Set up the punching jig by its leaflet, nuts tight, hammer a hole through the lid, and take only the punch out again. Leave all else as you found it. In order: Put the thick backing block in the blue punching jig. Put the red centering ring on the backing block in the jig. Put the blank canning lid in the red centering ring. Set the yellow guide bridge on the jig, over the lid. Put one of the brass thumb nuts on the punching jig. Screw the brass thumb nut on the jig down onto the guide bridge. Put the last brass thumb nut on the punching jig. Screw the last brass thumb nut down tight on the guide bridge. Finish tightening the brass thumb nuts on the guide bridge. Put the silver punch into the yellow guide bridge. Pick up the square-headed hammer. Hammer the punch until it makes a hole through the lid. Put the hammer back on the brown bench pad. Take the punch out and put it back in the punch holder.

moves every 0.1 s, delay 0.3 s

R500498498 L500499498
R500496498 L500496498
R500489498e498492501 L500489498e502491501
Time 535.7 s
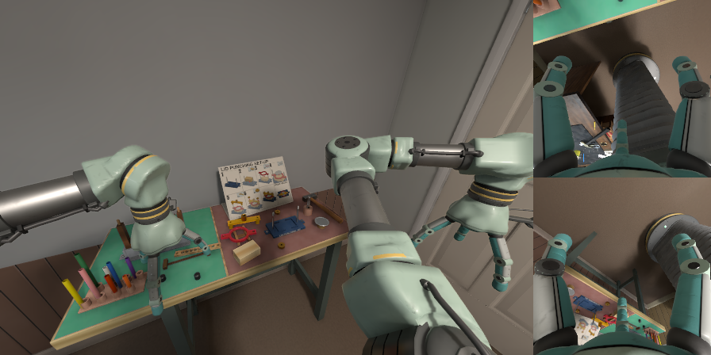C526 R614584325500600500423500436142t500418647i571541647m429541647e549533348 L447588317500600500577500564142t500582647i571459647m429459647e402534262 E461525

R500480499e498484501 L500480498e502482501
R500474499e498477501 L500474498e501476502
R500475498e498478501 L500476498e501477502
R500483498 L500484498
hold
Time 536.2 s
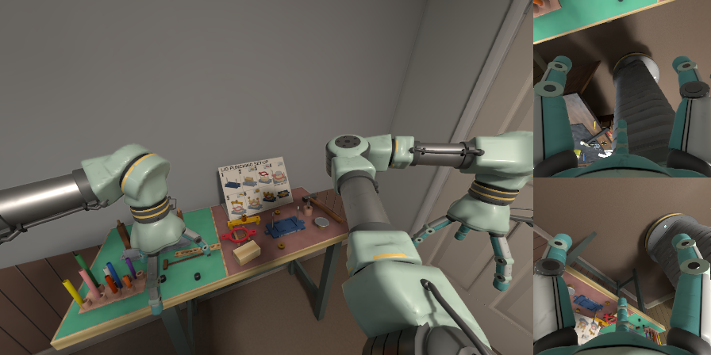C526 R614584325500600500423500437142t500418647i571541647m429541647e549532348 L447587317500600500577500564142t500582647i571459647m429459647e402533262 E461525

hold
hold
hold
B500498500
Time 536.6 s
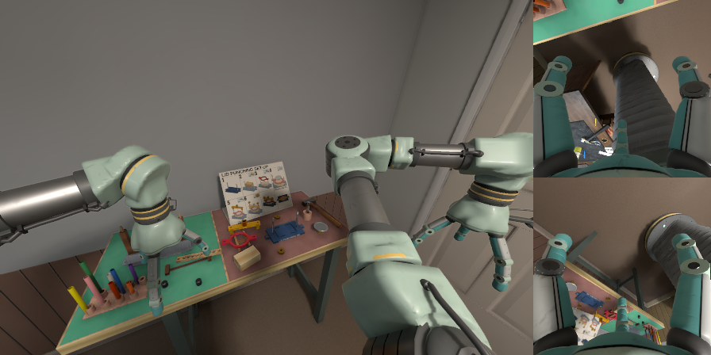C526 R614584325500600500423500436142t500418647i571541647m429541647e549533348 L447588317500600500577500564142t500582647i571459647m429459647e402534262 E461525

B501494499
B502488498
R501500500 B503482497
B504477496
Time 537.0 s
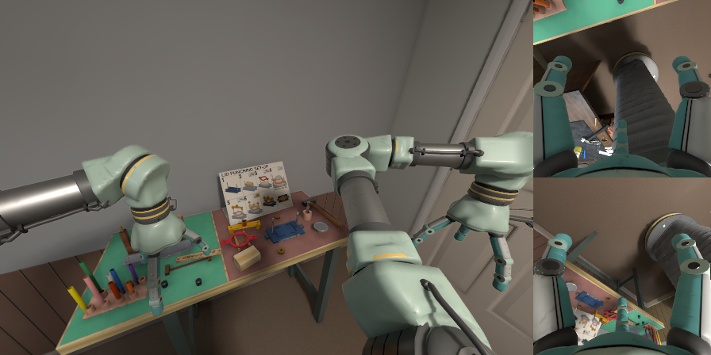C526 R614584325500600500423500437142t500418647i571541647m429541647e549533348 L447588317500600500577500564142t500582647i571459647m429459647e403534262 E461525

B504472496
B505467495
B506462494
L500498498 B507458493
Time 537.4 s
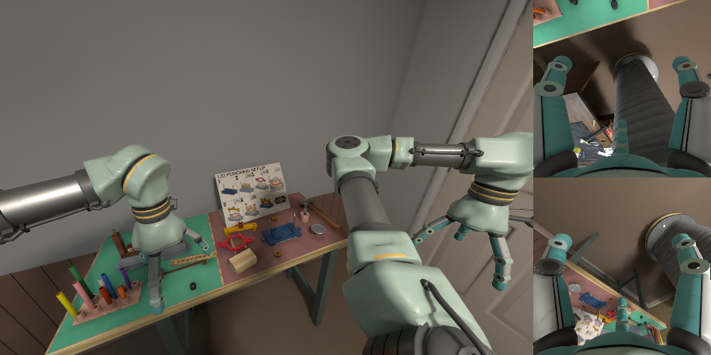C525 R614584325500600500423500437142t500418647i571541647m429541647e550533349 L447588317500600500577500564142t500582647i571459647m429459647e403534263 E461525

B507454493
B507451493
B508447492
B509443491
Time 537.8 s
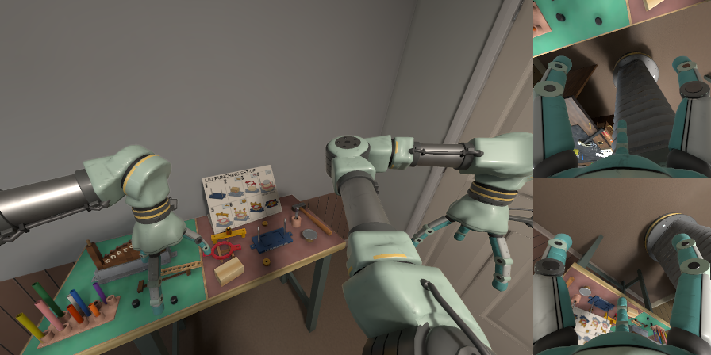C525 R614584325500600500423500437142t500418647i571541647m429541647e550533349 L447588317500600500577500564142t500582647i571459647m429459647e403534263 E461525

B509440490
B509438490
B510436490
B510434490
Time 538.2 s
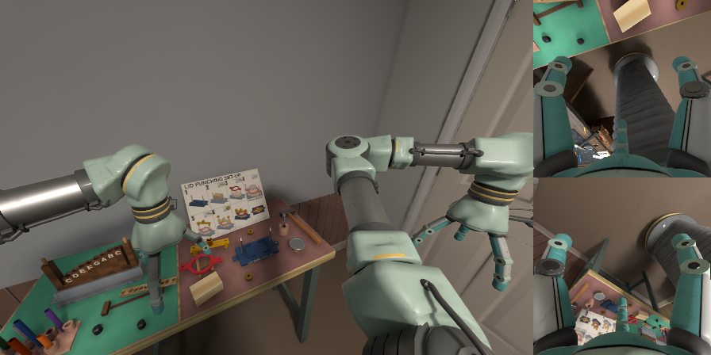C525 R614584325500600500423500437142t500418647i571541647m429541647e552533351 L447588317500600500577500564142t500582647i571459647m429459647e405534265 E461525

B510432490
B510431489
B511431489
B511432489
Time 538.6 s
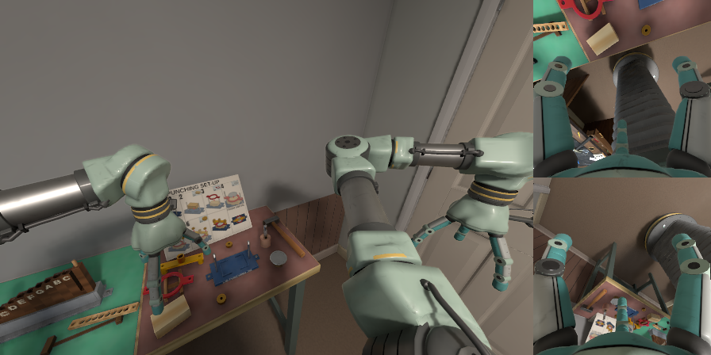C526 R614584325500600500423500437142t500418647i571541647m429541647e552533351 L447588317500600500577500564142t500582647i571459647m429459647e405534265 E461525

B510432490
B510433490
B510434490
B510436490
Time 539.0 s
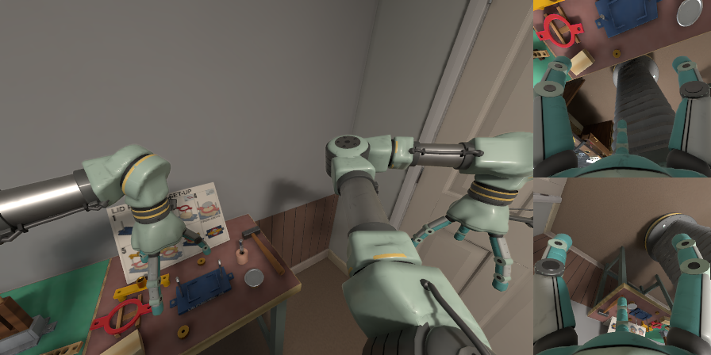C526 R614584325500600500423500437142t500418647i571541647m429541647e552533350 L447588317500600500577500564142t500582647i571459647m429459647e405534265 E461525

B509438490
B509441490
B509443491
B508447492
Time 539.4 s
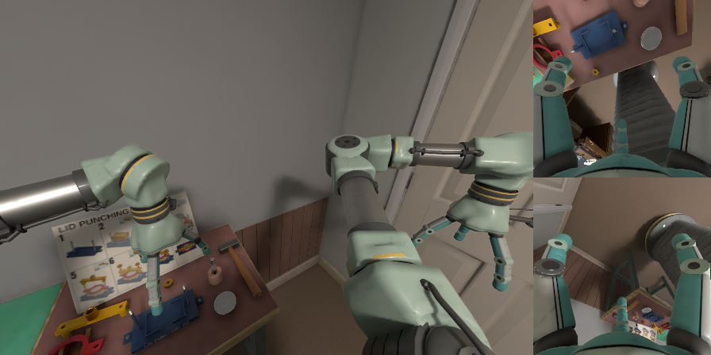C526 R614584325500600500423500436142t500418647i571541647m429541647e551533350 L447588316500600500577500564142t500582647i571459647m429459647e404534264 E461525

B507450493
B507455493
B507458493
B506463494
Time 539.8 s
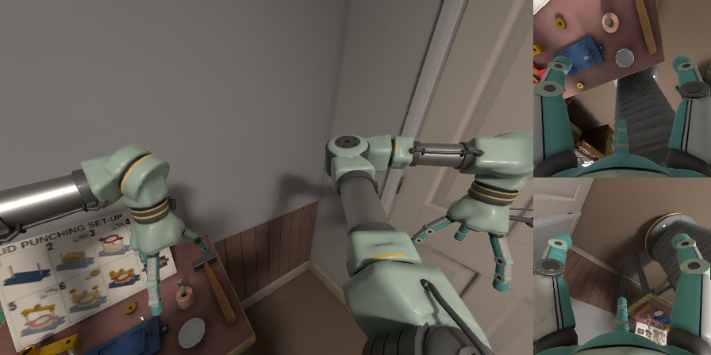C526 R614584325500600500423500436142t500418647i571541647m429541647e549533348 L447588316500600500577500564142t500582647i571459647m429459647e402534261 E461525

B505468495
B504473496
B503478496
B503483497
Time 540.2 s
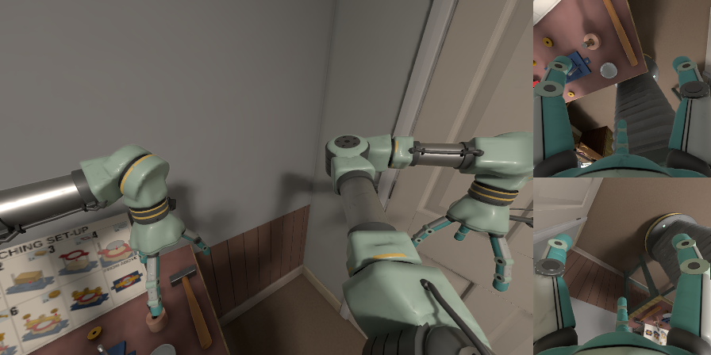C526 R613584325500600500423500436142t500418647i571541647m429541647e549533348 L447588316500600500577500564142t500582647i571459647m429459647e402534261 E461525

B502489498
B501494500
hold
hold
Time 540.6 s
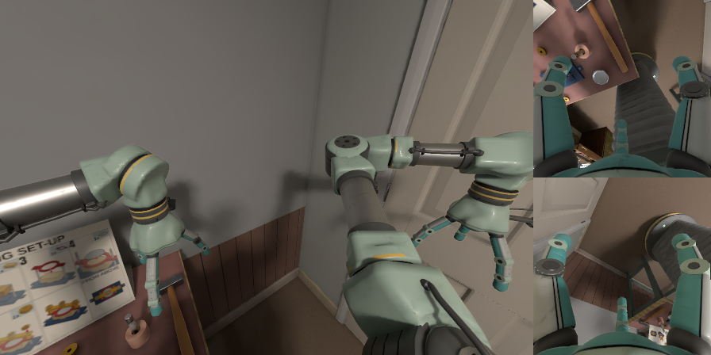C526 R613584325500600500423500436142t500418647i571541647m429541647e549532348 L447588316500600500577500564142t500582647i571459647m429459647e402534262 E461525

hold
hold
hold
E503501
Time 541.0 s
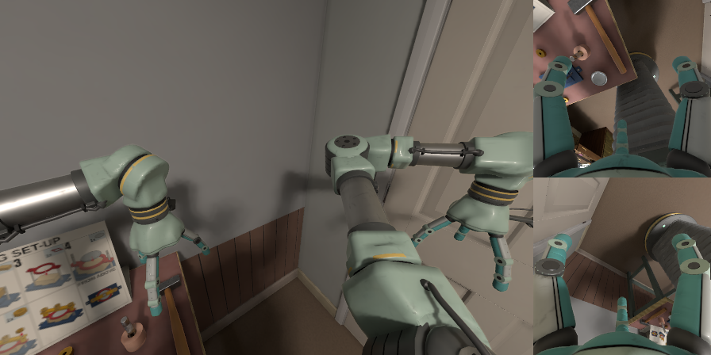C526 R614584325500600500423500436142t500418647i571541647m429541647e549533348 L447588316500600500577500564142t500582647i571459647m429459647e402534262 E461525

E519505
E547513
E583523
E615532
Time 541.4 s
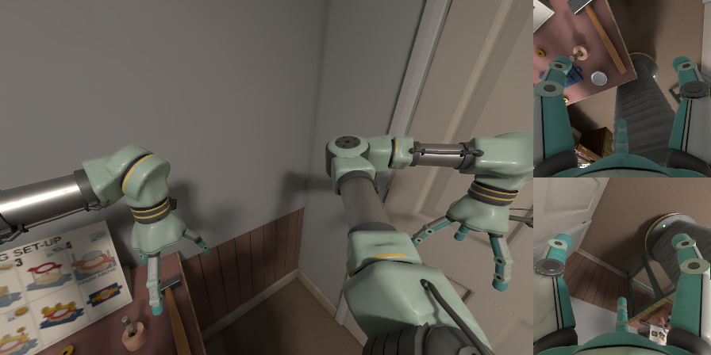C526 R614584325500600500422500437142t500418647i571541647m429541647e550533348 L448588317500600500577500563142t500582647i571459647m429459647e403534262 E461525

E638538
E648541
E643540
E624534
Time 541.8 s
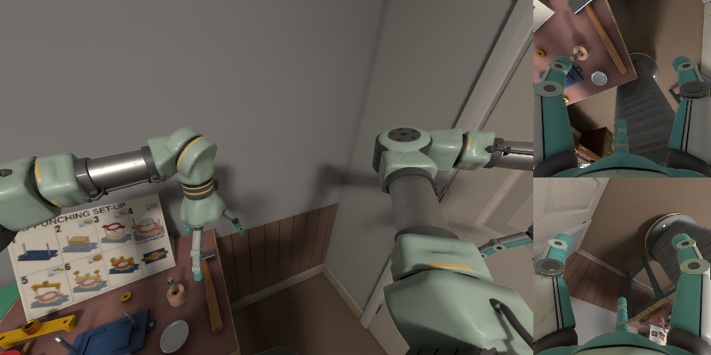C531 R640582284500600500406500465142t500418647i571541647m429541647e587530327 L480585330500600500594500535142t500582647i571459647m429459647e420531292 E479530

E592526
E555515
hold
hold
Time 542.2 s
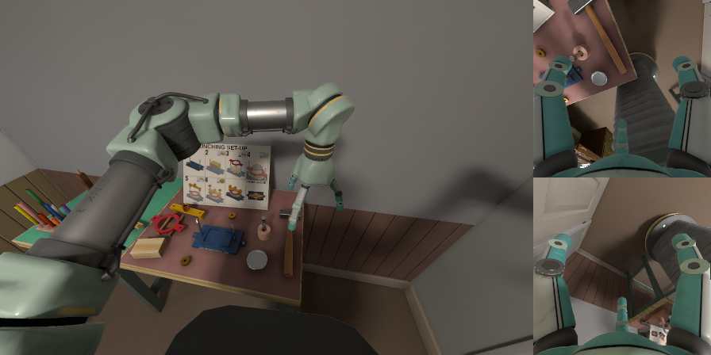C539 R651578209500600500401500515142t500418647i571541647m429541647e625527273 L534582328500600500599500485142t500582647i571459647m429459647e463528325 E509538

hold
hold
hold
hold
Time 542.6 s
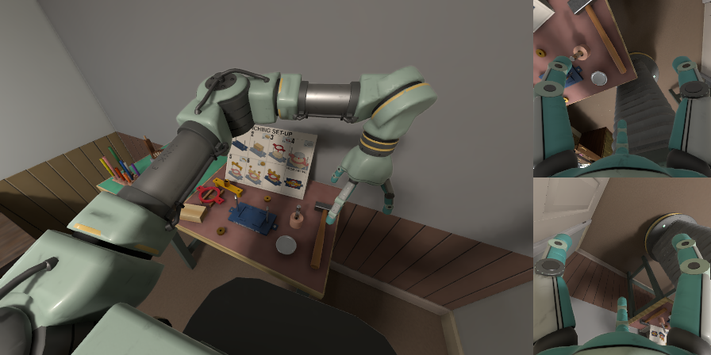C542 R645577181500600500406500534142t500418647i571541647m429541647e632526249 L553581320500600500594500466142t500582647i571459647m429459647e483527331 E520541

L485503503500495500500t500494500i495503500m505503500
L471508507500489500500t500488500i489506500m511506500
L453514512500482500500t500489500i490506500m510506500
L441518515500478500500t500491500i491505500m509505500
L433520517500475500500t500494500i497502500m503502500
L430522518500474500500t500498500i500500499m500500499
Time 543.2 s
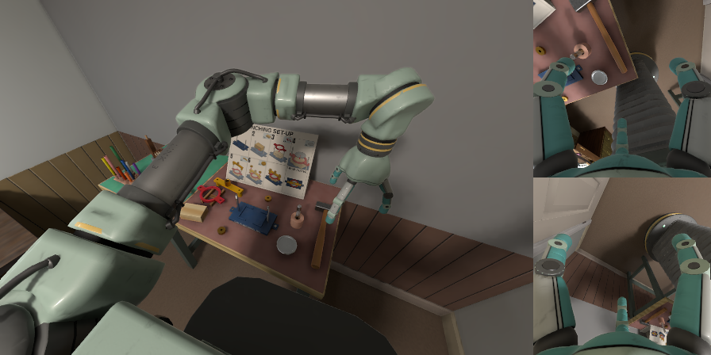C542 R645577181500600500406500534142t500418647i571541647m429541647e632526249 L550582321500600500595500470135t500576647i565462647m435462647e480527332 E520541

L429522518500473500500t500496501i487508501m513508501
L429522518500473500500t500502500i498501500m502501500e431525507
L429522518500473500500t500495501i491505501m509505501
L429522518500473500500t500500499i505497499m495497499
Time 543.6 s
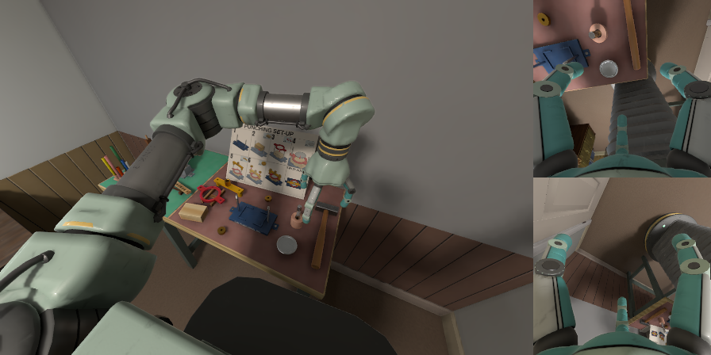C542 R645577181500600500406500534142t500418647i571541647m429541647e632526249 L530589327500600500600500497118t500566647i558467647m442467647e457534338 E520541

L429522518500473501500
L429522518500473501500i505497499m495497499
L429523517500473501500
L429523518500473500500
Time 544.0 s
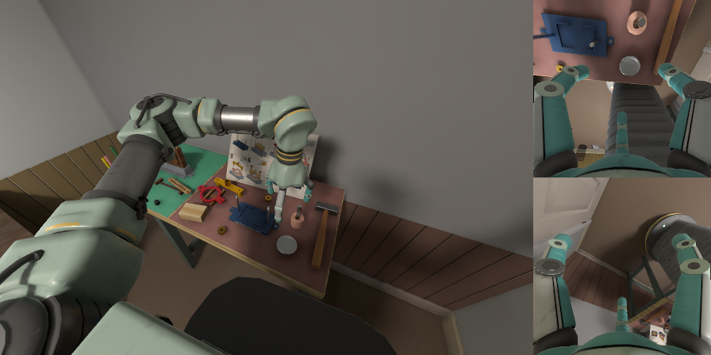C542 R645577181500600500406500534142t500418647i571541647m429541647e632526248 L511595332501600500598499522105t500563648i551470647m449470647e441540339 E520541

L430522518500473500500
L429522518500473500500
L429522518500473501500
L429523518500473501500
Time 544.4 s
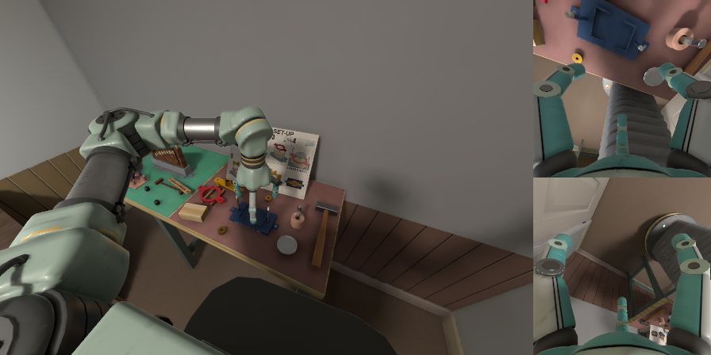C542 R645577181500600500406500534142t500418647i571541647m429541647e633526248 L490602338500600500587500549114t500565647i556468647m444468647e420546335 E520541

L430522518500473501500
L430522518500473500500
L429522518501473500500
L429522518501473500500
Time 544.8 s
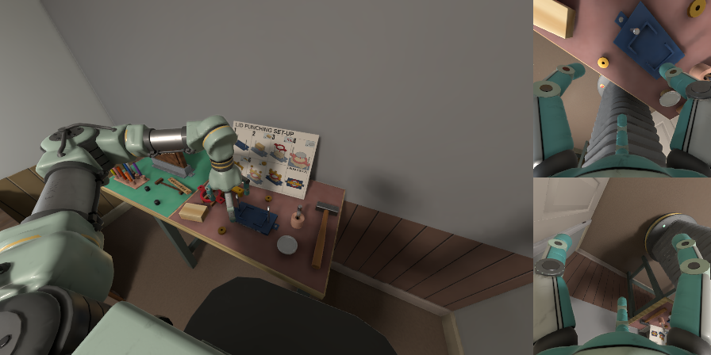C542 R646577181500600500406500534142t500418647i571541647m429541647e633526249 L467610344500600500568500574114t500565647i556468647m444468647e397552323 E520541

L430523518501473501500
L434524517500474501500
L445529514500478501500
L459534510500484500500
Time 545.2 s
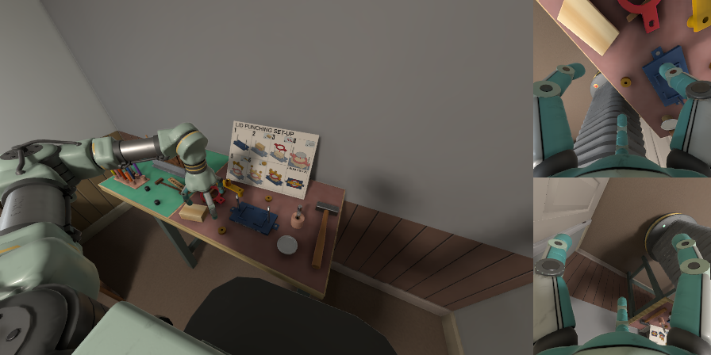C542 R646577181500600500406500534142t500418647i571541647m429541647e633526249 L445617350500600500544500590114t500565647i556468647m444468647e384555312 E520541

L475535506
L487531502
L495520500501498500500
L499510499
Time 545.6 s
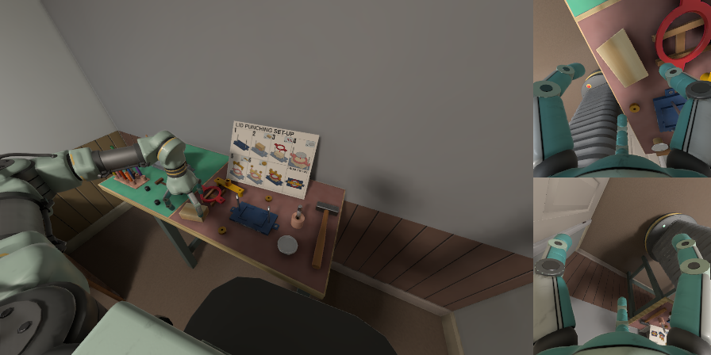C542 R646577181500600500406500534142t500418647i571541647m429541647e633526249 L430625355500600499524501597114t500565647i556468647m444468647e380556306 E520541

L500503499
hold
hold
hold
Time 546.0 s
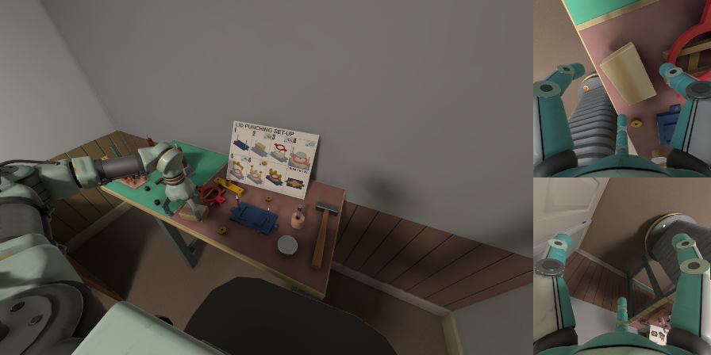C542 R646577181500600500406500534142t500418647i571541647m429541647e633526249 L427633355500600500520500598114t500565647i556468647m444468647e379559305 E520541

hold
L500498499
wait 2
L498505499t500492500i495503500m505503500
L498511499
L497516499
L499516499t500499500i495503500m505503500
L499511499i495503500m505503500
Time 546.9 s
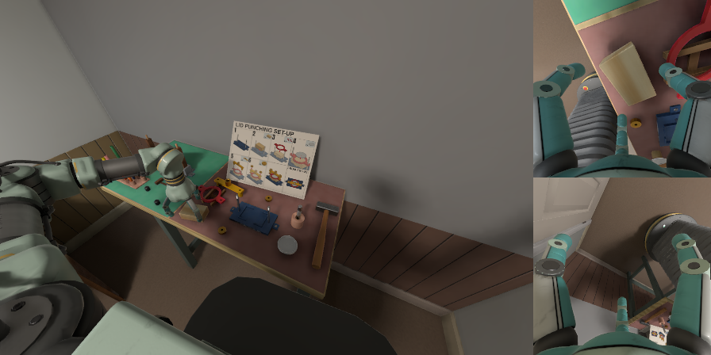C542 R646577181500600500406500534142t500418647i571541647m429541647e633526249 L427633355500600500520500598111t500563647i555468646m445468646e379559305 E520541

Lt500499500i495503500m505503500
Lt500497500i495503500m505503500
L500500499t500496500i495503500m505503500
Lt500496500i495503500m505503500
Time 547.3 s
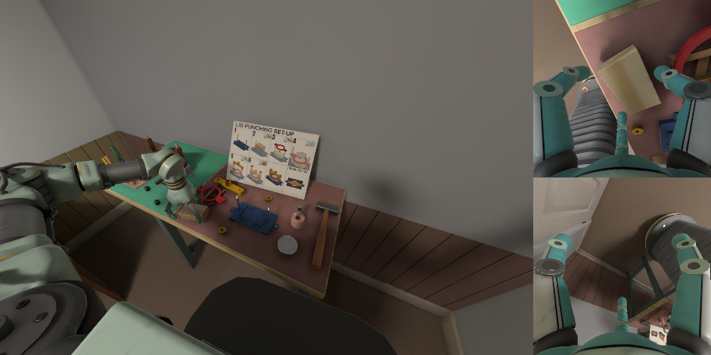C542 R646577181500600500406500534142t500418647i571541647m429541647e633526249 L427638355500600500520500598098t500558647i549472646m451472646e380561306 E520541

Lt500497500i496503500m504503500
Lt500496500i496502500m504502500
Lt500495500i496502500m504502500
Lt500495500i496502500m504502500
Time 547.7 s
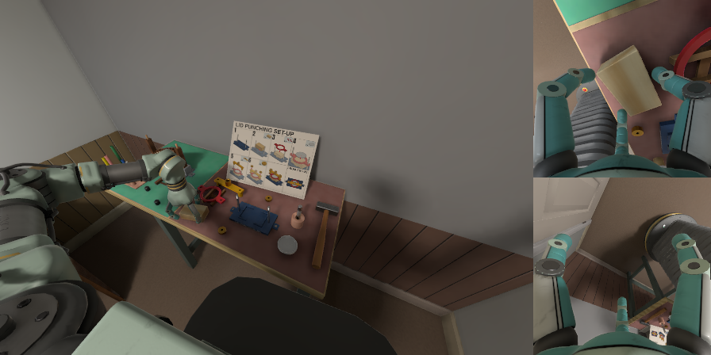C542 R646577181500600500406500534142t500418647i571541647m429541647e633526249 L427639355500600500520500598087t500554647i543475646m457475646e380561306 E520541

Lt500499500i496502500m504502500
Lt500501500i496502500m504502500
Li496503500m504503500
Li496503500m504503500
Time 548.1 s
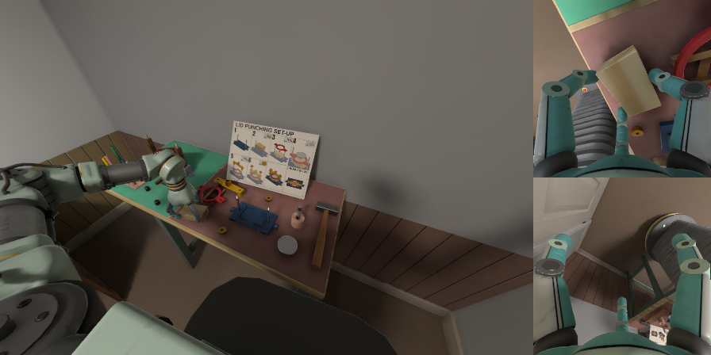C542 R646577181500600500406500534142t500418647i571541647m429541647e633526249 L427639355500600500520500598077t500549647i539478646m461478646e380561306 E520541

Li496503500m504503500
Li496503500m504503500
Li501500500m504503500
Li501499500m504503500
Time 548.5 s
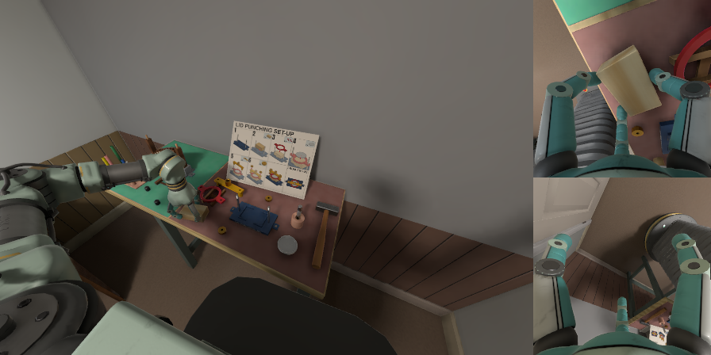C542 R646577181500600500406500534142t500418647i571541647m429541647e633526249 L427639355500600500520500598070t500551647i534480647m466480647e380561306 E520541

Lm505503500
hold
Lt500495500i495503499m504503499
Lt500490499i489507497m508506496
Lt500486499i485509496m513509495
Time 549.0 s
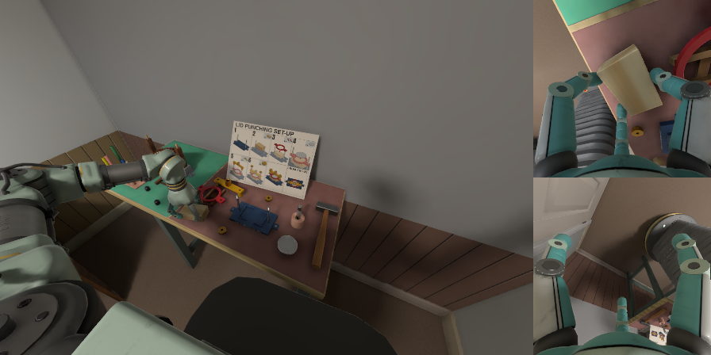C542 R646577181500600500406500534142t500418647i571541647m429541647e633526249 L427639355500600500520500598068t500551647i534480647m470482647e380561306 E520541

Lt500487498i489507496m511509495
Lt500485498i493507498m510511496
Lt500486498i496508498m506511497
L499496499
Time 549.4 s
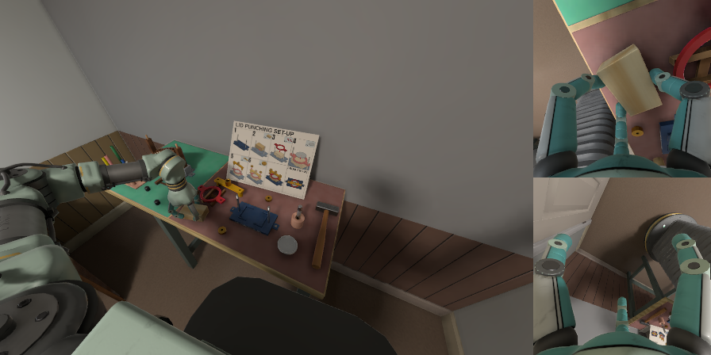C542 R646577181500600500406500534142t500418647i571541647m429541647e633526249 L427639355500600500520500598059t500550647i527483645m474482646e380561306 E520541

L499485499i497509498m505512497
L500471500
L500457500i498509498m504513497
L500447499
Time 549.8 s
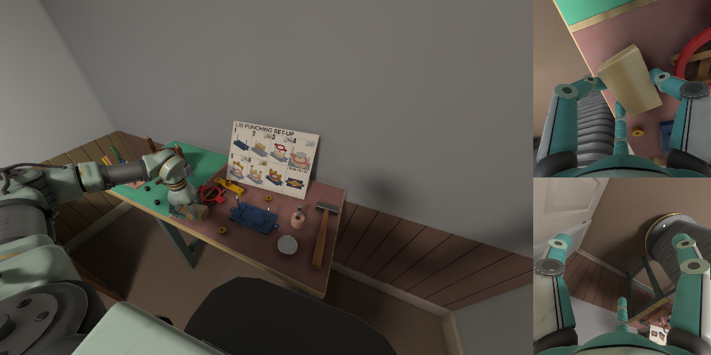C542 R646577181500600500406500534142t500418647i571541647m429541647e633526249 L427638355500600500520500598057t500550647i524483645m477483645e380561306 E520541

L500442499
L502440498
L510443498500501500500i499508499m503513497
L521448497500503500500
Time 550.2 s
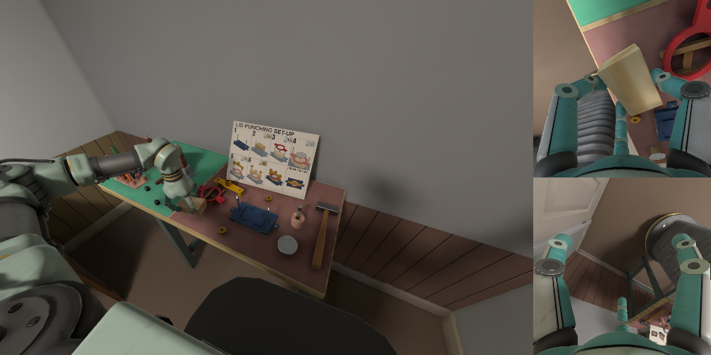C542 R646577181500600500406500534142t500418647i571541647m429541647e633526249 L427624356500600500520500598057t500551646i525484645m476484645e378557304 E520541

Re499500502 L540461496500505500500e520487525
L557475495500507500500i500509499
L570487495500508500500i492506497m510507496
L576494494500509500500
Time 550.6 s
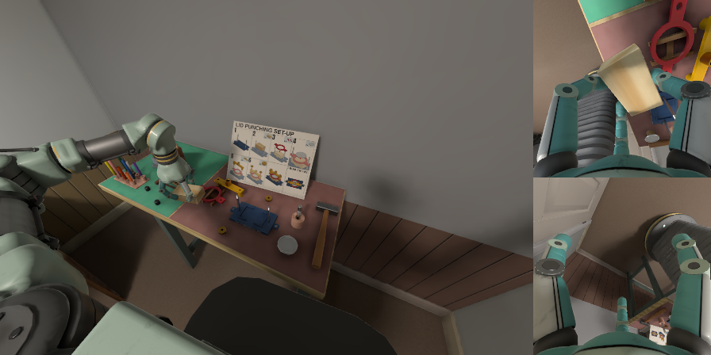C542 R646577181500600500406500534142t500418647i571541647m429541647e633526249 L432609355500600501522499598057t500551646i525484645m476485645e380552307 E520541

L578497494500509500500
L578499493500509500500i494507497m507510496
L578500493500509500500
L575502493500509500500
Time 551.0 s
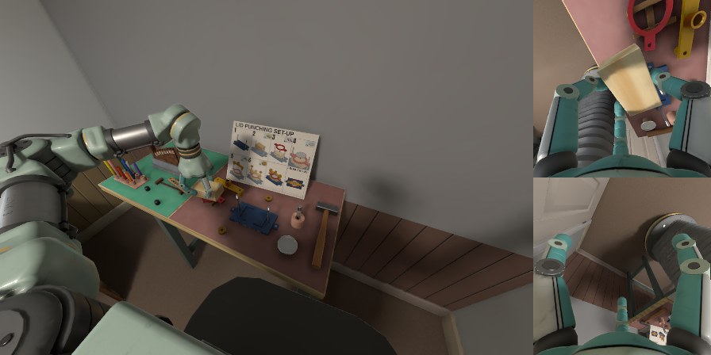C542 R646577181500600500406500534142t500418647i571541647m429541647e633526249 L450606354500600501529500596055t500550646i522484645m479483645e388551315 E520541

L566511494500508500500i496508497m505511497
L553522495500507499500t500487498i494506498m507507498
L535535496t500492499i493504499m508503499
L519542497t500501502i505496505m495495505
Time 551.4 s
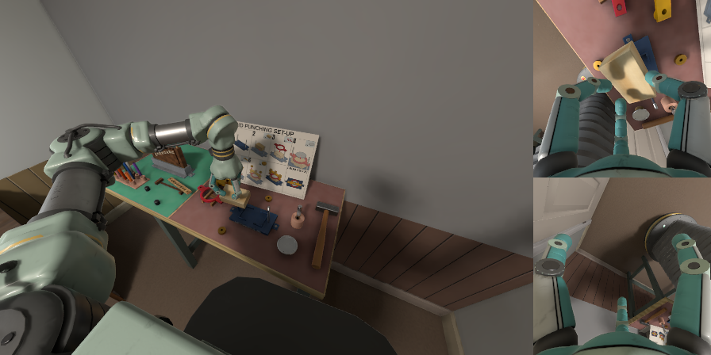C542 R646577181500600500406500534142t500418647i571541647m429541647e633526249 L476606352499600500539500592036t500538645i518489642m483492642e409552331 E520541

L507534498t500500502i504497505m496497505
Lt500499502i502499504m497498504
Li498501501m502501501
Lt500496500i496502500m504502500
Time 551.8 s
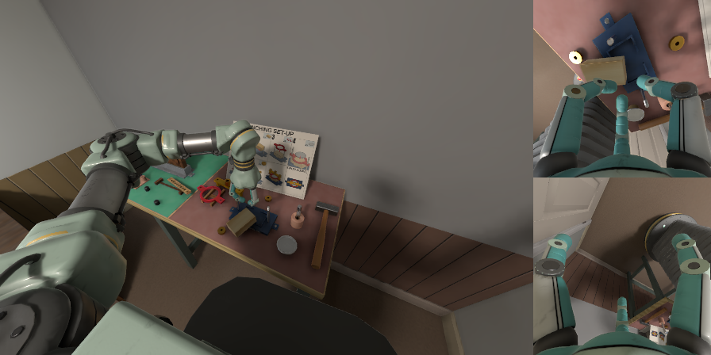C542 R645577181500600500406500534142t500418647i571541647m429541647e632526248 L485618351500600500543500590034t500534646i519489646m484491645e417558334 E520541

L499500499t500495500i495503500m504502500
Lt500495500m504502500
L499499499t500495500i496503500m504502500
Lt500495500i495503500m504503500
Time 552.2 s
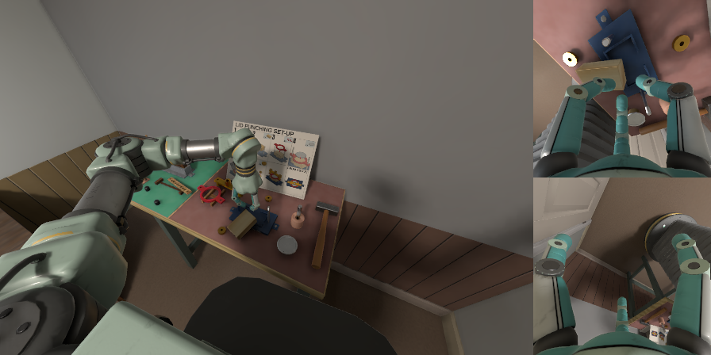C542 R646577181500600500406500534142t500418647i571541647m429541647e633526248 L486620351500600500543500590026t500529647i516491647m486492646e417560334 E520541

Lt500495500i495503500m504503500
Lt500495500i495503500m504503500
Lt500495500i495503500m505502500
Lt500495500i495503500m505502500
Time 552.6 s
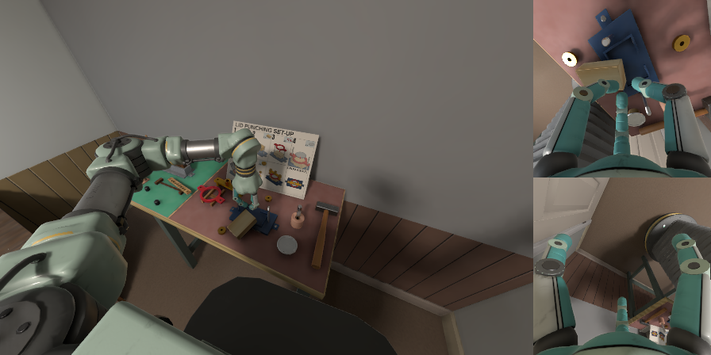C542 R646577181500600500406500534142t500418647i571541647m429541647e633526248 L486620351500600500543500590015t500523647i510494647m491495647e417560334 E520541

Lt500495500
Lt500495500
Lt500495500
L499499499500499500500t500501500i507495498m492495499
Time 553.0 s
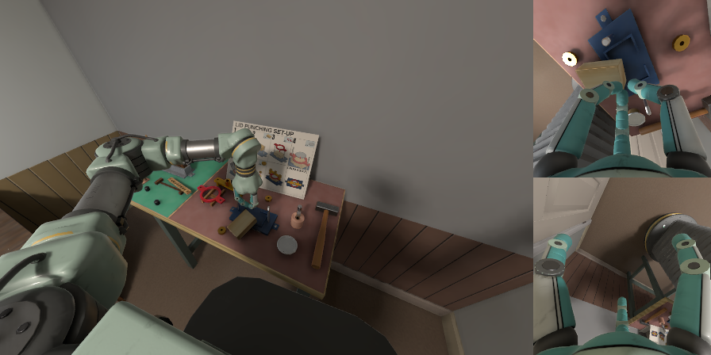C542 R646577181500600500406500534142t500418647i571541647m429541647e633526248 L486620351500600500543500590006t500518647i507497648m494497648e417560334 E520541

L498499497501495499500t500511500i514491498m485491499
L497499495501490498500t500519500i521487499m479487499
L495500493502485497500t500524500i524486500m476486500
L495500491502483496500t500526500i524485500m475485500
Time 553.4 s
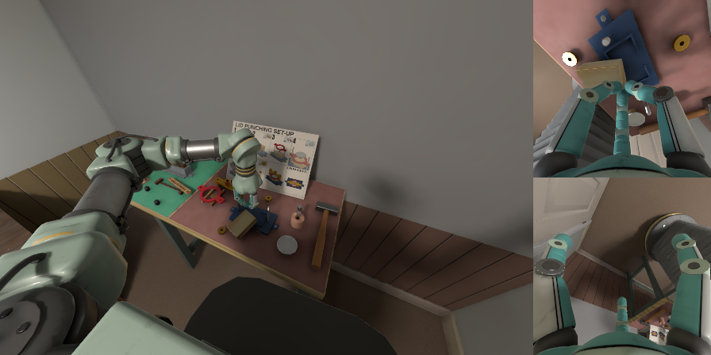C542 R646577181500600500406500534142t500418647i571541647m429541647e633526248 L486620351500600500542499591013t500517647i512494646m488494647e417560334 E520541

L495500491502481496500t500526500i524486500m475486500
L495500490502481496500t500520500i519489500m481489500
L495499491502481496500
L495500490502481496500
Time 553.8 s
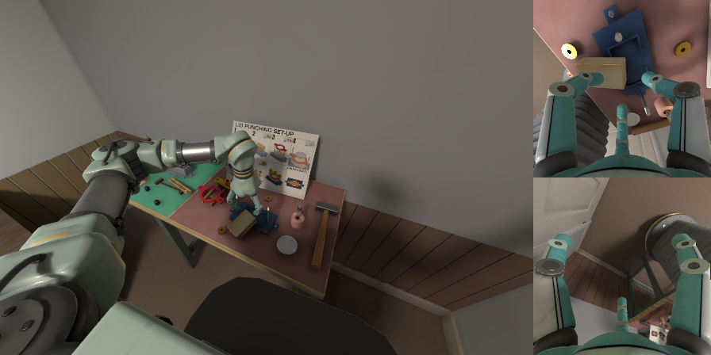C542 R646577181500600500406500534142t500418647i571541647m429541647e633526248 L485620349503600502529497596071t500544647i537479647m463479647e415561333 E520541

L495500491502481496500
L495500491502481496500
L496500490501481496500
L495500491502481496500
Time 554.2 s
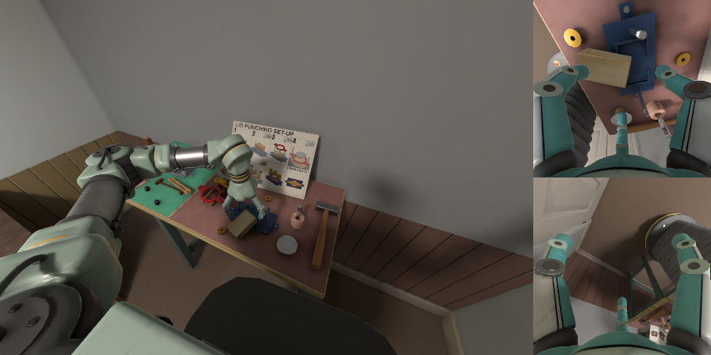C542 R646577181500600500406500534142t500418647i571541647m429541647e633526249 L483620346507600506506494600104t500560647i552470647m448470647e410565330 E520541

L495500490502480497500
L495500490502480497500
L496500490502481496500
L496500491502481496500
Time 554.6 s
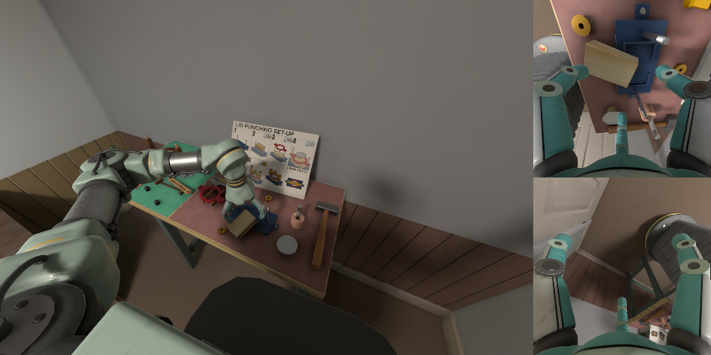C542 R646577181500600500406500534142t500418647i571541647m429541647e633526249 L483620344509599509489492599104t500560647i552470647m448470647e408566329 E520541

L495500491502481496500
L495500491502481496500
L496501491502481496500
L496501492502481496500
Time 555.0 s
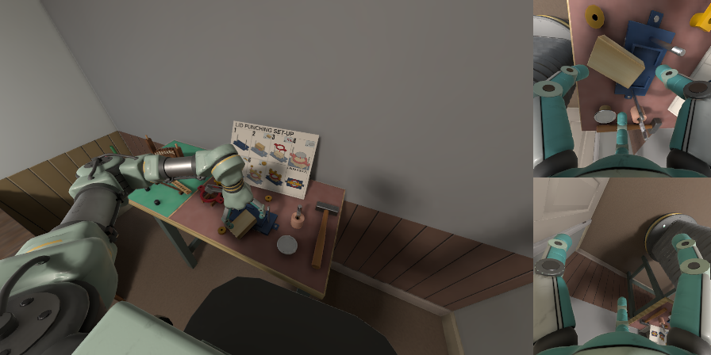C542 R646577181500600500406500534142t500418647i571541647m429541647e633526249 L481621341510599514466491594104t500560647i552470647m448470647e406569327 E520541

L497502493501481496500
L497502493502481496500
L497503494502481497500
L497504494502482497500
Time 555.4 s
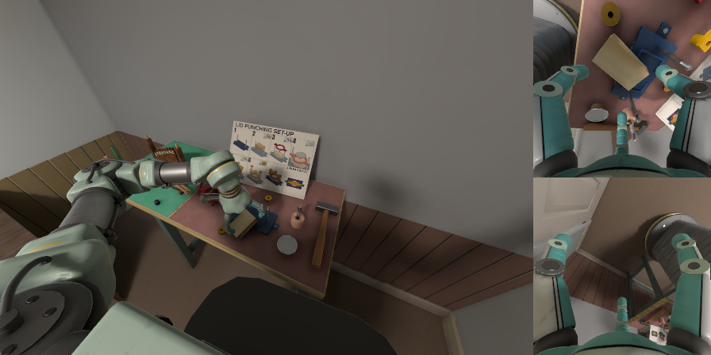C542 R646577181500600500406500534142t500418647i571541647m429541647e633526249 L481621339511598518447491585104t500560647i552470647m448470647e404571325 E520541

L497507494501485497500
L498511495501490498500
L499515497
L499518500
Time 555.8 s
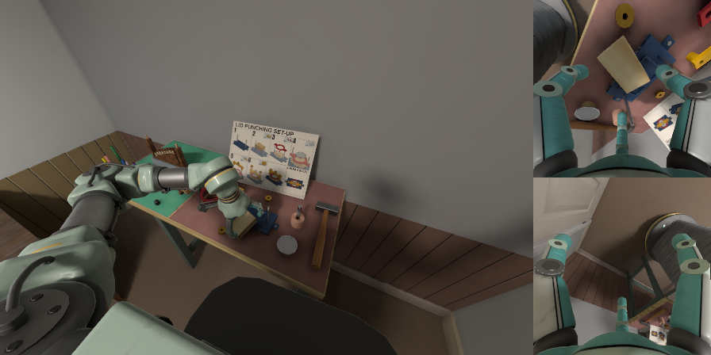C542 R646577181500600500406500534142t500418647i571541647m429541647e633526249 L480623338511597521432491573104t500560647i552470647m448470647e404574324 E520541

L500518502
L500515502
L500510501
hold
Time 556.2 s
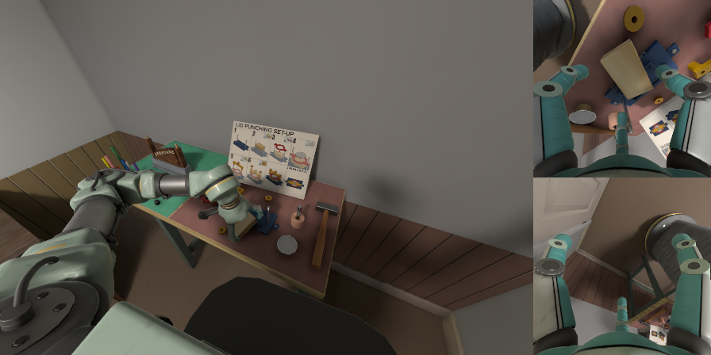C542 R646577181500600500406500534142t500418647i571541647m429541647e633526249 L480628338511597522428492569104t500560647i552470647m448470647e404577323 E520541

hold
hold
hold
L500505501
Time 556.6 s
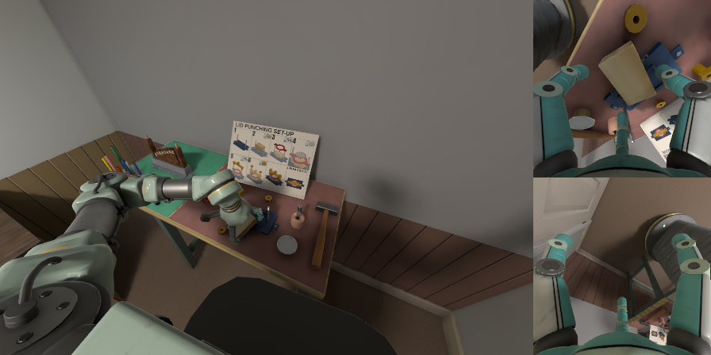C542 R646577181500600500406500534142t500418647i571541647m429541647e633526249 L480631338511597523429492570104t500560647i552470647m448470647e404579323 E520541

L500511503
L501516504
L501516504
L500511503
hold
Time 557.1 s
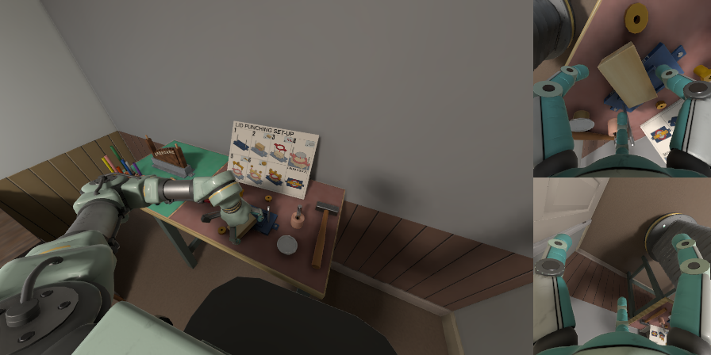C542 R646577181500600500406500534142t500418647i571541647m429541647e633526249 L480633339511597522429492570104t500560647i552470647m448470647e404580322 E520541

hold
hold
hold
hold
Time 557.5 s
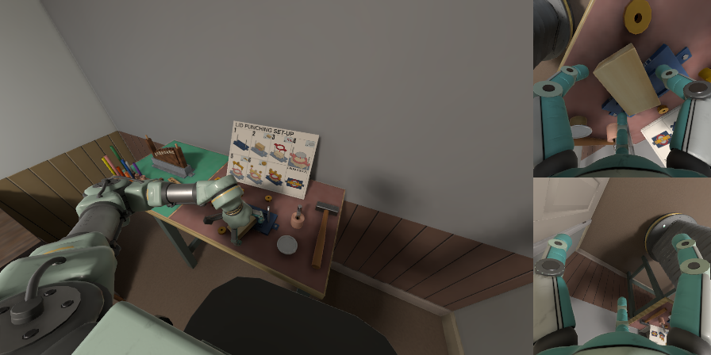C542 R646577181500600500406500534142t500418647i571541647m429541647e633526249 L481636340511597523429492570104t500560647i552470647m448470647e404582322 E520541

Lt500495500i497502500m503501500
Lt500494500i496502500m503502500
Li496502500m503502500
Li496502500m503502500
Li496502500m504502500
Lt500499500i496502500
Lt500498500i496503500m504502500
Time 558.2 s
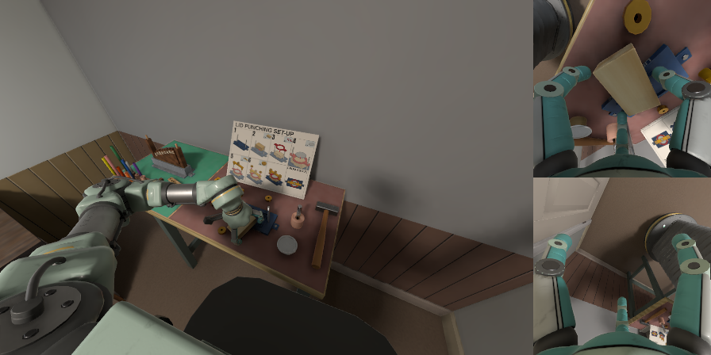C542 R646577181500600500406500534142t500418647i571541647m429541647e633526249 L481636340511597522429492570096t500555647i549472647m451472647e404582322 E520541

Lt500497500i496503500m504502500
Lt500497500i496503500m504502500
Lt500496500i496502500m504502500
Lt500496500i496502500m504503500
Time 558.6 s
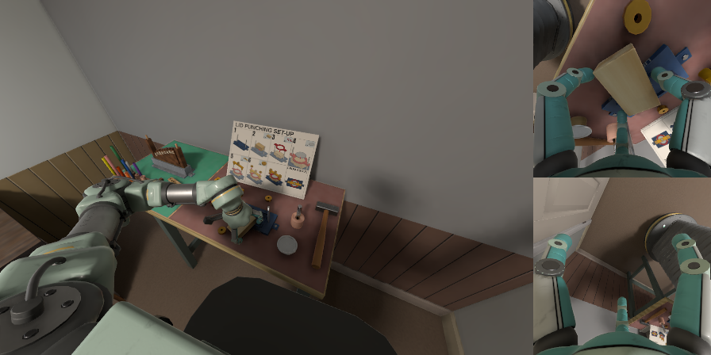C542 R646577181500600500406500534142t500418647i571541647m429541647e633526249 L481636340511597522429492570088t500553647i544475647m455474647e404582322 E520541

Lt500495500i496502500m504503500
Lt500495500i495502500m504503500
Lt500500499i496503500m505503500
Li501500500
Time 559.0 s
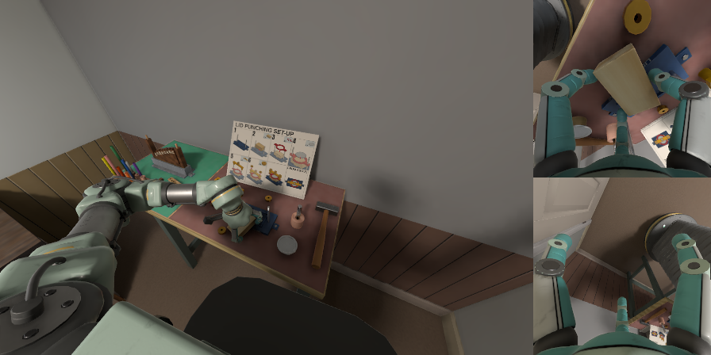C542 R646577181500600500406500534142t500418647i571541647m429541647e633526249 L481636340511597523429492570078t500549647i539477647m460477647e404582322 E520541

Lm505503500
Lm505503499
Lt500496500i495503499
Lt500490499i488507497m509506497
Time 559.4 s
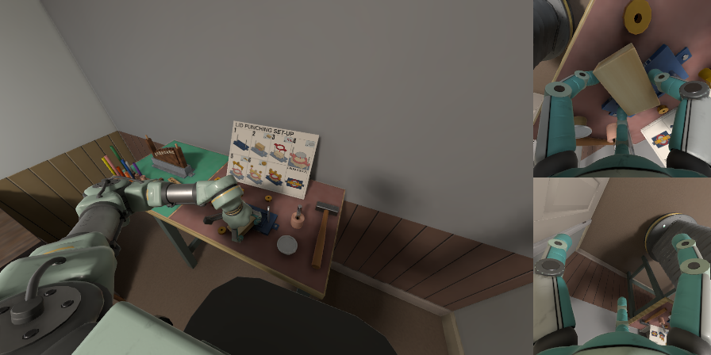C542 R646577181500600500406500534142t500418647i571541647m429541647e633526249 L481636340511597522429492570074t500549646i537478647m464479647e404582322 E520541

Lt500485498i482511495m514509495
Lt500485498i486510496m514511495
Lt500482497i490510497m512512496
L500499499t500483497i490510497m510510497
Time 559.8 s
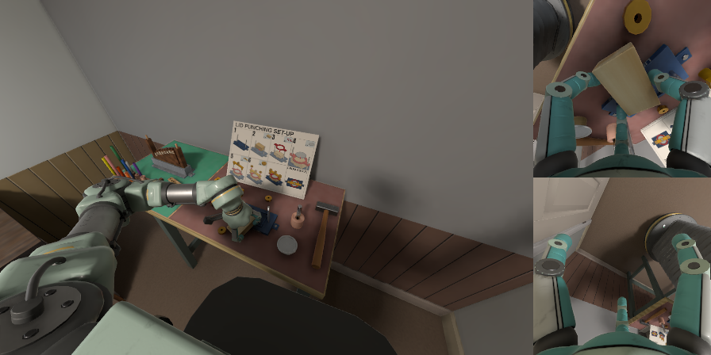C542 R646577181500600500406500534142t500418647i571541647m429541647e633526249 L481636340511597522429492570064t500548646i530480645m470480646e404582322 E520541

hold
Lm510510496
hold
hold
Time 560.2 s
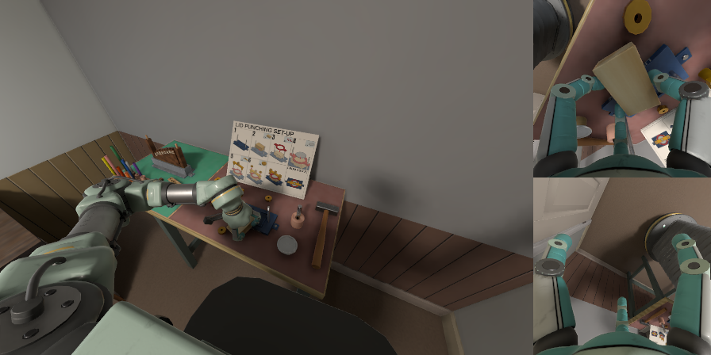C542 R646577181500600500406500534142t500418647i571541647m429541647e633526249 L481636340511597522429492570058t500548646i526481645m475481645e404582322 E520541

L499492500500501500500m507511497
L499487501499504501500
L499485502499511502500
L499489502498518503500
L499493502498523504500
L500495502497525504500i494510497m506512497
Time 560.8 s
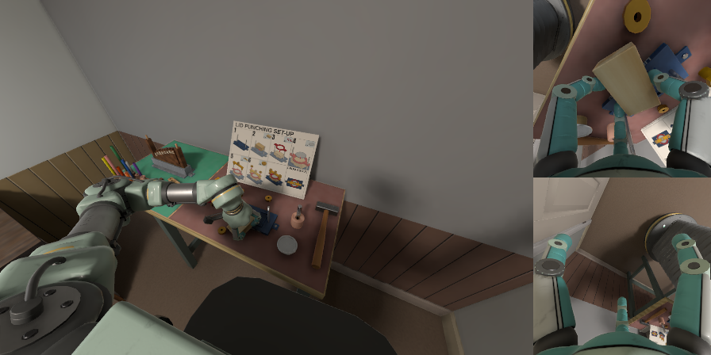C542 R646577181500600500406500534142t500418647i571541647m429541647e633526249 L481635340511597522430492571057t500548646i524481645m476481645e404580323 E520541

L500496502497526505500
L500497502497526505500
L500497502498527505500
L500497502498527505500
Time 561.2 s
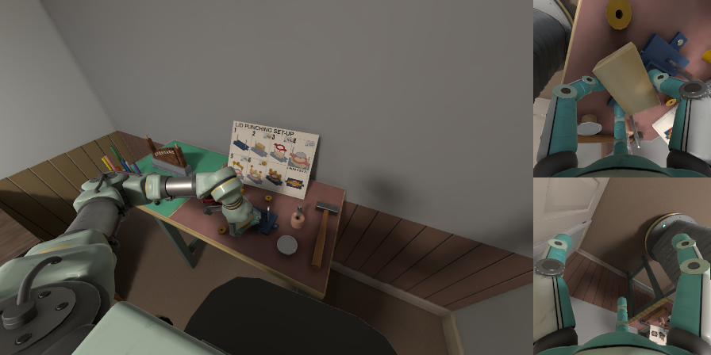C542 R646577181500600500406500534142t500418647i571541647m429541647e633526249 L481633340511598518445491583057t500548646i524481645m476481645e404578323 E520541

L500497502498527505500i494511497m506513496
L500497502497526504500
L500497502497526504500
L500497503497526504500i492509496m509509496
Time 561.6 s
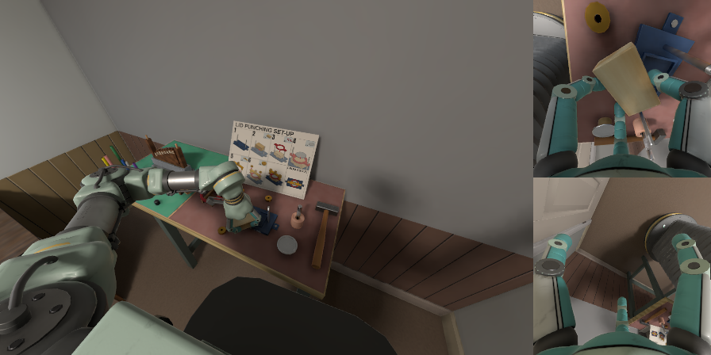C542 R646577181500600500406500534142t500418647i571541647m429541647e633526249 L481632341510599512471491595057t500548646i524481645m476481645e405575325 E520541

L503498507498527505500
L505498512498527505500
L509499519498526505500
L511500523497526505500i494509498m507510497
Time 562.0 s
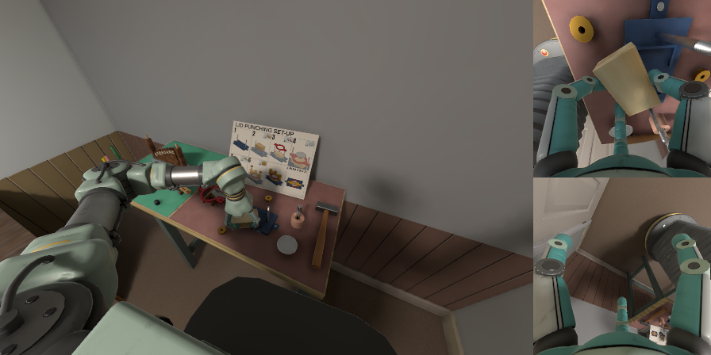C542 R646577181500600500406500534142t500418647i571541647m429541647e633526249 L481632342507600506502494600057t500548646i524481645m476481645e408571327 E520541

L512501523498523504500
L510501520498519503500
L506500513499512502500
Li494510497m506511497
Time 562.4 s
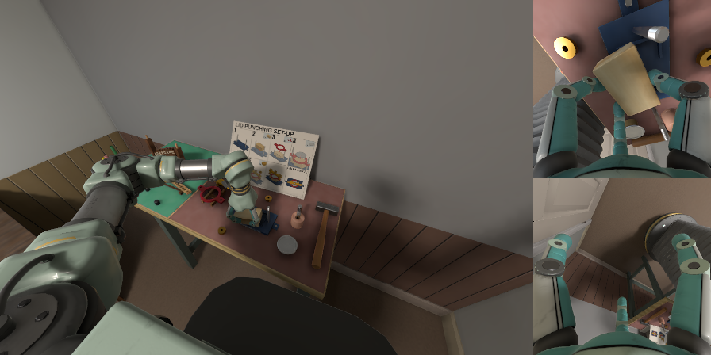C542 R646577181500600500406500534142t500418647i571541647m429541647e633526249 L483632346504600502527497596056t500548646i523481644m477481645e412569330 E520541

hold
hold
hold
hold
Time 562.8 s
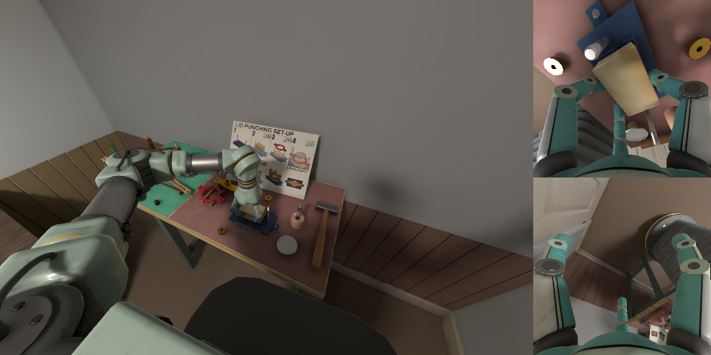C542 R646577181500600500406500534142t500418647i571541647m429541647e632526248 L486632351501600500542500591056t500548646i523481645m477481645e417567333 E520541

L500499499501500500500
L500499499502501500500
L501500498502501501500
L501500498503501501500
L501501499i494511497m505512497
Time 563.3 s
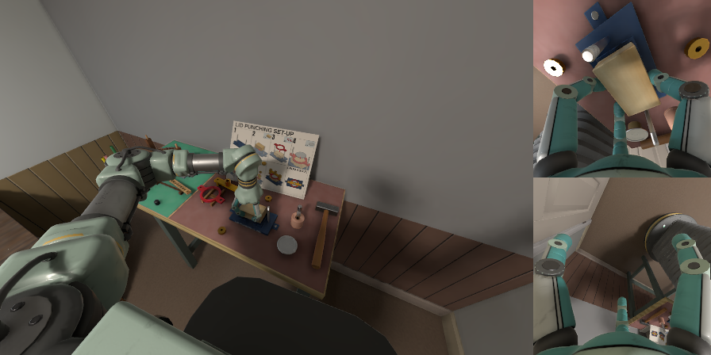C542 R646577181500600500406500534142t500418647i571541647m429541647e633526248 L486632352501600500543500590056t500548646i523481645m477481645e418567333 E520541

L500502499
L499504499
L499506499i494509497m508509497
L499506499
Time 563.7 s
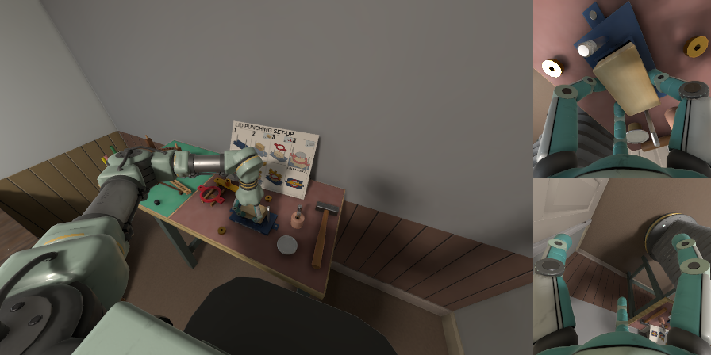C542 R646577181500600500406500534142t500418647i571541647m429541647e633526248 L487633352500600503544498590056t500548646i523481645m477481645e419567333 E520541

L499506500
L499506500
L499498499
Li493510497m506511497
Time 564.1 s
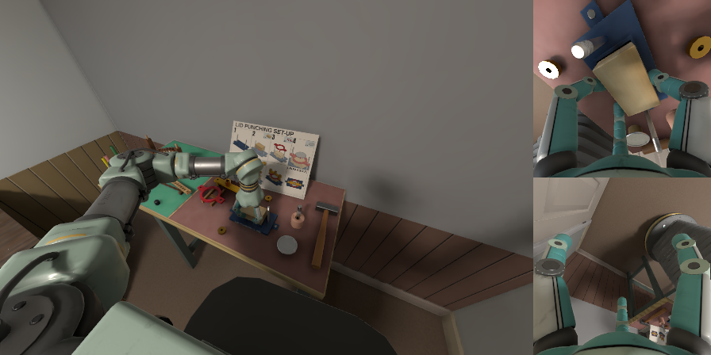C542 R646577181500600500406500534142t500418647i571541647m429541647e633526248 L487635351500600503544497590056t500548646i523481645m477481645e419568333 E520541

hold
hold
hold
hold
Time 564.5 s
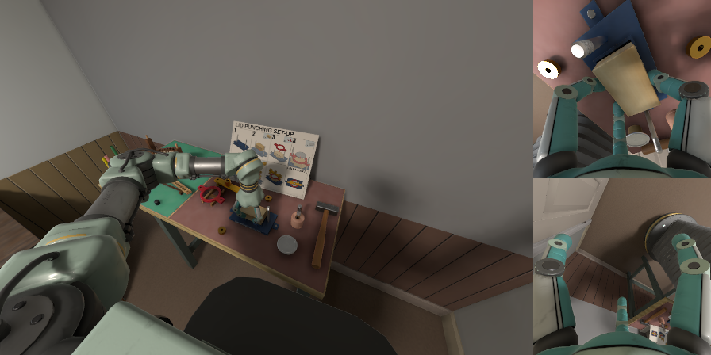C542 R646577181500600500406500534142t500418647i571541647m429541647e633526249 L487635352500600503543497590055t500547646i523481645m478481645e419569333 E520541

L498498500
L498498500500499501500
hold
L498498500501498501500
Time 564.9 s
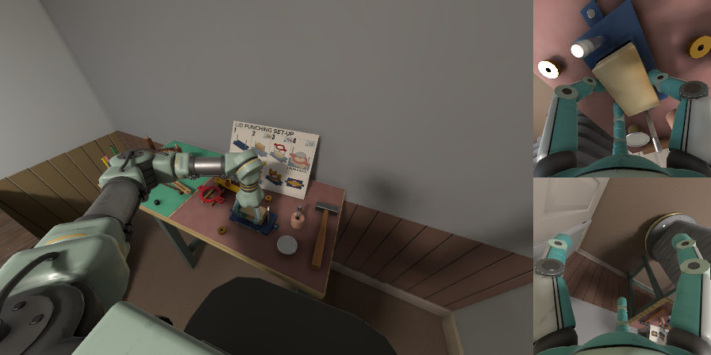C542 R646577181500600500406500534142t500418647i571541647m429541647e633526248 L487635351500600503544497590055t500547646i523481645m478481645e419568333 E520541

hold
L498500499
L498502499
L499503499
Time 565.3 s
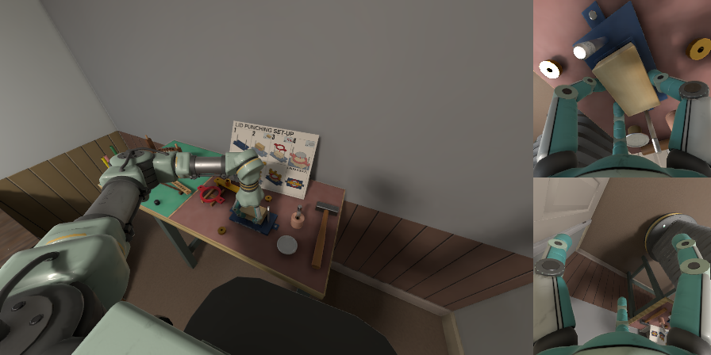C542 R646577181500600500406500534142t500418647i571541647m429541647e633526248 L487634352499600503542498591055t500547646i523481645m478481645e419568333 E520541

L499504499m505512497
L499504499
L499504499m507510496
L499505499
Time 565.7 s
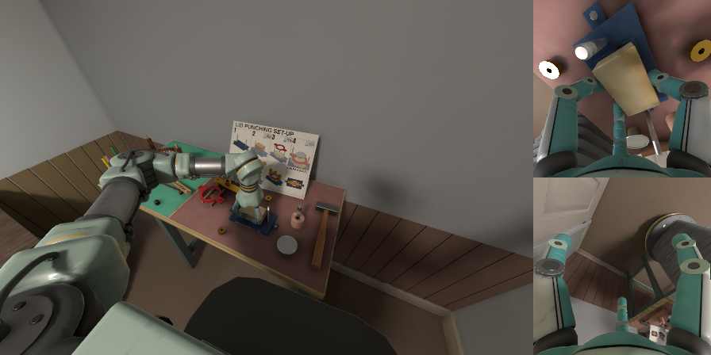C542 R646577181500600500406500534142t500418647i571541647m429541647e633526249 L486635352498600504542497591055t500547646i523481645m478481645e419569333 E520541

L499499499i496509497
hold
L498498500
hold
hold
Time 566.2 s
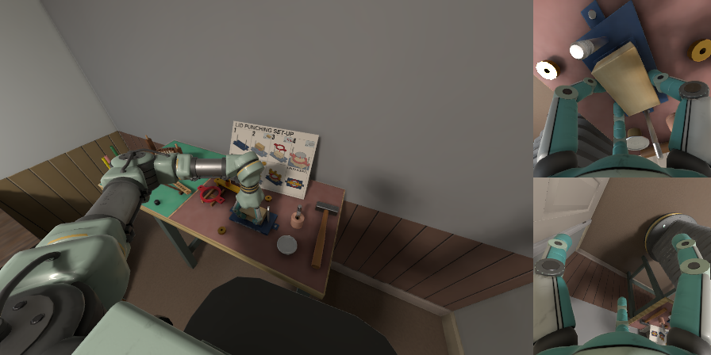C542 R646577181500600500406500534142t500418647i571541647m429541647e632526249 L487636352498600504542497591055t500547646i522481644m478481645e419569334 E520541

hold
hold
L499499499
L500499499
hold
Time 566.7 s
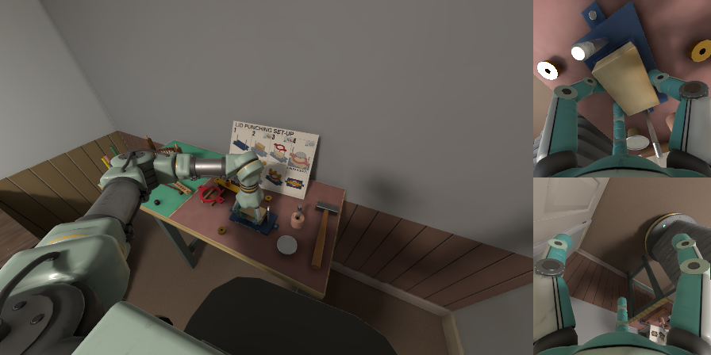C542 R646577181500600500406500534142t500418647i571541647m429541647e632526249 L486636352498600504542497591055t500547646i522481644m478481645e419569333 E520541

L501499498
L500500498
hold
L499501499
L499502499
L498502500
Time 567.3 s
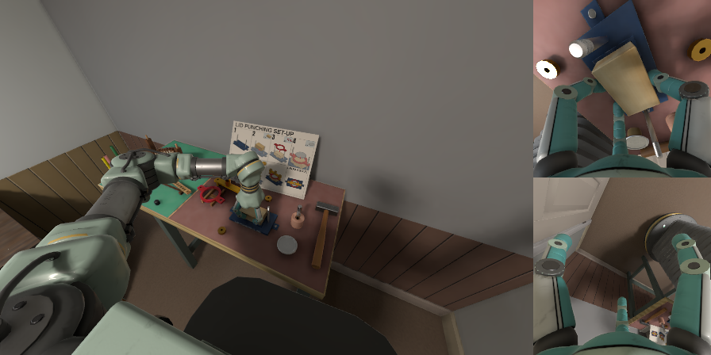C542 R646577181500600500406500534142t500418647i571541647m429541647e633526248 L487636351498600504542497591055t500547646i522481644m478481645e419569333 E520541

L498502500
L498502500i494509497m505511497
L499503500
hold
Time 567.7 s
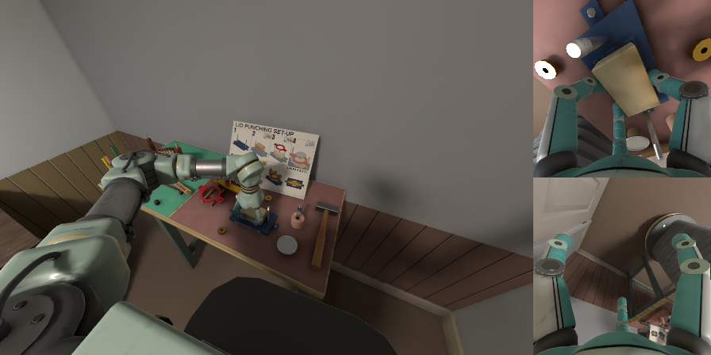C542 R646577181500600500406500534142t500418647i571541647m429541647e633526249 L487636351499600504542497591055t500547646i522481644m479480644e419569333 E520541

hold
L499499499
hold
hold
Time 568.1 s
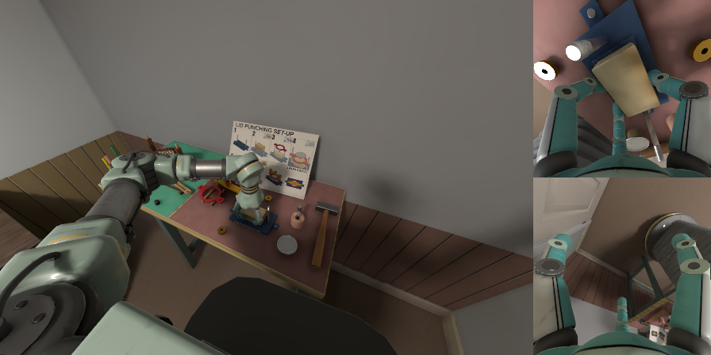C542 R646577181500600500406500534142t500418647i571541647m429541647e633526249 L487637352499600504542497591054t500547646i522481644m479480644e419570333 E520541

hold
Lm504511498
hold
Lt500490499i497505499m503506499
Lt500498500i499501500m501501500
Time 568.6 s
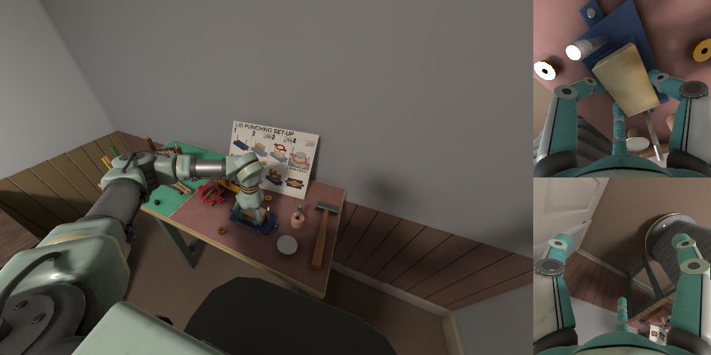C542 R646577181500600500406500534142t500418647i571541647m429541647e633526249 L487637351499600504542497591054t500547646i522481644m479480644e419569333 E520541

Lt500501500i501500500m499500500
Lt500502500i502499500m498499500
Lt500503500i504499500m496499500
L499499500t500506500i509496501m490497501
Lt500514500i522491502m477491502
Lt500520500i528489502m471489502
Lt500518500i527489501m472489501
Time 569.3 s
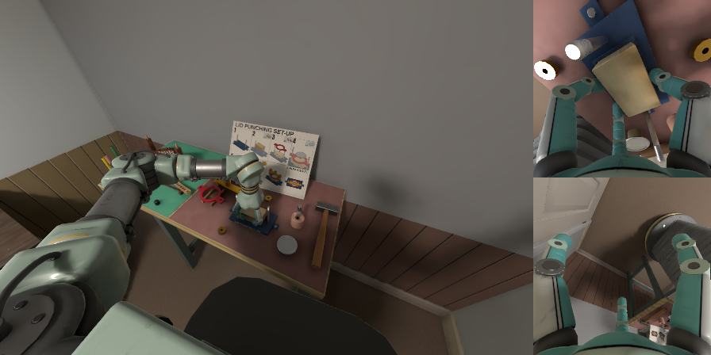C542 R646577181500600500406500534142t500418647i571541647m429541647e633526249 L487637351498600504542497591064t500552646i526478645m475478645e419569333 E520541

Li518493500
Lt500502500
Lt500496500
Lt500496500m498500500
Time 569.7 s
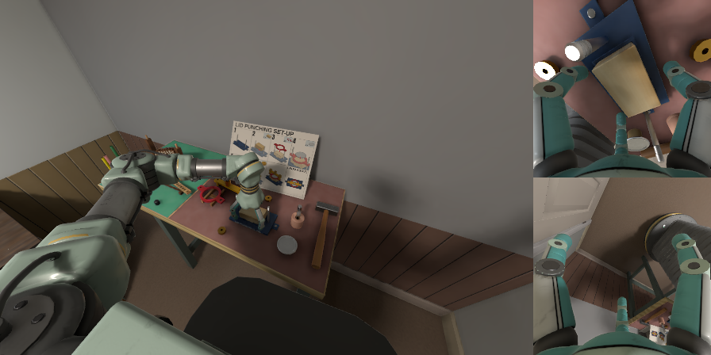C542 R646577181500600500406500534142t500418647i571541647m429541647e633526248 L487637351498600504542497591118t500572647i554467647m445467647e419569333 E520541

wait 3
L499494499
L498482500
L496471501500499500500
L493466504500495500500
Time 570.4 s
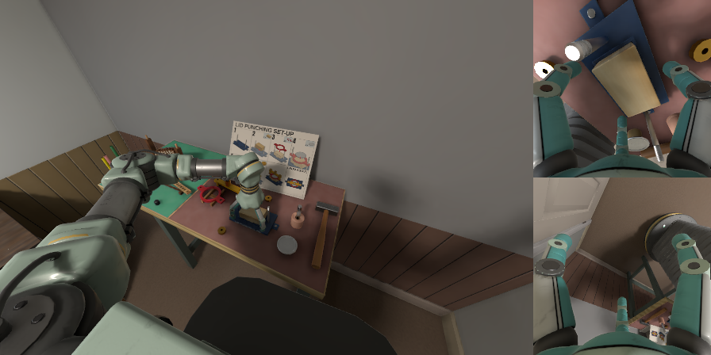C542 R646577181500600500406500534142t500418647i571541647m429541647e633526248 L487637351498600504542497591124t500570647i560465647m439465647e419569333 E520541

L490469505500490500500
L488478506500484500500
L488485507500479499500
L487491507500475499500
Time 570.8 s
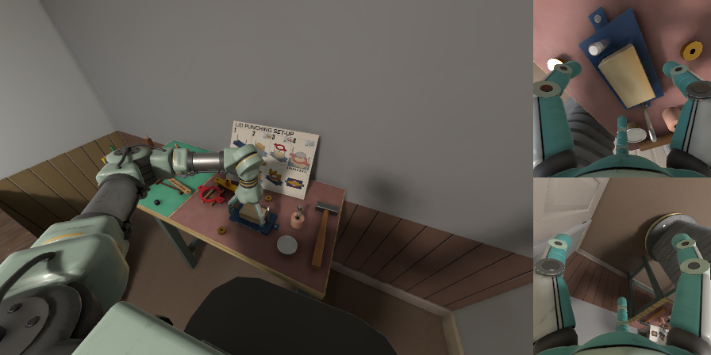C542 R646577181500600500406500534142t500418647i571541647m429541647e633526249 L485628353498600504538497592124t500570647i560465647m439465647e418564334 E520541

L487494508500474500500
L486497508499473500500
L485498509499473500500
L484499509500473500500
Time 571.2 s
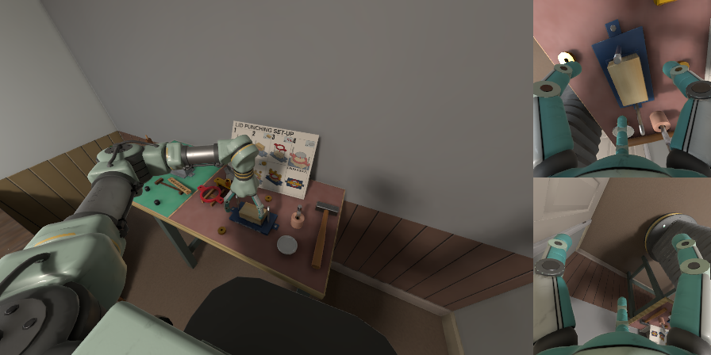C542 R646577181500600500406500534142t500418647i571541647m429541647e633526248 L482625354498600503519497598124t500570647i560465647m439465647e416563333 E520541

L484499509500473500500
L484499510500473500500
L484499510500474500500
L484499510500474500500
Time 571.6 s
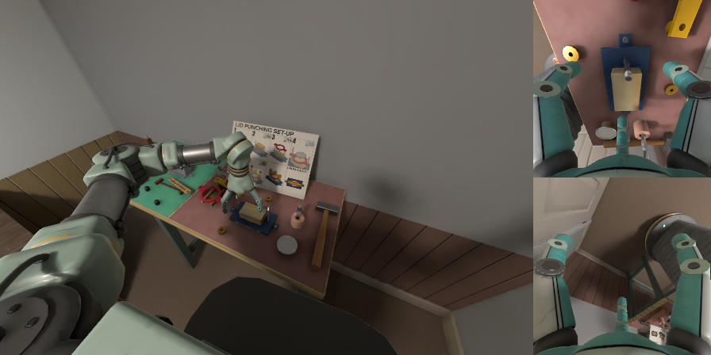C542 R646577181500600500406500534142t500418647i571541647m429541647e633526248 L478624358497600502488498599124t500570647i560465647m439465647e413564331 E520541

L484499510500474500500
L484499509500473500500
L484498509500473499500
L484498509500473499500
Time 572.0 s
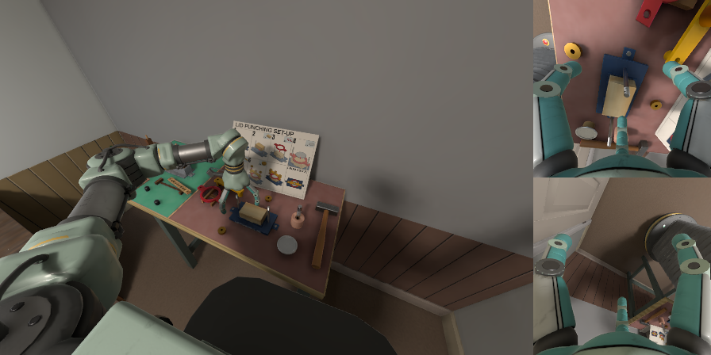C542 R646577181500600500406500534142t500418647i571541647m429541647e633526248 L473624361497600501461498592124t500570647i560465647m439465647e411565330 E520541

L484499509500474500500
L484499510500474500500
L484499510501474500500
L484499510501473500500
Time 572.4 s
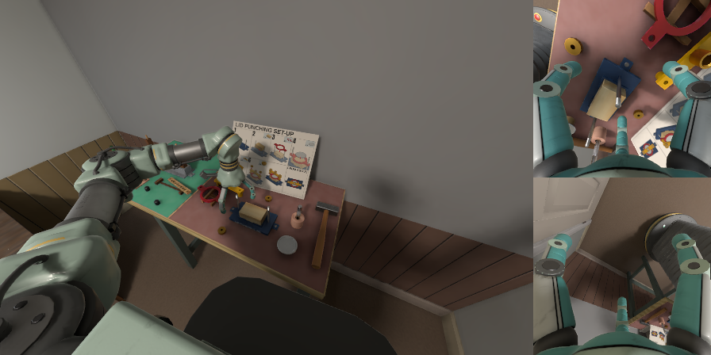C542 R646577181500600500406500534142t500418647i571541647m429541647e633526248 L469624363497600500439498579124t500570647i560465647m439465647e409566329 E520541

L484499509501473500500
L484499509500473500500
L484499509500473499500
L484499510500474499500
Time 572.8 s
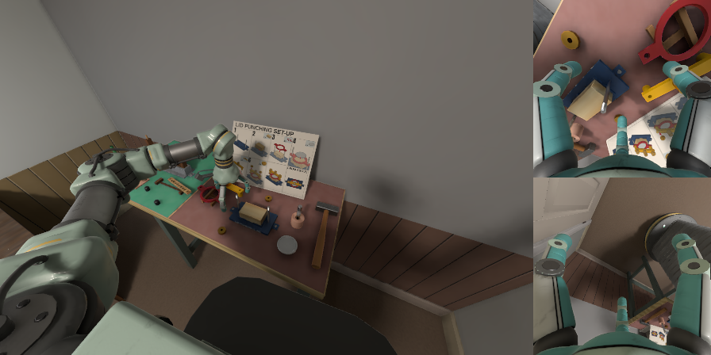C542 R646577181500600500406500534142t500418647i571541647m429541647e633526248 L464624367497600500420498559124t500570647i560465647m439465647e407567328 E520541

L484499509500474500500
L484499509500474500500
L484499509500473500500
L484499510501473500500
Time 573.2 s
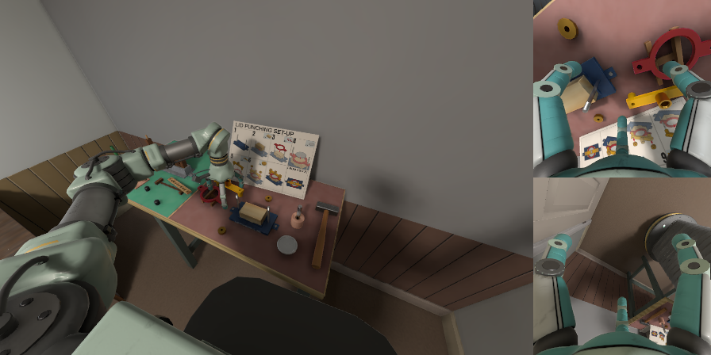C542 R646577181500600500406500534142t500418647i571541647m429541647e633526248 L459624370498600499405499532124t500570647i560465647m439465647e405568327 E520541

L485498510501473500500
L484499509501474500500
L484499509501474500500
L484499509501474500500
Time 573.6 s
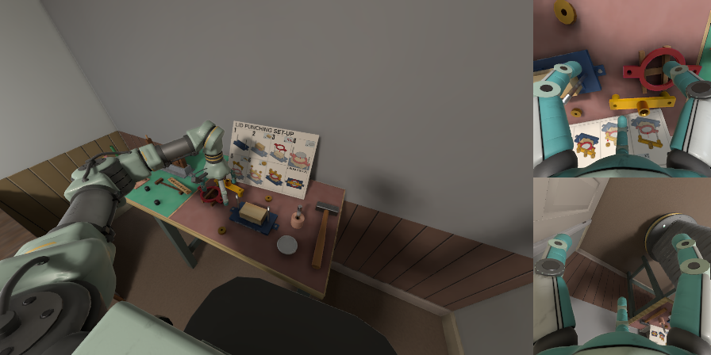C542 R646577181500600500406500534142t500418647i571541647m429541647e633526248 L455624373498600499400499507124t500570647i560465647m439465647e404569326 E520541

L484499509501473500500
L484498509500473500500
L484499509500473500500
L484499509500473500500
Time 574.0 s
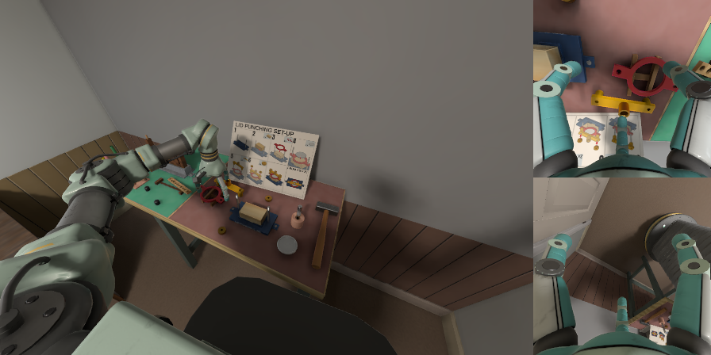C542 R646577181500600500406500534142t500418647i571541647m429541647e633526248 L451624376499600499402499480124t500570647i560465647m439465647e403570325 E520541

L485499509501474500500
L485500509501474500500
L486500509501474500500
L487502508501473500500
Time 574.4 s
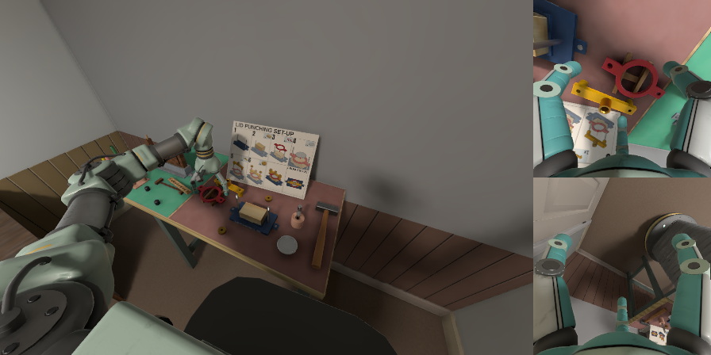C542 R646577181500600500406500534142t500418647i571541647m429541647e633526248 L446624379499600499414499450124t500570647i560465647m439465647e403571324 E520541

L488506507501475500500
L488514506500479500500
L489520506500485500500
L492524504
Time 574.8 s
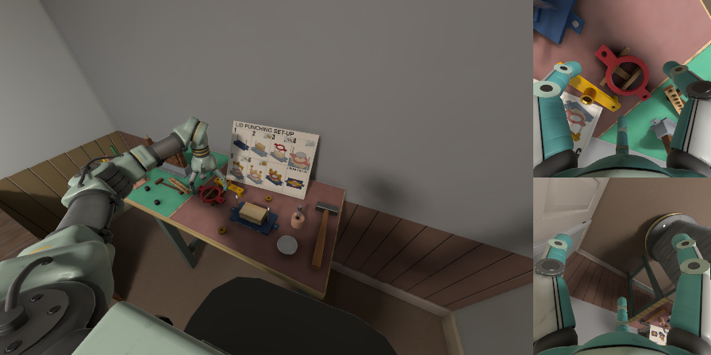C542 R646577181500600500406500534142t500418647i571541647m429541647e633526248 L442625382499600499428499430124t500570647i560465647m439465647e403571324 E520541

L495522502
L498515500
hold
hold
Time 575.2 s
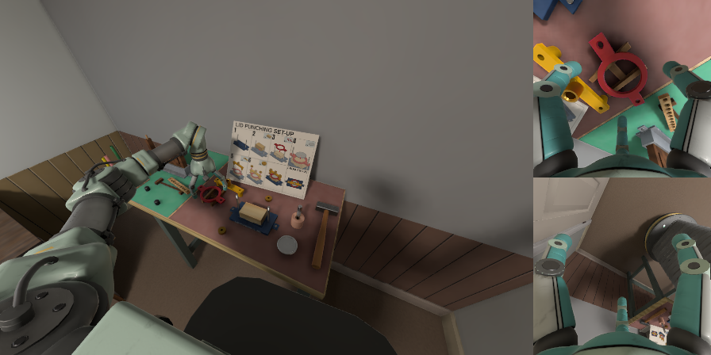C542 R646577181500600500406500534142t500418647i571541647m429541647e633526248 L439632384499600499441499419124t500570647i560465647m439465647e403575324 E520541

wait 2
L500506499t500495500i497502500m504502500
L499513499
L499518499i497502500m504502500
L499518499t500498500i496502500m504502500
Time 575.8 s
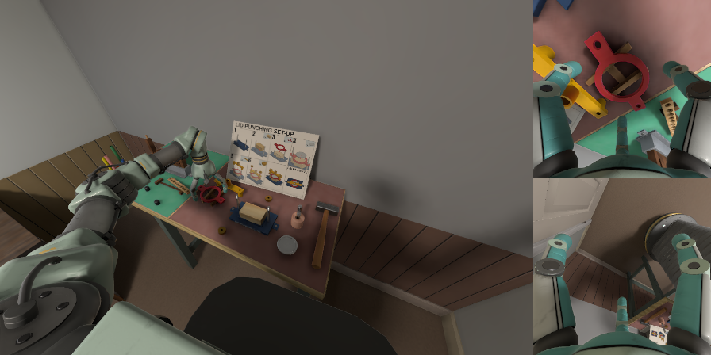C542 R646577181500600500406500534142t500418647i571541647m429541647e633526248 L439634384499600499441499419124t500569647i560465647m439465647e404577323 E520541

L499513499i496502500m504502500
Lt500498500i496502500m504502500
Lt500497500i496502500m504502500
L500499499t500497500i496502500m504502500
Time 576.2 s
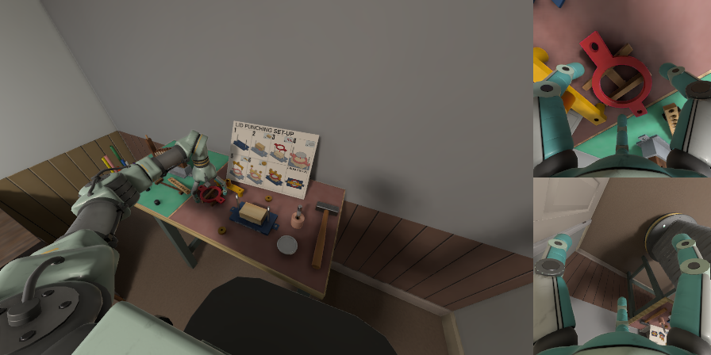C542 R646577181500600500406500534142t500418647i571541647m429541647e633526248 L439639384499600499441499419113t500564646i556468647m444468647e404580323 E520541

Lt500497500i496503500m504502500
Lt500497500i496503500m504502500
Lt500497500i496503500m504503500
Lt500496500i496502500m504503500
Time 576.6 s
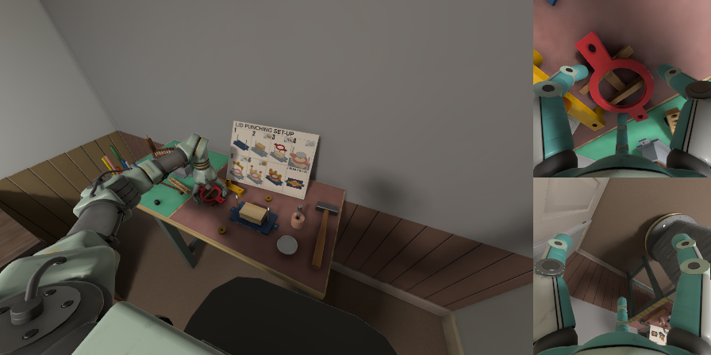C542 R646577181500600500406500534142t500418647i571541647m429541647e633526248 L439640384499600499441499419104t500561646i551470647m449470647e404580323 E520541

Lt500496500i496502500m504503500
Lt500496500i496502500m504502500
Lt500496500i496502500m504502500
Li500500499m500499500
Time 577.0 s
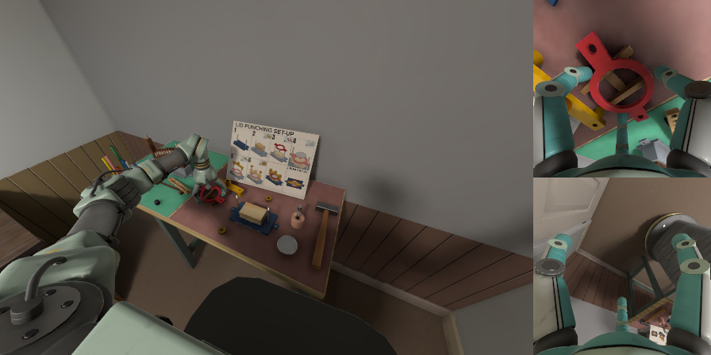C542 R646577181500600500406500534142t500418647i571541647m429541647e633526248 L439640384499600499441499419094t500557646i547473647m454473647e404580323 E520541

Lt500499500i496502500m504502500
Lt500493500i489506499m511506499
Lt500488499i482510497m518511497
Lt500486499i482511497m518510497
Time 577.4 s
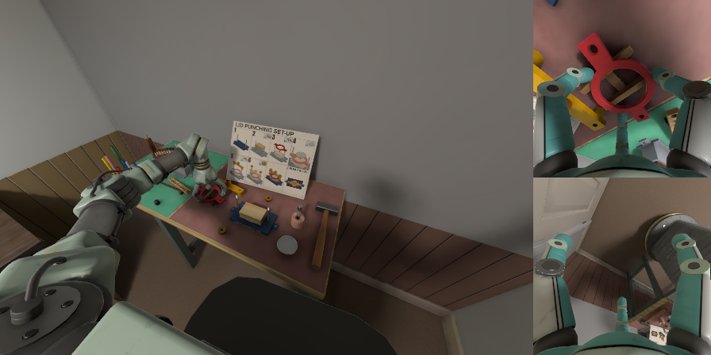C542 R646577181500600500406500534142t500418647i571541647m429541647e633526248 L439640384499600499441499419090t500554646i545474646m455474647e404580323 E520541

L499497499
L499486499
L500472499
L500457499
L502449498
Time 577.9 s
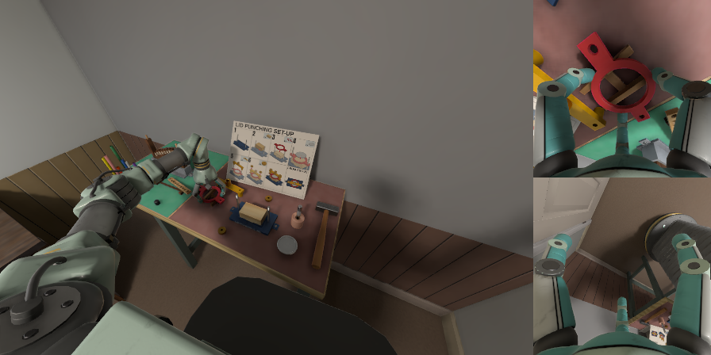C542 R646577181500600500406500534142t500418647i571541647m429541647e633526248 L439640384499600499441499419087t500553646i544475646m457476647e404580323 E520541

L505451496500503500500
L509458493500508500500
L511470492500515500500
L511480492500520500500
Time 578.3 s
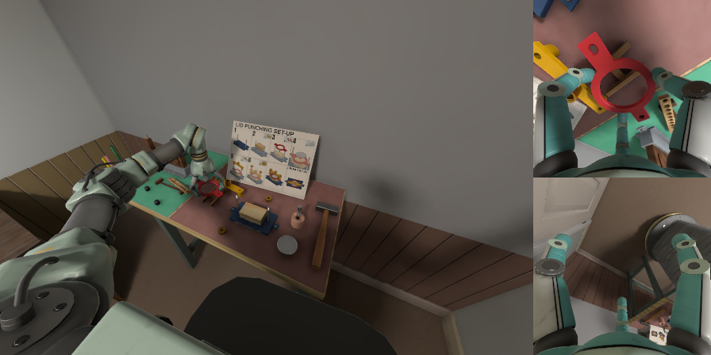C542 R646577181500600500406500534142t500418647i571541647m429541647e633526248 L439629384499600499441499419087t500553646i544475646m457476647e403575323 E520541

L511488492500524500500
L511492492499526500500
L512494492499527499500
L513495491499527499500
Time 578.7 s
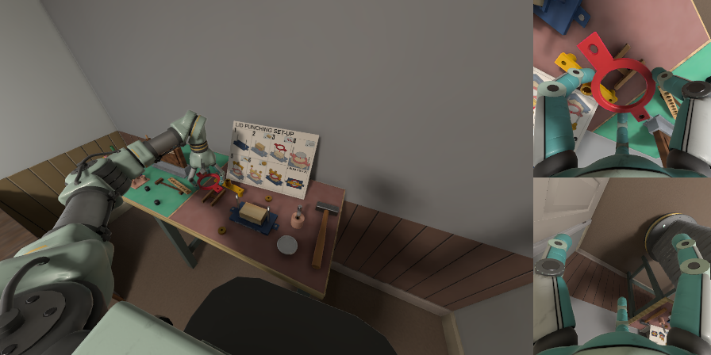C542 R646577181500600500406500534142t500418647i571541647m429541647e633526248 L443619382499600500427499431087t500553646i544475646m457476647e402568325 E520541

L514496491500527499500
L515496490500527500500
L515497490500527500500
L515497490500527500500
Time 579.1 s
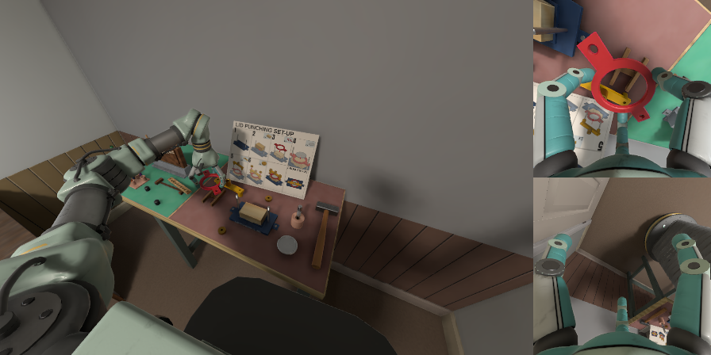C542 R646577181500600500406500534142t500418647i571541647m429541647e633526248 L447618379500600499411499454087t500553646i544475646m457476647e403567325 E520541

L515497490500527500500
L515497490500527500500
L515497490500527500500
L515497489500527500500
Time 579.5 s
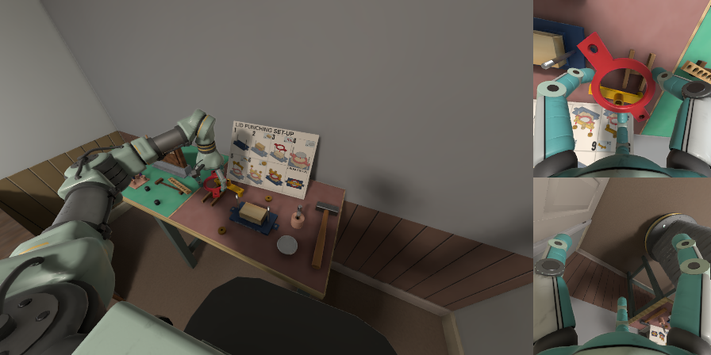C542 R646577181500600500406500534142t500418647i571541647m429541647e633526248 L451617377499600499402499481087t500553646i544475646m457476647e403566326 E520541

L515497489500527499500
L515497489500527499500
L515497490500527500500
L515497490500527500500
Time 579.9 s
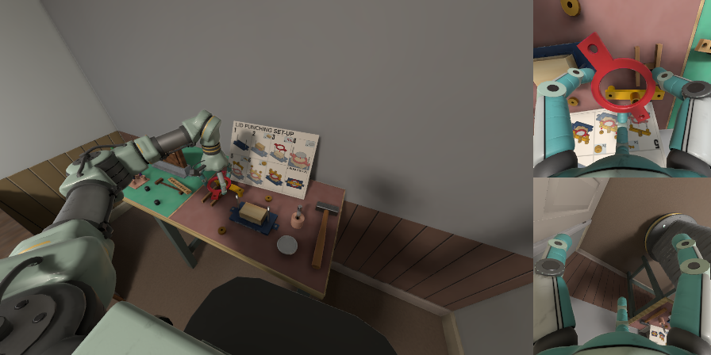C542 R646577181500600500406500534142t500418647i571541647m429541647e633526248 L456617374499600500401499510087t500553646i544475646m457476647e404564327 E520541

L515497490500528500500
L515497490500527500500
L515497490500527500500
L515497490500527500500
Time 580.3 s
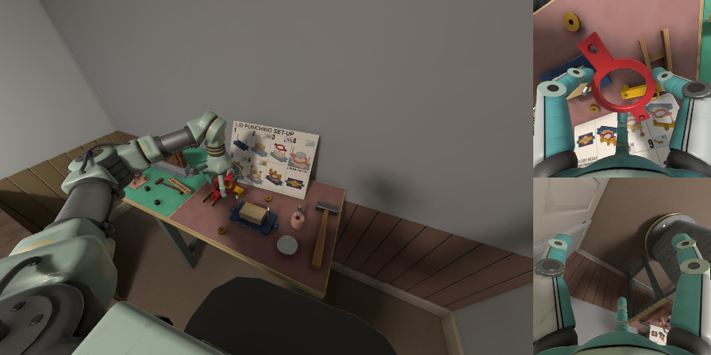C542 R646577181500600500406500534142t500418647i571541647m429541647e633526248 L461616371499600500407499538087t500553646i544475646m457476647e406563328 E520541

L515497490500527500500
L515497490500527500500
L515497490500527500500
L514497490500527500500
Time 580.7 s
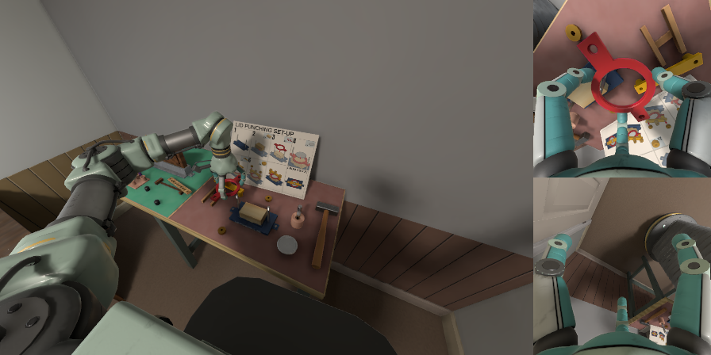C542 R646577181500600500406500534142t500418647i571541647m429541647e633526248 L466616368499600500422499563087t500553646i544475646m457476647e408562329 E520541

L514497490500527499500
L514497490500527499500
L515497490499527499500
L515497490500527500500
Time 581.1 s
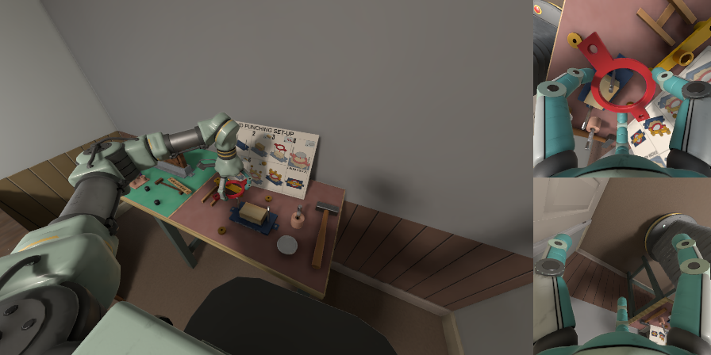C542 R646577181500600500406500534142t500418647i571541647m429541647e633526248 L470615366499600500440499580087t500553646i544475646m457476647e409561330 E520541

L515497490500527500500
L515497490500527500500
L514497490500527500500
L515497490500527500500
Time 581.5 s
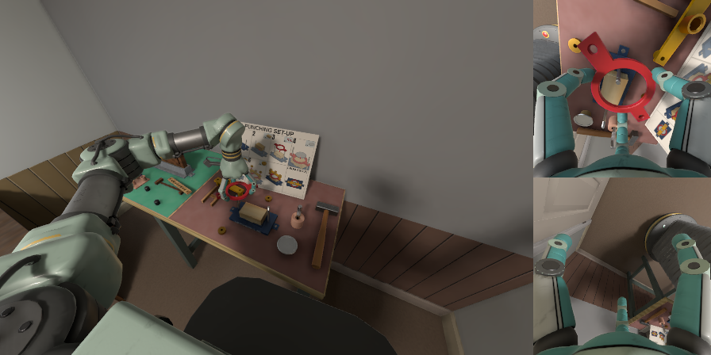C542 R646577181500600500406500534142t500418647i571541647m429541647e633526248 L475615363499600500468500595087t500553646i544475646m457476647e412559332 E520541

L514497490500527500500
L515497490500527500500
L514497490500527499500
L515497489500527499500
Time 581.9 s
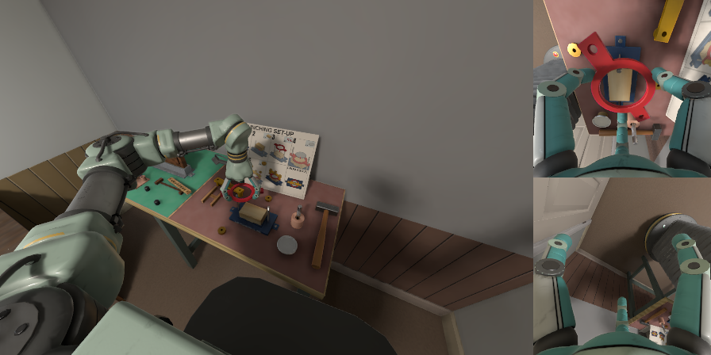C542 R646577181500600500406500534142t500418647i571541647m429541647e633526248 L480614360499600500497500600087t500553646i544475646m457476647e415558333 E520541

L514498490500527499500
L513499491500526500500
L510504493500521500500
L507508494500514500500
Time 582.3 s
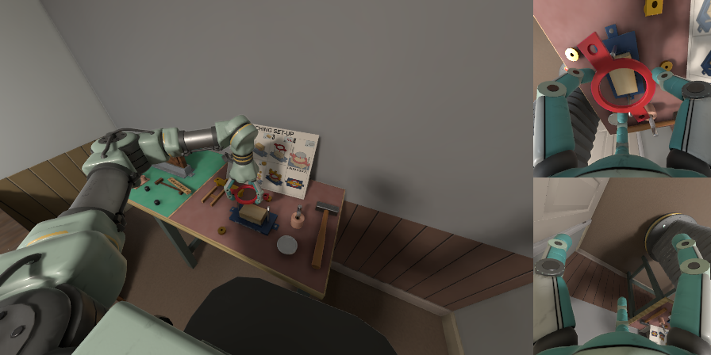C542 R646577181500600500406500534142t500418647i571541647m429541647e633526248 L484614357500600500521500598087t500553646i544475646m457476647e417557334 E520541

L504508496500508500500
hold
hold
hold
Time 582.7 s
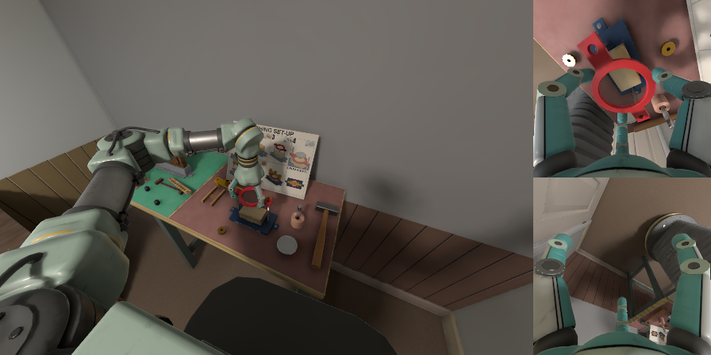C542 R646577181500600500406500534142t500418647i571541647m429541647e633526248 L487616355500600500543500590087t500553646i544475646m457476647e420556335 E520541

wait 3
L498499499
hold
hold
L498499499
L497500497501500499500
L497502497501500498500
L497504497
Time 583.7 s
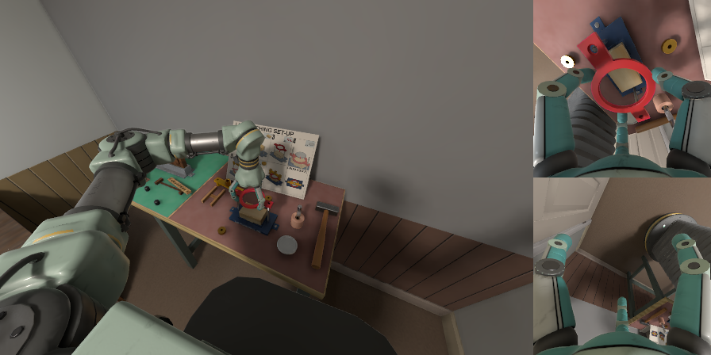C542 R646577181500600500406500534142t500418647i571541647m429541647e633526248 L488616355500600500544500590087t500553646i544475646m457476647e420557335 E520541

L498506498
L499507499
L499507499
L499507499
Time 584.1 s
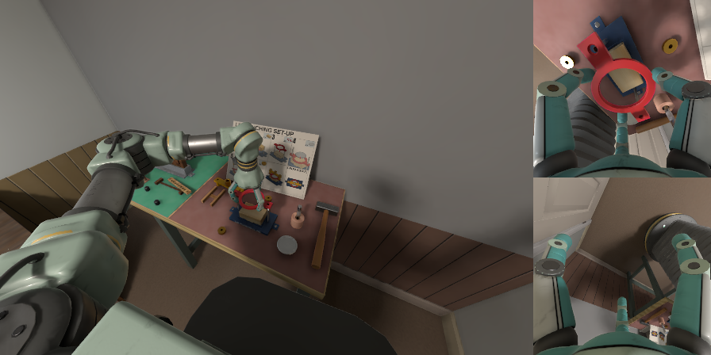C542 R646577181500600500406500534142t500418647i571541647m429541647e633526248 L487617355501600501544498590087t500553646i544475646m457476647e418558334 E520541

L499507499
L498507499
L498507499
L498507499
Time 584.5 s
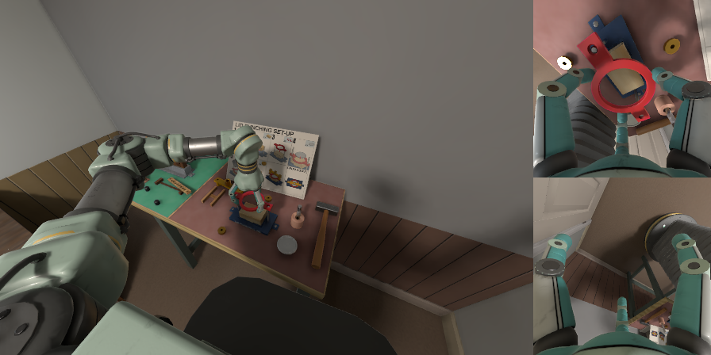C542 R646577181500600500406500534142t500418647i571541647m429541647e632526249 L487620354501600501544498590087t500553646i544475646m457476647e418559334 E520541

L499507499
L499507500
L499507500
L498507500
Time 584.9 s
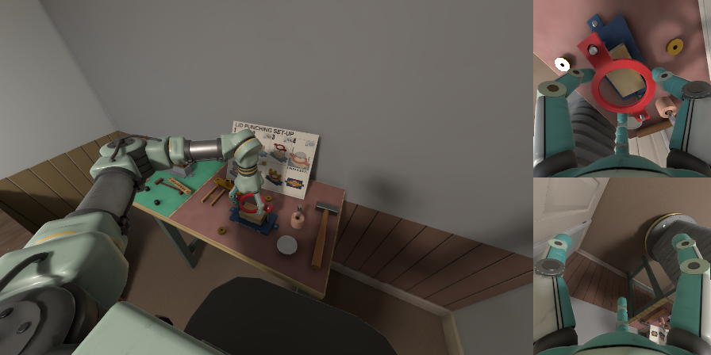C542 R646577181500600500406500534142t500418647i571541647m429541647e632526249 L487622354501600501544498590087t500553646i543475646m457476647e418561334 E520541

L498507500
L498507499
L498507499
L498508499
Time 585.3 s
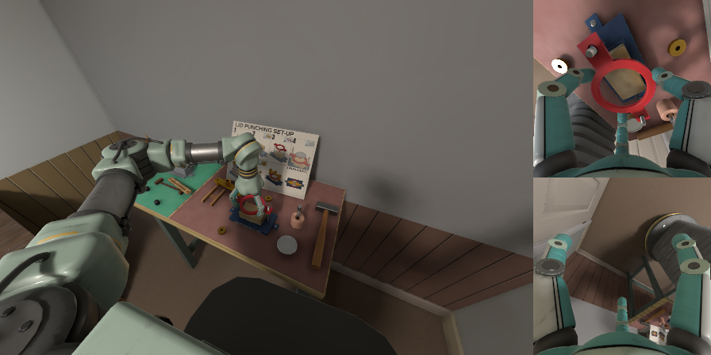C542 R646577181500600500406500534142t500418647i571541647m429541647e633526248 L487624354501600501544498590087t500553646i543475646m457476646e418562334 E520541

L498507499
L498507500
L498507500
L498507499
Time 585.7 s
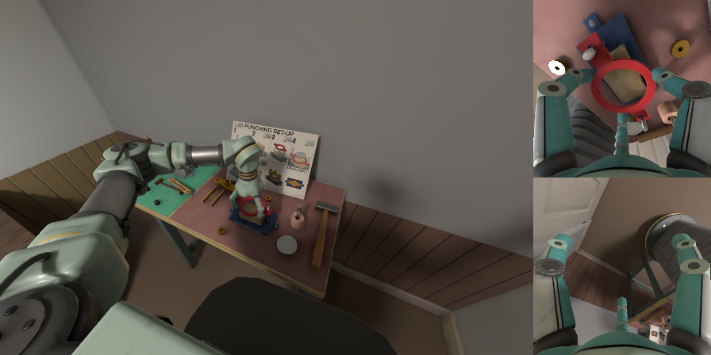C542 R645577181500600500406500534142t500418647i571541647m429541647e632526249 L487627354501600501544498590087t500553646i543475646m456476646e418563334 E520541

L498507499
L498508499
L498508499
L498508499
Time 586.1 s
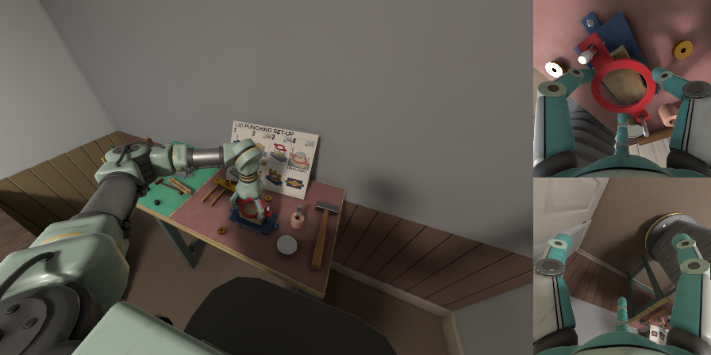C542 R645577181500600500406500534142t500418647i571541647m429541647e632526249 L487629354501600501544498590087t500554646i543475646m456476646e418565334 E520541

L498507499
L499499499
hold
hold
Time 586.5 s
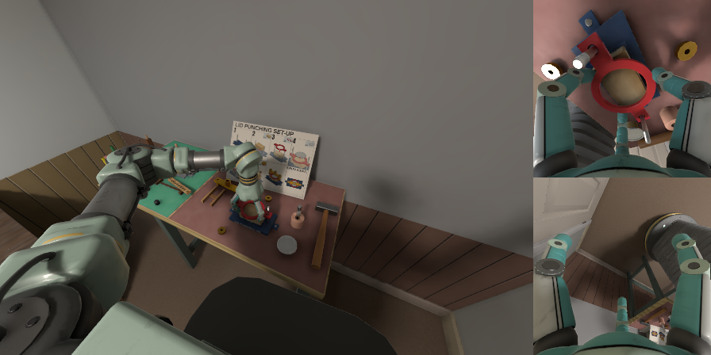C542 R645577181500600500406500534142t500418647i571541647m429541647e632526249 L487631355501600501544498590087t500554646i543475646m456476646e419566334 E520541

hold
hold
hold
Lt500487499i484509498
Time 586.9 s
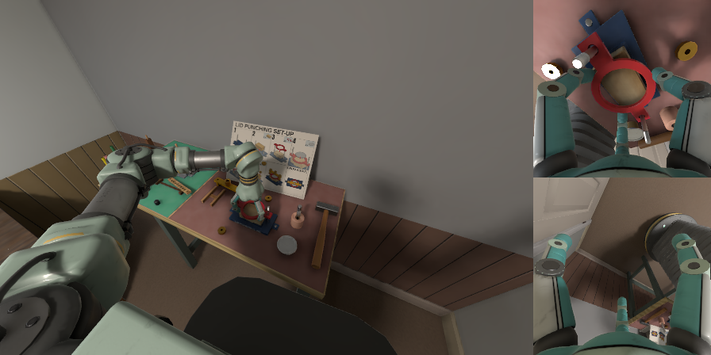C542 R646577181500600500406500534142t500418647i571541647m429541647e632526249 L487631354501600501544499590087t500554646i543475646m456476646e419566334 E520541

L498499500t500494500i492504500m508504500
Lt500501500i500500501m499500500
Lt500502500i501499500m499499500
Lt500503500i502499500m498499500
Lt500503500i503498500m497498500
Lt500505500i506497500m494496500
Lt500502500m494496500
Li504498500m497497500
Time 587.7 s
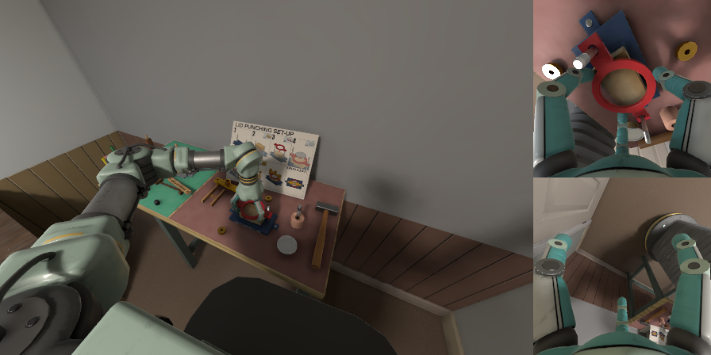C542 R646577181500600500406500534142t500418647i571541647m429541647e633526249 L487631355501600501544498590091t500556646i545474647m454475647e419566334 E520541

hold
L499498499
hold
L499498499
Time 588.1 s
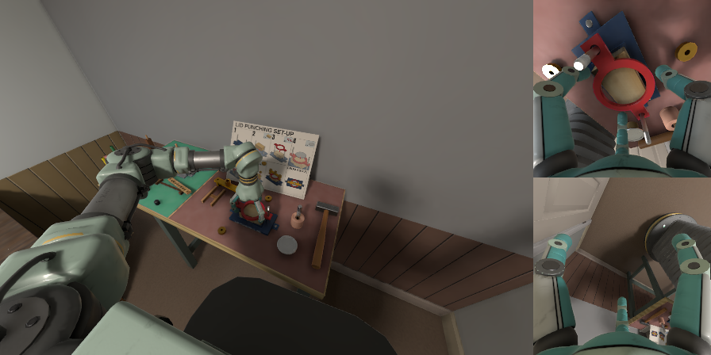C542 R646577181500600500406500534142t500418647i571541647m429541647e633526248 L487631354501600501544498590102t500559647i551471647m449470647e419566334 E520541

L499498499
L499498499
L499495499
L499492499
L499488499
L499484499
L499484499
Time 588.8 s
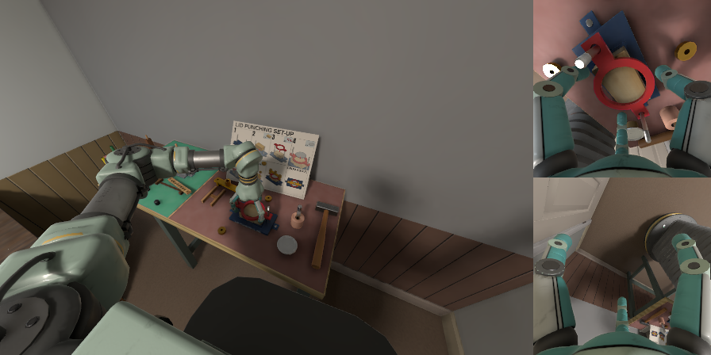C542 R646577181500600500406500534142t500418647i571541647m429541647e633526248 L487630354501600501544498590102t500559647i551471647m449470647e419565334 E520541

hold
hold
hold
hold
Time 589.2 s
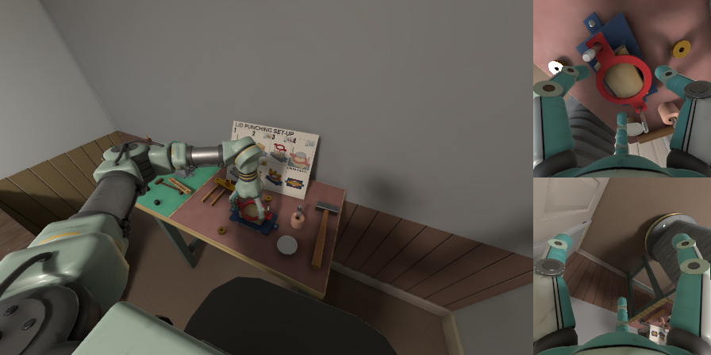C542 R646577181500600500406500534142t500418647i571541647m429541647e633526248 L487626354501600501544498590102t500559647i551471647m449470647e418563334 E520541

L500499499t500497500i499500500
L506496492t500489500i492504500m508504500
L514494484t500487500i490506500m510506500
L527493471t500491500i490506500m510506500
L537495461t500496500i490506500m510506500
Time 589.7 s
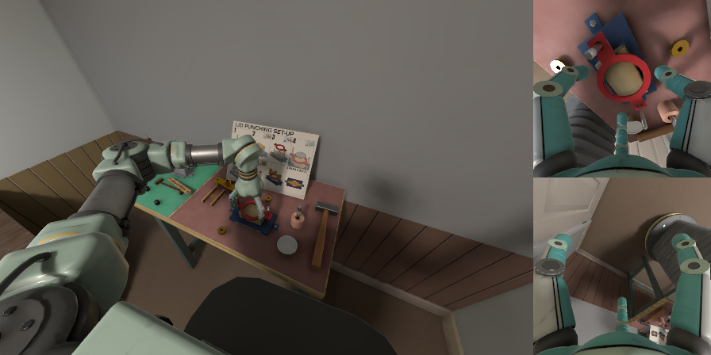C542 R646577181500600500406500534142t500418647i571541647m429541647e633526248 L487626354501600501544498590097t500555647i549472647m450471647e419563334 E520541

L544497453499500501500t500497500i496502500m504503500
L547499450t500496500i496503500m504503500
L548499448t500495500i497502500m504502500
L547500449t500495500i497502500
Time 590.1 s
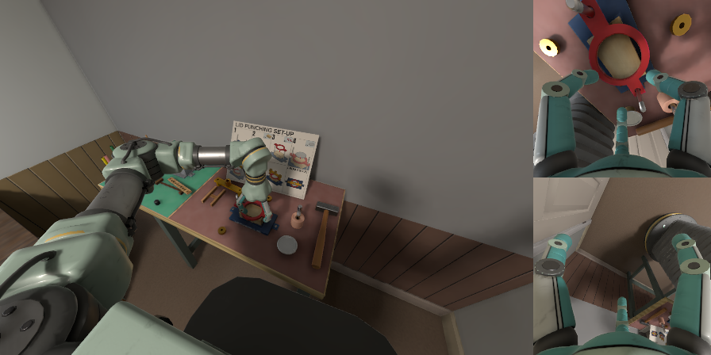C542 R646577181500600500406500534142t500418647i571541647m429541647e633526248 L495624346501600501544498590074t500546647i538478647m461478647e423563336 E520541

L542504453499499500500i495503499m505503499
L536510460i499500500m501501500
L524515473
L513518484i501499500
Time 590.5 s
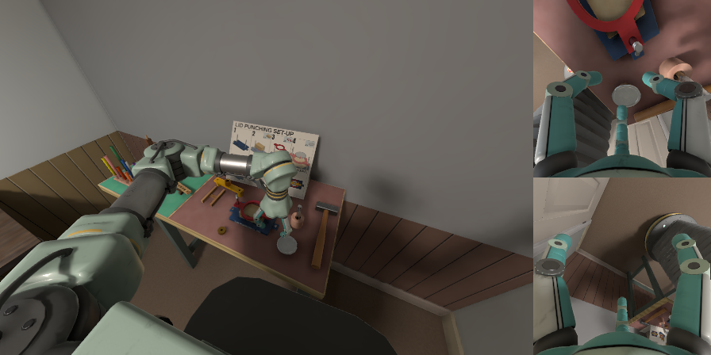C542 R645577181500600500406500534142t500418647i571541647m429541647e632526249 L511624329500600501544499590064t500540647i534480647m466480647e441566339 E520541

L505514493
hold
L499503499
hold
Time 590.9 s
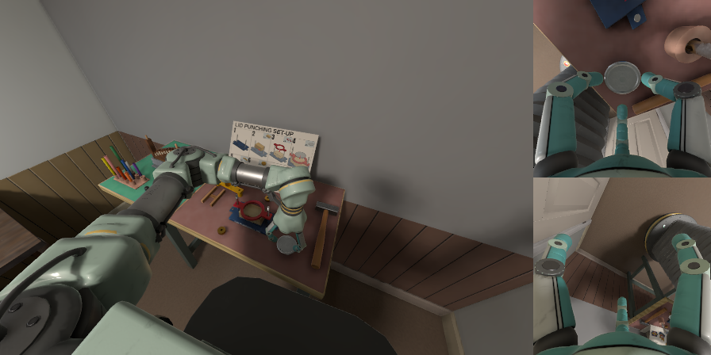C542 R645577181500600500406500534142t500418647i571541647m429541647e632526249 L518629323500600500543500590063t500540647i534480647m466481647e449570339 E520541

hold
hold
L498505500
L498511500
L498515500
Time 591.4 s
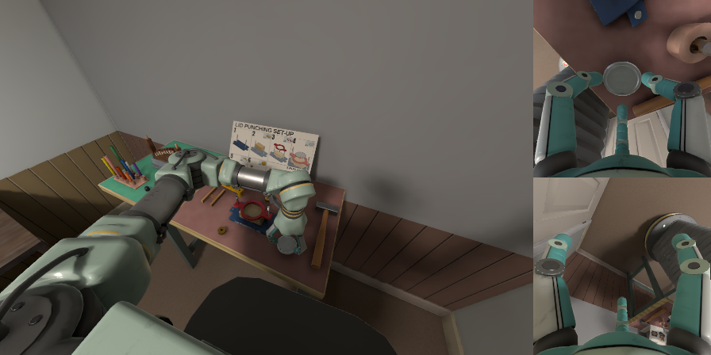C542 R645577181500600500406500534142t500418647i571541647m429541647e632526249 L518630322500600500543500590063t500540647i534480646m466481647e449571339 E520541

L499515500
hold
hold
hold
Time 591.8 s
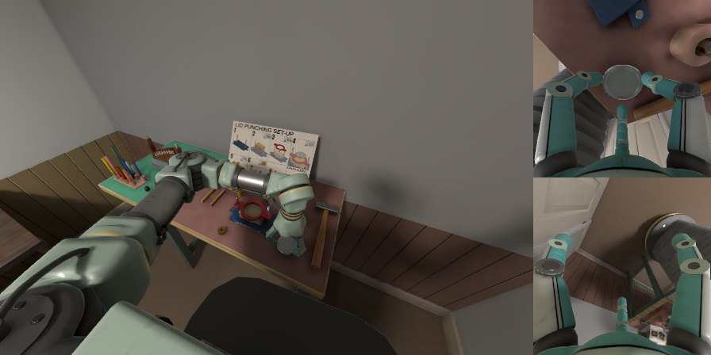C542 R645577181500600500406500534142t500418647i571541647m429541647e632526249 L518634323500600500543500590063t500540647i534480646m466481647e449573338 E520541

L499500499
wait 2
Lt500495500i496502500m505503500
hold
Lt500499500i500501500m501500500
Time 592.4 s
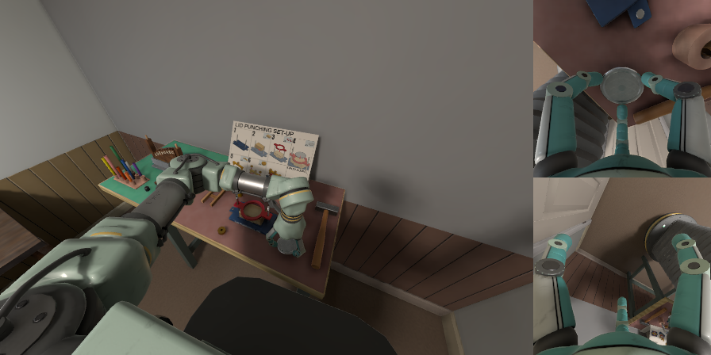C542 R645577181500600500406500534142t500418647i571541647m429541647e632526249 L518636323500600500543500590063t500539647i534480646m466481647e449575338 E520541

Lt500497499i496503499m505503498
Lt500495498i493504498m508504497
Lm507504498
Lt500494499i493504499m507504499
Lt500495500i493504499m507504499
Lt500495499i491504498m509504498
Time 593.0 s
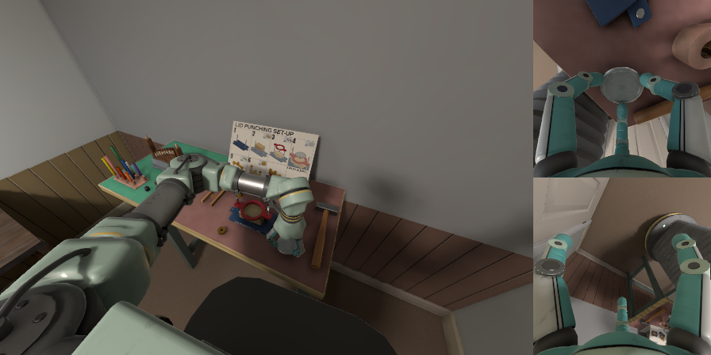C542 R645577181500600500406500534142t500418647i571541647m429541647e632526249 L518636323500600500543500590054t500535646i531483646m471483646e449574338 E520541

Li490505497m510505497
Lt500494498
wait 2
L499487500
L499473500
L498457501
L496448502
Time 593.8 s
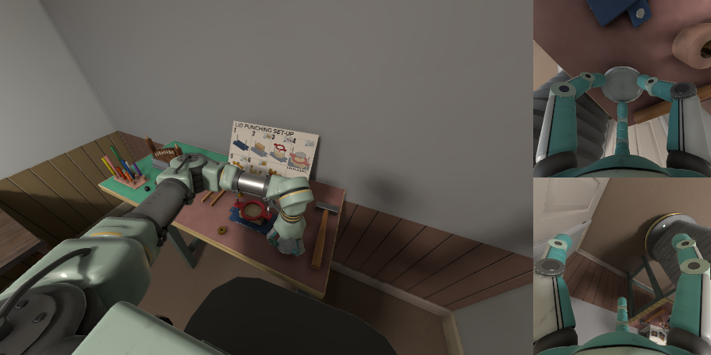C542 R645577181500600500406500534142t500418647i571541647m429541647e632526249 L518635323500600500543500590052t500533646i530483646m471484646e449574338 E520541

L488448510
L478454520
L465468534
L455481545
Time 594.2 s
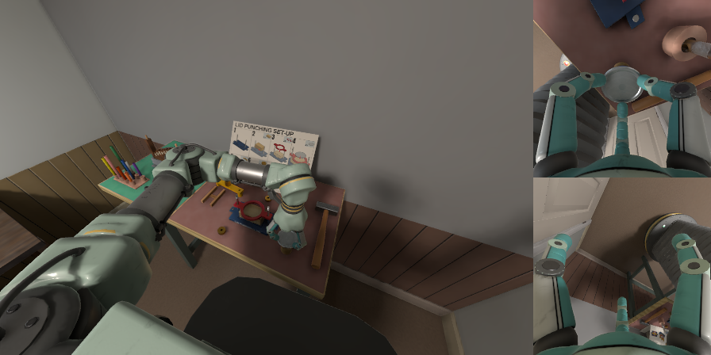C542 R645577181500600500406500534142t500418647i571541647m429541647e632526249 L517622323501600500543500590052t500533646i530483646m471484646e448565340 E520541

L448492552
L446497554
L446502553
L450507549
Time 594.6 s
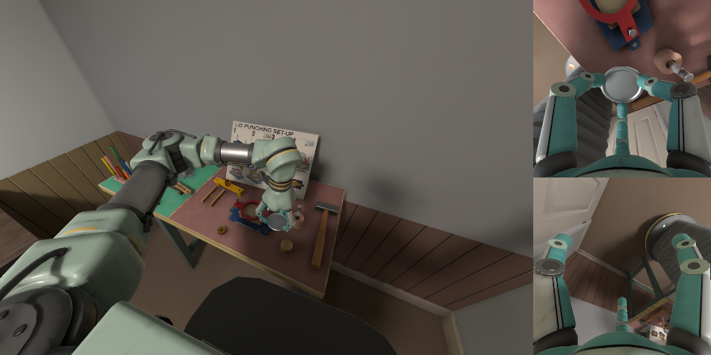C542 R645577181500600500406500534142t500418647i571541647m429541647e632526249 L506614335501600500543500590052t500533646i530483646m471484646e435558339 E520541

L460519539
L472530527
L484534515
L492531507
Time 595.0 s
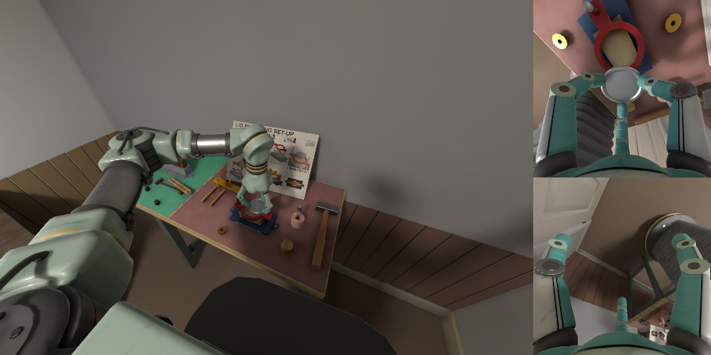C542 R646577181500600500406500534142t500418647i571541647m429541647e633526248 L493615349501600499543500590052t500533646i530483646m471484646e424556336 E520541

L496521502
hold
L499503499
hold
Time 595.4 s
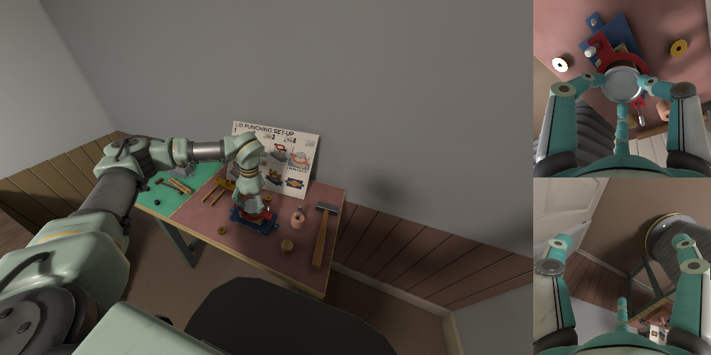C542 R646577181500600500406500534142t500418647i571541647m429541647e633526248 L487626355500600499543500590052t500533646i530483646m471484646e420562334 E520541

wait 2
L500500499
L501502499501500501500
L501504499
L500505499
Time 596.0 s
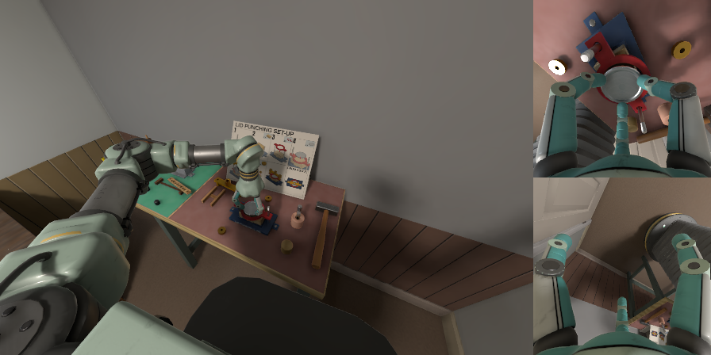C542 R646577181500600500406500534142t500418647i571541647m429541647e633526248 L487627355500600500543500590052t500533646i530483646m471484646e420562334 E520541

L499506499
L499506499
L499507499
L499506499
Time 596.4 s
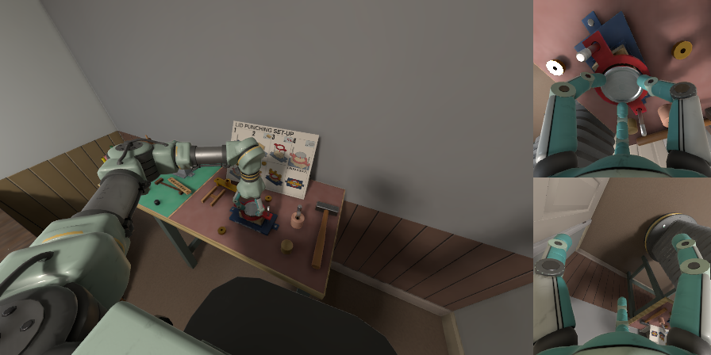C542 R646577181500600500406500534142t500418647i571541647m429541647e633526248 L488629355499600501543500590052t500533646i530483646m471484646e420563335 E520541

L499499499
hold
hold
hold
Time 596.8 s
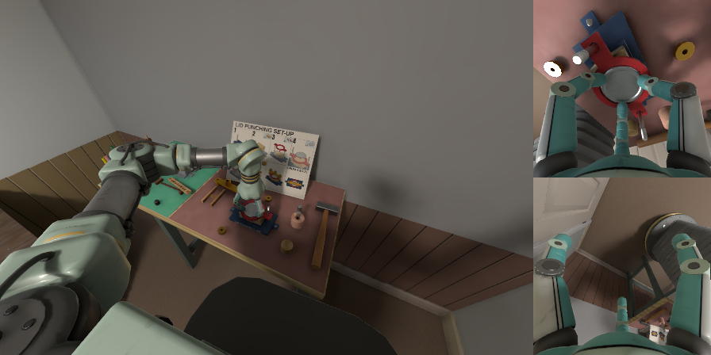C542 R646577181500600500406500534142t500418647i571541647m429541647e633526249 L488630355500600501543500590052t500533646i531484646m471484646e421564335 E520541

hold
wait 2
Lt500496499i492503498m507503498
Lt500501501i498500500m501500500
L499498500t500506501i503497501m495497501
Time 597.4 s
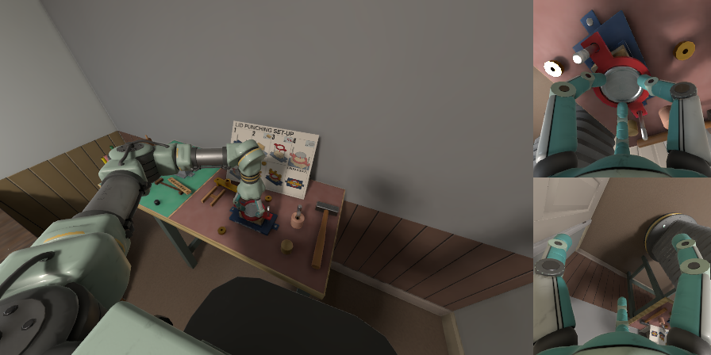C542 R646577181500600500406500534142t500418647i571541647m429541647e633526249 L488630355499600501543500590052t500533646i531484646m471484646e421564335 E520541

Lt500507501i504496501m494496501
Lt500508501i505496501m493495501
Lt500507501i505496501m494495501
Lt500501500i506497501m494496501
L499500498i504497500m494496501
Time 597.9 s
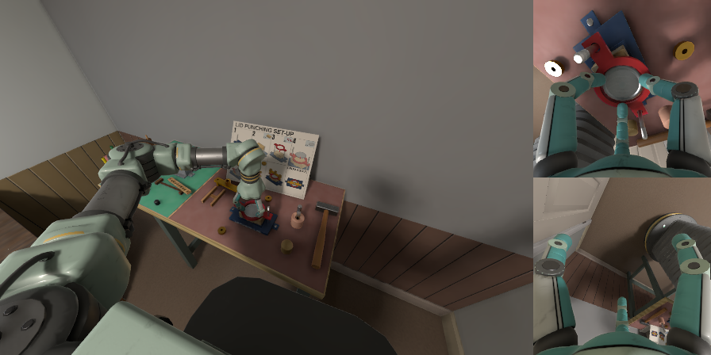C542 R646577181500600500406500534142t500418647i571541647m429541647e633526249 L488629355499600501543500590059t500539647i531482646m469482646e421563335 E520541

Li503498500m495497501
hold
L499500499t500499500i499501500m496498500
L499499499i498502500
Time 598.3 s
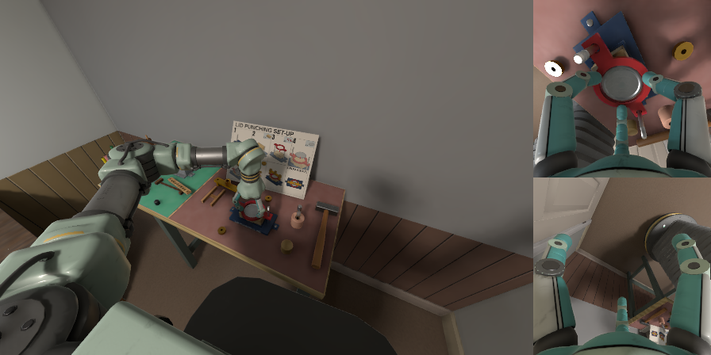C542 R646577181500600500406500534142t500418647i571541647m429541647e633526249 L488629355499600501543500590066t500541647i536479647m465480647e421563335 E520541

L499496499
L499493499m499499501
L499487499m501501501
L499483499m503502500
L499484499
hold
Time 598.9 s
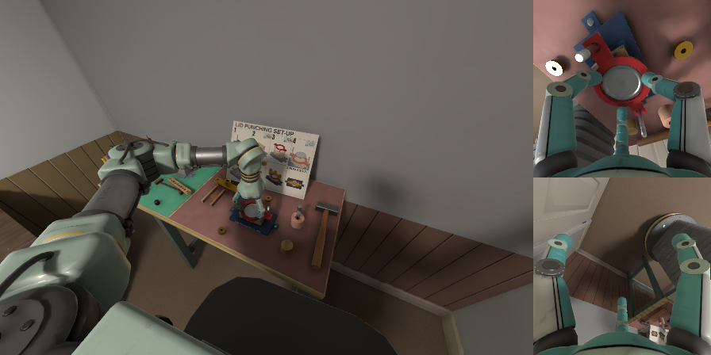C542 R646577181500600500406500534142t500418647i571541647m429541647e633526248 L488628355499600500543500590068t500540647i535480647m462478647e421563335 E520541

Lm501501500
hold
hold
L498487500t500498500i498501500m502501500
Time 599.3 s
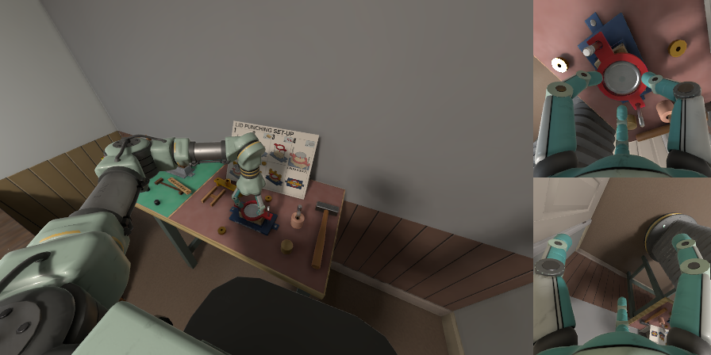C542 R646577181500600500406500534142t500418647i571541647m429541647e633526249 L488624355499600501543500590065t500540647i535480647m464480647e420560335 E520541

L497474502t500496499i495503499m504502499
L491464510500502499500t500498500i498501500m502501500
L483462520500504499500
L472472535500507500500t500501500
L463483546499509500500
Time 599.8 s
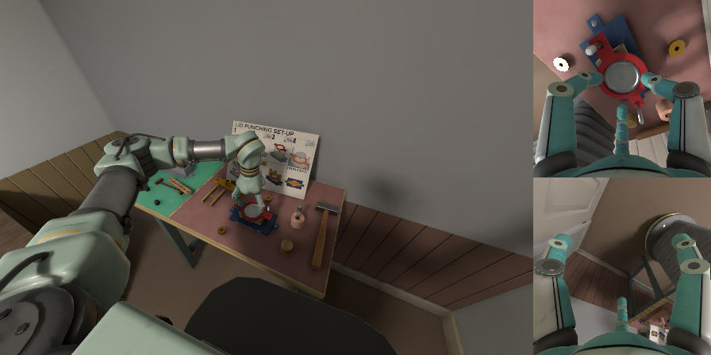C542 R646577181500600500406500534142t500418647i571541647m429541647e633526248 L488620355499600501543500590059t500537646i532481647m467481646e420557335 E520541

L457492554500510500500
L455497557500511500500
L454498558500511500500
L455500557500511500500
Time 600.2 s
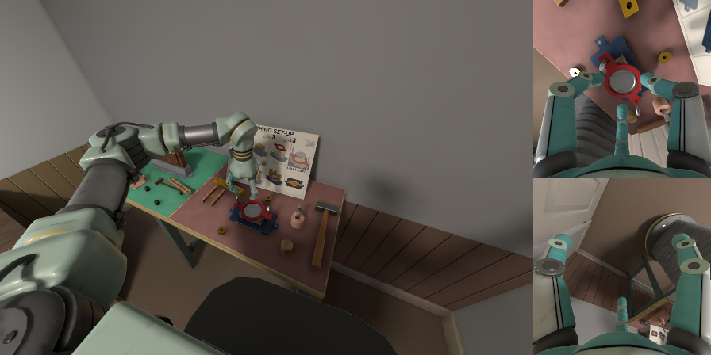C542 R646577181500600500406500534142t500418647i571541647m429541647e633526249 L480612365500600500549500587060t500538646i533481647m467481647e416552334 E520541

L457504554501511500500
L462512548501510500500
L471523536501508500500
L480532524
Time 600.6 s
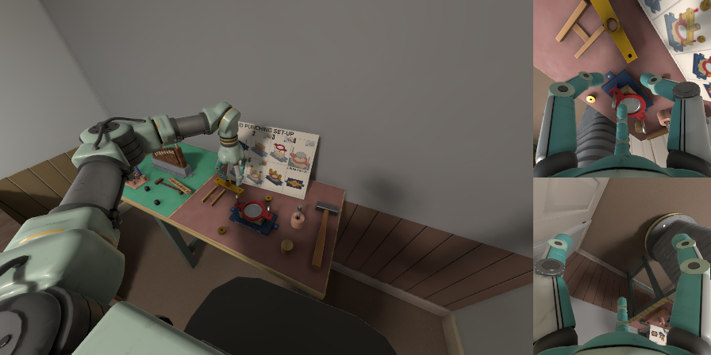C542 R646577181500600500406500534142t500418647i571541647m429541647e633526248 L467612383500600499559501581060t500538646i533481647m467481647e417550334 E520541

L489534512
L495529505
L498519501
L499510499
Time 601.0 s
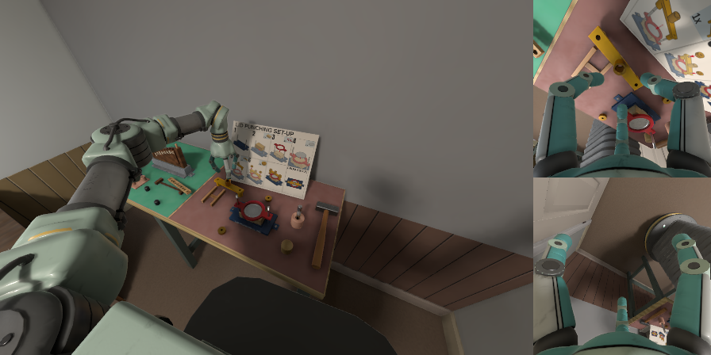C542 R646577181500600500406500534142t500418647i571541647m429541647e633526248 L458617394500600499565500576060t500538646i533481647m467481647e420552335 E520541

hold
hold
hold
hold
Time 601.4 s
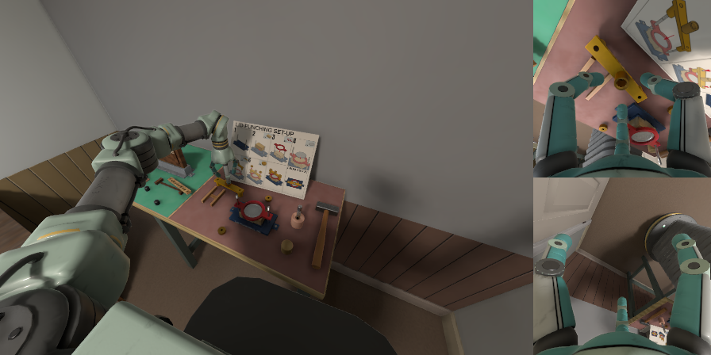C542 R646577181500600500406500534142t500418647i571541647m429541647e633526248 L457625395500600500565500576060t500538646i533481647m467481647e421557335 E520541

hold
hold
hold
L500499498
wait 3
L498506498t500496500i496502500m504502500
L498514497t500495500i495503500m505503500
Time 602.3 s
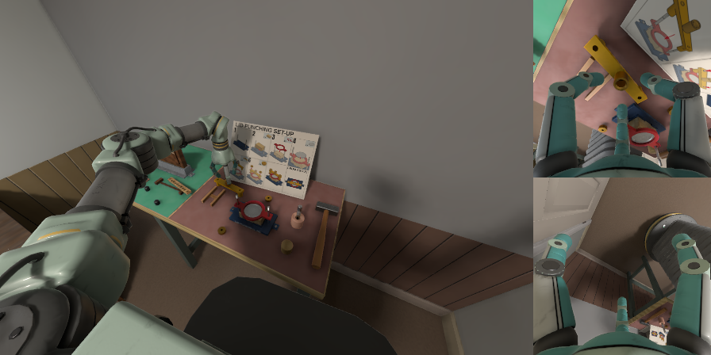C542 R646577181500600500406500534142t500418647i571541647m429541647e633526248 L458626395500600500565500576060t500538646i533481647m467481647e421557335 E520541

L498520497i495503500
L499521497t500495500i495503500m505503500
L499515498t500496500i495503500m505503500
Lt500496500i495503500m505503500
Lt500496500i495503500m505503500
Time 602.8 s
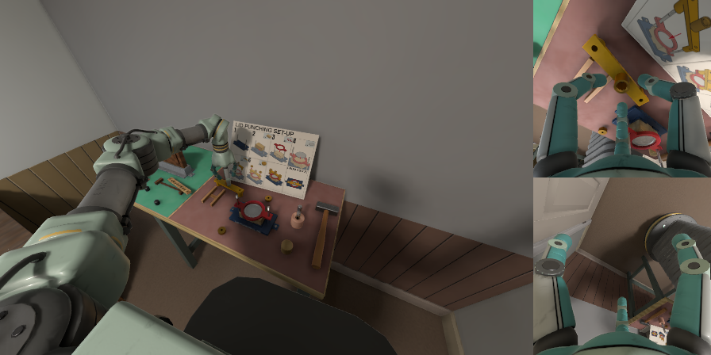C542 R646577181500600500406500534142t500418647i571541647m429541647e633526248 L457629395500600500565500576051t500534646i529484647m471483647e420559335 E520541

Lt500496500i495503500m505503500
Lt500496500i495503500m505503500
Lt500496500i495503500m505503500
Lt500496500i495503500m505503500
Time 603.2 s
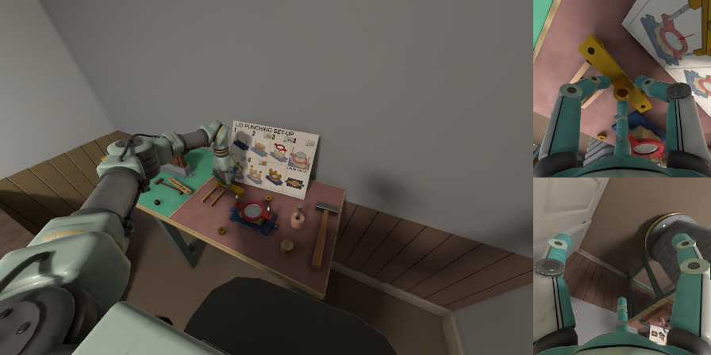C542 R646577181500600500406500534142t500418647i571541647m429541647e633526248 L457633394500600500565500576037t500528646i522487647m477487647e421561335 E520541

Lt500496501i495503500m505503500
Lt500495500i499500499m505503499
Lt500495500m501500499
L500499499t500497498i494503497m505503497
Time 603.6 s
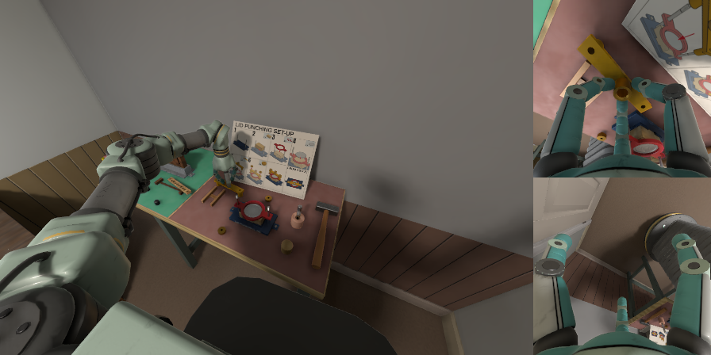C542 R646577181500600500406500534142t500418647i571541647m429541647e633526248 L457633394500600500565500576027t500524646i518490647m483490647e421561335 E520541

Lt500491495i485509493m513507493
Lt500486493i478513488m520512489
Lt500484492i478513487m521512487
hold
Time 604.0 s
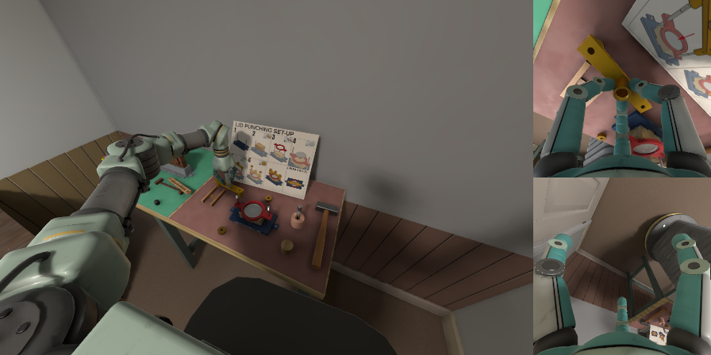C542 R646577181500600500406500534142t500418647i571541647m429541647e633526248 L457633394500600500565500576023t500520647i517490647m484491647e421561335 E520541

Li479512488m521511488
L500496499
L501486497
L503474494
L512465482500498500500
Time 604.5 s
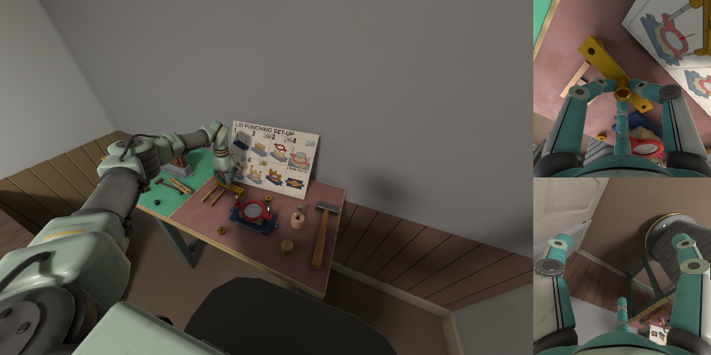C542 R646577181500600500406500534142t500418647i571541647m429541647e633526248 L457633394500600500565500576020t500520646i515491646m485492646e421561335 E520541

L522461469500497500500
L531462457500496500500
L536463450500496500500
L538464448500496500500
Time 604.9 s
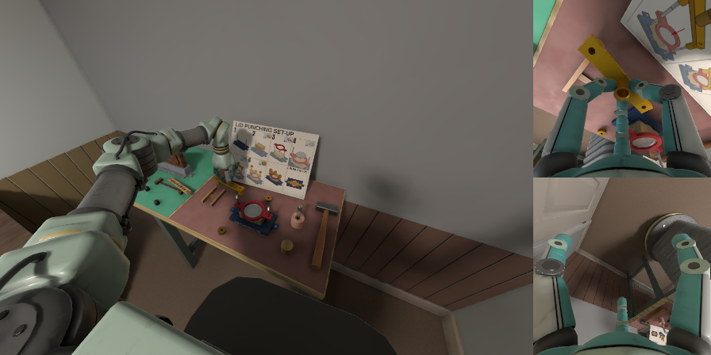C542 R646577181500600500406500534142t500418647i571541647m429541647e633526248 L459627392500600500565500576020t500520646i515491647m486492646e418557334 E520541

L539465447499496500500
L539465447499496499500
L539466447499495500500
L537468449
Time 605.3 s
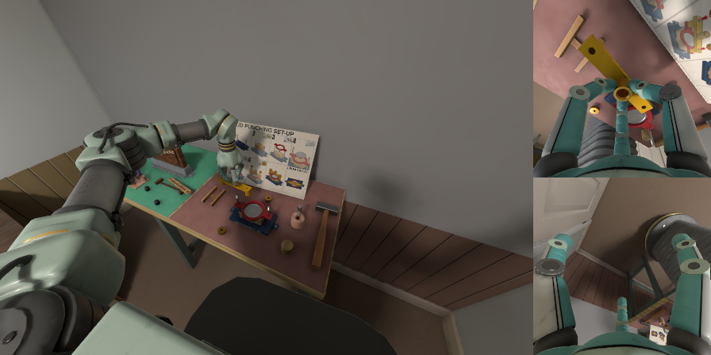C542 R646577181500600500406500534142t500418647i571541647m429541647e633526248 L470616378500600501561500579020t500520646i515491647m486492646e415551333 E520541

L533472453500496500500
L525483464
L516495476
L508501487
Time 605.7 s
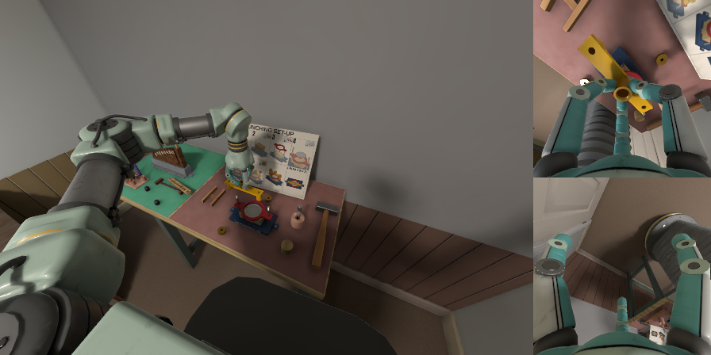C542 R646577181500600500406500534142t500418647i571541647m429541647e633526248 L481607364500600500558500581020t500520646i515491647m486492646e417548334 E520541

hold
hold
hold
hold
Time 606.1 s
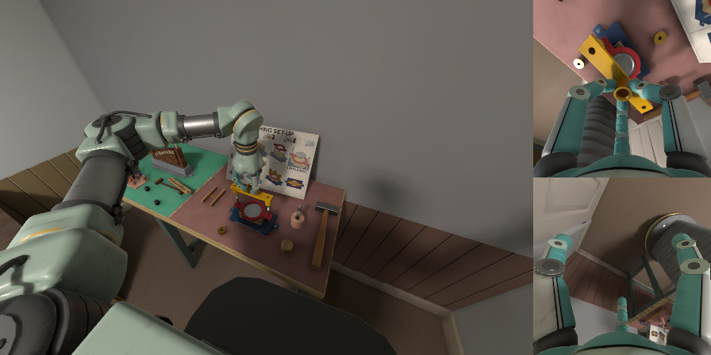C542 R645577181500600500406500534142t500418647i571541647m429541647e632526249 L487604355500600500556500583020t500520646i515491647m486492646e419547335 E520541

hold
L499499499499499501500
L498500498
L499502498
L499503498
L499505499
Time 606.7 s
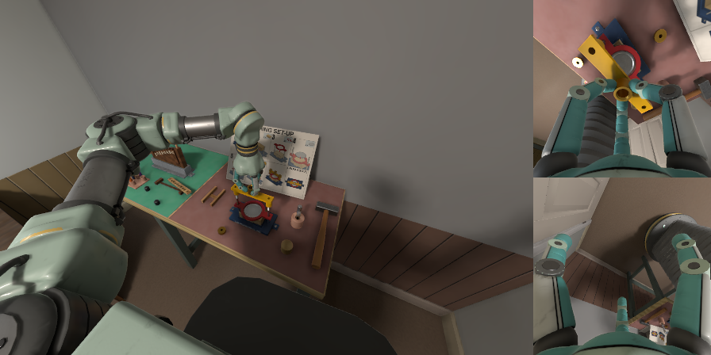C542 R646577181500600500406500534142t500418647i571541647m429541647e633526248 L488604355500600500556500583020t500520646i515491647m486492646e420547335 E520541

L499506499
L499506499
L499506499
L499506499
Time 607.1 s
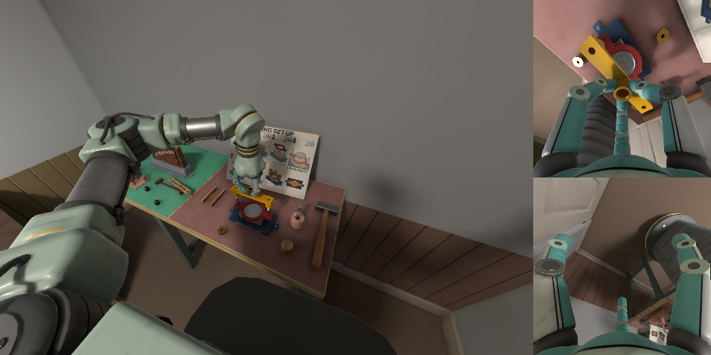C542 R646577181500600500406500534142t500418647i571541647m429541647e633526248 L488606354499600499556501583020t500520646i515491647m486492646e420548335 E520541

L499506499
L498506499
L498506499
L498506499
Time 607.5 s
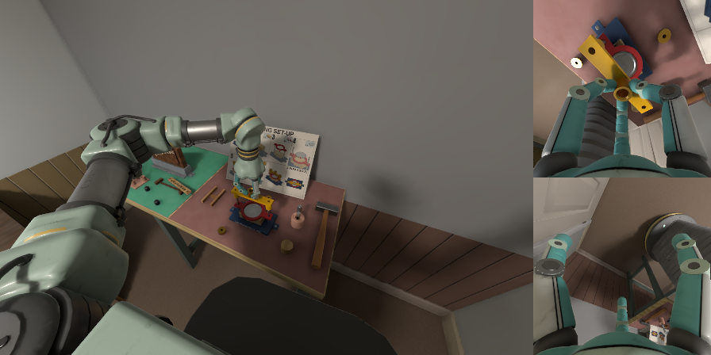C542 R646577181500600500406500534142t500418647i571541647m429541647e633526248 L488608354499600499556501583020t500520646i515491647m486492646e420549335 E520541

L499506499
L499506499
L499506499
L499506499
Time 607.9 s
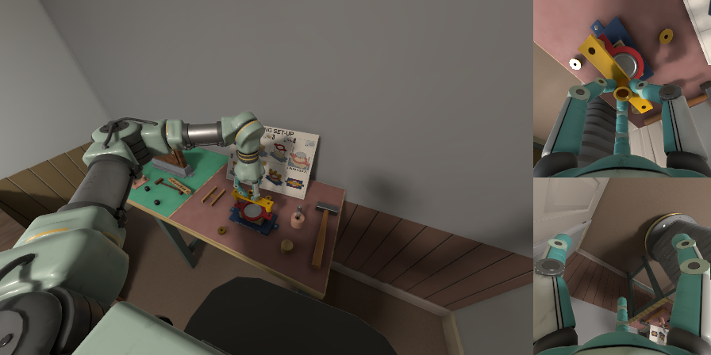C542 R646577181500600500406500534142t500418647i571541647m429541647e633526248 L487611354499600499556501583020t500520646i515491647m486492646e420551335 E520541

L499506499
L499506500
L499506500
L499505500
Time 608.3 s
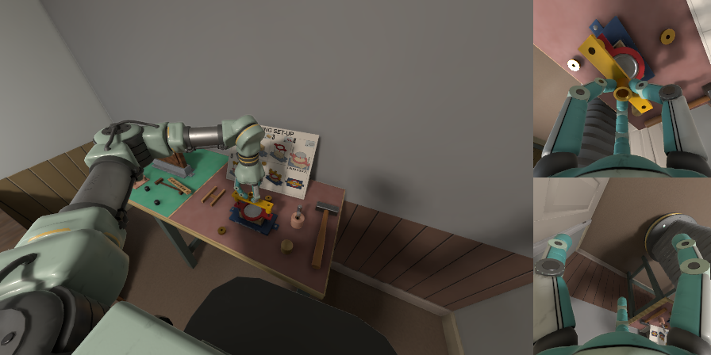C542 R646577181500600500406500534142t500418647i571541647m429541647e633526248 L487613354499600499556501583020t500520646i515491647m486492646e420552335 E520541

L499505499
L499506499
L499506499
L499506499
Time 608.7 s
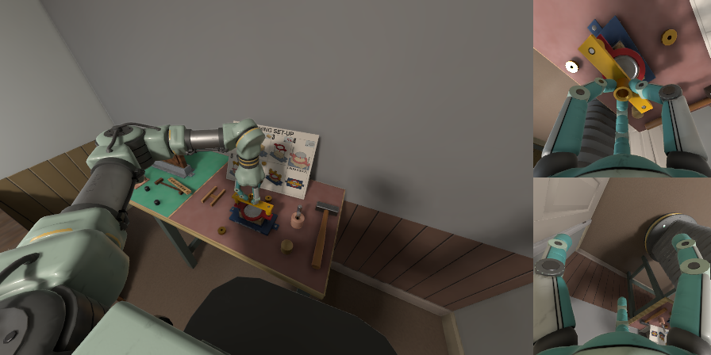C542 R646577181500600500406500534142t500418647i571541647m429541647e633526248 L488616354499600499556501583020t500520646i515491647m486492646e420554335 E520541

L499506499
L499506499
L499505499
L499503499
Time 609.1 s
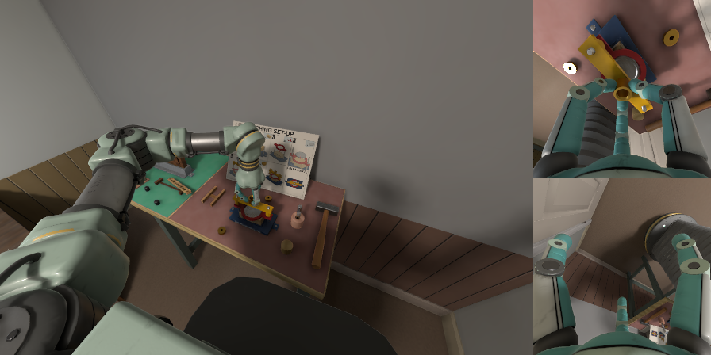C542 R646577181500600500406500534142t500418647i571541647m429541647e633526248 L488618354499600499556501583020t500520646i515491647m486492646e420555335 E520541

hold
hold
L499498500
hold
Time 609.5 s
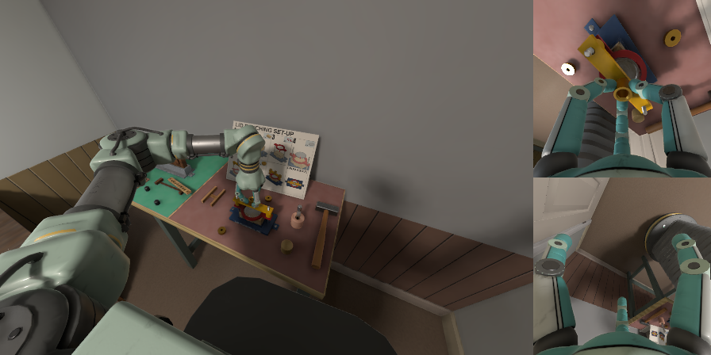C542 R646577181500600500406500534142t500418647i571541647m429541647e633526249 L488619355499600499556501583020t500520646i515491647m486492646e420556335 E520541

hold
L499499499
L499498499
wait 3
Lt500485493i480512488m520511488
L499500499t500493497i490506495m510505495
L498502499t500501500i500500501m500500501
Lt500502500i501499500m499499500
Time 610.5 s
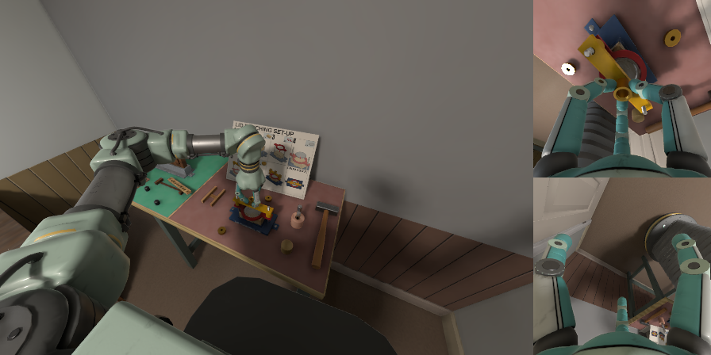C542 R646577181500600500406500534142t500418647i571541647m429541647e633526248 L488619355499600499556501583021t500520646i516491647m485492647e421556335 E520541

Lt500503500i502499500m498499500
Lt500503500i503498499m497498499
Lt500509500i509495499m490494499
L499500499t500515500i515491500m485491500
Lt500511500
Li508496500
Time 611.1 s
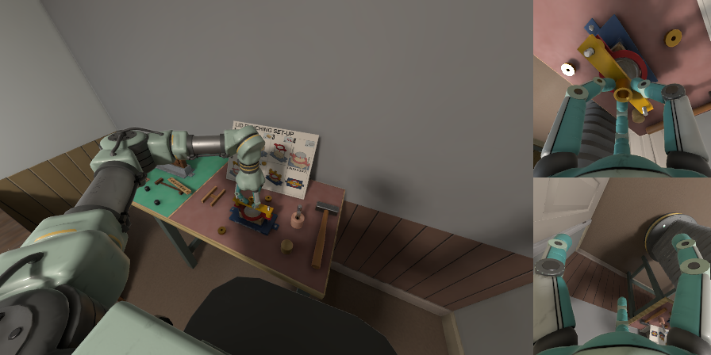C542 R646577181500600500406500534142t500418647i571541647m429541647e633526248 L488620355499600499556501583028t500524646i518489647m482490646e420556335 E520541

hold
hold
hold
hold
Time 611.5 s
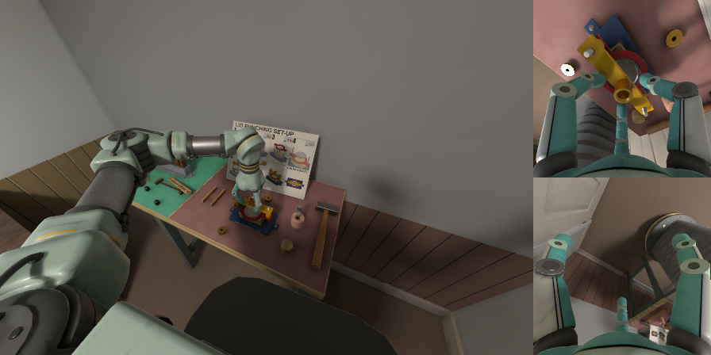C542 R646577181500600500406500534142t500418647i571541647m429541647e633526248 L488620354499600499556501583057t500537646i531482647m469482647e420556335 E520541

L499498499
L499491499
L498480499
L489474494501499500500
L476473487501497500500
L460480478500494500500
L448487472500492499500
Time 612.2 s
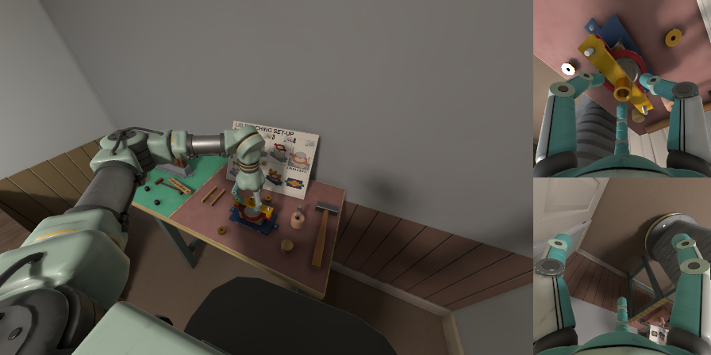C542 R646577181500600500406500534142t500418647i571541647m429541647e633526248 L487617354499600499556501583058t500537646i532482647m468481647e420554335 E520541

L442496469500491499500
L441503468500491499500
L449513472500493500500
L460523478500495500500
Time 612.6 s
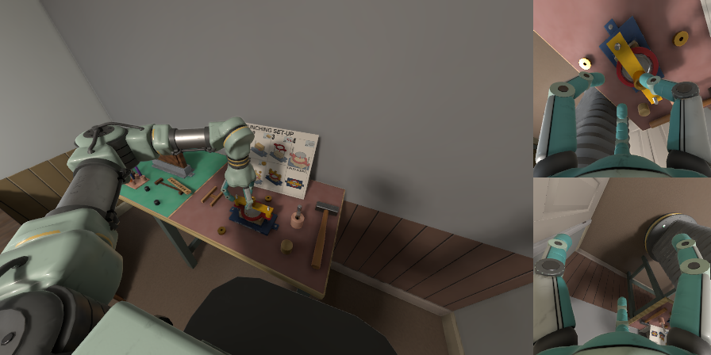C542 R645577181500600500406500534142t500418647i571541647m429541647e632526248 L476611348499600500551500586058t500537646i532482647m468481647e406552329 E520541

L475532485500497500500
L486539491
L494543496
L497544498
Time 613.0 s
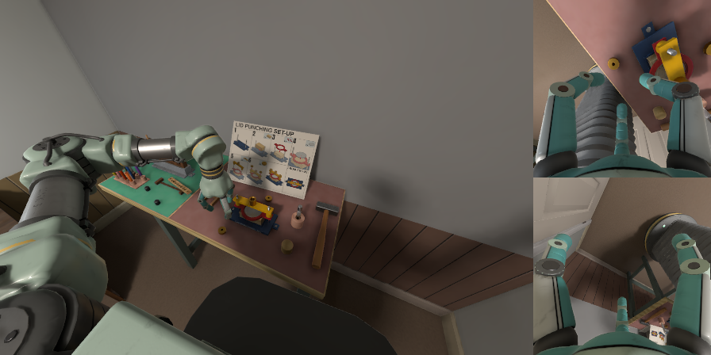C542 R646577181500600500406500534142t500418647i571541647m429541647e633526249 L462616341500600500544500590058t500537646i532482647m468481647e393555320 E520541

L499540499
L499533499
L499523499
hold
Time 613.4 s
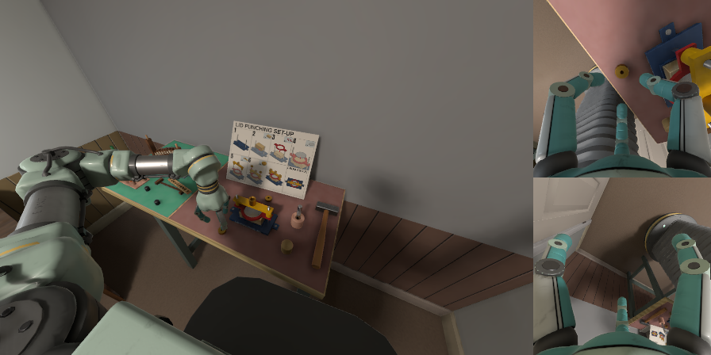C542 R646577181500600500406500534142t500418647i571541647m429541647e633526249 L459627339500600500543500590058t500537646i532482647m468481647e392560319 E520541

hold
hold
hold
L500500499i499500500m501501500
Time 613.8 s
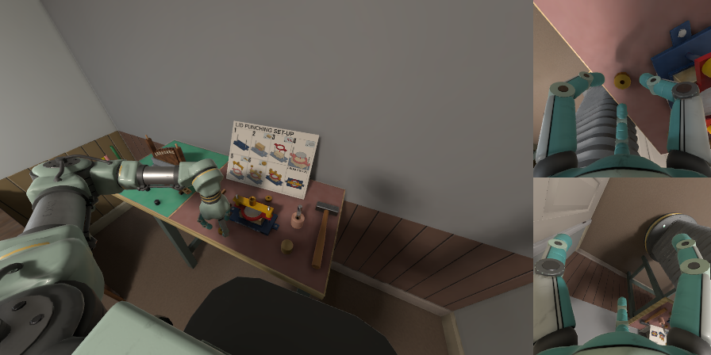C542 R646577181500600500406500534142t500418647i571541647m429541647e633526249 L459636339500600500543500590058t500537646i532482647m468481647e393564319 E520541

L500506499t500496500i495502500m504503500
L500513500
L499518500t500496500i496503500m505503500
L499518500t500496500i496503500m505502500
L499512499t500496500i496503500m505502500
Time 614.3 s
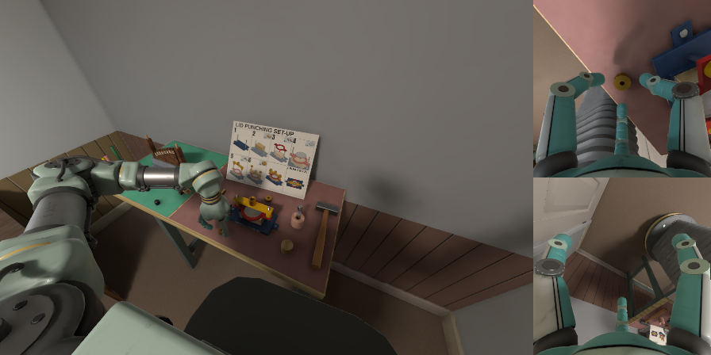C542 R646577181500600500406500534142t500418647i571541647m429541647e633526249 L459637339500600500543500590056t500536646i531482647m469482647e393564319 E520541

Lt500496500i495502500m505503500
Lt500496500i495502500m504503500
Lt500496500i495502500m504503500
Lt500496500i496503500m505503500
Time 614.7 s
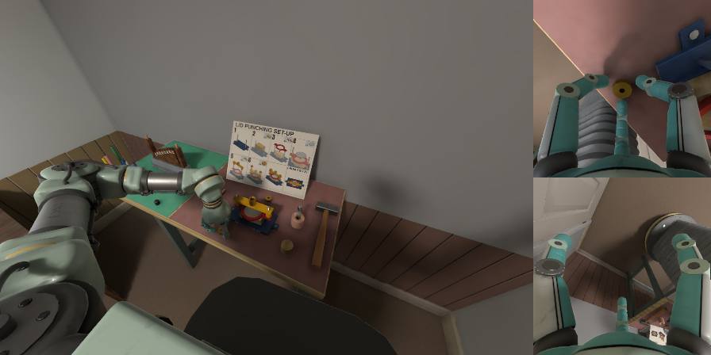C542 R646577181500600500406500534142t500418647i571541647m429541647e633526249 L459642339500600500543500590042t500530646i525486647m476486647e394567319 E520541

Lt500496500i496503500m505503500
Lt500496501i496503500m505503500
Lt500496501i499500500m501500500
Lt500499499i497501498m504502498
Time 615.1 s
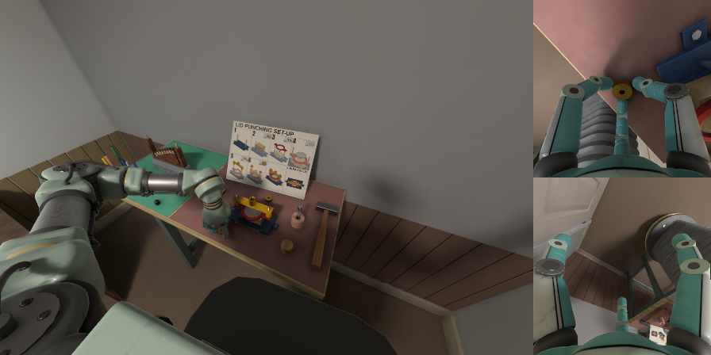C542 R646577181500600500406500534142t500418647i571541647m429541647e633526249 L459643339500600500543500590032t500525646i520488647m480489647e394567319 E520541

Lt500495497i490505495m510505495
Lt500491495i485509492m515509492
Lt500489495i484509492m516509491
Lm516508492
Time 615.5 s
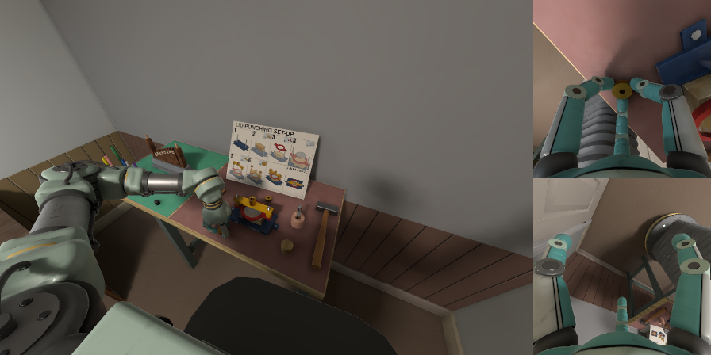C542 R646577181500600500406500534142t500418647i571541647m429541647e633526249 L459643339500600500543500590028t500522647i519489647m482490647e394567319 E520541

Li485508493
hold
hold
L500486500
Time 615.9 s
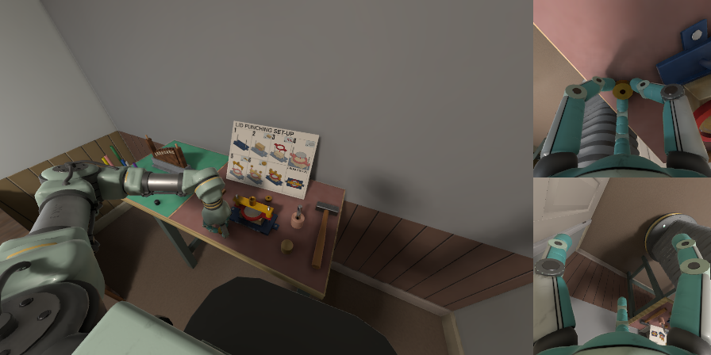C542 R646577181500600500406500534142t500418647i571541647m429541647e633526249 L459643339500600500543500590025t500522646i518490646m483491646e394567319 E520541

L500473500
L500458500
L501450502
L504446508500498500500
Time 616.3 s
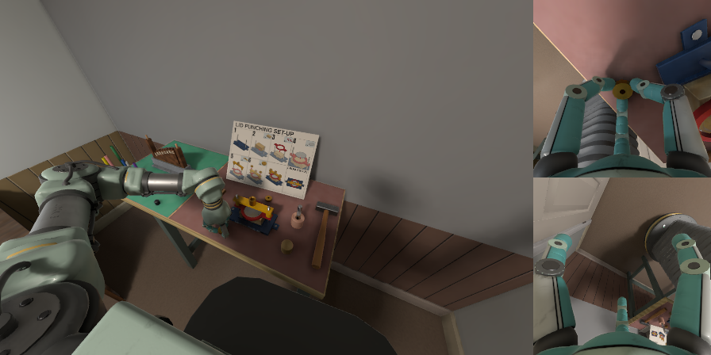C542 R646577181500600500406500534142t500418647i571541647m429541647e633526249 L459642339500600500543500590025t500522646i518490646m484491646e394566319 E520541

L510447517500495500500
L519453531500489500500
L526461543500485500500
L531468550500482500500
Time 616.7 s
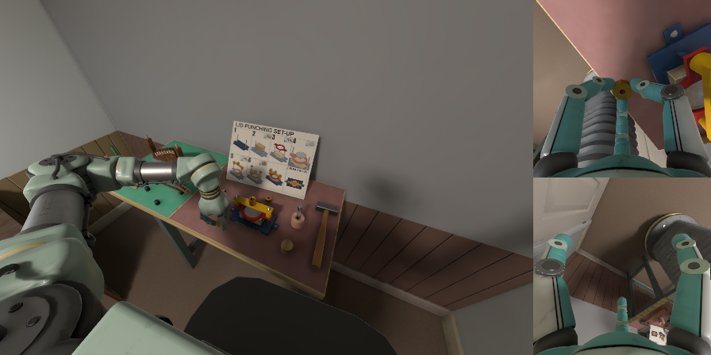C542 R646577181500600500406500534142t500418647i571541647m429541647e633526249 L460627341500600500543500590025t500521646i518490646m484491646e394559320 E520541

L530475549500483500500e542486527
L524486538500486500500
L515498525500491500500
L507503513m514509493
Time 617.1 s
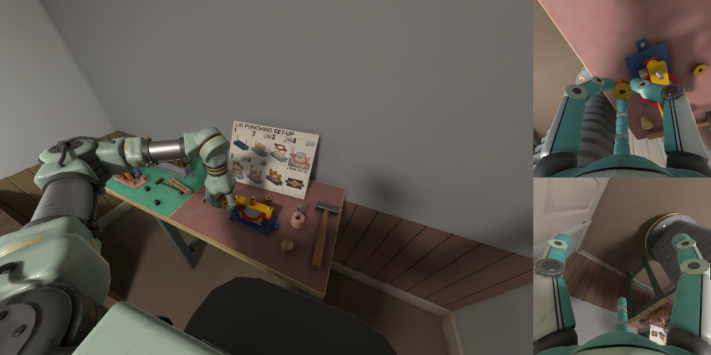C542 R646577181500600500406500534142t500418647i571541647m429541647e633526249 L468616353500600500529500596025t500521646i518490646m484491646e404555327 E520541

hold
L500501501
hold
hold
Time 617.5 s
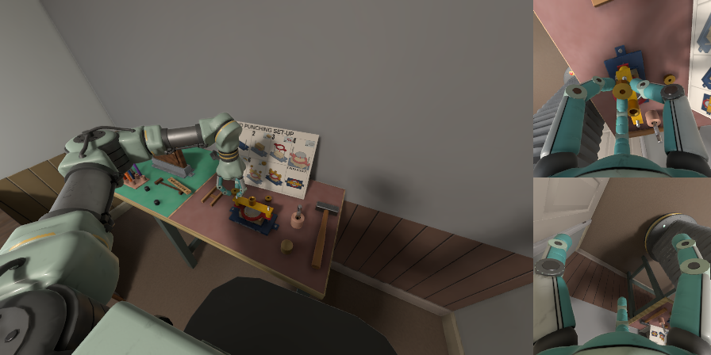C542 R646577181500600500406500534142t500418647i571541647m429541647e632526248 L473614361500600500519500598025t500522646i518490646m483491646e409554330 E520541

hold
L500499499501499500500
L500500500m516508492
L499502500
L499504500
L499505500
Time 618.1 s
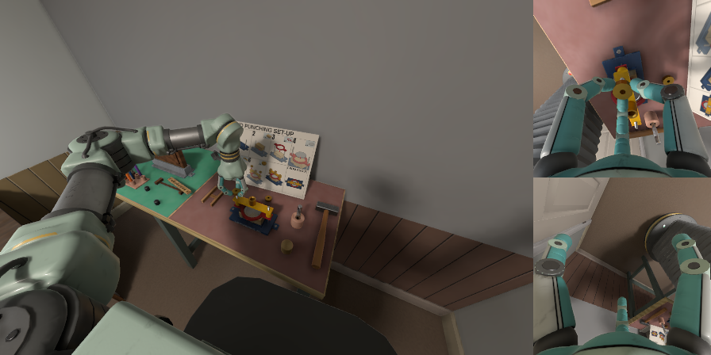C542 R646577181500600500406500534142t500418647i571541647m429541647e633526248 L473615362500600500519500598025t500522646i517490646m483491646e409554331 E520541

L499505499
L499505499
L499506499
L499506499
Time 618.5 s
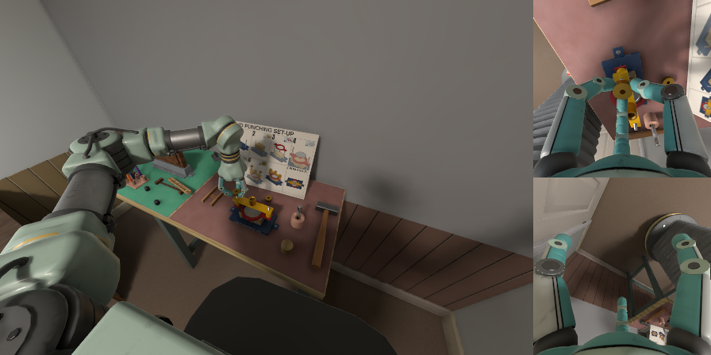C542 R646577181500600500406500534142t500418647i571541647m429541647e633526248 L473616362500600501518499598025t500522646i518490646m483491646e410555331 E520541

L499507500
L500506500
L500505500
L499503500
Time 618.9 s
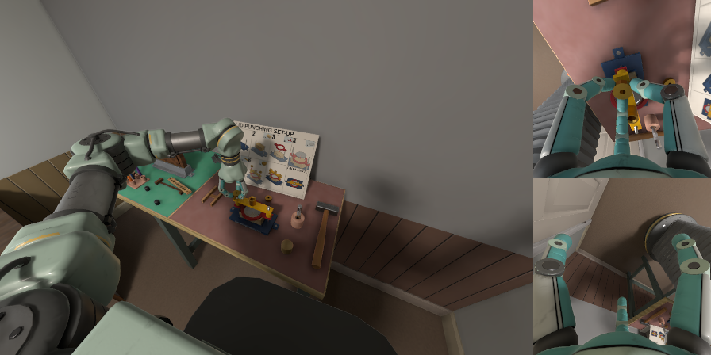C542 R646577181500600500406500534142t500418647i571541647m429541647e633526249 L473618362500600501518500598025t500521646i518490646m483491646e410556331 E520541

L499499499
hold
hold
L499499500
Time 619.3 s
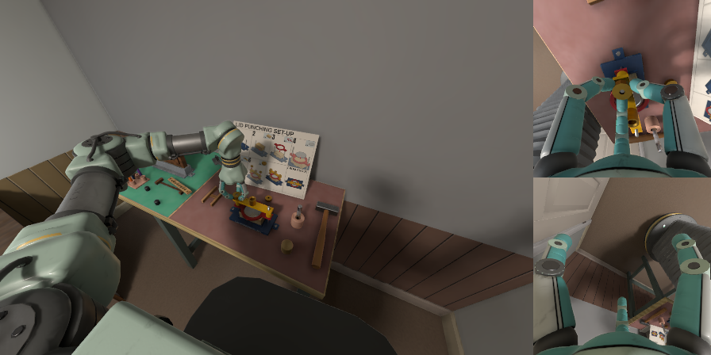C542 R646577181500600500406500534142t500418647i571541647m429541647e633526249 L473619362500600501518500598025t500521646i518490646m484490646e410557331 E520541

hold
hold
Lm515508493
Lt500495498i493504497m507504497
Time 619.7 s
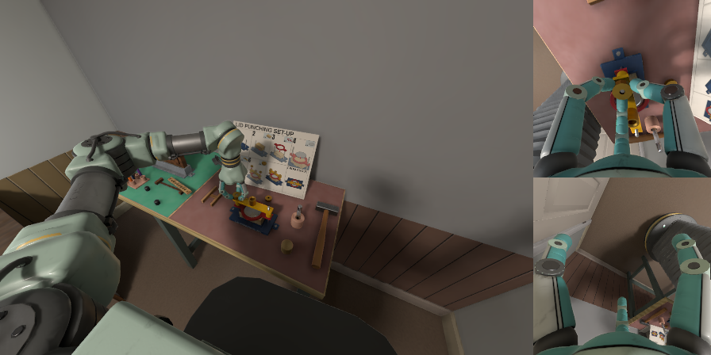C542 R646577181500600500406500534142t500418647i571541647m429541647e633526249 L473619362500600500518500598025t500521646i518490646m483491646e410557331 E520541

Lt500501500i500500501m500500501
L499499501t500502500i501499500m499499500
Lt500503500i502499500m498499500
L499500500t500504500i503499499m497499499
Lt500509500i509496499m490495499
Lt500506500m490495499
Lt500504501i505497500m493496500
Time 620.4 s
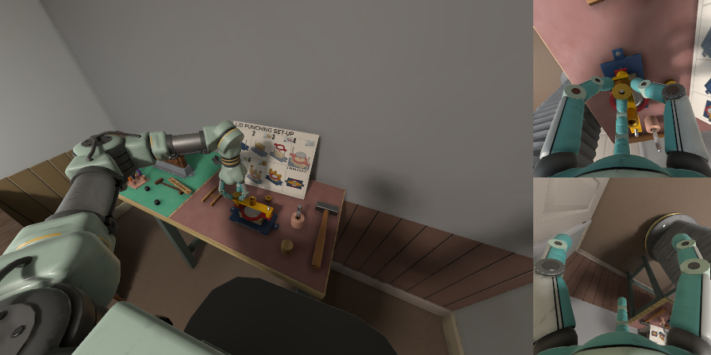C542 R646577181500600500406500534142t500418647i571541647m429541647e633526249 L473619362500600501518499598030t500524646i520488647m481489647e410557331 E520541

hold
hold
L498499500t500501500m501500500
hold
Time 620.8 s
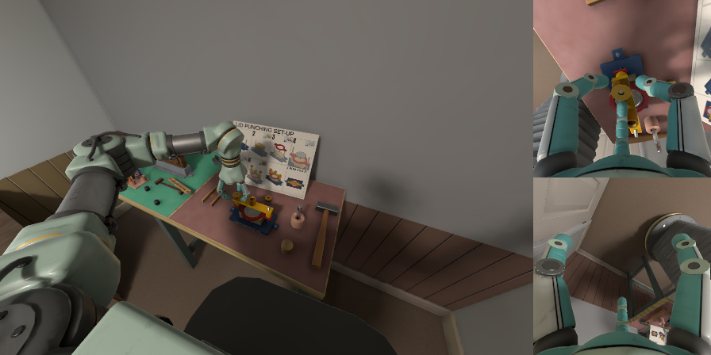C542 R646577181500600500406500534142t500418647i571541647m429541647e633526248 L473619362500600501518499598048t500531647i527485646m472484646e410557331 E520541

L496499502
L494500503
L492500505
L491501506
L488501503
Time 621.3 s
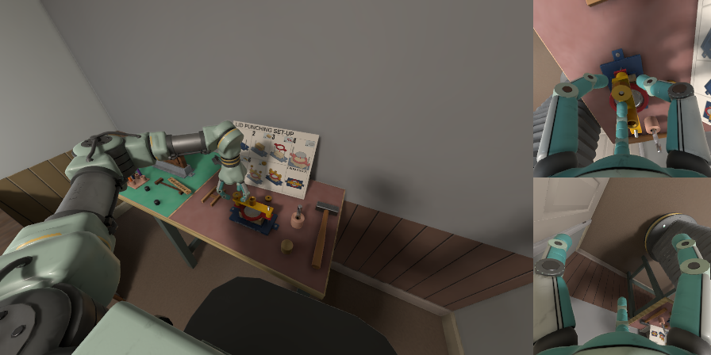C542 R646577181500600500406500534142t500418647i571541647m429541647e633526248 L472620362500600501518499598048t500532647i527485646m473484646e409557330 E520541

L485500498
L481500496m501501500
L478500497
L478500503m506502499
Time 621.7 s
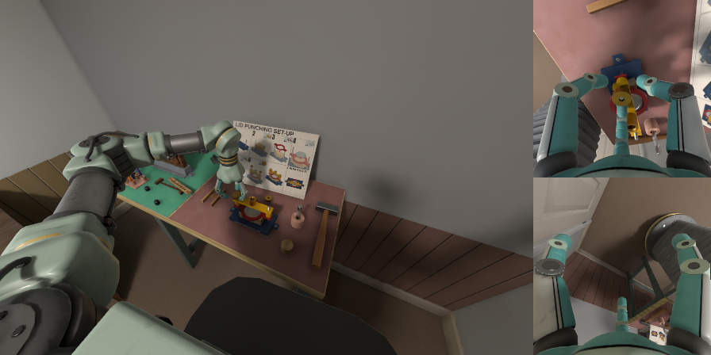C542 R646577181500600500406500534142t500418647i571541647m429541647e633526248 L470620364500600500518500598049t500532647i527485646m471483647e408557330 E520541

L482500510m508503498
L489499517m508505498
L498499521m508507498
L507499522
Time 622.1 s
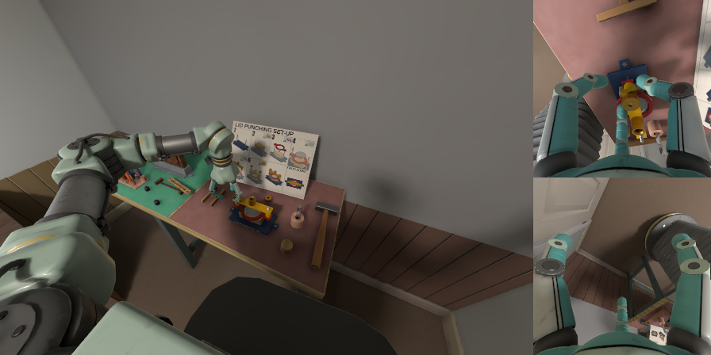C542 R646577181500600500406500534142t500418647i571541647m429541647e632526249 L465620363500600500518500598052t500532647i527485646m467480648e404557328 E520541

L515498520m504508499
L520499516m499512500
L524499508m491510502
L522501497m486506504
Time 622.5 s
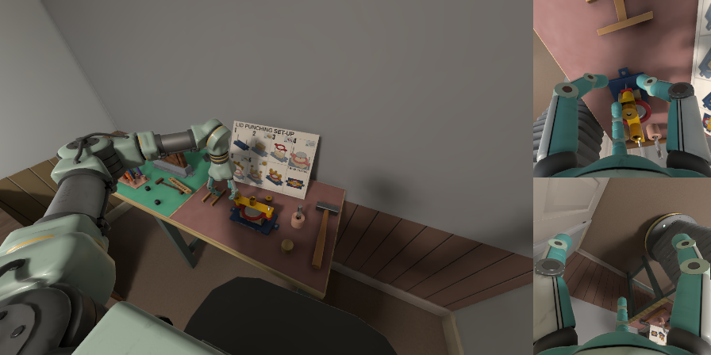C542 R646577182500600500406500534142t500418647i571541647m429541647e633526249 L463620369500600500519500598047t500532647i527485646m482475645e407556329 E520541

L517501487m484502504
L509500481m486499503
L500498478m494497501
L491498479m500495500
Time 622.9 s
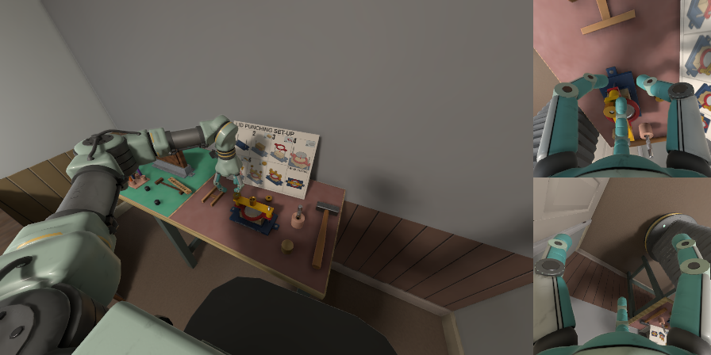C542 R646577181500600500406500534142t500418647i571541647m429541647e633526248 L469620371500600500518500598043t500532647i527485646m478490645e411557331 E520541

L485499481m502497500
L480500487
L478500493m506498499
L478500502m509499498
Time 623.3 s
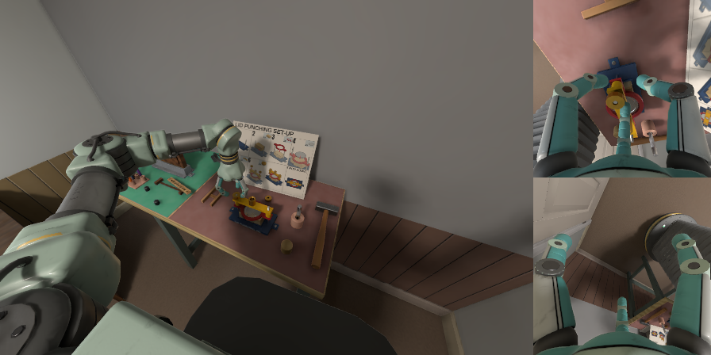C542 R645577181500600500406500534142t500418647i571541647m429541647e633526248 L470620366500600501518499598050t500532647i527485646m467488647e408557330 E520541

L482500510m512500498
L489499518m512502498
L497499522m510505498
L507499522
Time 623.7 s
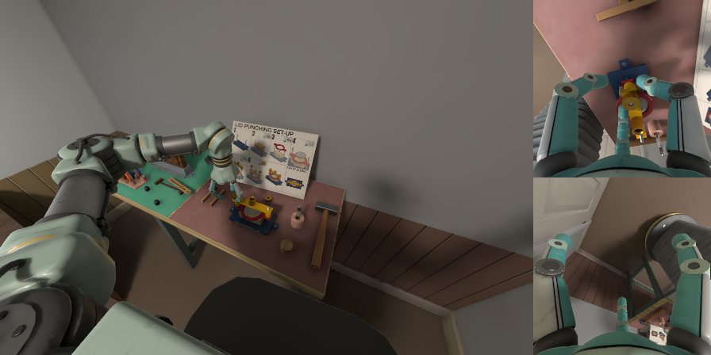C542 R645577181500600500406500534142t500418647i571541647m429541647e632526249 L465620363500600501518499598053t500532647i527485646m466482648e404557328 E520541

L514499520m502508499
L519499515m496511500
L523499507m489509502
L521500497m485504504
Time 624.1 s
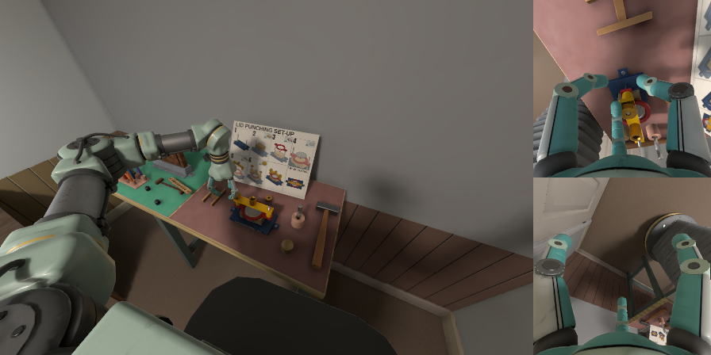C542 R646577182500600500406500534142t500418647i571541647m429541647e633526249 L464620369500600500518500598046t500532647i527485646m484477644e407557329 E520541

L517500488m484499505
L508500481m487496504
L500498478m495496501
L491499479m501497500
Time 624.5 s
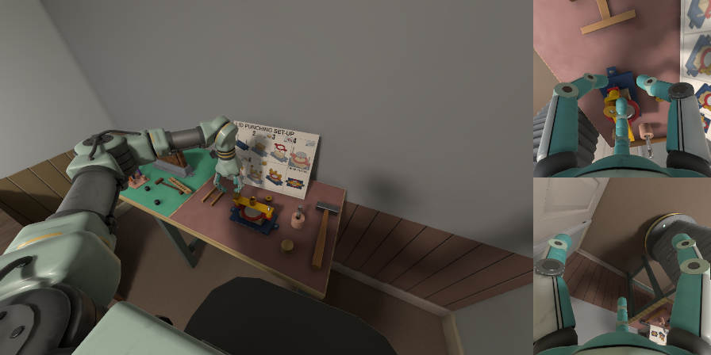C542 R646577181500600500406500534142t500418647i571541647m429541647e633526248 L469620371500600500518500598044t500532647i527485646m477489645e411557331 E520541

L485499481
L480500487
L477500493m507499499
L478500502m510499498
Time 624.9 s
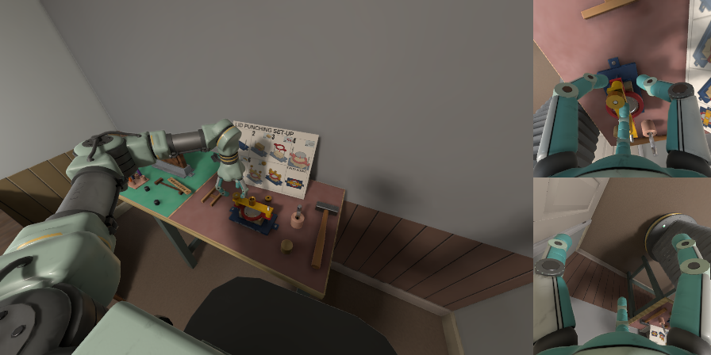C542 R645577181500600500406500534142t500418647i571541647m429541647e633526248 L471620366500600501518499598050t500532647i527484646m468486647e409557330 E520541

L482500511m511501498
L490499518m509503498
L498499521m506504498
L507498521m504504499
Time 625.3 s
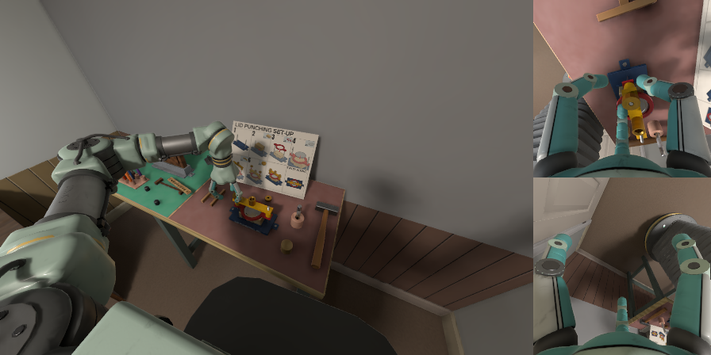C542 R646577181500600500406500534142t500418647i571541647m429541647e633526249 L464620363500600501518499598051t500532647i527484646m470480647e403557327 E520541

L514498519m500508499
L521498516m495509501
L526500511m489507503
L524501505m486503504
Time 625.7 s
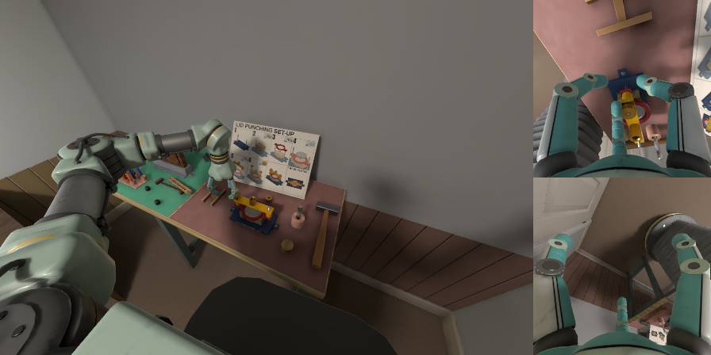C542 R646577181500600500406500534142t500418647i571541647m429541647e633526249 L464620369500600500518500598045t500532647i527485646m484478644e407557329 E520541

Lm486499504
Lm494498501
L501498499m499497500
hold
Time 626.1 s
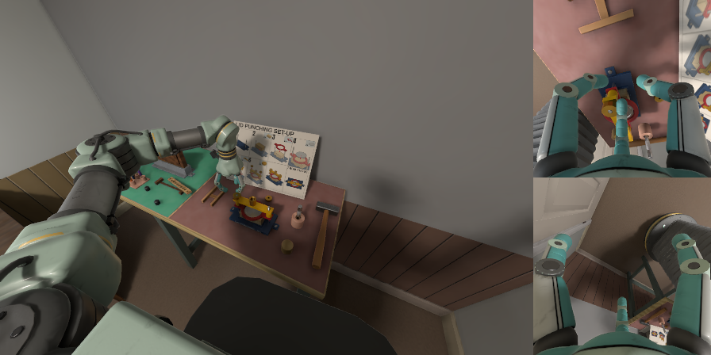C542 R646577181500600500406500534142t500418647i571541647m429541647e633526248 L470620373500600500518500598046t500532647i527485646m475487646e413557332 E520541

hold
hold
hold
L503490500500499500500t500505500i505497500m496497500
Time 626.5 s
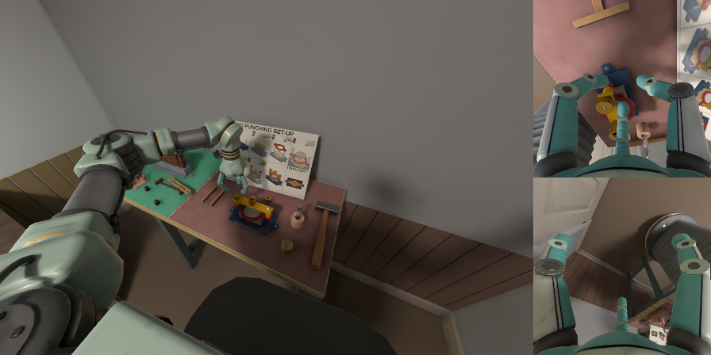C542 R646577181500600500406500534142t500418647i571541647m429541647e633526248 L471620373500600501518499598048t500532647i527485646m472485646e413557332 E520541

L509484501500498500500
L524489504500494500500
L541501507500490500500
L554513510500487500500
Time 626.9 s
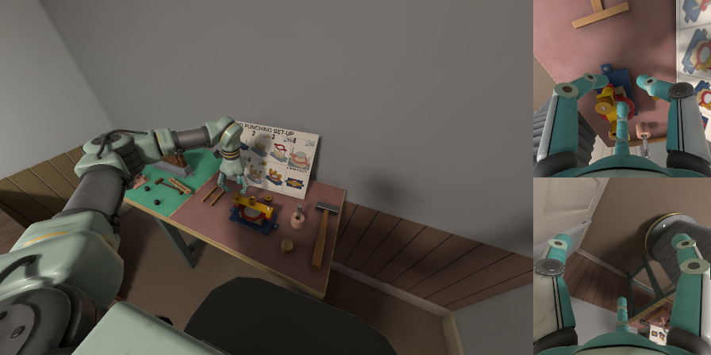C542 R646577181500600500406500534142t500418647i571541647m429541647e633526248 L471620373500600501518500598050t500533647i528484646m471484646e413557332 E520541

L560519511500486500500
L560522511500485499500
L556524510500486499500
L543529507500489499500
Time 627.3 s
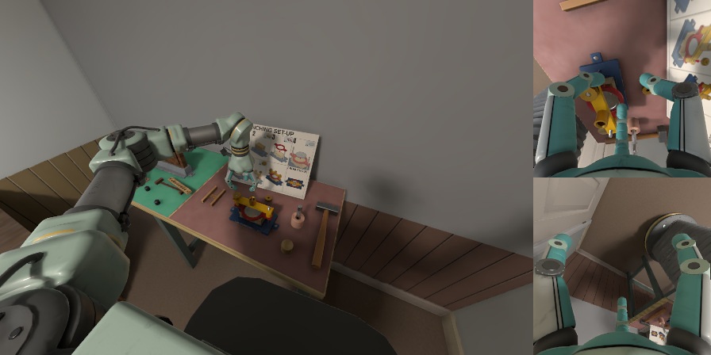C542 R646577181500600500406500534142t500418647i571541647m429541647e633526249 L481619375500600500510500600058t500537647i532482646m468482646e423557336 E520541

L530533505501493500500
L515532502
L506527501
L501517500
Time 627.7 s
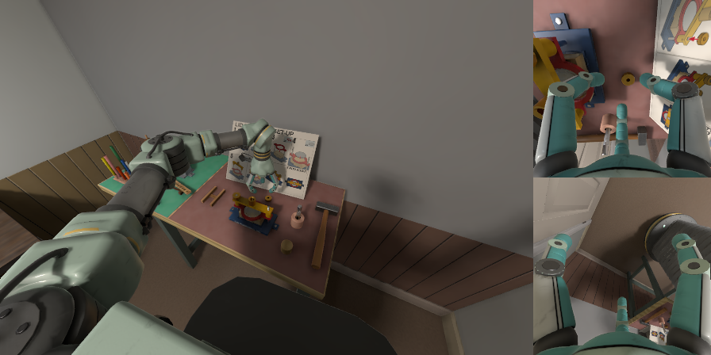C542 R645577181500600500406500534142t500418647i571541647m429541647e632526248 L499626378500600500495500600058t500537647i532482646m468481646e439562339 E520541

L500509499500500499500
L499503499
hold
hold
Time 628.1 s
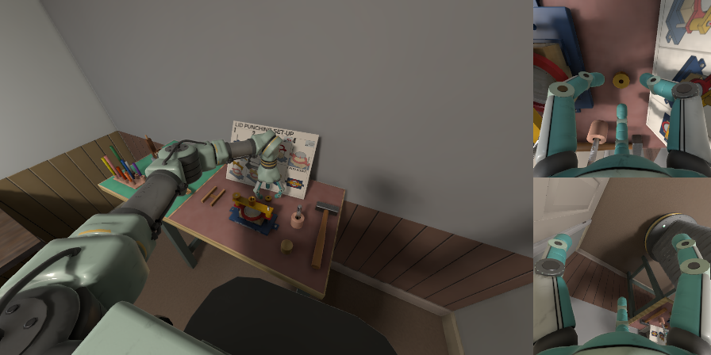C542 R645577181500600500406500534142t500418647i571541647m429541647e632526248 L503636379500600500492500600058t500537647i532482646m468481646e445568339 E520541

hold
hold
hold
L498498500
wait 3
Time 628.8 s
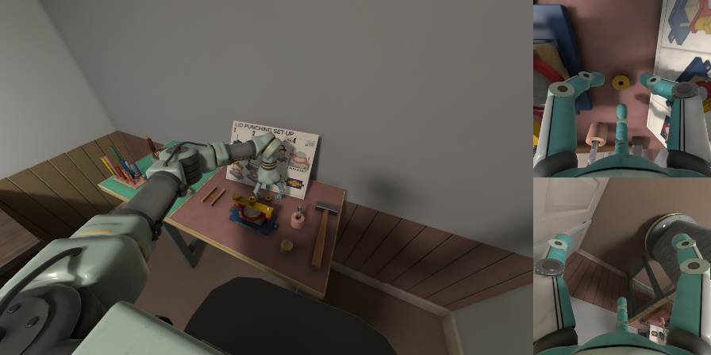C542 R645577181500600500406500534142t500418647i571541647m429541647e632526248 L503636379500600500492500600058t500537647i532482646m468481646e445568339 E520541

L498506498t500496500i497502500m503502500
L498513497t500495500i496502500m504502500
L498518497t500495500i496502500m504502500
L499517498t500495500i496502500m504502500
L499512499t500495500i496502500m504502500
Lt500495500i496502500m504503500
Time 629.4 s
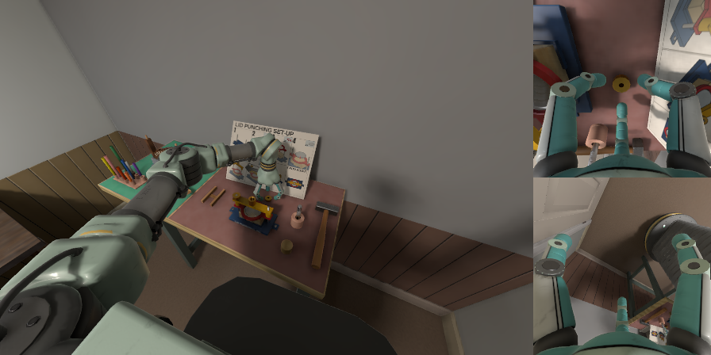C542 R645577181500600500406500534142t500418647i571541647m429541647e632526248 L502639379500600500492500600050t500532647i529483646m471483646e445570339 E520541

Lt500495500i496502500m504503500
L499500499t500495500i496502500m504502500
Lt500495500i496502500m504502500
Lt500495500i496502500m504502500
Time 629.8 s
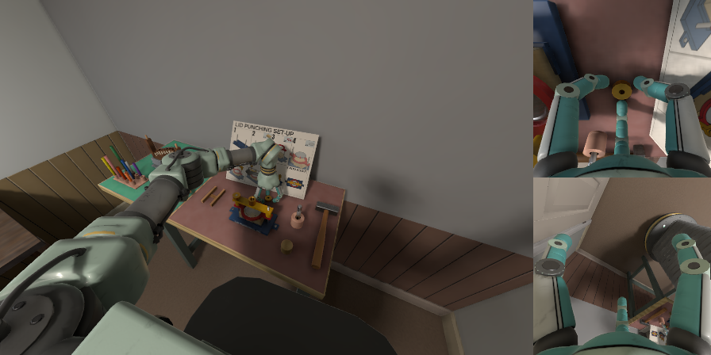C542 R645577181500600500406500534142t500418647i571541647m429541647e632526248 L503642379500600500492500600039t500526646i525486646m476486646e445572338 E520541

Lt500495500i496502500m504502500
Lt500495500i496502500m504502500
Lt500500499i496502500m500501500
Lt500496498i495503498m505504498
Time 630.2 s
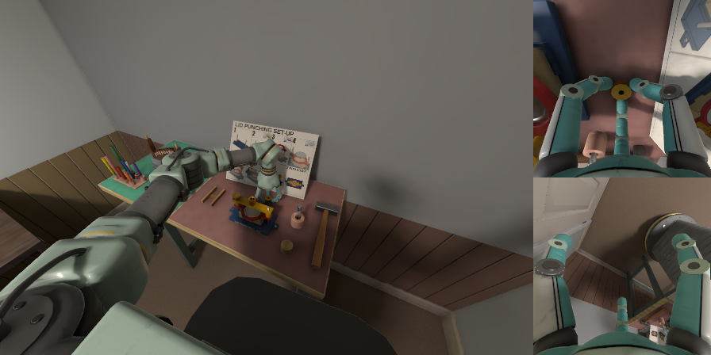C542 R645577181500600500406500534142t500418647i571541647m429541647e632526248 L503643379500600500492500600029t500520647i520488646m480488647e445572338 E520541

Lt500492496i490506495m511507495
Lt500487495i486509493m516509492
Lt500488495i487508493
Lm515508492
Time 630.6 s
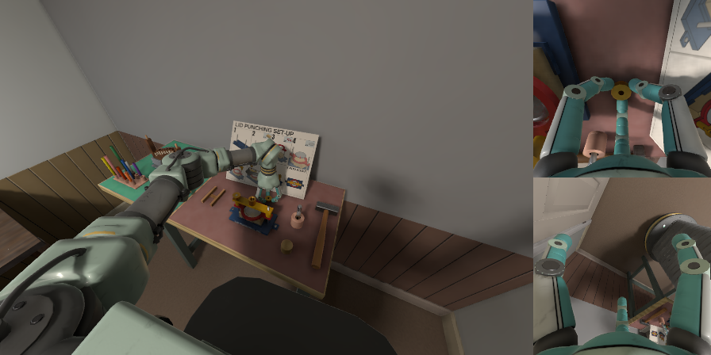C542 R645577181500600500406500534142t500418647i571541647m429541647e632526248 L503643379500600500492500600026t500519646i518489646m481489647e445572338 E520541

hold
hold
L499486499
L499473499
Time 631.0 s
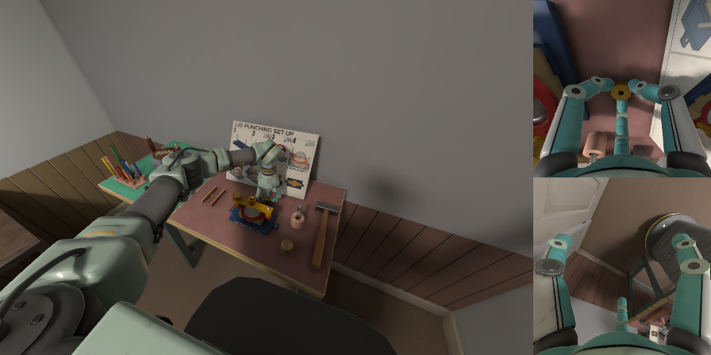C542 R645577181500600500406500534142t500418647i571541647m429541647e632526248 L503643379500600500492500600025t500518646i518489646m482489646e445572338 E520541

L499459497
L498452494500499500500
L498454488500495500500
L498460483500489500500
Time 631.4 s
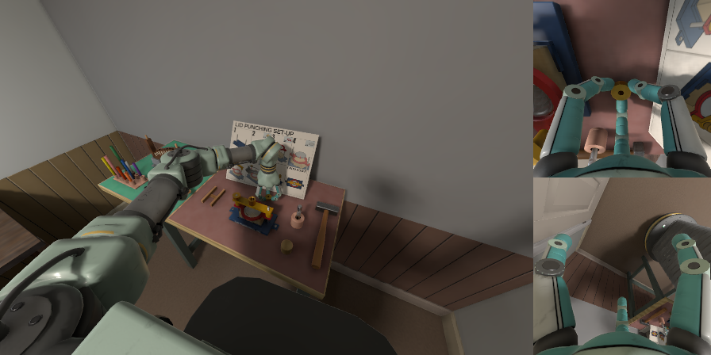C542 R645577181500600500406500534142t500418647i571541647m429541647e632526248 L503639379500600500492500600025t500518646i518489646m482489646e445570338 E520541

L499468477500483500500
L498475474500479500500
L499479470500476500500
L498482468500475500500
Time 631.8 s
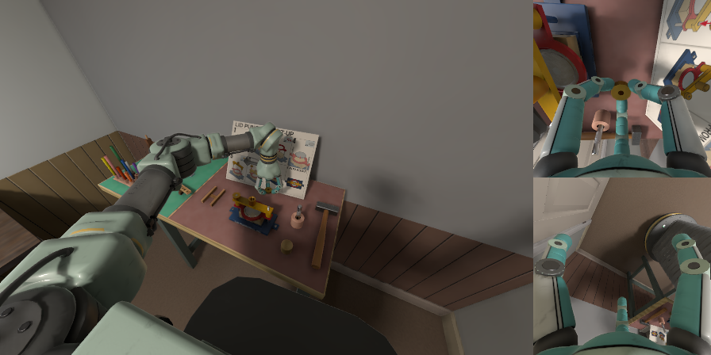C542 R645577181500600500406500534142t500418647i571541647m429541647e632526248 L502625375500600501484499599025t500518646i518489646m482489646e441562339 E520541

L498483466500475500500
L499484465499475500500
L498485465499475500500
L499485465499474500500
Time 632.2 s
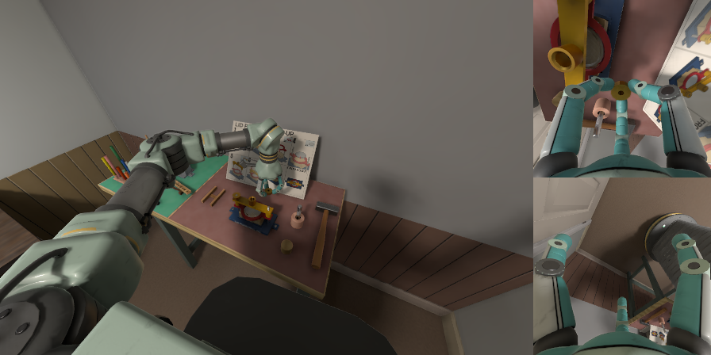C542 R645577181500600500406500534142t500418647i571541647m429541647e632526248 L503619366500600501460499591025t500518646i518489646m482489646e437560339 E520541

L499485465500474500500
L498487467500475500500
L498494473500481499500
L498502481500487499500
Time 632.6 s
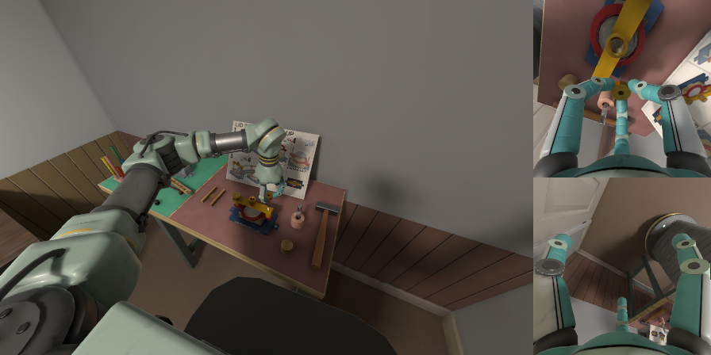C542 R645577181500600500406500534142t500418647i571541647m429541647e632526248 L502615356500600501439500580025t500518646i518489646m482489646e434560339 E520541

L499505490
hold
hold
hold
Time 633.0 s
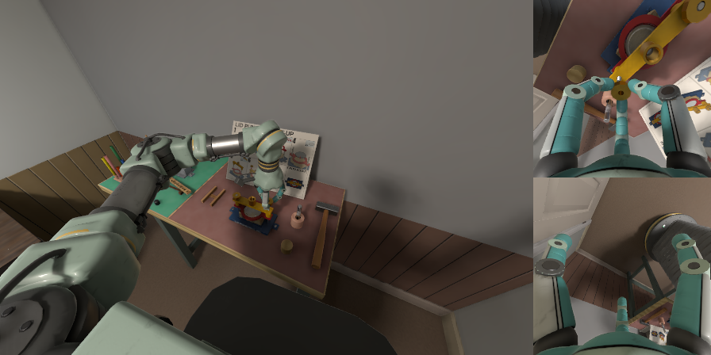C542 R645577181500600500406500534142t500418647i571541647m429541647e632526249 L502614349500600501425500566025t500518646i518489646m482489646e433562338 E520541

Li486508493m513509493
hold
hold
L498499499
L497500498499500501500
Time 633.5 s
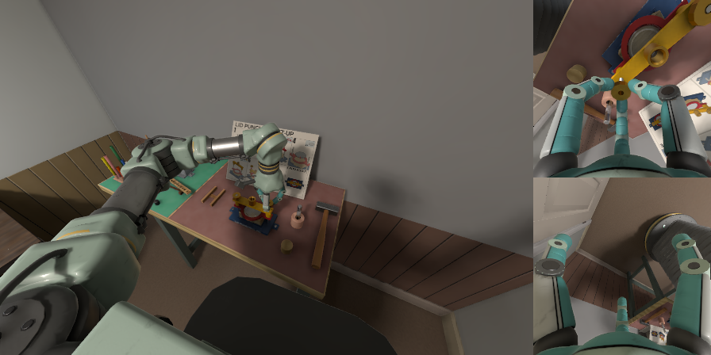C542 R645577181500600500406500534142t500418647i571541647m429541647e632526248 L503615348501600501424500565025t500518646i518489646m482489646e433563338 E520541

L497501498
L497503498
L498504499
L498505499
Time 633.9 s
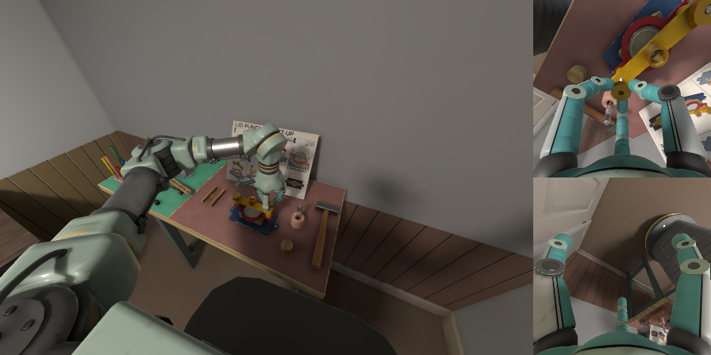C542 R645577181500600500406500534142t500418647i571541647m429541647e632526248 L502615348500600501424500565025t500518646i518489646m482490646e433563338 E520541

L499505500
L499505500
L499506499
L499506499
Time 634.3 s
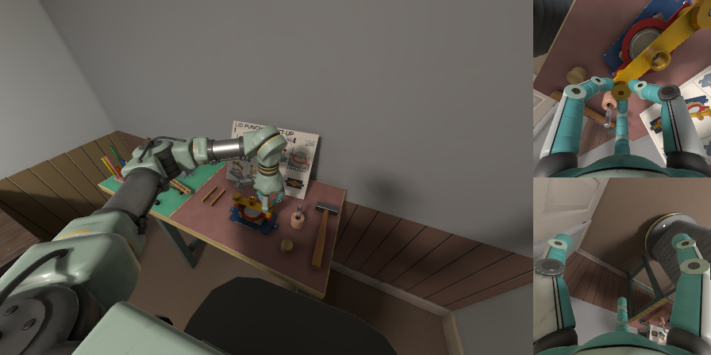C542 R645577181500600500406500534142t500418647i571541647m429541647e632526248 L502617348500600500424500565025t500518646i518489646m482490646e433564338 E520541

L499506499
L499506499
L499505499
Lt500489495i487509493m515507493
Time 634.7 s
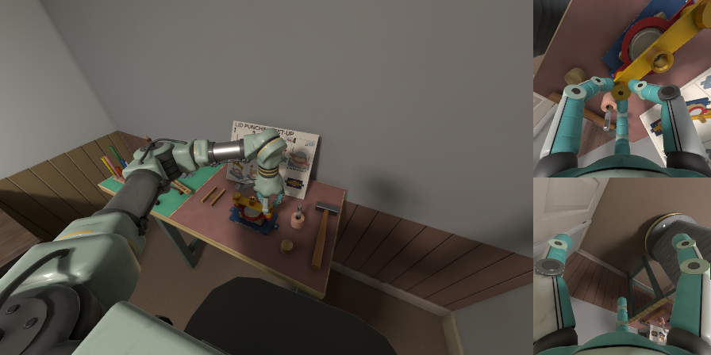C542 R645577181500600500406500534142t500418647i571541647m429541647e632526248 L502618348500600500424500565025t500518646i518489646m482490646e433565338 E520541

L499498499
hold
hold
L498499499
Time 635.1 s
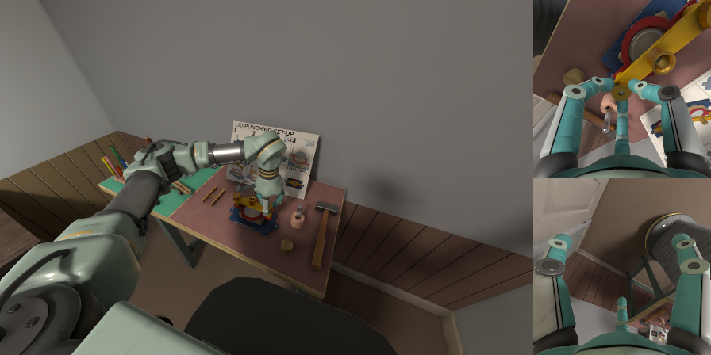C542 R645577181500600500406500534142t500418647i571541647m429541647e632526249 L502620348500600500424500565025t500519646i518490646m482490646e433566338 E520541

hold
hold
Lt500492497i491506496m510505496
L499499498t500498499i497502499m503502499
Lt500501500i501500500m499500500
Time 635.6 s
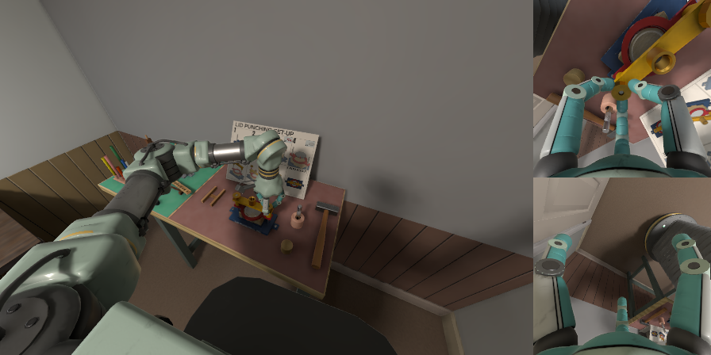C542 R645577181500600500406500534142t500418647i571541647m429541647e632526248 L502619348500600500424500565026t500520647i518489646m481490647e433566338 E520541

Lt500502500i502499500m498499500
Lt500503500i503498500m498498500
Lt500505500i504498500m497497500
Lt500511500i507496500m493495500
Lt500509500
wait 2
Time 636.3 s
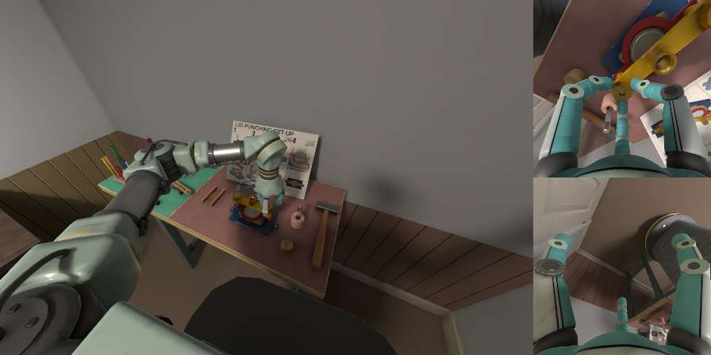C542 R645577181500600500406500534142t500418647i571541647m429541647e632526248 L502619348499600500424500565033t500523647i521488646m478488647e433566338 E520541

Li501499500
L500499499
L501500497
L503500496
L505501494
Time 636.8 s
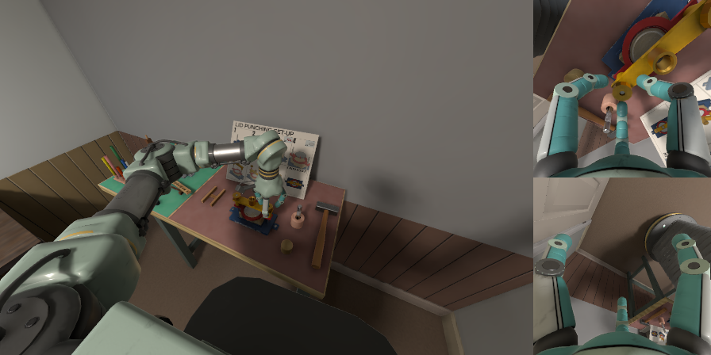C542 R645577181500600500406500534142t500418647i571541647m429541647e632526248 L502619348500600500424500565048t500532647i527484646m472484647e433566338 E520541

L507500493
L509501493
L512500498
L516500502
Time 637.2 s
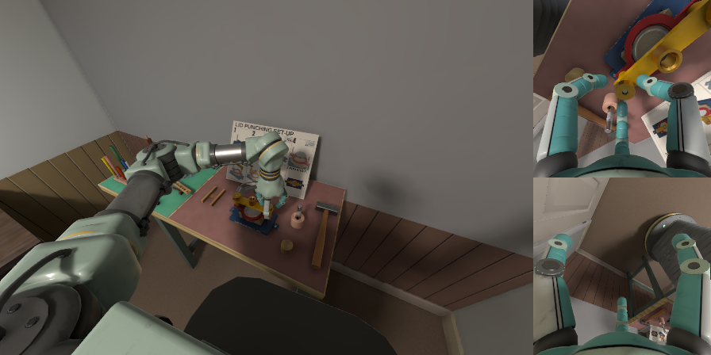C542 R645577181500600500406500534142t500418647i571541647m429541647e632526248 L504620346500600500424500565048t500532647i527484646m472484647e434566338 E520541

L519499503t500497499
L520499499t500495499
L517499491t500493499
L512499484t500492499
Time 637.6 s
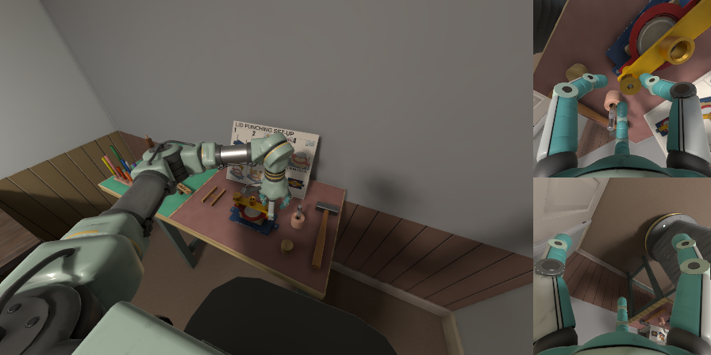C542 R646577181500600500406500534142t500418647i571541647m429541647e633526248 L508620347499600500424499565052t500537647i527484646m472484647e439566339 E520541

L503499478t500492498
L494500475t500493498
L485500476
L479499481
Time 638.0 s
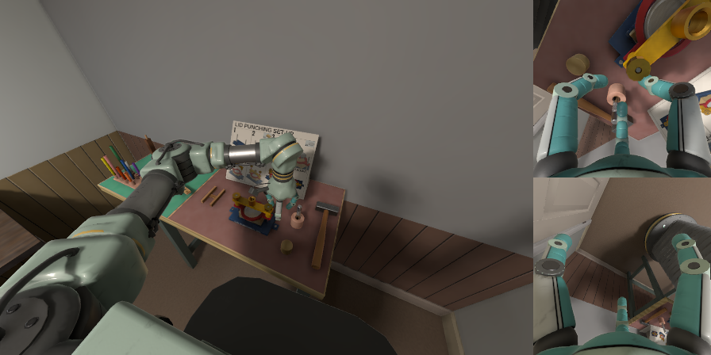C542 R645577181500600500406500534142t500418647i571541647m429541647e632526248 L513620344500600501424499565048t500531647i527484646m472484647e442567338 E520541

L476499490t500505502
L477500499t500507502
L481501508t500509503
L487501515t500510503
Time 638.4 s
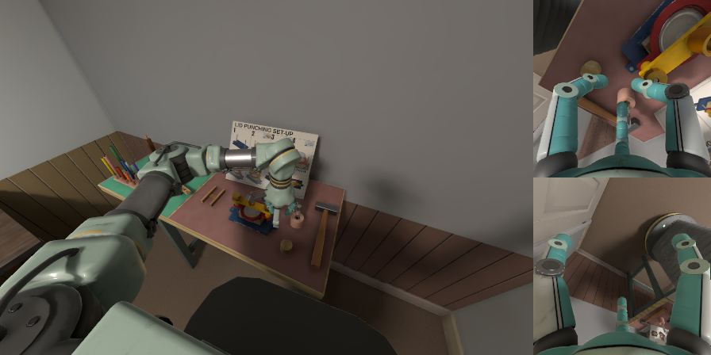C542 R645577181500600500406500534142t500418647i571541647m429541647e632525249 L509620339500600500424499565043t500524644i527484646m472484647e440568339 E520541

L494500520t500509503
L502499522t500507502
L511499521t500504501
L517499516
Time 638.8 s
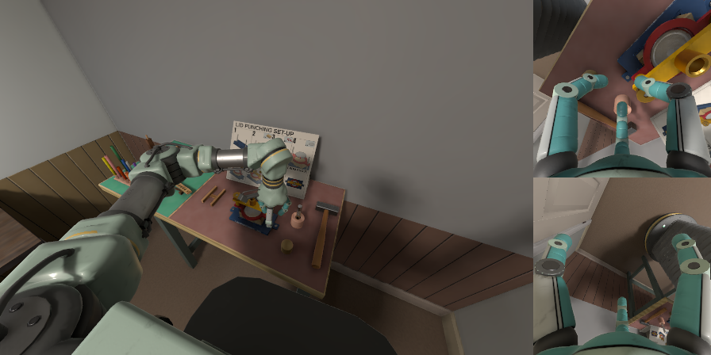C542 R646577182500600500406500534142t500418647i571541647m429541647e633526249 L504620341499600500424500564049t500533647i527484646m472484647e435567338 E520541

L520499509t500497499
L520499501t500495498
L516499492t500494498
L511498485t500493498
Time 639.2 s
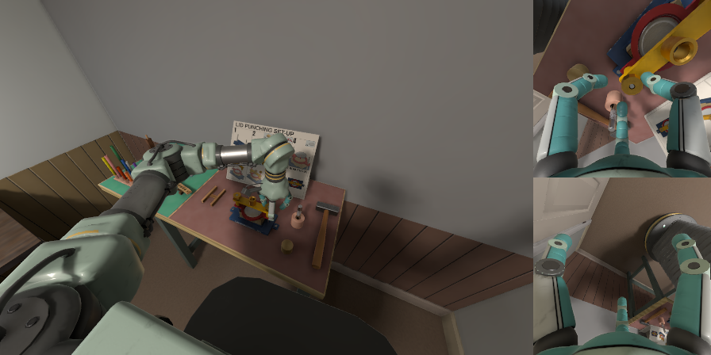C542 R646577181500600500406500534142t500418647i571541647m429541647e633526249 L507620346499600500424500564053t500539648i527484646m472484647e437567338 E520541

L503498479t500492498
L495499475t500491498
L486499475t500492498
L478499475t500491498
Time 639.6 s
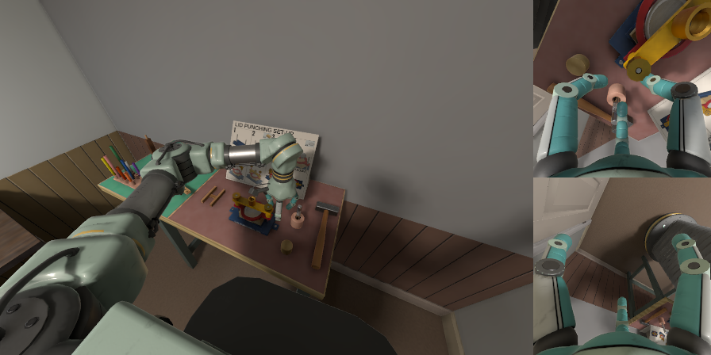C542 R645577181500600500406500534142t500418647i571541647m429541647e632526248 L513620344500600501424499565051t500536647i527484646m472484647e442567338 E520541

L472499484
L474499497t500504502
L480501508t500505502
L488500515t500505502
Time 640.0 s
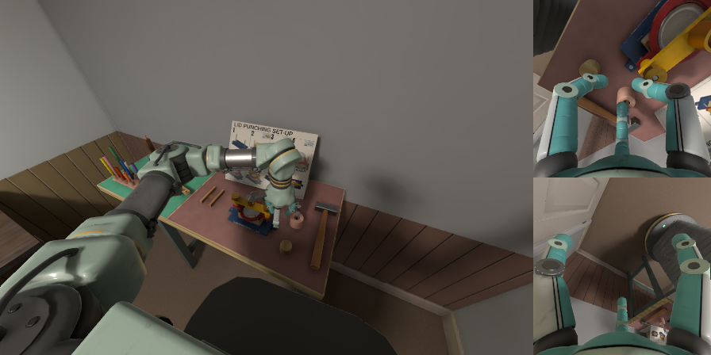C542 R645577181500600500406500534142t500418647i571541647m429541647e632525248 L508620338500600500425499566043t500525644i527484646m472484647e438568339 E520541

L496500519t500505501
L503498521t500505501
L512498520t500504501
L518499516
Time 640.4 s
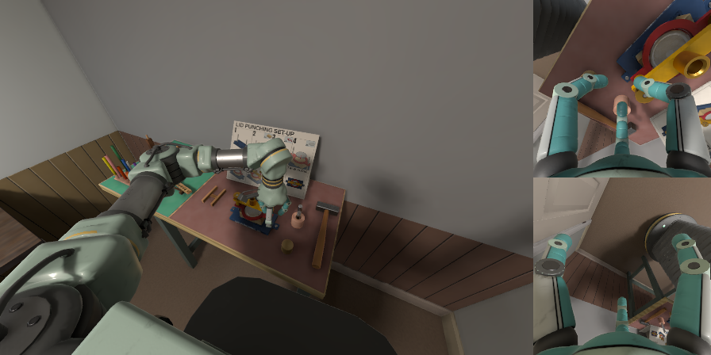C542 R646577182500600500406500534142t500418647i571541647m429541647e633526249 L504620341499600499424500564047t500530646i527484646m472484647e435567338 E520541

L521499509t500497500
L521499501t500495499
L517499491t500494499
L511499484t500493499
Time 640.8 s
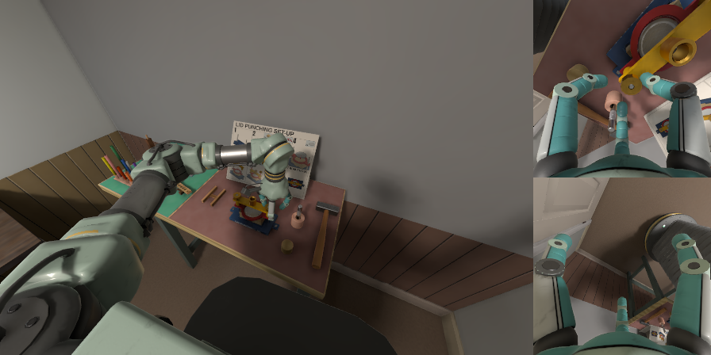C542 R646577181500600500406500534142t500418647i571541647m429541647e633526248 L508620347499600500423500564052t500537648i527484646m472484647e439566338 E520541

L503498478t500492498
L495499475t500492498
L486499475
L478499478
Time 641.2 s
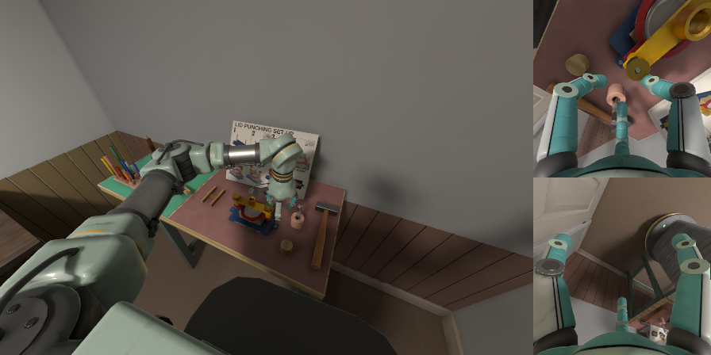C542 R645577181500600500406500534142t500418647i571541647m429541647e632526248 L512620345500600501424499565050t500534647i527484646m472484647e442566339 E520541

L473499485t500505501
L472500493t500507502
L474500506t500508502
L480500518
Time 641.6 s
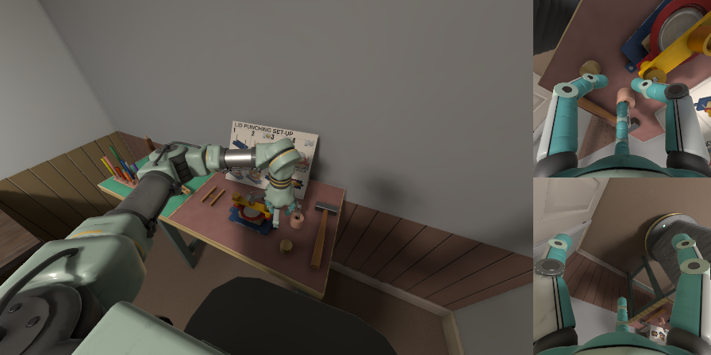C542 R645577181500600500406500534142t500418647i571541647m429541647e632525249 L508620338500600500424499565044t500525645i527484646m472484647e438568339 E520541

L489499527
L496498530
L499498523t500499500
hold
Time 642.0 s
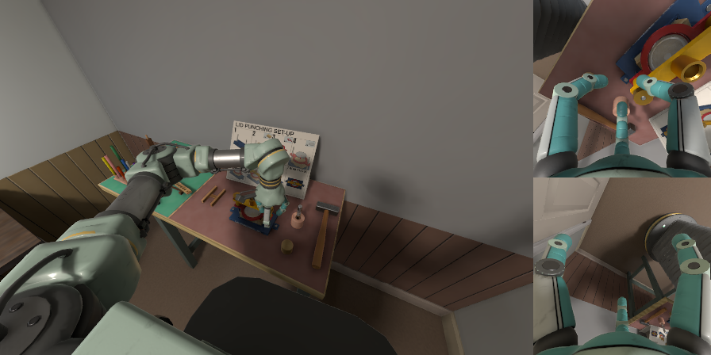C542 R646577181500600500406500534142t500418647i571541647m429541647e633526248 L502621342500600500424500565049t500532646i527484646m472484647e432567337 E520541

hold
hold
hold
L499499499501496500500m501501500
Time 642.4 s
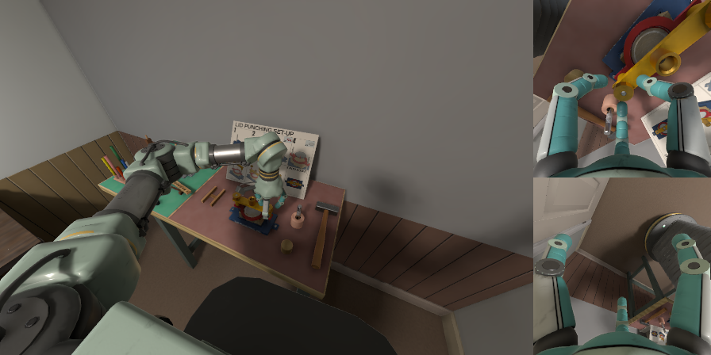C542 R645577181500600500406500534142t500418647i571541647m429541647e632526248 L502620347500600500424500565048t500532646i527484646m472484647e433566338 E520541

L499499499501477500500t500491500i493504500m508505500
L499499499500455500500t500488500i490506500m511506500
L499499499500436500500i490506500m510505500
L499499500500431500500t500492497i490506496m511506495
L499499499500446500500t500481490i477513486m524514485
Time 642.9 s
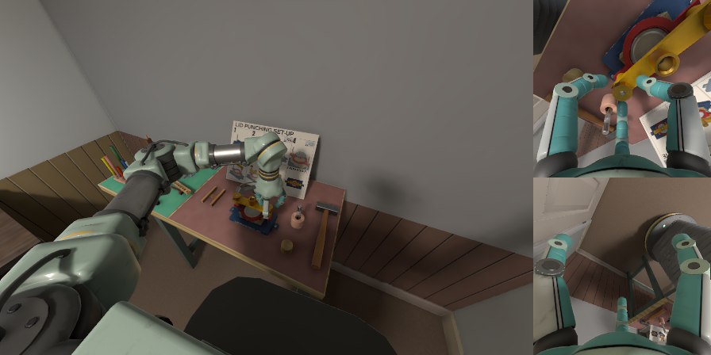C542 R645577181500600500406500534142t500418647i571541647m429541647e632526248 L502620348499600501418499557039t500527647i524486646m476486647e433567338 E520541

L499499500t500471482i466519473m534521472
Lt500476487i472516480m528519479
Lt500479489i474514483m526517482
Lt500479488i474514482
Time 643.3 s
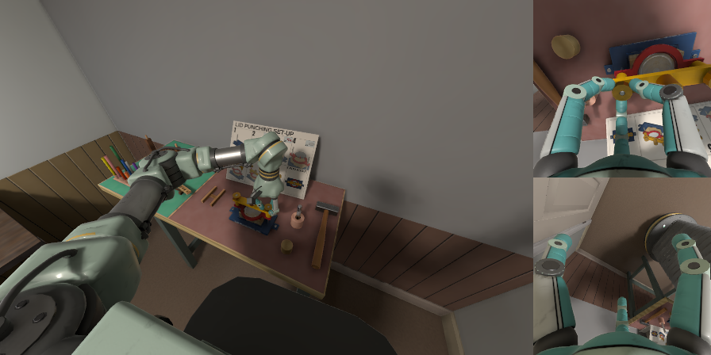C542 R645577181500600500406500534142t500418647i571541647m429541647e632526248 L502621348499600500400499496024t500520645i517490645m483489646e434572337 E520541

Li473514482m525518482
hold
hold
hold
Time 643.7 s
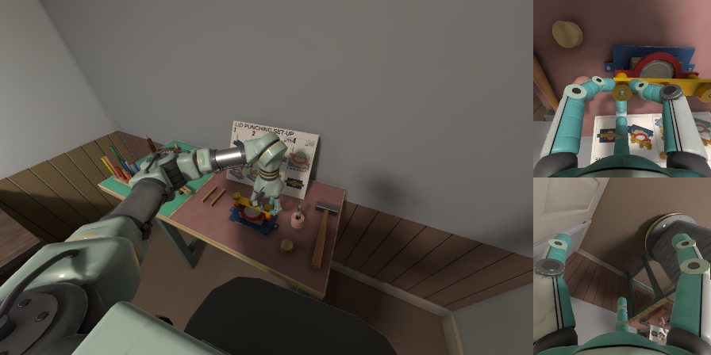C542 R645577181500600500406500534142t500418647i571541647m429541647e632526248 L502621348499600500401499489024t500519645i517491645m484489645e434572337 E520541

hold
L500497500
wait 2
L500497500500513499500t500474484i468517476m530521475
L500497500500527499500t500471481i465519471m534522471
L500497500500539499500t500469480i464519470m535523469
L500497500501544500500i465520470
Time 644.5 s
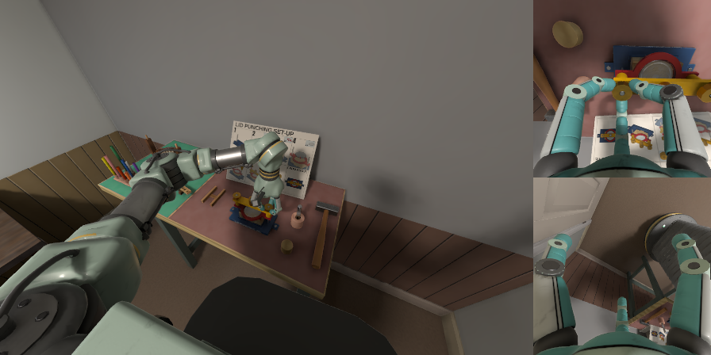C542 R645577181500600500406500534142t500418647i571541647m429541647e633526248 L503621348499600500401499489024t500520645i517491645m483490645e434572337 E520541

L500497500501546500500
L500497500501547500500
L500497500500547500500e500489502
L500496500500547500500
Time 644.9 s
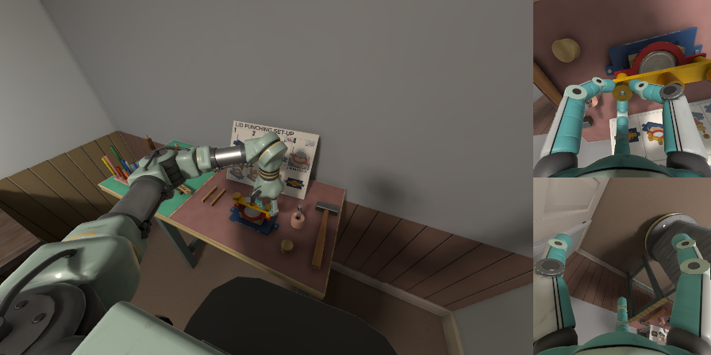C542 R646577181500600500406500534142t500418647i571541647m429541647e633526248 L503621348499600500403499526023t500519645i516490645m483491645e434569337 E520541

L500496500500547500500
L500496500500548499500
L500497500500548499500
L500496500500548499500
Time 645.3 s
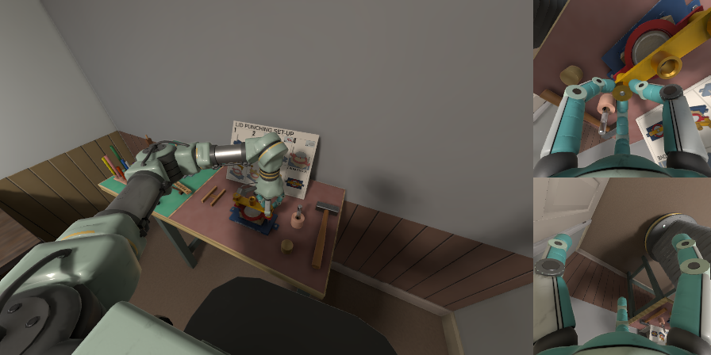C542 R646577181500600500406500534142t500418647i571541647m429541647e633526248 L503621348499600500422499563023t500519645i516490645m483491645e434566338 E520541

L500496500500547500500
L500496500500547500500
L500496500500547500500
L500496500500548499500i466522470m536521469
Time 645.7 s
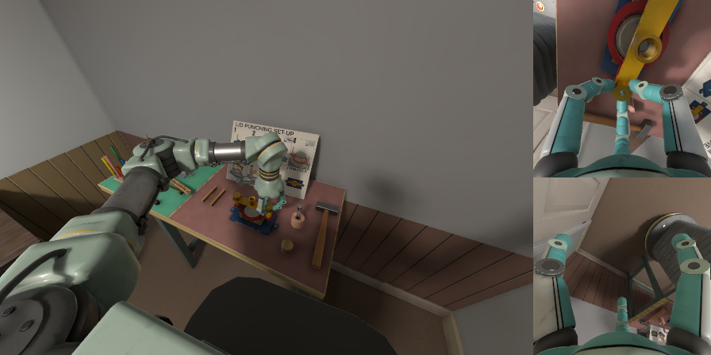C542 R646577181500600500406500534142t500418647i571541647m429541647e633526248 L503621348500600500467500594023t500519645i516490645m483491645e433562338 E520541

L500496499501548499500
L500496499501548499500
L500496499501547500500
L500496499500547500500
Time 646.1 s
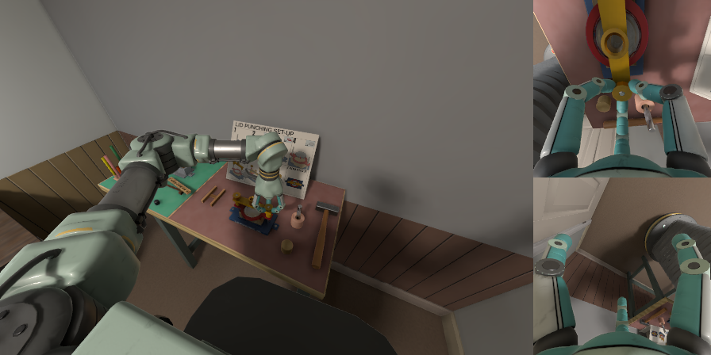C542 R646577181500600500406500534142t500418647i571541647m429541647e633526248 L502621348499600500515500599023t500519645i516490645m483490645e433558338 E520541

L500496499500547500500
L500496499500547500500
L500496499500546500500
L500496499500546500500
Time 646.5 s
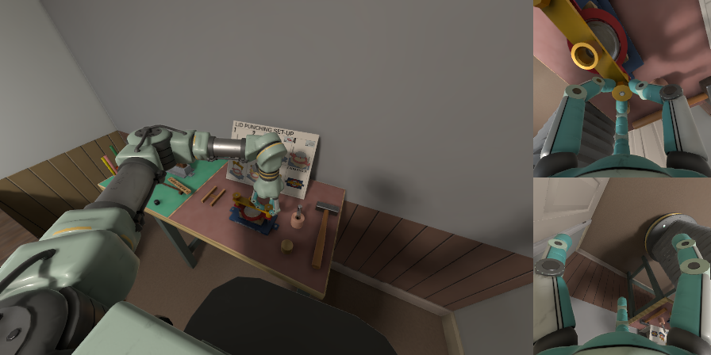C542 R646577181500600500406500534142t500418647i571541647m429541647e633526248 L503621348500600501556499583023t500519645i517491645m483490645e433555338 E520541

L500496499500546500500
L500496499500547500500
L500496499500547500500
L499496499500547500500
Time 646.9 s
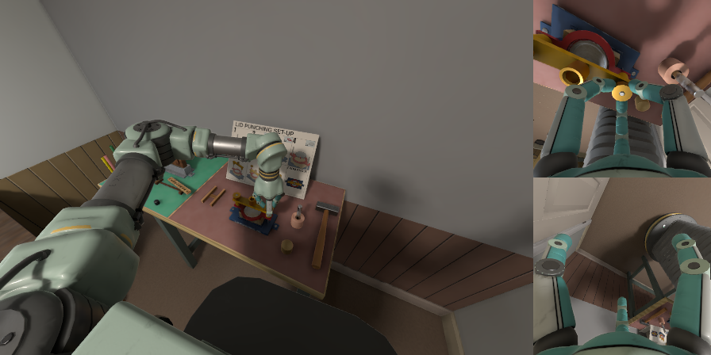C542 R646577181500600500406500534142t500418647i571541647m429541647e633525248 L503621348500600501591500542023t500519645i517490645m483490645e433551339 E520541

L499496499500547500500
L499496499500547499500
L499496499500547500500
L499496499500546500500
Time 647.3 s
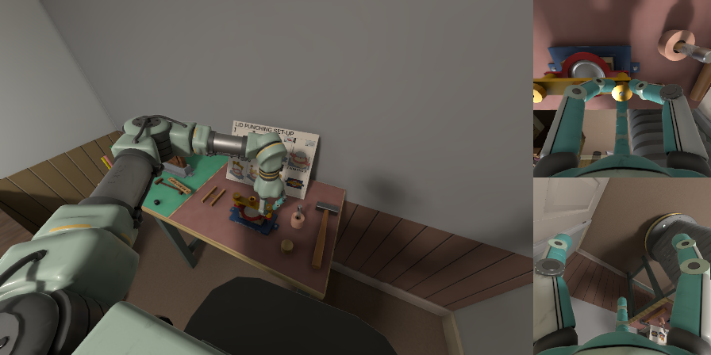C542 R645577181500600500406500534142t500418647i571541647m429541647e633525248 L503621348500600500600500501023t500519645i516490645m483490645e434549339 E520541

L499496499500546500500
L499496499500546500500
L499496499500547500500
L499496499500547500500
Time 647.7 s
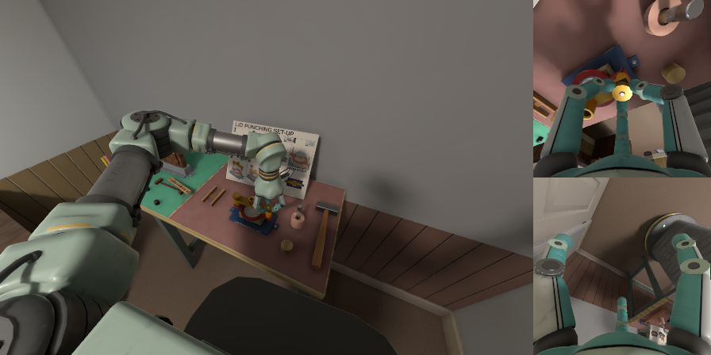C542 R645577181500600500406500534142t500418647i571541647m429541647e633525248 L503621348500600500586500448023t500519645i516490645m483490645e434545338 E520541

L499496499500547500500
L499496499500547500500
L499496499500547500500
L499496500500547500500
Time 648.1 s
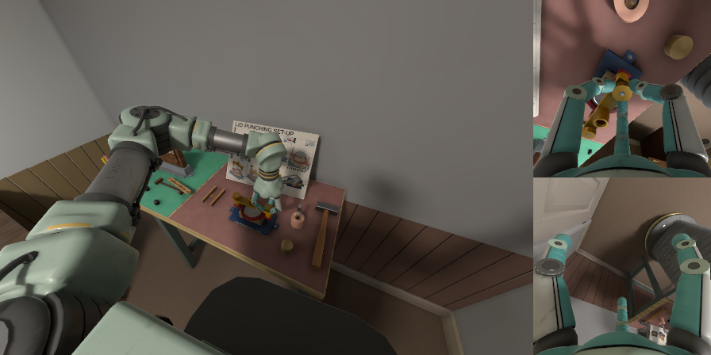C542 R645577181500600500406500534142t500418647i571541647m429541647e632525248 L503621348500600500557500417023t500519645i516490645m482490645e435543338 E520541

L499496500500547500500
L498496500500545500500i469524471m538519469
L498496500500533500500
L498496500500520499500i472527471m541515468
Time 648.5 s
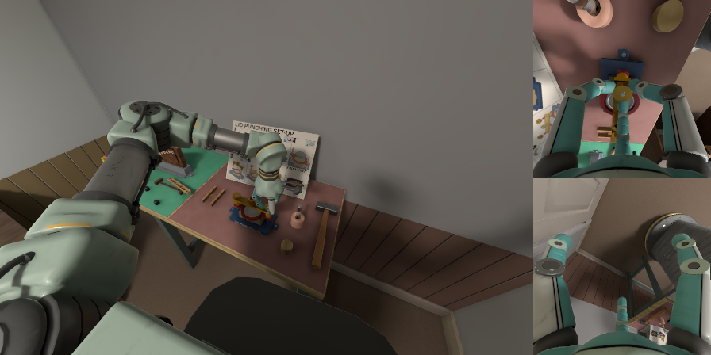C542 R645577181500600500406500534142t500418647i571541647m429541647e632525248 L503621348500600500511500401023t500519645i515489645m481492645e436541338 E520541

hold
Li473528471m542512468
L499499499500498500500
Li473529471m543511468
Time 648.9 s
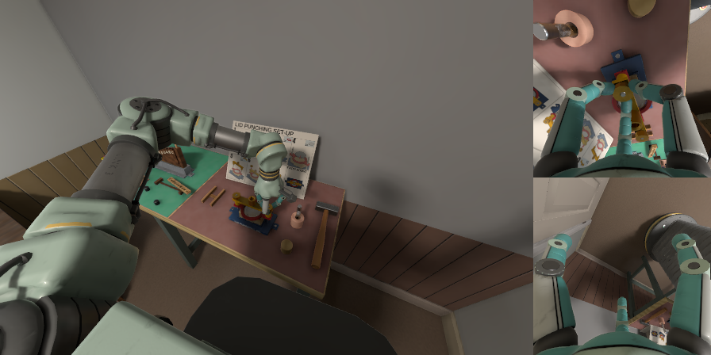C542 R645577181500600500406500534142t500418647i571541647m429541647e632525248 L503621348500600499472499404023t500519645i512487644m479496645e436539338 E520541

hold
hold
Lt499470480i472529471m543512468
Lt500484492i482515488m523509488
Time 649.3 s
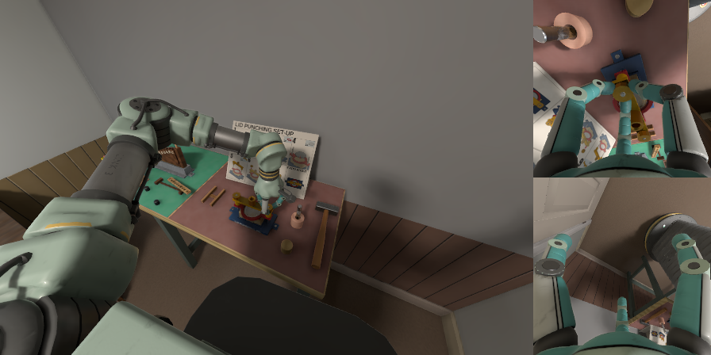C542 R645577181500600500406500534142t500418647i571541647m429541647e632525248 L503621348500600499472499404023t500519645i513488644m480495645e436539338 E520541

Lt500499500i499500500m500501500
Lt500501500i501499500m499501500
L498499499t500502500i503499500m499499500
Lt500503499i503499499m499498499
Li503499500m499498500
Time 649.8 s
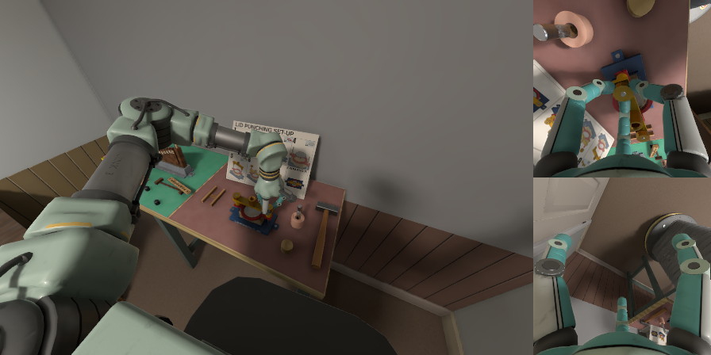C542 R646577181500600500406500534142t500418647i571541647m429541647e632526248 L503621348500600499473499404025t500521645i514488645m479494646e437539338 E520541

Lm499499500
Lt500501500i503499500m499498500
Lt500501501i503500501
hold
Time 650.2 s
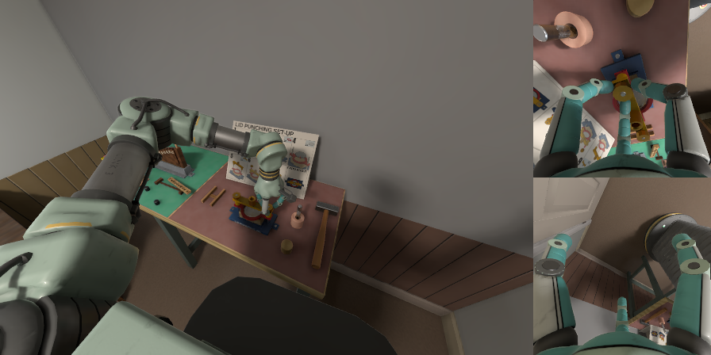C542 R645577181500600500406500534142t500418647i571541647m429541647e632526248 L503621348500600499473499404031t500524645i517486645m477492645e436539338 E520541

L499493499500497500500
L499483499500491500500
L496474500501484500500i501500500m500499501
L491470503501479500500t500502501i502500501m500497501
L483474507501476500500i503500501
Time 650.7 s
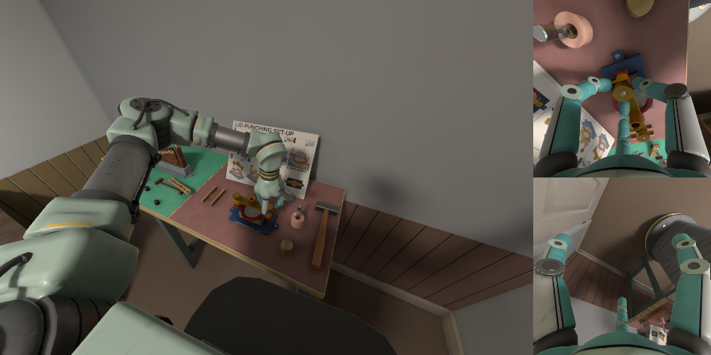C542 R645577181500600500406500534142t500418647i571541647m429541647e632526248 L503621348500600499473499404035t500525646i520486646m476490645e436539338 E520541

L473483511500474500500m500497500
L466491515500474500500t500501500i502500500
L461496517500474500500t500501500
L460497518500474500500
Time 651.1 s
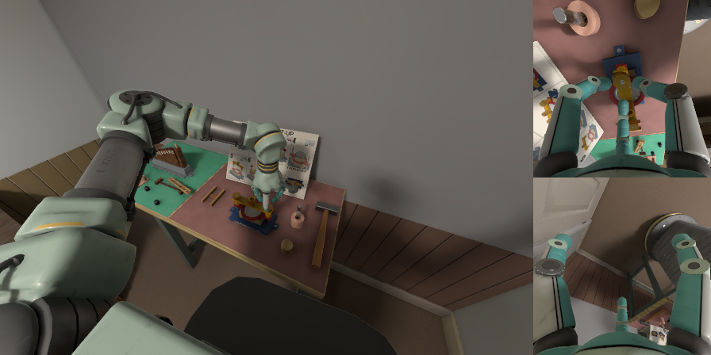C542 R645577181500600500406500534142t500418647i571541647m429541647e632526249 L500612349500600500494500400038t500527647i522486646m476488646e432535337 E520541

L459497518500474500500
L459497518500474500500
L459498518500474500500
L462501517501476500500
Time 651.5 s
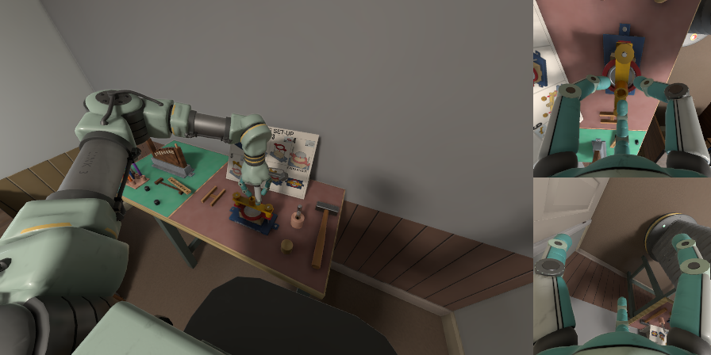C542 R645577181500600500406500534142t500418647i571541647m429541647e633526248 L490611354500600500522500402040t500528647i524486646m476486646e422535334 E520541

L467507515501479500500
L475513511501485500500
L485519506500491500500
L493521502
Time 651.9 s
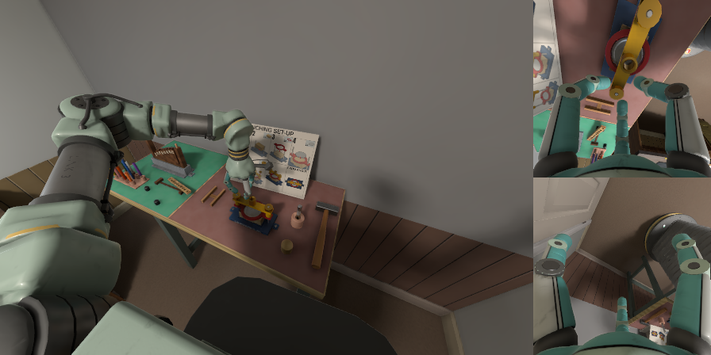C542 R646577181500600500406500534142t500418647i571541647m429541647e633526248 L478611360500600500547500412040t500528647i524486646m476486646e414537331 E520541

L497520500
L499515499500488500500
L499509499500468500500
L500503499500447500500
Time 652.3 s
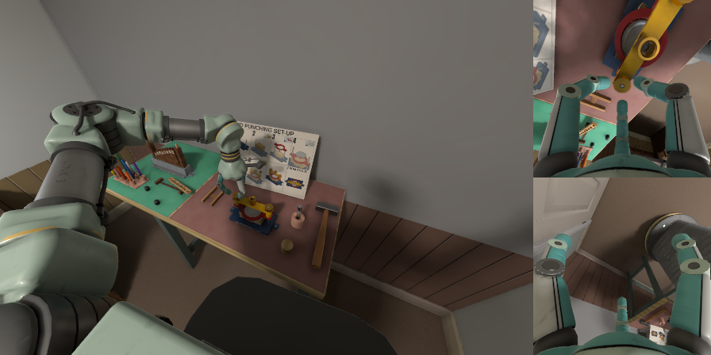C542 R646577181500600500406500534142t500418647i571541647m429541647e633526248 L473616362500600500556500417040t500528647i524486646m476486646e412541331 E520541

L499500499500433500500
L499499499500427500500
L499499499500425500500
L499499499500425500500
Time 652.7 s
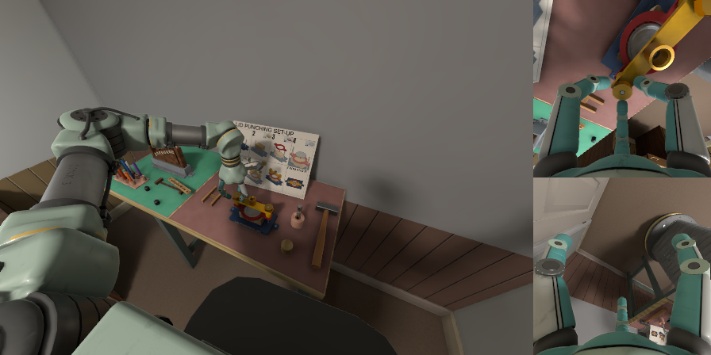C542 R646577181500600500406500534142t500418647i571541647m429541647e633526248 L473620362500600500580500440040t500528647i524486646m476486646e412543331 E520541

L499499499501425500500
L499499499501425500500
L499499499501424500500
L499499499500424500500
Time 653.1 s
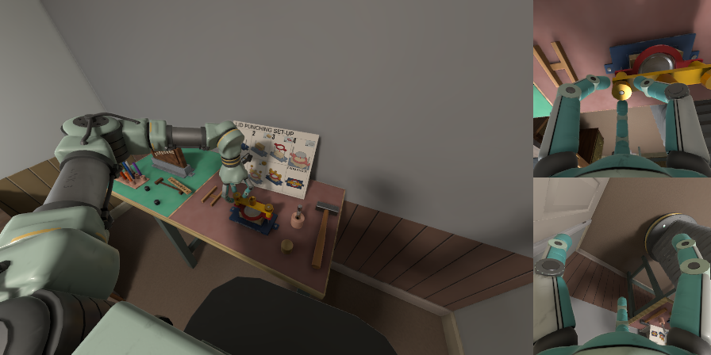C542 R646577181500600500406500534142t500418647i571541647m429541647e633526248 L473620362500600500599500513040t500528647i524486646m476486646e411547331 E520541

L499499499500424500500
L499499499500424500500
L499499499500425500500
L499499499500425500500e500510500
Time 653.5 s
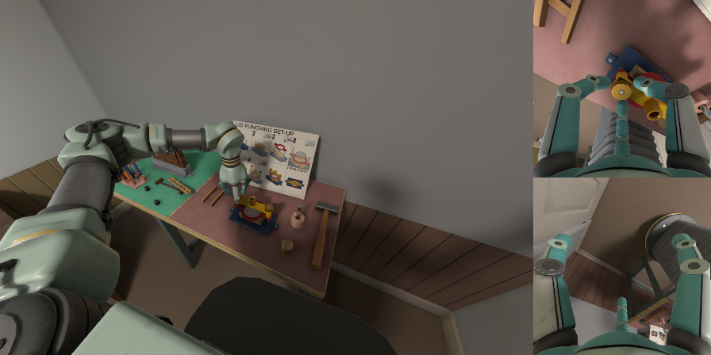C542 R646577181500600500406500534142t500418647i571541647m429541647e633526248 L473620362500600500568500573040t500528647i524486646m476486646e410549331 E520541

L499499499500425499500
L499499500501424500500
L499499500501424500500
L499499499500436500500
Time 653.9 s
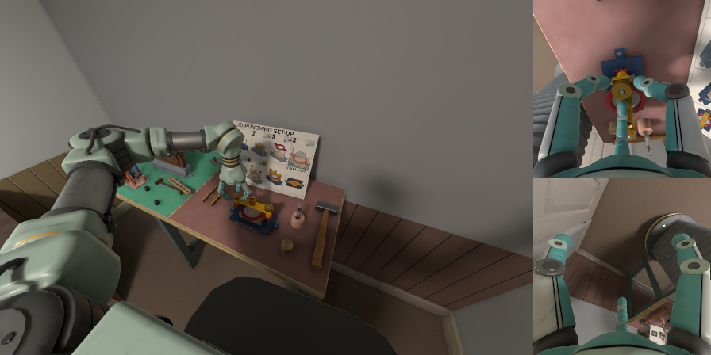C542 R646577181500600500406500534142t500418647i571541647m429541647e633526248 L473620362500600500487500599040t500528647i524486646m476486646e410554331 E520541

L500499499500457500500
hold
hold
hold
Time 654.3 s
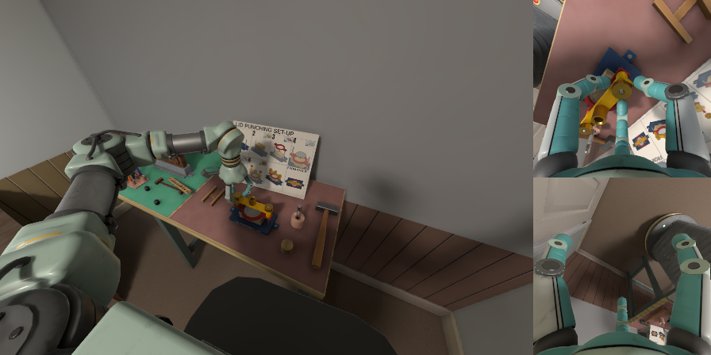C542 R646577181500600500406500534142t500418647i571541647m429541647e633526248 L473620362500600500427499569040t500528647i524486646m476486646e410556331 E520541

hold
hold
L498500499t500495500i496503500m504502500
hold
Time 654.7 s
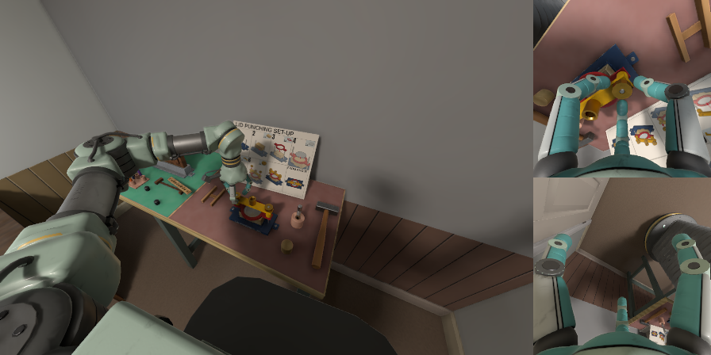C542 R646577181500600500406500534142t500418647i571541647m429541647e633525248 L473620362500600500416500553040t500528647i524486646m476486646e410557331 E520541

L498501499t500495500
Lt500495500i496502500m504502500
Li496502500
L499499499t500500499m504502500
Lt500489495i487508493m512507494
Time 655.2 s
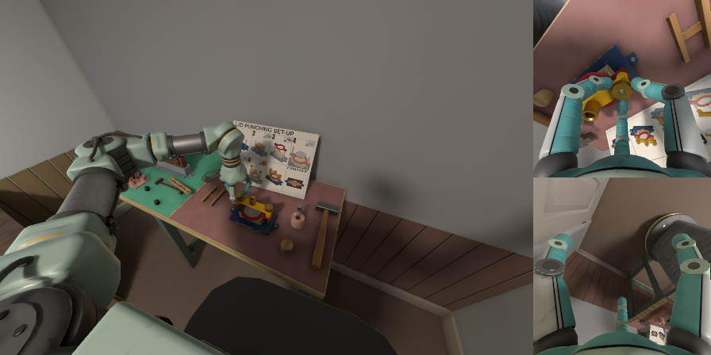C542 R646577181500600500406500534142t500418647i571541647m429541647e633526248 L473620362500600500416500554031t500523647i520488646m479488646e410558331 E520541

Lt500479489i475515484m524514485
Lt500476488i473516481m526515482
Lt500480490i476514485m522513486
hold
hold
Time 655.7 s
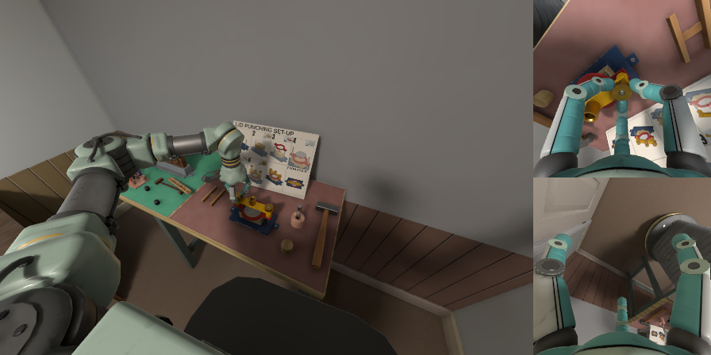C542 R646577181500600500406500534142t500418647i571541647m429541647e633526248 L473620362499600500416500554024t500520646i518490646m483490646e410558331 E520541

Li477514485
L500499498
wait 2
Lt500479489i475515484m523514485
Lt500476487i472517480m526516481
Lt500474485i469518477m529518478
Lt500473484i468519476m531518477
L500498499500507500500
L500498499500520500500
L500498499500533500500
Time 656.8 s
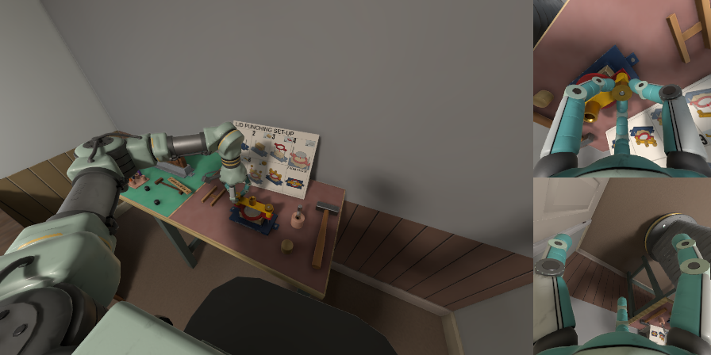C542 R646577181500600500406500534142t500418647i571541647m429541647e633525248 L473620362499600500416499554023t500519646i517490646m483490645e410558330 E520541

L500498499500542499500
L500498499500545499500
L500498499500547499500
L500498499500547500500
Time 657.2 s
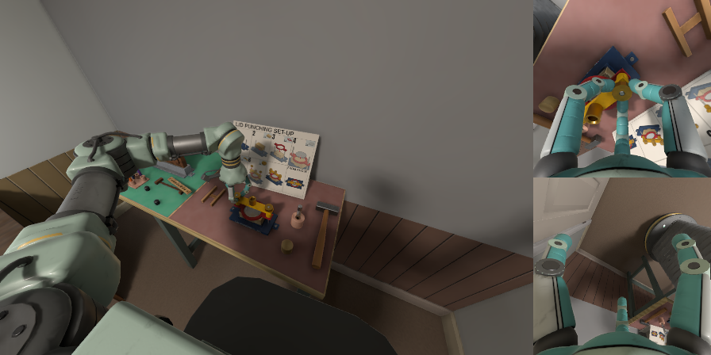C542 R646577181500600500406500534142t500418647i571541647m429541647e633525248 L473620362499600500424499565023t500519646i516489645m483491645e410557331 E520541

L500498499500547500500i470521476m532516477
L500498499500547500500
L500498499500547500500
L500498499500547500500t500475486i472519479m529515480
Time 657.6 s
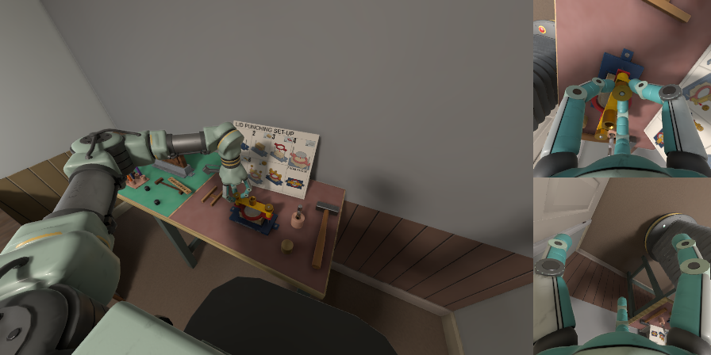C542 R646577181500600500406500534142t500418647i571541647m429541647e633525248 L473620362500600500463500593023t500519646i516489645m482491645e410555331 E520541

L500498498500547500500t500473484i469521475m532517477
L500498498500547500500t500478488i475518482m526514483
L500498499500547500500t500479490i477517484m524513485
L500498499500547500500t500477487i474519480m527514481
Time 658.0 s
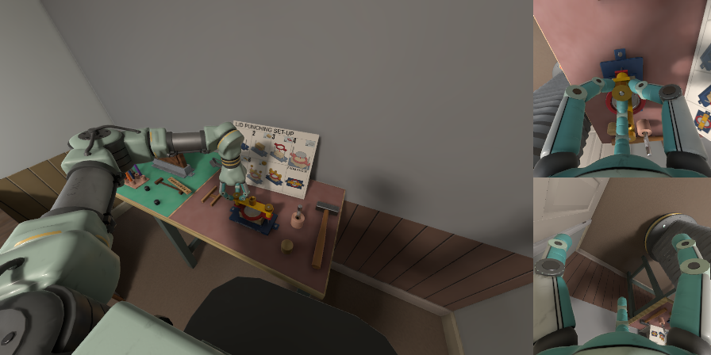C542 R646577181500600500406500534142t500418647i571541647m429541647e633526248 L473620362500600500511500599023t500519646i517490646m483491645e410553331 E520541

L500498499500546500500t500474485i471521477m531516478
L500498499500546500500t500476487i474519480m528514482
L500498499500547500500t500474485i471520477m530516478
L500498499500547500500t500477488i474519481m527514482
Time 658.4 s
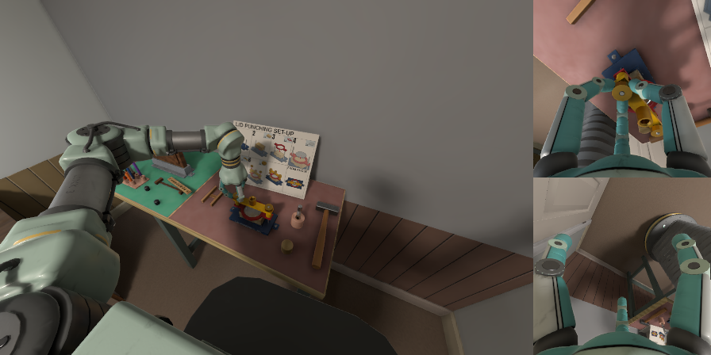C542 R646577181500600500406500534142t500418647i571541647m429541647e633525248 L473620362500600500561500579023t500519646i517490646m483491645e410550331 E520541

L500498499500547500500t500481490i479517485m523512486
L500498499500547500500t500480489i477517484m524512485
L500498499500547500500t500477487i474519480m527514482e503491501
L500498499500547500500t500479489i477518483m525513484
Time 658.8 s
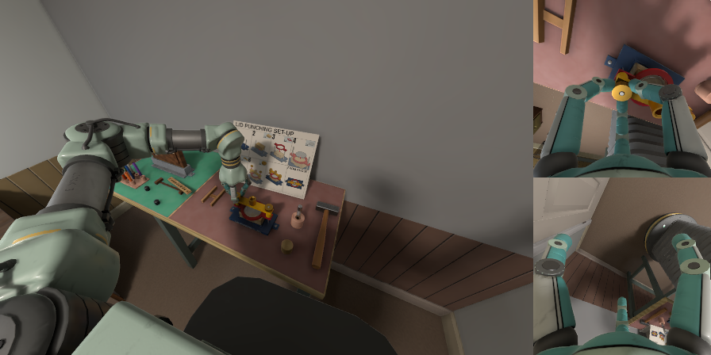C542 R646577181500600500406500534142t500418647i571541647m429541647e633525248 L473620362500600500591500541023t500519646i517490646m483490645e411548331 E520541

L499498499500547500500t500476487i473520479m528515481
L499498499500547500500t500473484i470521475m531517477
L499498499500547500500t500472484i469522474m533517476
L500498499500547500500
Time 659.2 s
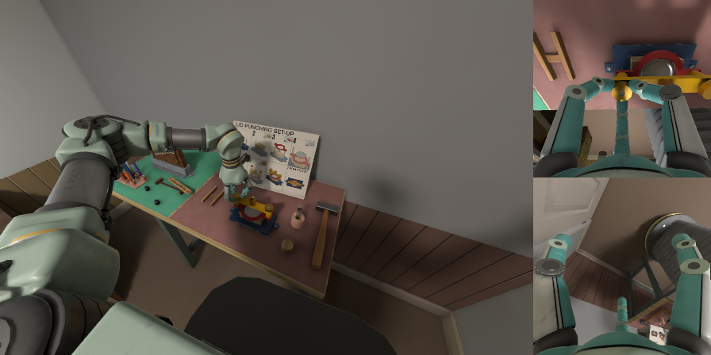C542 R646577181500600500406500534142t500418647i571541647m429541647e633526248 L473621362500600500600500500024t500519646i517490646m483490645e411546331 E520541

L500498499500547500500t500473484
L500498499500547500500
L499498499500547500500
L499498499500547500500
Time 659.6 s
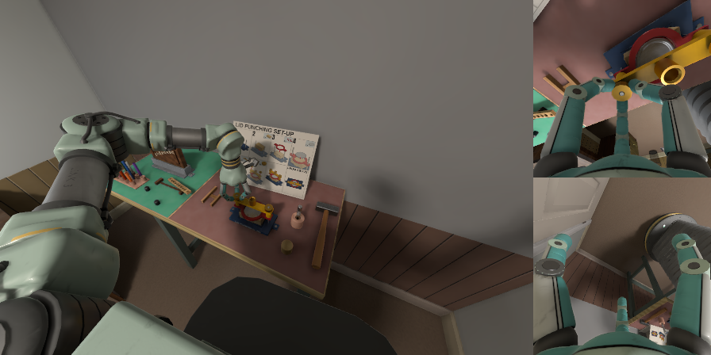C542 R646577181500600500406500534142t500418647i571541647m429541647e633526248 L473621362500600500585500447023t500519646i517490645m483490645e412544331 E520541

L500498499500547500500i470523475m532516476
L500498499500547500500
L500498499500547500500
L500498499500547500500
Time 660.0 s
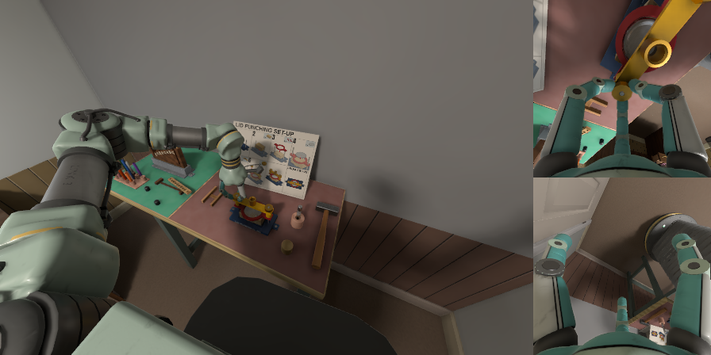C542 R646577181500600500406500534142t500418647i571541647m429541647e633526248 L473621362500600500556500417023t500519646i516490645m483491645e412543331 E520541

L500498499500547500500
L500498499500540500500
hold
L499498499501514500500
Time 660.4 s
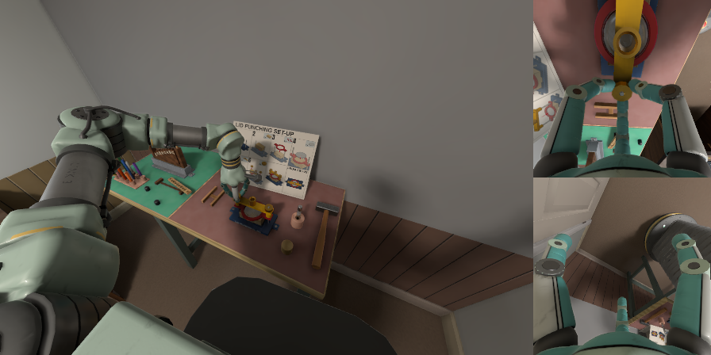C542 R646577181500600500406500534142t500418647i571541647m429541647e633526248 L473621362500600500504500400023t500519646i516490645m482491645e413541331 E520541

Li472524475m534514476
hold
hold
Lt500479489i478519483m527512484
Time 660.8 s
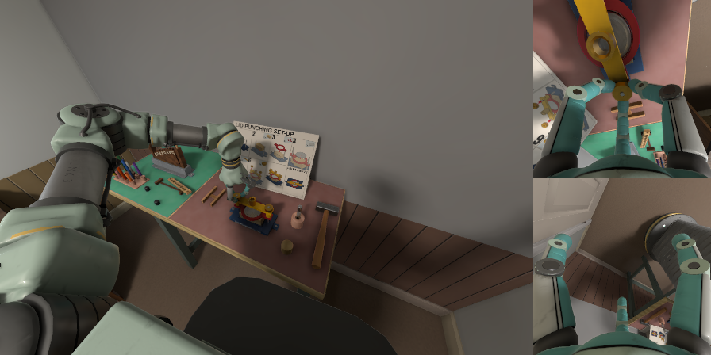C542 R646577181500600500406500534142t500418647i571541647m429541647e633526248 L473621362500600500476500403023t500519646i516489645m482492645e413540331 E520541

Lt500493497i492507496m510504496
L499497499t500501500i501500500m499500500
Lt500502500i502499500m499499500
L499498499t500503500i503499500m498498500
Lt500503500i503499500m498498500
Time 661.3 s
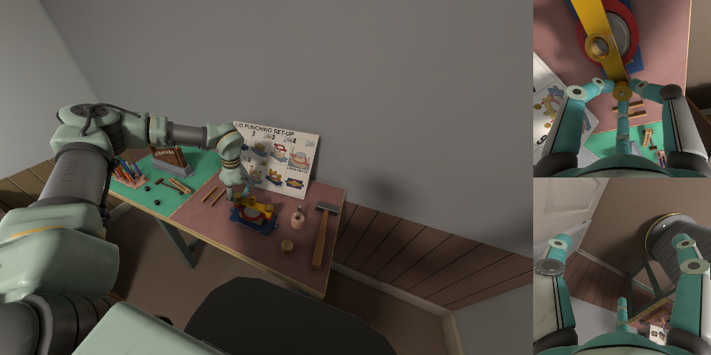C542 R646577181500600500406500534142t500418647i571541647m429541647e633526248 L473621362500600501475501403026t500521646i516488646m480491646e413540331 E520541

hold
Lt500502500i502499500
Lt500502500i503500500m499498500
hold
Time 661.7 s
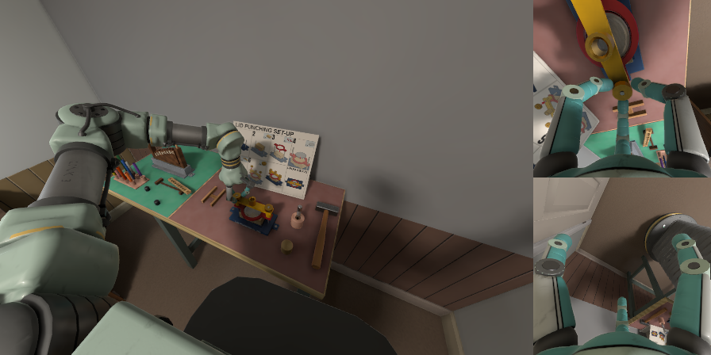C542 R646577181500600500406500534142t500418647i571541647m429541647e633526248 L473620362500600501475501403033t500524646i520487646m478489646e413540331 E520541

L499499499500496500500
L499499499500477500500t500501500
L499499499500455500500m500499500
L499499499500436500500
L499499499500427499500
L499499499500423499500e501506501
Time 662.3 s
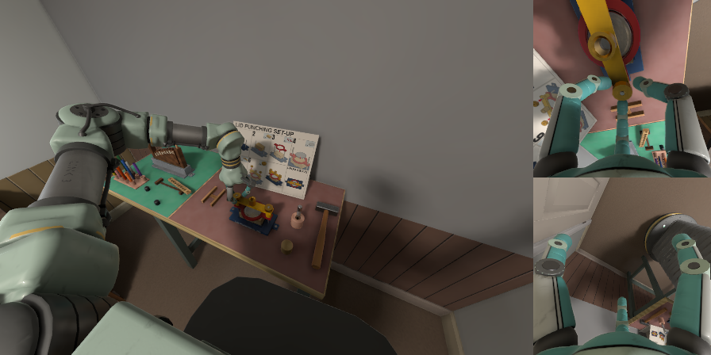C542 R646577181500600500406500534142t500418647i571541647m429541647e633526248 L473620362500600501485500401037t500527646i523487646m477487646e413540331 E520541

L499499499500422499500
L499499499500422500500
L499499499500422500500
L499499499500422500500
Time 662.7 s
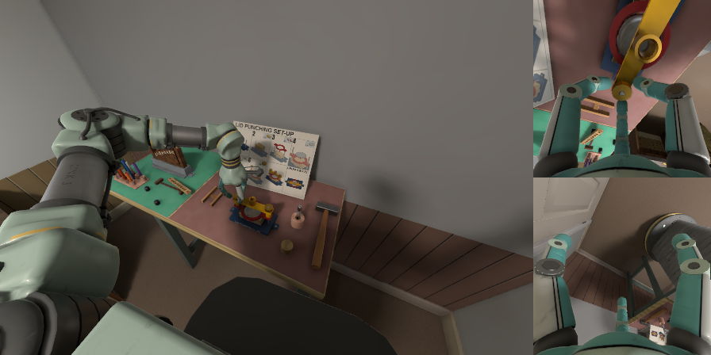C542 R646577181500600500406500534142t500418647i571541647m429541647e633526248 L473620362500600500564500423037t500527646i523487646m477487646e412542331 E520541

L499499500500422500500
L499499499500421500500
L499499499500421500500
L499499499501421500500
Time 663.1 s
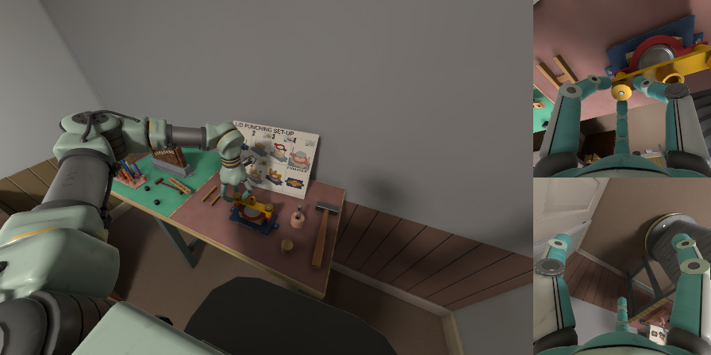C542 R646577181500600500406500534142t500418647i571541647m429541647e633525248 L473620362500600500600500493037t500527646i523487646m477487646e411545331 E520541

L499499499501422500500
L499499499501422500500
L499499499500422500500
L499499499500422500500
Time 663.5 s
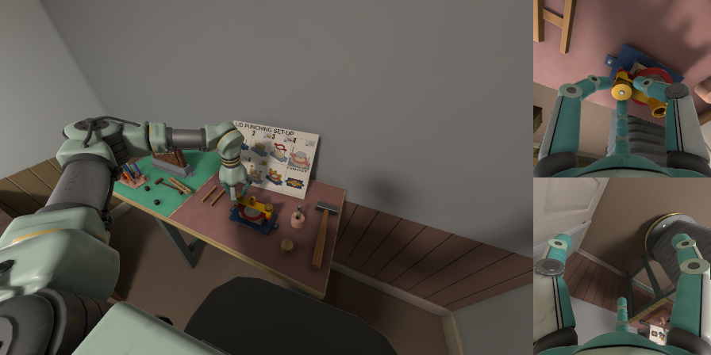C542 R646577181500600500406500534142t500418647i571541647m429541647e633525248 L473620362500600500573500568037t500527646i523487646m477487646e411548331 E520541

L499499499500425500500
L499499499500444500500
hold
hold
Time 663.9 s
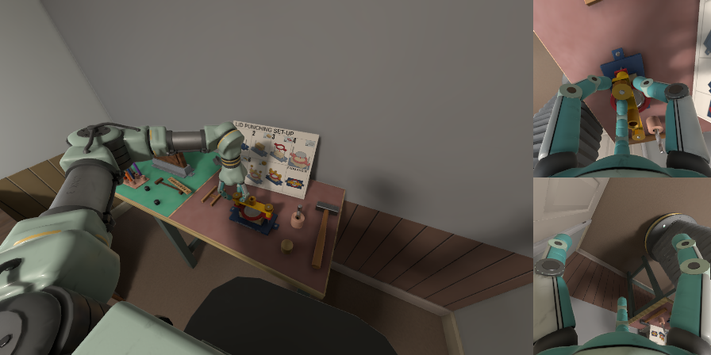C542 R646577181500600500406500534142t500418647i571541647m429541647e633526248 L473620362500600500510500599037t500527646i523487646m477487646e410551331 E520541

hold
hold
hold
L499499500t500497500i497502500m503502500
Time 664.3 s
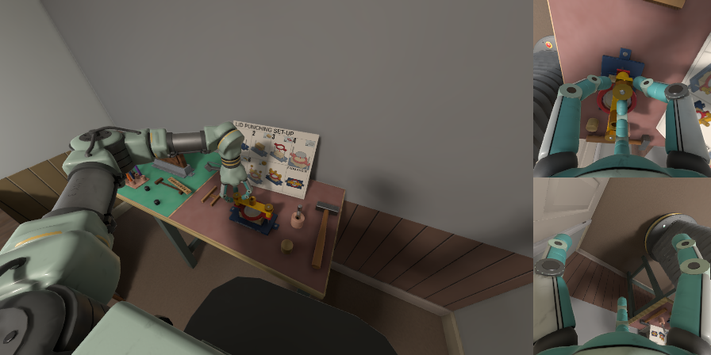C542 R646577181500600500406500534142t500418647i571541647m429541647e633526248 L473620362500600500472500596037t500527646i523487646m477487646e410554331 E520541

Lt500496500
Lt500496500m504502500
L499499500t500496500i497502500m504502500
Lt500496500i497502500m504502500
Lt500495498i493504497m507504497
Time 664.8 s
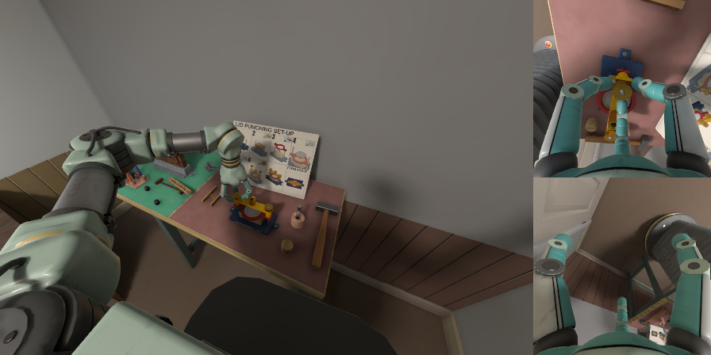C542 R646577181500600500406500534142t500418647i571541647m429541647e633526248 L473620362500600500472500596032t500524646i520488646m479488646e410554331 E520541

Lt500482491i477513486m523513486
Lt500472482i465520472m535520472
Lt500470481i464521470m536521469
Lt500470481i464522469m537521468
L500498499500502500500i464522469
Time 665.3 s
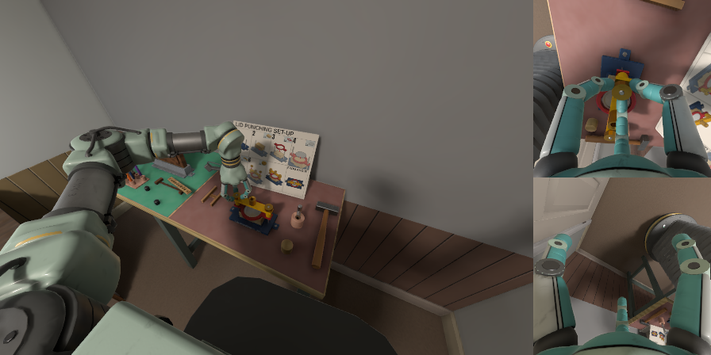C542 R646577181500600500406500534142t500418647i571541647m429541647e633525248 L473620362500600500472500596024t500520645i517490645m483490646e410554331 E520541

L500498499500513500500
L500498499500526500500
L500498499500538499500
L499497499500544499500
L500497499500546499500i467526469m539517468
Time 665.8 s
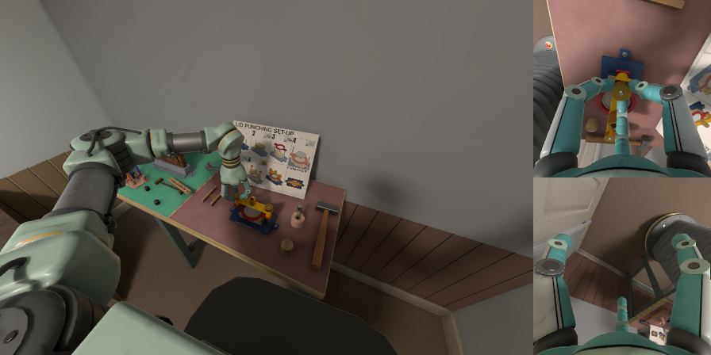C542 R646577181500600500406500534142t500418647i571541647m429541647e633525248 L473620362500600500477500597023t500519645i517489645m483491645e410553331 E520541

L500497499500547500500i469528470m541514468
L501497499501547500500
L501497499501546500500i471529471m543511468
L501497499500539500500
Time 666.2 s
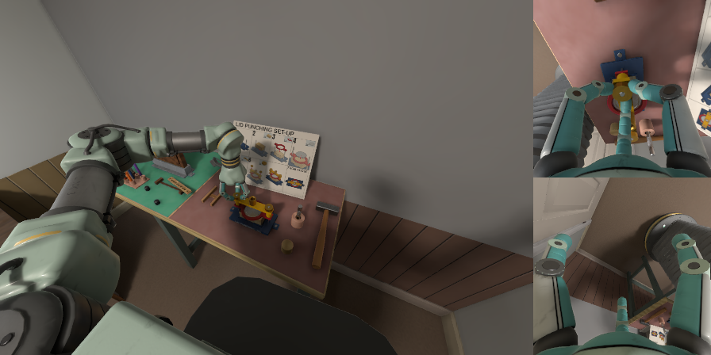C542 R646577181500600500406500534142t500418647i571541647m429541647e633525248 L473621362500600500520500598023t500519645i512486644m479496645e410551331 E520541

L501497499500530500500m544510467
L500497499500522500500i471530470m544510468
L500497499500518500500
L499497499500517500500t499471481i472534469m543509468
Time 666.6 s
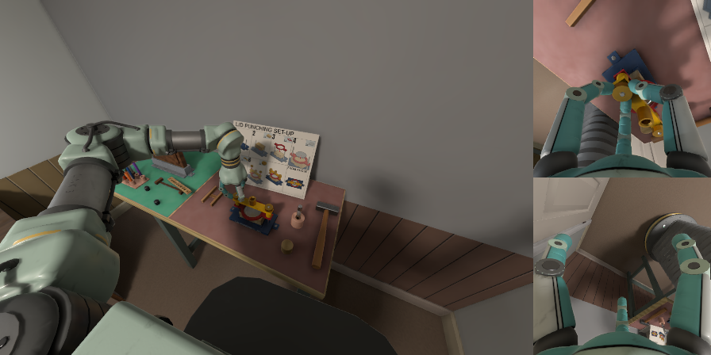C542 R646577181500600500406500534142t500418647i571541647m429541647e633525248 L473620362500600500561500579023t500519645i513486645m480495645e411550331 E520541

L499497499500517500500
L499499499500498500500t499471481i474536468m544506468
Lt499471481i474537468m543504469
hold
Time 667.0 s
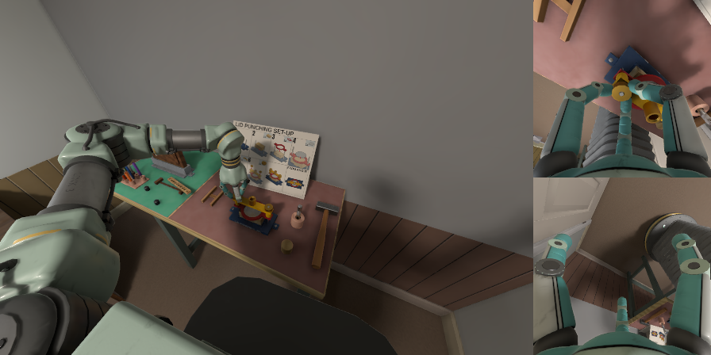C542 R646577181500600500406500534142t500418647i571541647m429541647e633525248 L473620362500600500575500566023t500518645i512484645m481497645e411549331 E520541

Lt499471482i474539468m542503470
Lt499471482i474539467m542503470
L498499501500501500500t499471482m542503470
L497499501500508500500t499471481i473540466m542502470
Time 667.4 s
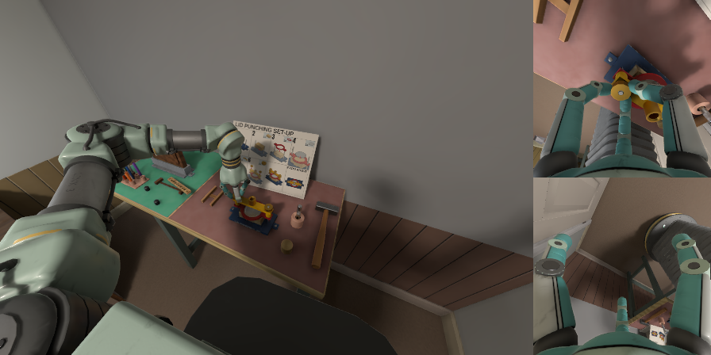C542 R646577181500600500406500534142t500418647i571541647m429541647e632525249 L473621362500600500573500568022t500518644i514484645m483496644e411549331 E520541

L497499501500514500500t499471481
L497499501500514500500t498471481m543501470
Lt498471481i474542465m543500470
Lt498472481i475543465m543499470
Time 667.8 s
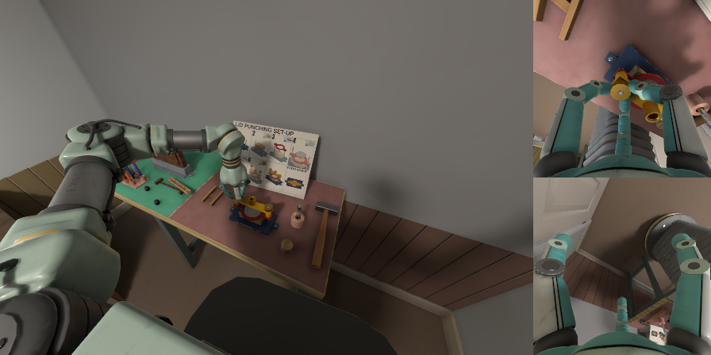C542 R646577181500600500406500534142t500418647i571541647m429541647e632526249 L473621362500600500573500568022t500518644i514484645m483496644e411549331 E520541

Lt498472482m543498471
L497498501501502499500t498472482
Lt498472482
Lt498472482m543498470
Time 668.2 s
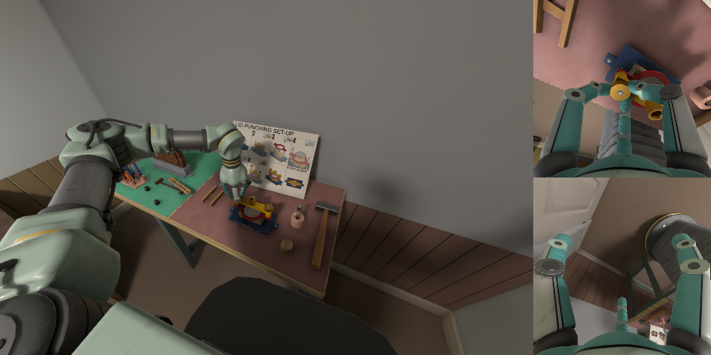C542 R645577181500600500406500534142t500418647i571541647m429541647e632526249 L473621362499600500580501560022t500518644i513482645m483497644e411549331 E520541

Lt498472482
L499499499500500500500t498472482
Lt498472482
Lt498472482
L498499500t498472483
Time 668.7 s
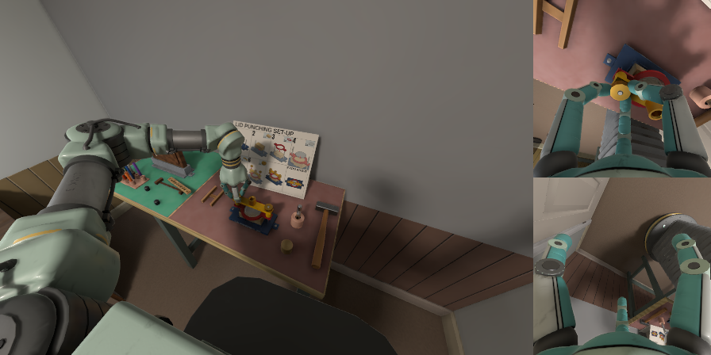C542 R645577181500600500406500534142t500418647i571541647m429541647e632525249 L473621362500600500581500559022t500518644i513482645m483497644e410549331 E520541

L499499499500500500500t498472483
Lt498472482
Lt498472482m542498471
Lt498473483
Lt498473483m541498472
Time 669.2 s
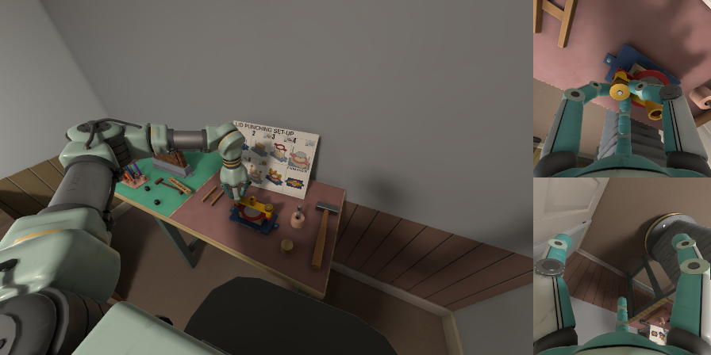C542 R646577181500600500406500534142t500418647i571541647m429541647e632526249 L474621362500600500580500560022t500517644i514482645m484497644e411549331 E520541

Lt498473483
L497499501t499484492i476529478m527500486
L496498502500502499500t500498499i498503499m502500499
L496498503t500501500i500499500m499499500
Lt500502500i502499500m498498500
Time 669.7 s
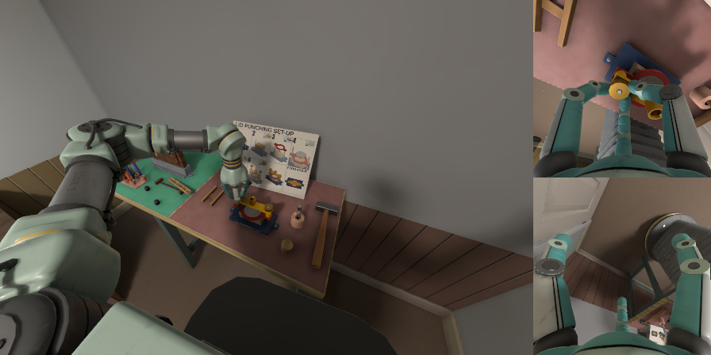C542 R646577181500600500406500534142t500418647i571541647m429541647e632526249 L474621361499600500580501560021t500517644i515482645m486497644e411549332 E520541

L496499502500501500500t500503499i504500500m499497499
Lt500503500i504500500
Lt500502500
Li501500500m502498499
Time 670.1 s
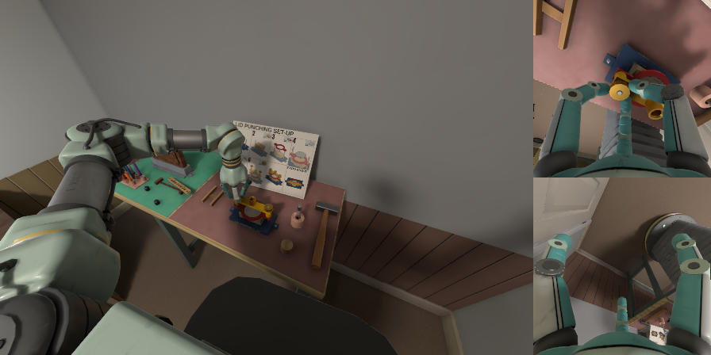C542 R646577181500600500406500534142t500418647i571541647m429541647e632526249 L473620362500600500581500558029t500520644i517480645m480496645e411549331 E520541

L498499499m503498499
Lm504498499
L499493499t500499500m504498499
L499483499
L503473497500499500500m504499499
L513467492500496500500m504500499
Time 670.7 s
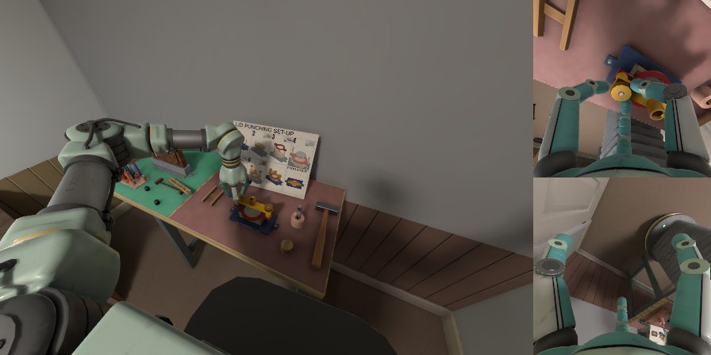C542 R646577181500600500406500534142t500418647i571541647m429541647e633526248 L473620362500600500582500558032t500522644i519480645m479494644e411549331 E520541

L527470485500493500500t500502501i501501501m498498501
L543479479500490500500t500504501i503504501m495496502
L554489474500487500500t500505502i504505501m494495503
L560496471500486500500m496496502
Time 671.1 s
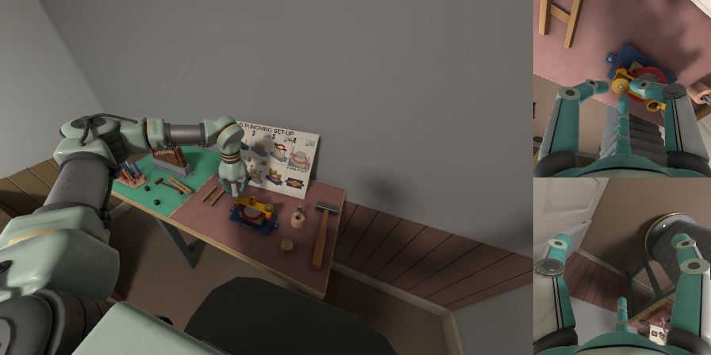C542 R646577181500600500406500534142t500418647i571541647m429541647e633526248 L475613361500600500580500559029t500521644i519480645m483493643e412544332 E520541

L557502471500486499500t500503501i502502500
L549508475500488499500m499498500
L535515481500491499500i501501500m499499500
L521520488500494499500
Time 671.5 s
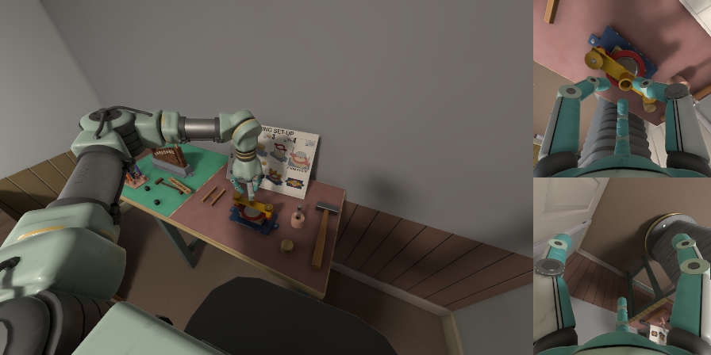C542 R646577181500600500406500534142t500418647i571541647m429541647e632526249 L491610354499600500572500569037t500526646i523485646m477488646e425544336 E520541

L509522494
L502522498
L499518499
L499511499
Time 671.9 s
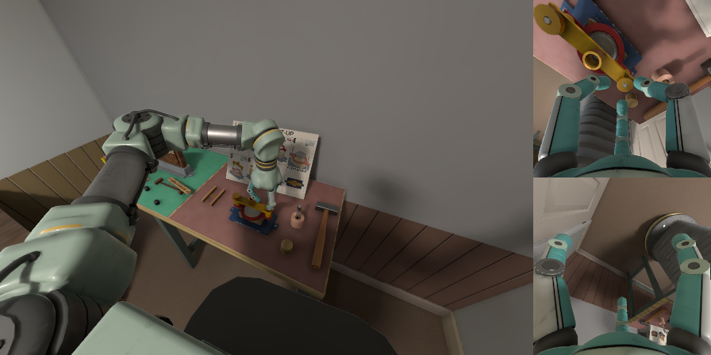C542 R645577181500600500406500534142t500418647i571541647m429541647e632525248 L501613349500600500565500576039t500528646i524486646m476487646e432547338 E520541

hold
hold
hold
hold
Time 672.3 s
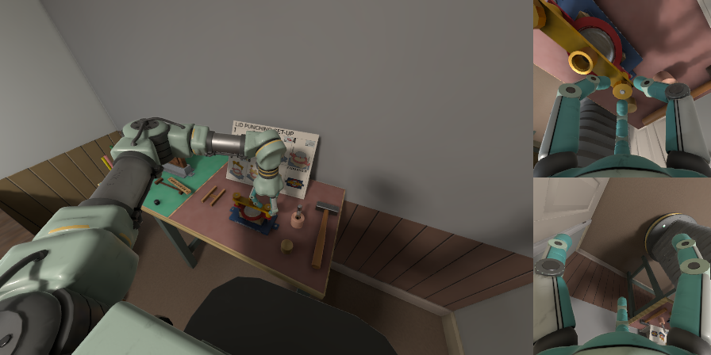C542 R645577181500600500406500534142t500418647i571541647m429541647e632525248 L502619348500600500564500576039t500528646i524486646m476487646e433551339 E520541

hold
hold
L498499500
L497499500
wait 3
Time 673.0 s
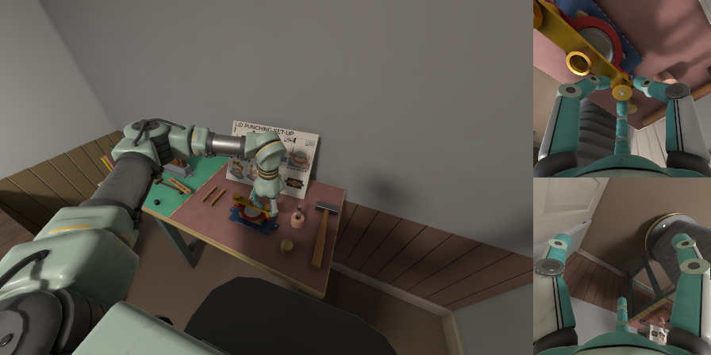C542 R645577181500600500406500534142t500418647i571541647m429541647e632525248 L502620348500600500565500576039t500528646i524486646m476487646e433551339 E520541

hold
L500499499t500496500i496502500m504502500
L501500498
L502500498t500496500i496502500
Lt500496500i496503500m504502500
Lt500496500i496503500
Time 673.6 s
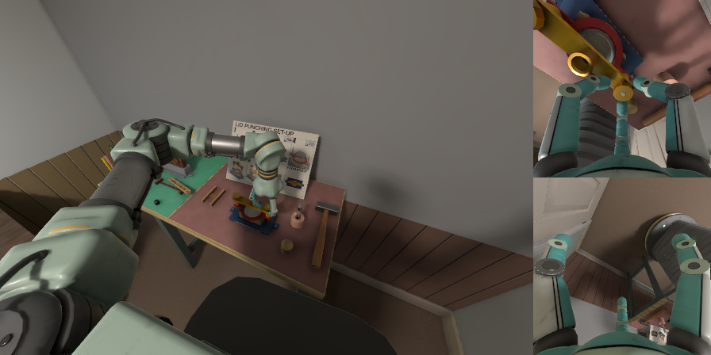C542 R645577181500600500406500534142t500418647i571541647m429541647e632525248 L502620348500600500565500576036t500526646i522487646m478487646e432551339 E520541

L499499499t500499500i499501500m501500500
Lt500491496i487507493m512507494
L499499499500501500500t500479488i473516481m527516482
L499499499500508500500t500471482i464521470m536521471
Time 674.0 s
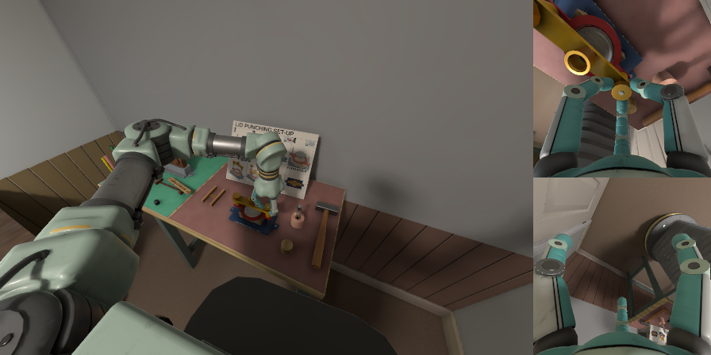C542 R645577181500600500406500534142t500418647i571541647m429541647e632525248 L503620348500600500565500576028t500521647i519489647m481489647e433552339 E520541

L499498499500517500500t500477487i470517478m529517479
L499498499500524500500t500479489i472516482m527515482
L499498499500528500500t500478487i471518479m529515479
L499498499500529500500t500475485i469521475m534516475
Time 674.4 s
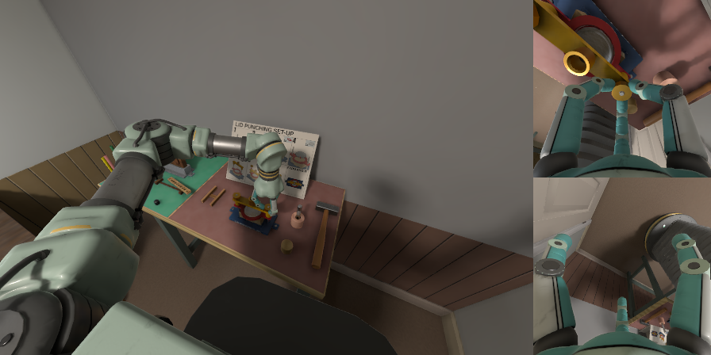C542 R645577181500600500406500534142t500418647i571541647m429541647e632525248 L503621348500600500567500574023t500519645i517490645m483490645e433552339 E520541

L499498499500528500500t500472482i468524471m538516470
L499497499500520500500t500471481i467527469m540515469
Li469529469
L499497498i471531470m542512468
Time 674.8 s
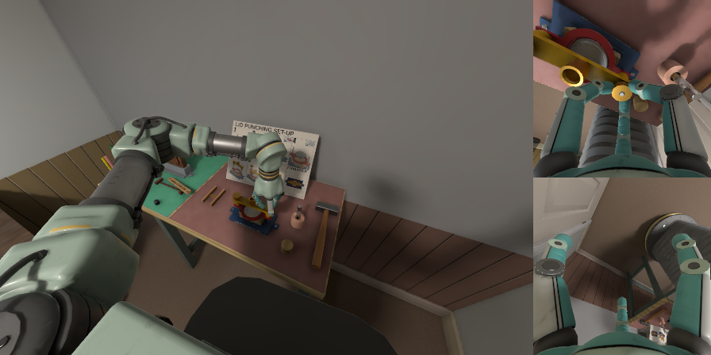C542 R646577181500600500406500534142t500418647i571541647m429541647e632525248 L503621348500600500585500553023t500519645i514486645m481494645e433550339 E520541

Li472532470m543510468
hold
hold
L499497498500509500500i472532469m544508468
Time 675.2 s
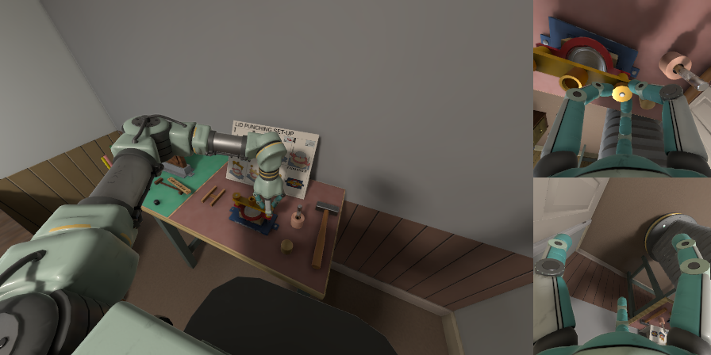C542 R645577181500600500406500534142t500418647i571541647m429541647e632525248 L503621348500600500591500541023t500518644i512485645m479496645e434549338 E520541

L499497498500515500500
L499497498500516500500t499471482i472533469m545507468
Lt499471481i473535468m545506468
hold
Lt499471481i473537467m544504469
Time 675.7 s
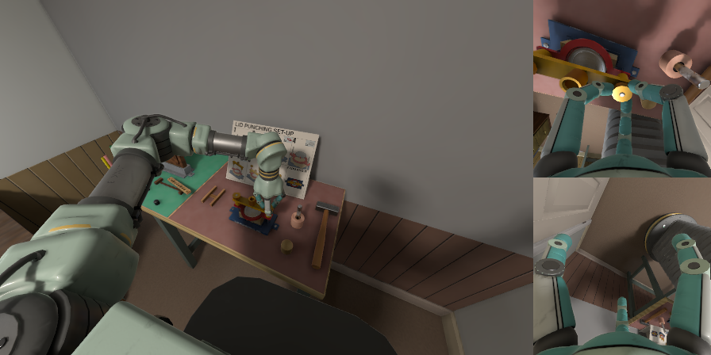C542 R645577181500600500406500534142t500418647i571541647m429541647e632525248 L503621348500600500593500536023t500518644i512485645m479496645e434549338 E520541

hold
Lt499471481i474538467m544503469
Lt499477487i476531475m537504477
Lt500492497i490509495m512503495
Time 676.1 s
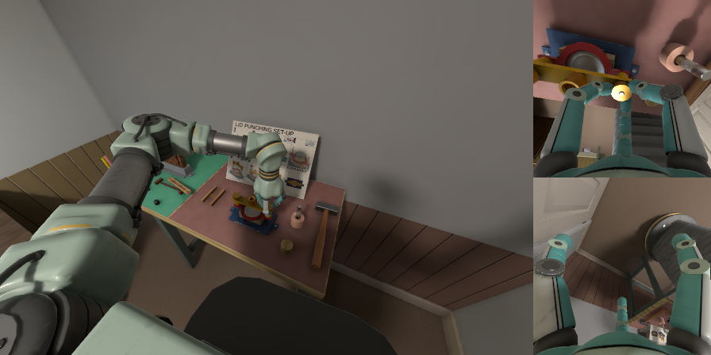C542 R645577181500600500406500534142t500418647i571541647m429541647e632525248 L503621348500600500596500528023t500519645i513485645m481496644e434548339 E520541

Lt500501500i501500500m499500500
Lt500502500i502500500m499499500
Lt500503500i503500500m499497500
Lt500503500i504500500m498497500
Lt500510500i512497500m492491500
Lt500509501i512499501m493489501
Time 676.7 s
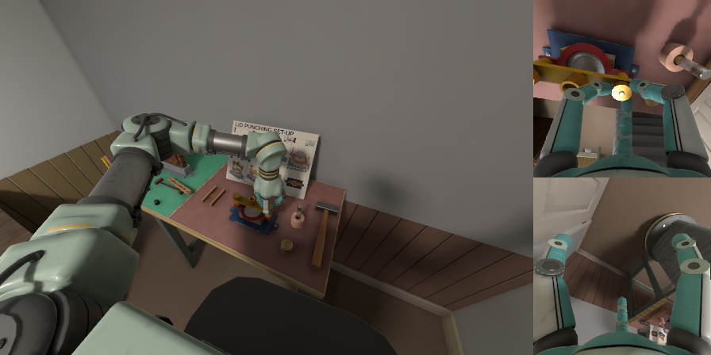C542 R645577181500600500406500534142t500418647i571541647m429541647e632525248 L503620348500600500596500528029t500522645i515483646m478496645e434548339 E520541

Lt500507501i509500501m496491501
Lt500503501i505501501
Li502501500
hold
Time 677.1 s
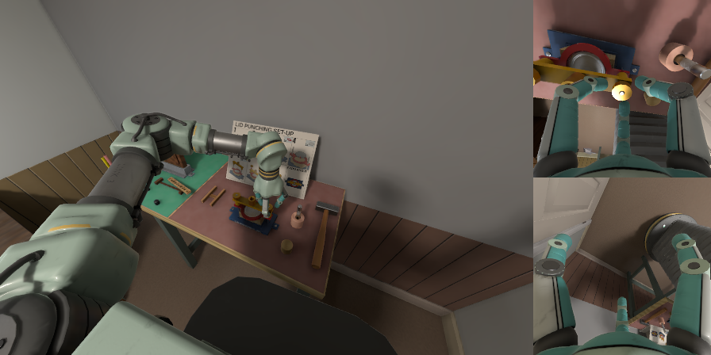C542 R645577181500600500406500534142t500418647i571541647m429541647e632525248 L503620348500600500596500527047t500531646i526482646m472486646e434548339 E520541

L499497499t500501500
L500486499
L502475499500499499500
L508471499500494499500
L514475499500487500500
L520484499500480500500
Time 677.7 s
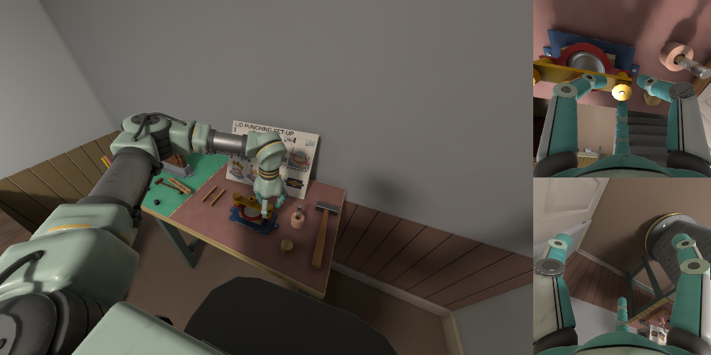C542 R645577181500600500406500534142t500418647i571541647m429541647e632525248 L503620348500600500596500527050t500533646i528483646m472484646e434548339 E520541

L525491500500476500500
L528496501500474500500
L529498500500474500500
L529499500500473500500
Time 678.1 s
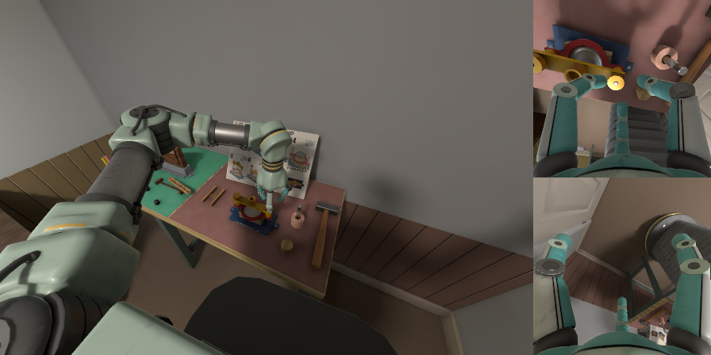C542 R646577181500600500406500534142t500418647i571541647m429541647e632525249 L507612348500600500592500540050t500533646i528483646m472484646e438544339 E520541

L529499500500473500500
L529499500500473500500
L529498500500474500500
L529499500500474500500
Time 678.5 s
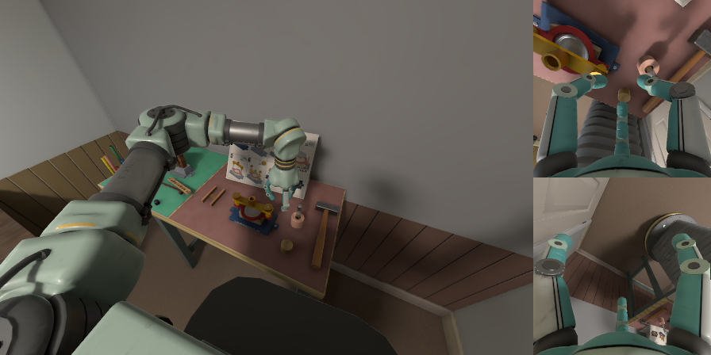C542 R645577181500600500406500534142t500418647i571541647m429541647e632525248 L516611348500600500577500563050t500533646i528483646m472484646e447545340 E520541

L527500500500475500500
L521505500500480500500
L514509499501486500500
L507509499
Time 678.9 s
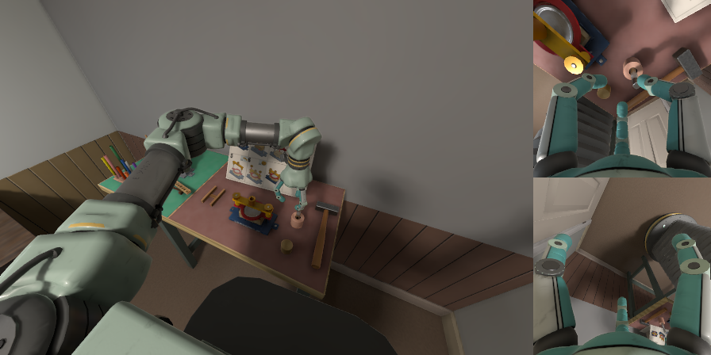C542 R645577181500600500406500534142t500418647i571541647m429541647e632525248 L525611349500600500557501582050t500533646i528483646m472484646e456547340 E520541

hold
hold
hold
hold
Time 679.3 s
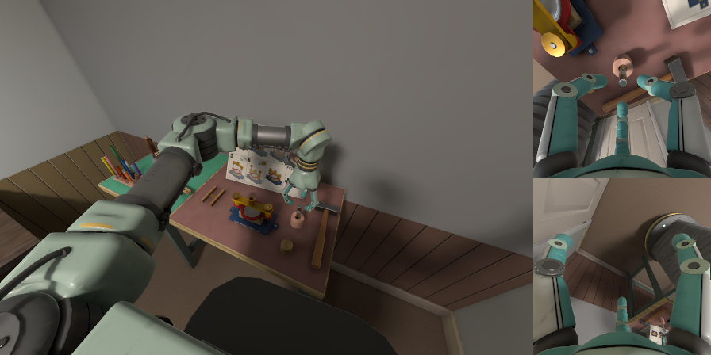C542 R645577181500600500406500534142t500418647i571541647m429541647e632525248 L530614349499600500544500590050t500533646i528483646m472484646e460549340 E520541

L499505499t500496500i497502500m503501500
L498511499i497503500m504502500
L498517499t500496500i497503500
L498519499t500496500i496502500m504502500
L498518500t500496500i496502500m504502500
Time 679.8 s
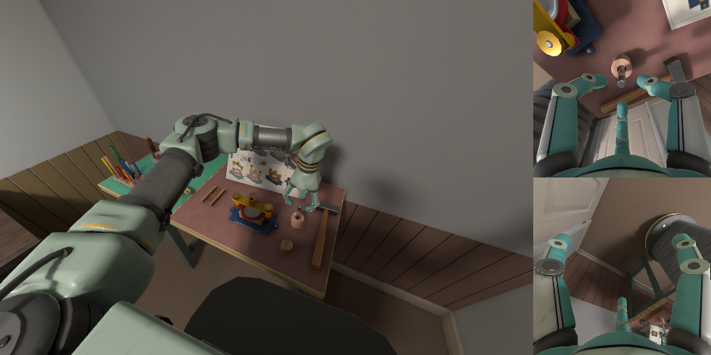C542 R645577181500600500406500534142t500418647i571541647m429541647e632525248 L530615349500600500543500590047t500531646i527484646m473485646e461550340 E520541

L499515500t500496500i496502500
L499510499t500496500i496502500m504502500
Lt500496500i496502500
Lt500496500i496502500m504502500
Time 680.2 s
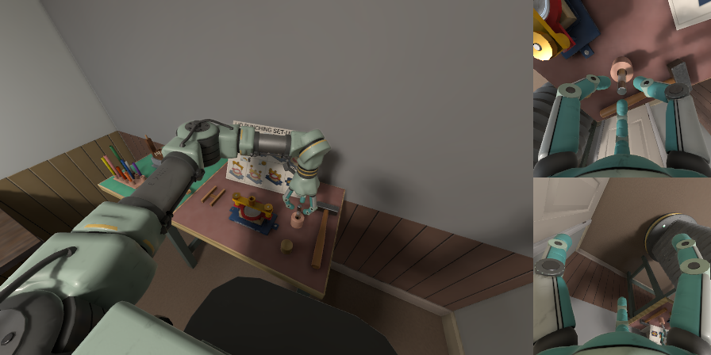C542 R645577181500600500406500534142t500418647i571541647m429541647e632525248 L530621349499600500543500590036t500526646i523487646m478487646e461554340 E520541

Lt500496500i496502500m504502500
Lt500496500i496502500m504502500
Lt500496500i496503500m504502500
Lt500496500i496503500m504502500
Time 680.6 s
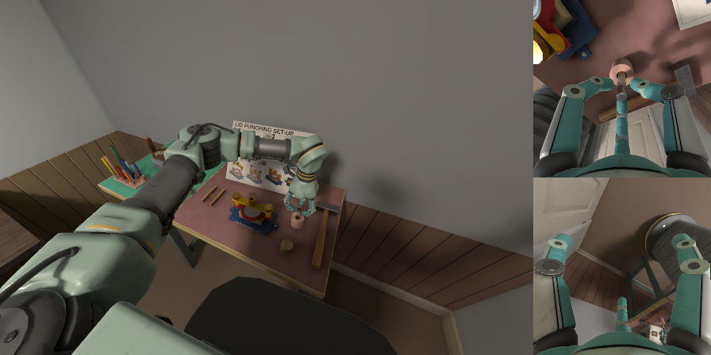C542 R645577181500600500406500534142t500418647i571541647m429541647e632525248 L530623349499600500543500590027t500521646i518489646m482489646e461555340 E520541

Lt500496500i496503500m504502500
Lt500496500i496502500m504502500
Lt500496500i496502500m504503500
Lt500501500i499500500m500501500
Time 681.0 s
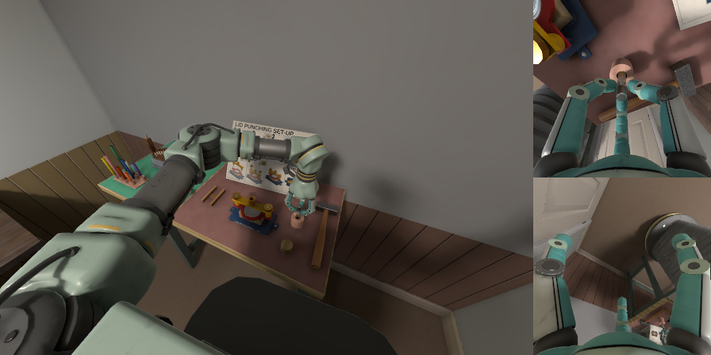C542 R645577181500600500406500534142t500418647i571541647m429541647e632525248 L530623349499600500543500590016t500516646i514492647m486492646e461555340 E520541

Lt500497498i495503497m504503497
Lt500493497i491505495m508505495
Lt500491496i489507494m511506494
Li490506494
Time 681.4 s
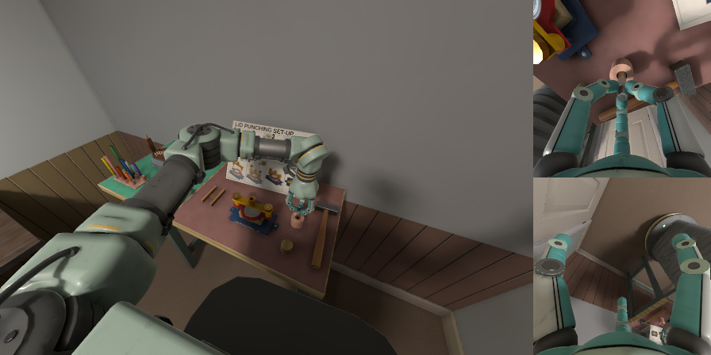C542 R645577181500600500406500534142t500418647i571541647m429541647e632525248 L530623349499600500543500590013t500515647i512493647m488493647e461555340 E520541

hold
L499497499
L499486500
L498473500
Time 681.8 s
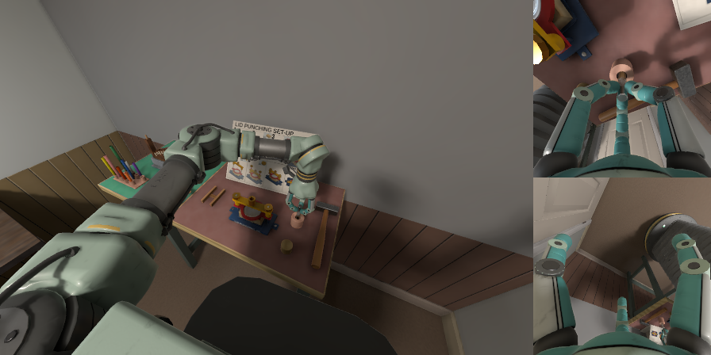C542 R645577181500600500406500534142t500418647i571541647m429541647e632525248 L530623349499600500543500590010t500513646i511494646m489494646e461555340 E520541

L497458500
L495451500500499500500
L488450500500496500500
L480455501499491500500
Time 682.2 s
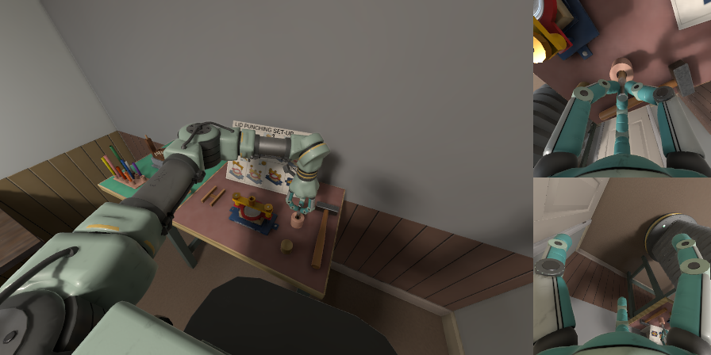C542 R645577181500600500406500534142t500418647i571541647m429541647e632525248 L530620349499600500543500590010t500513646i511494646m489494646e461553340 E520541

L470464503500485500500
L463472505500480500500
L457478506500476500500
L453482507500474500500
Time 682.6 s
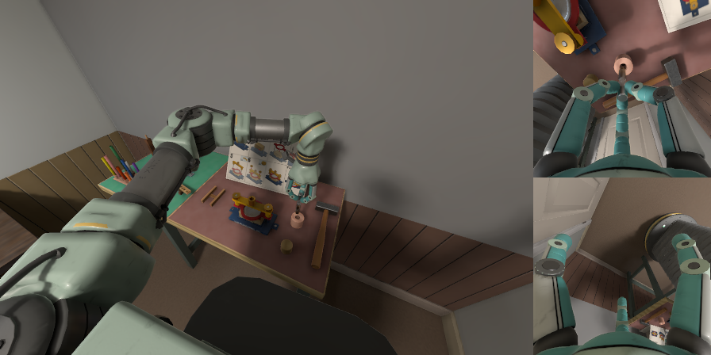C542 R645577181500600500406500534142t500418647i571541647m429541647e632525248 L527605349500600500539500592010t500513646i511494646m489494646e456542340 E520541

L451483507500474500500
L450484507500474500500
L450484506500474500500
L450485506500474501500
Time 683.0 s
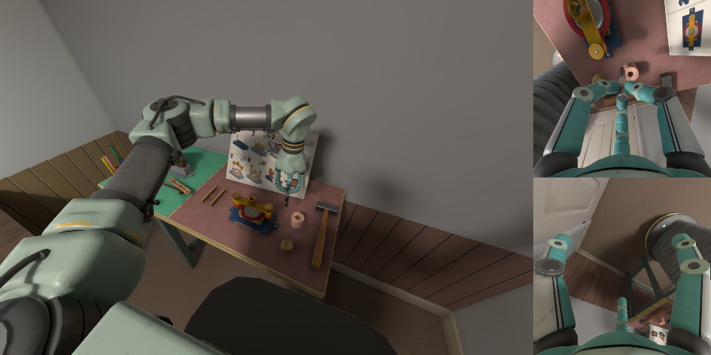C542 R645577181500600500406500534142t500418647i571541647m429541647e632525248 L515598351500600500515500599010t500513646i511494646m489494646e443540339 E520541

L450485506500474501500
L452486506500475501500
L462494505500480500500
L474502503500487500500i491506495m510504495
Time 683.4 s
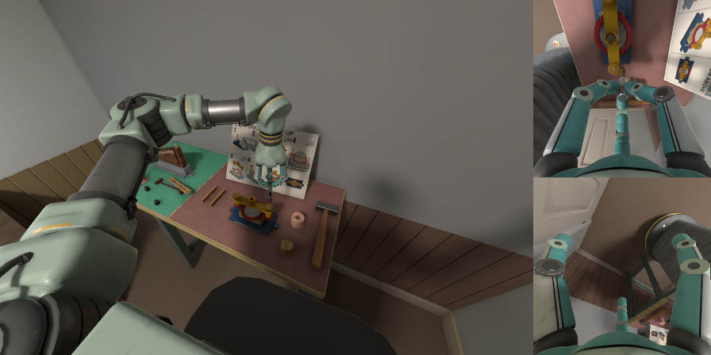C542 R645577181500600500406500534142t500418647i571541647m429541647e632525248 L500594353500600500488500599010t500513646i511494646m489494646e430538337 E520541

L486505501
L493504500
hold
hold
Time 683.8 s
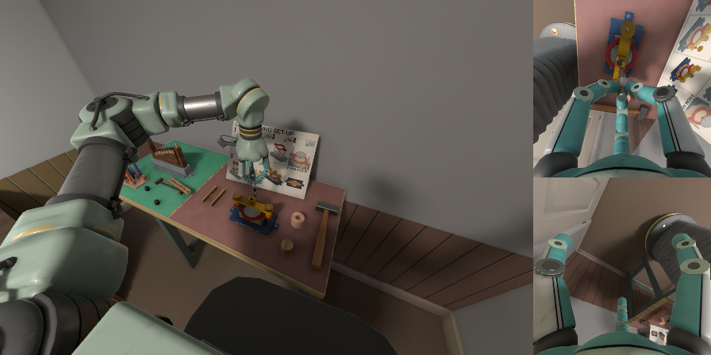C542 R646577181500600500406500534142t500418647i571541647m429541647e633525248 L490592355499600500469500595010t500513646i511494646m489493646e422538335 E520541

hold
hold
L498499499
L498500498501499501500
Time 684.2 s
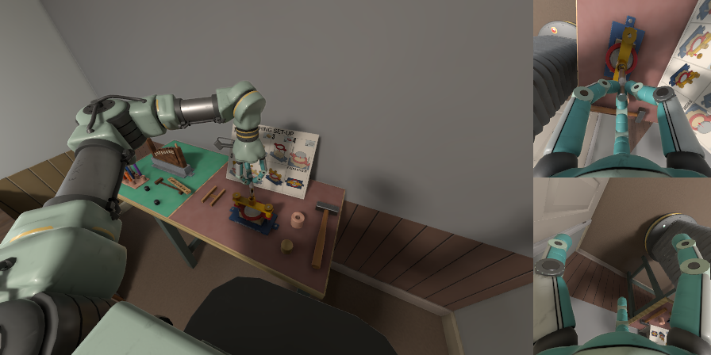C542 R646577181500600500406500534142t500418647i571541647m429541647e632525248 L488593355499600500467500594010t500513646i511494646m489493646e421539334 E520541

L498502498
L498504498
L498506499500500500500
L498506499
L499507499
L499506499
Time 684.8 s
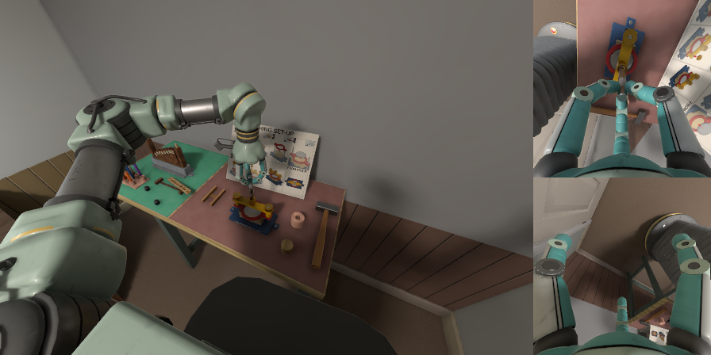C542 R646577181500600500406500534142t500418647i571541647m429541647e632525248 L488594355498600501466499594010t500513646i511494646m489493646e421540335 E520541

L499507499
L499506499
L499506499
L499506499
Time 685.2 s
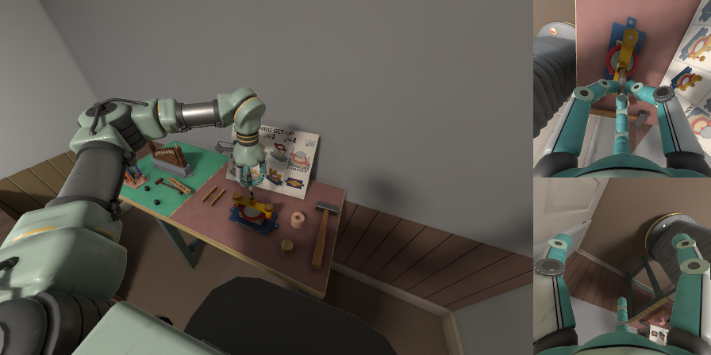C542 R646577181500600500406500534142t500418647i571541647m429541647e633525248 L488597355498600500466499594010t500513646i511494646m489493646e421541335 E520541

L499506500
L498507500
L498507500
L499507499
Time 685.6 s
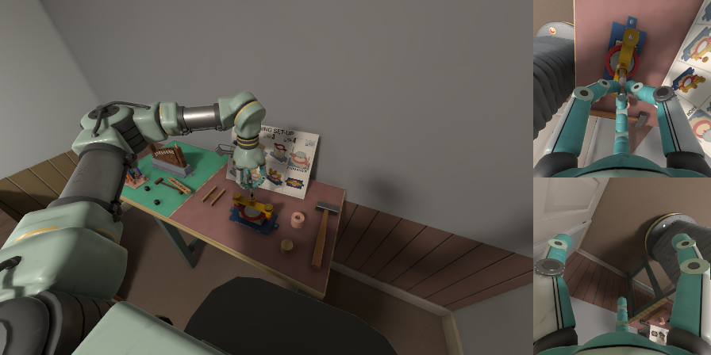C542 R646577181500600500406500534142t500418647i571541647m429541647e632525248 L488599355498600500466499594010t500513646i511494646m489493646e421543335 E520541

L499506499t500492496i490506494m509506495
L499506499
L499506499
L499506499
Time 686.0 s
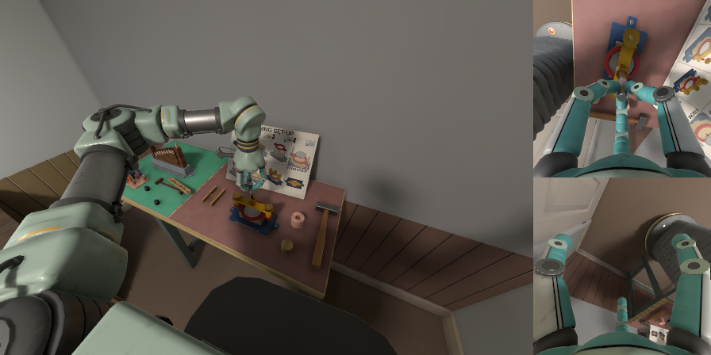C542 R646577181500600500406500534142t500418647i571541647m429541647e632525248 L488601355498600500466499594010t500513646i511494646m489493646e421544335 E520541

L499507499
L499507499
L499507499
L499506499
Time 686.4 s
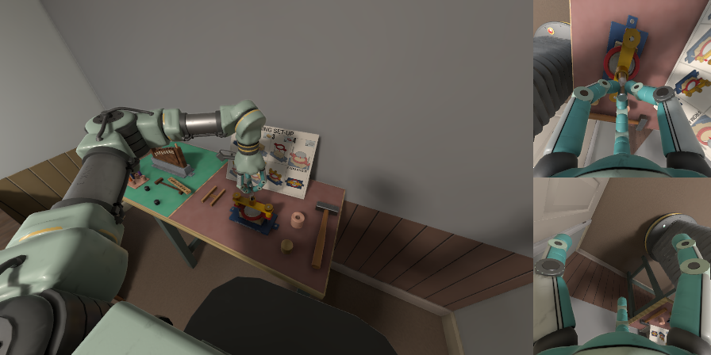C542 R646577181500600500406500534142t500418647i571541647m429541647e632525248 L488604355498600500466499594010t500513646i511494646m489493646e421545335 E520541

L498506499
L498506499
L498506499
L499506499
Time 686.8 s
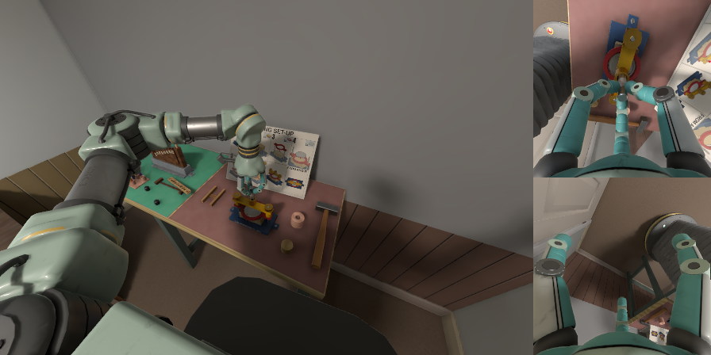C542 R646577181500600500406500534142t500418647i571541647m429541647e632525248 L488606355498600500466499594010t500513646i511494646m489493646e421547335 E520541

L499507499
L499507499
L499507499
L499506499
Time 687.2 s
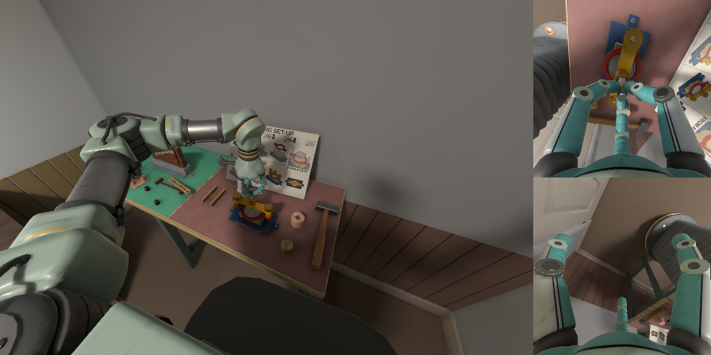C542 R646577181500600500406500534142t500418647i571541647m429541647e633525248 L488609355498600500466499594010t500513646i511494646m489493646e421548335 E520541

L499506499
L499506499
hold
hold
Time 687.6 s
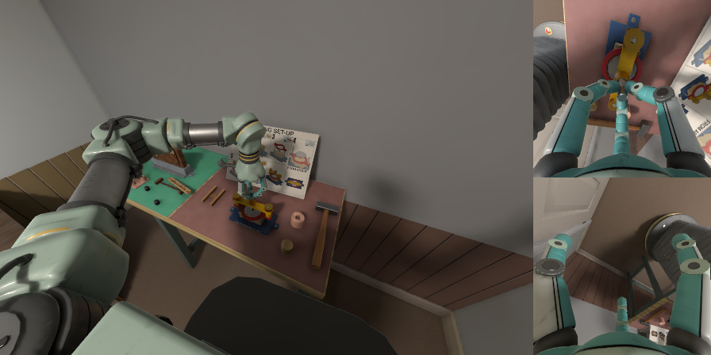C542 R646577181500600500406500534142t500418647i571541647m429541647e632525248 L488611355498600500466499594010t500513646i511494646m489493646e421549335 E520541

L499498499
hold
hold
hold
L498499499
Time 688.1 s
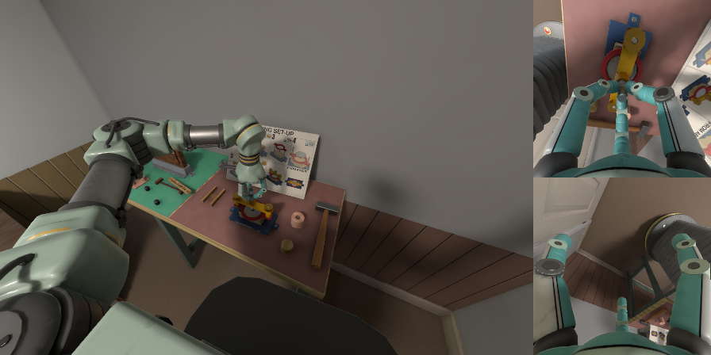C542 R646577181500600500406500534142t500418647i571541647m429541647e633526249 L488612355498600501466499594010t500513646i511494646m489493646e421550336 E520541

hold
hold
hold
R499497499499502500500
R499495498498503500500
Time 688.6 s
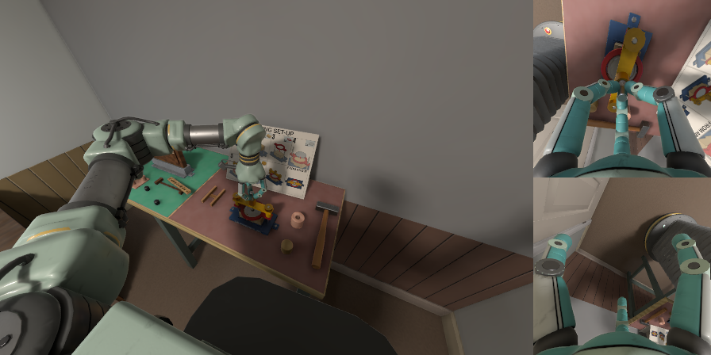C542 R646577181500600500406500534142t500418647i571541647m429541647e632525248 L488612355498600500466499594010t500513646i511494646m489493646e421550335 E520541

R499493497496505500500
R498491497495507500500
R498489497493509501500
R498487497492511501500
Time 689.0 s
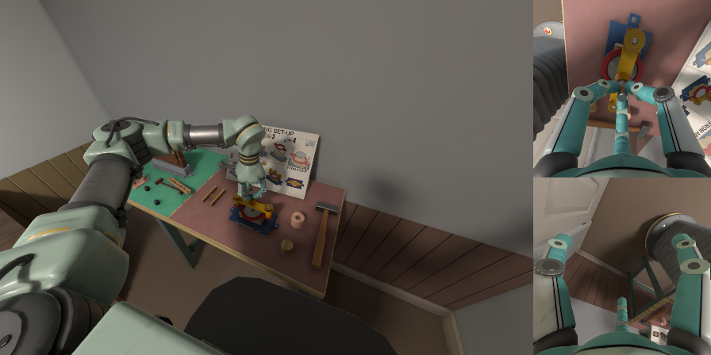C542 R646576181500600499407500536142t500418647i571541647m429541647e633526249 L488612355498600500466499594010t500513646i511494646m489493646e421550335 E520541

R499485496490513500500e497511512
R499483496489514499500
R499481497487516499500
R498478498486517498500
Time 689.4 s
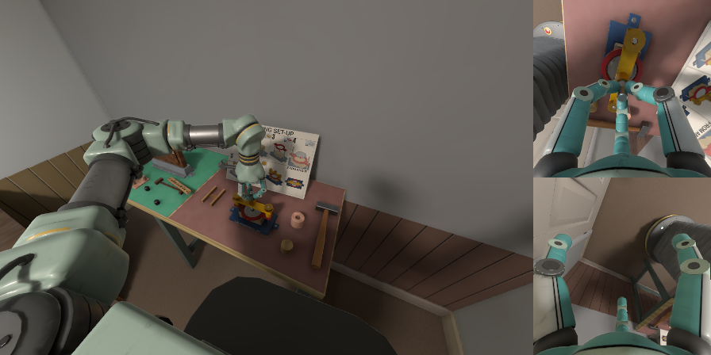C542 R645573180498600492410502544142t500418647i571541647m429541647e632528250 L488612355498600500466499594010t500513646i511494646m489493646e421550335 E520541

R499476500485519497500e496521517
R499475501483521496500e495522518
R499474503482523495500e495524517
R499472505480524493500e494527518
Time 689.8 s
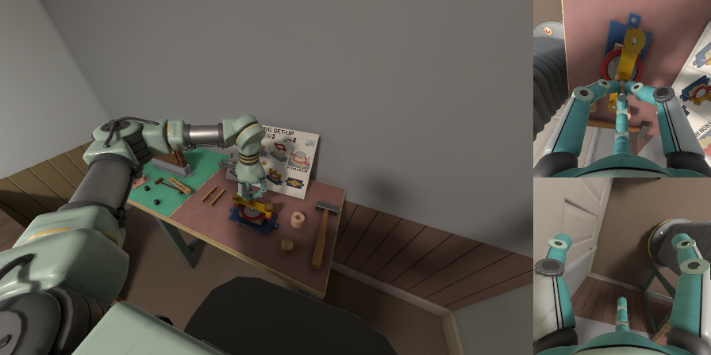C542 R645567179497597477420512559142t500418647i571541647m429541647e632534255 L488612355498600500466499594010t500513646i511494646m489493646e421550335 E520541

R499471508479524491500e494531517
R499470511478525489500e493533517
R500469514476525487500e492536517
R500469518475526485500e491537516
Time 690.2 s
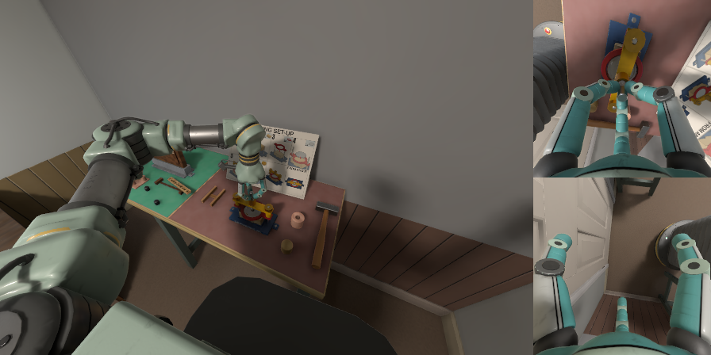C542 R645559180495591459438530573142t500418647i571541647m429541647e630541260 L488612355498600500466499594010t500513646i511494646m489493646e421550335 E520541

R500470522474526482500e490541515
R500472527473525479500e488543515 Li490505495m510505495
R499473531472524476500e487546513
R499475535471522473500e486548511
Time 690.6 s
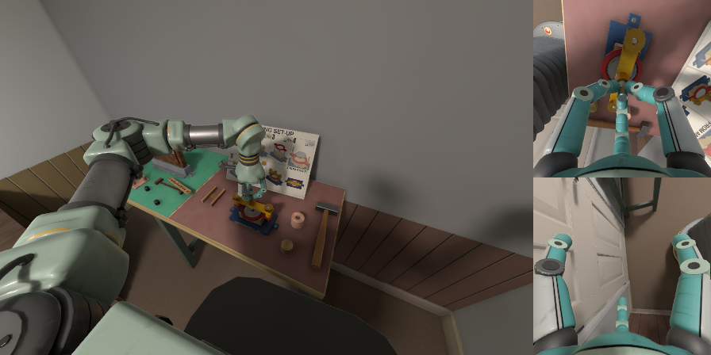C542 R646551183494580441461552576142t500418647i571541647m429541647e629550263 L488612355498600500466499594010t500513646i511494646m489493646e421550335 E520541

R498478540470521470500e485550508
R498482544470519468500e483552506
R497486548469516465500e481553504
R497490552469513462500e479554501
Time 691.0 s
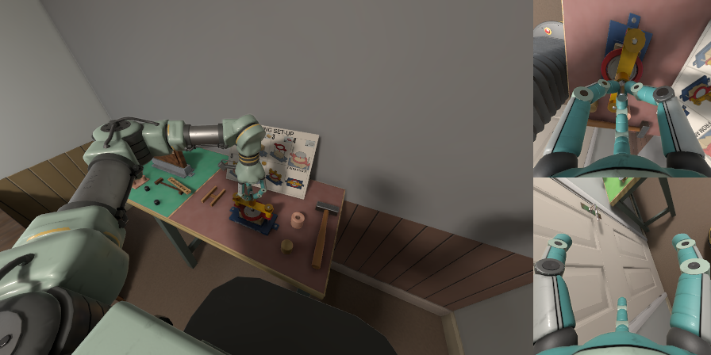C542 R646541194494558419500581558142t500418647i571541647m429541647e625566267 L488612355498600501466499594010t500513646i511494646m489493646e421550335 E520541

R495496556469509460500e477556498
R494501562468504457500e475557495
R491507569468498455500e471560492
R489514581466490454500e466562490
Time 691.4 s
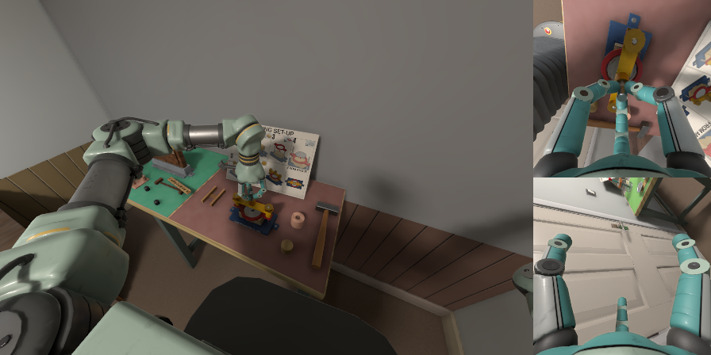C542 R645537209497530405540588527142t500418647i571541647m429541647e619583267 L487612355498600500466499594010t500513646i511494646m489493646e420550335 E520541

R484521593467481456500e461561488
R479527602468473464500
R473528603471468475500
R465525598473469486500e464536494
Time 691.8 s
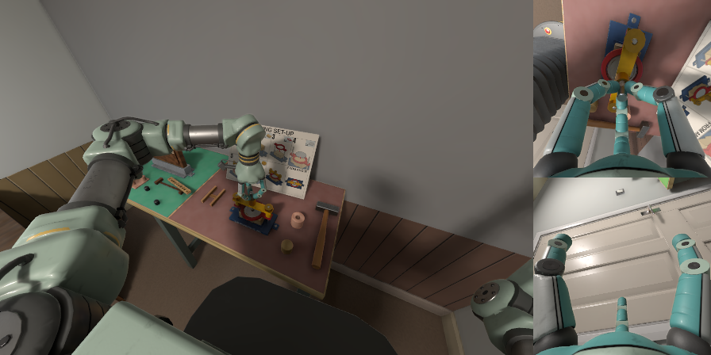C542 R643539232509493401576565503142t500418647i571541647m429541647e610601264 L487612355498600500466499594010t500513646i511494646m489493646e420550335 E520541

R456520589474473493500e471526496
R448514579474479495500e481518496
R440508566474485494500e490511494 L500499499
R433504553474492491500e499507492
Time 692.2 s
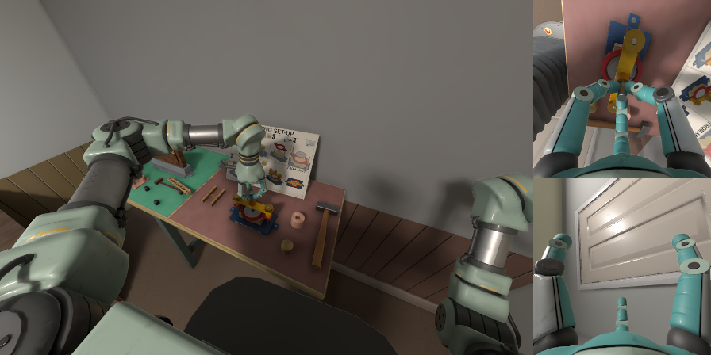C542 R635546263535460415586549513142t500418647i571541647m429541647e599614261 L488612355498600500466499594010t500513646i511494646m489493646e421550335 E520541

R428503538475499486500e509502488
R424504524476506481500e520498483
R421509510478513475500e531493477
R420516497480520468500e542487470
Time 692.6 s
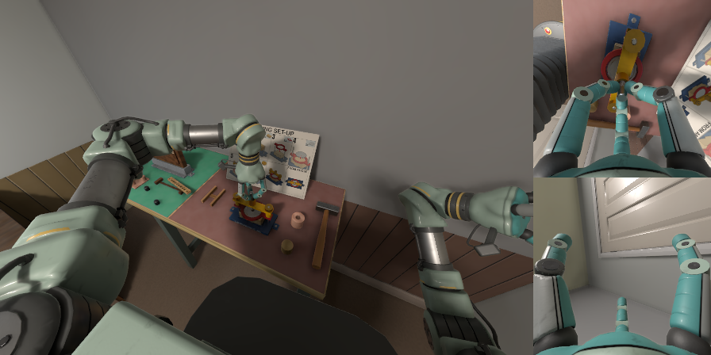C542 R619548281542440432588547513142t500418647i571541647m429541647e596617260 L488612355498600500466499594010t500513646i511494646m489493646e421550335 E520541

R420527485485527459500e551479464
R424537476493531452500e556470461
R431546472502530447500e556462465
R440550473511526444500e551455476
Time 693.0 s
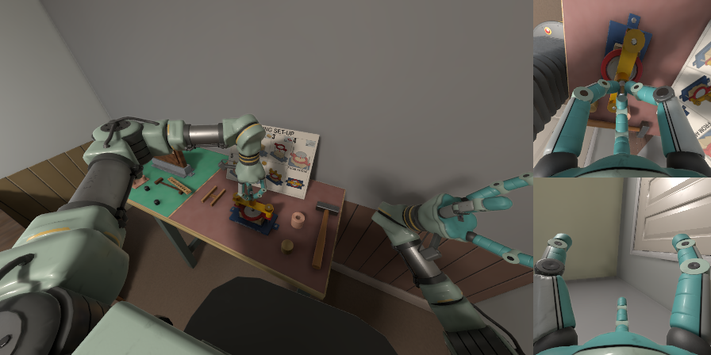C542 R591552285510415448598518490142t500418647i571541647m429541647e607615250 L488612355498600500466499594010t500513646i511494646m489493646e421550335 E520541

R449551479518520442500e543451489
R458548488524514441500e535447503
R467544500526509442500e527446515
R476539511526506445500e519448523
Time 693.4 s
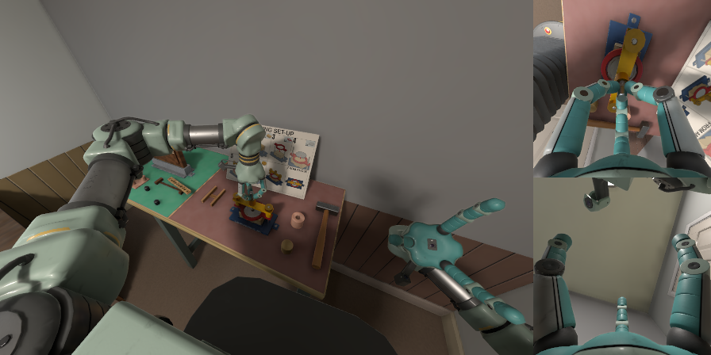C542 R569566278451429450587466463142t500418647i571541647m429541647e623604241 L488612355498600500466499594010t500513646i511494646m489493646e421550335 E520541

R485534520525505449500e514449526
R494528527524506453500e510451525
R502524532524507456500e507451525
R509519536523508458500e506452520
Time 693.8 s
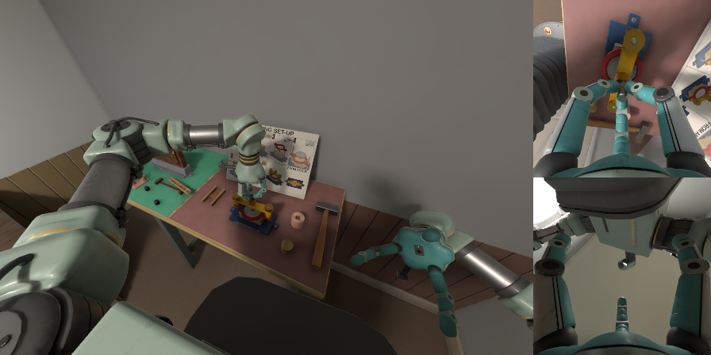C542 R559581279420482443554437444142t500418647i571541647m429541647e630588246 L488612355498600500466499594010t500513646i511494646m489493646e421550335 E520541

R514516540523509460500e504453519
R519513542522510462500e502455518
R522511544521510463500e500456517
R525510546520510464500e498458516
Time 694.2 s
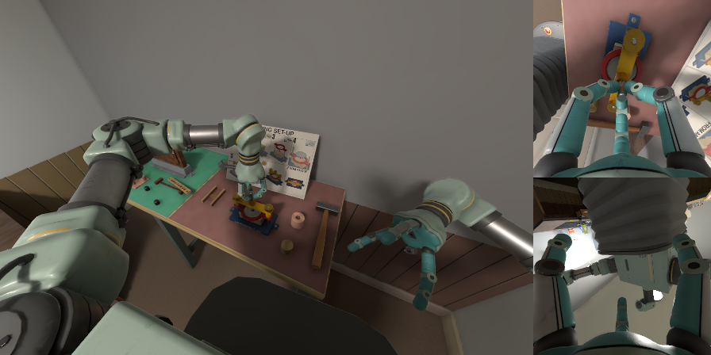C542 R560589288418527449523435428142t500418647i571541647m429541647e632577251 L488612355498600500466499594010t500513646i511494646m489493646e421550335 E520541

R527510547519509465500e495462517
R527511547518509466500e492466519
R525512545516508467500e490468520
R523514541514506469500e488473521
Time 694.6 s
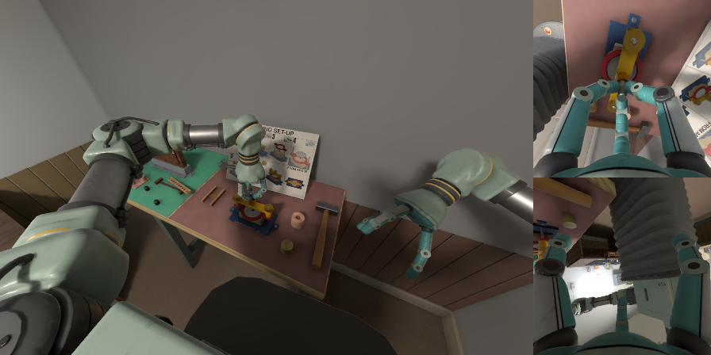C542 R568595304435570470489452413142t500418647i571541647m429541647e632561257 L488612355498600500466499594010t500513646i511494646m489493646e421550335 E520541

R521516537512505471500e486477522
R518517533510504474500e485482522
R516517530508503476500e484485522
R514516526507502478500e484488521
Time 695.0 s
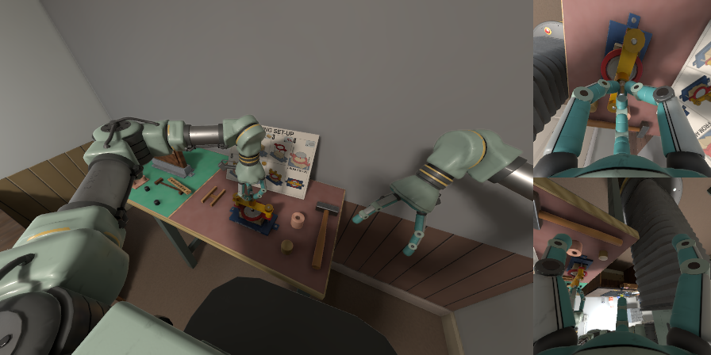C542 R576600318460591486470473409142t500418647i571541647m429541647e629552262 L488612355498600500466499594010t500513646i511494646m489493646e421550335 E520541

R511514523506501481500e484490520
R510512519506500483500e485490518
R508509516505500486500
R507507513504499488500
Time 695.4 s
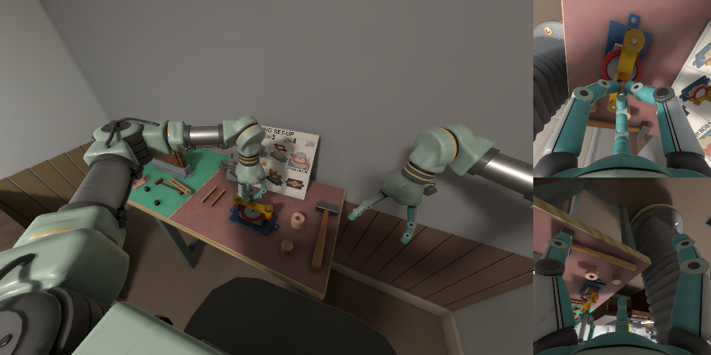C542 R581606326480598493463486408142t500418647i571541647m429541647e626549267 L488613355498600500466499594010t500513646i511494646m489493646e421550335 E520541

R506505509503500491500
R504503506502500493500
hold
R501500501
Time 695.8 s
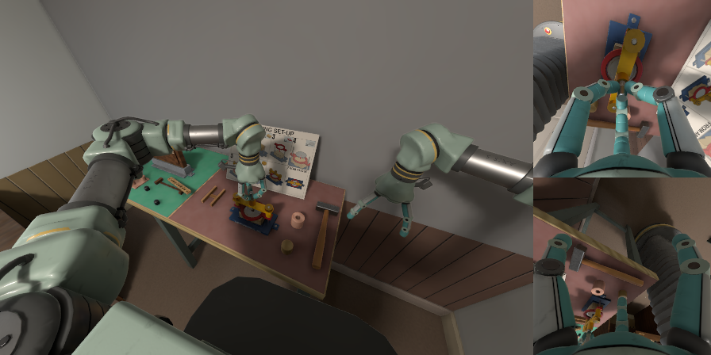C542 R585609332496600499462497408142t500418647i571541647m429541647e622545272 L488612355498600500466499594010t500513646i511494646m489493646e421550335 E520541

hold
hold
hold
hold
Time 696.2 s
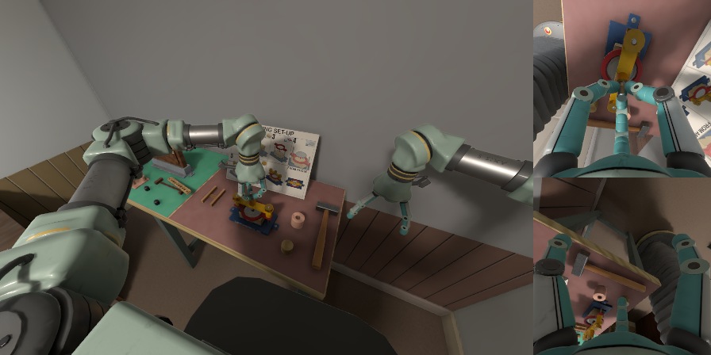C542 R585609333500600500462500408142t500418647i571541647m429541647e621545272 L488612355498600500466499594010t500513646i511494646m489493646e421550335 E520541

hold
hold
R499498498
hold
hold
R500498498
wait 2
R497500502t500506500i495497500m505497500 Lt500495498i494504497m506504497
R493502507t500512500i490494500m510494500 Lt500499499i498501499m502501499
R487506514t500511500i490494500m510494500 Lt500501500i501499500m499499500
R483508520t500509499i491495499m509495499 L500497499t500502500i502499500m498499500
R479510524501499500500t500506500i491495500m509495500 L499486499t500503500i503498500m497498500
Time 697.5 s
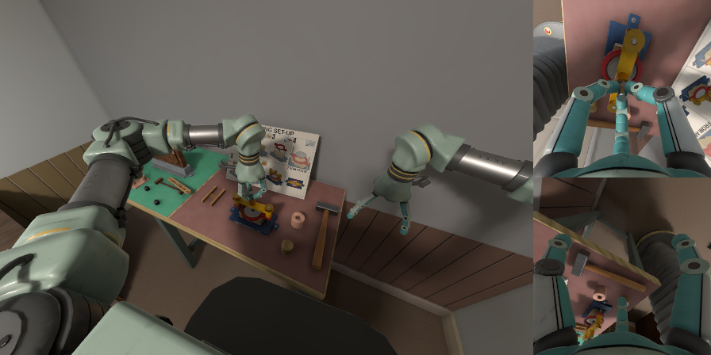C542 R585609333500600500462500408140t500422647i567539647m433539647e621545273 L488612355498600500466499594010t500513646i511494646m489493646e421550335 E520541

R477511527t500505500i490495500m510495500 L500474498t500505500i505497500m495497500
R476512528t500506500i490494500m510494500 L500466494497499497500t500513500i512493500m488493500
R476512529t500507500i490494500m510494500 L501465490494497493500t500521500i518490500m482490500
R476513529t500508500i490494500m510494500 L501471485490495489500t500519500i517490500m483491500
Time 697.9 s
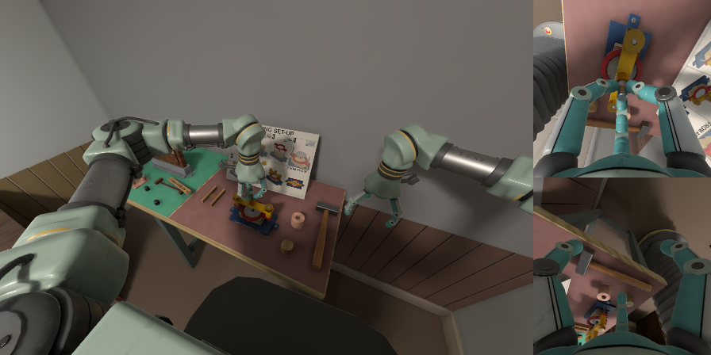C542 R580612339500600500462499408112t500434647i555532647m445532647e614547279 L488611354498600500466499594017t500516646i514492647m486491646e421548335 E520541

R475512529t500508500i491495500m509495500 L501478483487493485500
R475513528t500508500i496498500m504498500 L501484480484492483500
R476513527t500508500i497498500m503498500 L501487479483491482500
R480514523t500508500 L501489478482491482500
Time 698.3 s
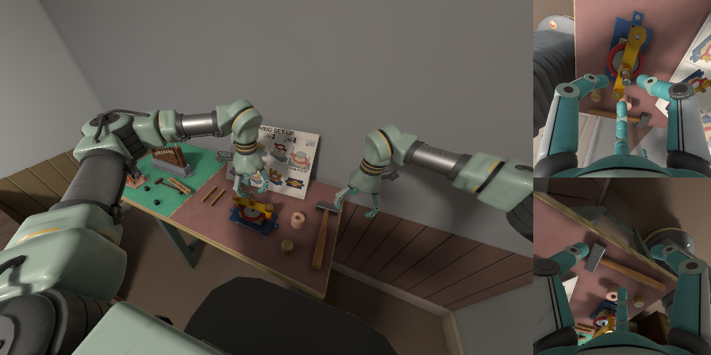C542 R573616349500600500462500407088t500443647i543525647m457525647e605550287 L488601352505600494464507593057t500537646i531482647m469482646e417546333 E520541

R484514519t500502500i493496499m507496499 L502489477482491482500
R488516514t500514497i479488494m521488494 L502489476483492481500
R492517510t500505499i495497499m505497499 L503489476483492481500
R494517506t500501500i506504501m494504501 L503489476483492481500
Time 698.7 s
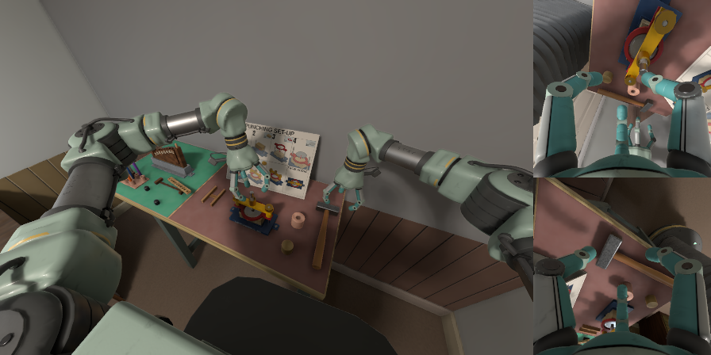C542 R566621357500600500462500407075t500453647i539522647m461522647e594553293 L489597345525594478459530586064t500540646i534480647m465480646e410552330 E520541

R497518503i512507503m488507503 L502489477482491482500
R498518501 L502490477482491482500
R500518500 L502490477483491482500
R500515499 L502491479485493484500
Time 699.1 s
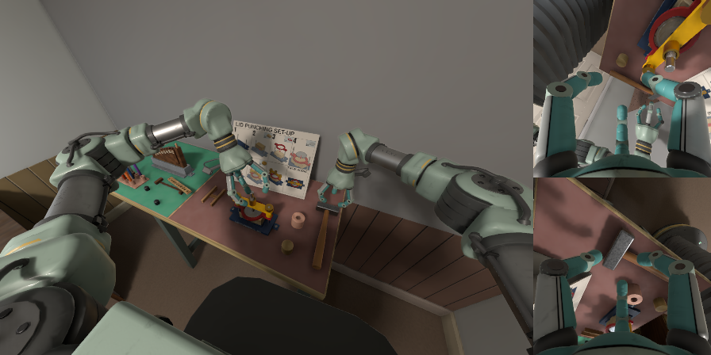C542 R563625361500600500462500407059t500459646i531518645m469518645e590556295 L490594339542584467460550577064t500540646i535480647m465480646e404558326 E520541

R500512498 L502492482488494486500
L502494488492496491500
hold
hold
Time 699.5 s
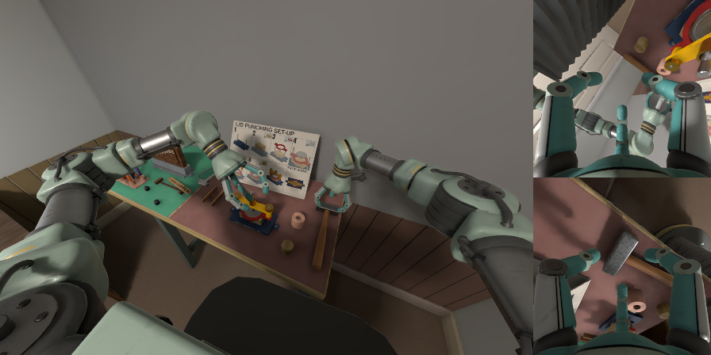C542 R563632361500600500462500407071t500457646i538522647m462522647e588561296 L491591331562566457466572561064t500540646i535480647m465480646e395565319 E520541

hold
hold
L500499498
hold
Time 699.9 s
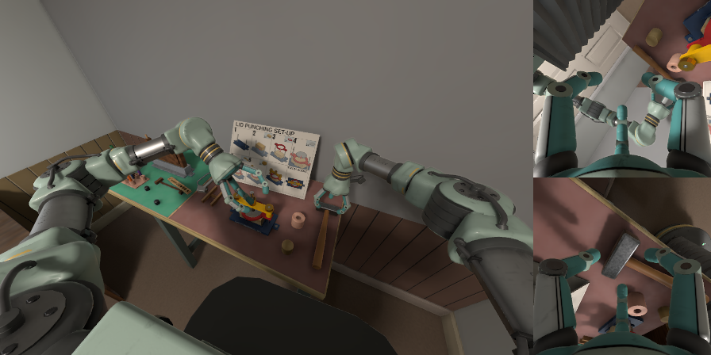C542 R563633361500600500462500407071t500457646i538522647m462522647e588561296 L492590329567560455468577556064t500540646i535480647m465480646e394566318 E520541

hold
R501498498
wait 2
R500507498t500504501i496497500m504497500
R498515498500499500500
R498521498t500505500i495497500m505497500
R498521498t500506500i495497500m505498500
R500514499t500506500i495497500m505497500
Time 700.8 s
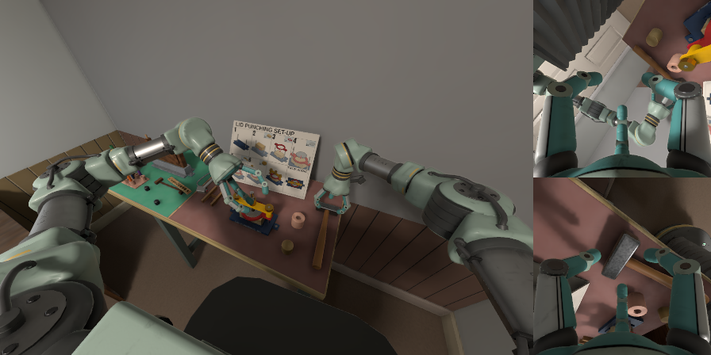C542 R563635361500600500462500407066t500460647i536520647m464520647e588562296 L492590329567560455468577556064t500540646i535480647m465480646e394566318 E520541

R500508498t500505500i495497500m505497500
Rt500506500i495497500m505497500
Rt500506500i495497500m505497500
Rt500506500i495497500m505497500
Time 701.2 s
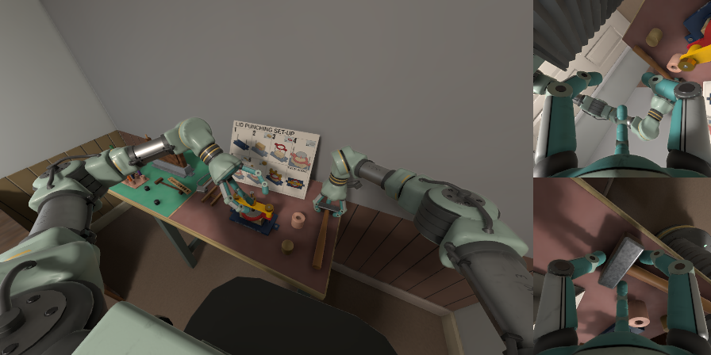C542 R562640361500600500463500407052t500466647i530517647m470517647e586566296 L492590329567560455468577556064t500540646i535480647m465480646e394566318 E520541

Rt500506500i495497500m505497500
Rt500500499i495497500m501500500
Rt500500499i494496499
Ri494496499
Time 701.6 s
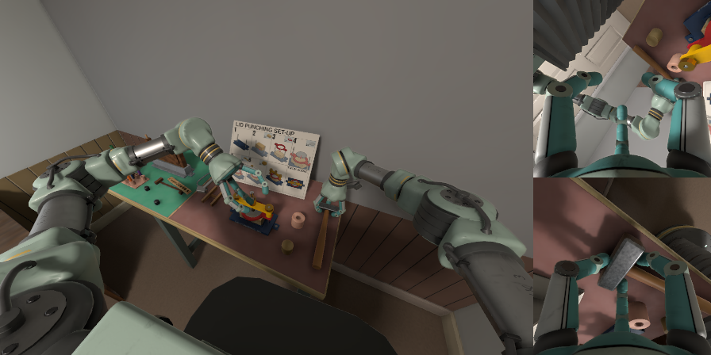C542 R562641361500600500463500407042t500472647i525515647m475515647e586566296 L492590329567560455469577556064t500540646i535480647m465480646e394566318 E520541

Ri494496499
Rt500501500i494496499
Ri494495499
Ri498497499m501499500
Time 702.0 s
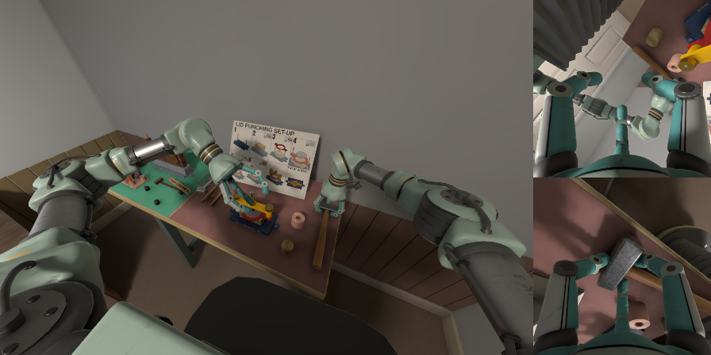C542 R562641361500600500463500407040t500470647i521514647m475515647e586566296 L492590329567560455468577556064t500540646i535480647m465480646e394566318 E520541

Rt500515495i483488491m518489492
Rt500528486i469480477m532481479
Rt500537478i462475465m538477469
Ri466475467m529479476
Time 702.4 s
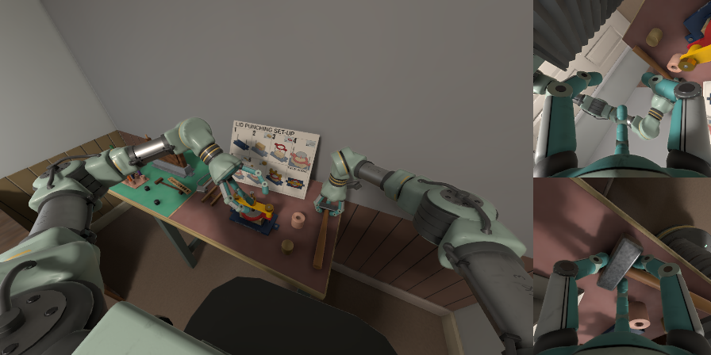C542 R562641361500600500463500407034t500471647i517513647m479513646e586566296 L492590329567560455469577556064t500540646i535480647m465480646e394566318 E520541

Ri467475468m528478477
Rt500534480
Ri467474468m527477477
hold
R500496498i468473468
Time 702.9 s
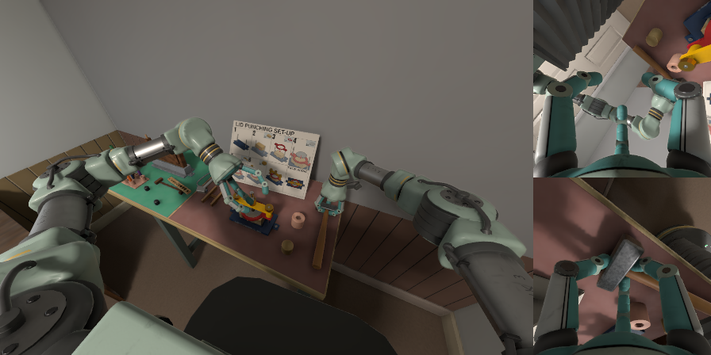C542 R562641361500600500463500407027t500473646i514512645m486512643e586566296 L492590329567560455468577556064t500540646i535480647m465480646e394566318 E520541

hold
Ri468473469m526476478
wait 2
R500484498
R501472498501501500500i469472469m525476478
R501459498504504503500
R501453496507508507500
R499450494509512511500i471472470m525477479
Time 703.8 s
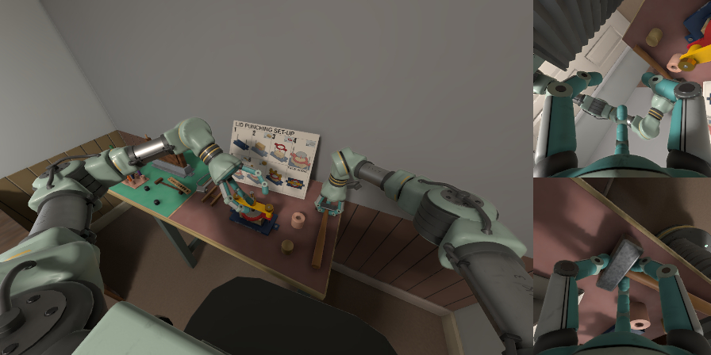C542 R562640361500600500463500407027t500472646i513512645m485511644e587565296 L492590329567560455468577556064t500540646i535480647m465480646e394566318 E520541

R497451492511515514500
R492454489512516515500
R486459485513516515500
R481463482513516515500t500536479i472471470m524477480
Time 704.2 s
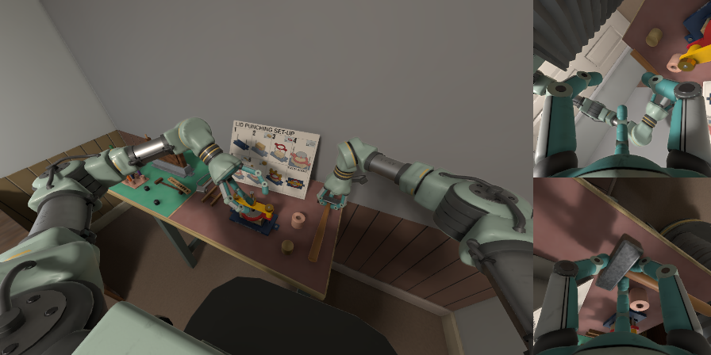C542 R562629361495600506458503410027t500472646i513511645m485511644e594560293 L492590329567560455469577556064t500540646i535480647m465480646e394566317 E520541

R477464479513516516500
R476464479513516516500
R476465478512516516500m522477481
R476466478512516516500e518517482
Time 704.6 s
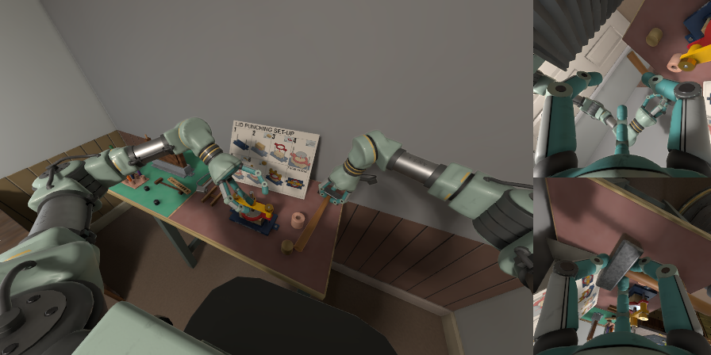C542 R557616358481596523440507420027t500472646i513511645m485511644e608559284 L491590329567560455469577556064t500540646i535480647m465480646e393566318 E520541

R476466479512517516500
R475466479513517516500i472471471m521477482
R476466479513516515500
R479470481511514513500
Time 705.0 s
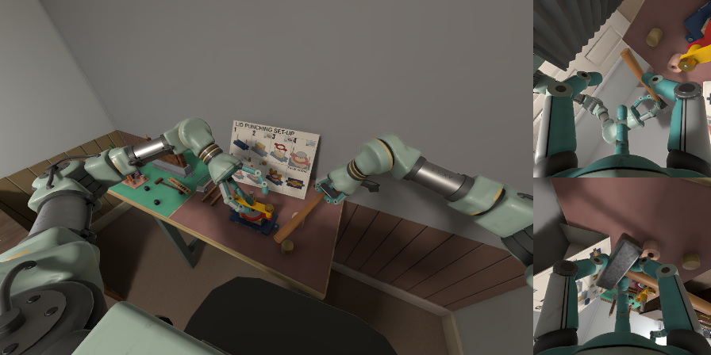C542 R549606352472588539427506432027t500472646i513511645m485511644e615564278 L491590329567560455468577556064t500540646i535480647m465480646e393566318 E520541

R483475484509511511500
R489483489506508508500t500537478i473470471m519476482
hold
hold
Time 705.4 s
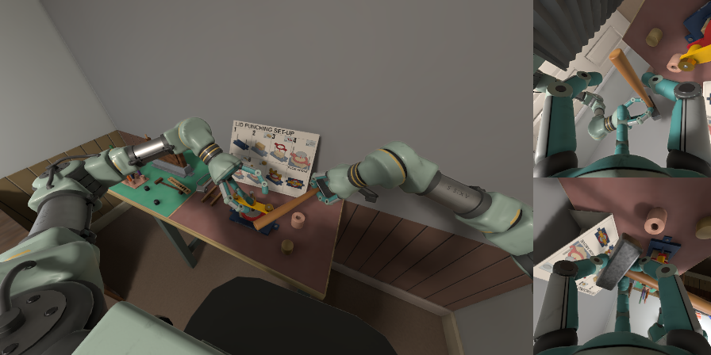C542 R542597347467577555416503446027t500471646i514511645m485511644e617567275 L491590329567560455469577556064t500540646i535480647m465480646e394566318 E520541

Rm518476483
hold
hold
Ri474470472m517476484
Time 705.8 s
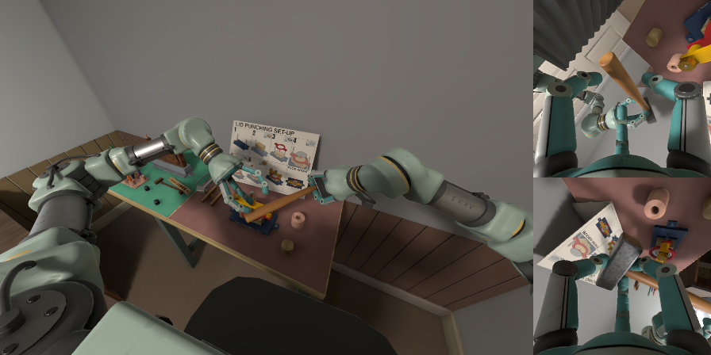C542 R540594346467573559413500451027t500471646i514510645m486510644e617569275 L492590329567560455468577556064t500540646i535480647m465480646e394566318 E520541

hold
R501497498m516476485
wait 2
L509505493499501499500t500492500i493504500m507504500
Rm515475485 L517512488498501498500t500489500i490506500m510506500
L526519482t500498500i499501500m501500500
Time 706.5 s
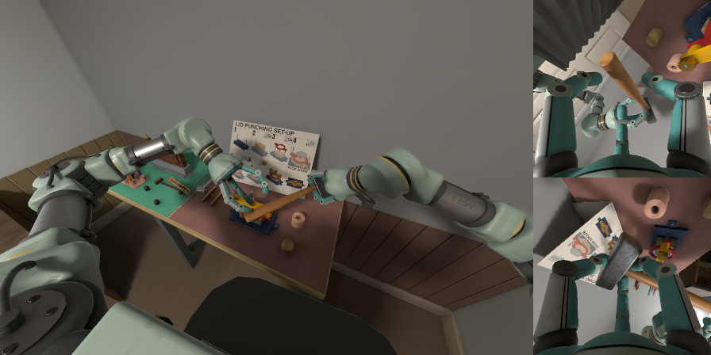C542 R540595346466573559413500451027t500471646i514510645m485510644e617569275 L491590329567560455468577556064t500540646i535480647m465480646e394566318 E520541

L530523479499501498500t500491497i487507496m512507496
L532525477t500478491i473516486m527515487
Rt501538477i474471473m514475485 L531525476t500467484i461523474m539522475
L529523477t500474486i471518478m530519478
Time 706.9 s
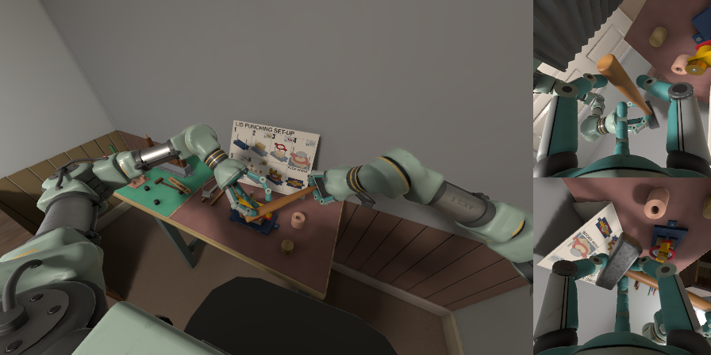C542 R540595346466573559413500451027t500471646i514510645m485510644e617569275 L497595326567558454470578555047t500532646i527484646m473484646e397570319 E520541

R499496497 L526519480t500480490i484515488m511515491
L521516484t500497501i493501499m505503500
L516512488t500518509i518486511m480488512
Rt501539477m512476486 L510507492t500518508
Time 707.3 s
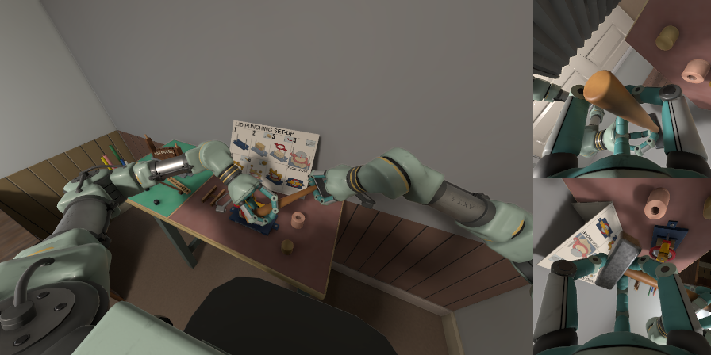C542 R540595346467573559413500451027t500469646i515508645m486509644e617569275 L506602319567557453471579555000t500510637i506500635m495498635e401576321 E520541

hold
hold
hold
hold
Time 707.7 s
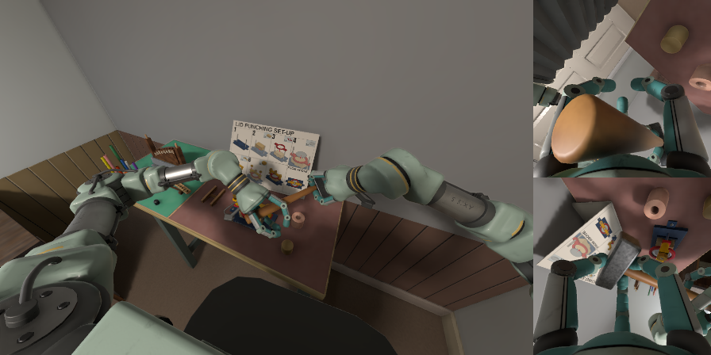C542 R540595346466573559413500451027t500469646i515508645m486509644e617569275 L510606317567557453471579555035t500527646i521488646m478488646e404578322 E520541

Lm500499500
hold
hold
hold
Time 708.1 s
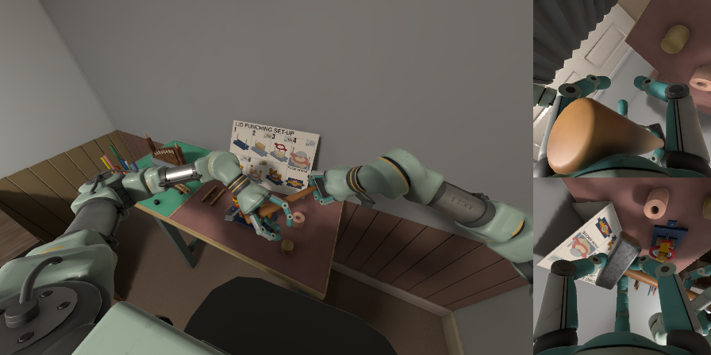C542 R540595346466573559413500451027t500469646i515508645m486509644e617569275 L510606317567557453471579555040t500528647i524486646m476487646e404578322 E520541

hold
L501498497
Rt501539476m511475486
L502498497
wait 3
L500499498
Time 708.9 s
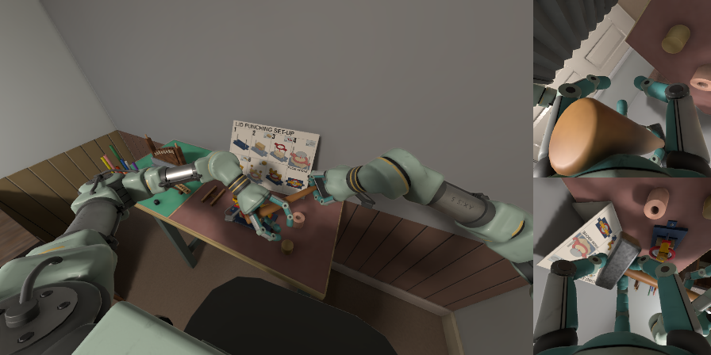C542 R540595346466573559413500451027t500469646i515508645m486509644e617569275 L511606316567557453471579555040t500528647i524486646m476486646e404578322 E520541

hold
Lt500497500i500500501m500500501
Rt501539477i472473472m510475487 Lt500486501i499499504m504503502
Lt500465498i493501507m506504507
Lt500450488i490501507m507505507
Lt500455483m506504505
Li493502501
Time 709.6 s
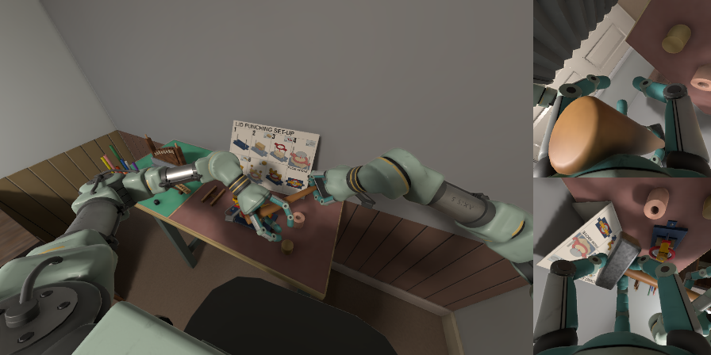C542 R540595346466573559413500450027t500469646i515508645m486509644e617569275 L511606316567557453471579555037t500523647i524486648m476486648e404578322 E520541

Li497501500m504503500
Lt500492493i498501500m505503499
Lt500490491i498502500m506504499
R500500499t501524490i482483487m509489494 Lt500489491i497502500
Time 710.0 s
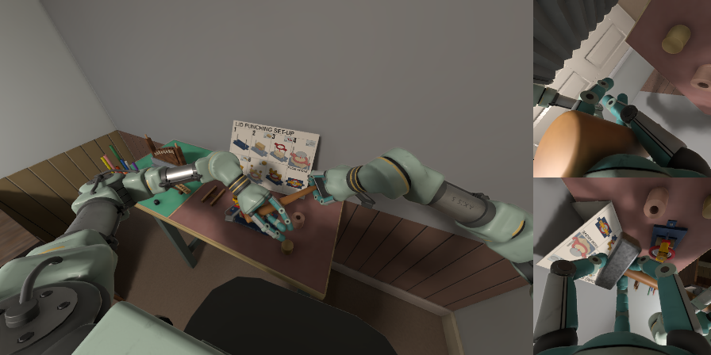C542 R540594346466573559413500450027t500469646i514509645m485509644e617569275 L511606316567557453471579554029t500474636i515486655m482490655e404578322 E520541

R500499498t500502499i498498499m501499499 Lt500491492i497502500m502503500
R500499498t500499500i501500500m499500500 Lt500489490i497502500m500503500
Rt500498500i502501500m498501500 Lt500489490
Rt500497500i502501499m496501500 Lt500488489
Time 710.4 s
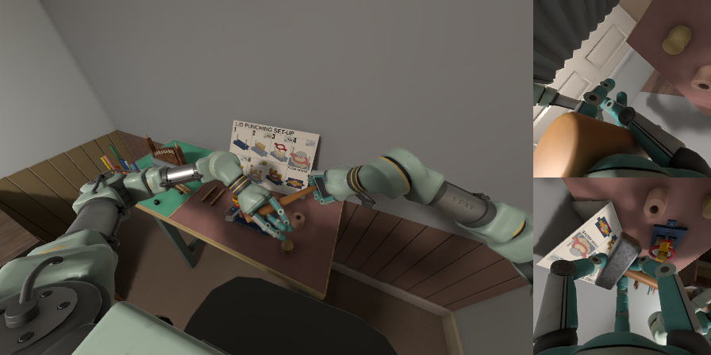C542 R540595346466573559413500450027t500469646i514509645m485509645e617569275 L511606316567557452471579554026t500473636i513487655m486491655e404579322 E520541

Rt500493500i508504500m489505501 Lt500488489i500502500m501504500
Rt500484500i522512499m480510501 Lt500488489i501502500m501503500
Rt500487500i522512500m482510501 Lt500486487m501503500
Rt500495500i514507500m488507501 Li501502500m501503499
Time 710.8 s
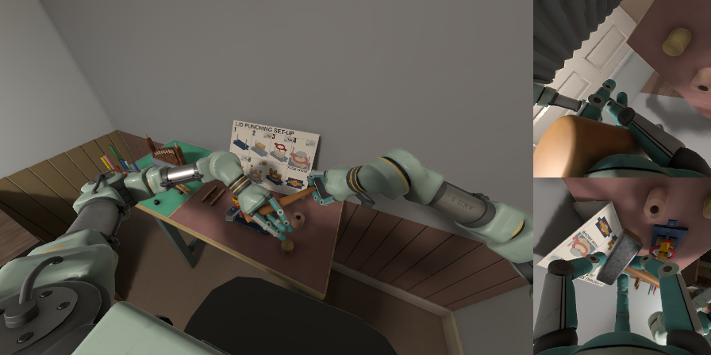C542 R540594346466573559413500451036t500465646i518511646m482511645e617569275 L511606316566557452469579553026t500472635i512487656m485492656e405578323 E520541

Rt500503500i504502500 Lt500484485i500502500m503505499
Lt500483484
Lt500482482i500503500m501504499
Lt500482482i501502500m501505499
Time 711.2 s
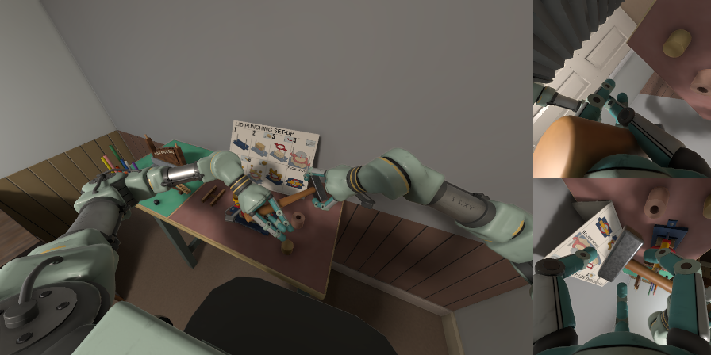C542 R540594346466573559413500451073t500452646i538522646m464520646e617569275 L511606316566558451469579552027t500474637i513486656m483490656e405578323 E520541

R501498498 Lt500481481i500503500
R502495496 Lt500482481i497505499
R504491493 Lt500480479m502505498
R506485487 L496493502506501496500t500480478i499503499m500505499
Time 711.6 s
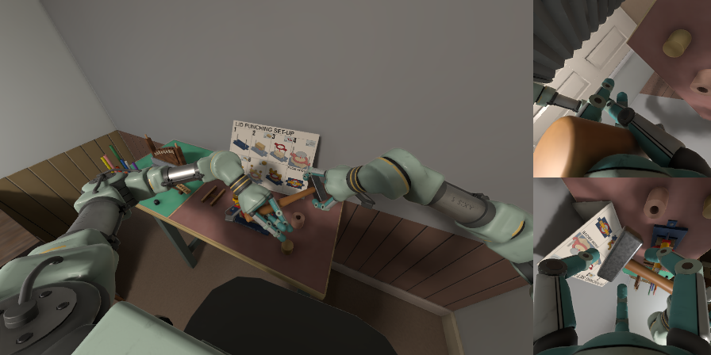C542 R540595346466573559413500451072t500456646i538522646m463522647e617569275 L511606316566558451469579552029t500472635i515486656m484491656e405578323 E520541

R509478482 L487487510510503493500i499503499m501506498
R512474477 L476478519515507490500t500481478i501502499m499505498
R513472476 L466470528519510487500t500482479i500502499
R511473478 L459464533522512486500t500483480m498505498
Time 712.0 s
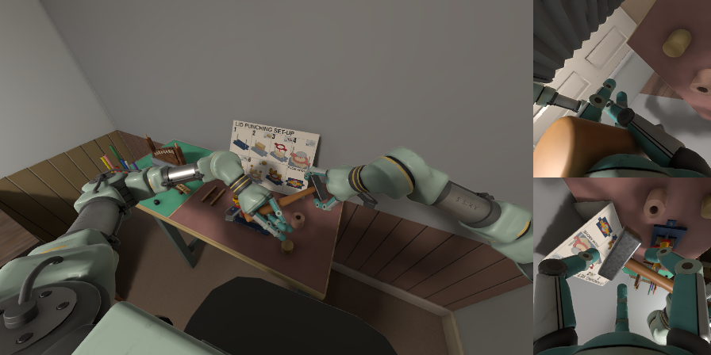C542 R541592344466573560413500451072t500456646i538522646m463522647e619567273 L510606316566558451469579553028t500469632i512488655m485491656e404578323 E520541

R509479482 L456462536523513485500i498503499m497504498
R506485487 L454461537524513484500i498503499m499505498
L454461538524514484500t500485482i498502499m497503499
L454460538524514483500t500486483m498503500
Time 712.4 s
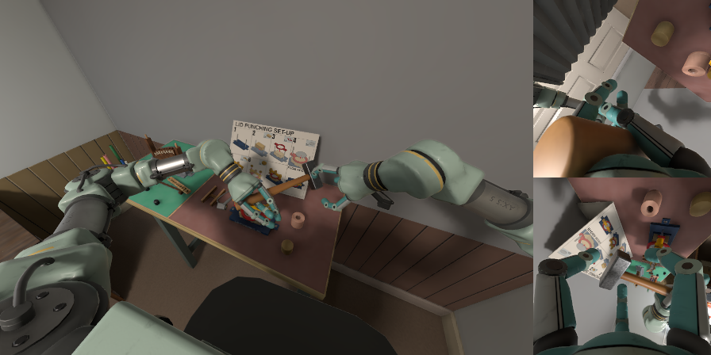C542 R544585338466573560413500451072t500456646i538522646m463522647e622563270 L502600323566559454480574564028t500465628i512489654m487493654e400573321 E520541

L454460538524514483500t500486484m495501501
L454460537523514484500t500487485m498502501
L454460537523514484500t500487485i500500501m497502501
L454460537523514484500t500487486i500499501m499504500
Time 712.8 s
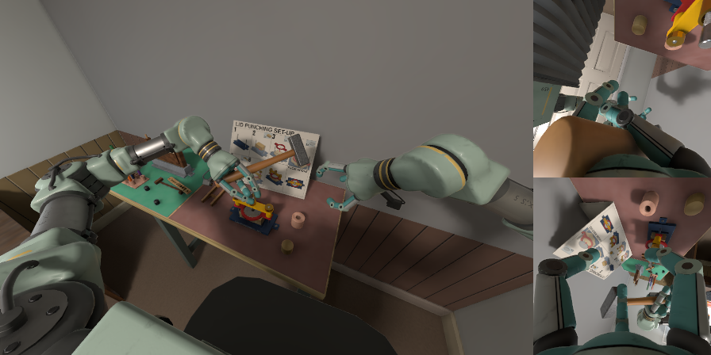C542 R546582336466573559413500451072t500456646i538522646m463522647e624561269 L488589335568559457499559580027t500464628i509491653m486494653e393566318 E520541

L454461537522514484500i500499501m499504500
L455461536522513484500t500487486i502499501m500505500
L456462535521513485500t500485484i503498501
L461465531518512486500
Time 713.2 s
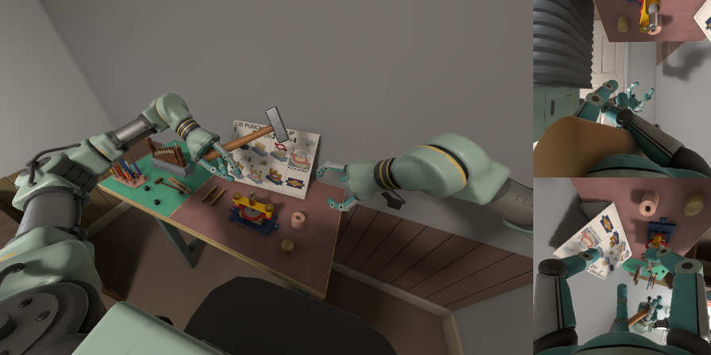C542 R546582336466573559413500451072t500456646i538522646m463522647e624561269 L474578348570559460518539590028t500467630i510490654m484491654e391561316 E520541

L469471524515510488500t500485484
L479479516510507491500i501500500m501508500
L489487508i500501500
Lt500485484m500509499
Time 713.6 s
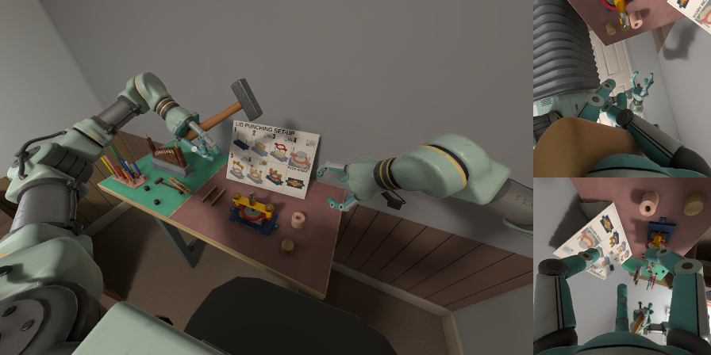C542 R546582336466573559413500451072t500456646i538522646m463522647e625561269 L459567360573558464536513592032t500467630i514487656m484489655e393553319 E520541

Li499501500m503512499
Lt500484483
Lm503513498
Lm507516497
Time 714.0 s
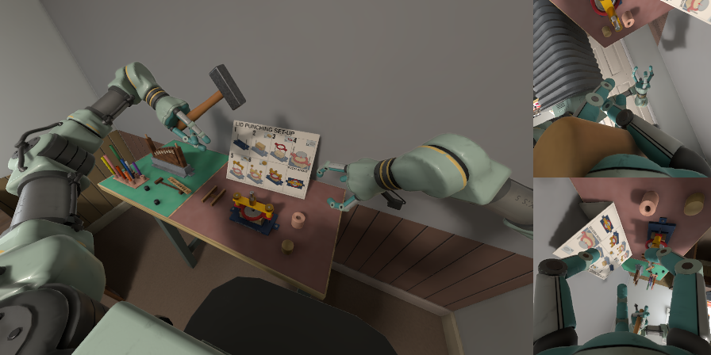C542 R546582335466573559413500451072t500456646i538522646m463522647e625561268 L455563364574557464540505591033t500469632i514487656m481487656e394551319 E520541

L500496498499500497500t500484483m508517496
L499497499498499496500m507517497
L494528502502499506500t500483482m508517496
L483594508511499528500t500482480m508518496
L479659511520499550500t500481480m510519496
L484702509526500565500t500482481m509519495
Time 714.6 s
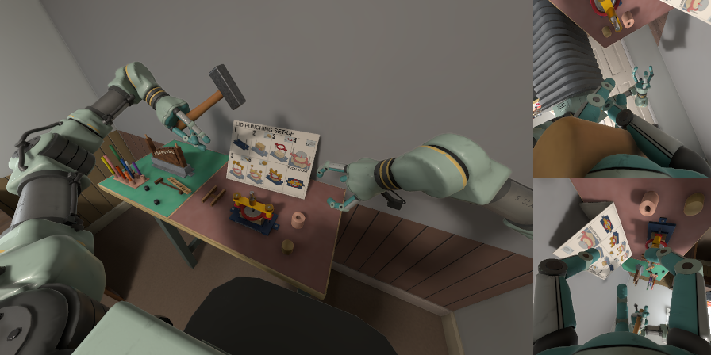C542 R546582336466573559413500451072t500456646i538522646m463522647e624561268 L455563364574557464540505591033t500471634i514487656m480487657e394551319 E520541

L493675504524501557500m509519495
L498560500510501519500m506518496
L500433498494500478500m505517495
L508336492480499447500m503510496
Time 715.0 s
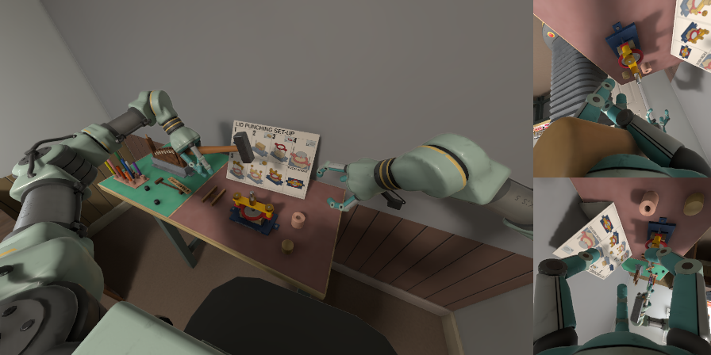C542 R546582336466573559413500451072t500456646i538522646m463522647e625561269 L450601368545586476536507593031t500470633i514487656m482488657e393558318 E520541

L518305487476500435500i500502499m501508497
L510395491488501463500t500488486m502508497
L494528499505502505500i499502499m498505500
L488644505518501544500i499502499m497504501
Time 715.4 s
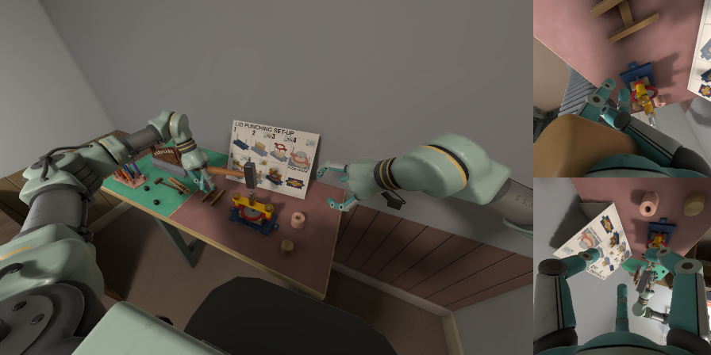C542 R546582335466573559413500451072t500456646i538522646m463522647e624561268 L450599367545586475536508593026t500464628i513487656m492500652e393555318 E520541

L494693506524501561500t500491489i500502500m496503501
L499609502515501535500t500491490m499503499
L499483498500501494500t500492490m498502500
L504365493485500456500i500503500m499502500
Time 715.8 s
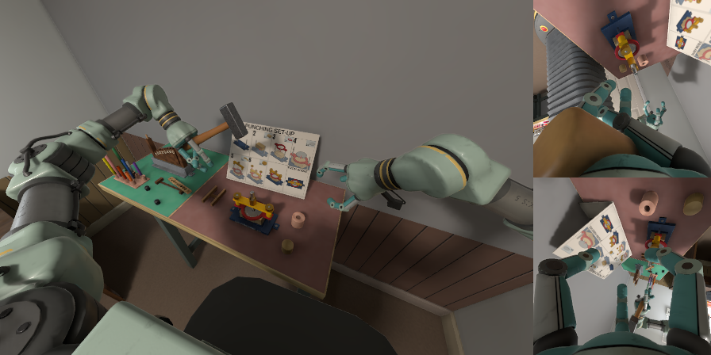C542 R546582336466573560413500451072t500456646i538522646m463522647e625561269 L449603368544587477536507593029t500461625i511488654m488499654e394561319 E520541

L514302486476500434500t500494492m497500501
L515352488483501449500t500492492i498502500m497502500
L499475497498502488500t500492491m497503500
L489605504513502531500t500493492i499501500
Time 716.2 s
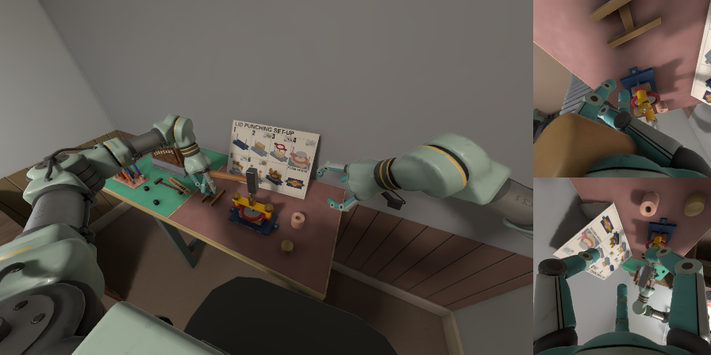C542 R546582335466573559413500451072t500456646i538522646m463522647e624561268 L448613368533592480535508593029t500464627i512488655m488495655e392560318 E520541

L491685507523500558500t500495494m499503500
L498653503520501548500t500496495i500502500
L499534499506501511500t500494494i500501500
L500409496491500470500i500501500
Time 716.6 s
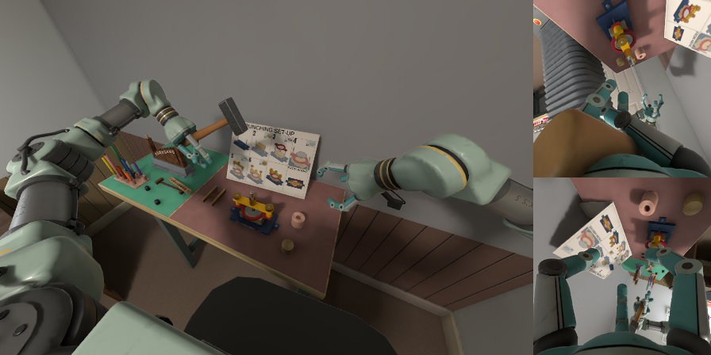C542 R546582336466573560413500451072t500456646i538522646m463522647e625561269 L450596368550583474537506593032t500462626i512488655m484493655e393559319 E520541

L510323489479500442500t500497497i501501500m501500500
L520300484476501433500t500496496
L521339485481502444500t500493493
L513405489t500492493m499507499
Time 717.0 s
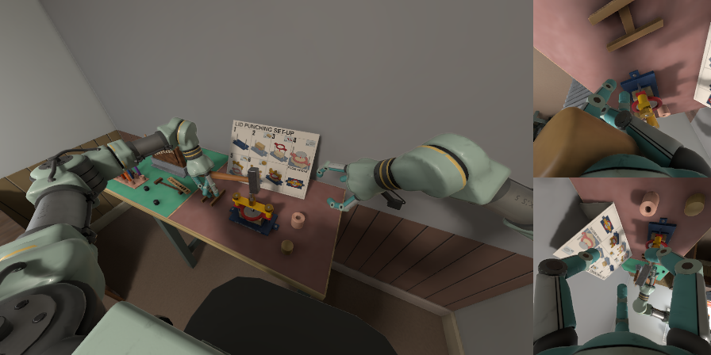C542 R546582335466573559413500451072t500456646i538522646m463522647e624561268 L448617368529594481535508593031t500464628i512488655m484494655e393561318 E520541

L506460494494501483500
Lm500508499
Lt500488489i499502499m499508499
Lt500487488m499508499
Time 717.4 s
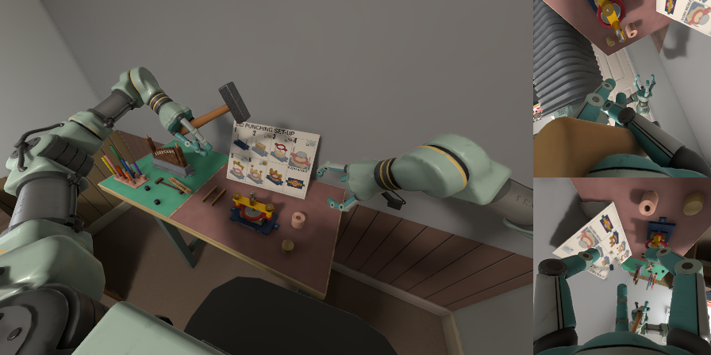C542 R546582336466573560413500451072t500456646i538522646m463522647e625561269 L455566365573559466539505592030t500470633i513487656m484489656e394551320 E520541

Lt500486487m499509499
Lt500486486i499502500m498509499
R501498498 L501497498t500486486i500501500
L494540503505501511500i499501500m498509499
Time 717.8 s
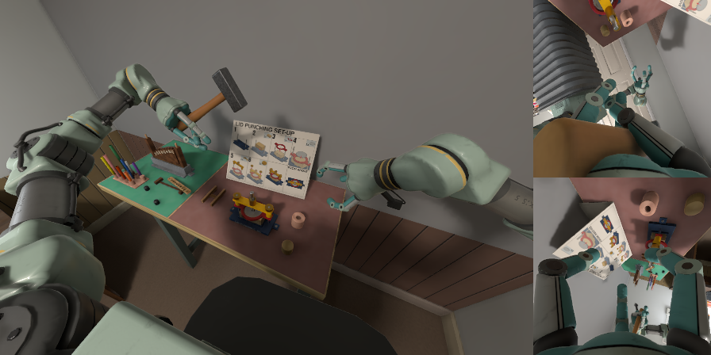C542 R546582335466573559413500451072t500456646i538522646m463522647e624561268 L456564364575555464540505592026t500472635i513488655m486490655e394551319 E520541

L482607511513501532500t500488488m497509499
L479672513521501553500t500488487
L485711510527501566500t500488487
L493648504520502547500t500488488i500501500m499509499
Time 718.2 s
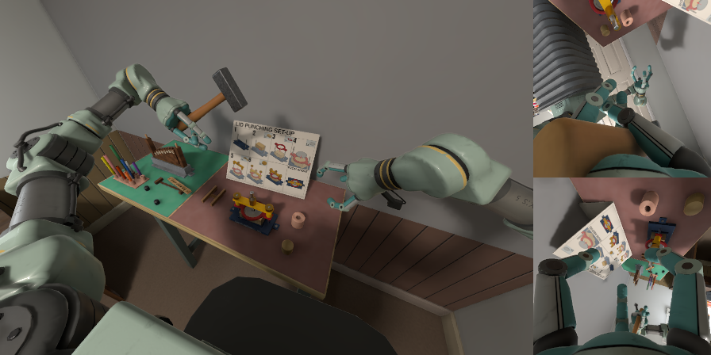C542 R546582336466573559413500451072t500456646i538522646m463522647e624561269 L455568365573559465540505592028t500468631i512488655m486492655e393553319 E520541

L497521499505502506500t500491491
L501394496489500465500t500493492
L513312489477500438500t500495494m499503500
L516333487480501444500t500491490i500501500m498503500
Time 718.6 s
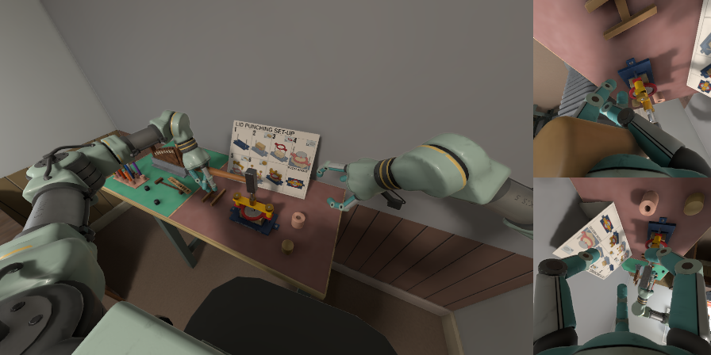C542 R546582336466573559413500451072t500456646i538522646m463522647e625561269 L450620368529594481537508593031t500464627i512488655m485494655e395563319 E520541

L504446494495502480500t500488487
L490580503511501523500t500489489
L490677507522500555500t500493493
L496664504521500551500m500505499
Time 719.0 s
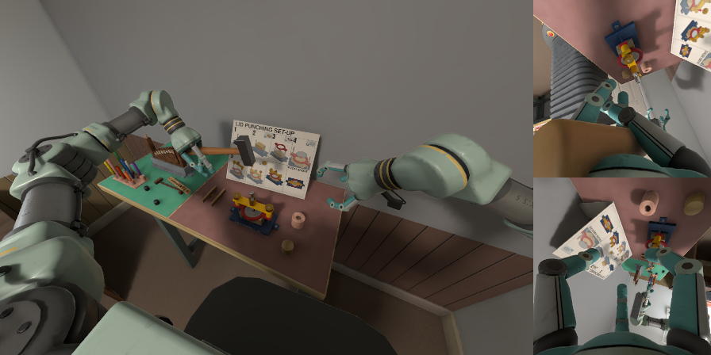C542 R546582335466573559413500451072t500456646i538522646m463522647e625561268 L453585367560574470539506592029t500468631i513488655m484493655e393554319 E520541

L498547500507501514500t500493493
L501418496491500473500m500506500
L510324490478500443500m502503500
L517319486478501440500m502502500
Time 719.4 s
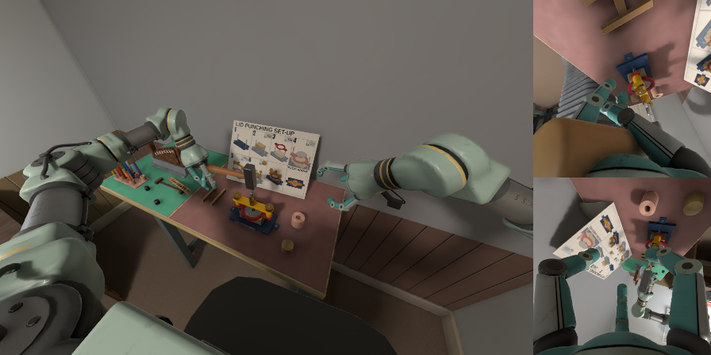C542 R546582336466573559413500451072t500456646i538522646m463522647e625561269 L449617368531593480537507592031t500466629i513487655m484492655e395562319 E520541

L508420492492502471500t500492493
L492555501508501515500t500493493m504510498
L490664507520501550500t500494494m504511498
L495681506523500557500t500494494i500501500m503511498
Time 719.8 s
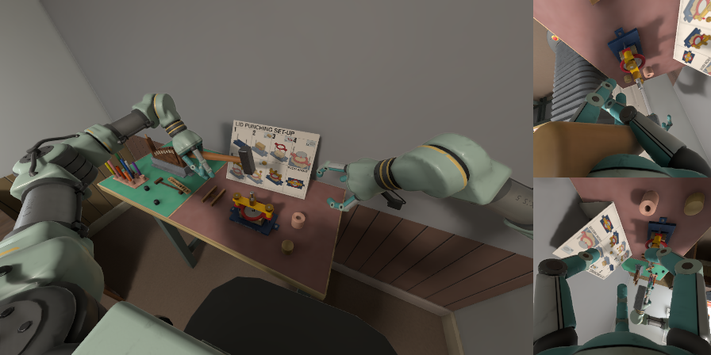C542 R546582335466573559413500451072t500456646i538522646m463522647e625561269 L453581366563571469539506592030t500471634i513488655m482488657e393553319 E520541

L498573501510501523500t500493494m501510498
L499443497495501481500m501509498
L508337491481499447500t500495496m500501499
L517307485477501436500t500494494m499494501
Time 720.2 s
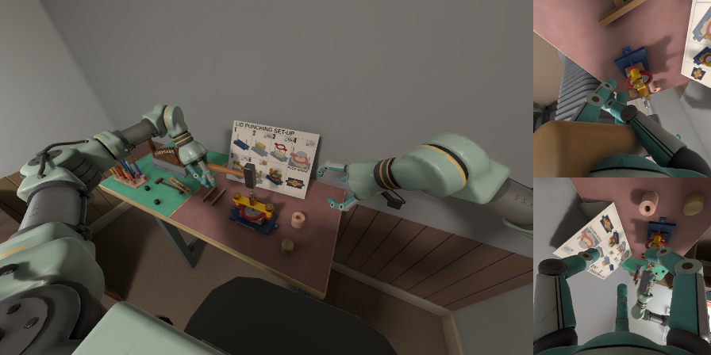C542 R546582336466573559413500451072t500456646i538522646m463522647e625561269 L450615368534592479538507592027t500471633i513488655m485491656e394561319 E520541

L511397490489502464500m496500501
L494527500504502506500t500488489m496504501
L489647506518501545500t500489490i499501500m497505500
L494692506524500560500m499507499
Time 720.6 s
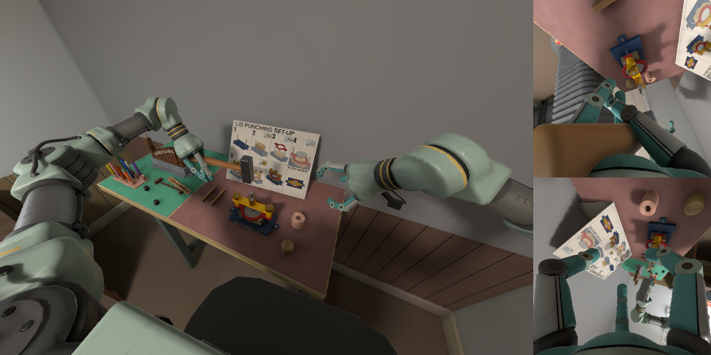C542 R546582335466573559413500451072t500456646i538522646m463522647e625561268 L453583366562573470539506592025t500473635i513488655m487489655e393553319 E520541

L498598502514501531500m499508499
L499468498498501489500t500491491i499502500m499509499
L506353493483499453500t500497497i501501500m500507499
L518296485474500433500m501504499
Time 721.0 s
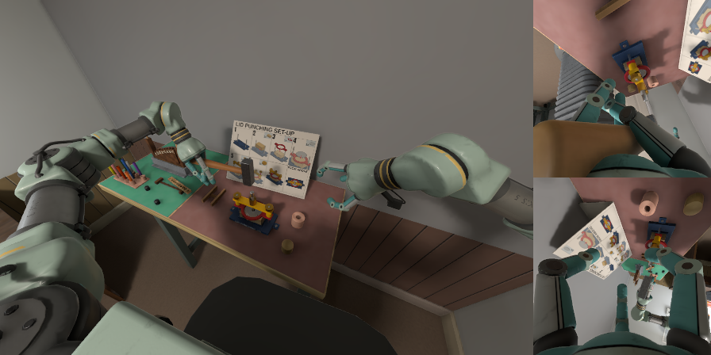C542 R546582336466573559413500451072t500456646i538522646m463522647e624561269 L450612368537590478537507592029t500471634i513487656m485487656e394560319 E520541

L522320483478501439500t500493493i499502499m500506499
L516376487485502456500t500486487i499502499m499510499
Lt500489490i501501500m499508500
Li502501500
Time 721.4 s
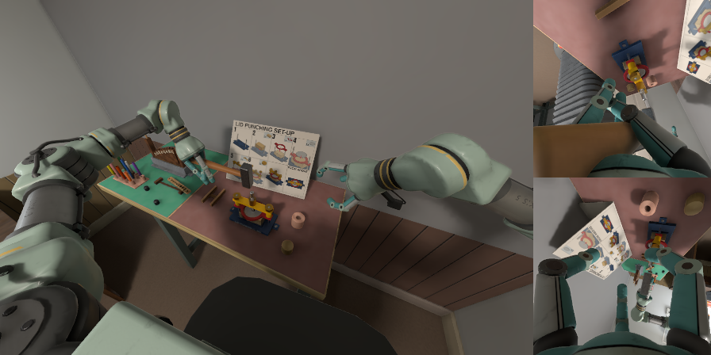C542 R546582335466573559413500451072t500456646i538522646m463522647e624561268 L451594367552581473538507592026t500474636i513487656m485488655e393556318 E520541

L502491498i503501500m501510499
Li503501500m503512498
Lt500487488i503501500m506514497
Lt500489490i504501499m506514497
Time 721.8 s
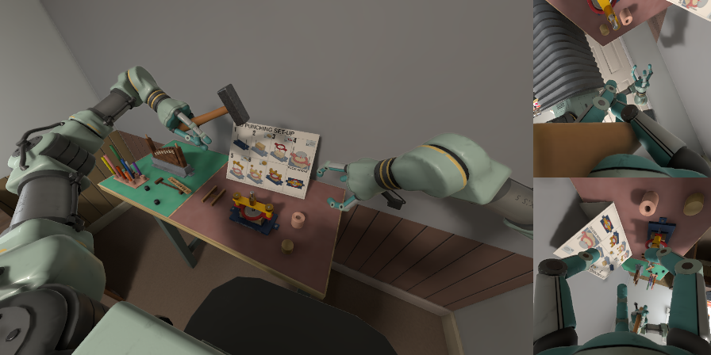C542 R546582336466573559413500451072t500456646i538522646m463522647e624561269 L456564365576553463541504591029t500473635i511488655m480487657e394551320 E520541

Lm505514497
Lt500487488i504501499m505514497
Lt500490491i502500498m505515497
Li502500499
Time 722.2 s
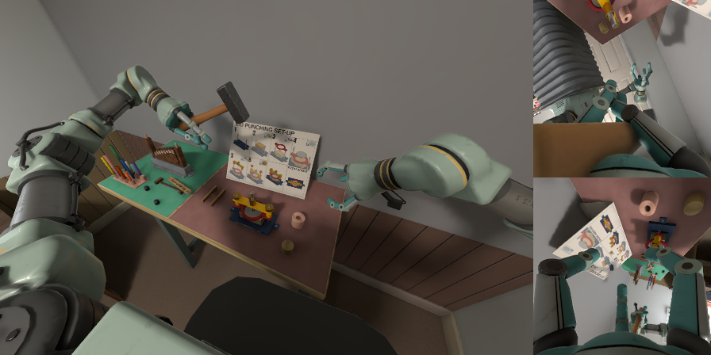C542 R546582335466573559413500451072t500456646i538522646m463522647e625561269 L456563364576553463541504591028t500473635i512488656m483489656e394551320 E520541

Lt500487488i501500500m505515497
Lt500489490m505516496
L500504498500500499500t500487488i500500501
L494556502504499511500t500489490m506517496
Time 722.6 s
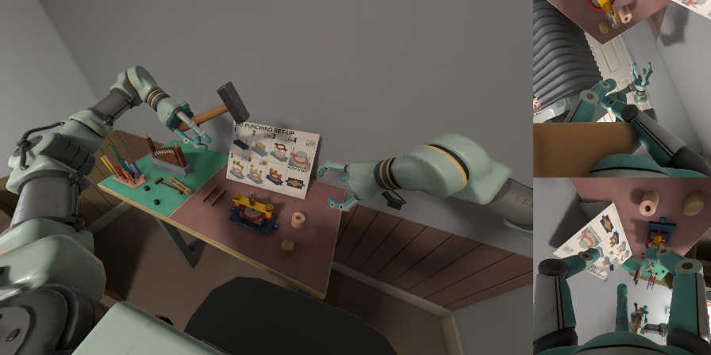C542 R546582335466573559413500451072t500456646i538522646m463522647e624561268 L456563364576553463541504591028t500473635i514489653m483489656e394551319 E520541

L487621505510498527500
L489684506518498547500i499500500m503516497
L496702502522499556500
L499602499512500529500m505517496
L499466497497501487500t500487488i499501501m506518496
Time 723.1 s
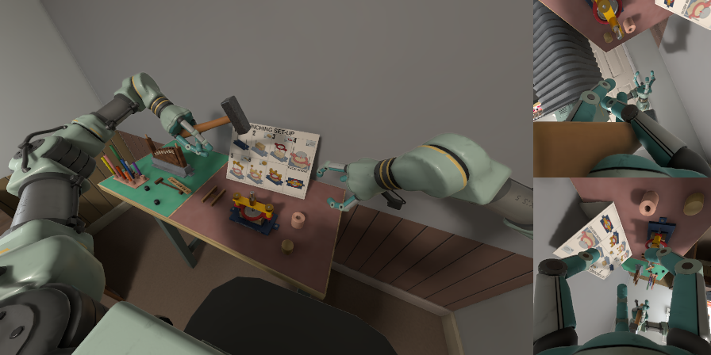C542 R546582336466573559413500451072t500456646i538522646m463522647e624561269 L454583366568566467539505592027t500473635i514488654m484490656e392557318 E520541

L503349494482499451500t500493493m504512496
L511302488476500435500m505511496
L507383491487501460500t500490491m503512496
L494515498503501502500m501509498
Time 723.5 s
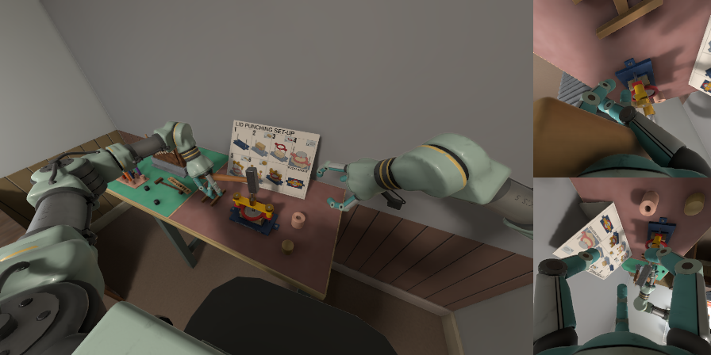C542 R546582335466573559413500451072t500456646i538522646m463522647e624561268 L452618367542588476537507593027t500469631i513487655m486500654e393564318 E520541

L492642504518501543500i498502500m500506499
L499695505524500561500m499505499
L501602502514501532500i499502500m498506499
L499467498498501489500i496504498m497506499
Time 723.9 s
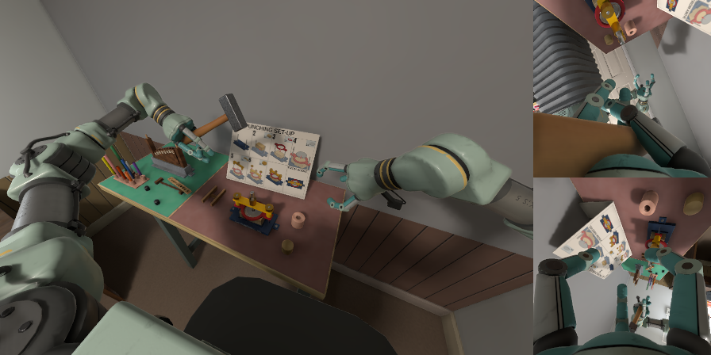C542 R546582336466573560413500451072t500456646i538522646m463522647e625561269 L454583366571563467539505592022t500471633i513487656m491499653e392558318 E520541

L502349493483500451500i495505498m496502500
L510302486476501435500m495501501
L506383490487501460500i502500500m492503501
L495515499503501502500i503499500m493502501
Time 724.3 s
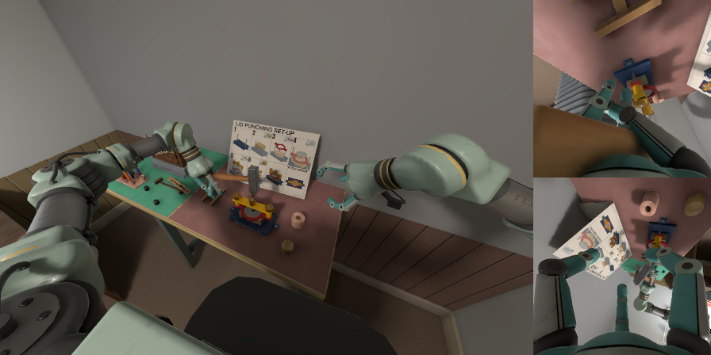C542 R546582335466573559413500451072t500456646i538522646m463522647e624561268 L453618366542587476536508593023t500469632i511488655m489502653e393564317 E520541

L493643505518501544500i504498501
L499695506525501561500m499504500
L500606502514502534500i503499501
L497473498498501491500
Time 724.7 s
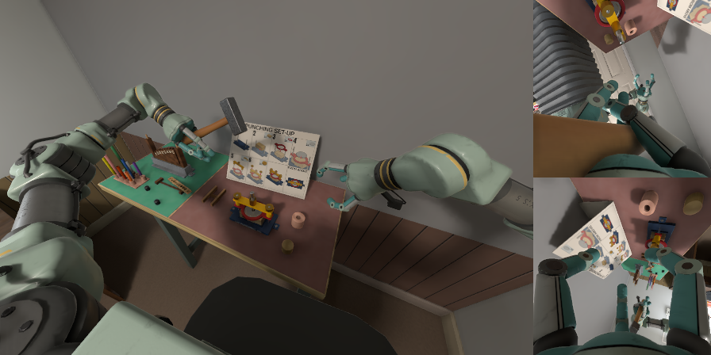C542 R546582336466573560413500451072t500456646i538522646m463522647e625561269 L454583366571562467539505592027t500470632i511489654m483492655e392559318 E520541

L500356493483499453500
L511298486475499433500t500497498m501503500
L515319485478501439500t500492493i499500500
L510379488485502458500t500491492
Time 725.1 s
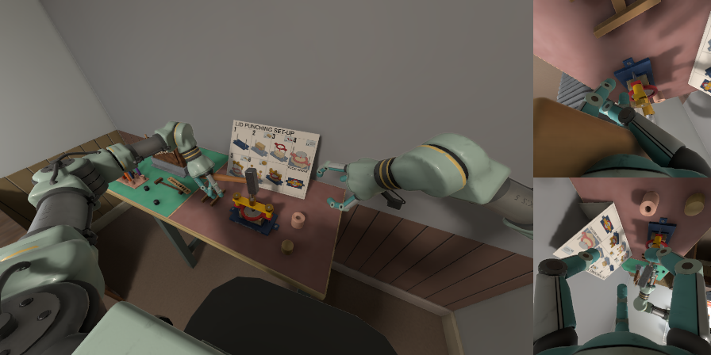C542 R546582335466573559413500451072t500456646i538522646m463522647e624561268 L453618366542588476537507593031t500467630i514487655m482494656e393564318 E520541

L505444494492502478500t500490491m501511499
Lt500491492i498502499m503513498
Lm504514498
Lt500491492m505515497
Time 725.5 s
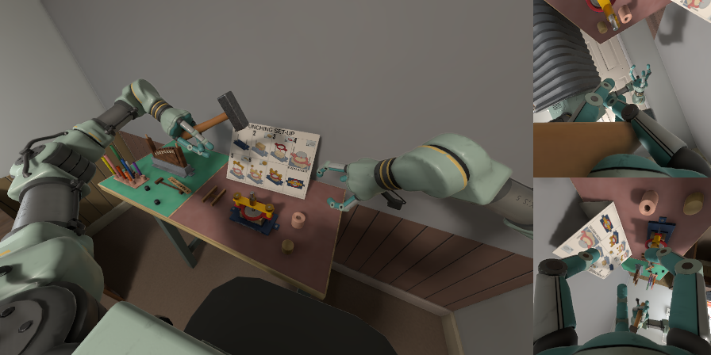C542 R546582336466573560413500451072t500456646i538522646m463522647e625561269 L457563364582543462540505591032t500474636i514486656m478485657e393555319 E520541

Li498502500m506515497
Li499501500m506515497
R503498498 L503497496i498502500m506516496
R514499501 L511502492497498500500i499501500m506516496
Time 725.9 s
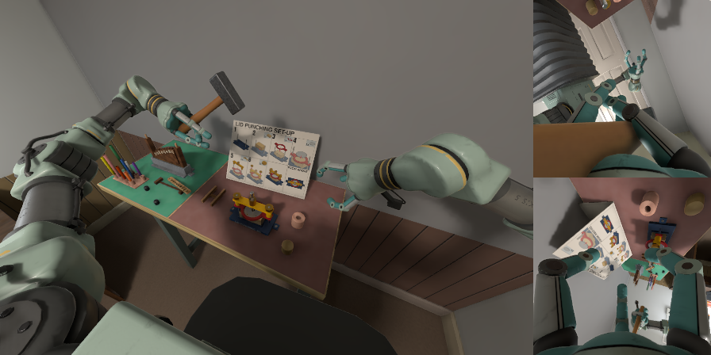C542 R546582335466573559413500451072t500456646i538522646m463522647e624561268 L457561363583538460541505591031t500474635i513488655m478486657e393555319 E520541

R526499504 L522509487493495502500m507517495
R540500506501500500500m499500500 L536517479488492505500m507517495
R548499506 L547523473485490507500i500501500m508518494
R545499506 L554526470483488508500t500490492m507518494
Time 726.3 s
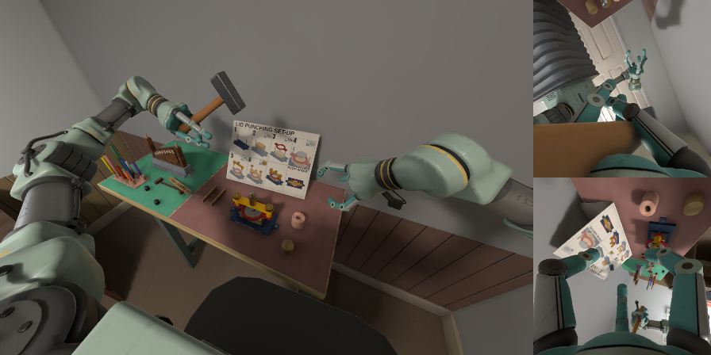C542 R547582336466573559413500451072t500456646i538522646m463522647e625561268 L458561363583538461541505591029t500474635i513488656m480487657e393555319 E520541

R537499504501500501500 L557528468482487509500i501501500m504516494
R523499502 L557529468481487509500i499502499m499512495
L557530468481487508500t500490491
L558530469481487508500m495508499
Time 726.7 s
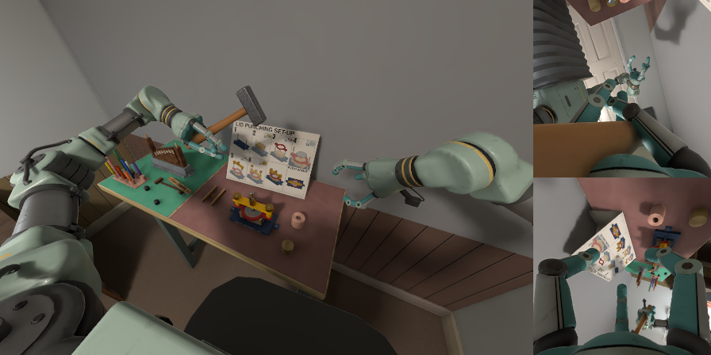C542 R560582338466573560413500450072t500456646i538522646m462522647e631562259 L472570356583541463529523593020t500475636i513487656m492496653e390561316 E520541

L558530469482487508500
L559530468483487508500m494505502e518514512
L559530468483487508500t500491493i500502500m494504502
L559530468483487508500m495504501
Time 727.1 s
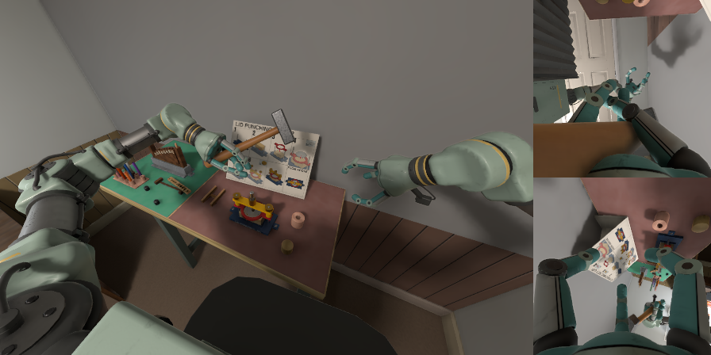C542 R564582339466572560413500450072t500456646i538522646m462522647e632563257 L489580347583544466513545589018t500474635i512488655m492500650e392566317 E520541

L559529469484487508500m497504500
L559530469484487509500i501501500m498504500
L558529470485487508500m498503501
L555527471486488508500m498502501
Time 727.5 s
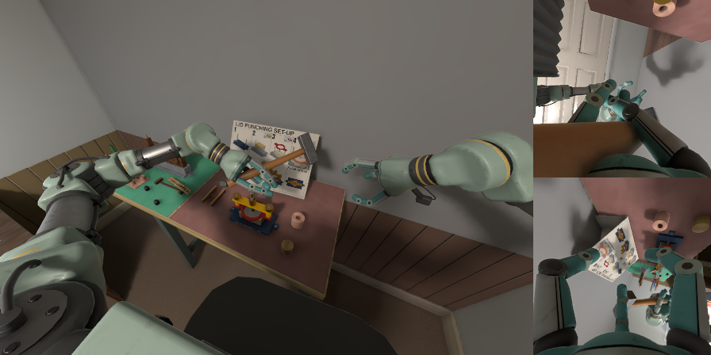C542 R564582339466572560413500451072t500456646i538522646m462522647e632563257 L505589338582547467497560580020t500476637i512488655m488498653e397569320 E520541

R499500499 L550524473488489506500
R496505504 L540518478491491505500i500502500m501503500
R493511509 L529513484494493502500m501502500
R492514512 L517506490498496500500t500488490m500502500
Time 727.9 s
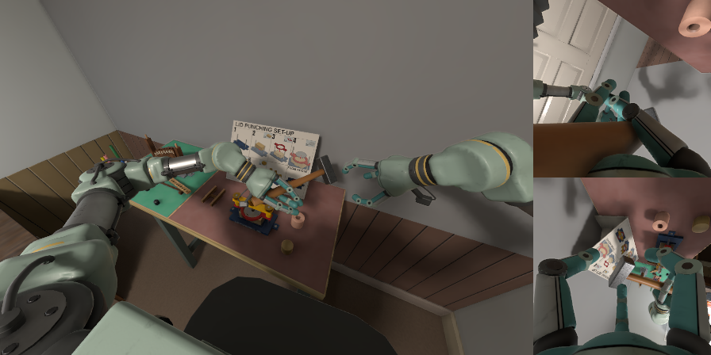C542 R564582339466572560413500451072t500456646i538522646m462522647e632563257 L522599330580551469479573565022t500477638i512488655m485495654e407573326 E520541

R492514512 Lm501502500
R494509508 Li501501500
L500497499
hold
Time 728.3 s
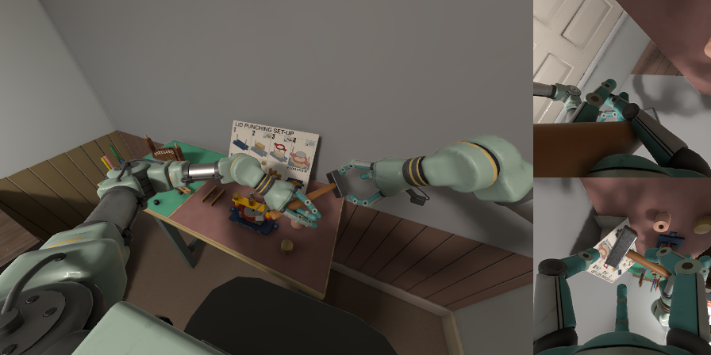C542 R563585342466572560413500451072t500456646i538522646m462522647e630565260 L533605324579553469468579553023t500477638i512488655m483493656e417575330 E520541

Li500502500m503503499
R499499498
Lm504504499
Lm505505498
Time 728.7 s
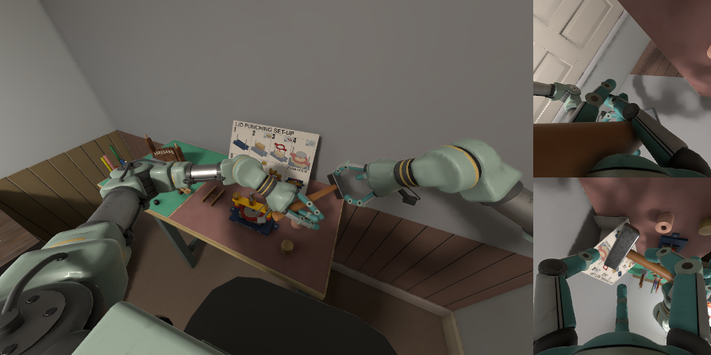C542 R562588344466572560413500451072t500456646i538522646m462522647e629566260 L533605324579553469468579553025t500477638i513488655m482491656e417575330 E520541

hold
Li500501501
Lm503504499
R499499499t500504500i497498500m504498500 Li500501500
R498505504498499500500t500505500i496498500 Li501501500
R497512508496497500500m504498500 Lm502503500
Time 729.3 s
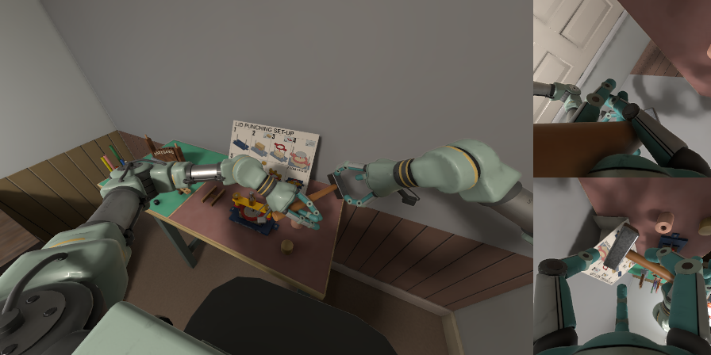C542 R562588343466572560413500451072t500456646i538522646m462522647e629566260 L533605324579553469468579553023t500477637i513487656m486493655e417575330 E520541

R496518513494496500500t500505500i496498500m504498500 Li500502500
R495521514493496500500t500505500i496498500m504498500 Lm502503499
R493520514t500505500i496498500m504498500 Lm505506498
R492517511t500505500i496498500m504498500 Li501502500
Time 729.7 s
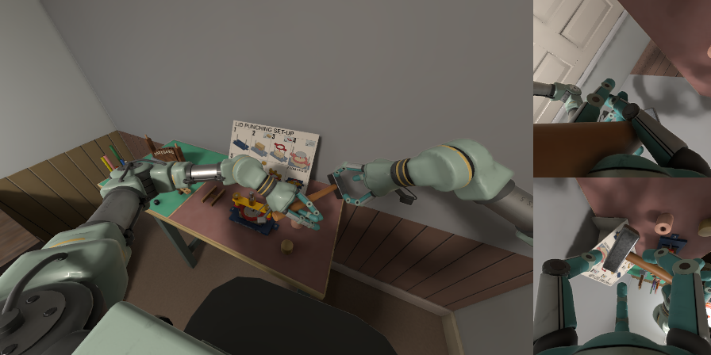C542 R561590345465573558414499449064t500460646i535520646m466520647e628567262 L533605324579553469468579553025t500477638i514487656m484491656e417575330 E520541

R494511507t500504500i496498500m504497500 Lm500504499
Rt500504500i496498500m504497500
Rt500504500i497498500m504498500 Li500502500m498503500
Rt500504500i497498500m505497500 Lm497503500
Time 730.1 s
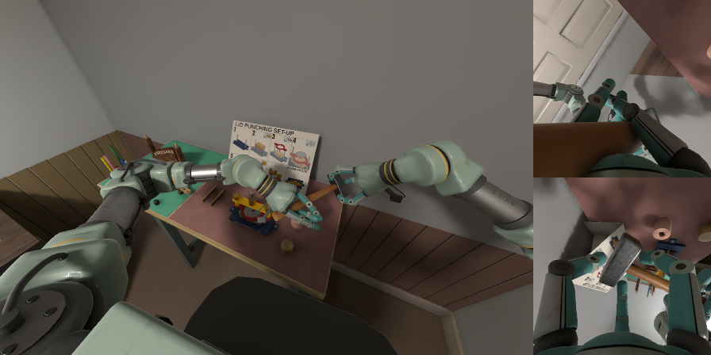C542 R559596349463576553415496447052t500467646i530518646m470517647e625569265 L533606324579553469468579553022t500477637i514487656m488492655e417575330 E520541

R500499499t500504500i497498500 Lm497503500
Rt500504500i501500500m505497499 Li501502500m497503500
Rt500505498i493496498m508495497
Rt500519492i476486489m524485487
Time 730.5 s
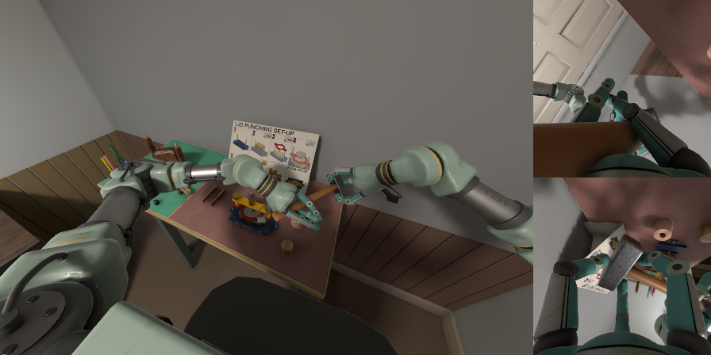C542 R559597350463576553415496447043t500472647i527516646m475516647e624570266 L534606324579553469468579553023t500476637i514486656m487493655e417575330 E520541

Rt500530483i463478475m536477474 Li500502500
Rt500534480i466476473m534475472 Li499503499m498502500
Rt500536478i475476479m530475474 Li499502499
Ri476476479m530474474 Li499503499
Rt500535480i476475479m529473474 Li498503499
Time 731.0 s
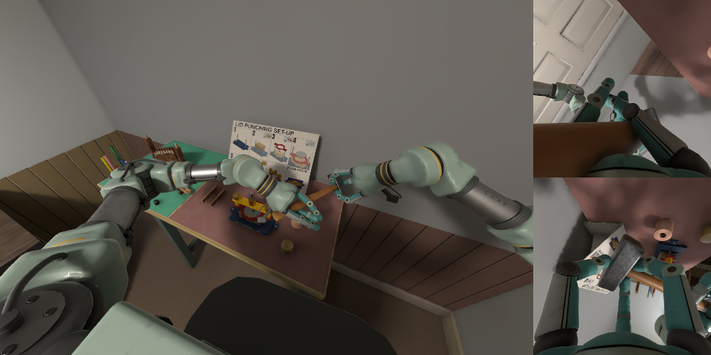C542 R559597350463576553415496447028t500475645i514514642m485514644e624570266 L534605324579553469468579553024t500476637i515486656m486493655e417575330 E520541

Rt500534480
Li498503499
Ri477474479m528473474
Li499502499
Ri478474480m527472475 Li499502499m499502500
Lt500491493i503498501m500499500
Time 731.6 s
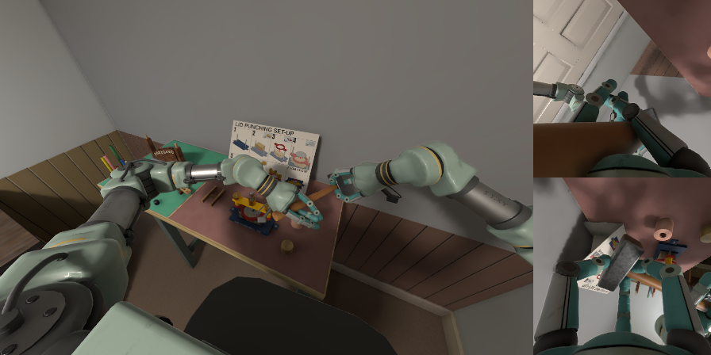C542 R559597350463576553415496447027t500474646i513514643m485514644e624570266 L534606324579553469468579553021t500476637i510489654m485493655e417575330 E520541

Lt500505504i512493503m492495502
Rt500535479i480473480m526472475 Lt500536517i531484503m473484502
Lt500567517i547477497m455474496
Ri480473481m525472476 Lt500589502i548477490m453472490
Li534484490
Rt500537478i478475480m521471478
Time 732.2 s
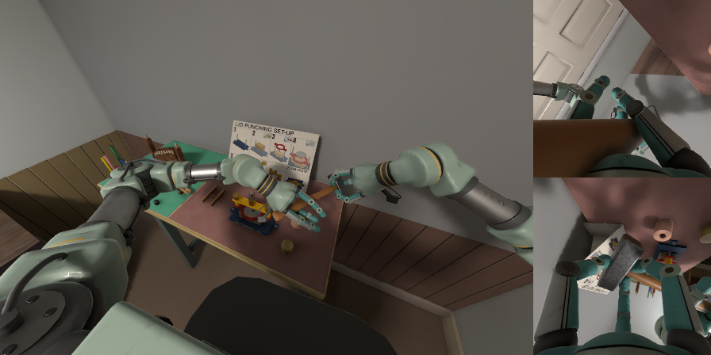C542 R559598350463577552415495447027t500473646i515512643m486513644e624570266 L534605324580552470470578554051t500513655i537475657m462479657e417575330 E520541

Lt500514494
Ri479476481m519471479
R500496498500499500500 L499499498t500499499i498501499m502501499
R500501501498496497500m518470479 L493495500t500484499i491505499m509506499
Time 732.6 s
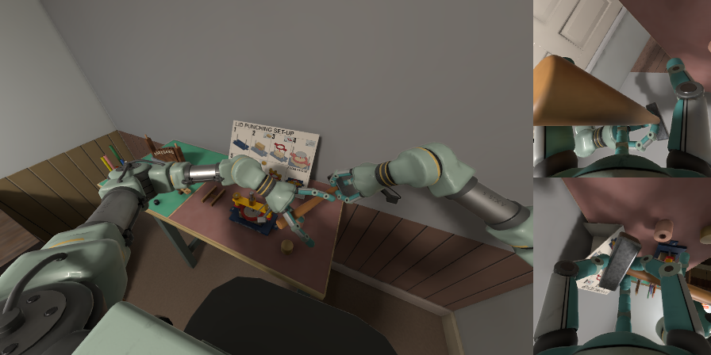C542 R559598350463577553415496447027t500473646i516511644m488513644e624570266 L534605324581551471470578555142t500577649i569460648m431460648e416576330 E520541

R501506504494492493500 L486490503t500486500i491505500m510506500
R502512507491487489500i480476481m517469479 L475482507t500491499i491505499m510506499
R502516509490485486500 L466477511t500496500i491506500m510506500
R503518510489483484500i481476482m516468479 L459473513t500497500i491506500m510506500
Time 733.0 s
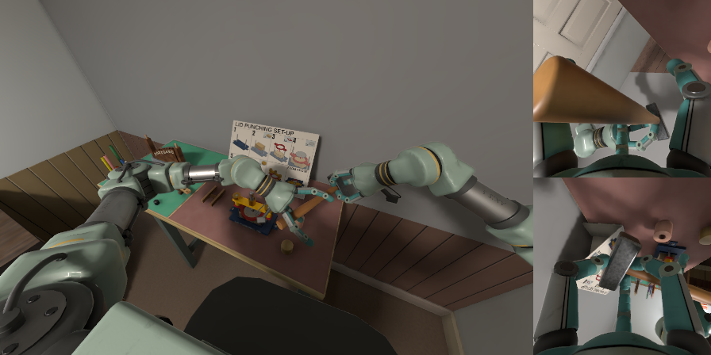C542 R559599350463578551416497445027t500472646i516510644m488513644e624570267 L533605324581552471470578555130t500571647i564463647m436463647e416576330 E520541

R503519510489483484500 L457471515t500496500i490506500m511506500
R503518510488482484500t500538477i481475482m515469480 L459473514501500501500t500494500i490505500m510506500
R503518510488483484500 L464477515502501503500t500493500i490505500m510506500
R503518510488483483500 L472482513503501507500t500492500i490506500m511506500
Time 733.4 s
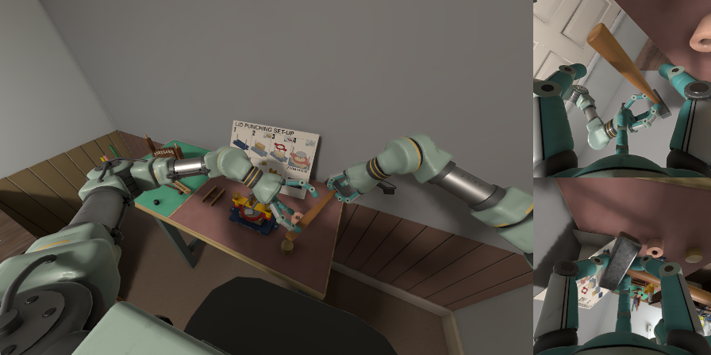C542 R560605353468587537426501433027t500472646i516510644m488512644e619565273 L523598328581552471470578555107t500564647i553470647m449470647e409572327 E520541

R503519510489483483500 L478486512505502512500t500492500i490506500m510506500
R503519510489482483500i483474482m515469481 L483489512507503515500t500491500i490506500m510506500
R503519509489483484500 L485490512508503517500t500491500i489506500m509505500
R503521508489484485500 L486491512509504518500t500489500i495503500m505502500
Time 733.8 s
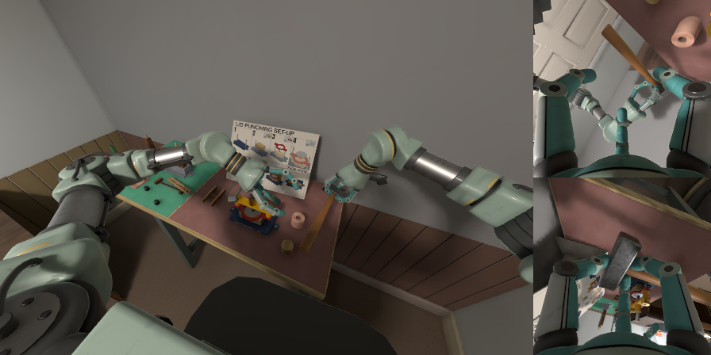C542 R561612356479596520440504420027t500472646i516510644m488512644e611559282 L512592332578555471468576557082t500555647i541476647m461478647e401567323 E520541

R502523507490485486500 L486492512509503518500t500488500i495503500m503502500
R502532505493489490500 L486492512509503518500i499501500m501500500
R501541503 L486493512509503518500t500493498i487507496m512507496
R501542500 L486493512509503518500t500497500i499501500m501500500
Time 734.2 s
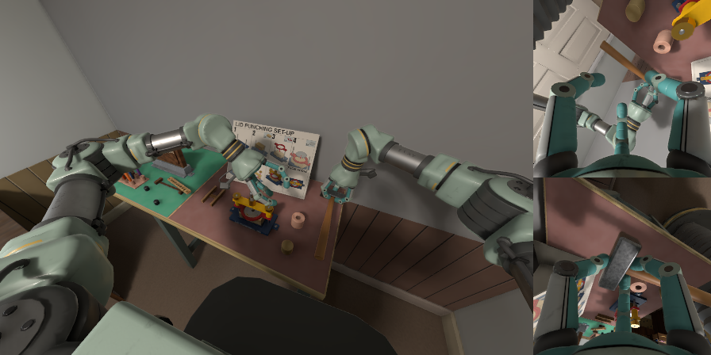C542 R562621360495600505457502410027t500472646i516510644m487512644e595555292 L506590337565572474456563565058t500540647i531482647m470483647e403557326 E520541

R501535499 L487493513509503519500t500491498i490505497m509505497
R501521498 L487493512509503519500t500499501i505497502m495497502
L487493512509503518500
L486493512508503518500
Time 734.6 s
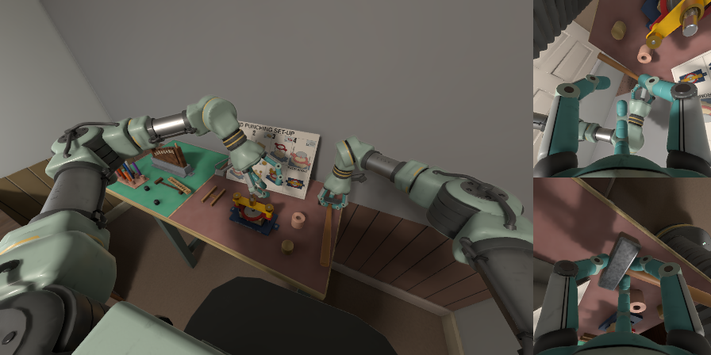C542 R563633361499600501463500407027t500472646i516510644m487512644e589560295 L502589341552583479449550570045t500534646i525486646m476486645e406551327 E520541

L486493512508504518500t500501500i502499500
L487494512508504518500
L488495511509504518500
L489498510509503518500
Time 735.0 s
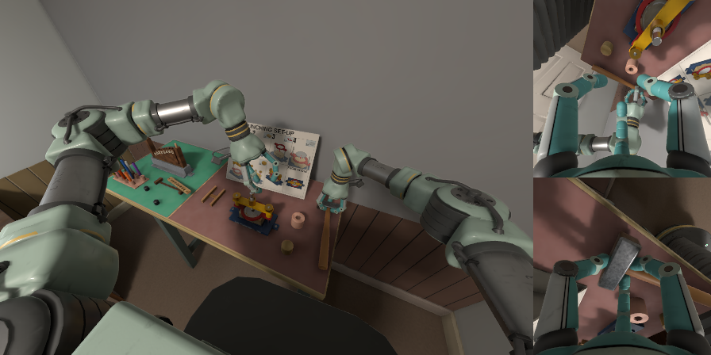C542 R563637361500600501463501407027t500472646i516510644m487512644e588564295 L497587346532594486443531576050t500533647i528484647m472484647e412541330 E520541

Rt500539476m515470482 L490500509509503518500e523475504
R500496497 L490504508508503517500
L490508508507503514500
L491516507505502510500
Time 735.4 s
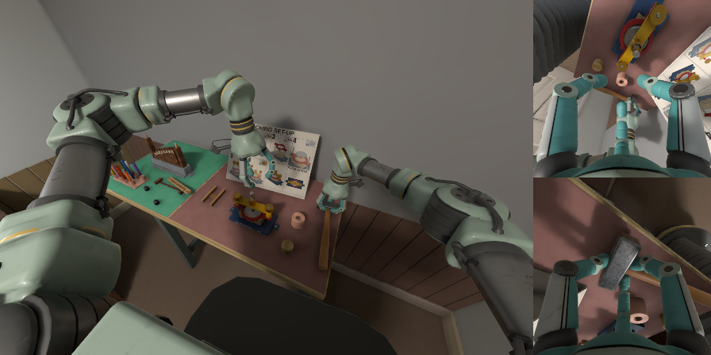C542 R563637361500600501463501407027t500472646i516510644m487512644e588564295 L493587350516598493442515580050t500533647i528484647m472483647e416535331 E520541

L493524505
L495530503
L497532501
L499528500
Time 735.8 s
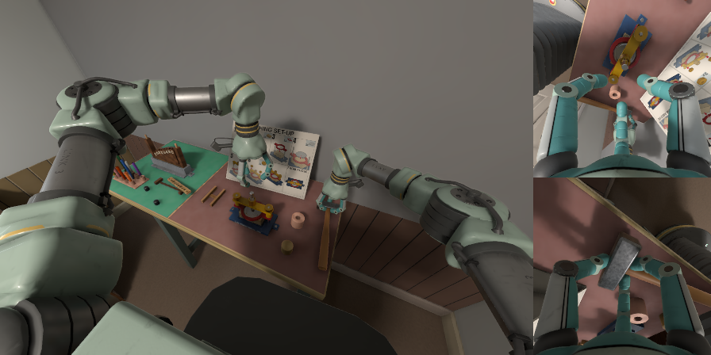C542 R562638361500600501463501407027t500472646i516510644m487512644e588564295 L489590353502600499443501582050t500533647i528484647m472483647e421530332 E520541

L500522498
L501513498
hold
hold
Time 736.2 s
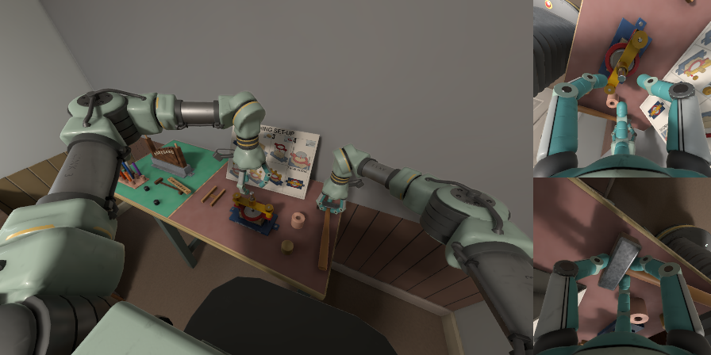C542 R562638361500600501463501407027t500472646i516510644m487512644e588564295 L488601354500600500443500582050t500533647i528484647m472483647e421536333 E520541

hold
hold
R500498498499501500500 L499505498t500492500i496503500m505503500
R499500498499503500500 L498511498t500490500
R499503497498504500500 L498518498t500495500i496502500m505503500
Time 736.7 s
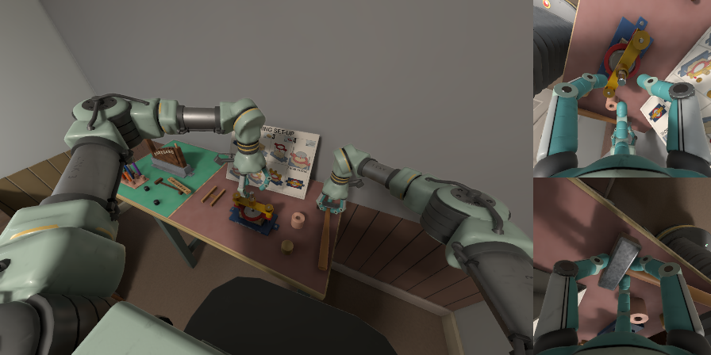C542 R562638361500600501463501407027t500472646i516510644m487512644e588564295 L488603354500600500443500582050t500533647i528484647m472483647e421537333 E520541

R498504497498505500500 L499520498t500496500i496502500m505503500
R498503497498505500500 L499519498i496502500
R499503498 L500516498t500496499i495503499m505503498
R499500498499503500500 L500510498t500487495i485509493m515509492
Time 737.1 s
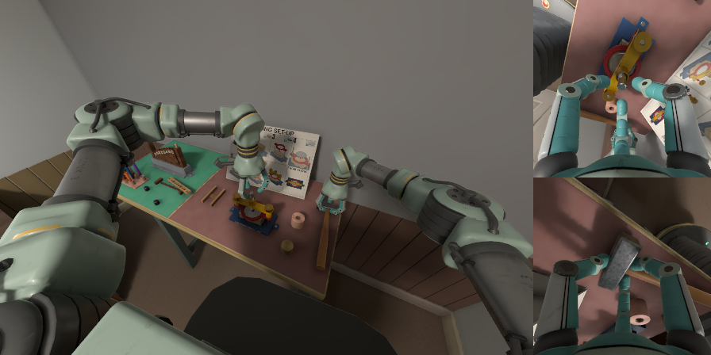C542 R562639361500600500460500408027t500472646i516510644m487512644e587565295 L488606354500600500444500583038t500525647i524486647m477486647e421539333 E520541

R500499497 Lt500501500i499500500m500501500
R500499497t500540475i483474483m514470482 Lt500504502i503498502m496498502
hold
Lt500502501
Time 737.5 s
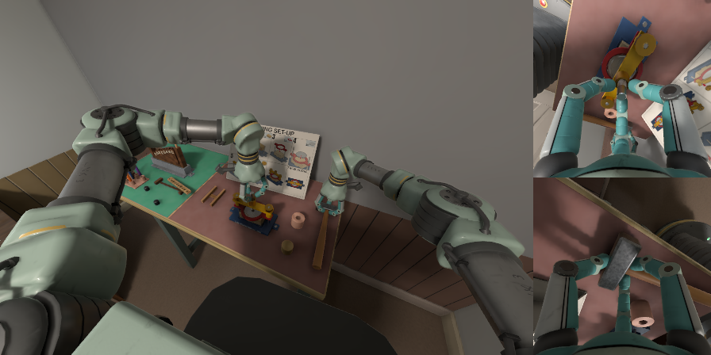C542 R562640361500600498456498410027t500472646i516510644m487512644e585566296 L488612354500600500443500582016t500516644i514492643m487493643e421543334 E520541

hold
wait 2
Rt500522490i490487493m511486492 Lt500494500i496503500m504502500
Rt500501500i499500500m501500500
Rt500499500i501501500m499501500 Lt500494500i495503500m504502500
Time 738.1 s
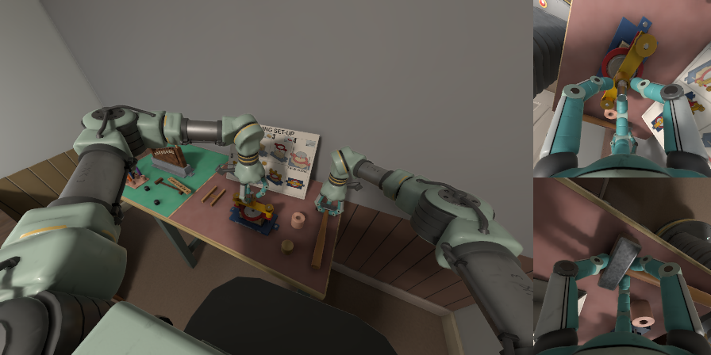C542 R562640361500600498456498410027t500472646i515510644m487512644e585566296 L488612354500600500443500582030t500523647i520488647m480489646e421543334 E520541

Rt500498500i503501500m497501500 Lt500494500i495503500m504502500
Rt500497500i503501500m496501500 Lt500494500i495502500m504502500
Rt500492500i511505501m487505501 Lt500494500i495503500m504502500
Rt500489500i515507502m481506501 Lt500499499i495503499m504502500
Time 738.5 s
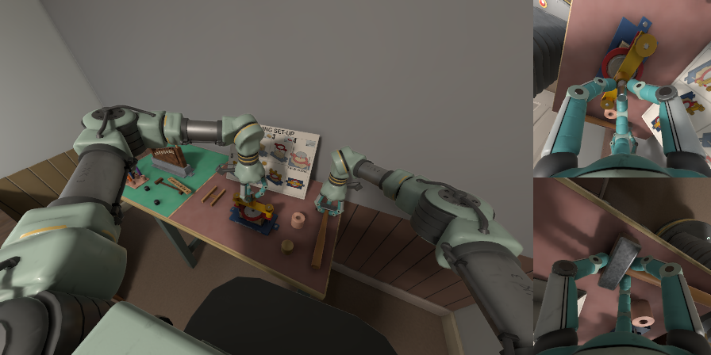C542 R562640361500600498456498410032t500469646i517512644m486514645e585566296 L488612354500600500443500582018t500515647i515492647m484491646e421543334 E520541

Rt500494500i512505502m484505501 Lt500497499i498501499m501501500
Rt500501500m492502501 Lt500494497i494503496m505503497
Rt500503500i503501501 Lt500490495i490505494m509505494
Lt500490495i489507493m511507493
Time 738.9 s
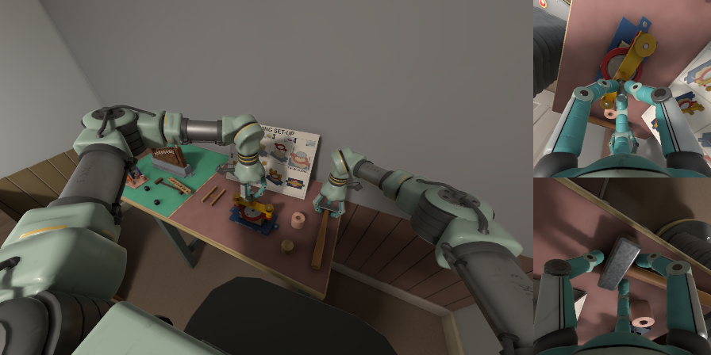C542 R562641361500600498456498410058t500459646i530518646m469519646e585566296 L488612354500600500443500582012t500513647i512493647m487492647e421543334 E520541

hold
hold
hold
R501497498
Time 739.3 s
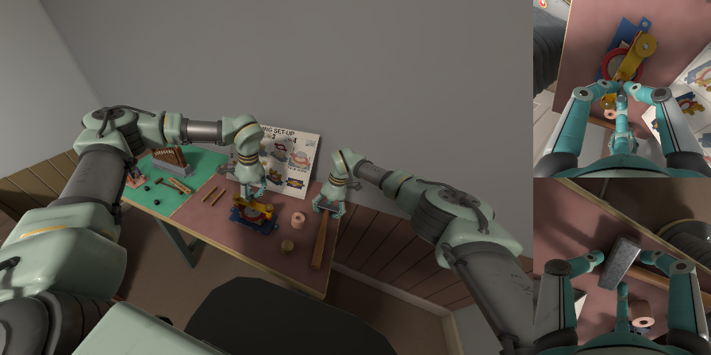C542 R562641361500600498456498410060t500462646i532519647m467520647e585566296 L488612354500600500443500582010t500511647i511494646m488493646e421543334 E520541

hold
R501494498
R500490498
R501483498
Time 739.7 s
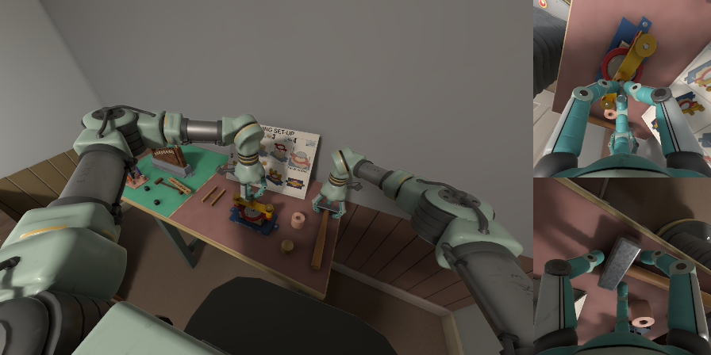C542 R562640361500600498456498410060t500462646i532519647m467520647e585566296 L488612354500600500443500582010t500511647i511494646m488493646e421543334 E520541

R502477498
R503471498
R503467498
R502463498
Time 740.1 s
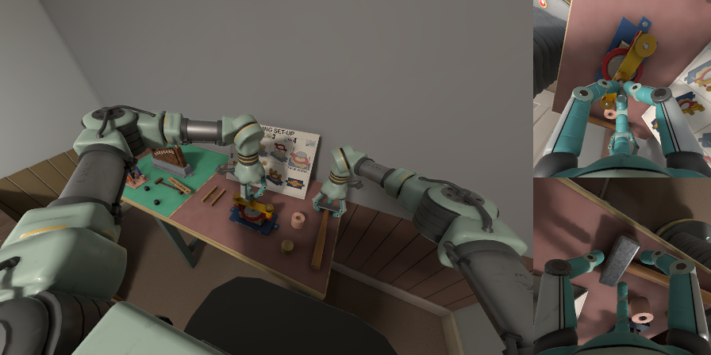C542 R562637361500600498456498410060t500462646i532519647m467520647e586564296 L488612354500600500443500582010t500511647i511494646m488493646e421543334 E520541

R501462498
R501467498
hold
hold
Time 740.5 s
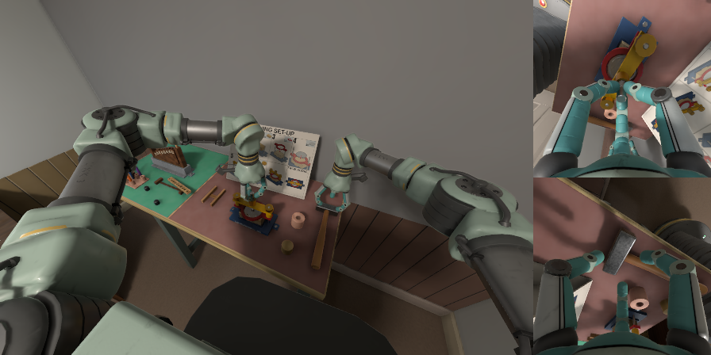C542 R563627361500600498456498410060t500462646i532519647m467520647e588557296 L488612354500600500443500582010t500511647i511494646m488493646e421543334 E520541

hold
hold
R500498498
hold
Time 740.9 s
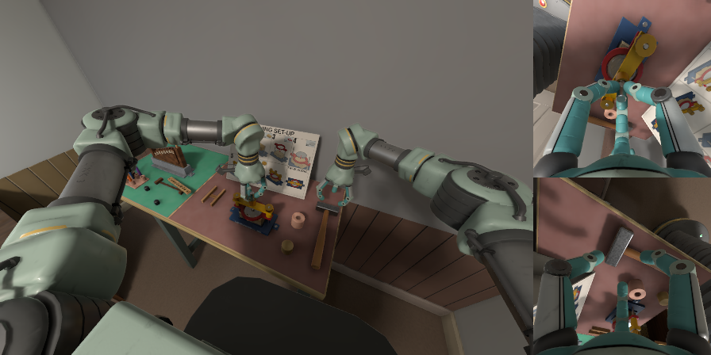C542 R563622361500600498456498410060t500462646i532519647m467520647e588554296 L488612354500600500443500582010t500511647i511494646m488493646e421543334 E520541

R503495493 L501492498
R510489486 L501481498
R517483477 L501467498
R523478471 L501456498
R525476467 L502449498
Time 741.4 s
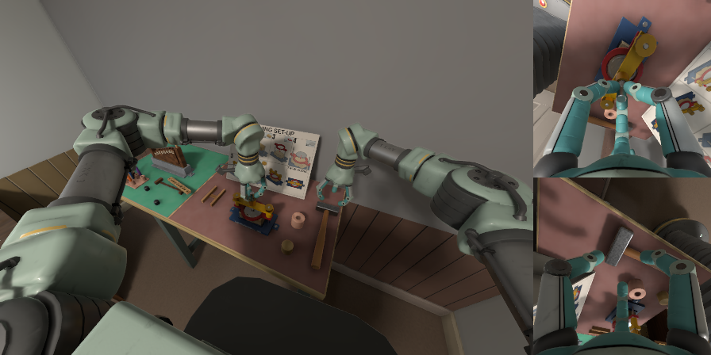C542 R563621360500600498456498410060t500462646i532519647m467520647e590553295 L488611354500600500443500582010t500511647i511494646m488493646e421542334 E520541

R526475466 L504447497
R525475466 L515458496
R525475466 L533476493
R525475466 L549496491
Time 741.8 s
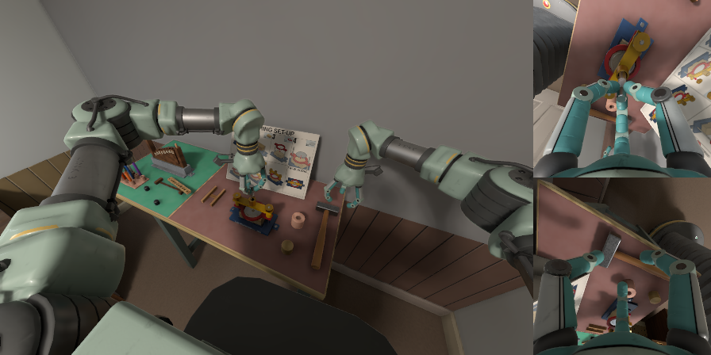C542 R569615353500600498456499410060t500462646i532519647m467520647e602549289 L488599354500600500443500582010t500511647i511494646m488493646e421535333 E520541

R526475466 L561509490
R524476468 L566516490
R521479472 L567519489i490505495
R515484479 L565520489
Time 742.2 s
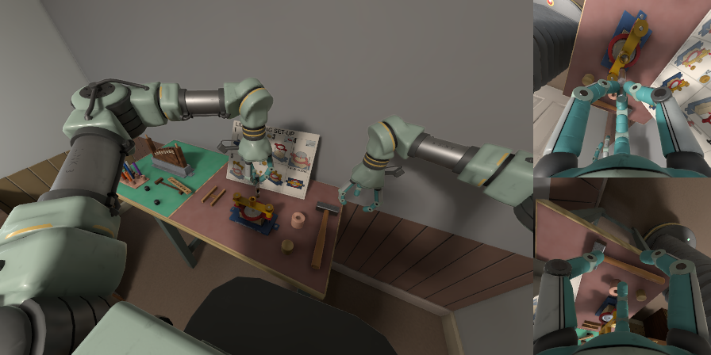C542 R576609344500600498456499410060t500462646i532519647m467520647e610545283 L495592353500600500443500582010t500511647i511494646m488493646e427531334 E520541

L563521489
L554525491
L540531493
L525533495
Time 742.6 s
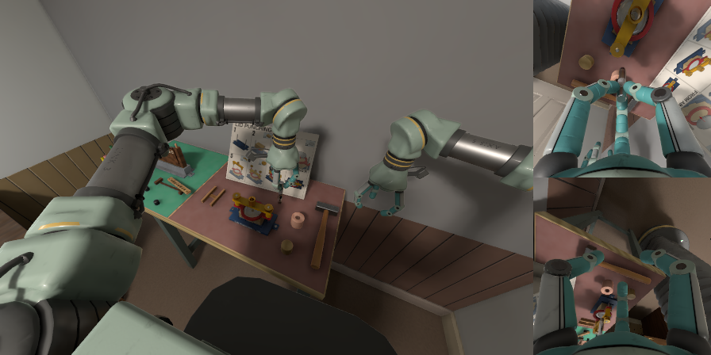C542 R583602335500600498456498410060t500462646i532519647m467520647e618540274 L517598350500600500443500582010t500511646i511493646m488493646e450536338 E520541

L512530497
L504522498
hold
hold
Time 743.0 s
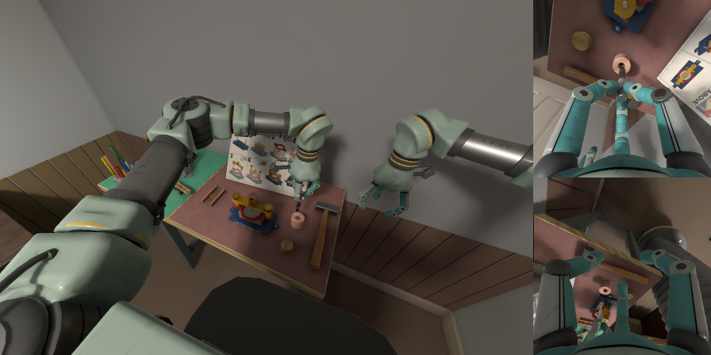C542 R583602334500600498456498410060t500462646i532519647m467520647e618540274 L529606348500600500443500582010t500511646i511493646m488493646e459541339 E520541

L499501499
hold
hold
hold
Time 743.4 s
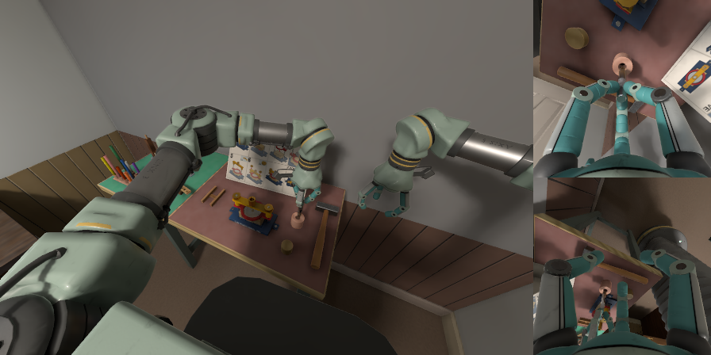C542 R583602334500600498456498410060t500462646i532519647m467520647e619540274 L531612348500600500443500582010t500511646i511493646m488493646e461544339 E520541

hold
hold
L498498499
R498499499
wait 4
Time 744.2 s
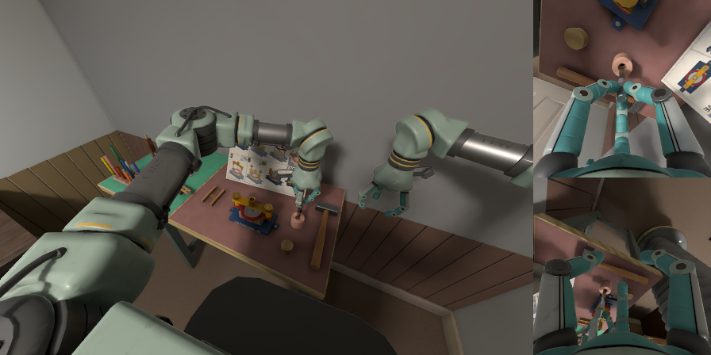C542 R583602334500600498456498410060t500462646i532519647m467520647e618540274 L530612348500600500443500582010t500511646i511493646m488493646e461545339 E520541

L498499499
L497499500499499499500
L496501500i490507494
L497503500499500498500
L497504500499500499500
L498505499
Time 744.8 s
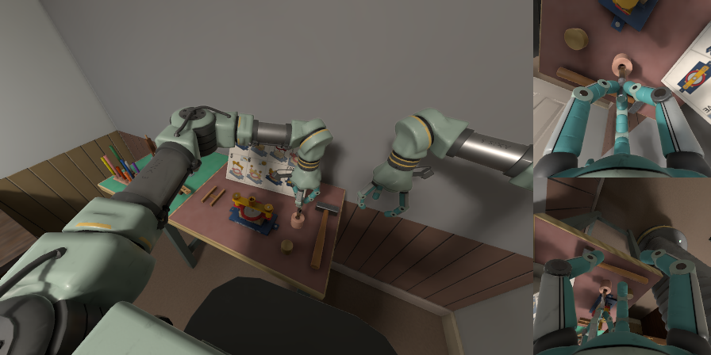C542 R583602334500600498456498410060t500462646i532519647m467520647e618540274 L530612348501600499443501582010t500511646i511493646m488493646e460545339 E520541

L499505499
L499506499
L499506499
L499506499
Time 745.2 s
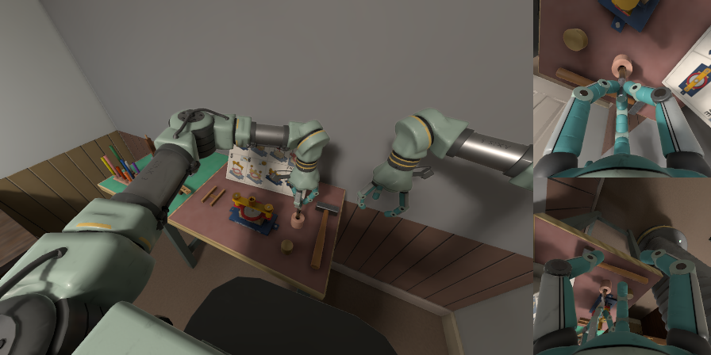C542 R583602334500600498456498410060t500462646i532519647m467520647e618540274 L529614348501600498443502582010t500511646i511494646m488493646e459546339 E520541

L499506499
L499506499
L499506499
L499506499
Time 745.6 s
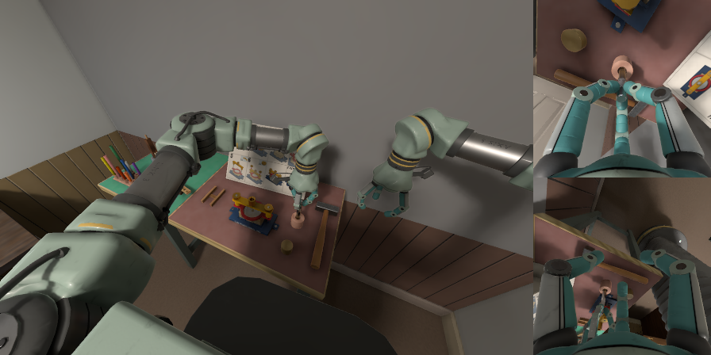C542 R583602334500600498456498410060t500462646i532519647m467520647e618540274 L529616348501600498443502582010t500511646i511494646m488493646e459548339 E520541

L499506499
L499506499
L499506499
L499506498
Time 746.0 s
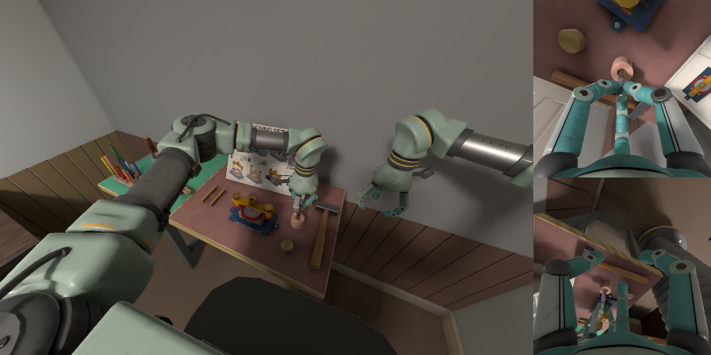C542 R583602334500600498456498410060t500462646i532519647m467520647e618540274 L529619348501600498443502582010t500511646i511494646m488493646e459549339 E520541

L500506498
L500506499
L500506499
L499506499
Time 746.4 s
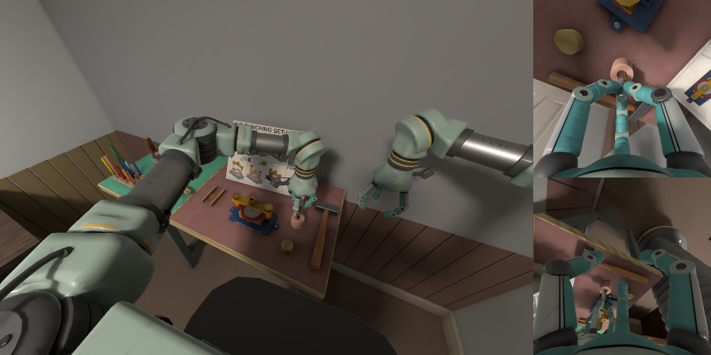C542 R583602334500600498456498410060t500462646i532519647m467520647e618540274 L529621348501600498443502582010t500511646i511494646m488493646e459551339 E520541

L499505499
hold
L499498499
hold
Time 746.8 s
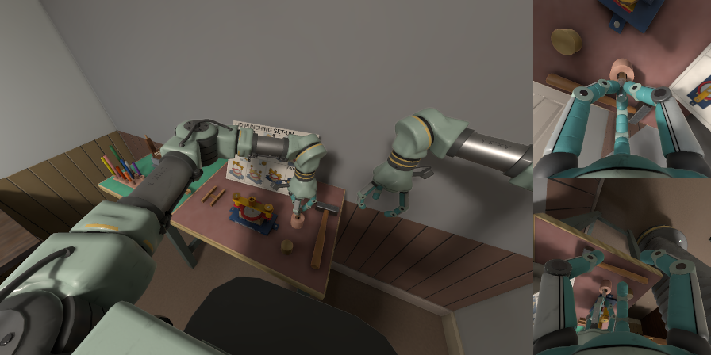C542 R583602334500600498456498410060t500462646i532519647m467520647e618540274 L530623348501600498443502582010t500511646i511494646m488493646e460552339 E520541

Lt500492496i490505495m510508494
hold
hold
hold
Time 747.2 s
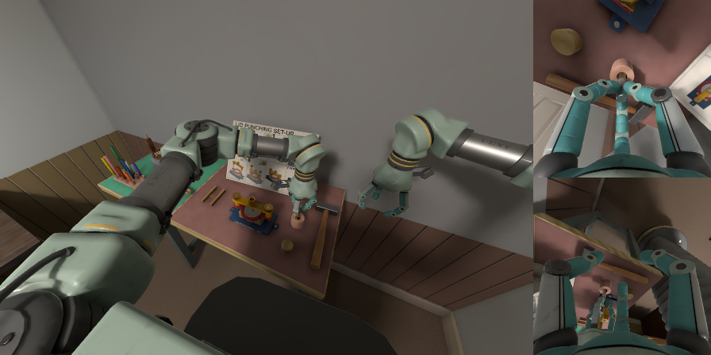C542 R583602335500600498456498410060t500462646i532519647m467520647e618540274 L530623348501600498443502582010t500511646i511494646m488493646e460552340 E520541

Lt500494497i493504496m508505496
Lt500498499i498501499m502502499
Lt500501500i501500500m499500500
Lt500502500i502499500m498499500
Lt500503500i503498500m497498500
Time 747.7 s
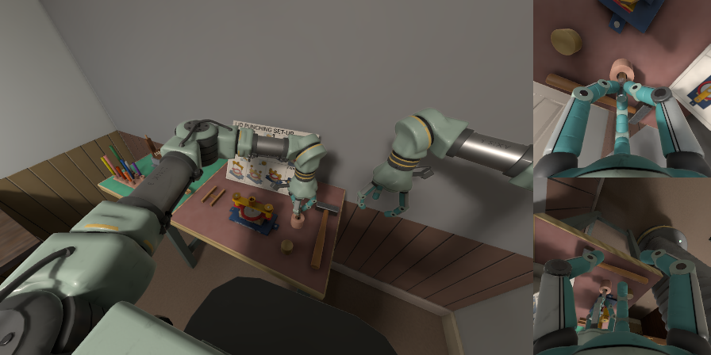C542 R583602334500600498456498410060t500462646i532519647m467520647e618540274 L530623348501600498443502582010t500512647i511494646m487493646e460552339 E520541

Lt500505500i504498500m496498500
Lt500514500i511494500m489494500
Lm492495500
hold
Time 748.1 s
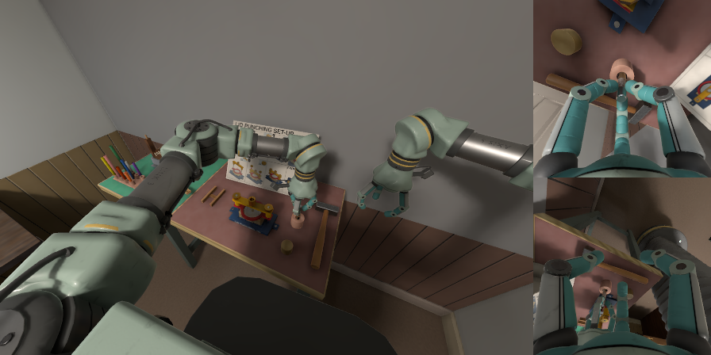C542 R583602335500600498456498410060t500462646i532519647m467520647e618540274 L530623348501600498443502582016t500515647i514492646m485491646e460552339 E520541

hold
hold
hold
L499496499
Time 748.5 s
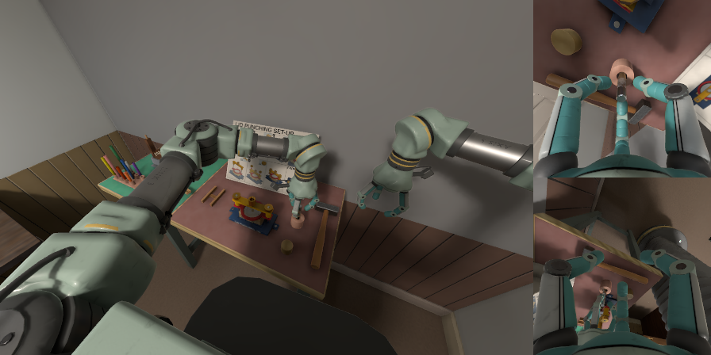C542 R583602335500600498456498410060t500462646i532519647m467520647e618540274 L530623348501600498443502582040t500528647i524486646m476486646e460552339 E520541

L499486499
L495474499
L484467498
L469468497501500500500
L452477496
L440487496501500501500
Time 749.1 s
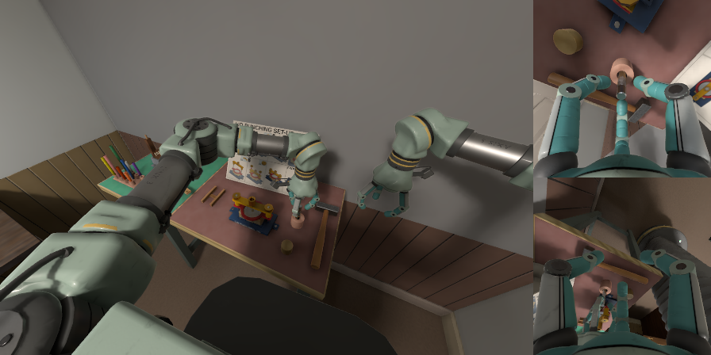C542 R583602334500600498456498410060t500462646i532519647m467520647e618540274 L529619348502600499443502582040t500528647i524486646m476486646e458549339 E520541

L435495496501500501500
L439502497
L457510497
L475517498
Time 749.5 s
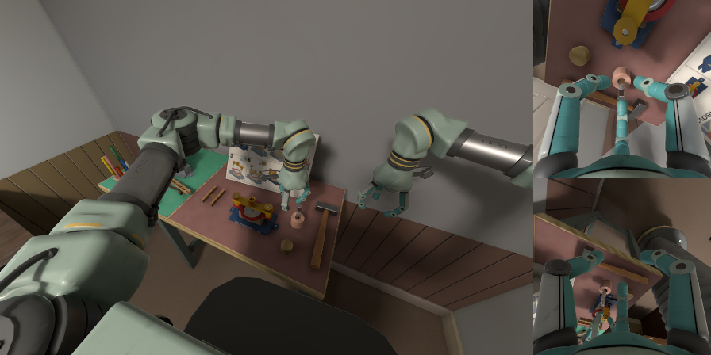C542 R583602335500600498456498410060t500462646i532519647m467520647e618540274 L516612348501600500443501582040t500528647i524486646m476486646e443545339 E520541

L490521498
L497520499
hold
hold
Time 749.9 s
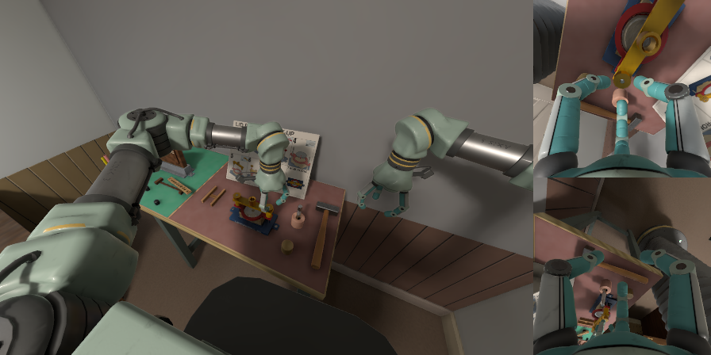C542 R583602335500600498456498410060t500462646i532519647m467520647e619540274 L503615347501600500443500582040t500528647i524486646m476486646e434546338 E520541

hold
hold
hold
L500499499
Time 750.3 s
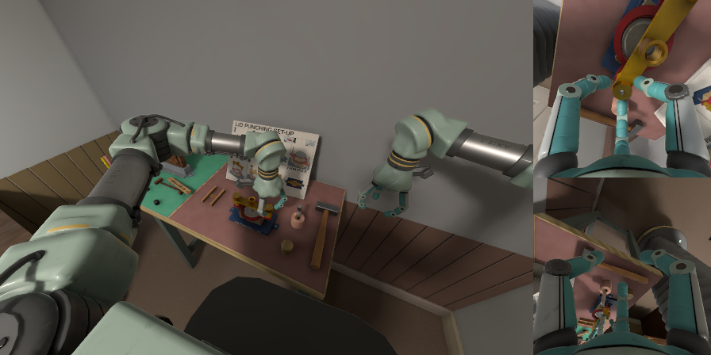C542 R583602335500600498456498410060t500462646i532519647m467520647e618540274 L502620347501600500443500582040t500528647i524486646m476486646e433549338 E520541

hold
L501500499
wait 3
Lt500499500i499500500
L500498499t500494500i496502500m504502500
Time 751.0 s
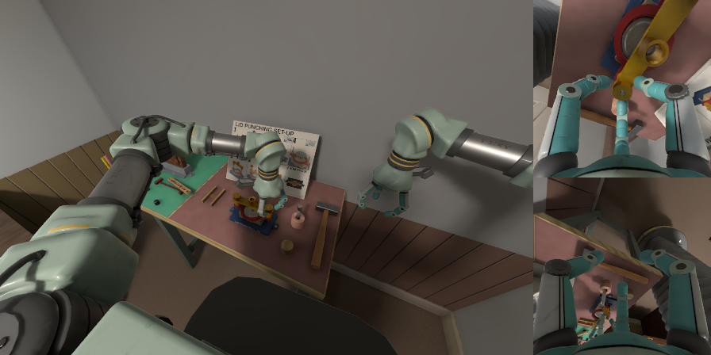C542 R583602335500600498456498410060t500462646i532519647m467520647e619540274 L503620347501600500443500582040t500528647i524486646m476486646e433549338 E520541

hold
Lt500494500i496502500m504502500
L500498500t500496500i496502500m504502500
Lt500499499i496502500m504502500
Lt500495498i495503498m504503498
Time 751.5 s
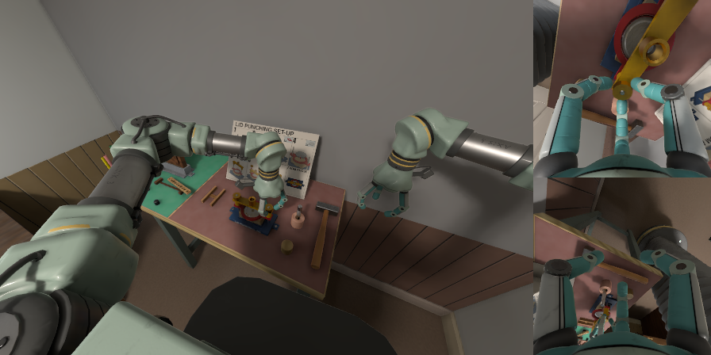C542 R583602335500600498456498410060t500462646i532519647m467520647e619540274 L503620347501600500443500582032t500523647i521488647m479488646e433549338 E520541

Lt500485493i483510490m516510491
Lt500476487i473516481m526516482
Lt500475486i471517479m528517480
Lt500475485i470518478m529517479
Lt500473484i468519476m531518477
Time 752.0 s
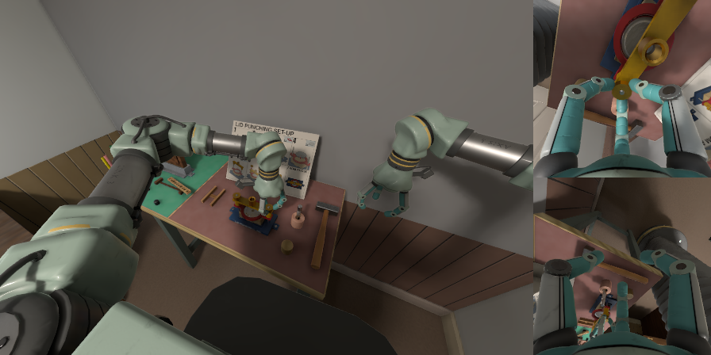C542 R583602335500600498456498410060t500462646i532519647m467520647e619540274 L503620347501600500443500582024t500519646i517490646m483490645e433549338 E520541

Lt500472483i467519474m532519475
Li467520473m532520474
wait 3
L500497498500505500500
L500497498500513500500
L500497498500520500500
L501497499501525500500t500471483i467521473m534519474
L501497499501527500500
L501497499500527500500t500471482i469523473m536516473
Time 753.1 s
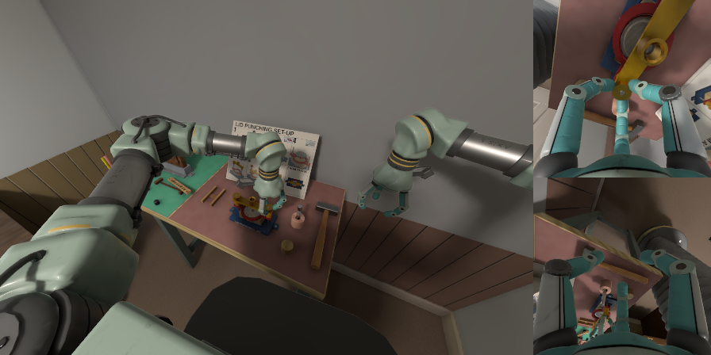C542 R583602334500600498456498410060t500462646i532519647m467520647e619540274 L503620347500600500446500584023t500519646i517489645m483490645e433549338 E520541

L501497499500527500500i470525474
L501497499500527500500t500472483i472526474m537512474
L501497498500523500500i474528475
L501497498500516500500t500473484i476530476m538509475
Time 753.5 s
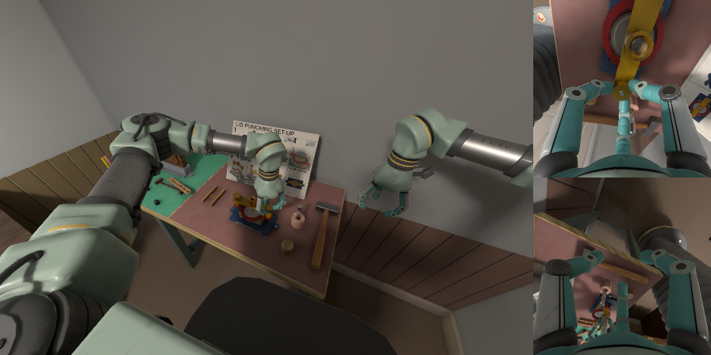C542 R583602334500600498456498410060t500462646i532519647m467520647e619540274 L503620347500600500470500595023t500519645i514486645m481494645e434548338 E520541

Li476531475m538507475
Li476532475m538505476
Lt499474485i477532476m537503477
Lt499474485i478533476m537503478
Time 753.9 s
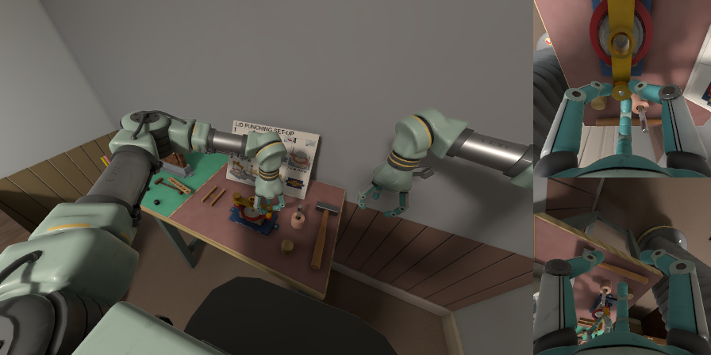C542 R583602334500600498456498410060t500462646i532519647m467520647e619540274 L503620347500600500493500600023t500518645i512484645m481497645e434546338 E520541

Lt499475485i479533476m537502478
hold
Lt499475486i480534476m536501479
L499496497t499474485i479535475m537501478
hold
Lt499474485i479536475m537500478
hold
Lt499474485i480537475m537499479
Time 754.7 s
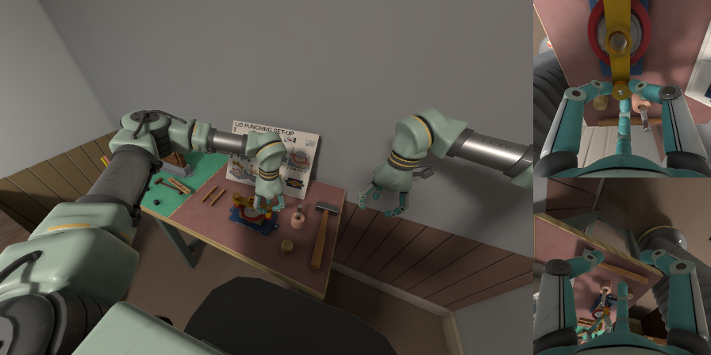C542 R583602334500600498456498410060t500462646i532519647m467520647e618540274 L503620347500600500495500600023t500519646i514485645m482495645e434546338 E520541

Lt499474485m536499479
Lt499474485i480537474m536499479
L499499499500500500500t499474485i480536475m535499480
Lt499474485
Lt499474486
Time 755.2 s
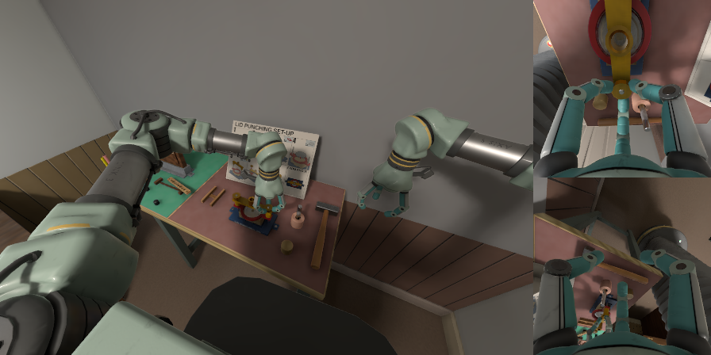C542 R583602334500600498456498410060t500462646i532519647m467520647e618540274 L503620347500600500495500600023t500519646i516487646m483493645e434546338 E520541

L500498499t499474485i477530475m523512484
Lt500475485i478493492m503525493
Lt500476486i478492493m495516502
Lt500475486i476494492m497510503
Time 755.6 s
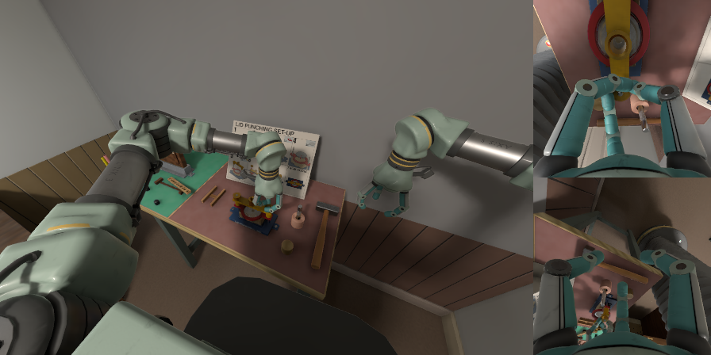C542 R583602334500600498456498410060t500462646i532519647m467520647e619540274 L503620348501600501494499600019t500516645i510515635m512486630e434546338 E520541

Lt500473484i474498488m504511496
Lt500474485i476500488m505509495
L500497492499501500500t500488493i486494496m494500502
L500497492499502500500t500507498i506483505m475488510
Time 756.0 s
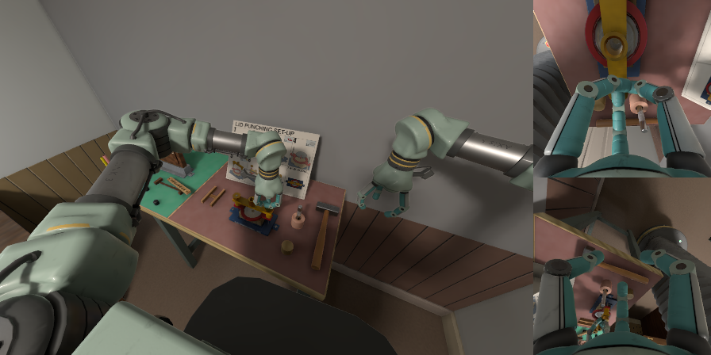C542 R583602334500600498456498410060t500462646i532519647m467520647e619540273 L503620348501600501495499600009t500513646i509512637m508499634e434546337 E520541

L500497492t500522501i520476508m464482512
Lt500520500i523474509m463482512
Li521474506m464483509
Lt500503499i508488502m470486507
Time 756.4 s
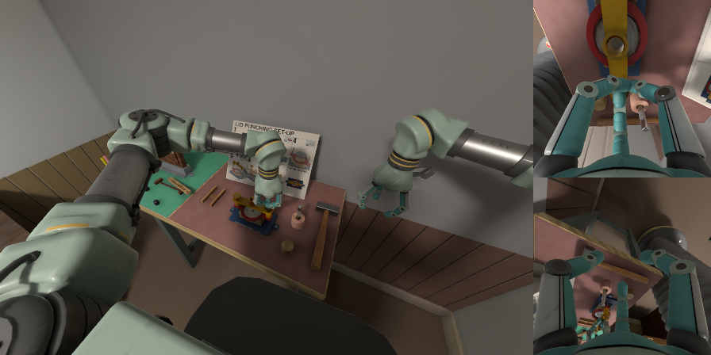C542 R583602334500600498456498410060t500462646i532519647m467520647e619540274 L503619348501600501496499600014t500521647i516506641m497495638e434545337 E520541

Li500496500m484493503
Lt500499500i496501500m502501500
Lt500499500m509504500
L499494498m509504499
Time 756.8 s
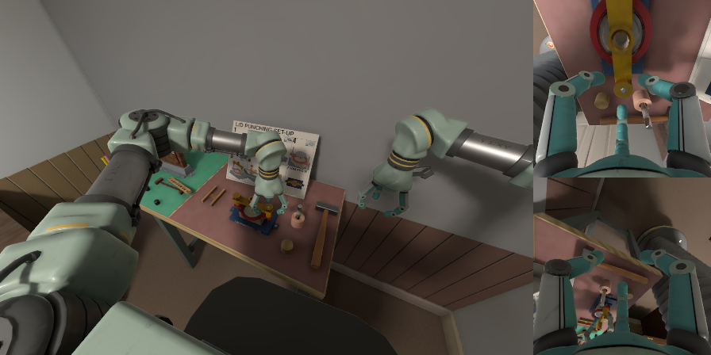C542 R583602335500600498456498410060t500462646i532519647m467520647e618540275 L503619347501600500497500600060t500534647i533482647m463479647e434546338 E520541

L499482498
L498469498
L494455497
L488447495
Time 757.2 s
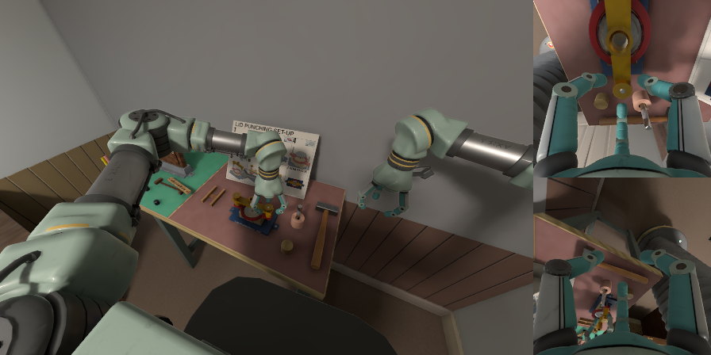C542 R583602335500600498456498410060t500462646i532519647m467520647e619540274 L503618347501600500496500600052t500533647i529484647m471483647e434545338 E520541

L479443491
L474446489
L474455489
L480467491
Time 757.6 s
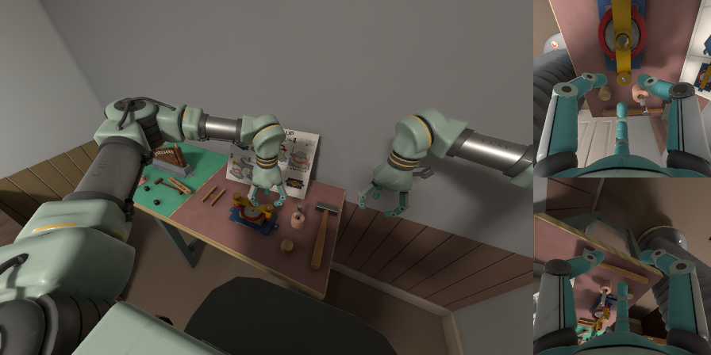C542 R583602335500600498456498410060t500462646i532519647m467520647e618540274 L500604346501600500496500600051t500533647i529484647m471483646e430537336 E520541

L488480494
L494490497
L498496498
hold
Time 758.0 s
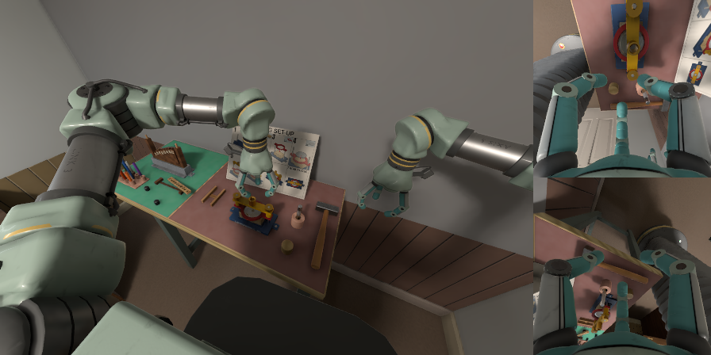C542 R583602335500600498456498410060t500462646i532519647m467520647e619540275 L493593344501600500496500600051t500533647i529484647m471483646e423530333 E520541

hold
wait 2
L500499499
L500500500
hold
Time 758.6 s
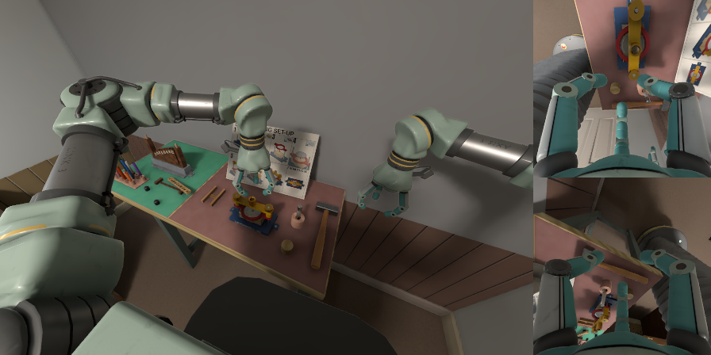C542 R583602335500600498456498410060t500462646i532519647m467520647e619540274 L493592343501600500496500600051t500533647i529484647m471483646e423530332 E520541

hold
hold
hold
hold
hold
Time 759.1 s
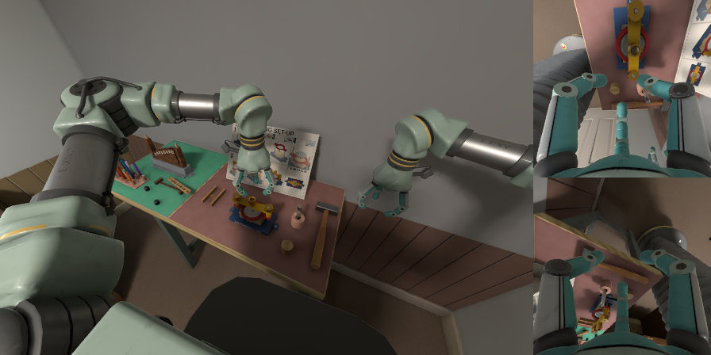C542 R583602335500600498456498410060t500462646i532519647m467520647e619540274 L493592344501600500496500600051t500533647i529484647m471483646e423530332 E520541

hold
hold
hold
hold
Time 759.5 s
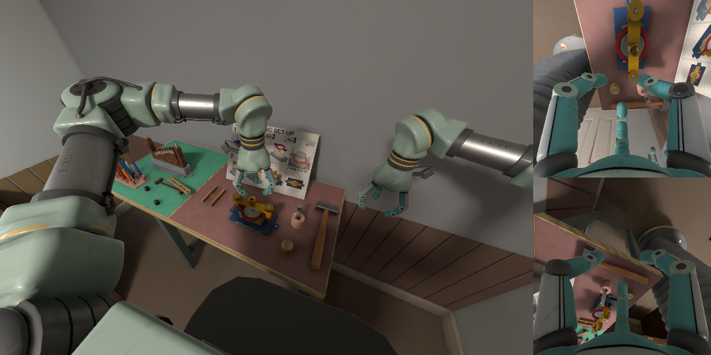C542 R583602335500600498456498410060t500462646i532519647m467520647e619540274 L493592344501600500496500600051t500533647i529484647m471483646e423530333 E520541

hold
hold
hold
hold
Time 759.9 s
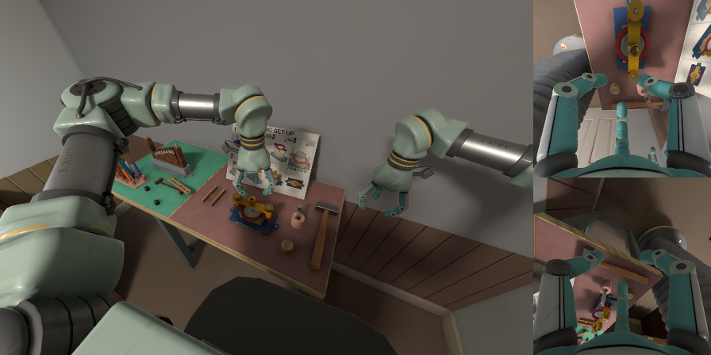C542 R583602335500600498456498410060t500462646i532519647m467520647e619540274 L493592344501600500496500600051t500533647i529484647m471483646e423530333 E520541

done
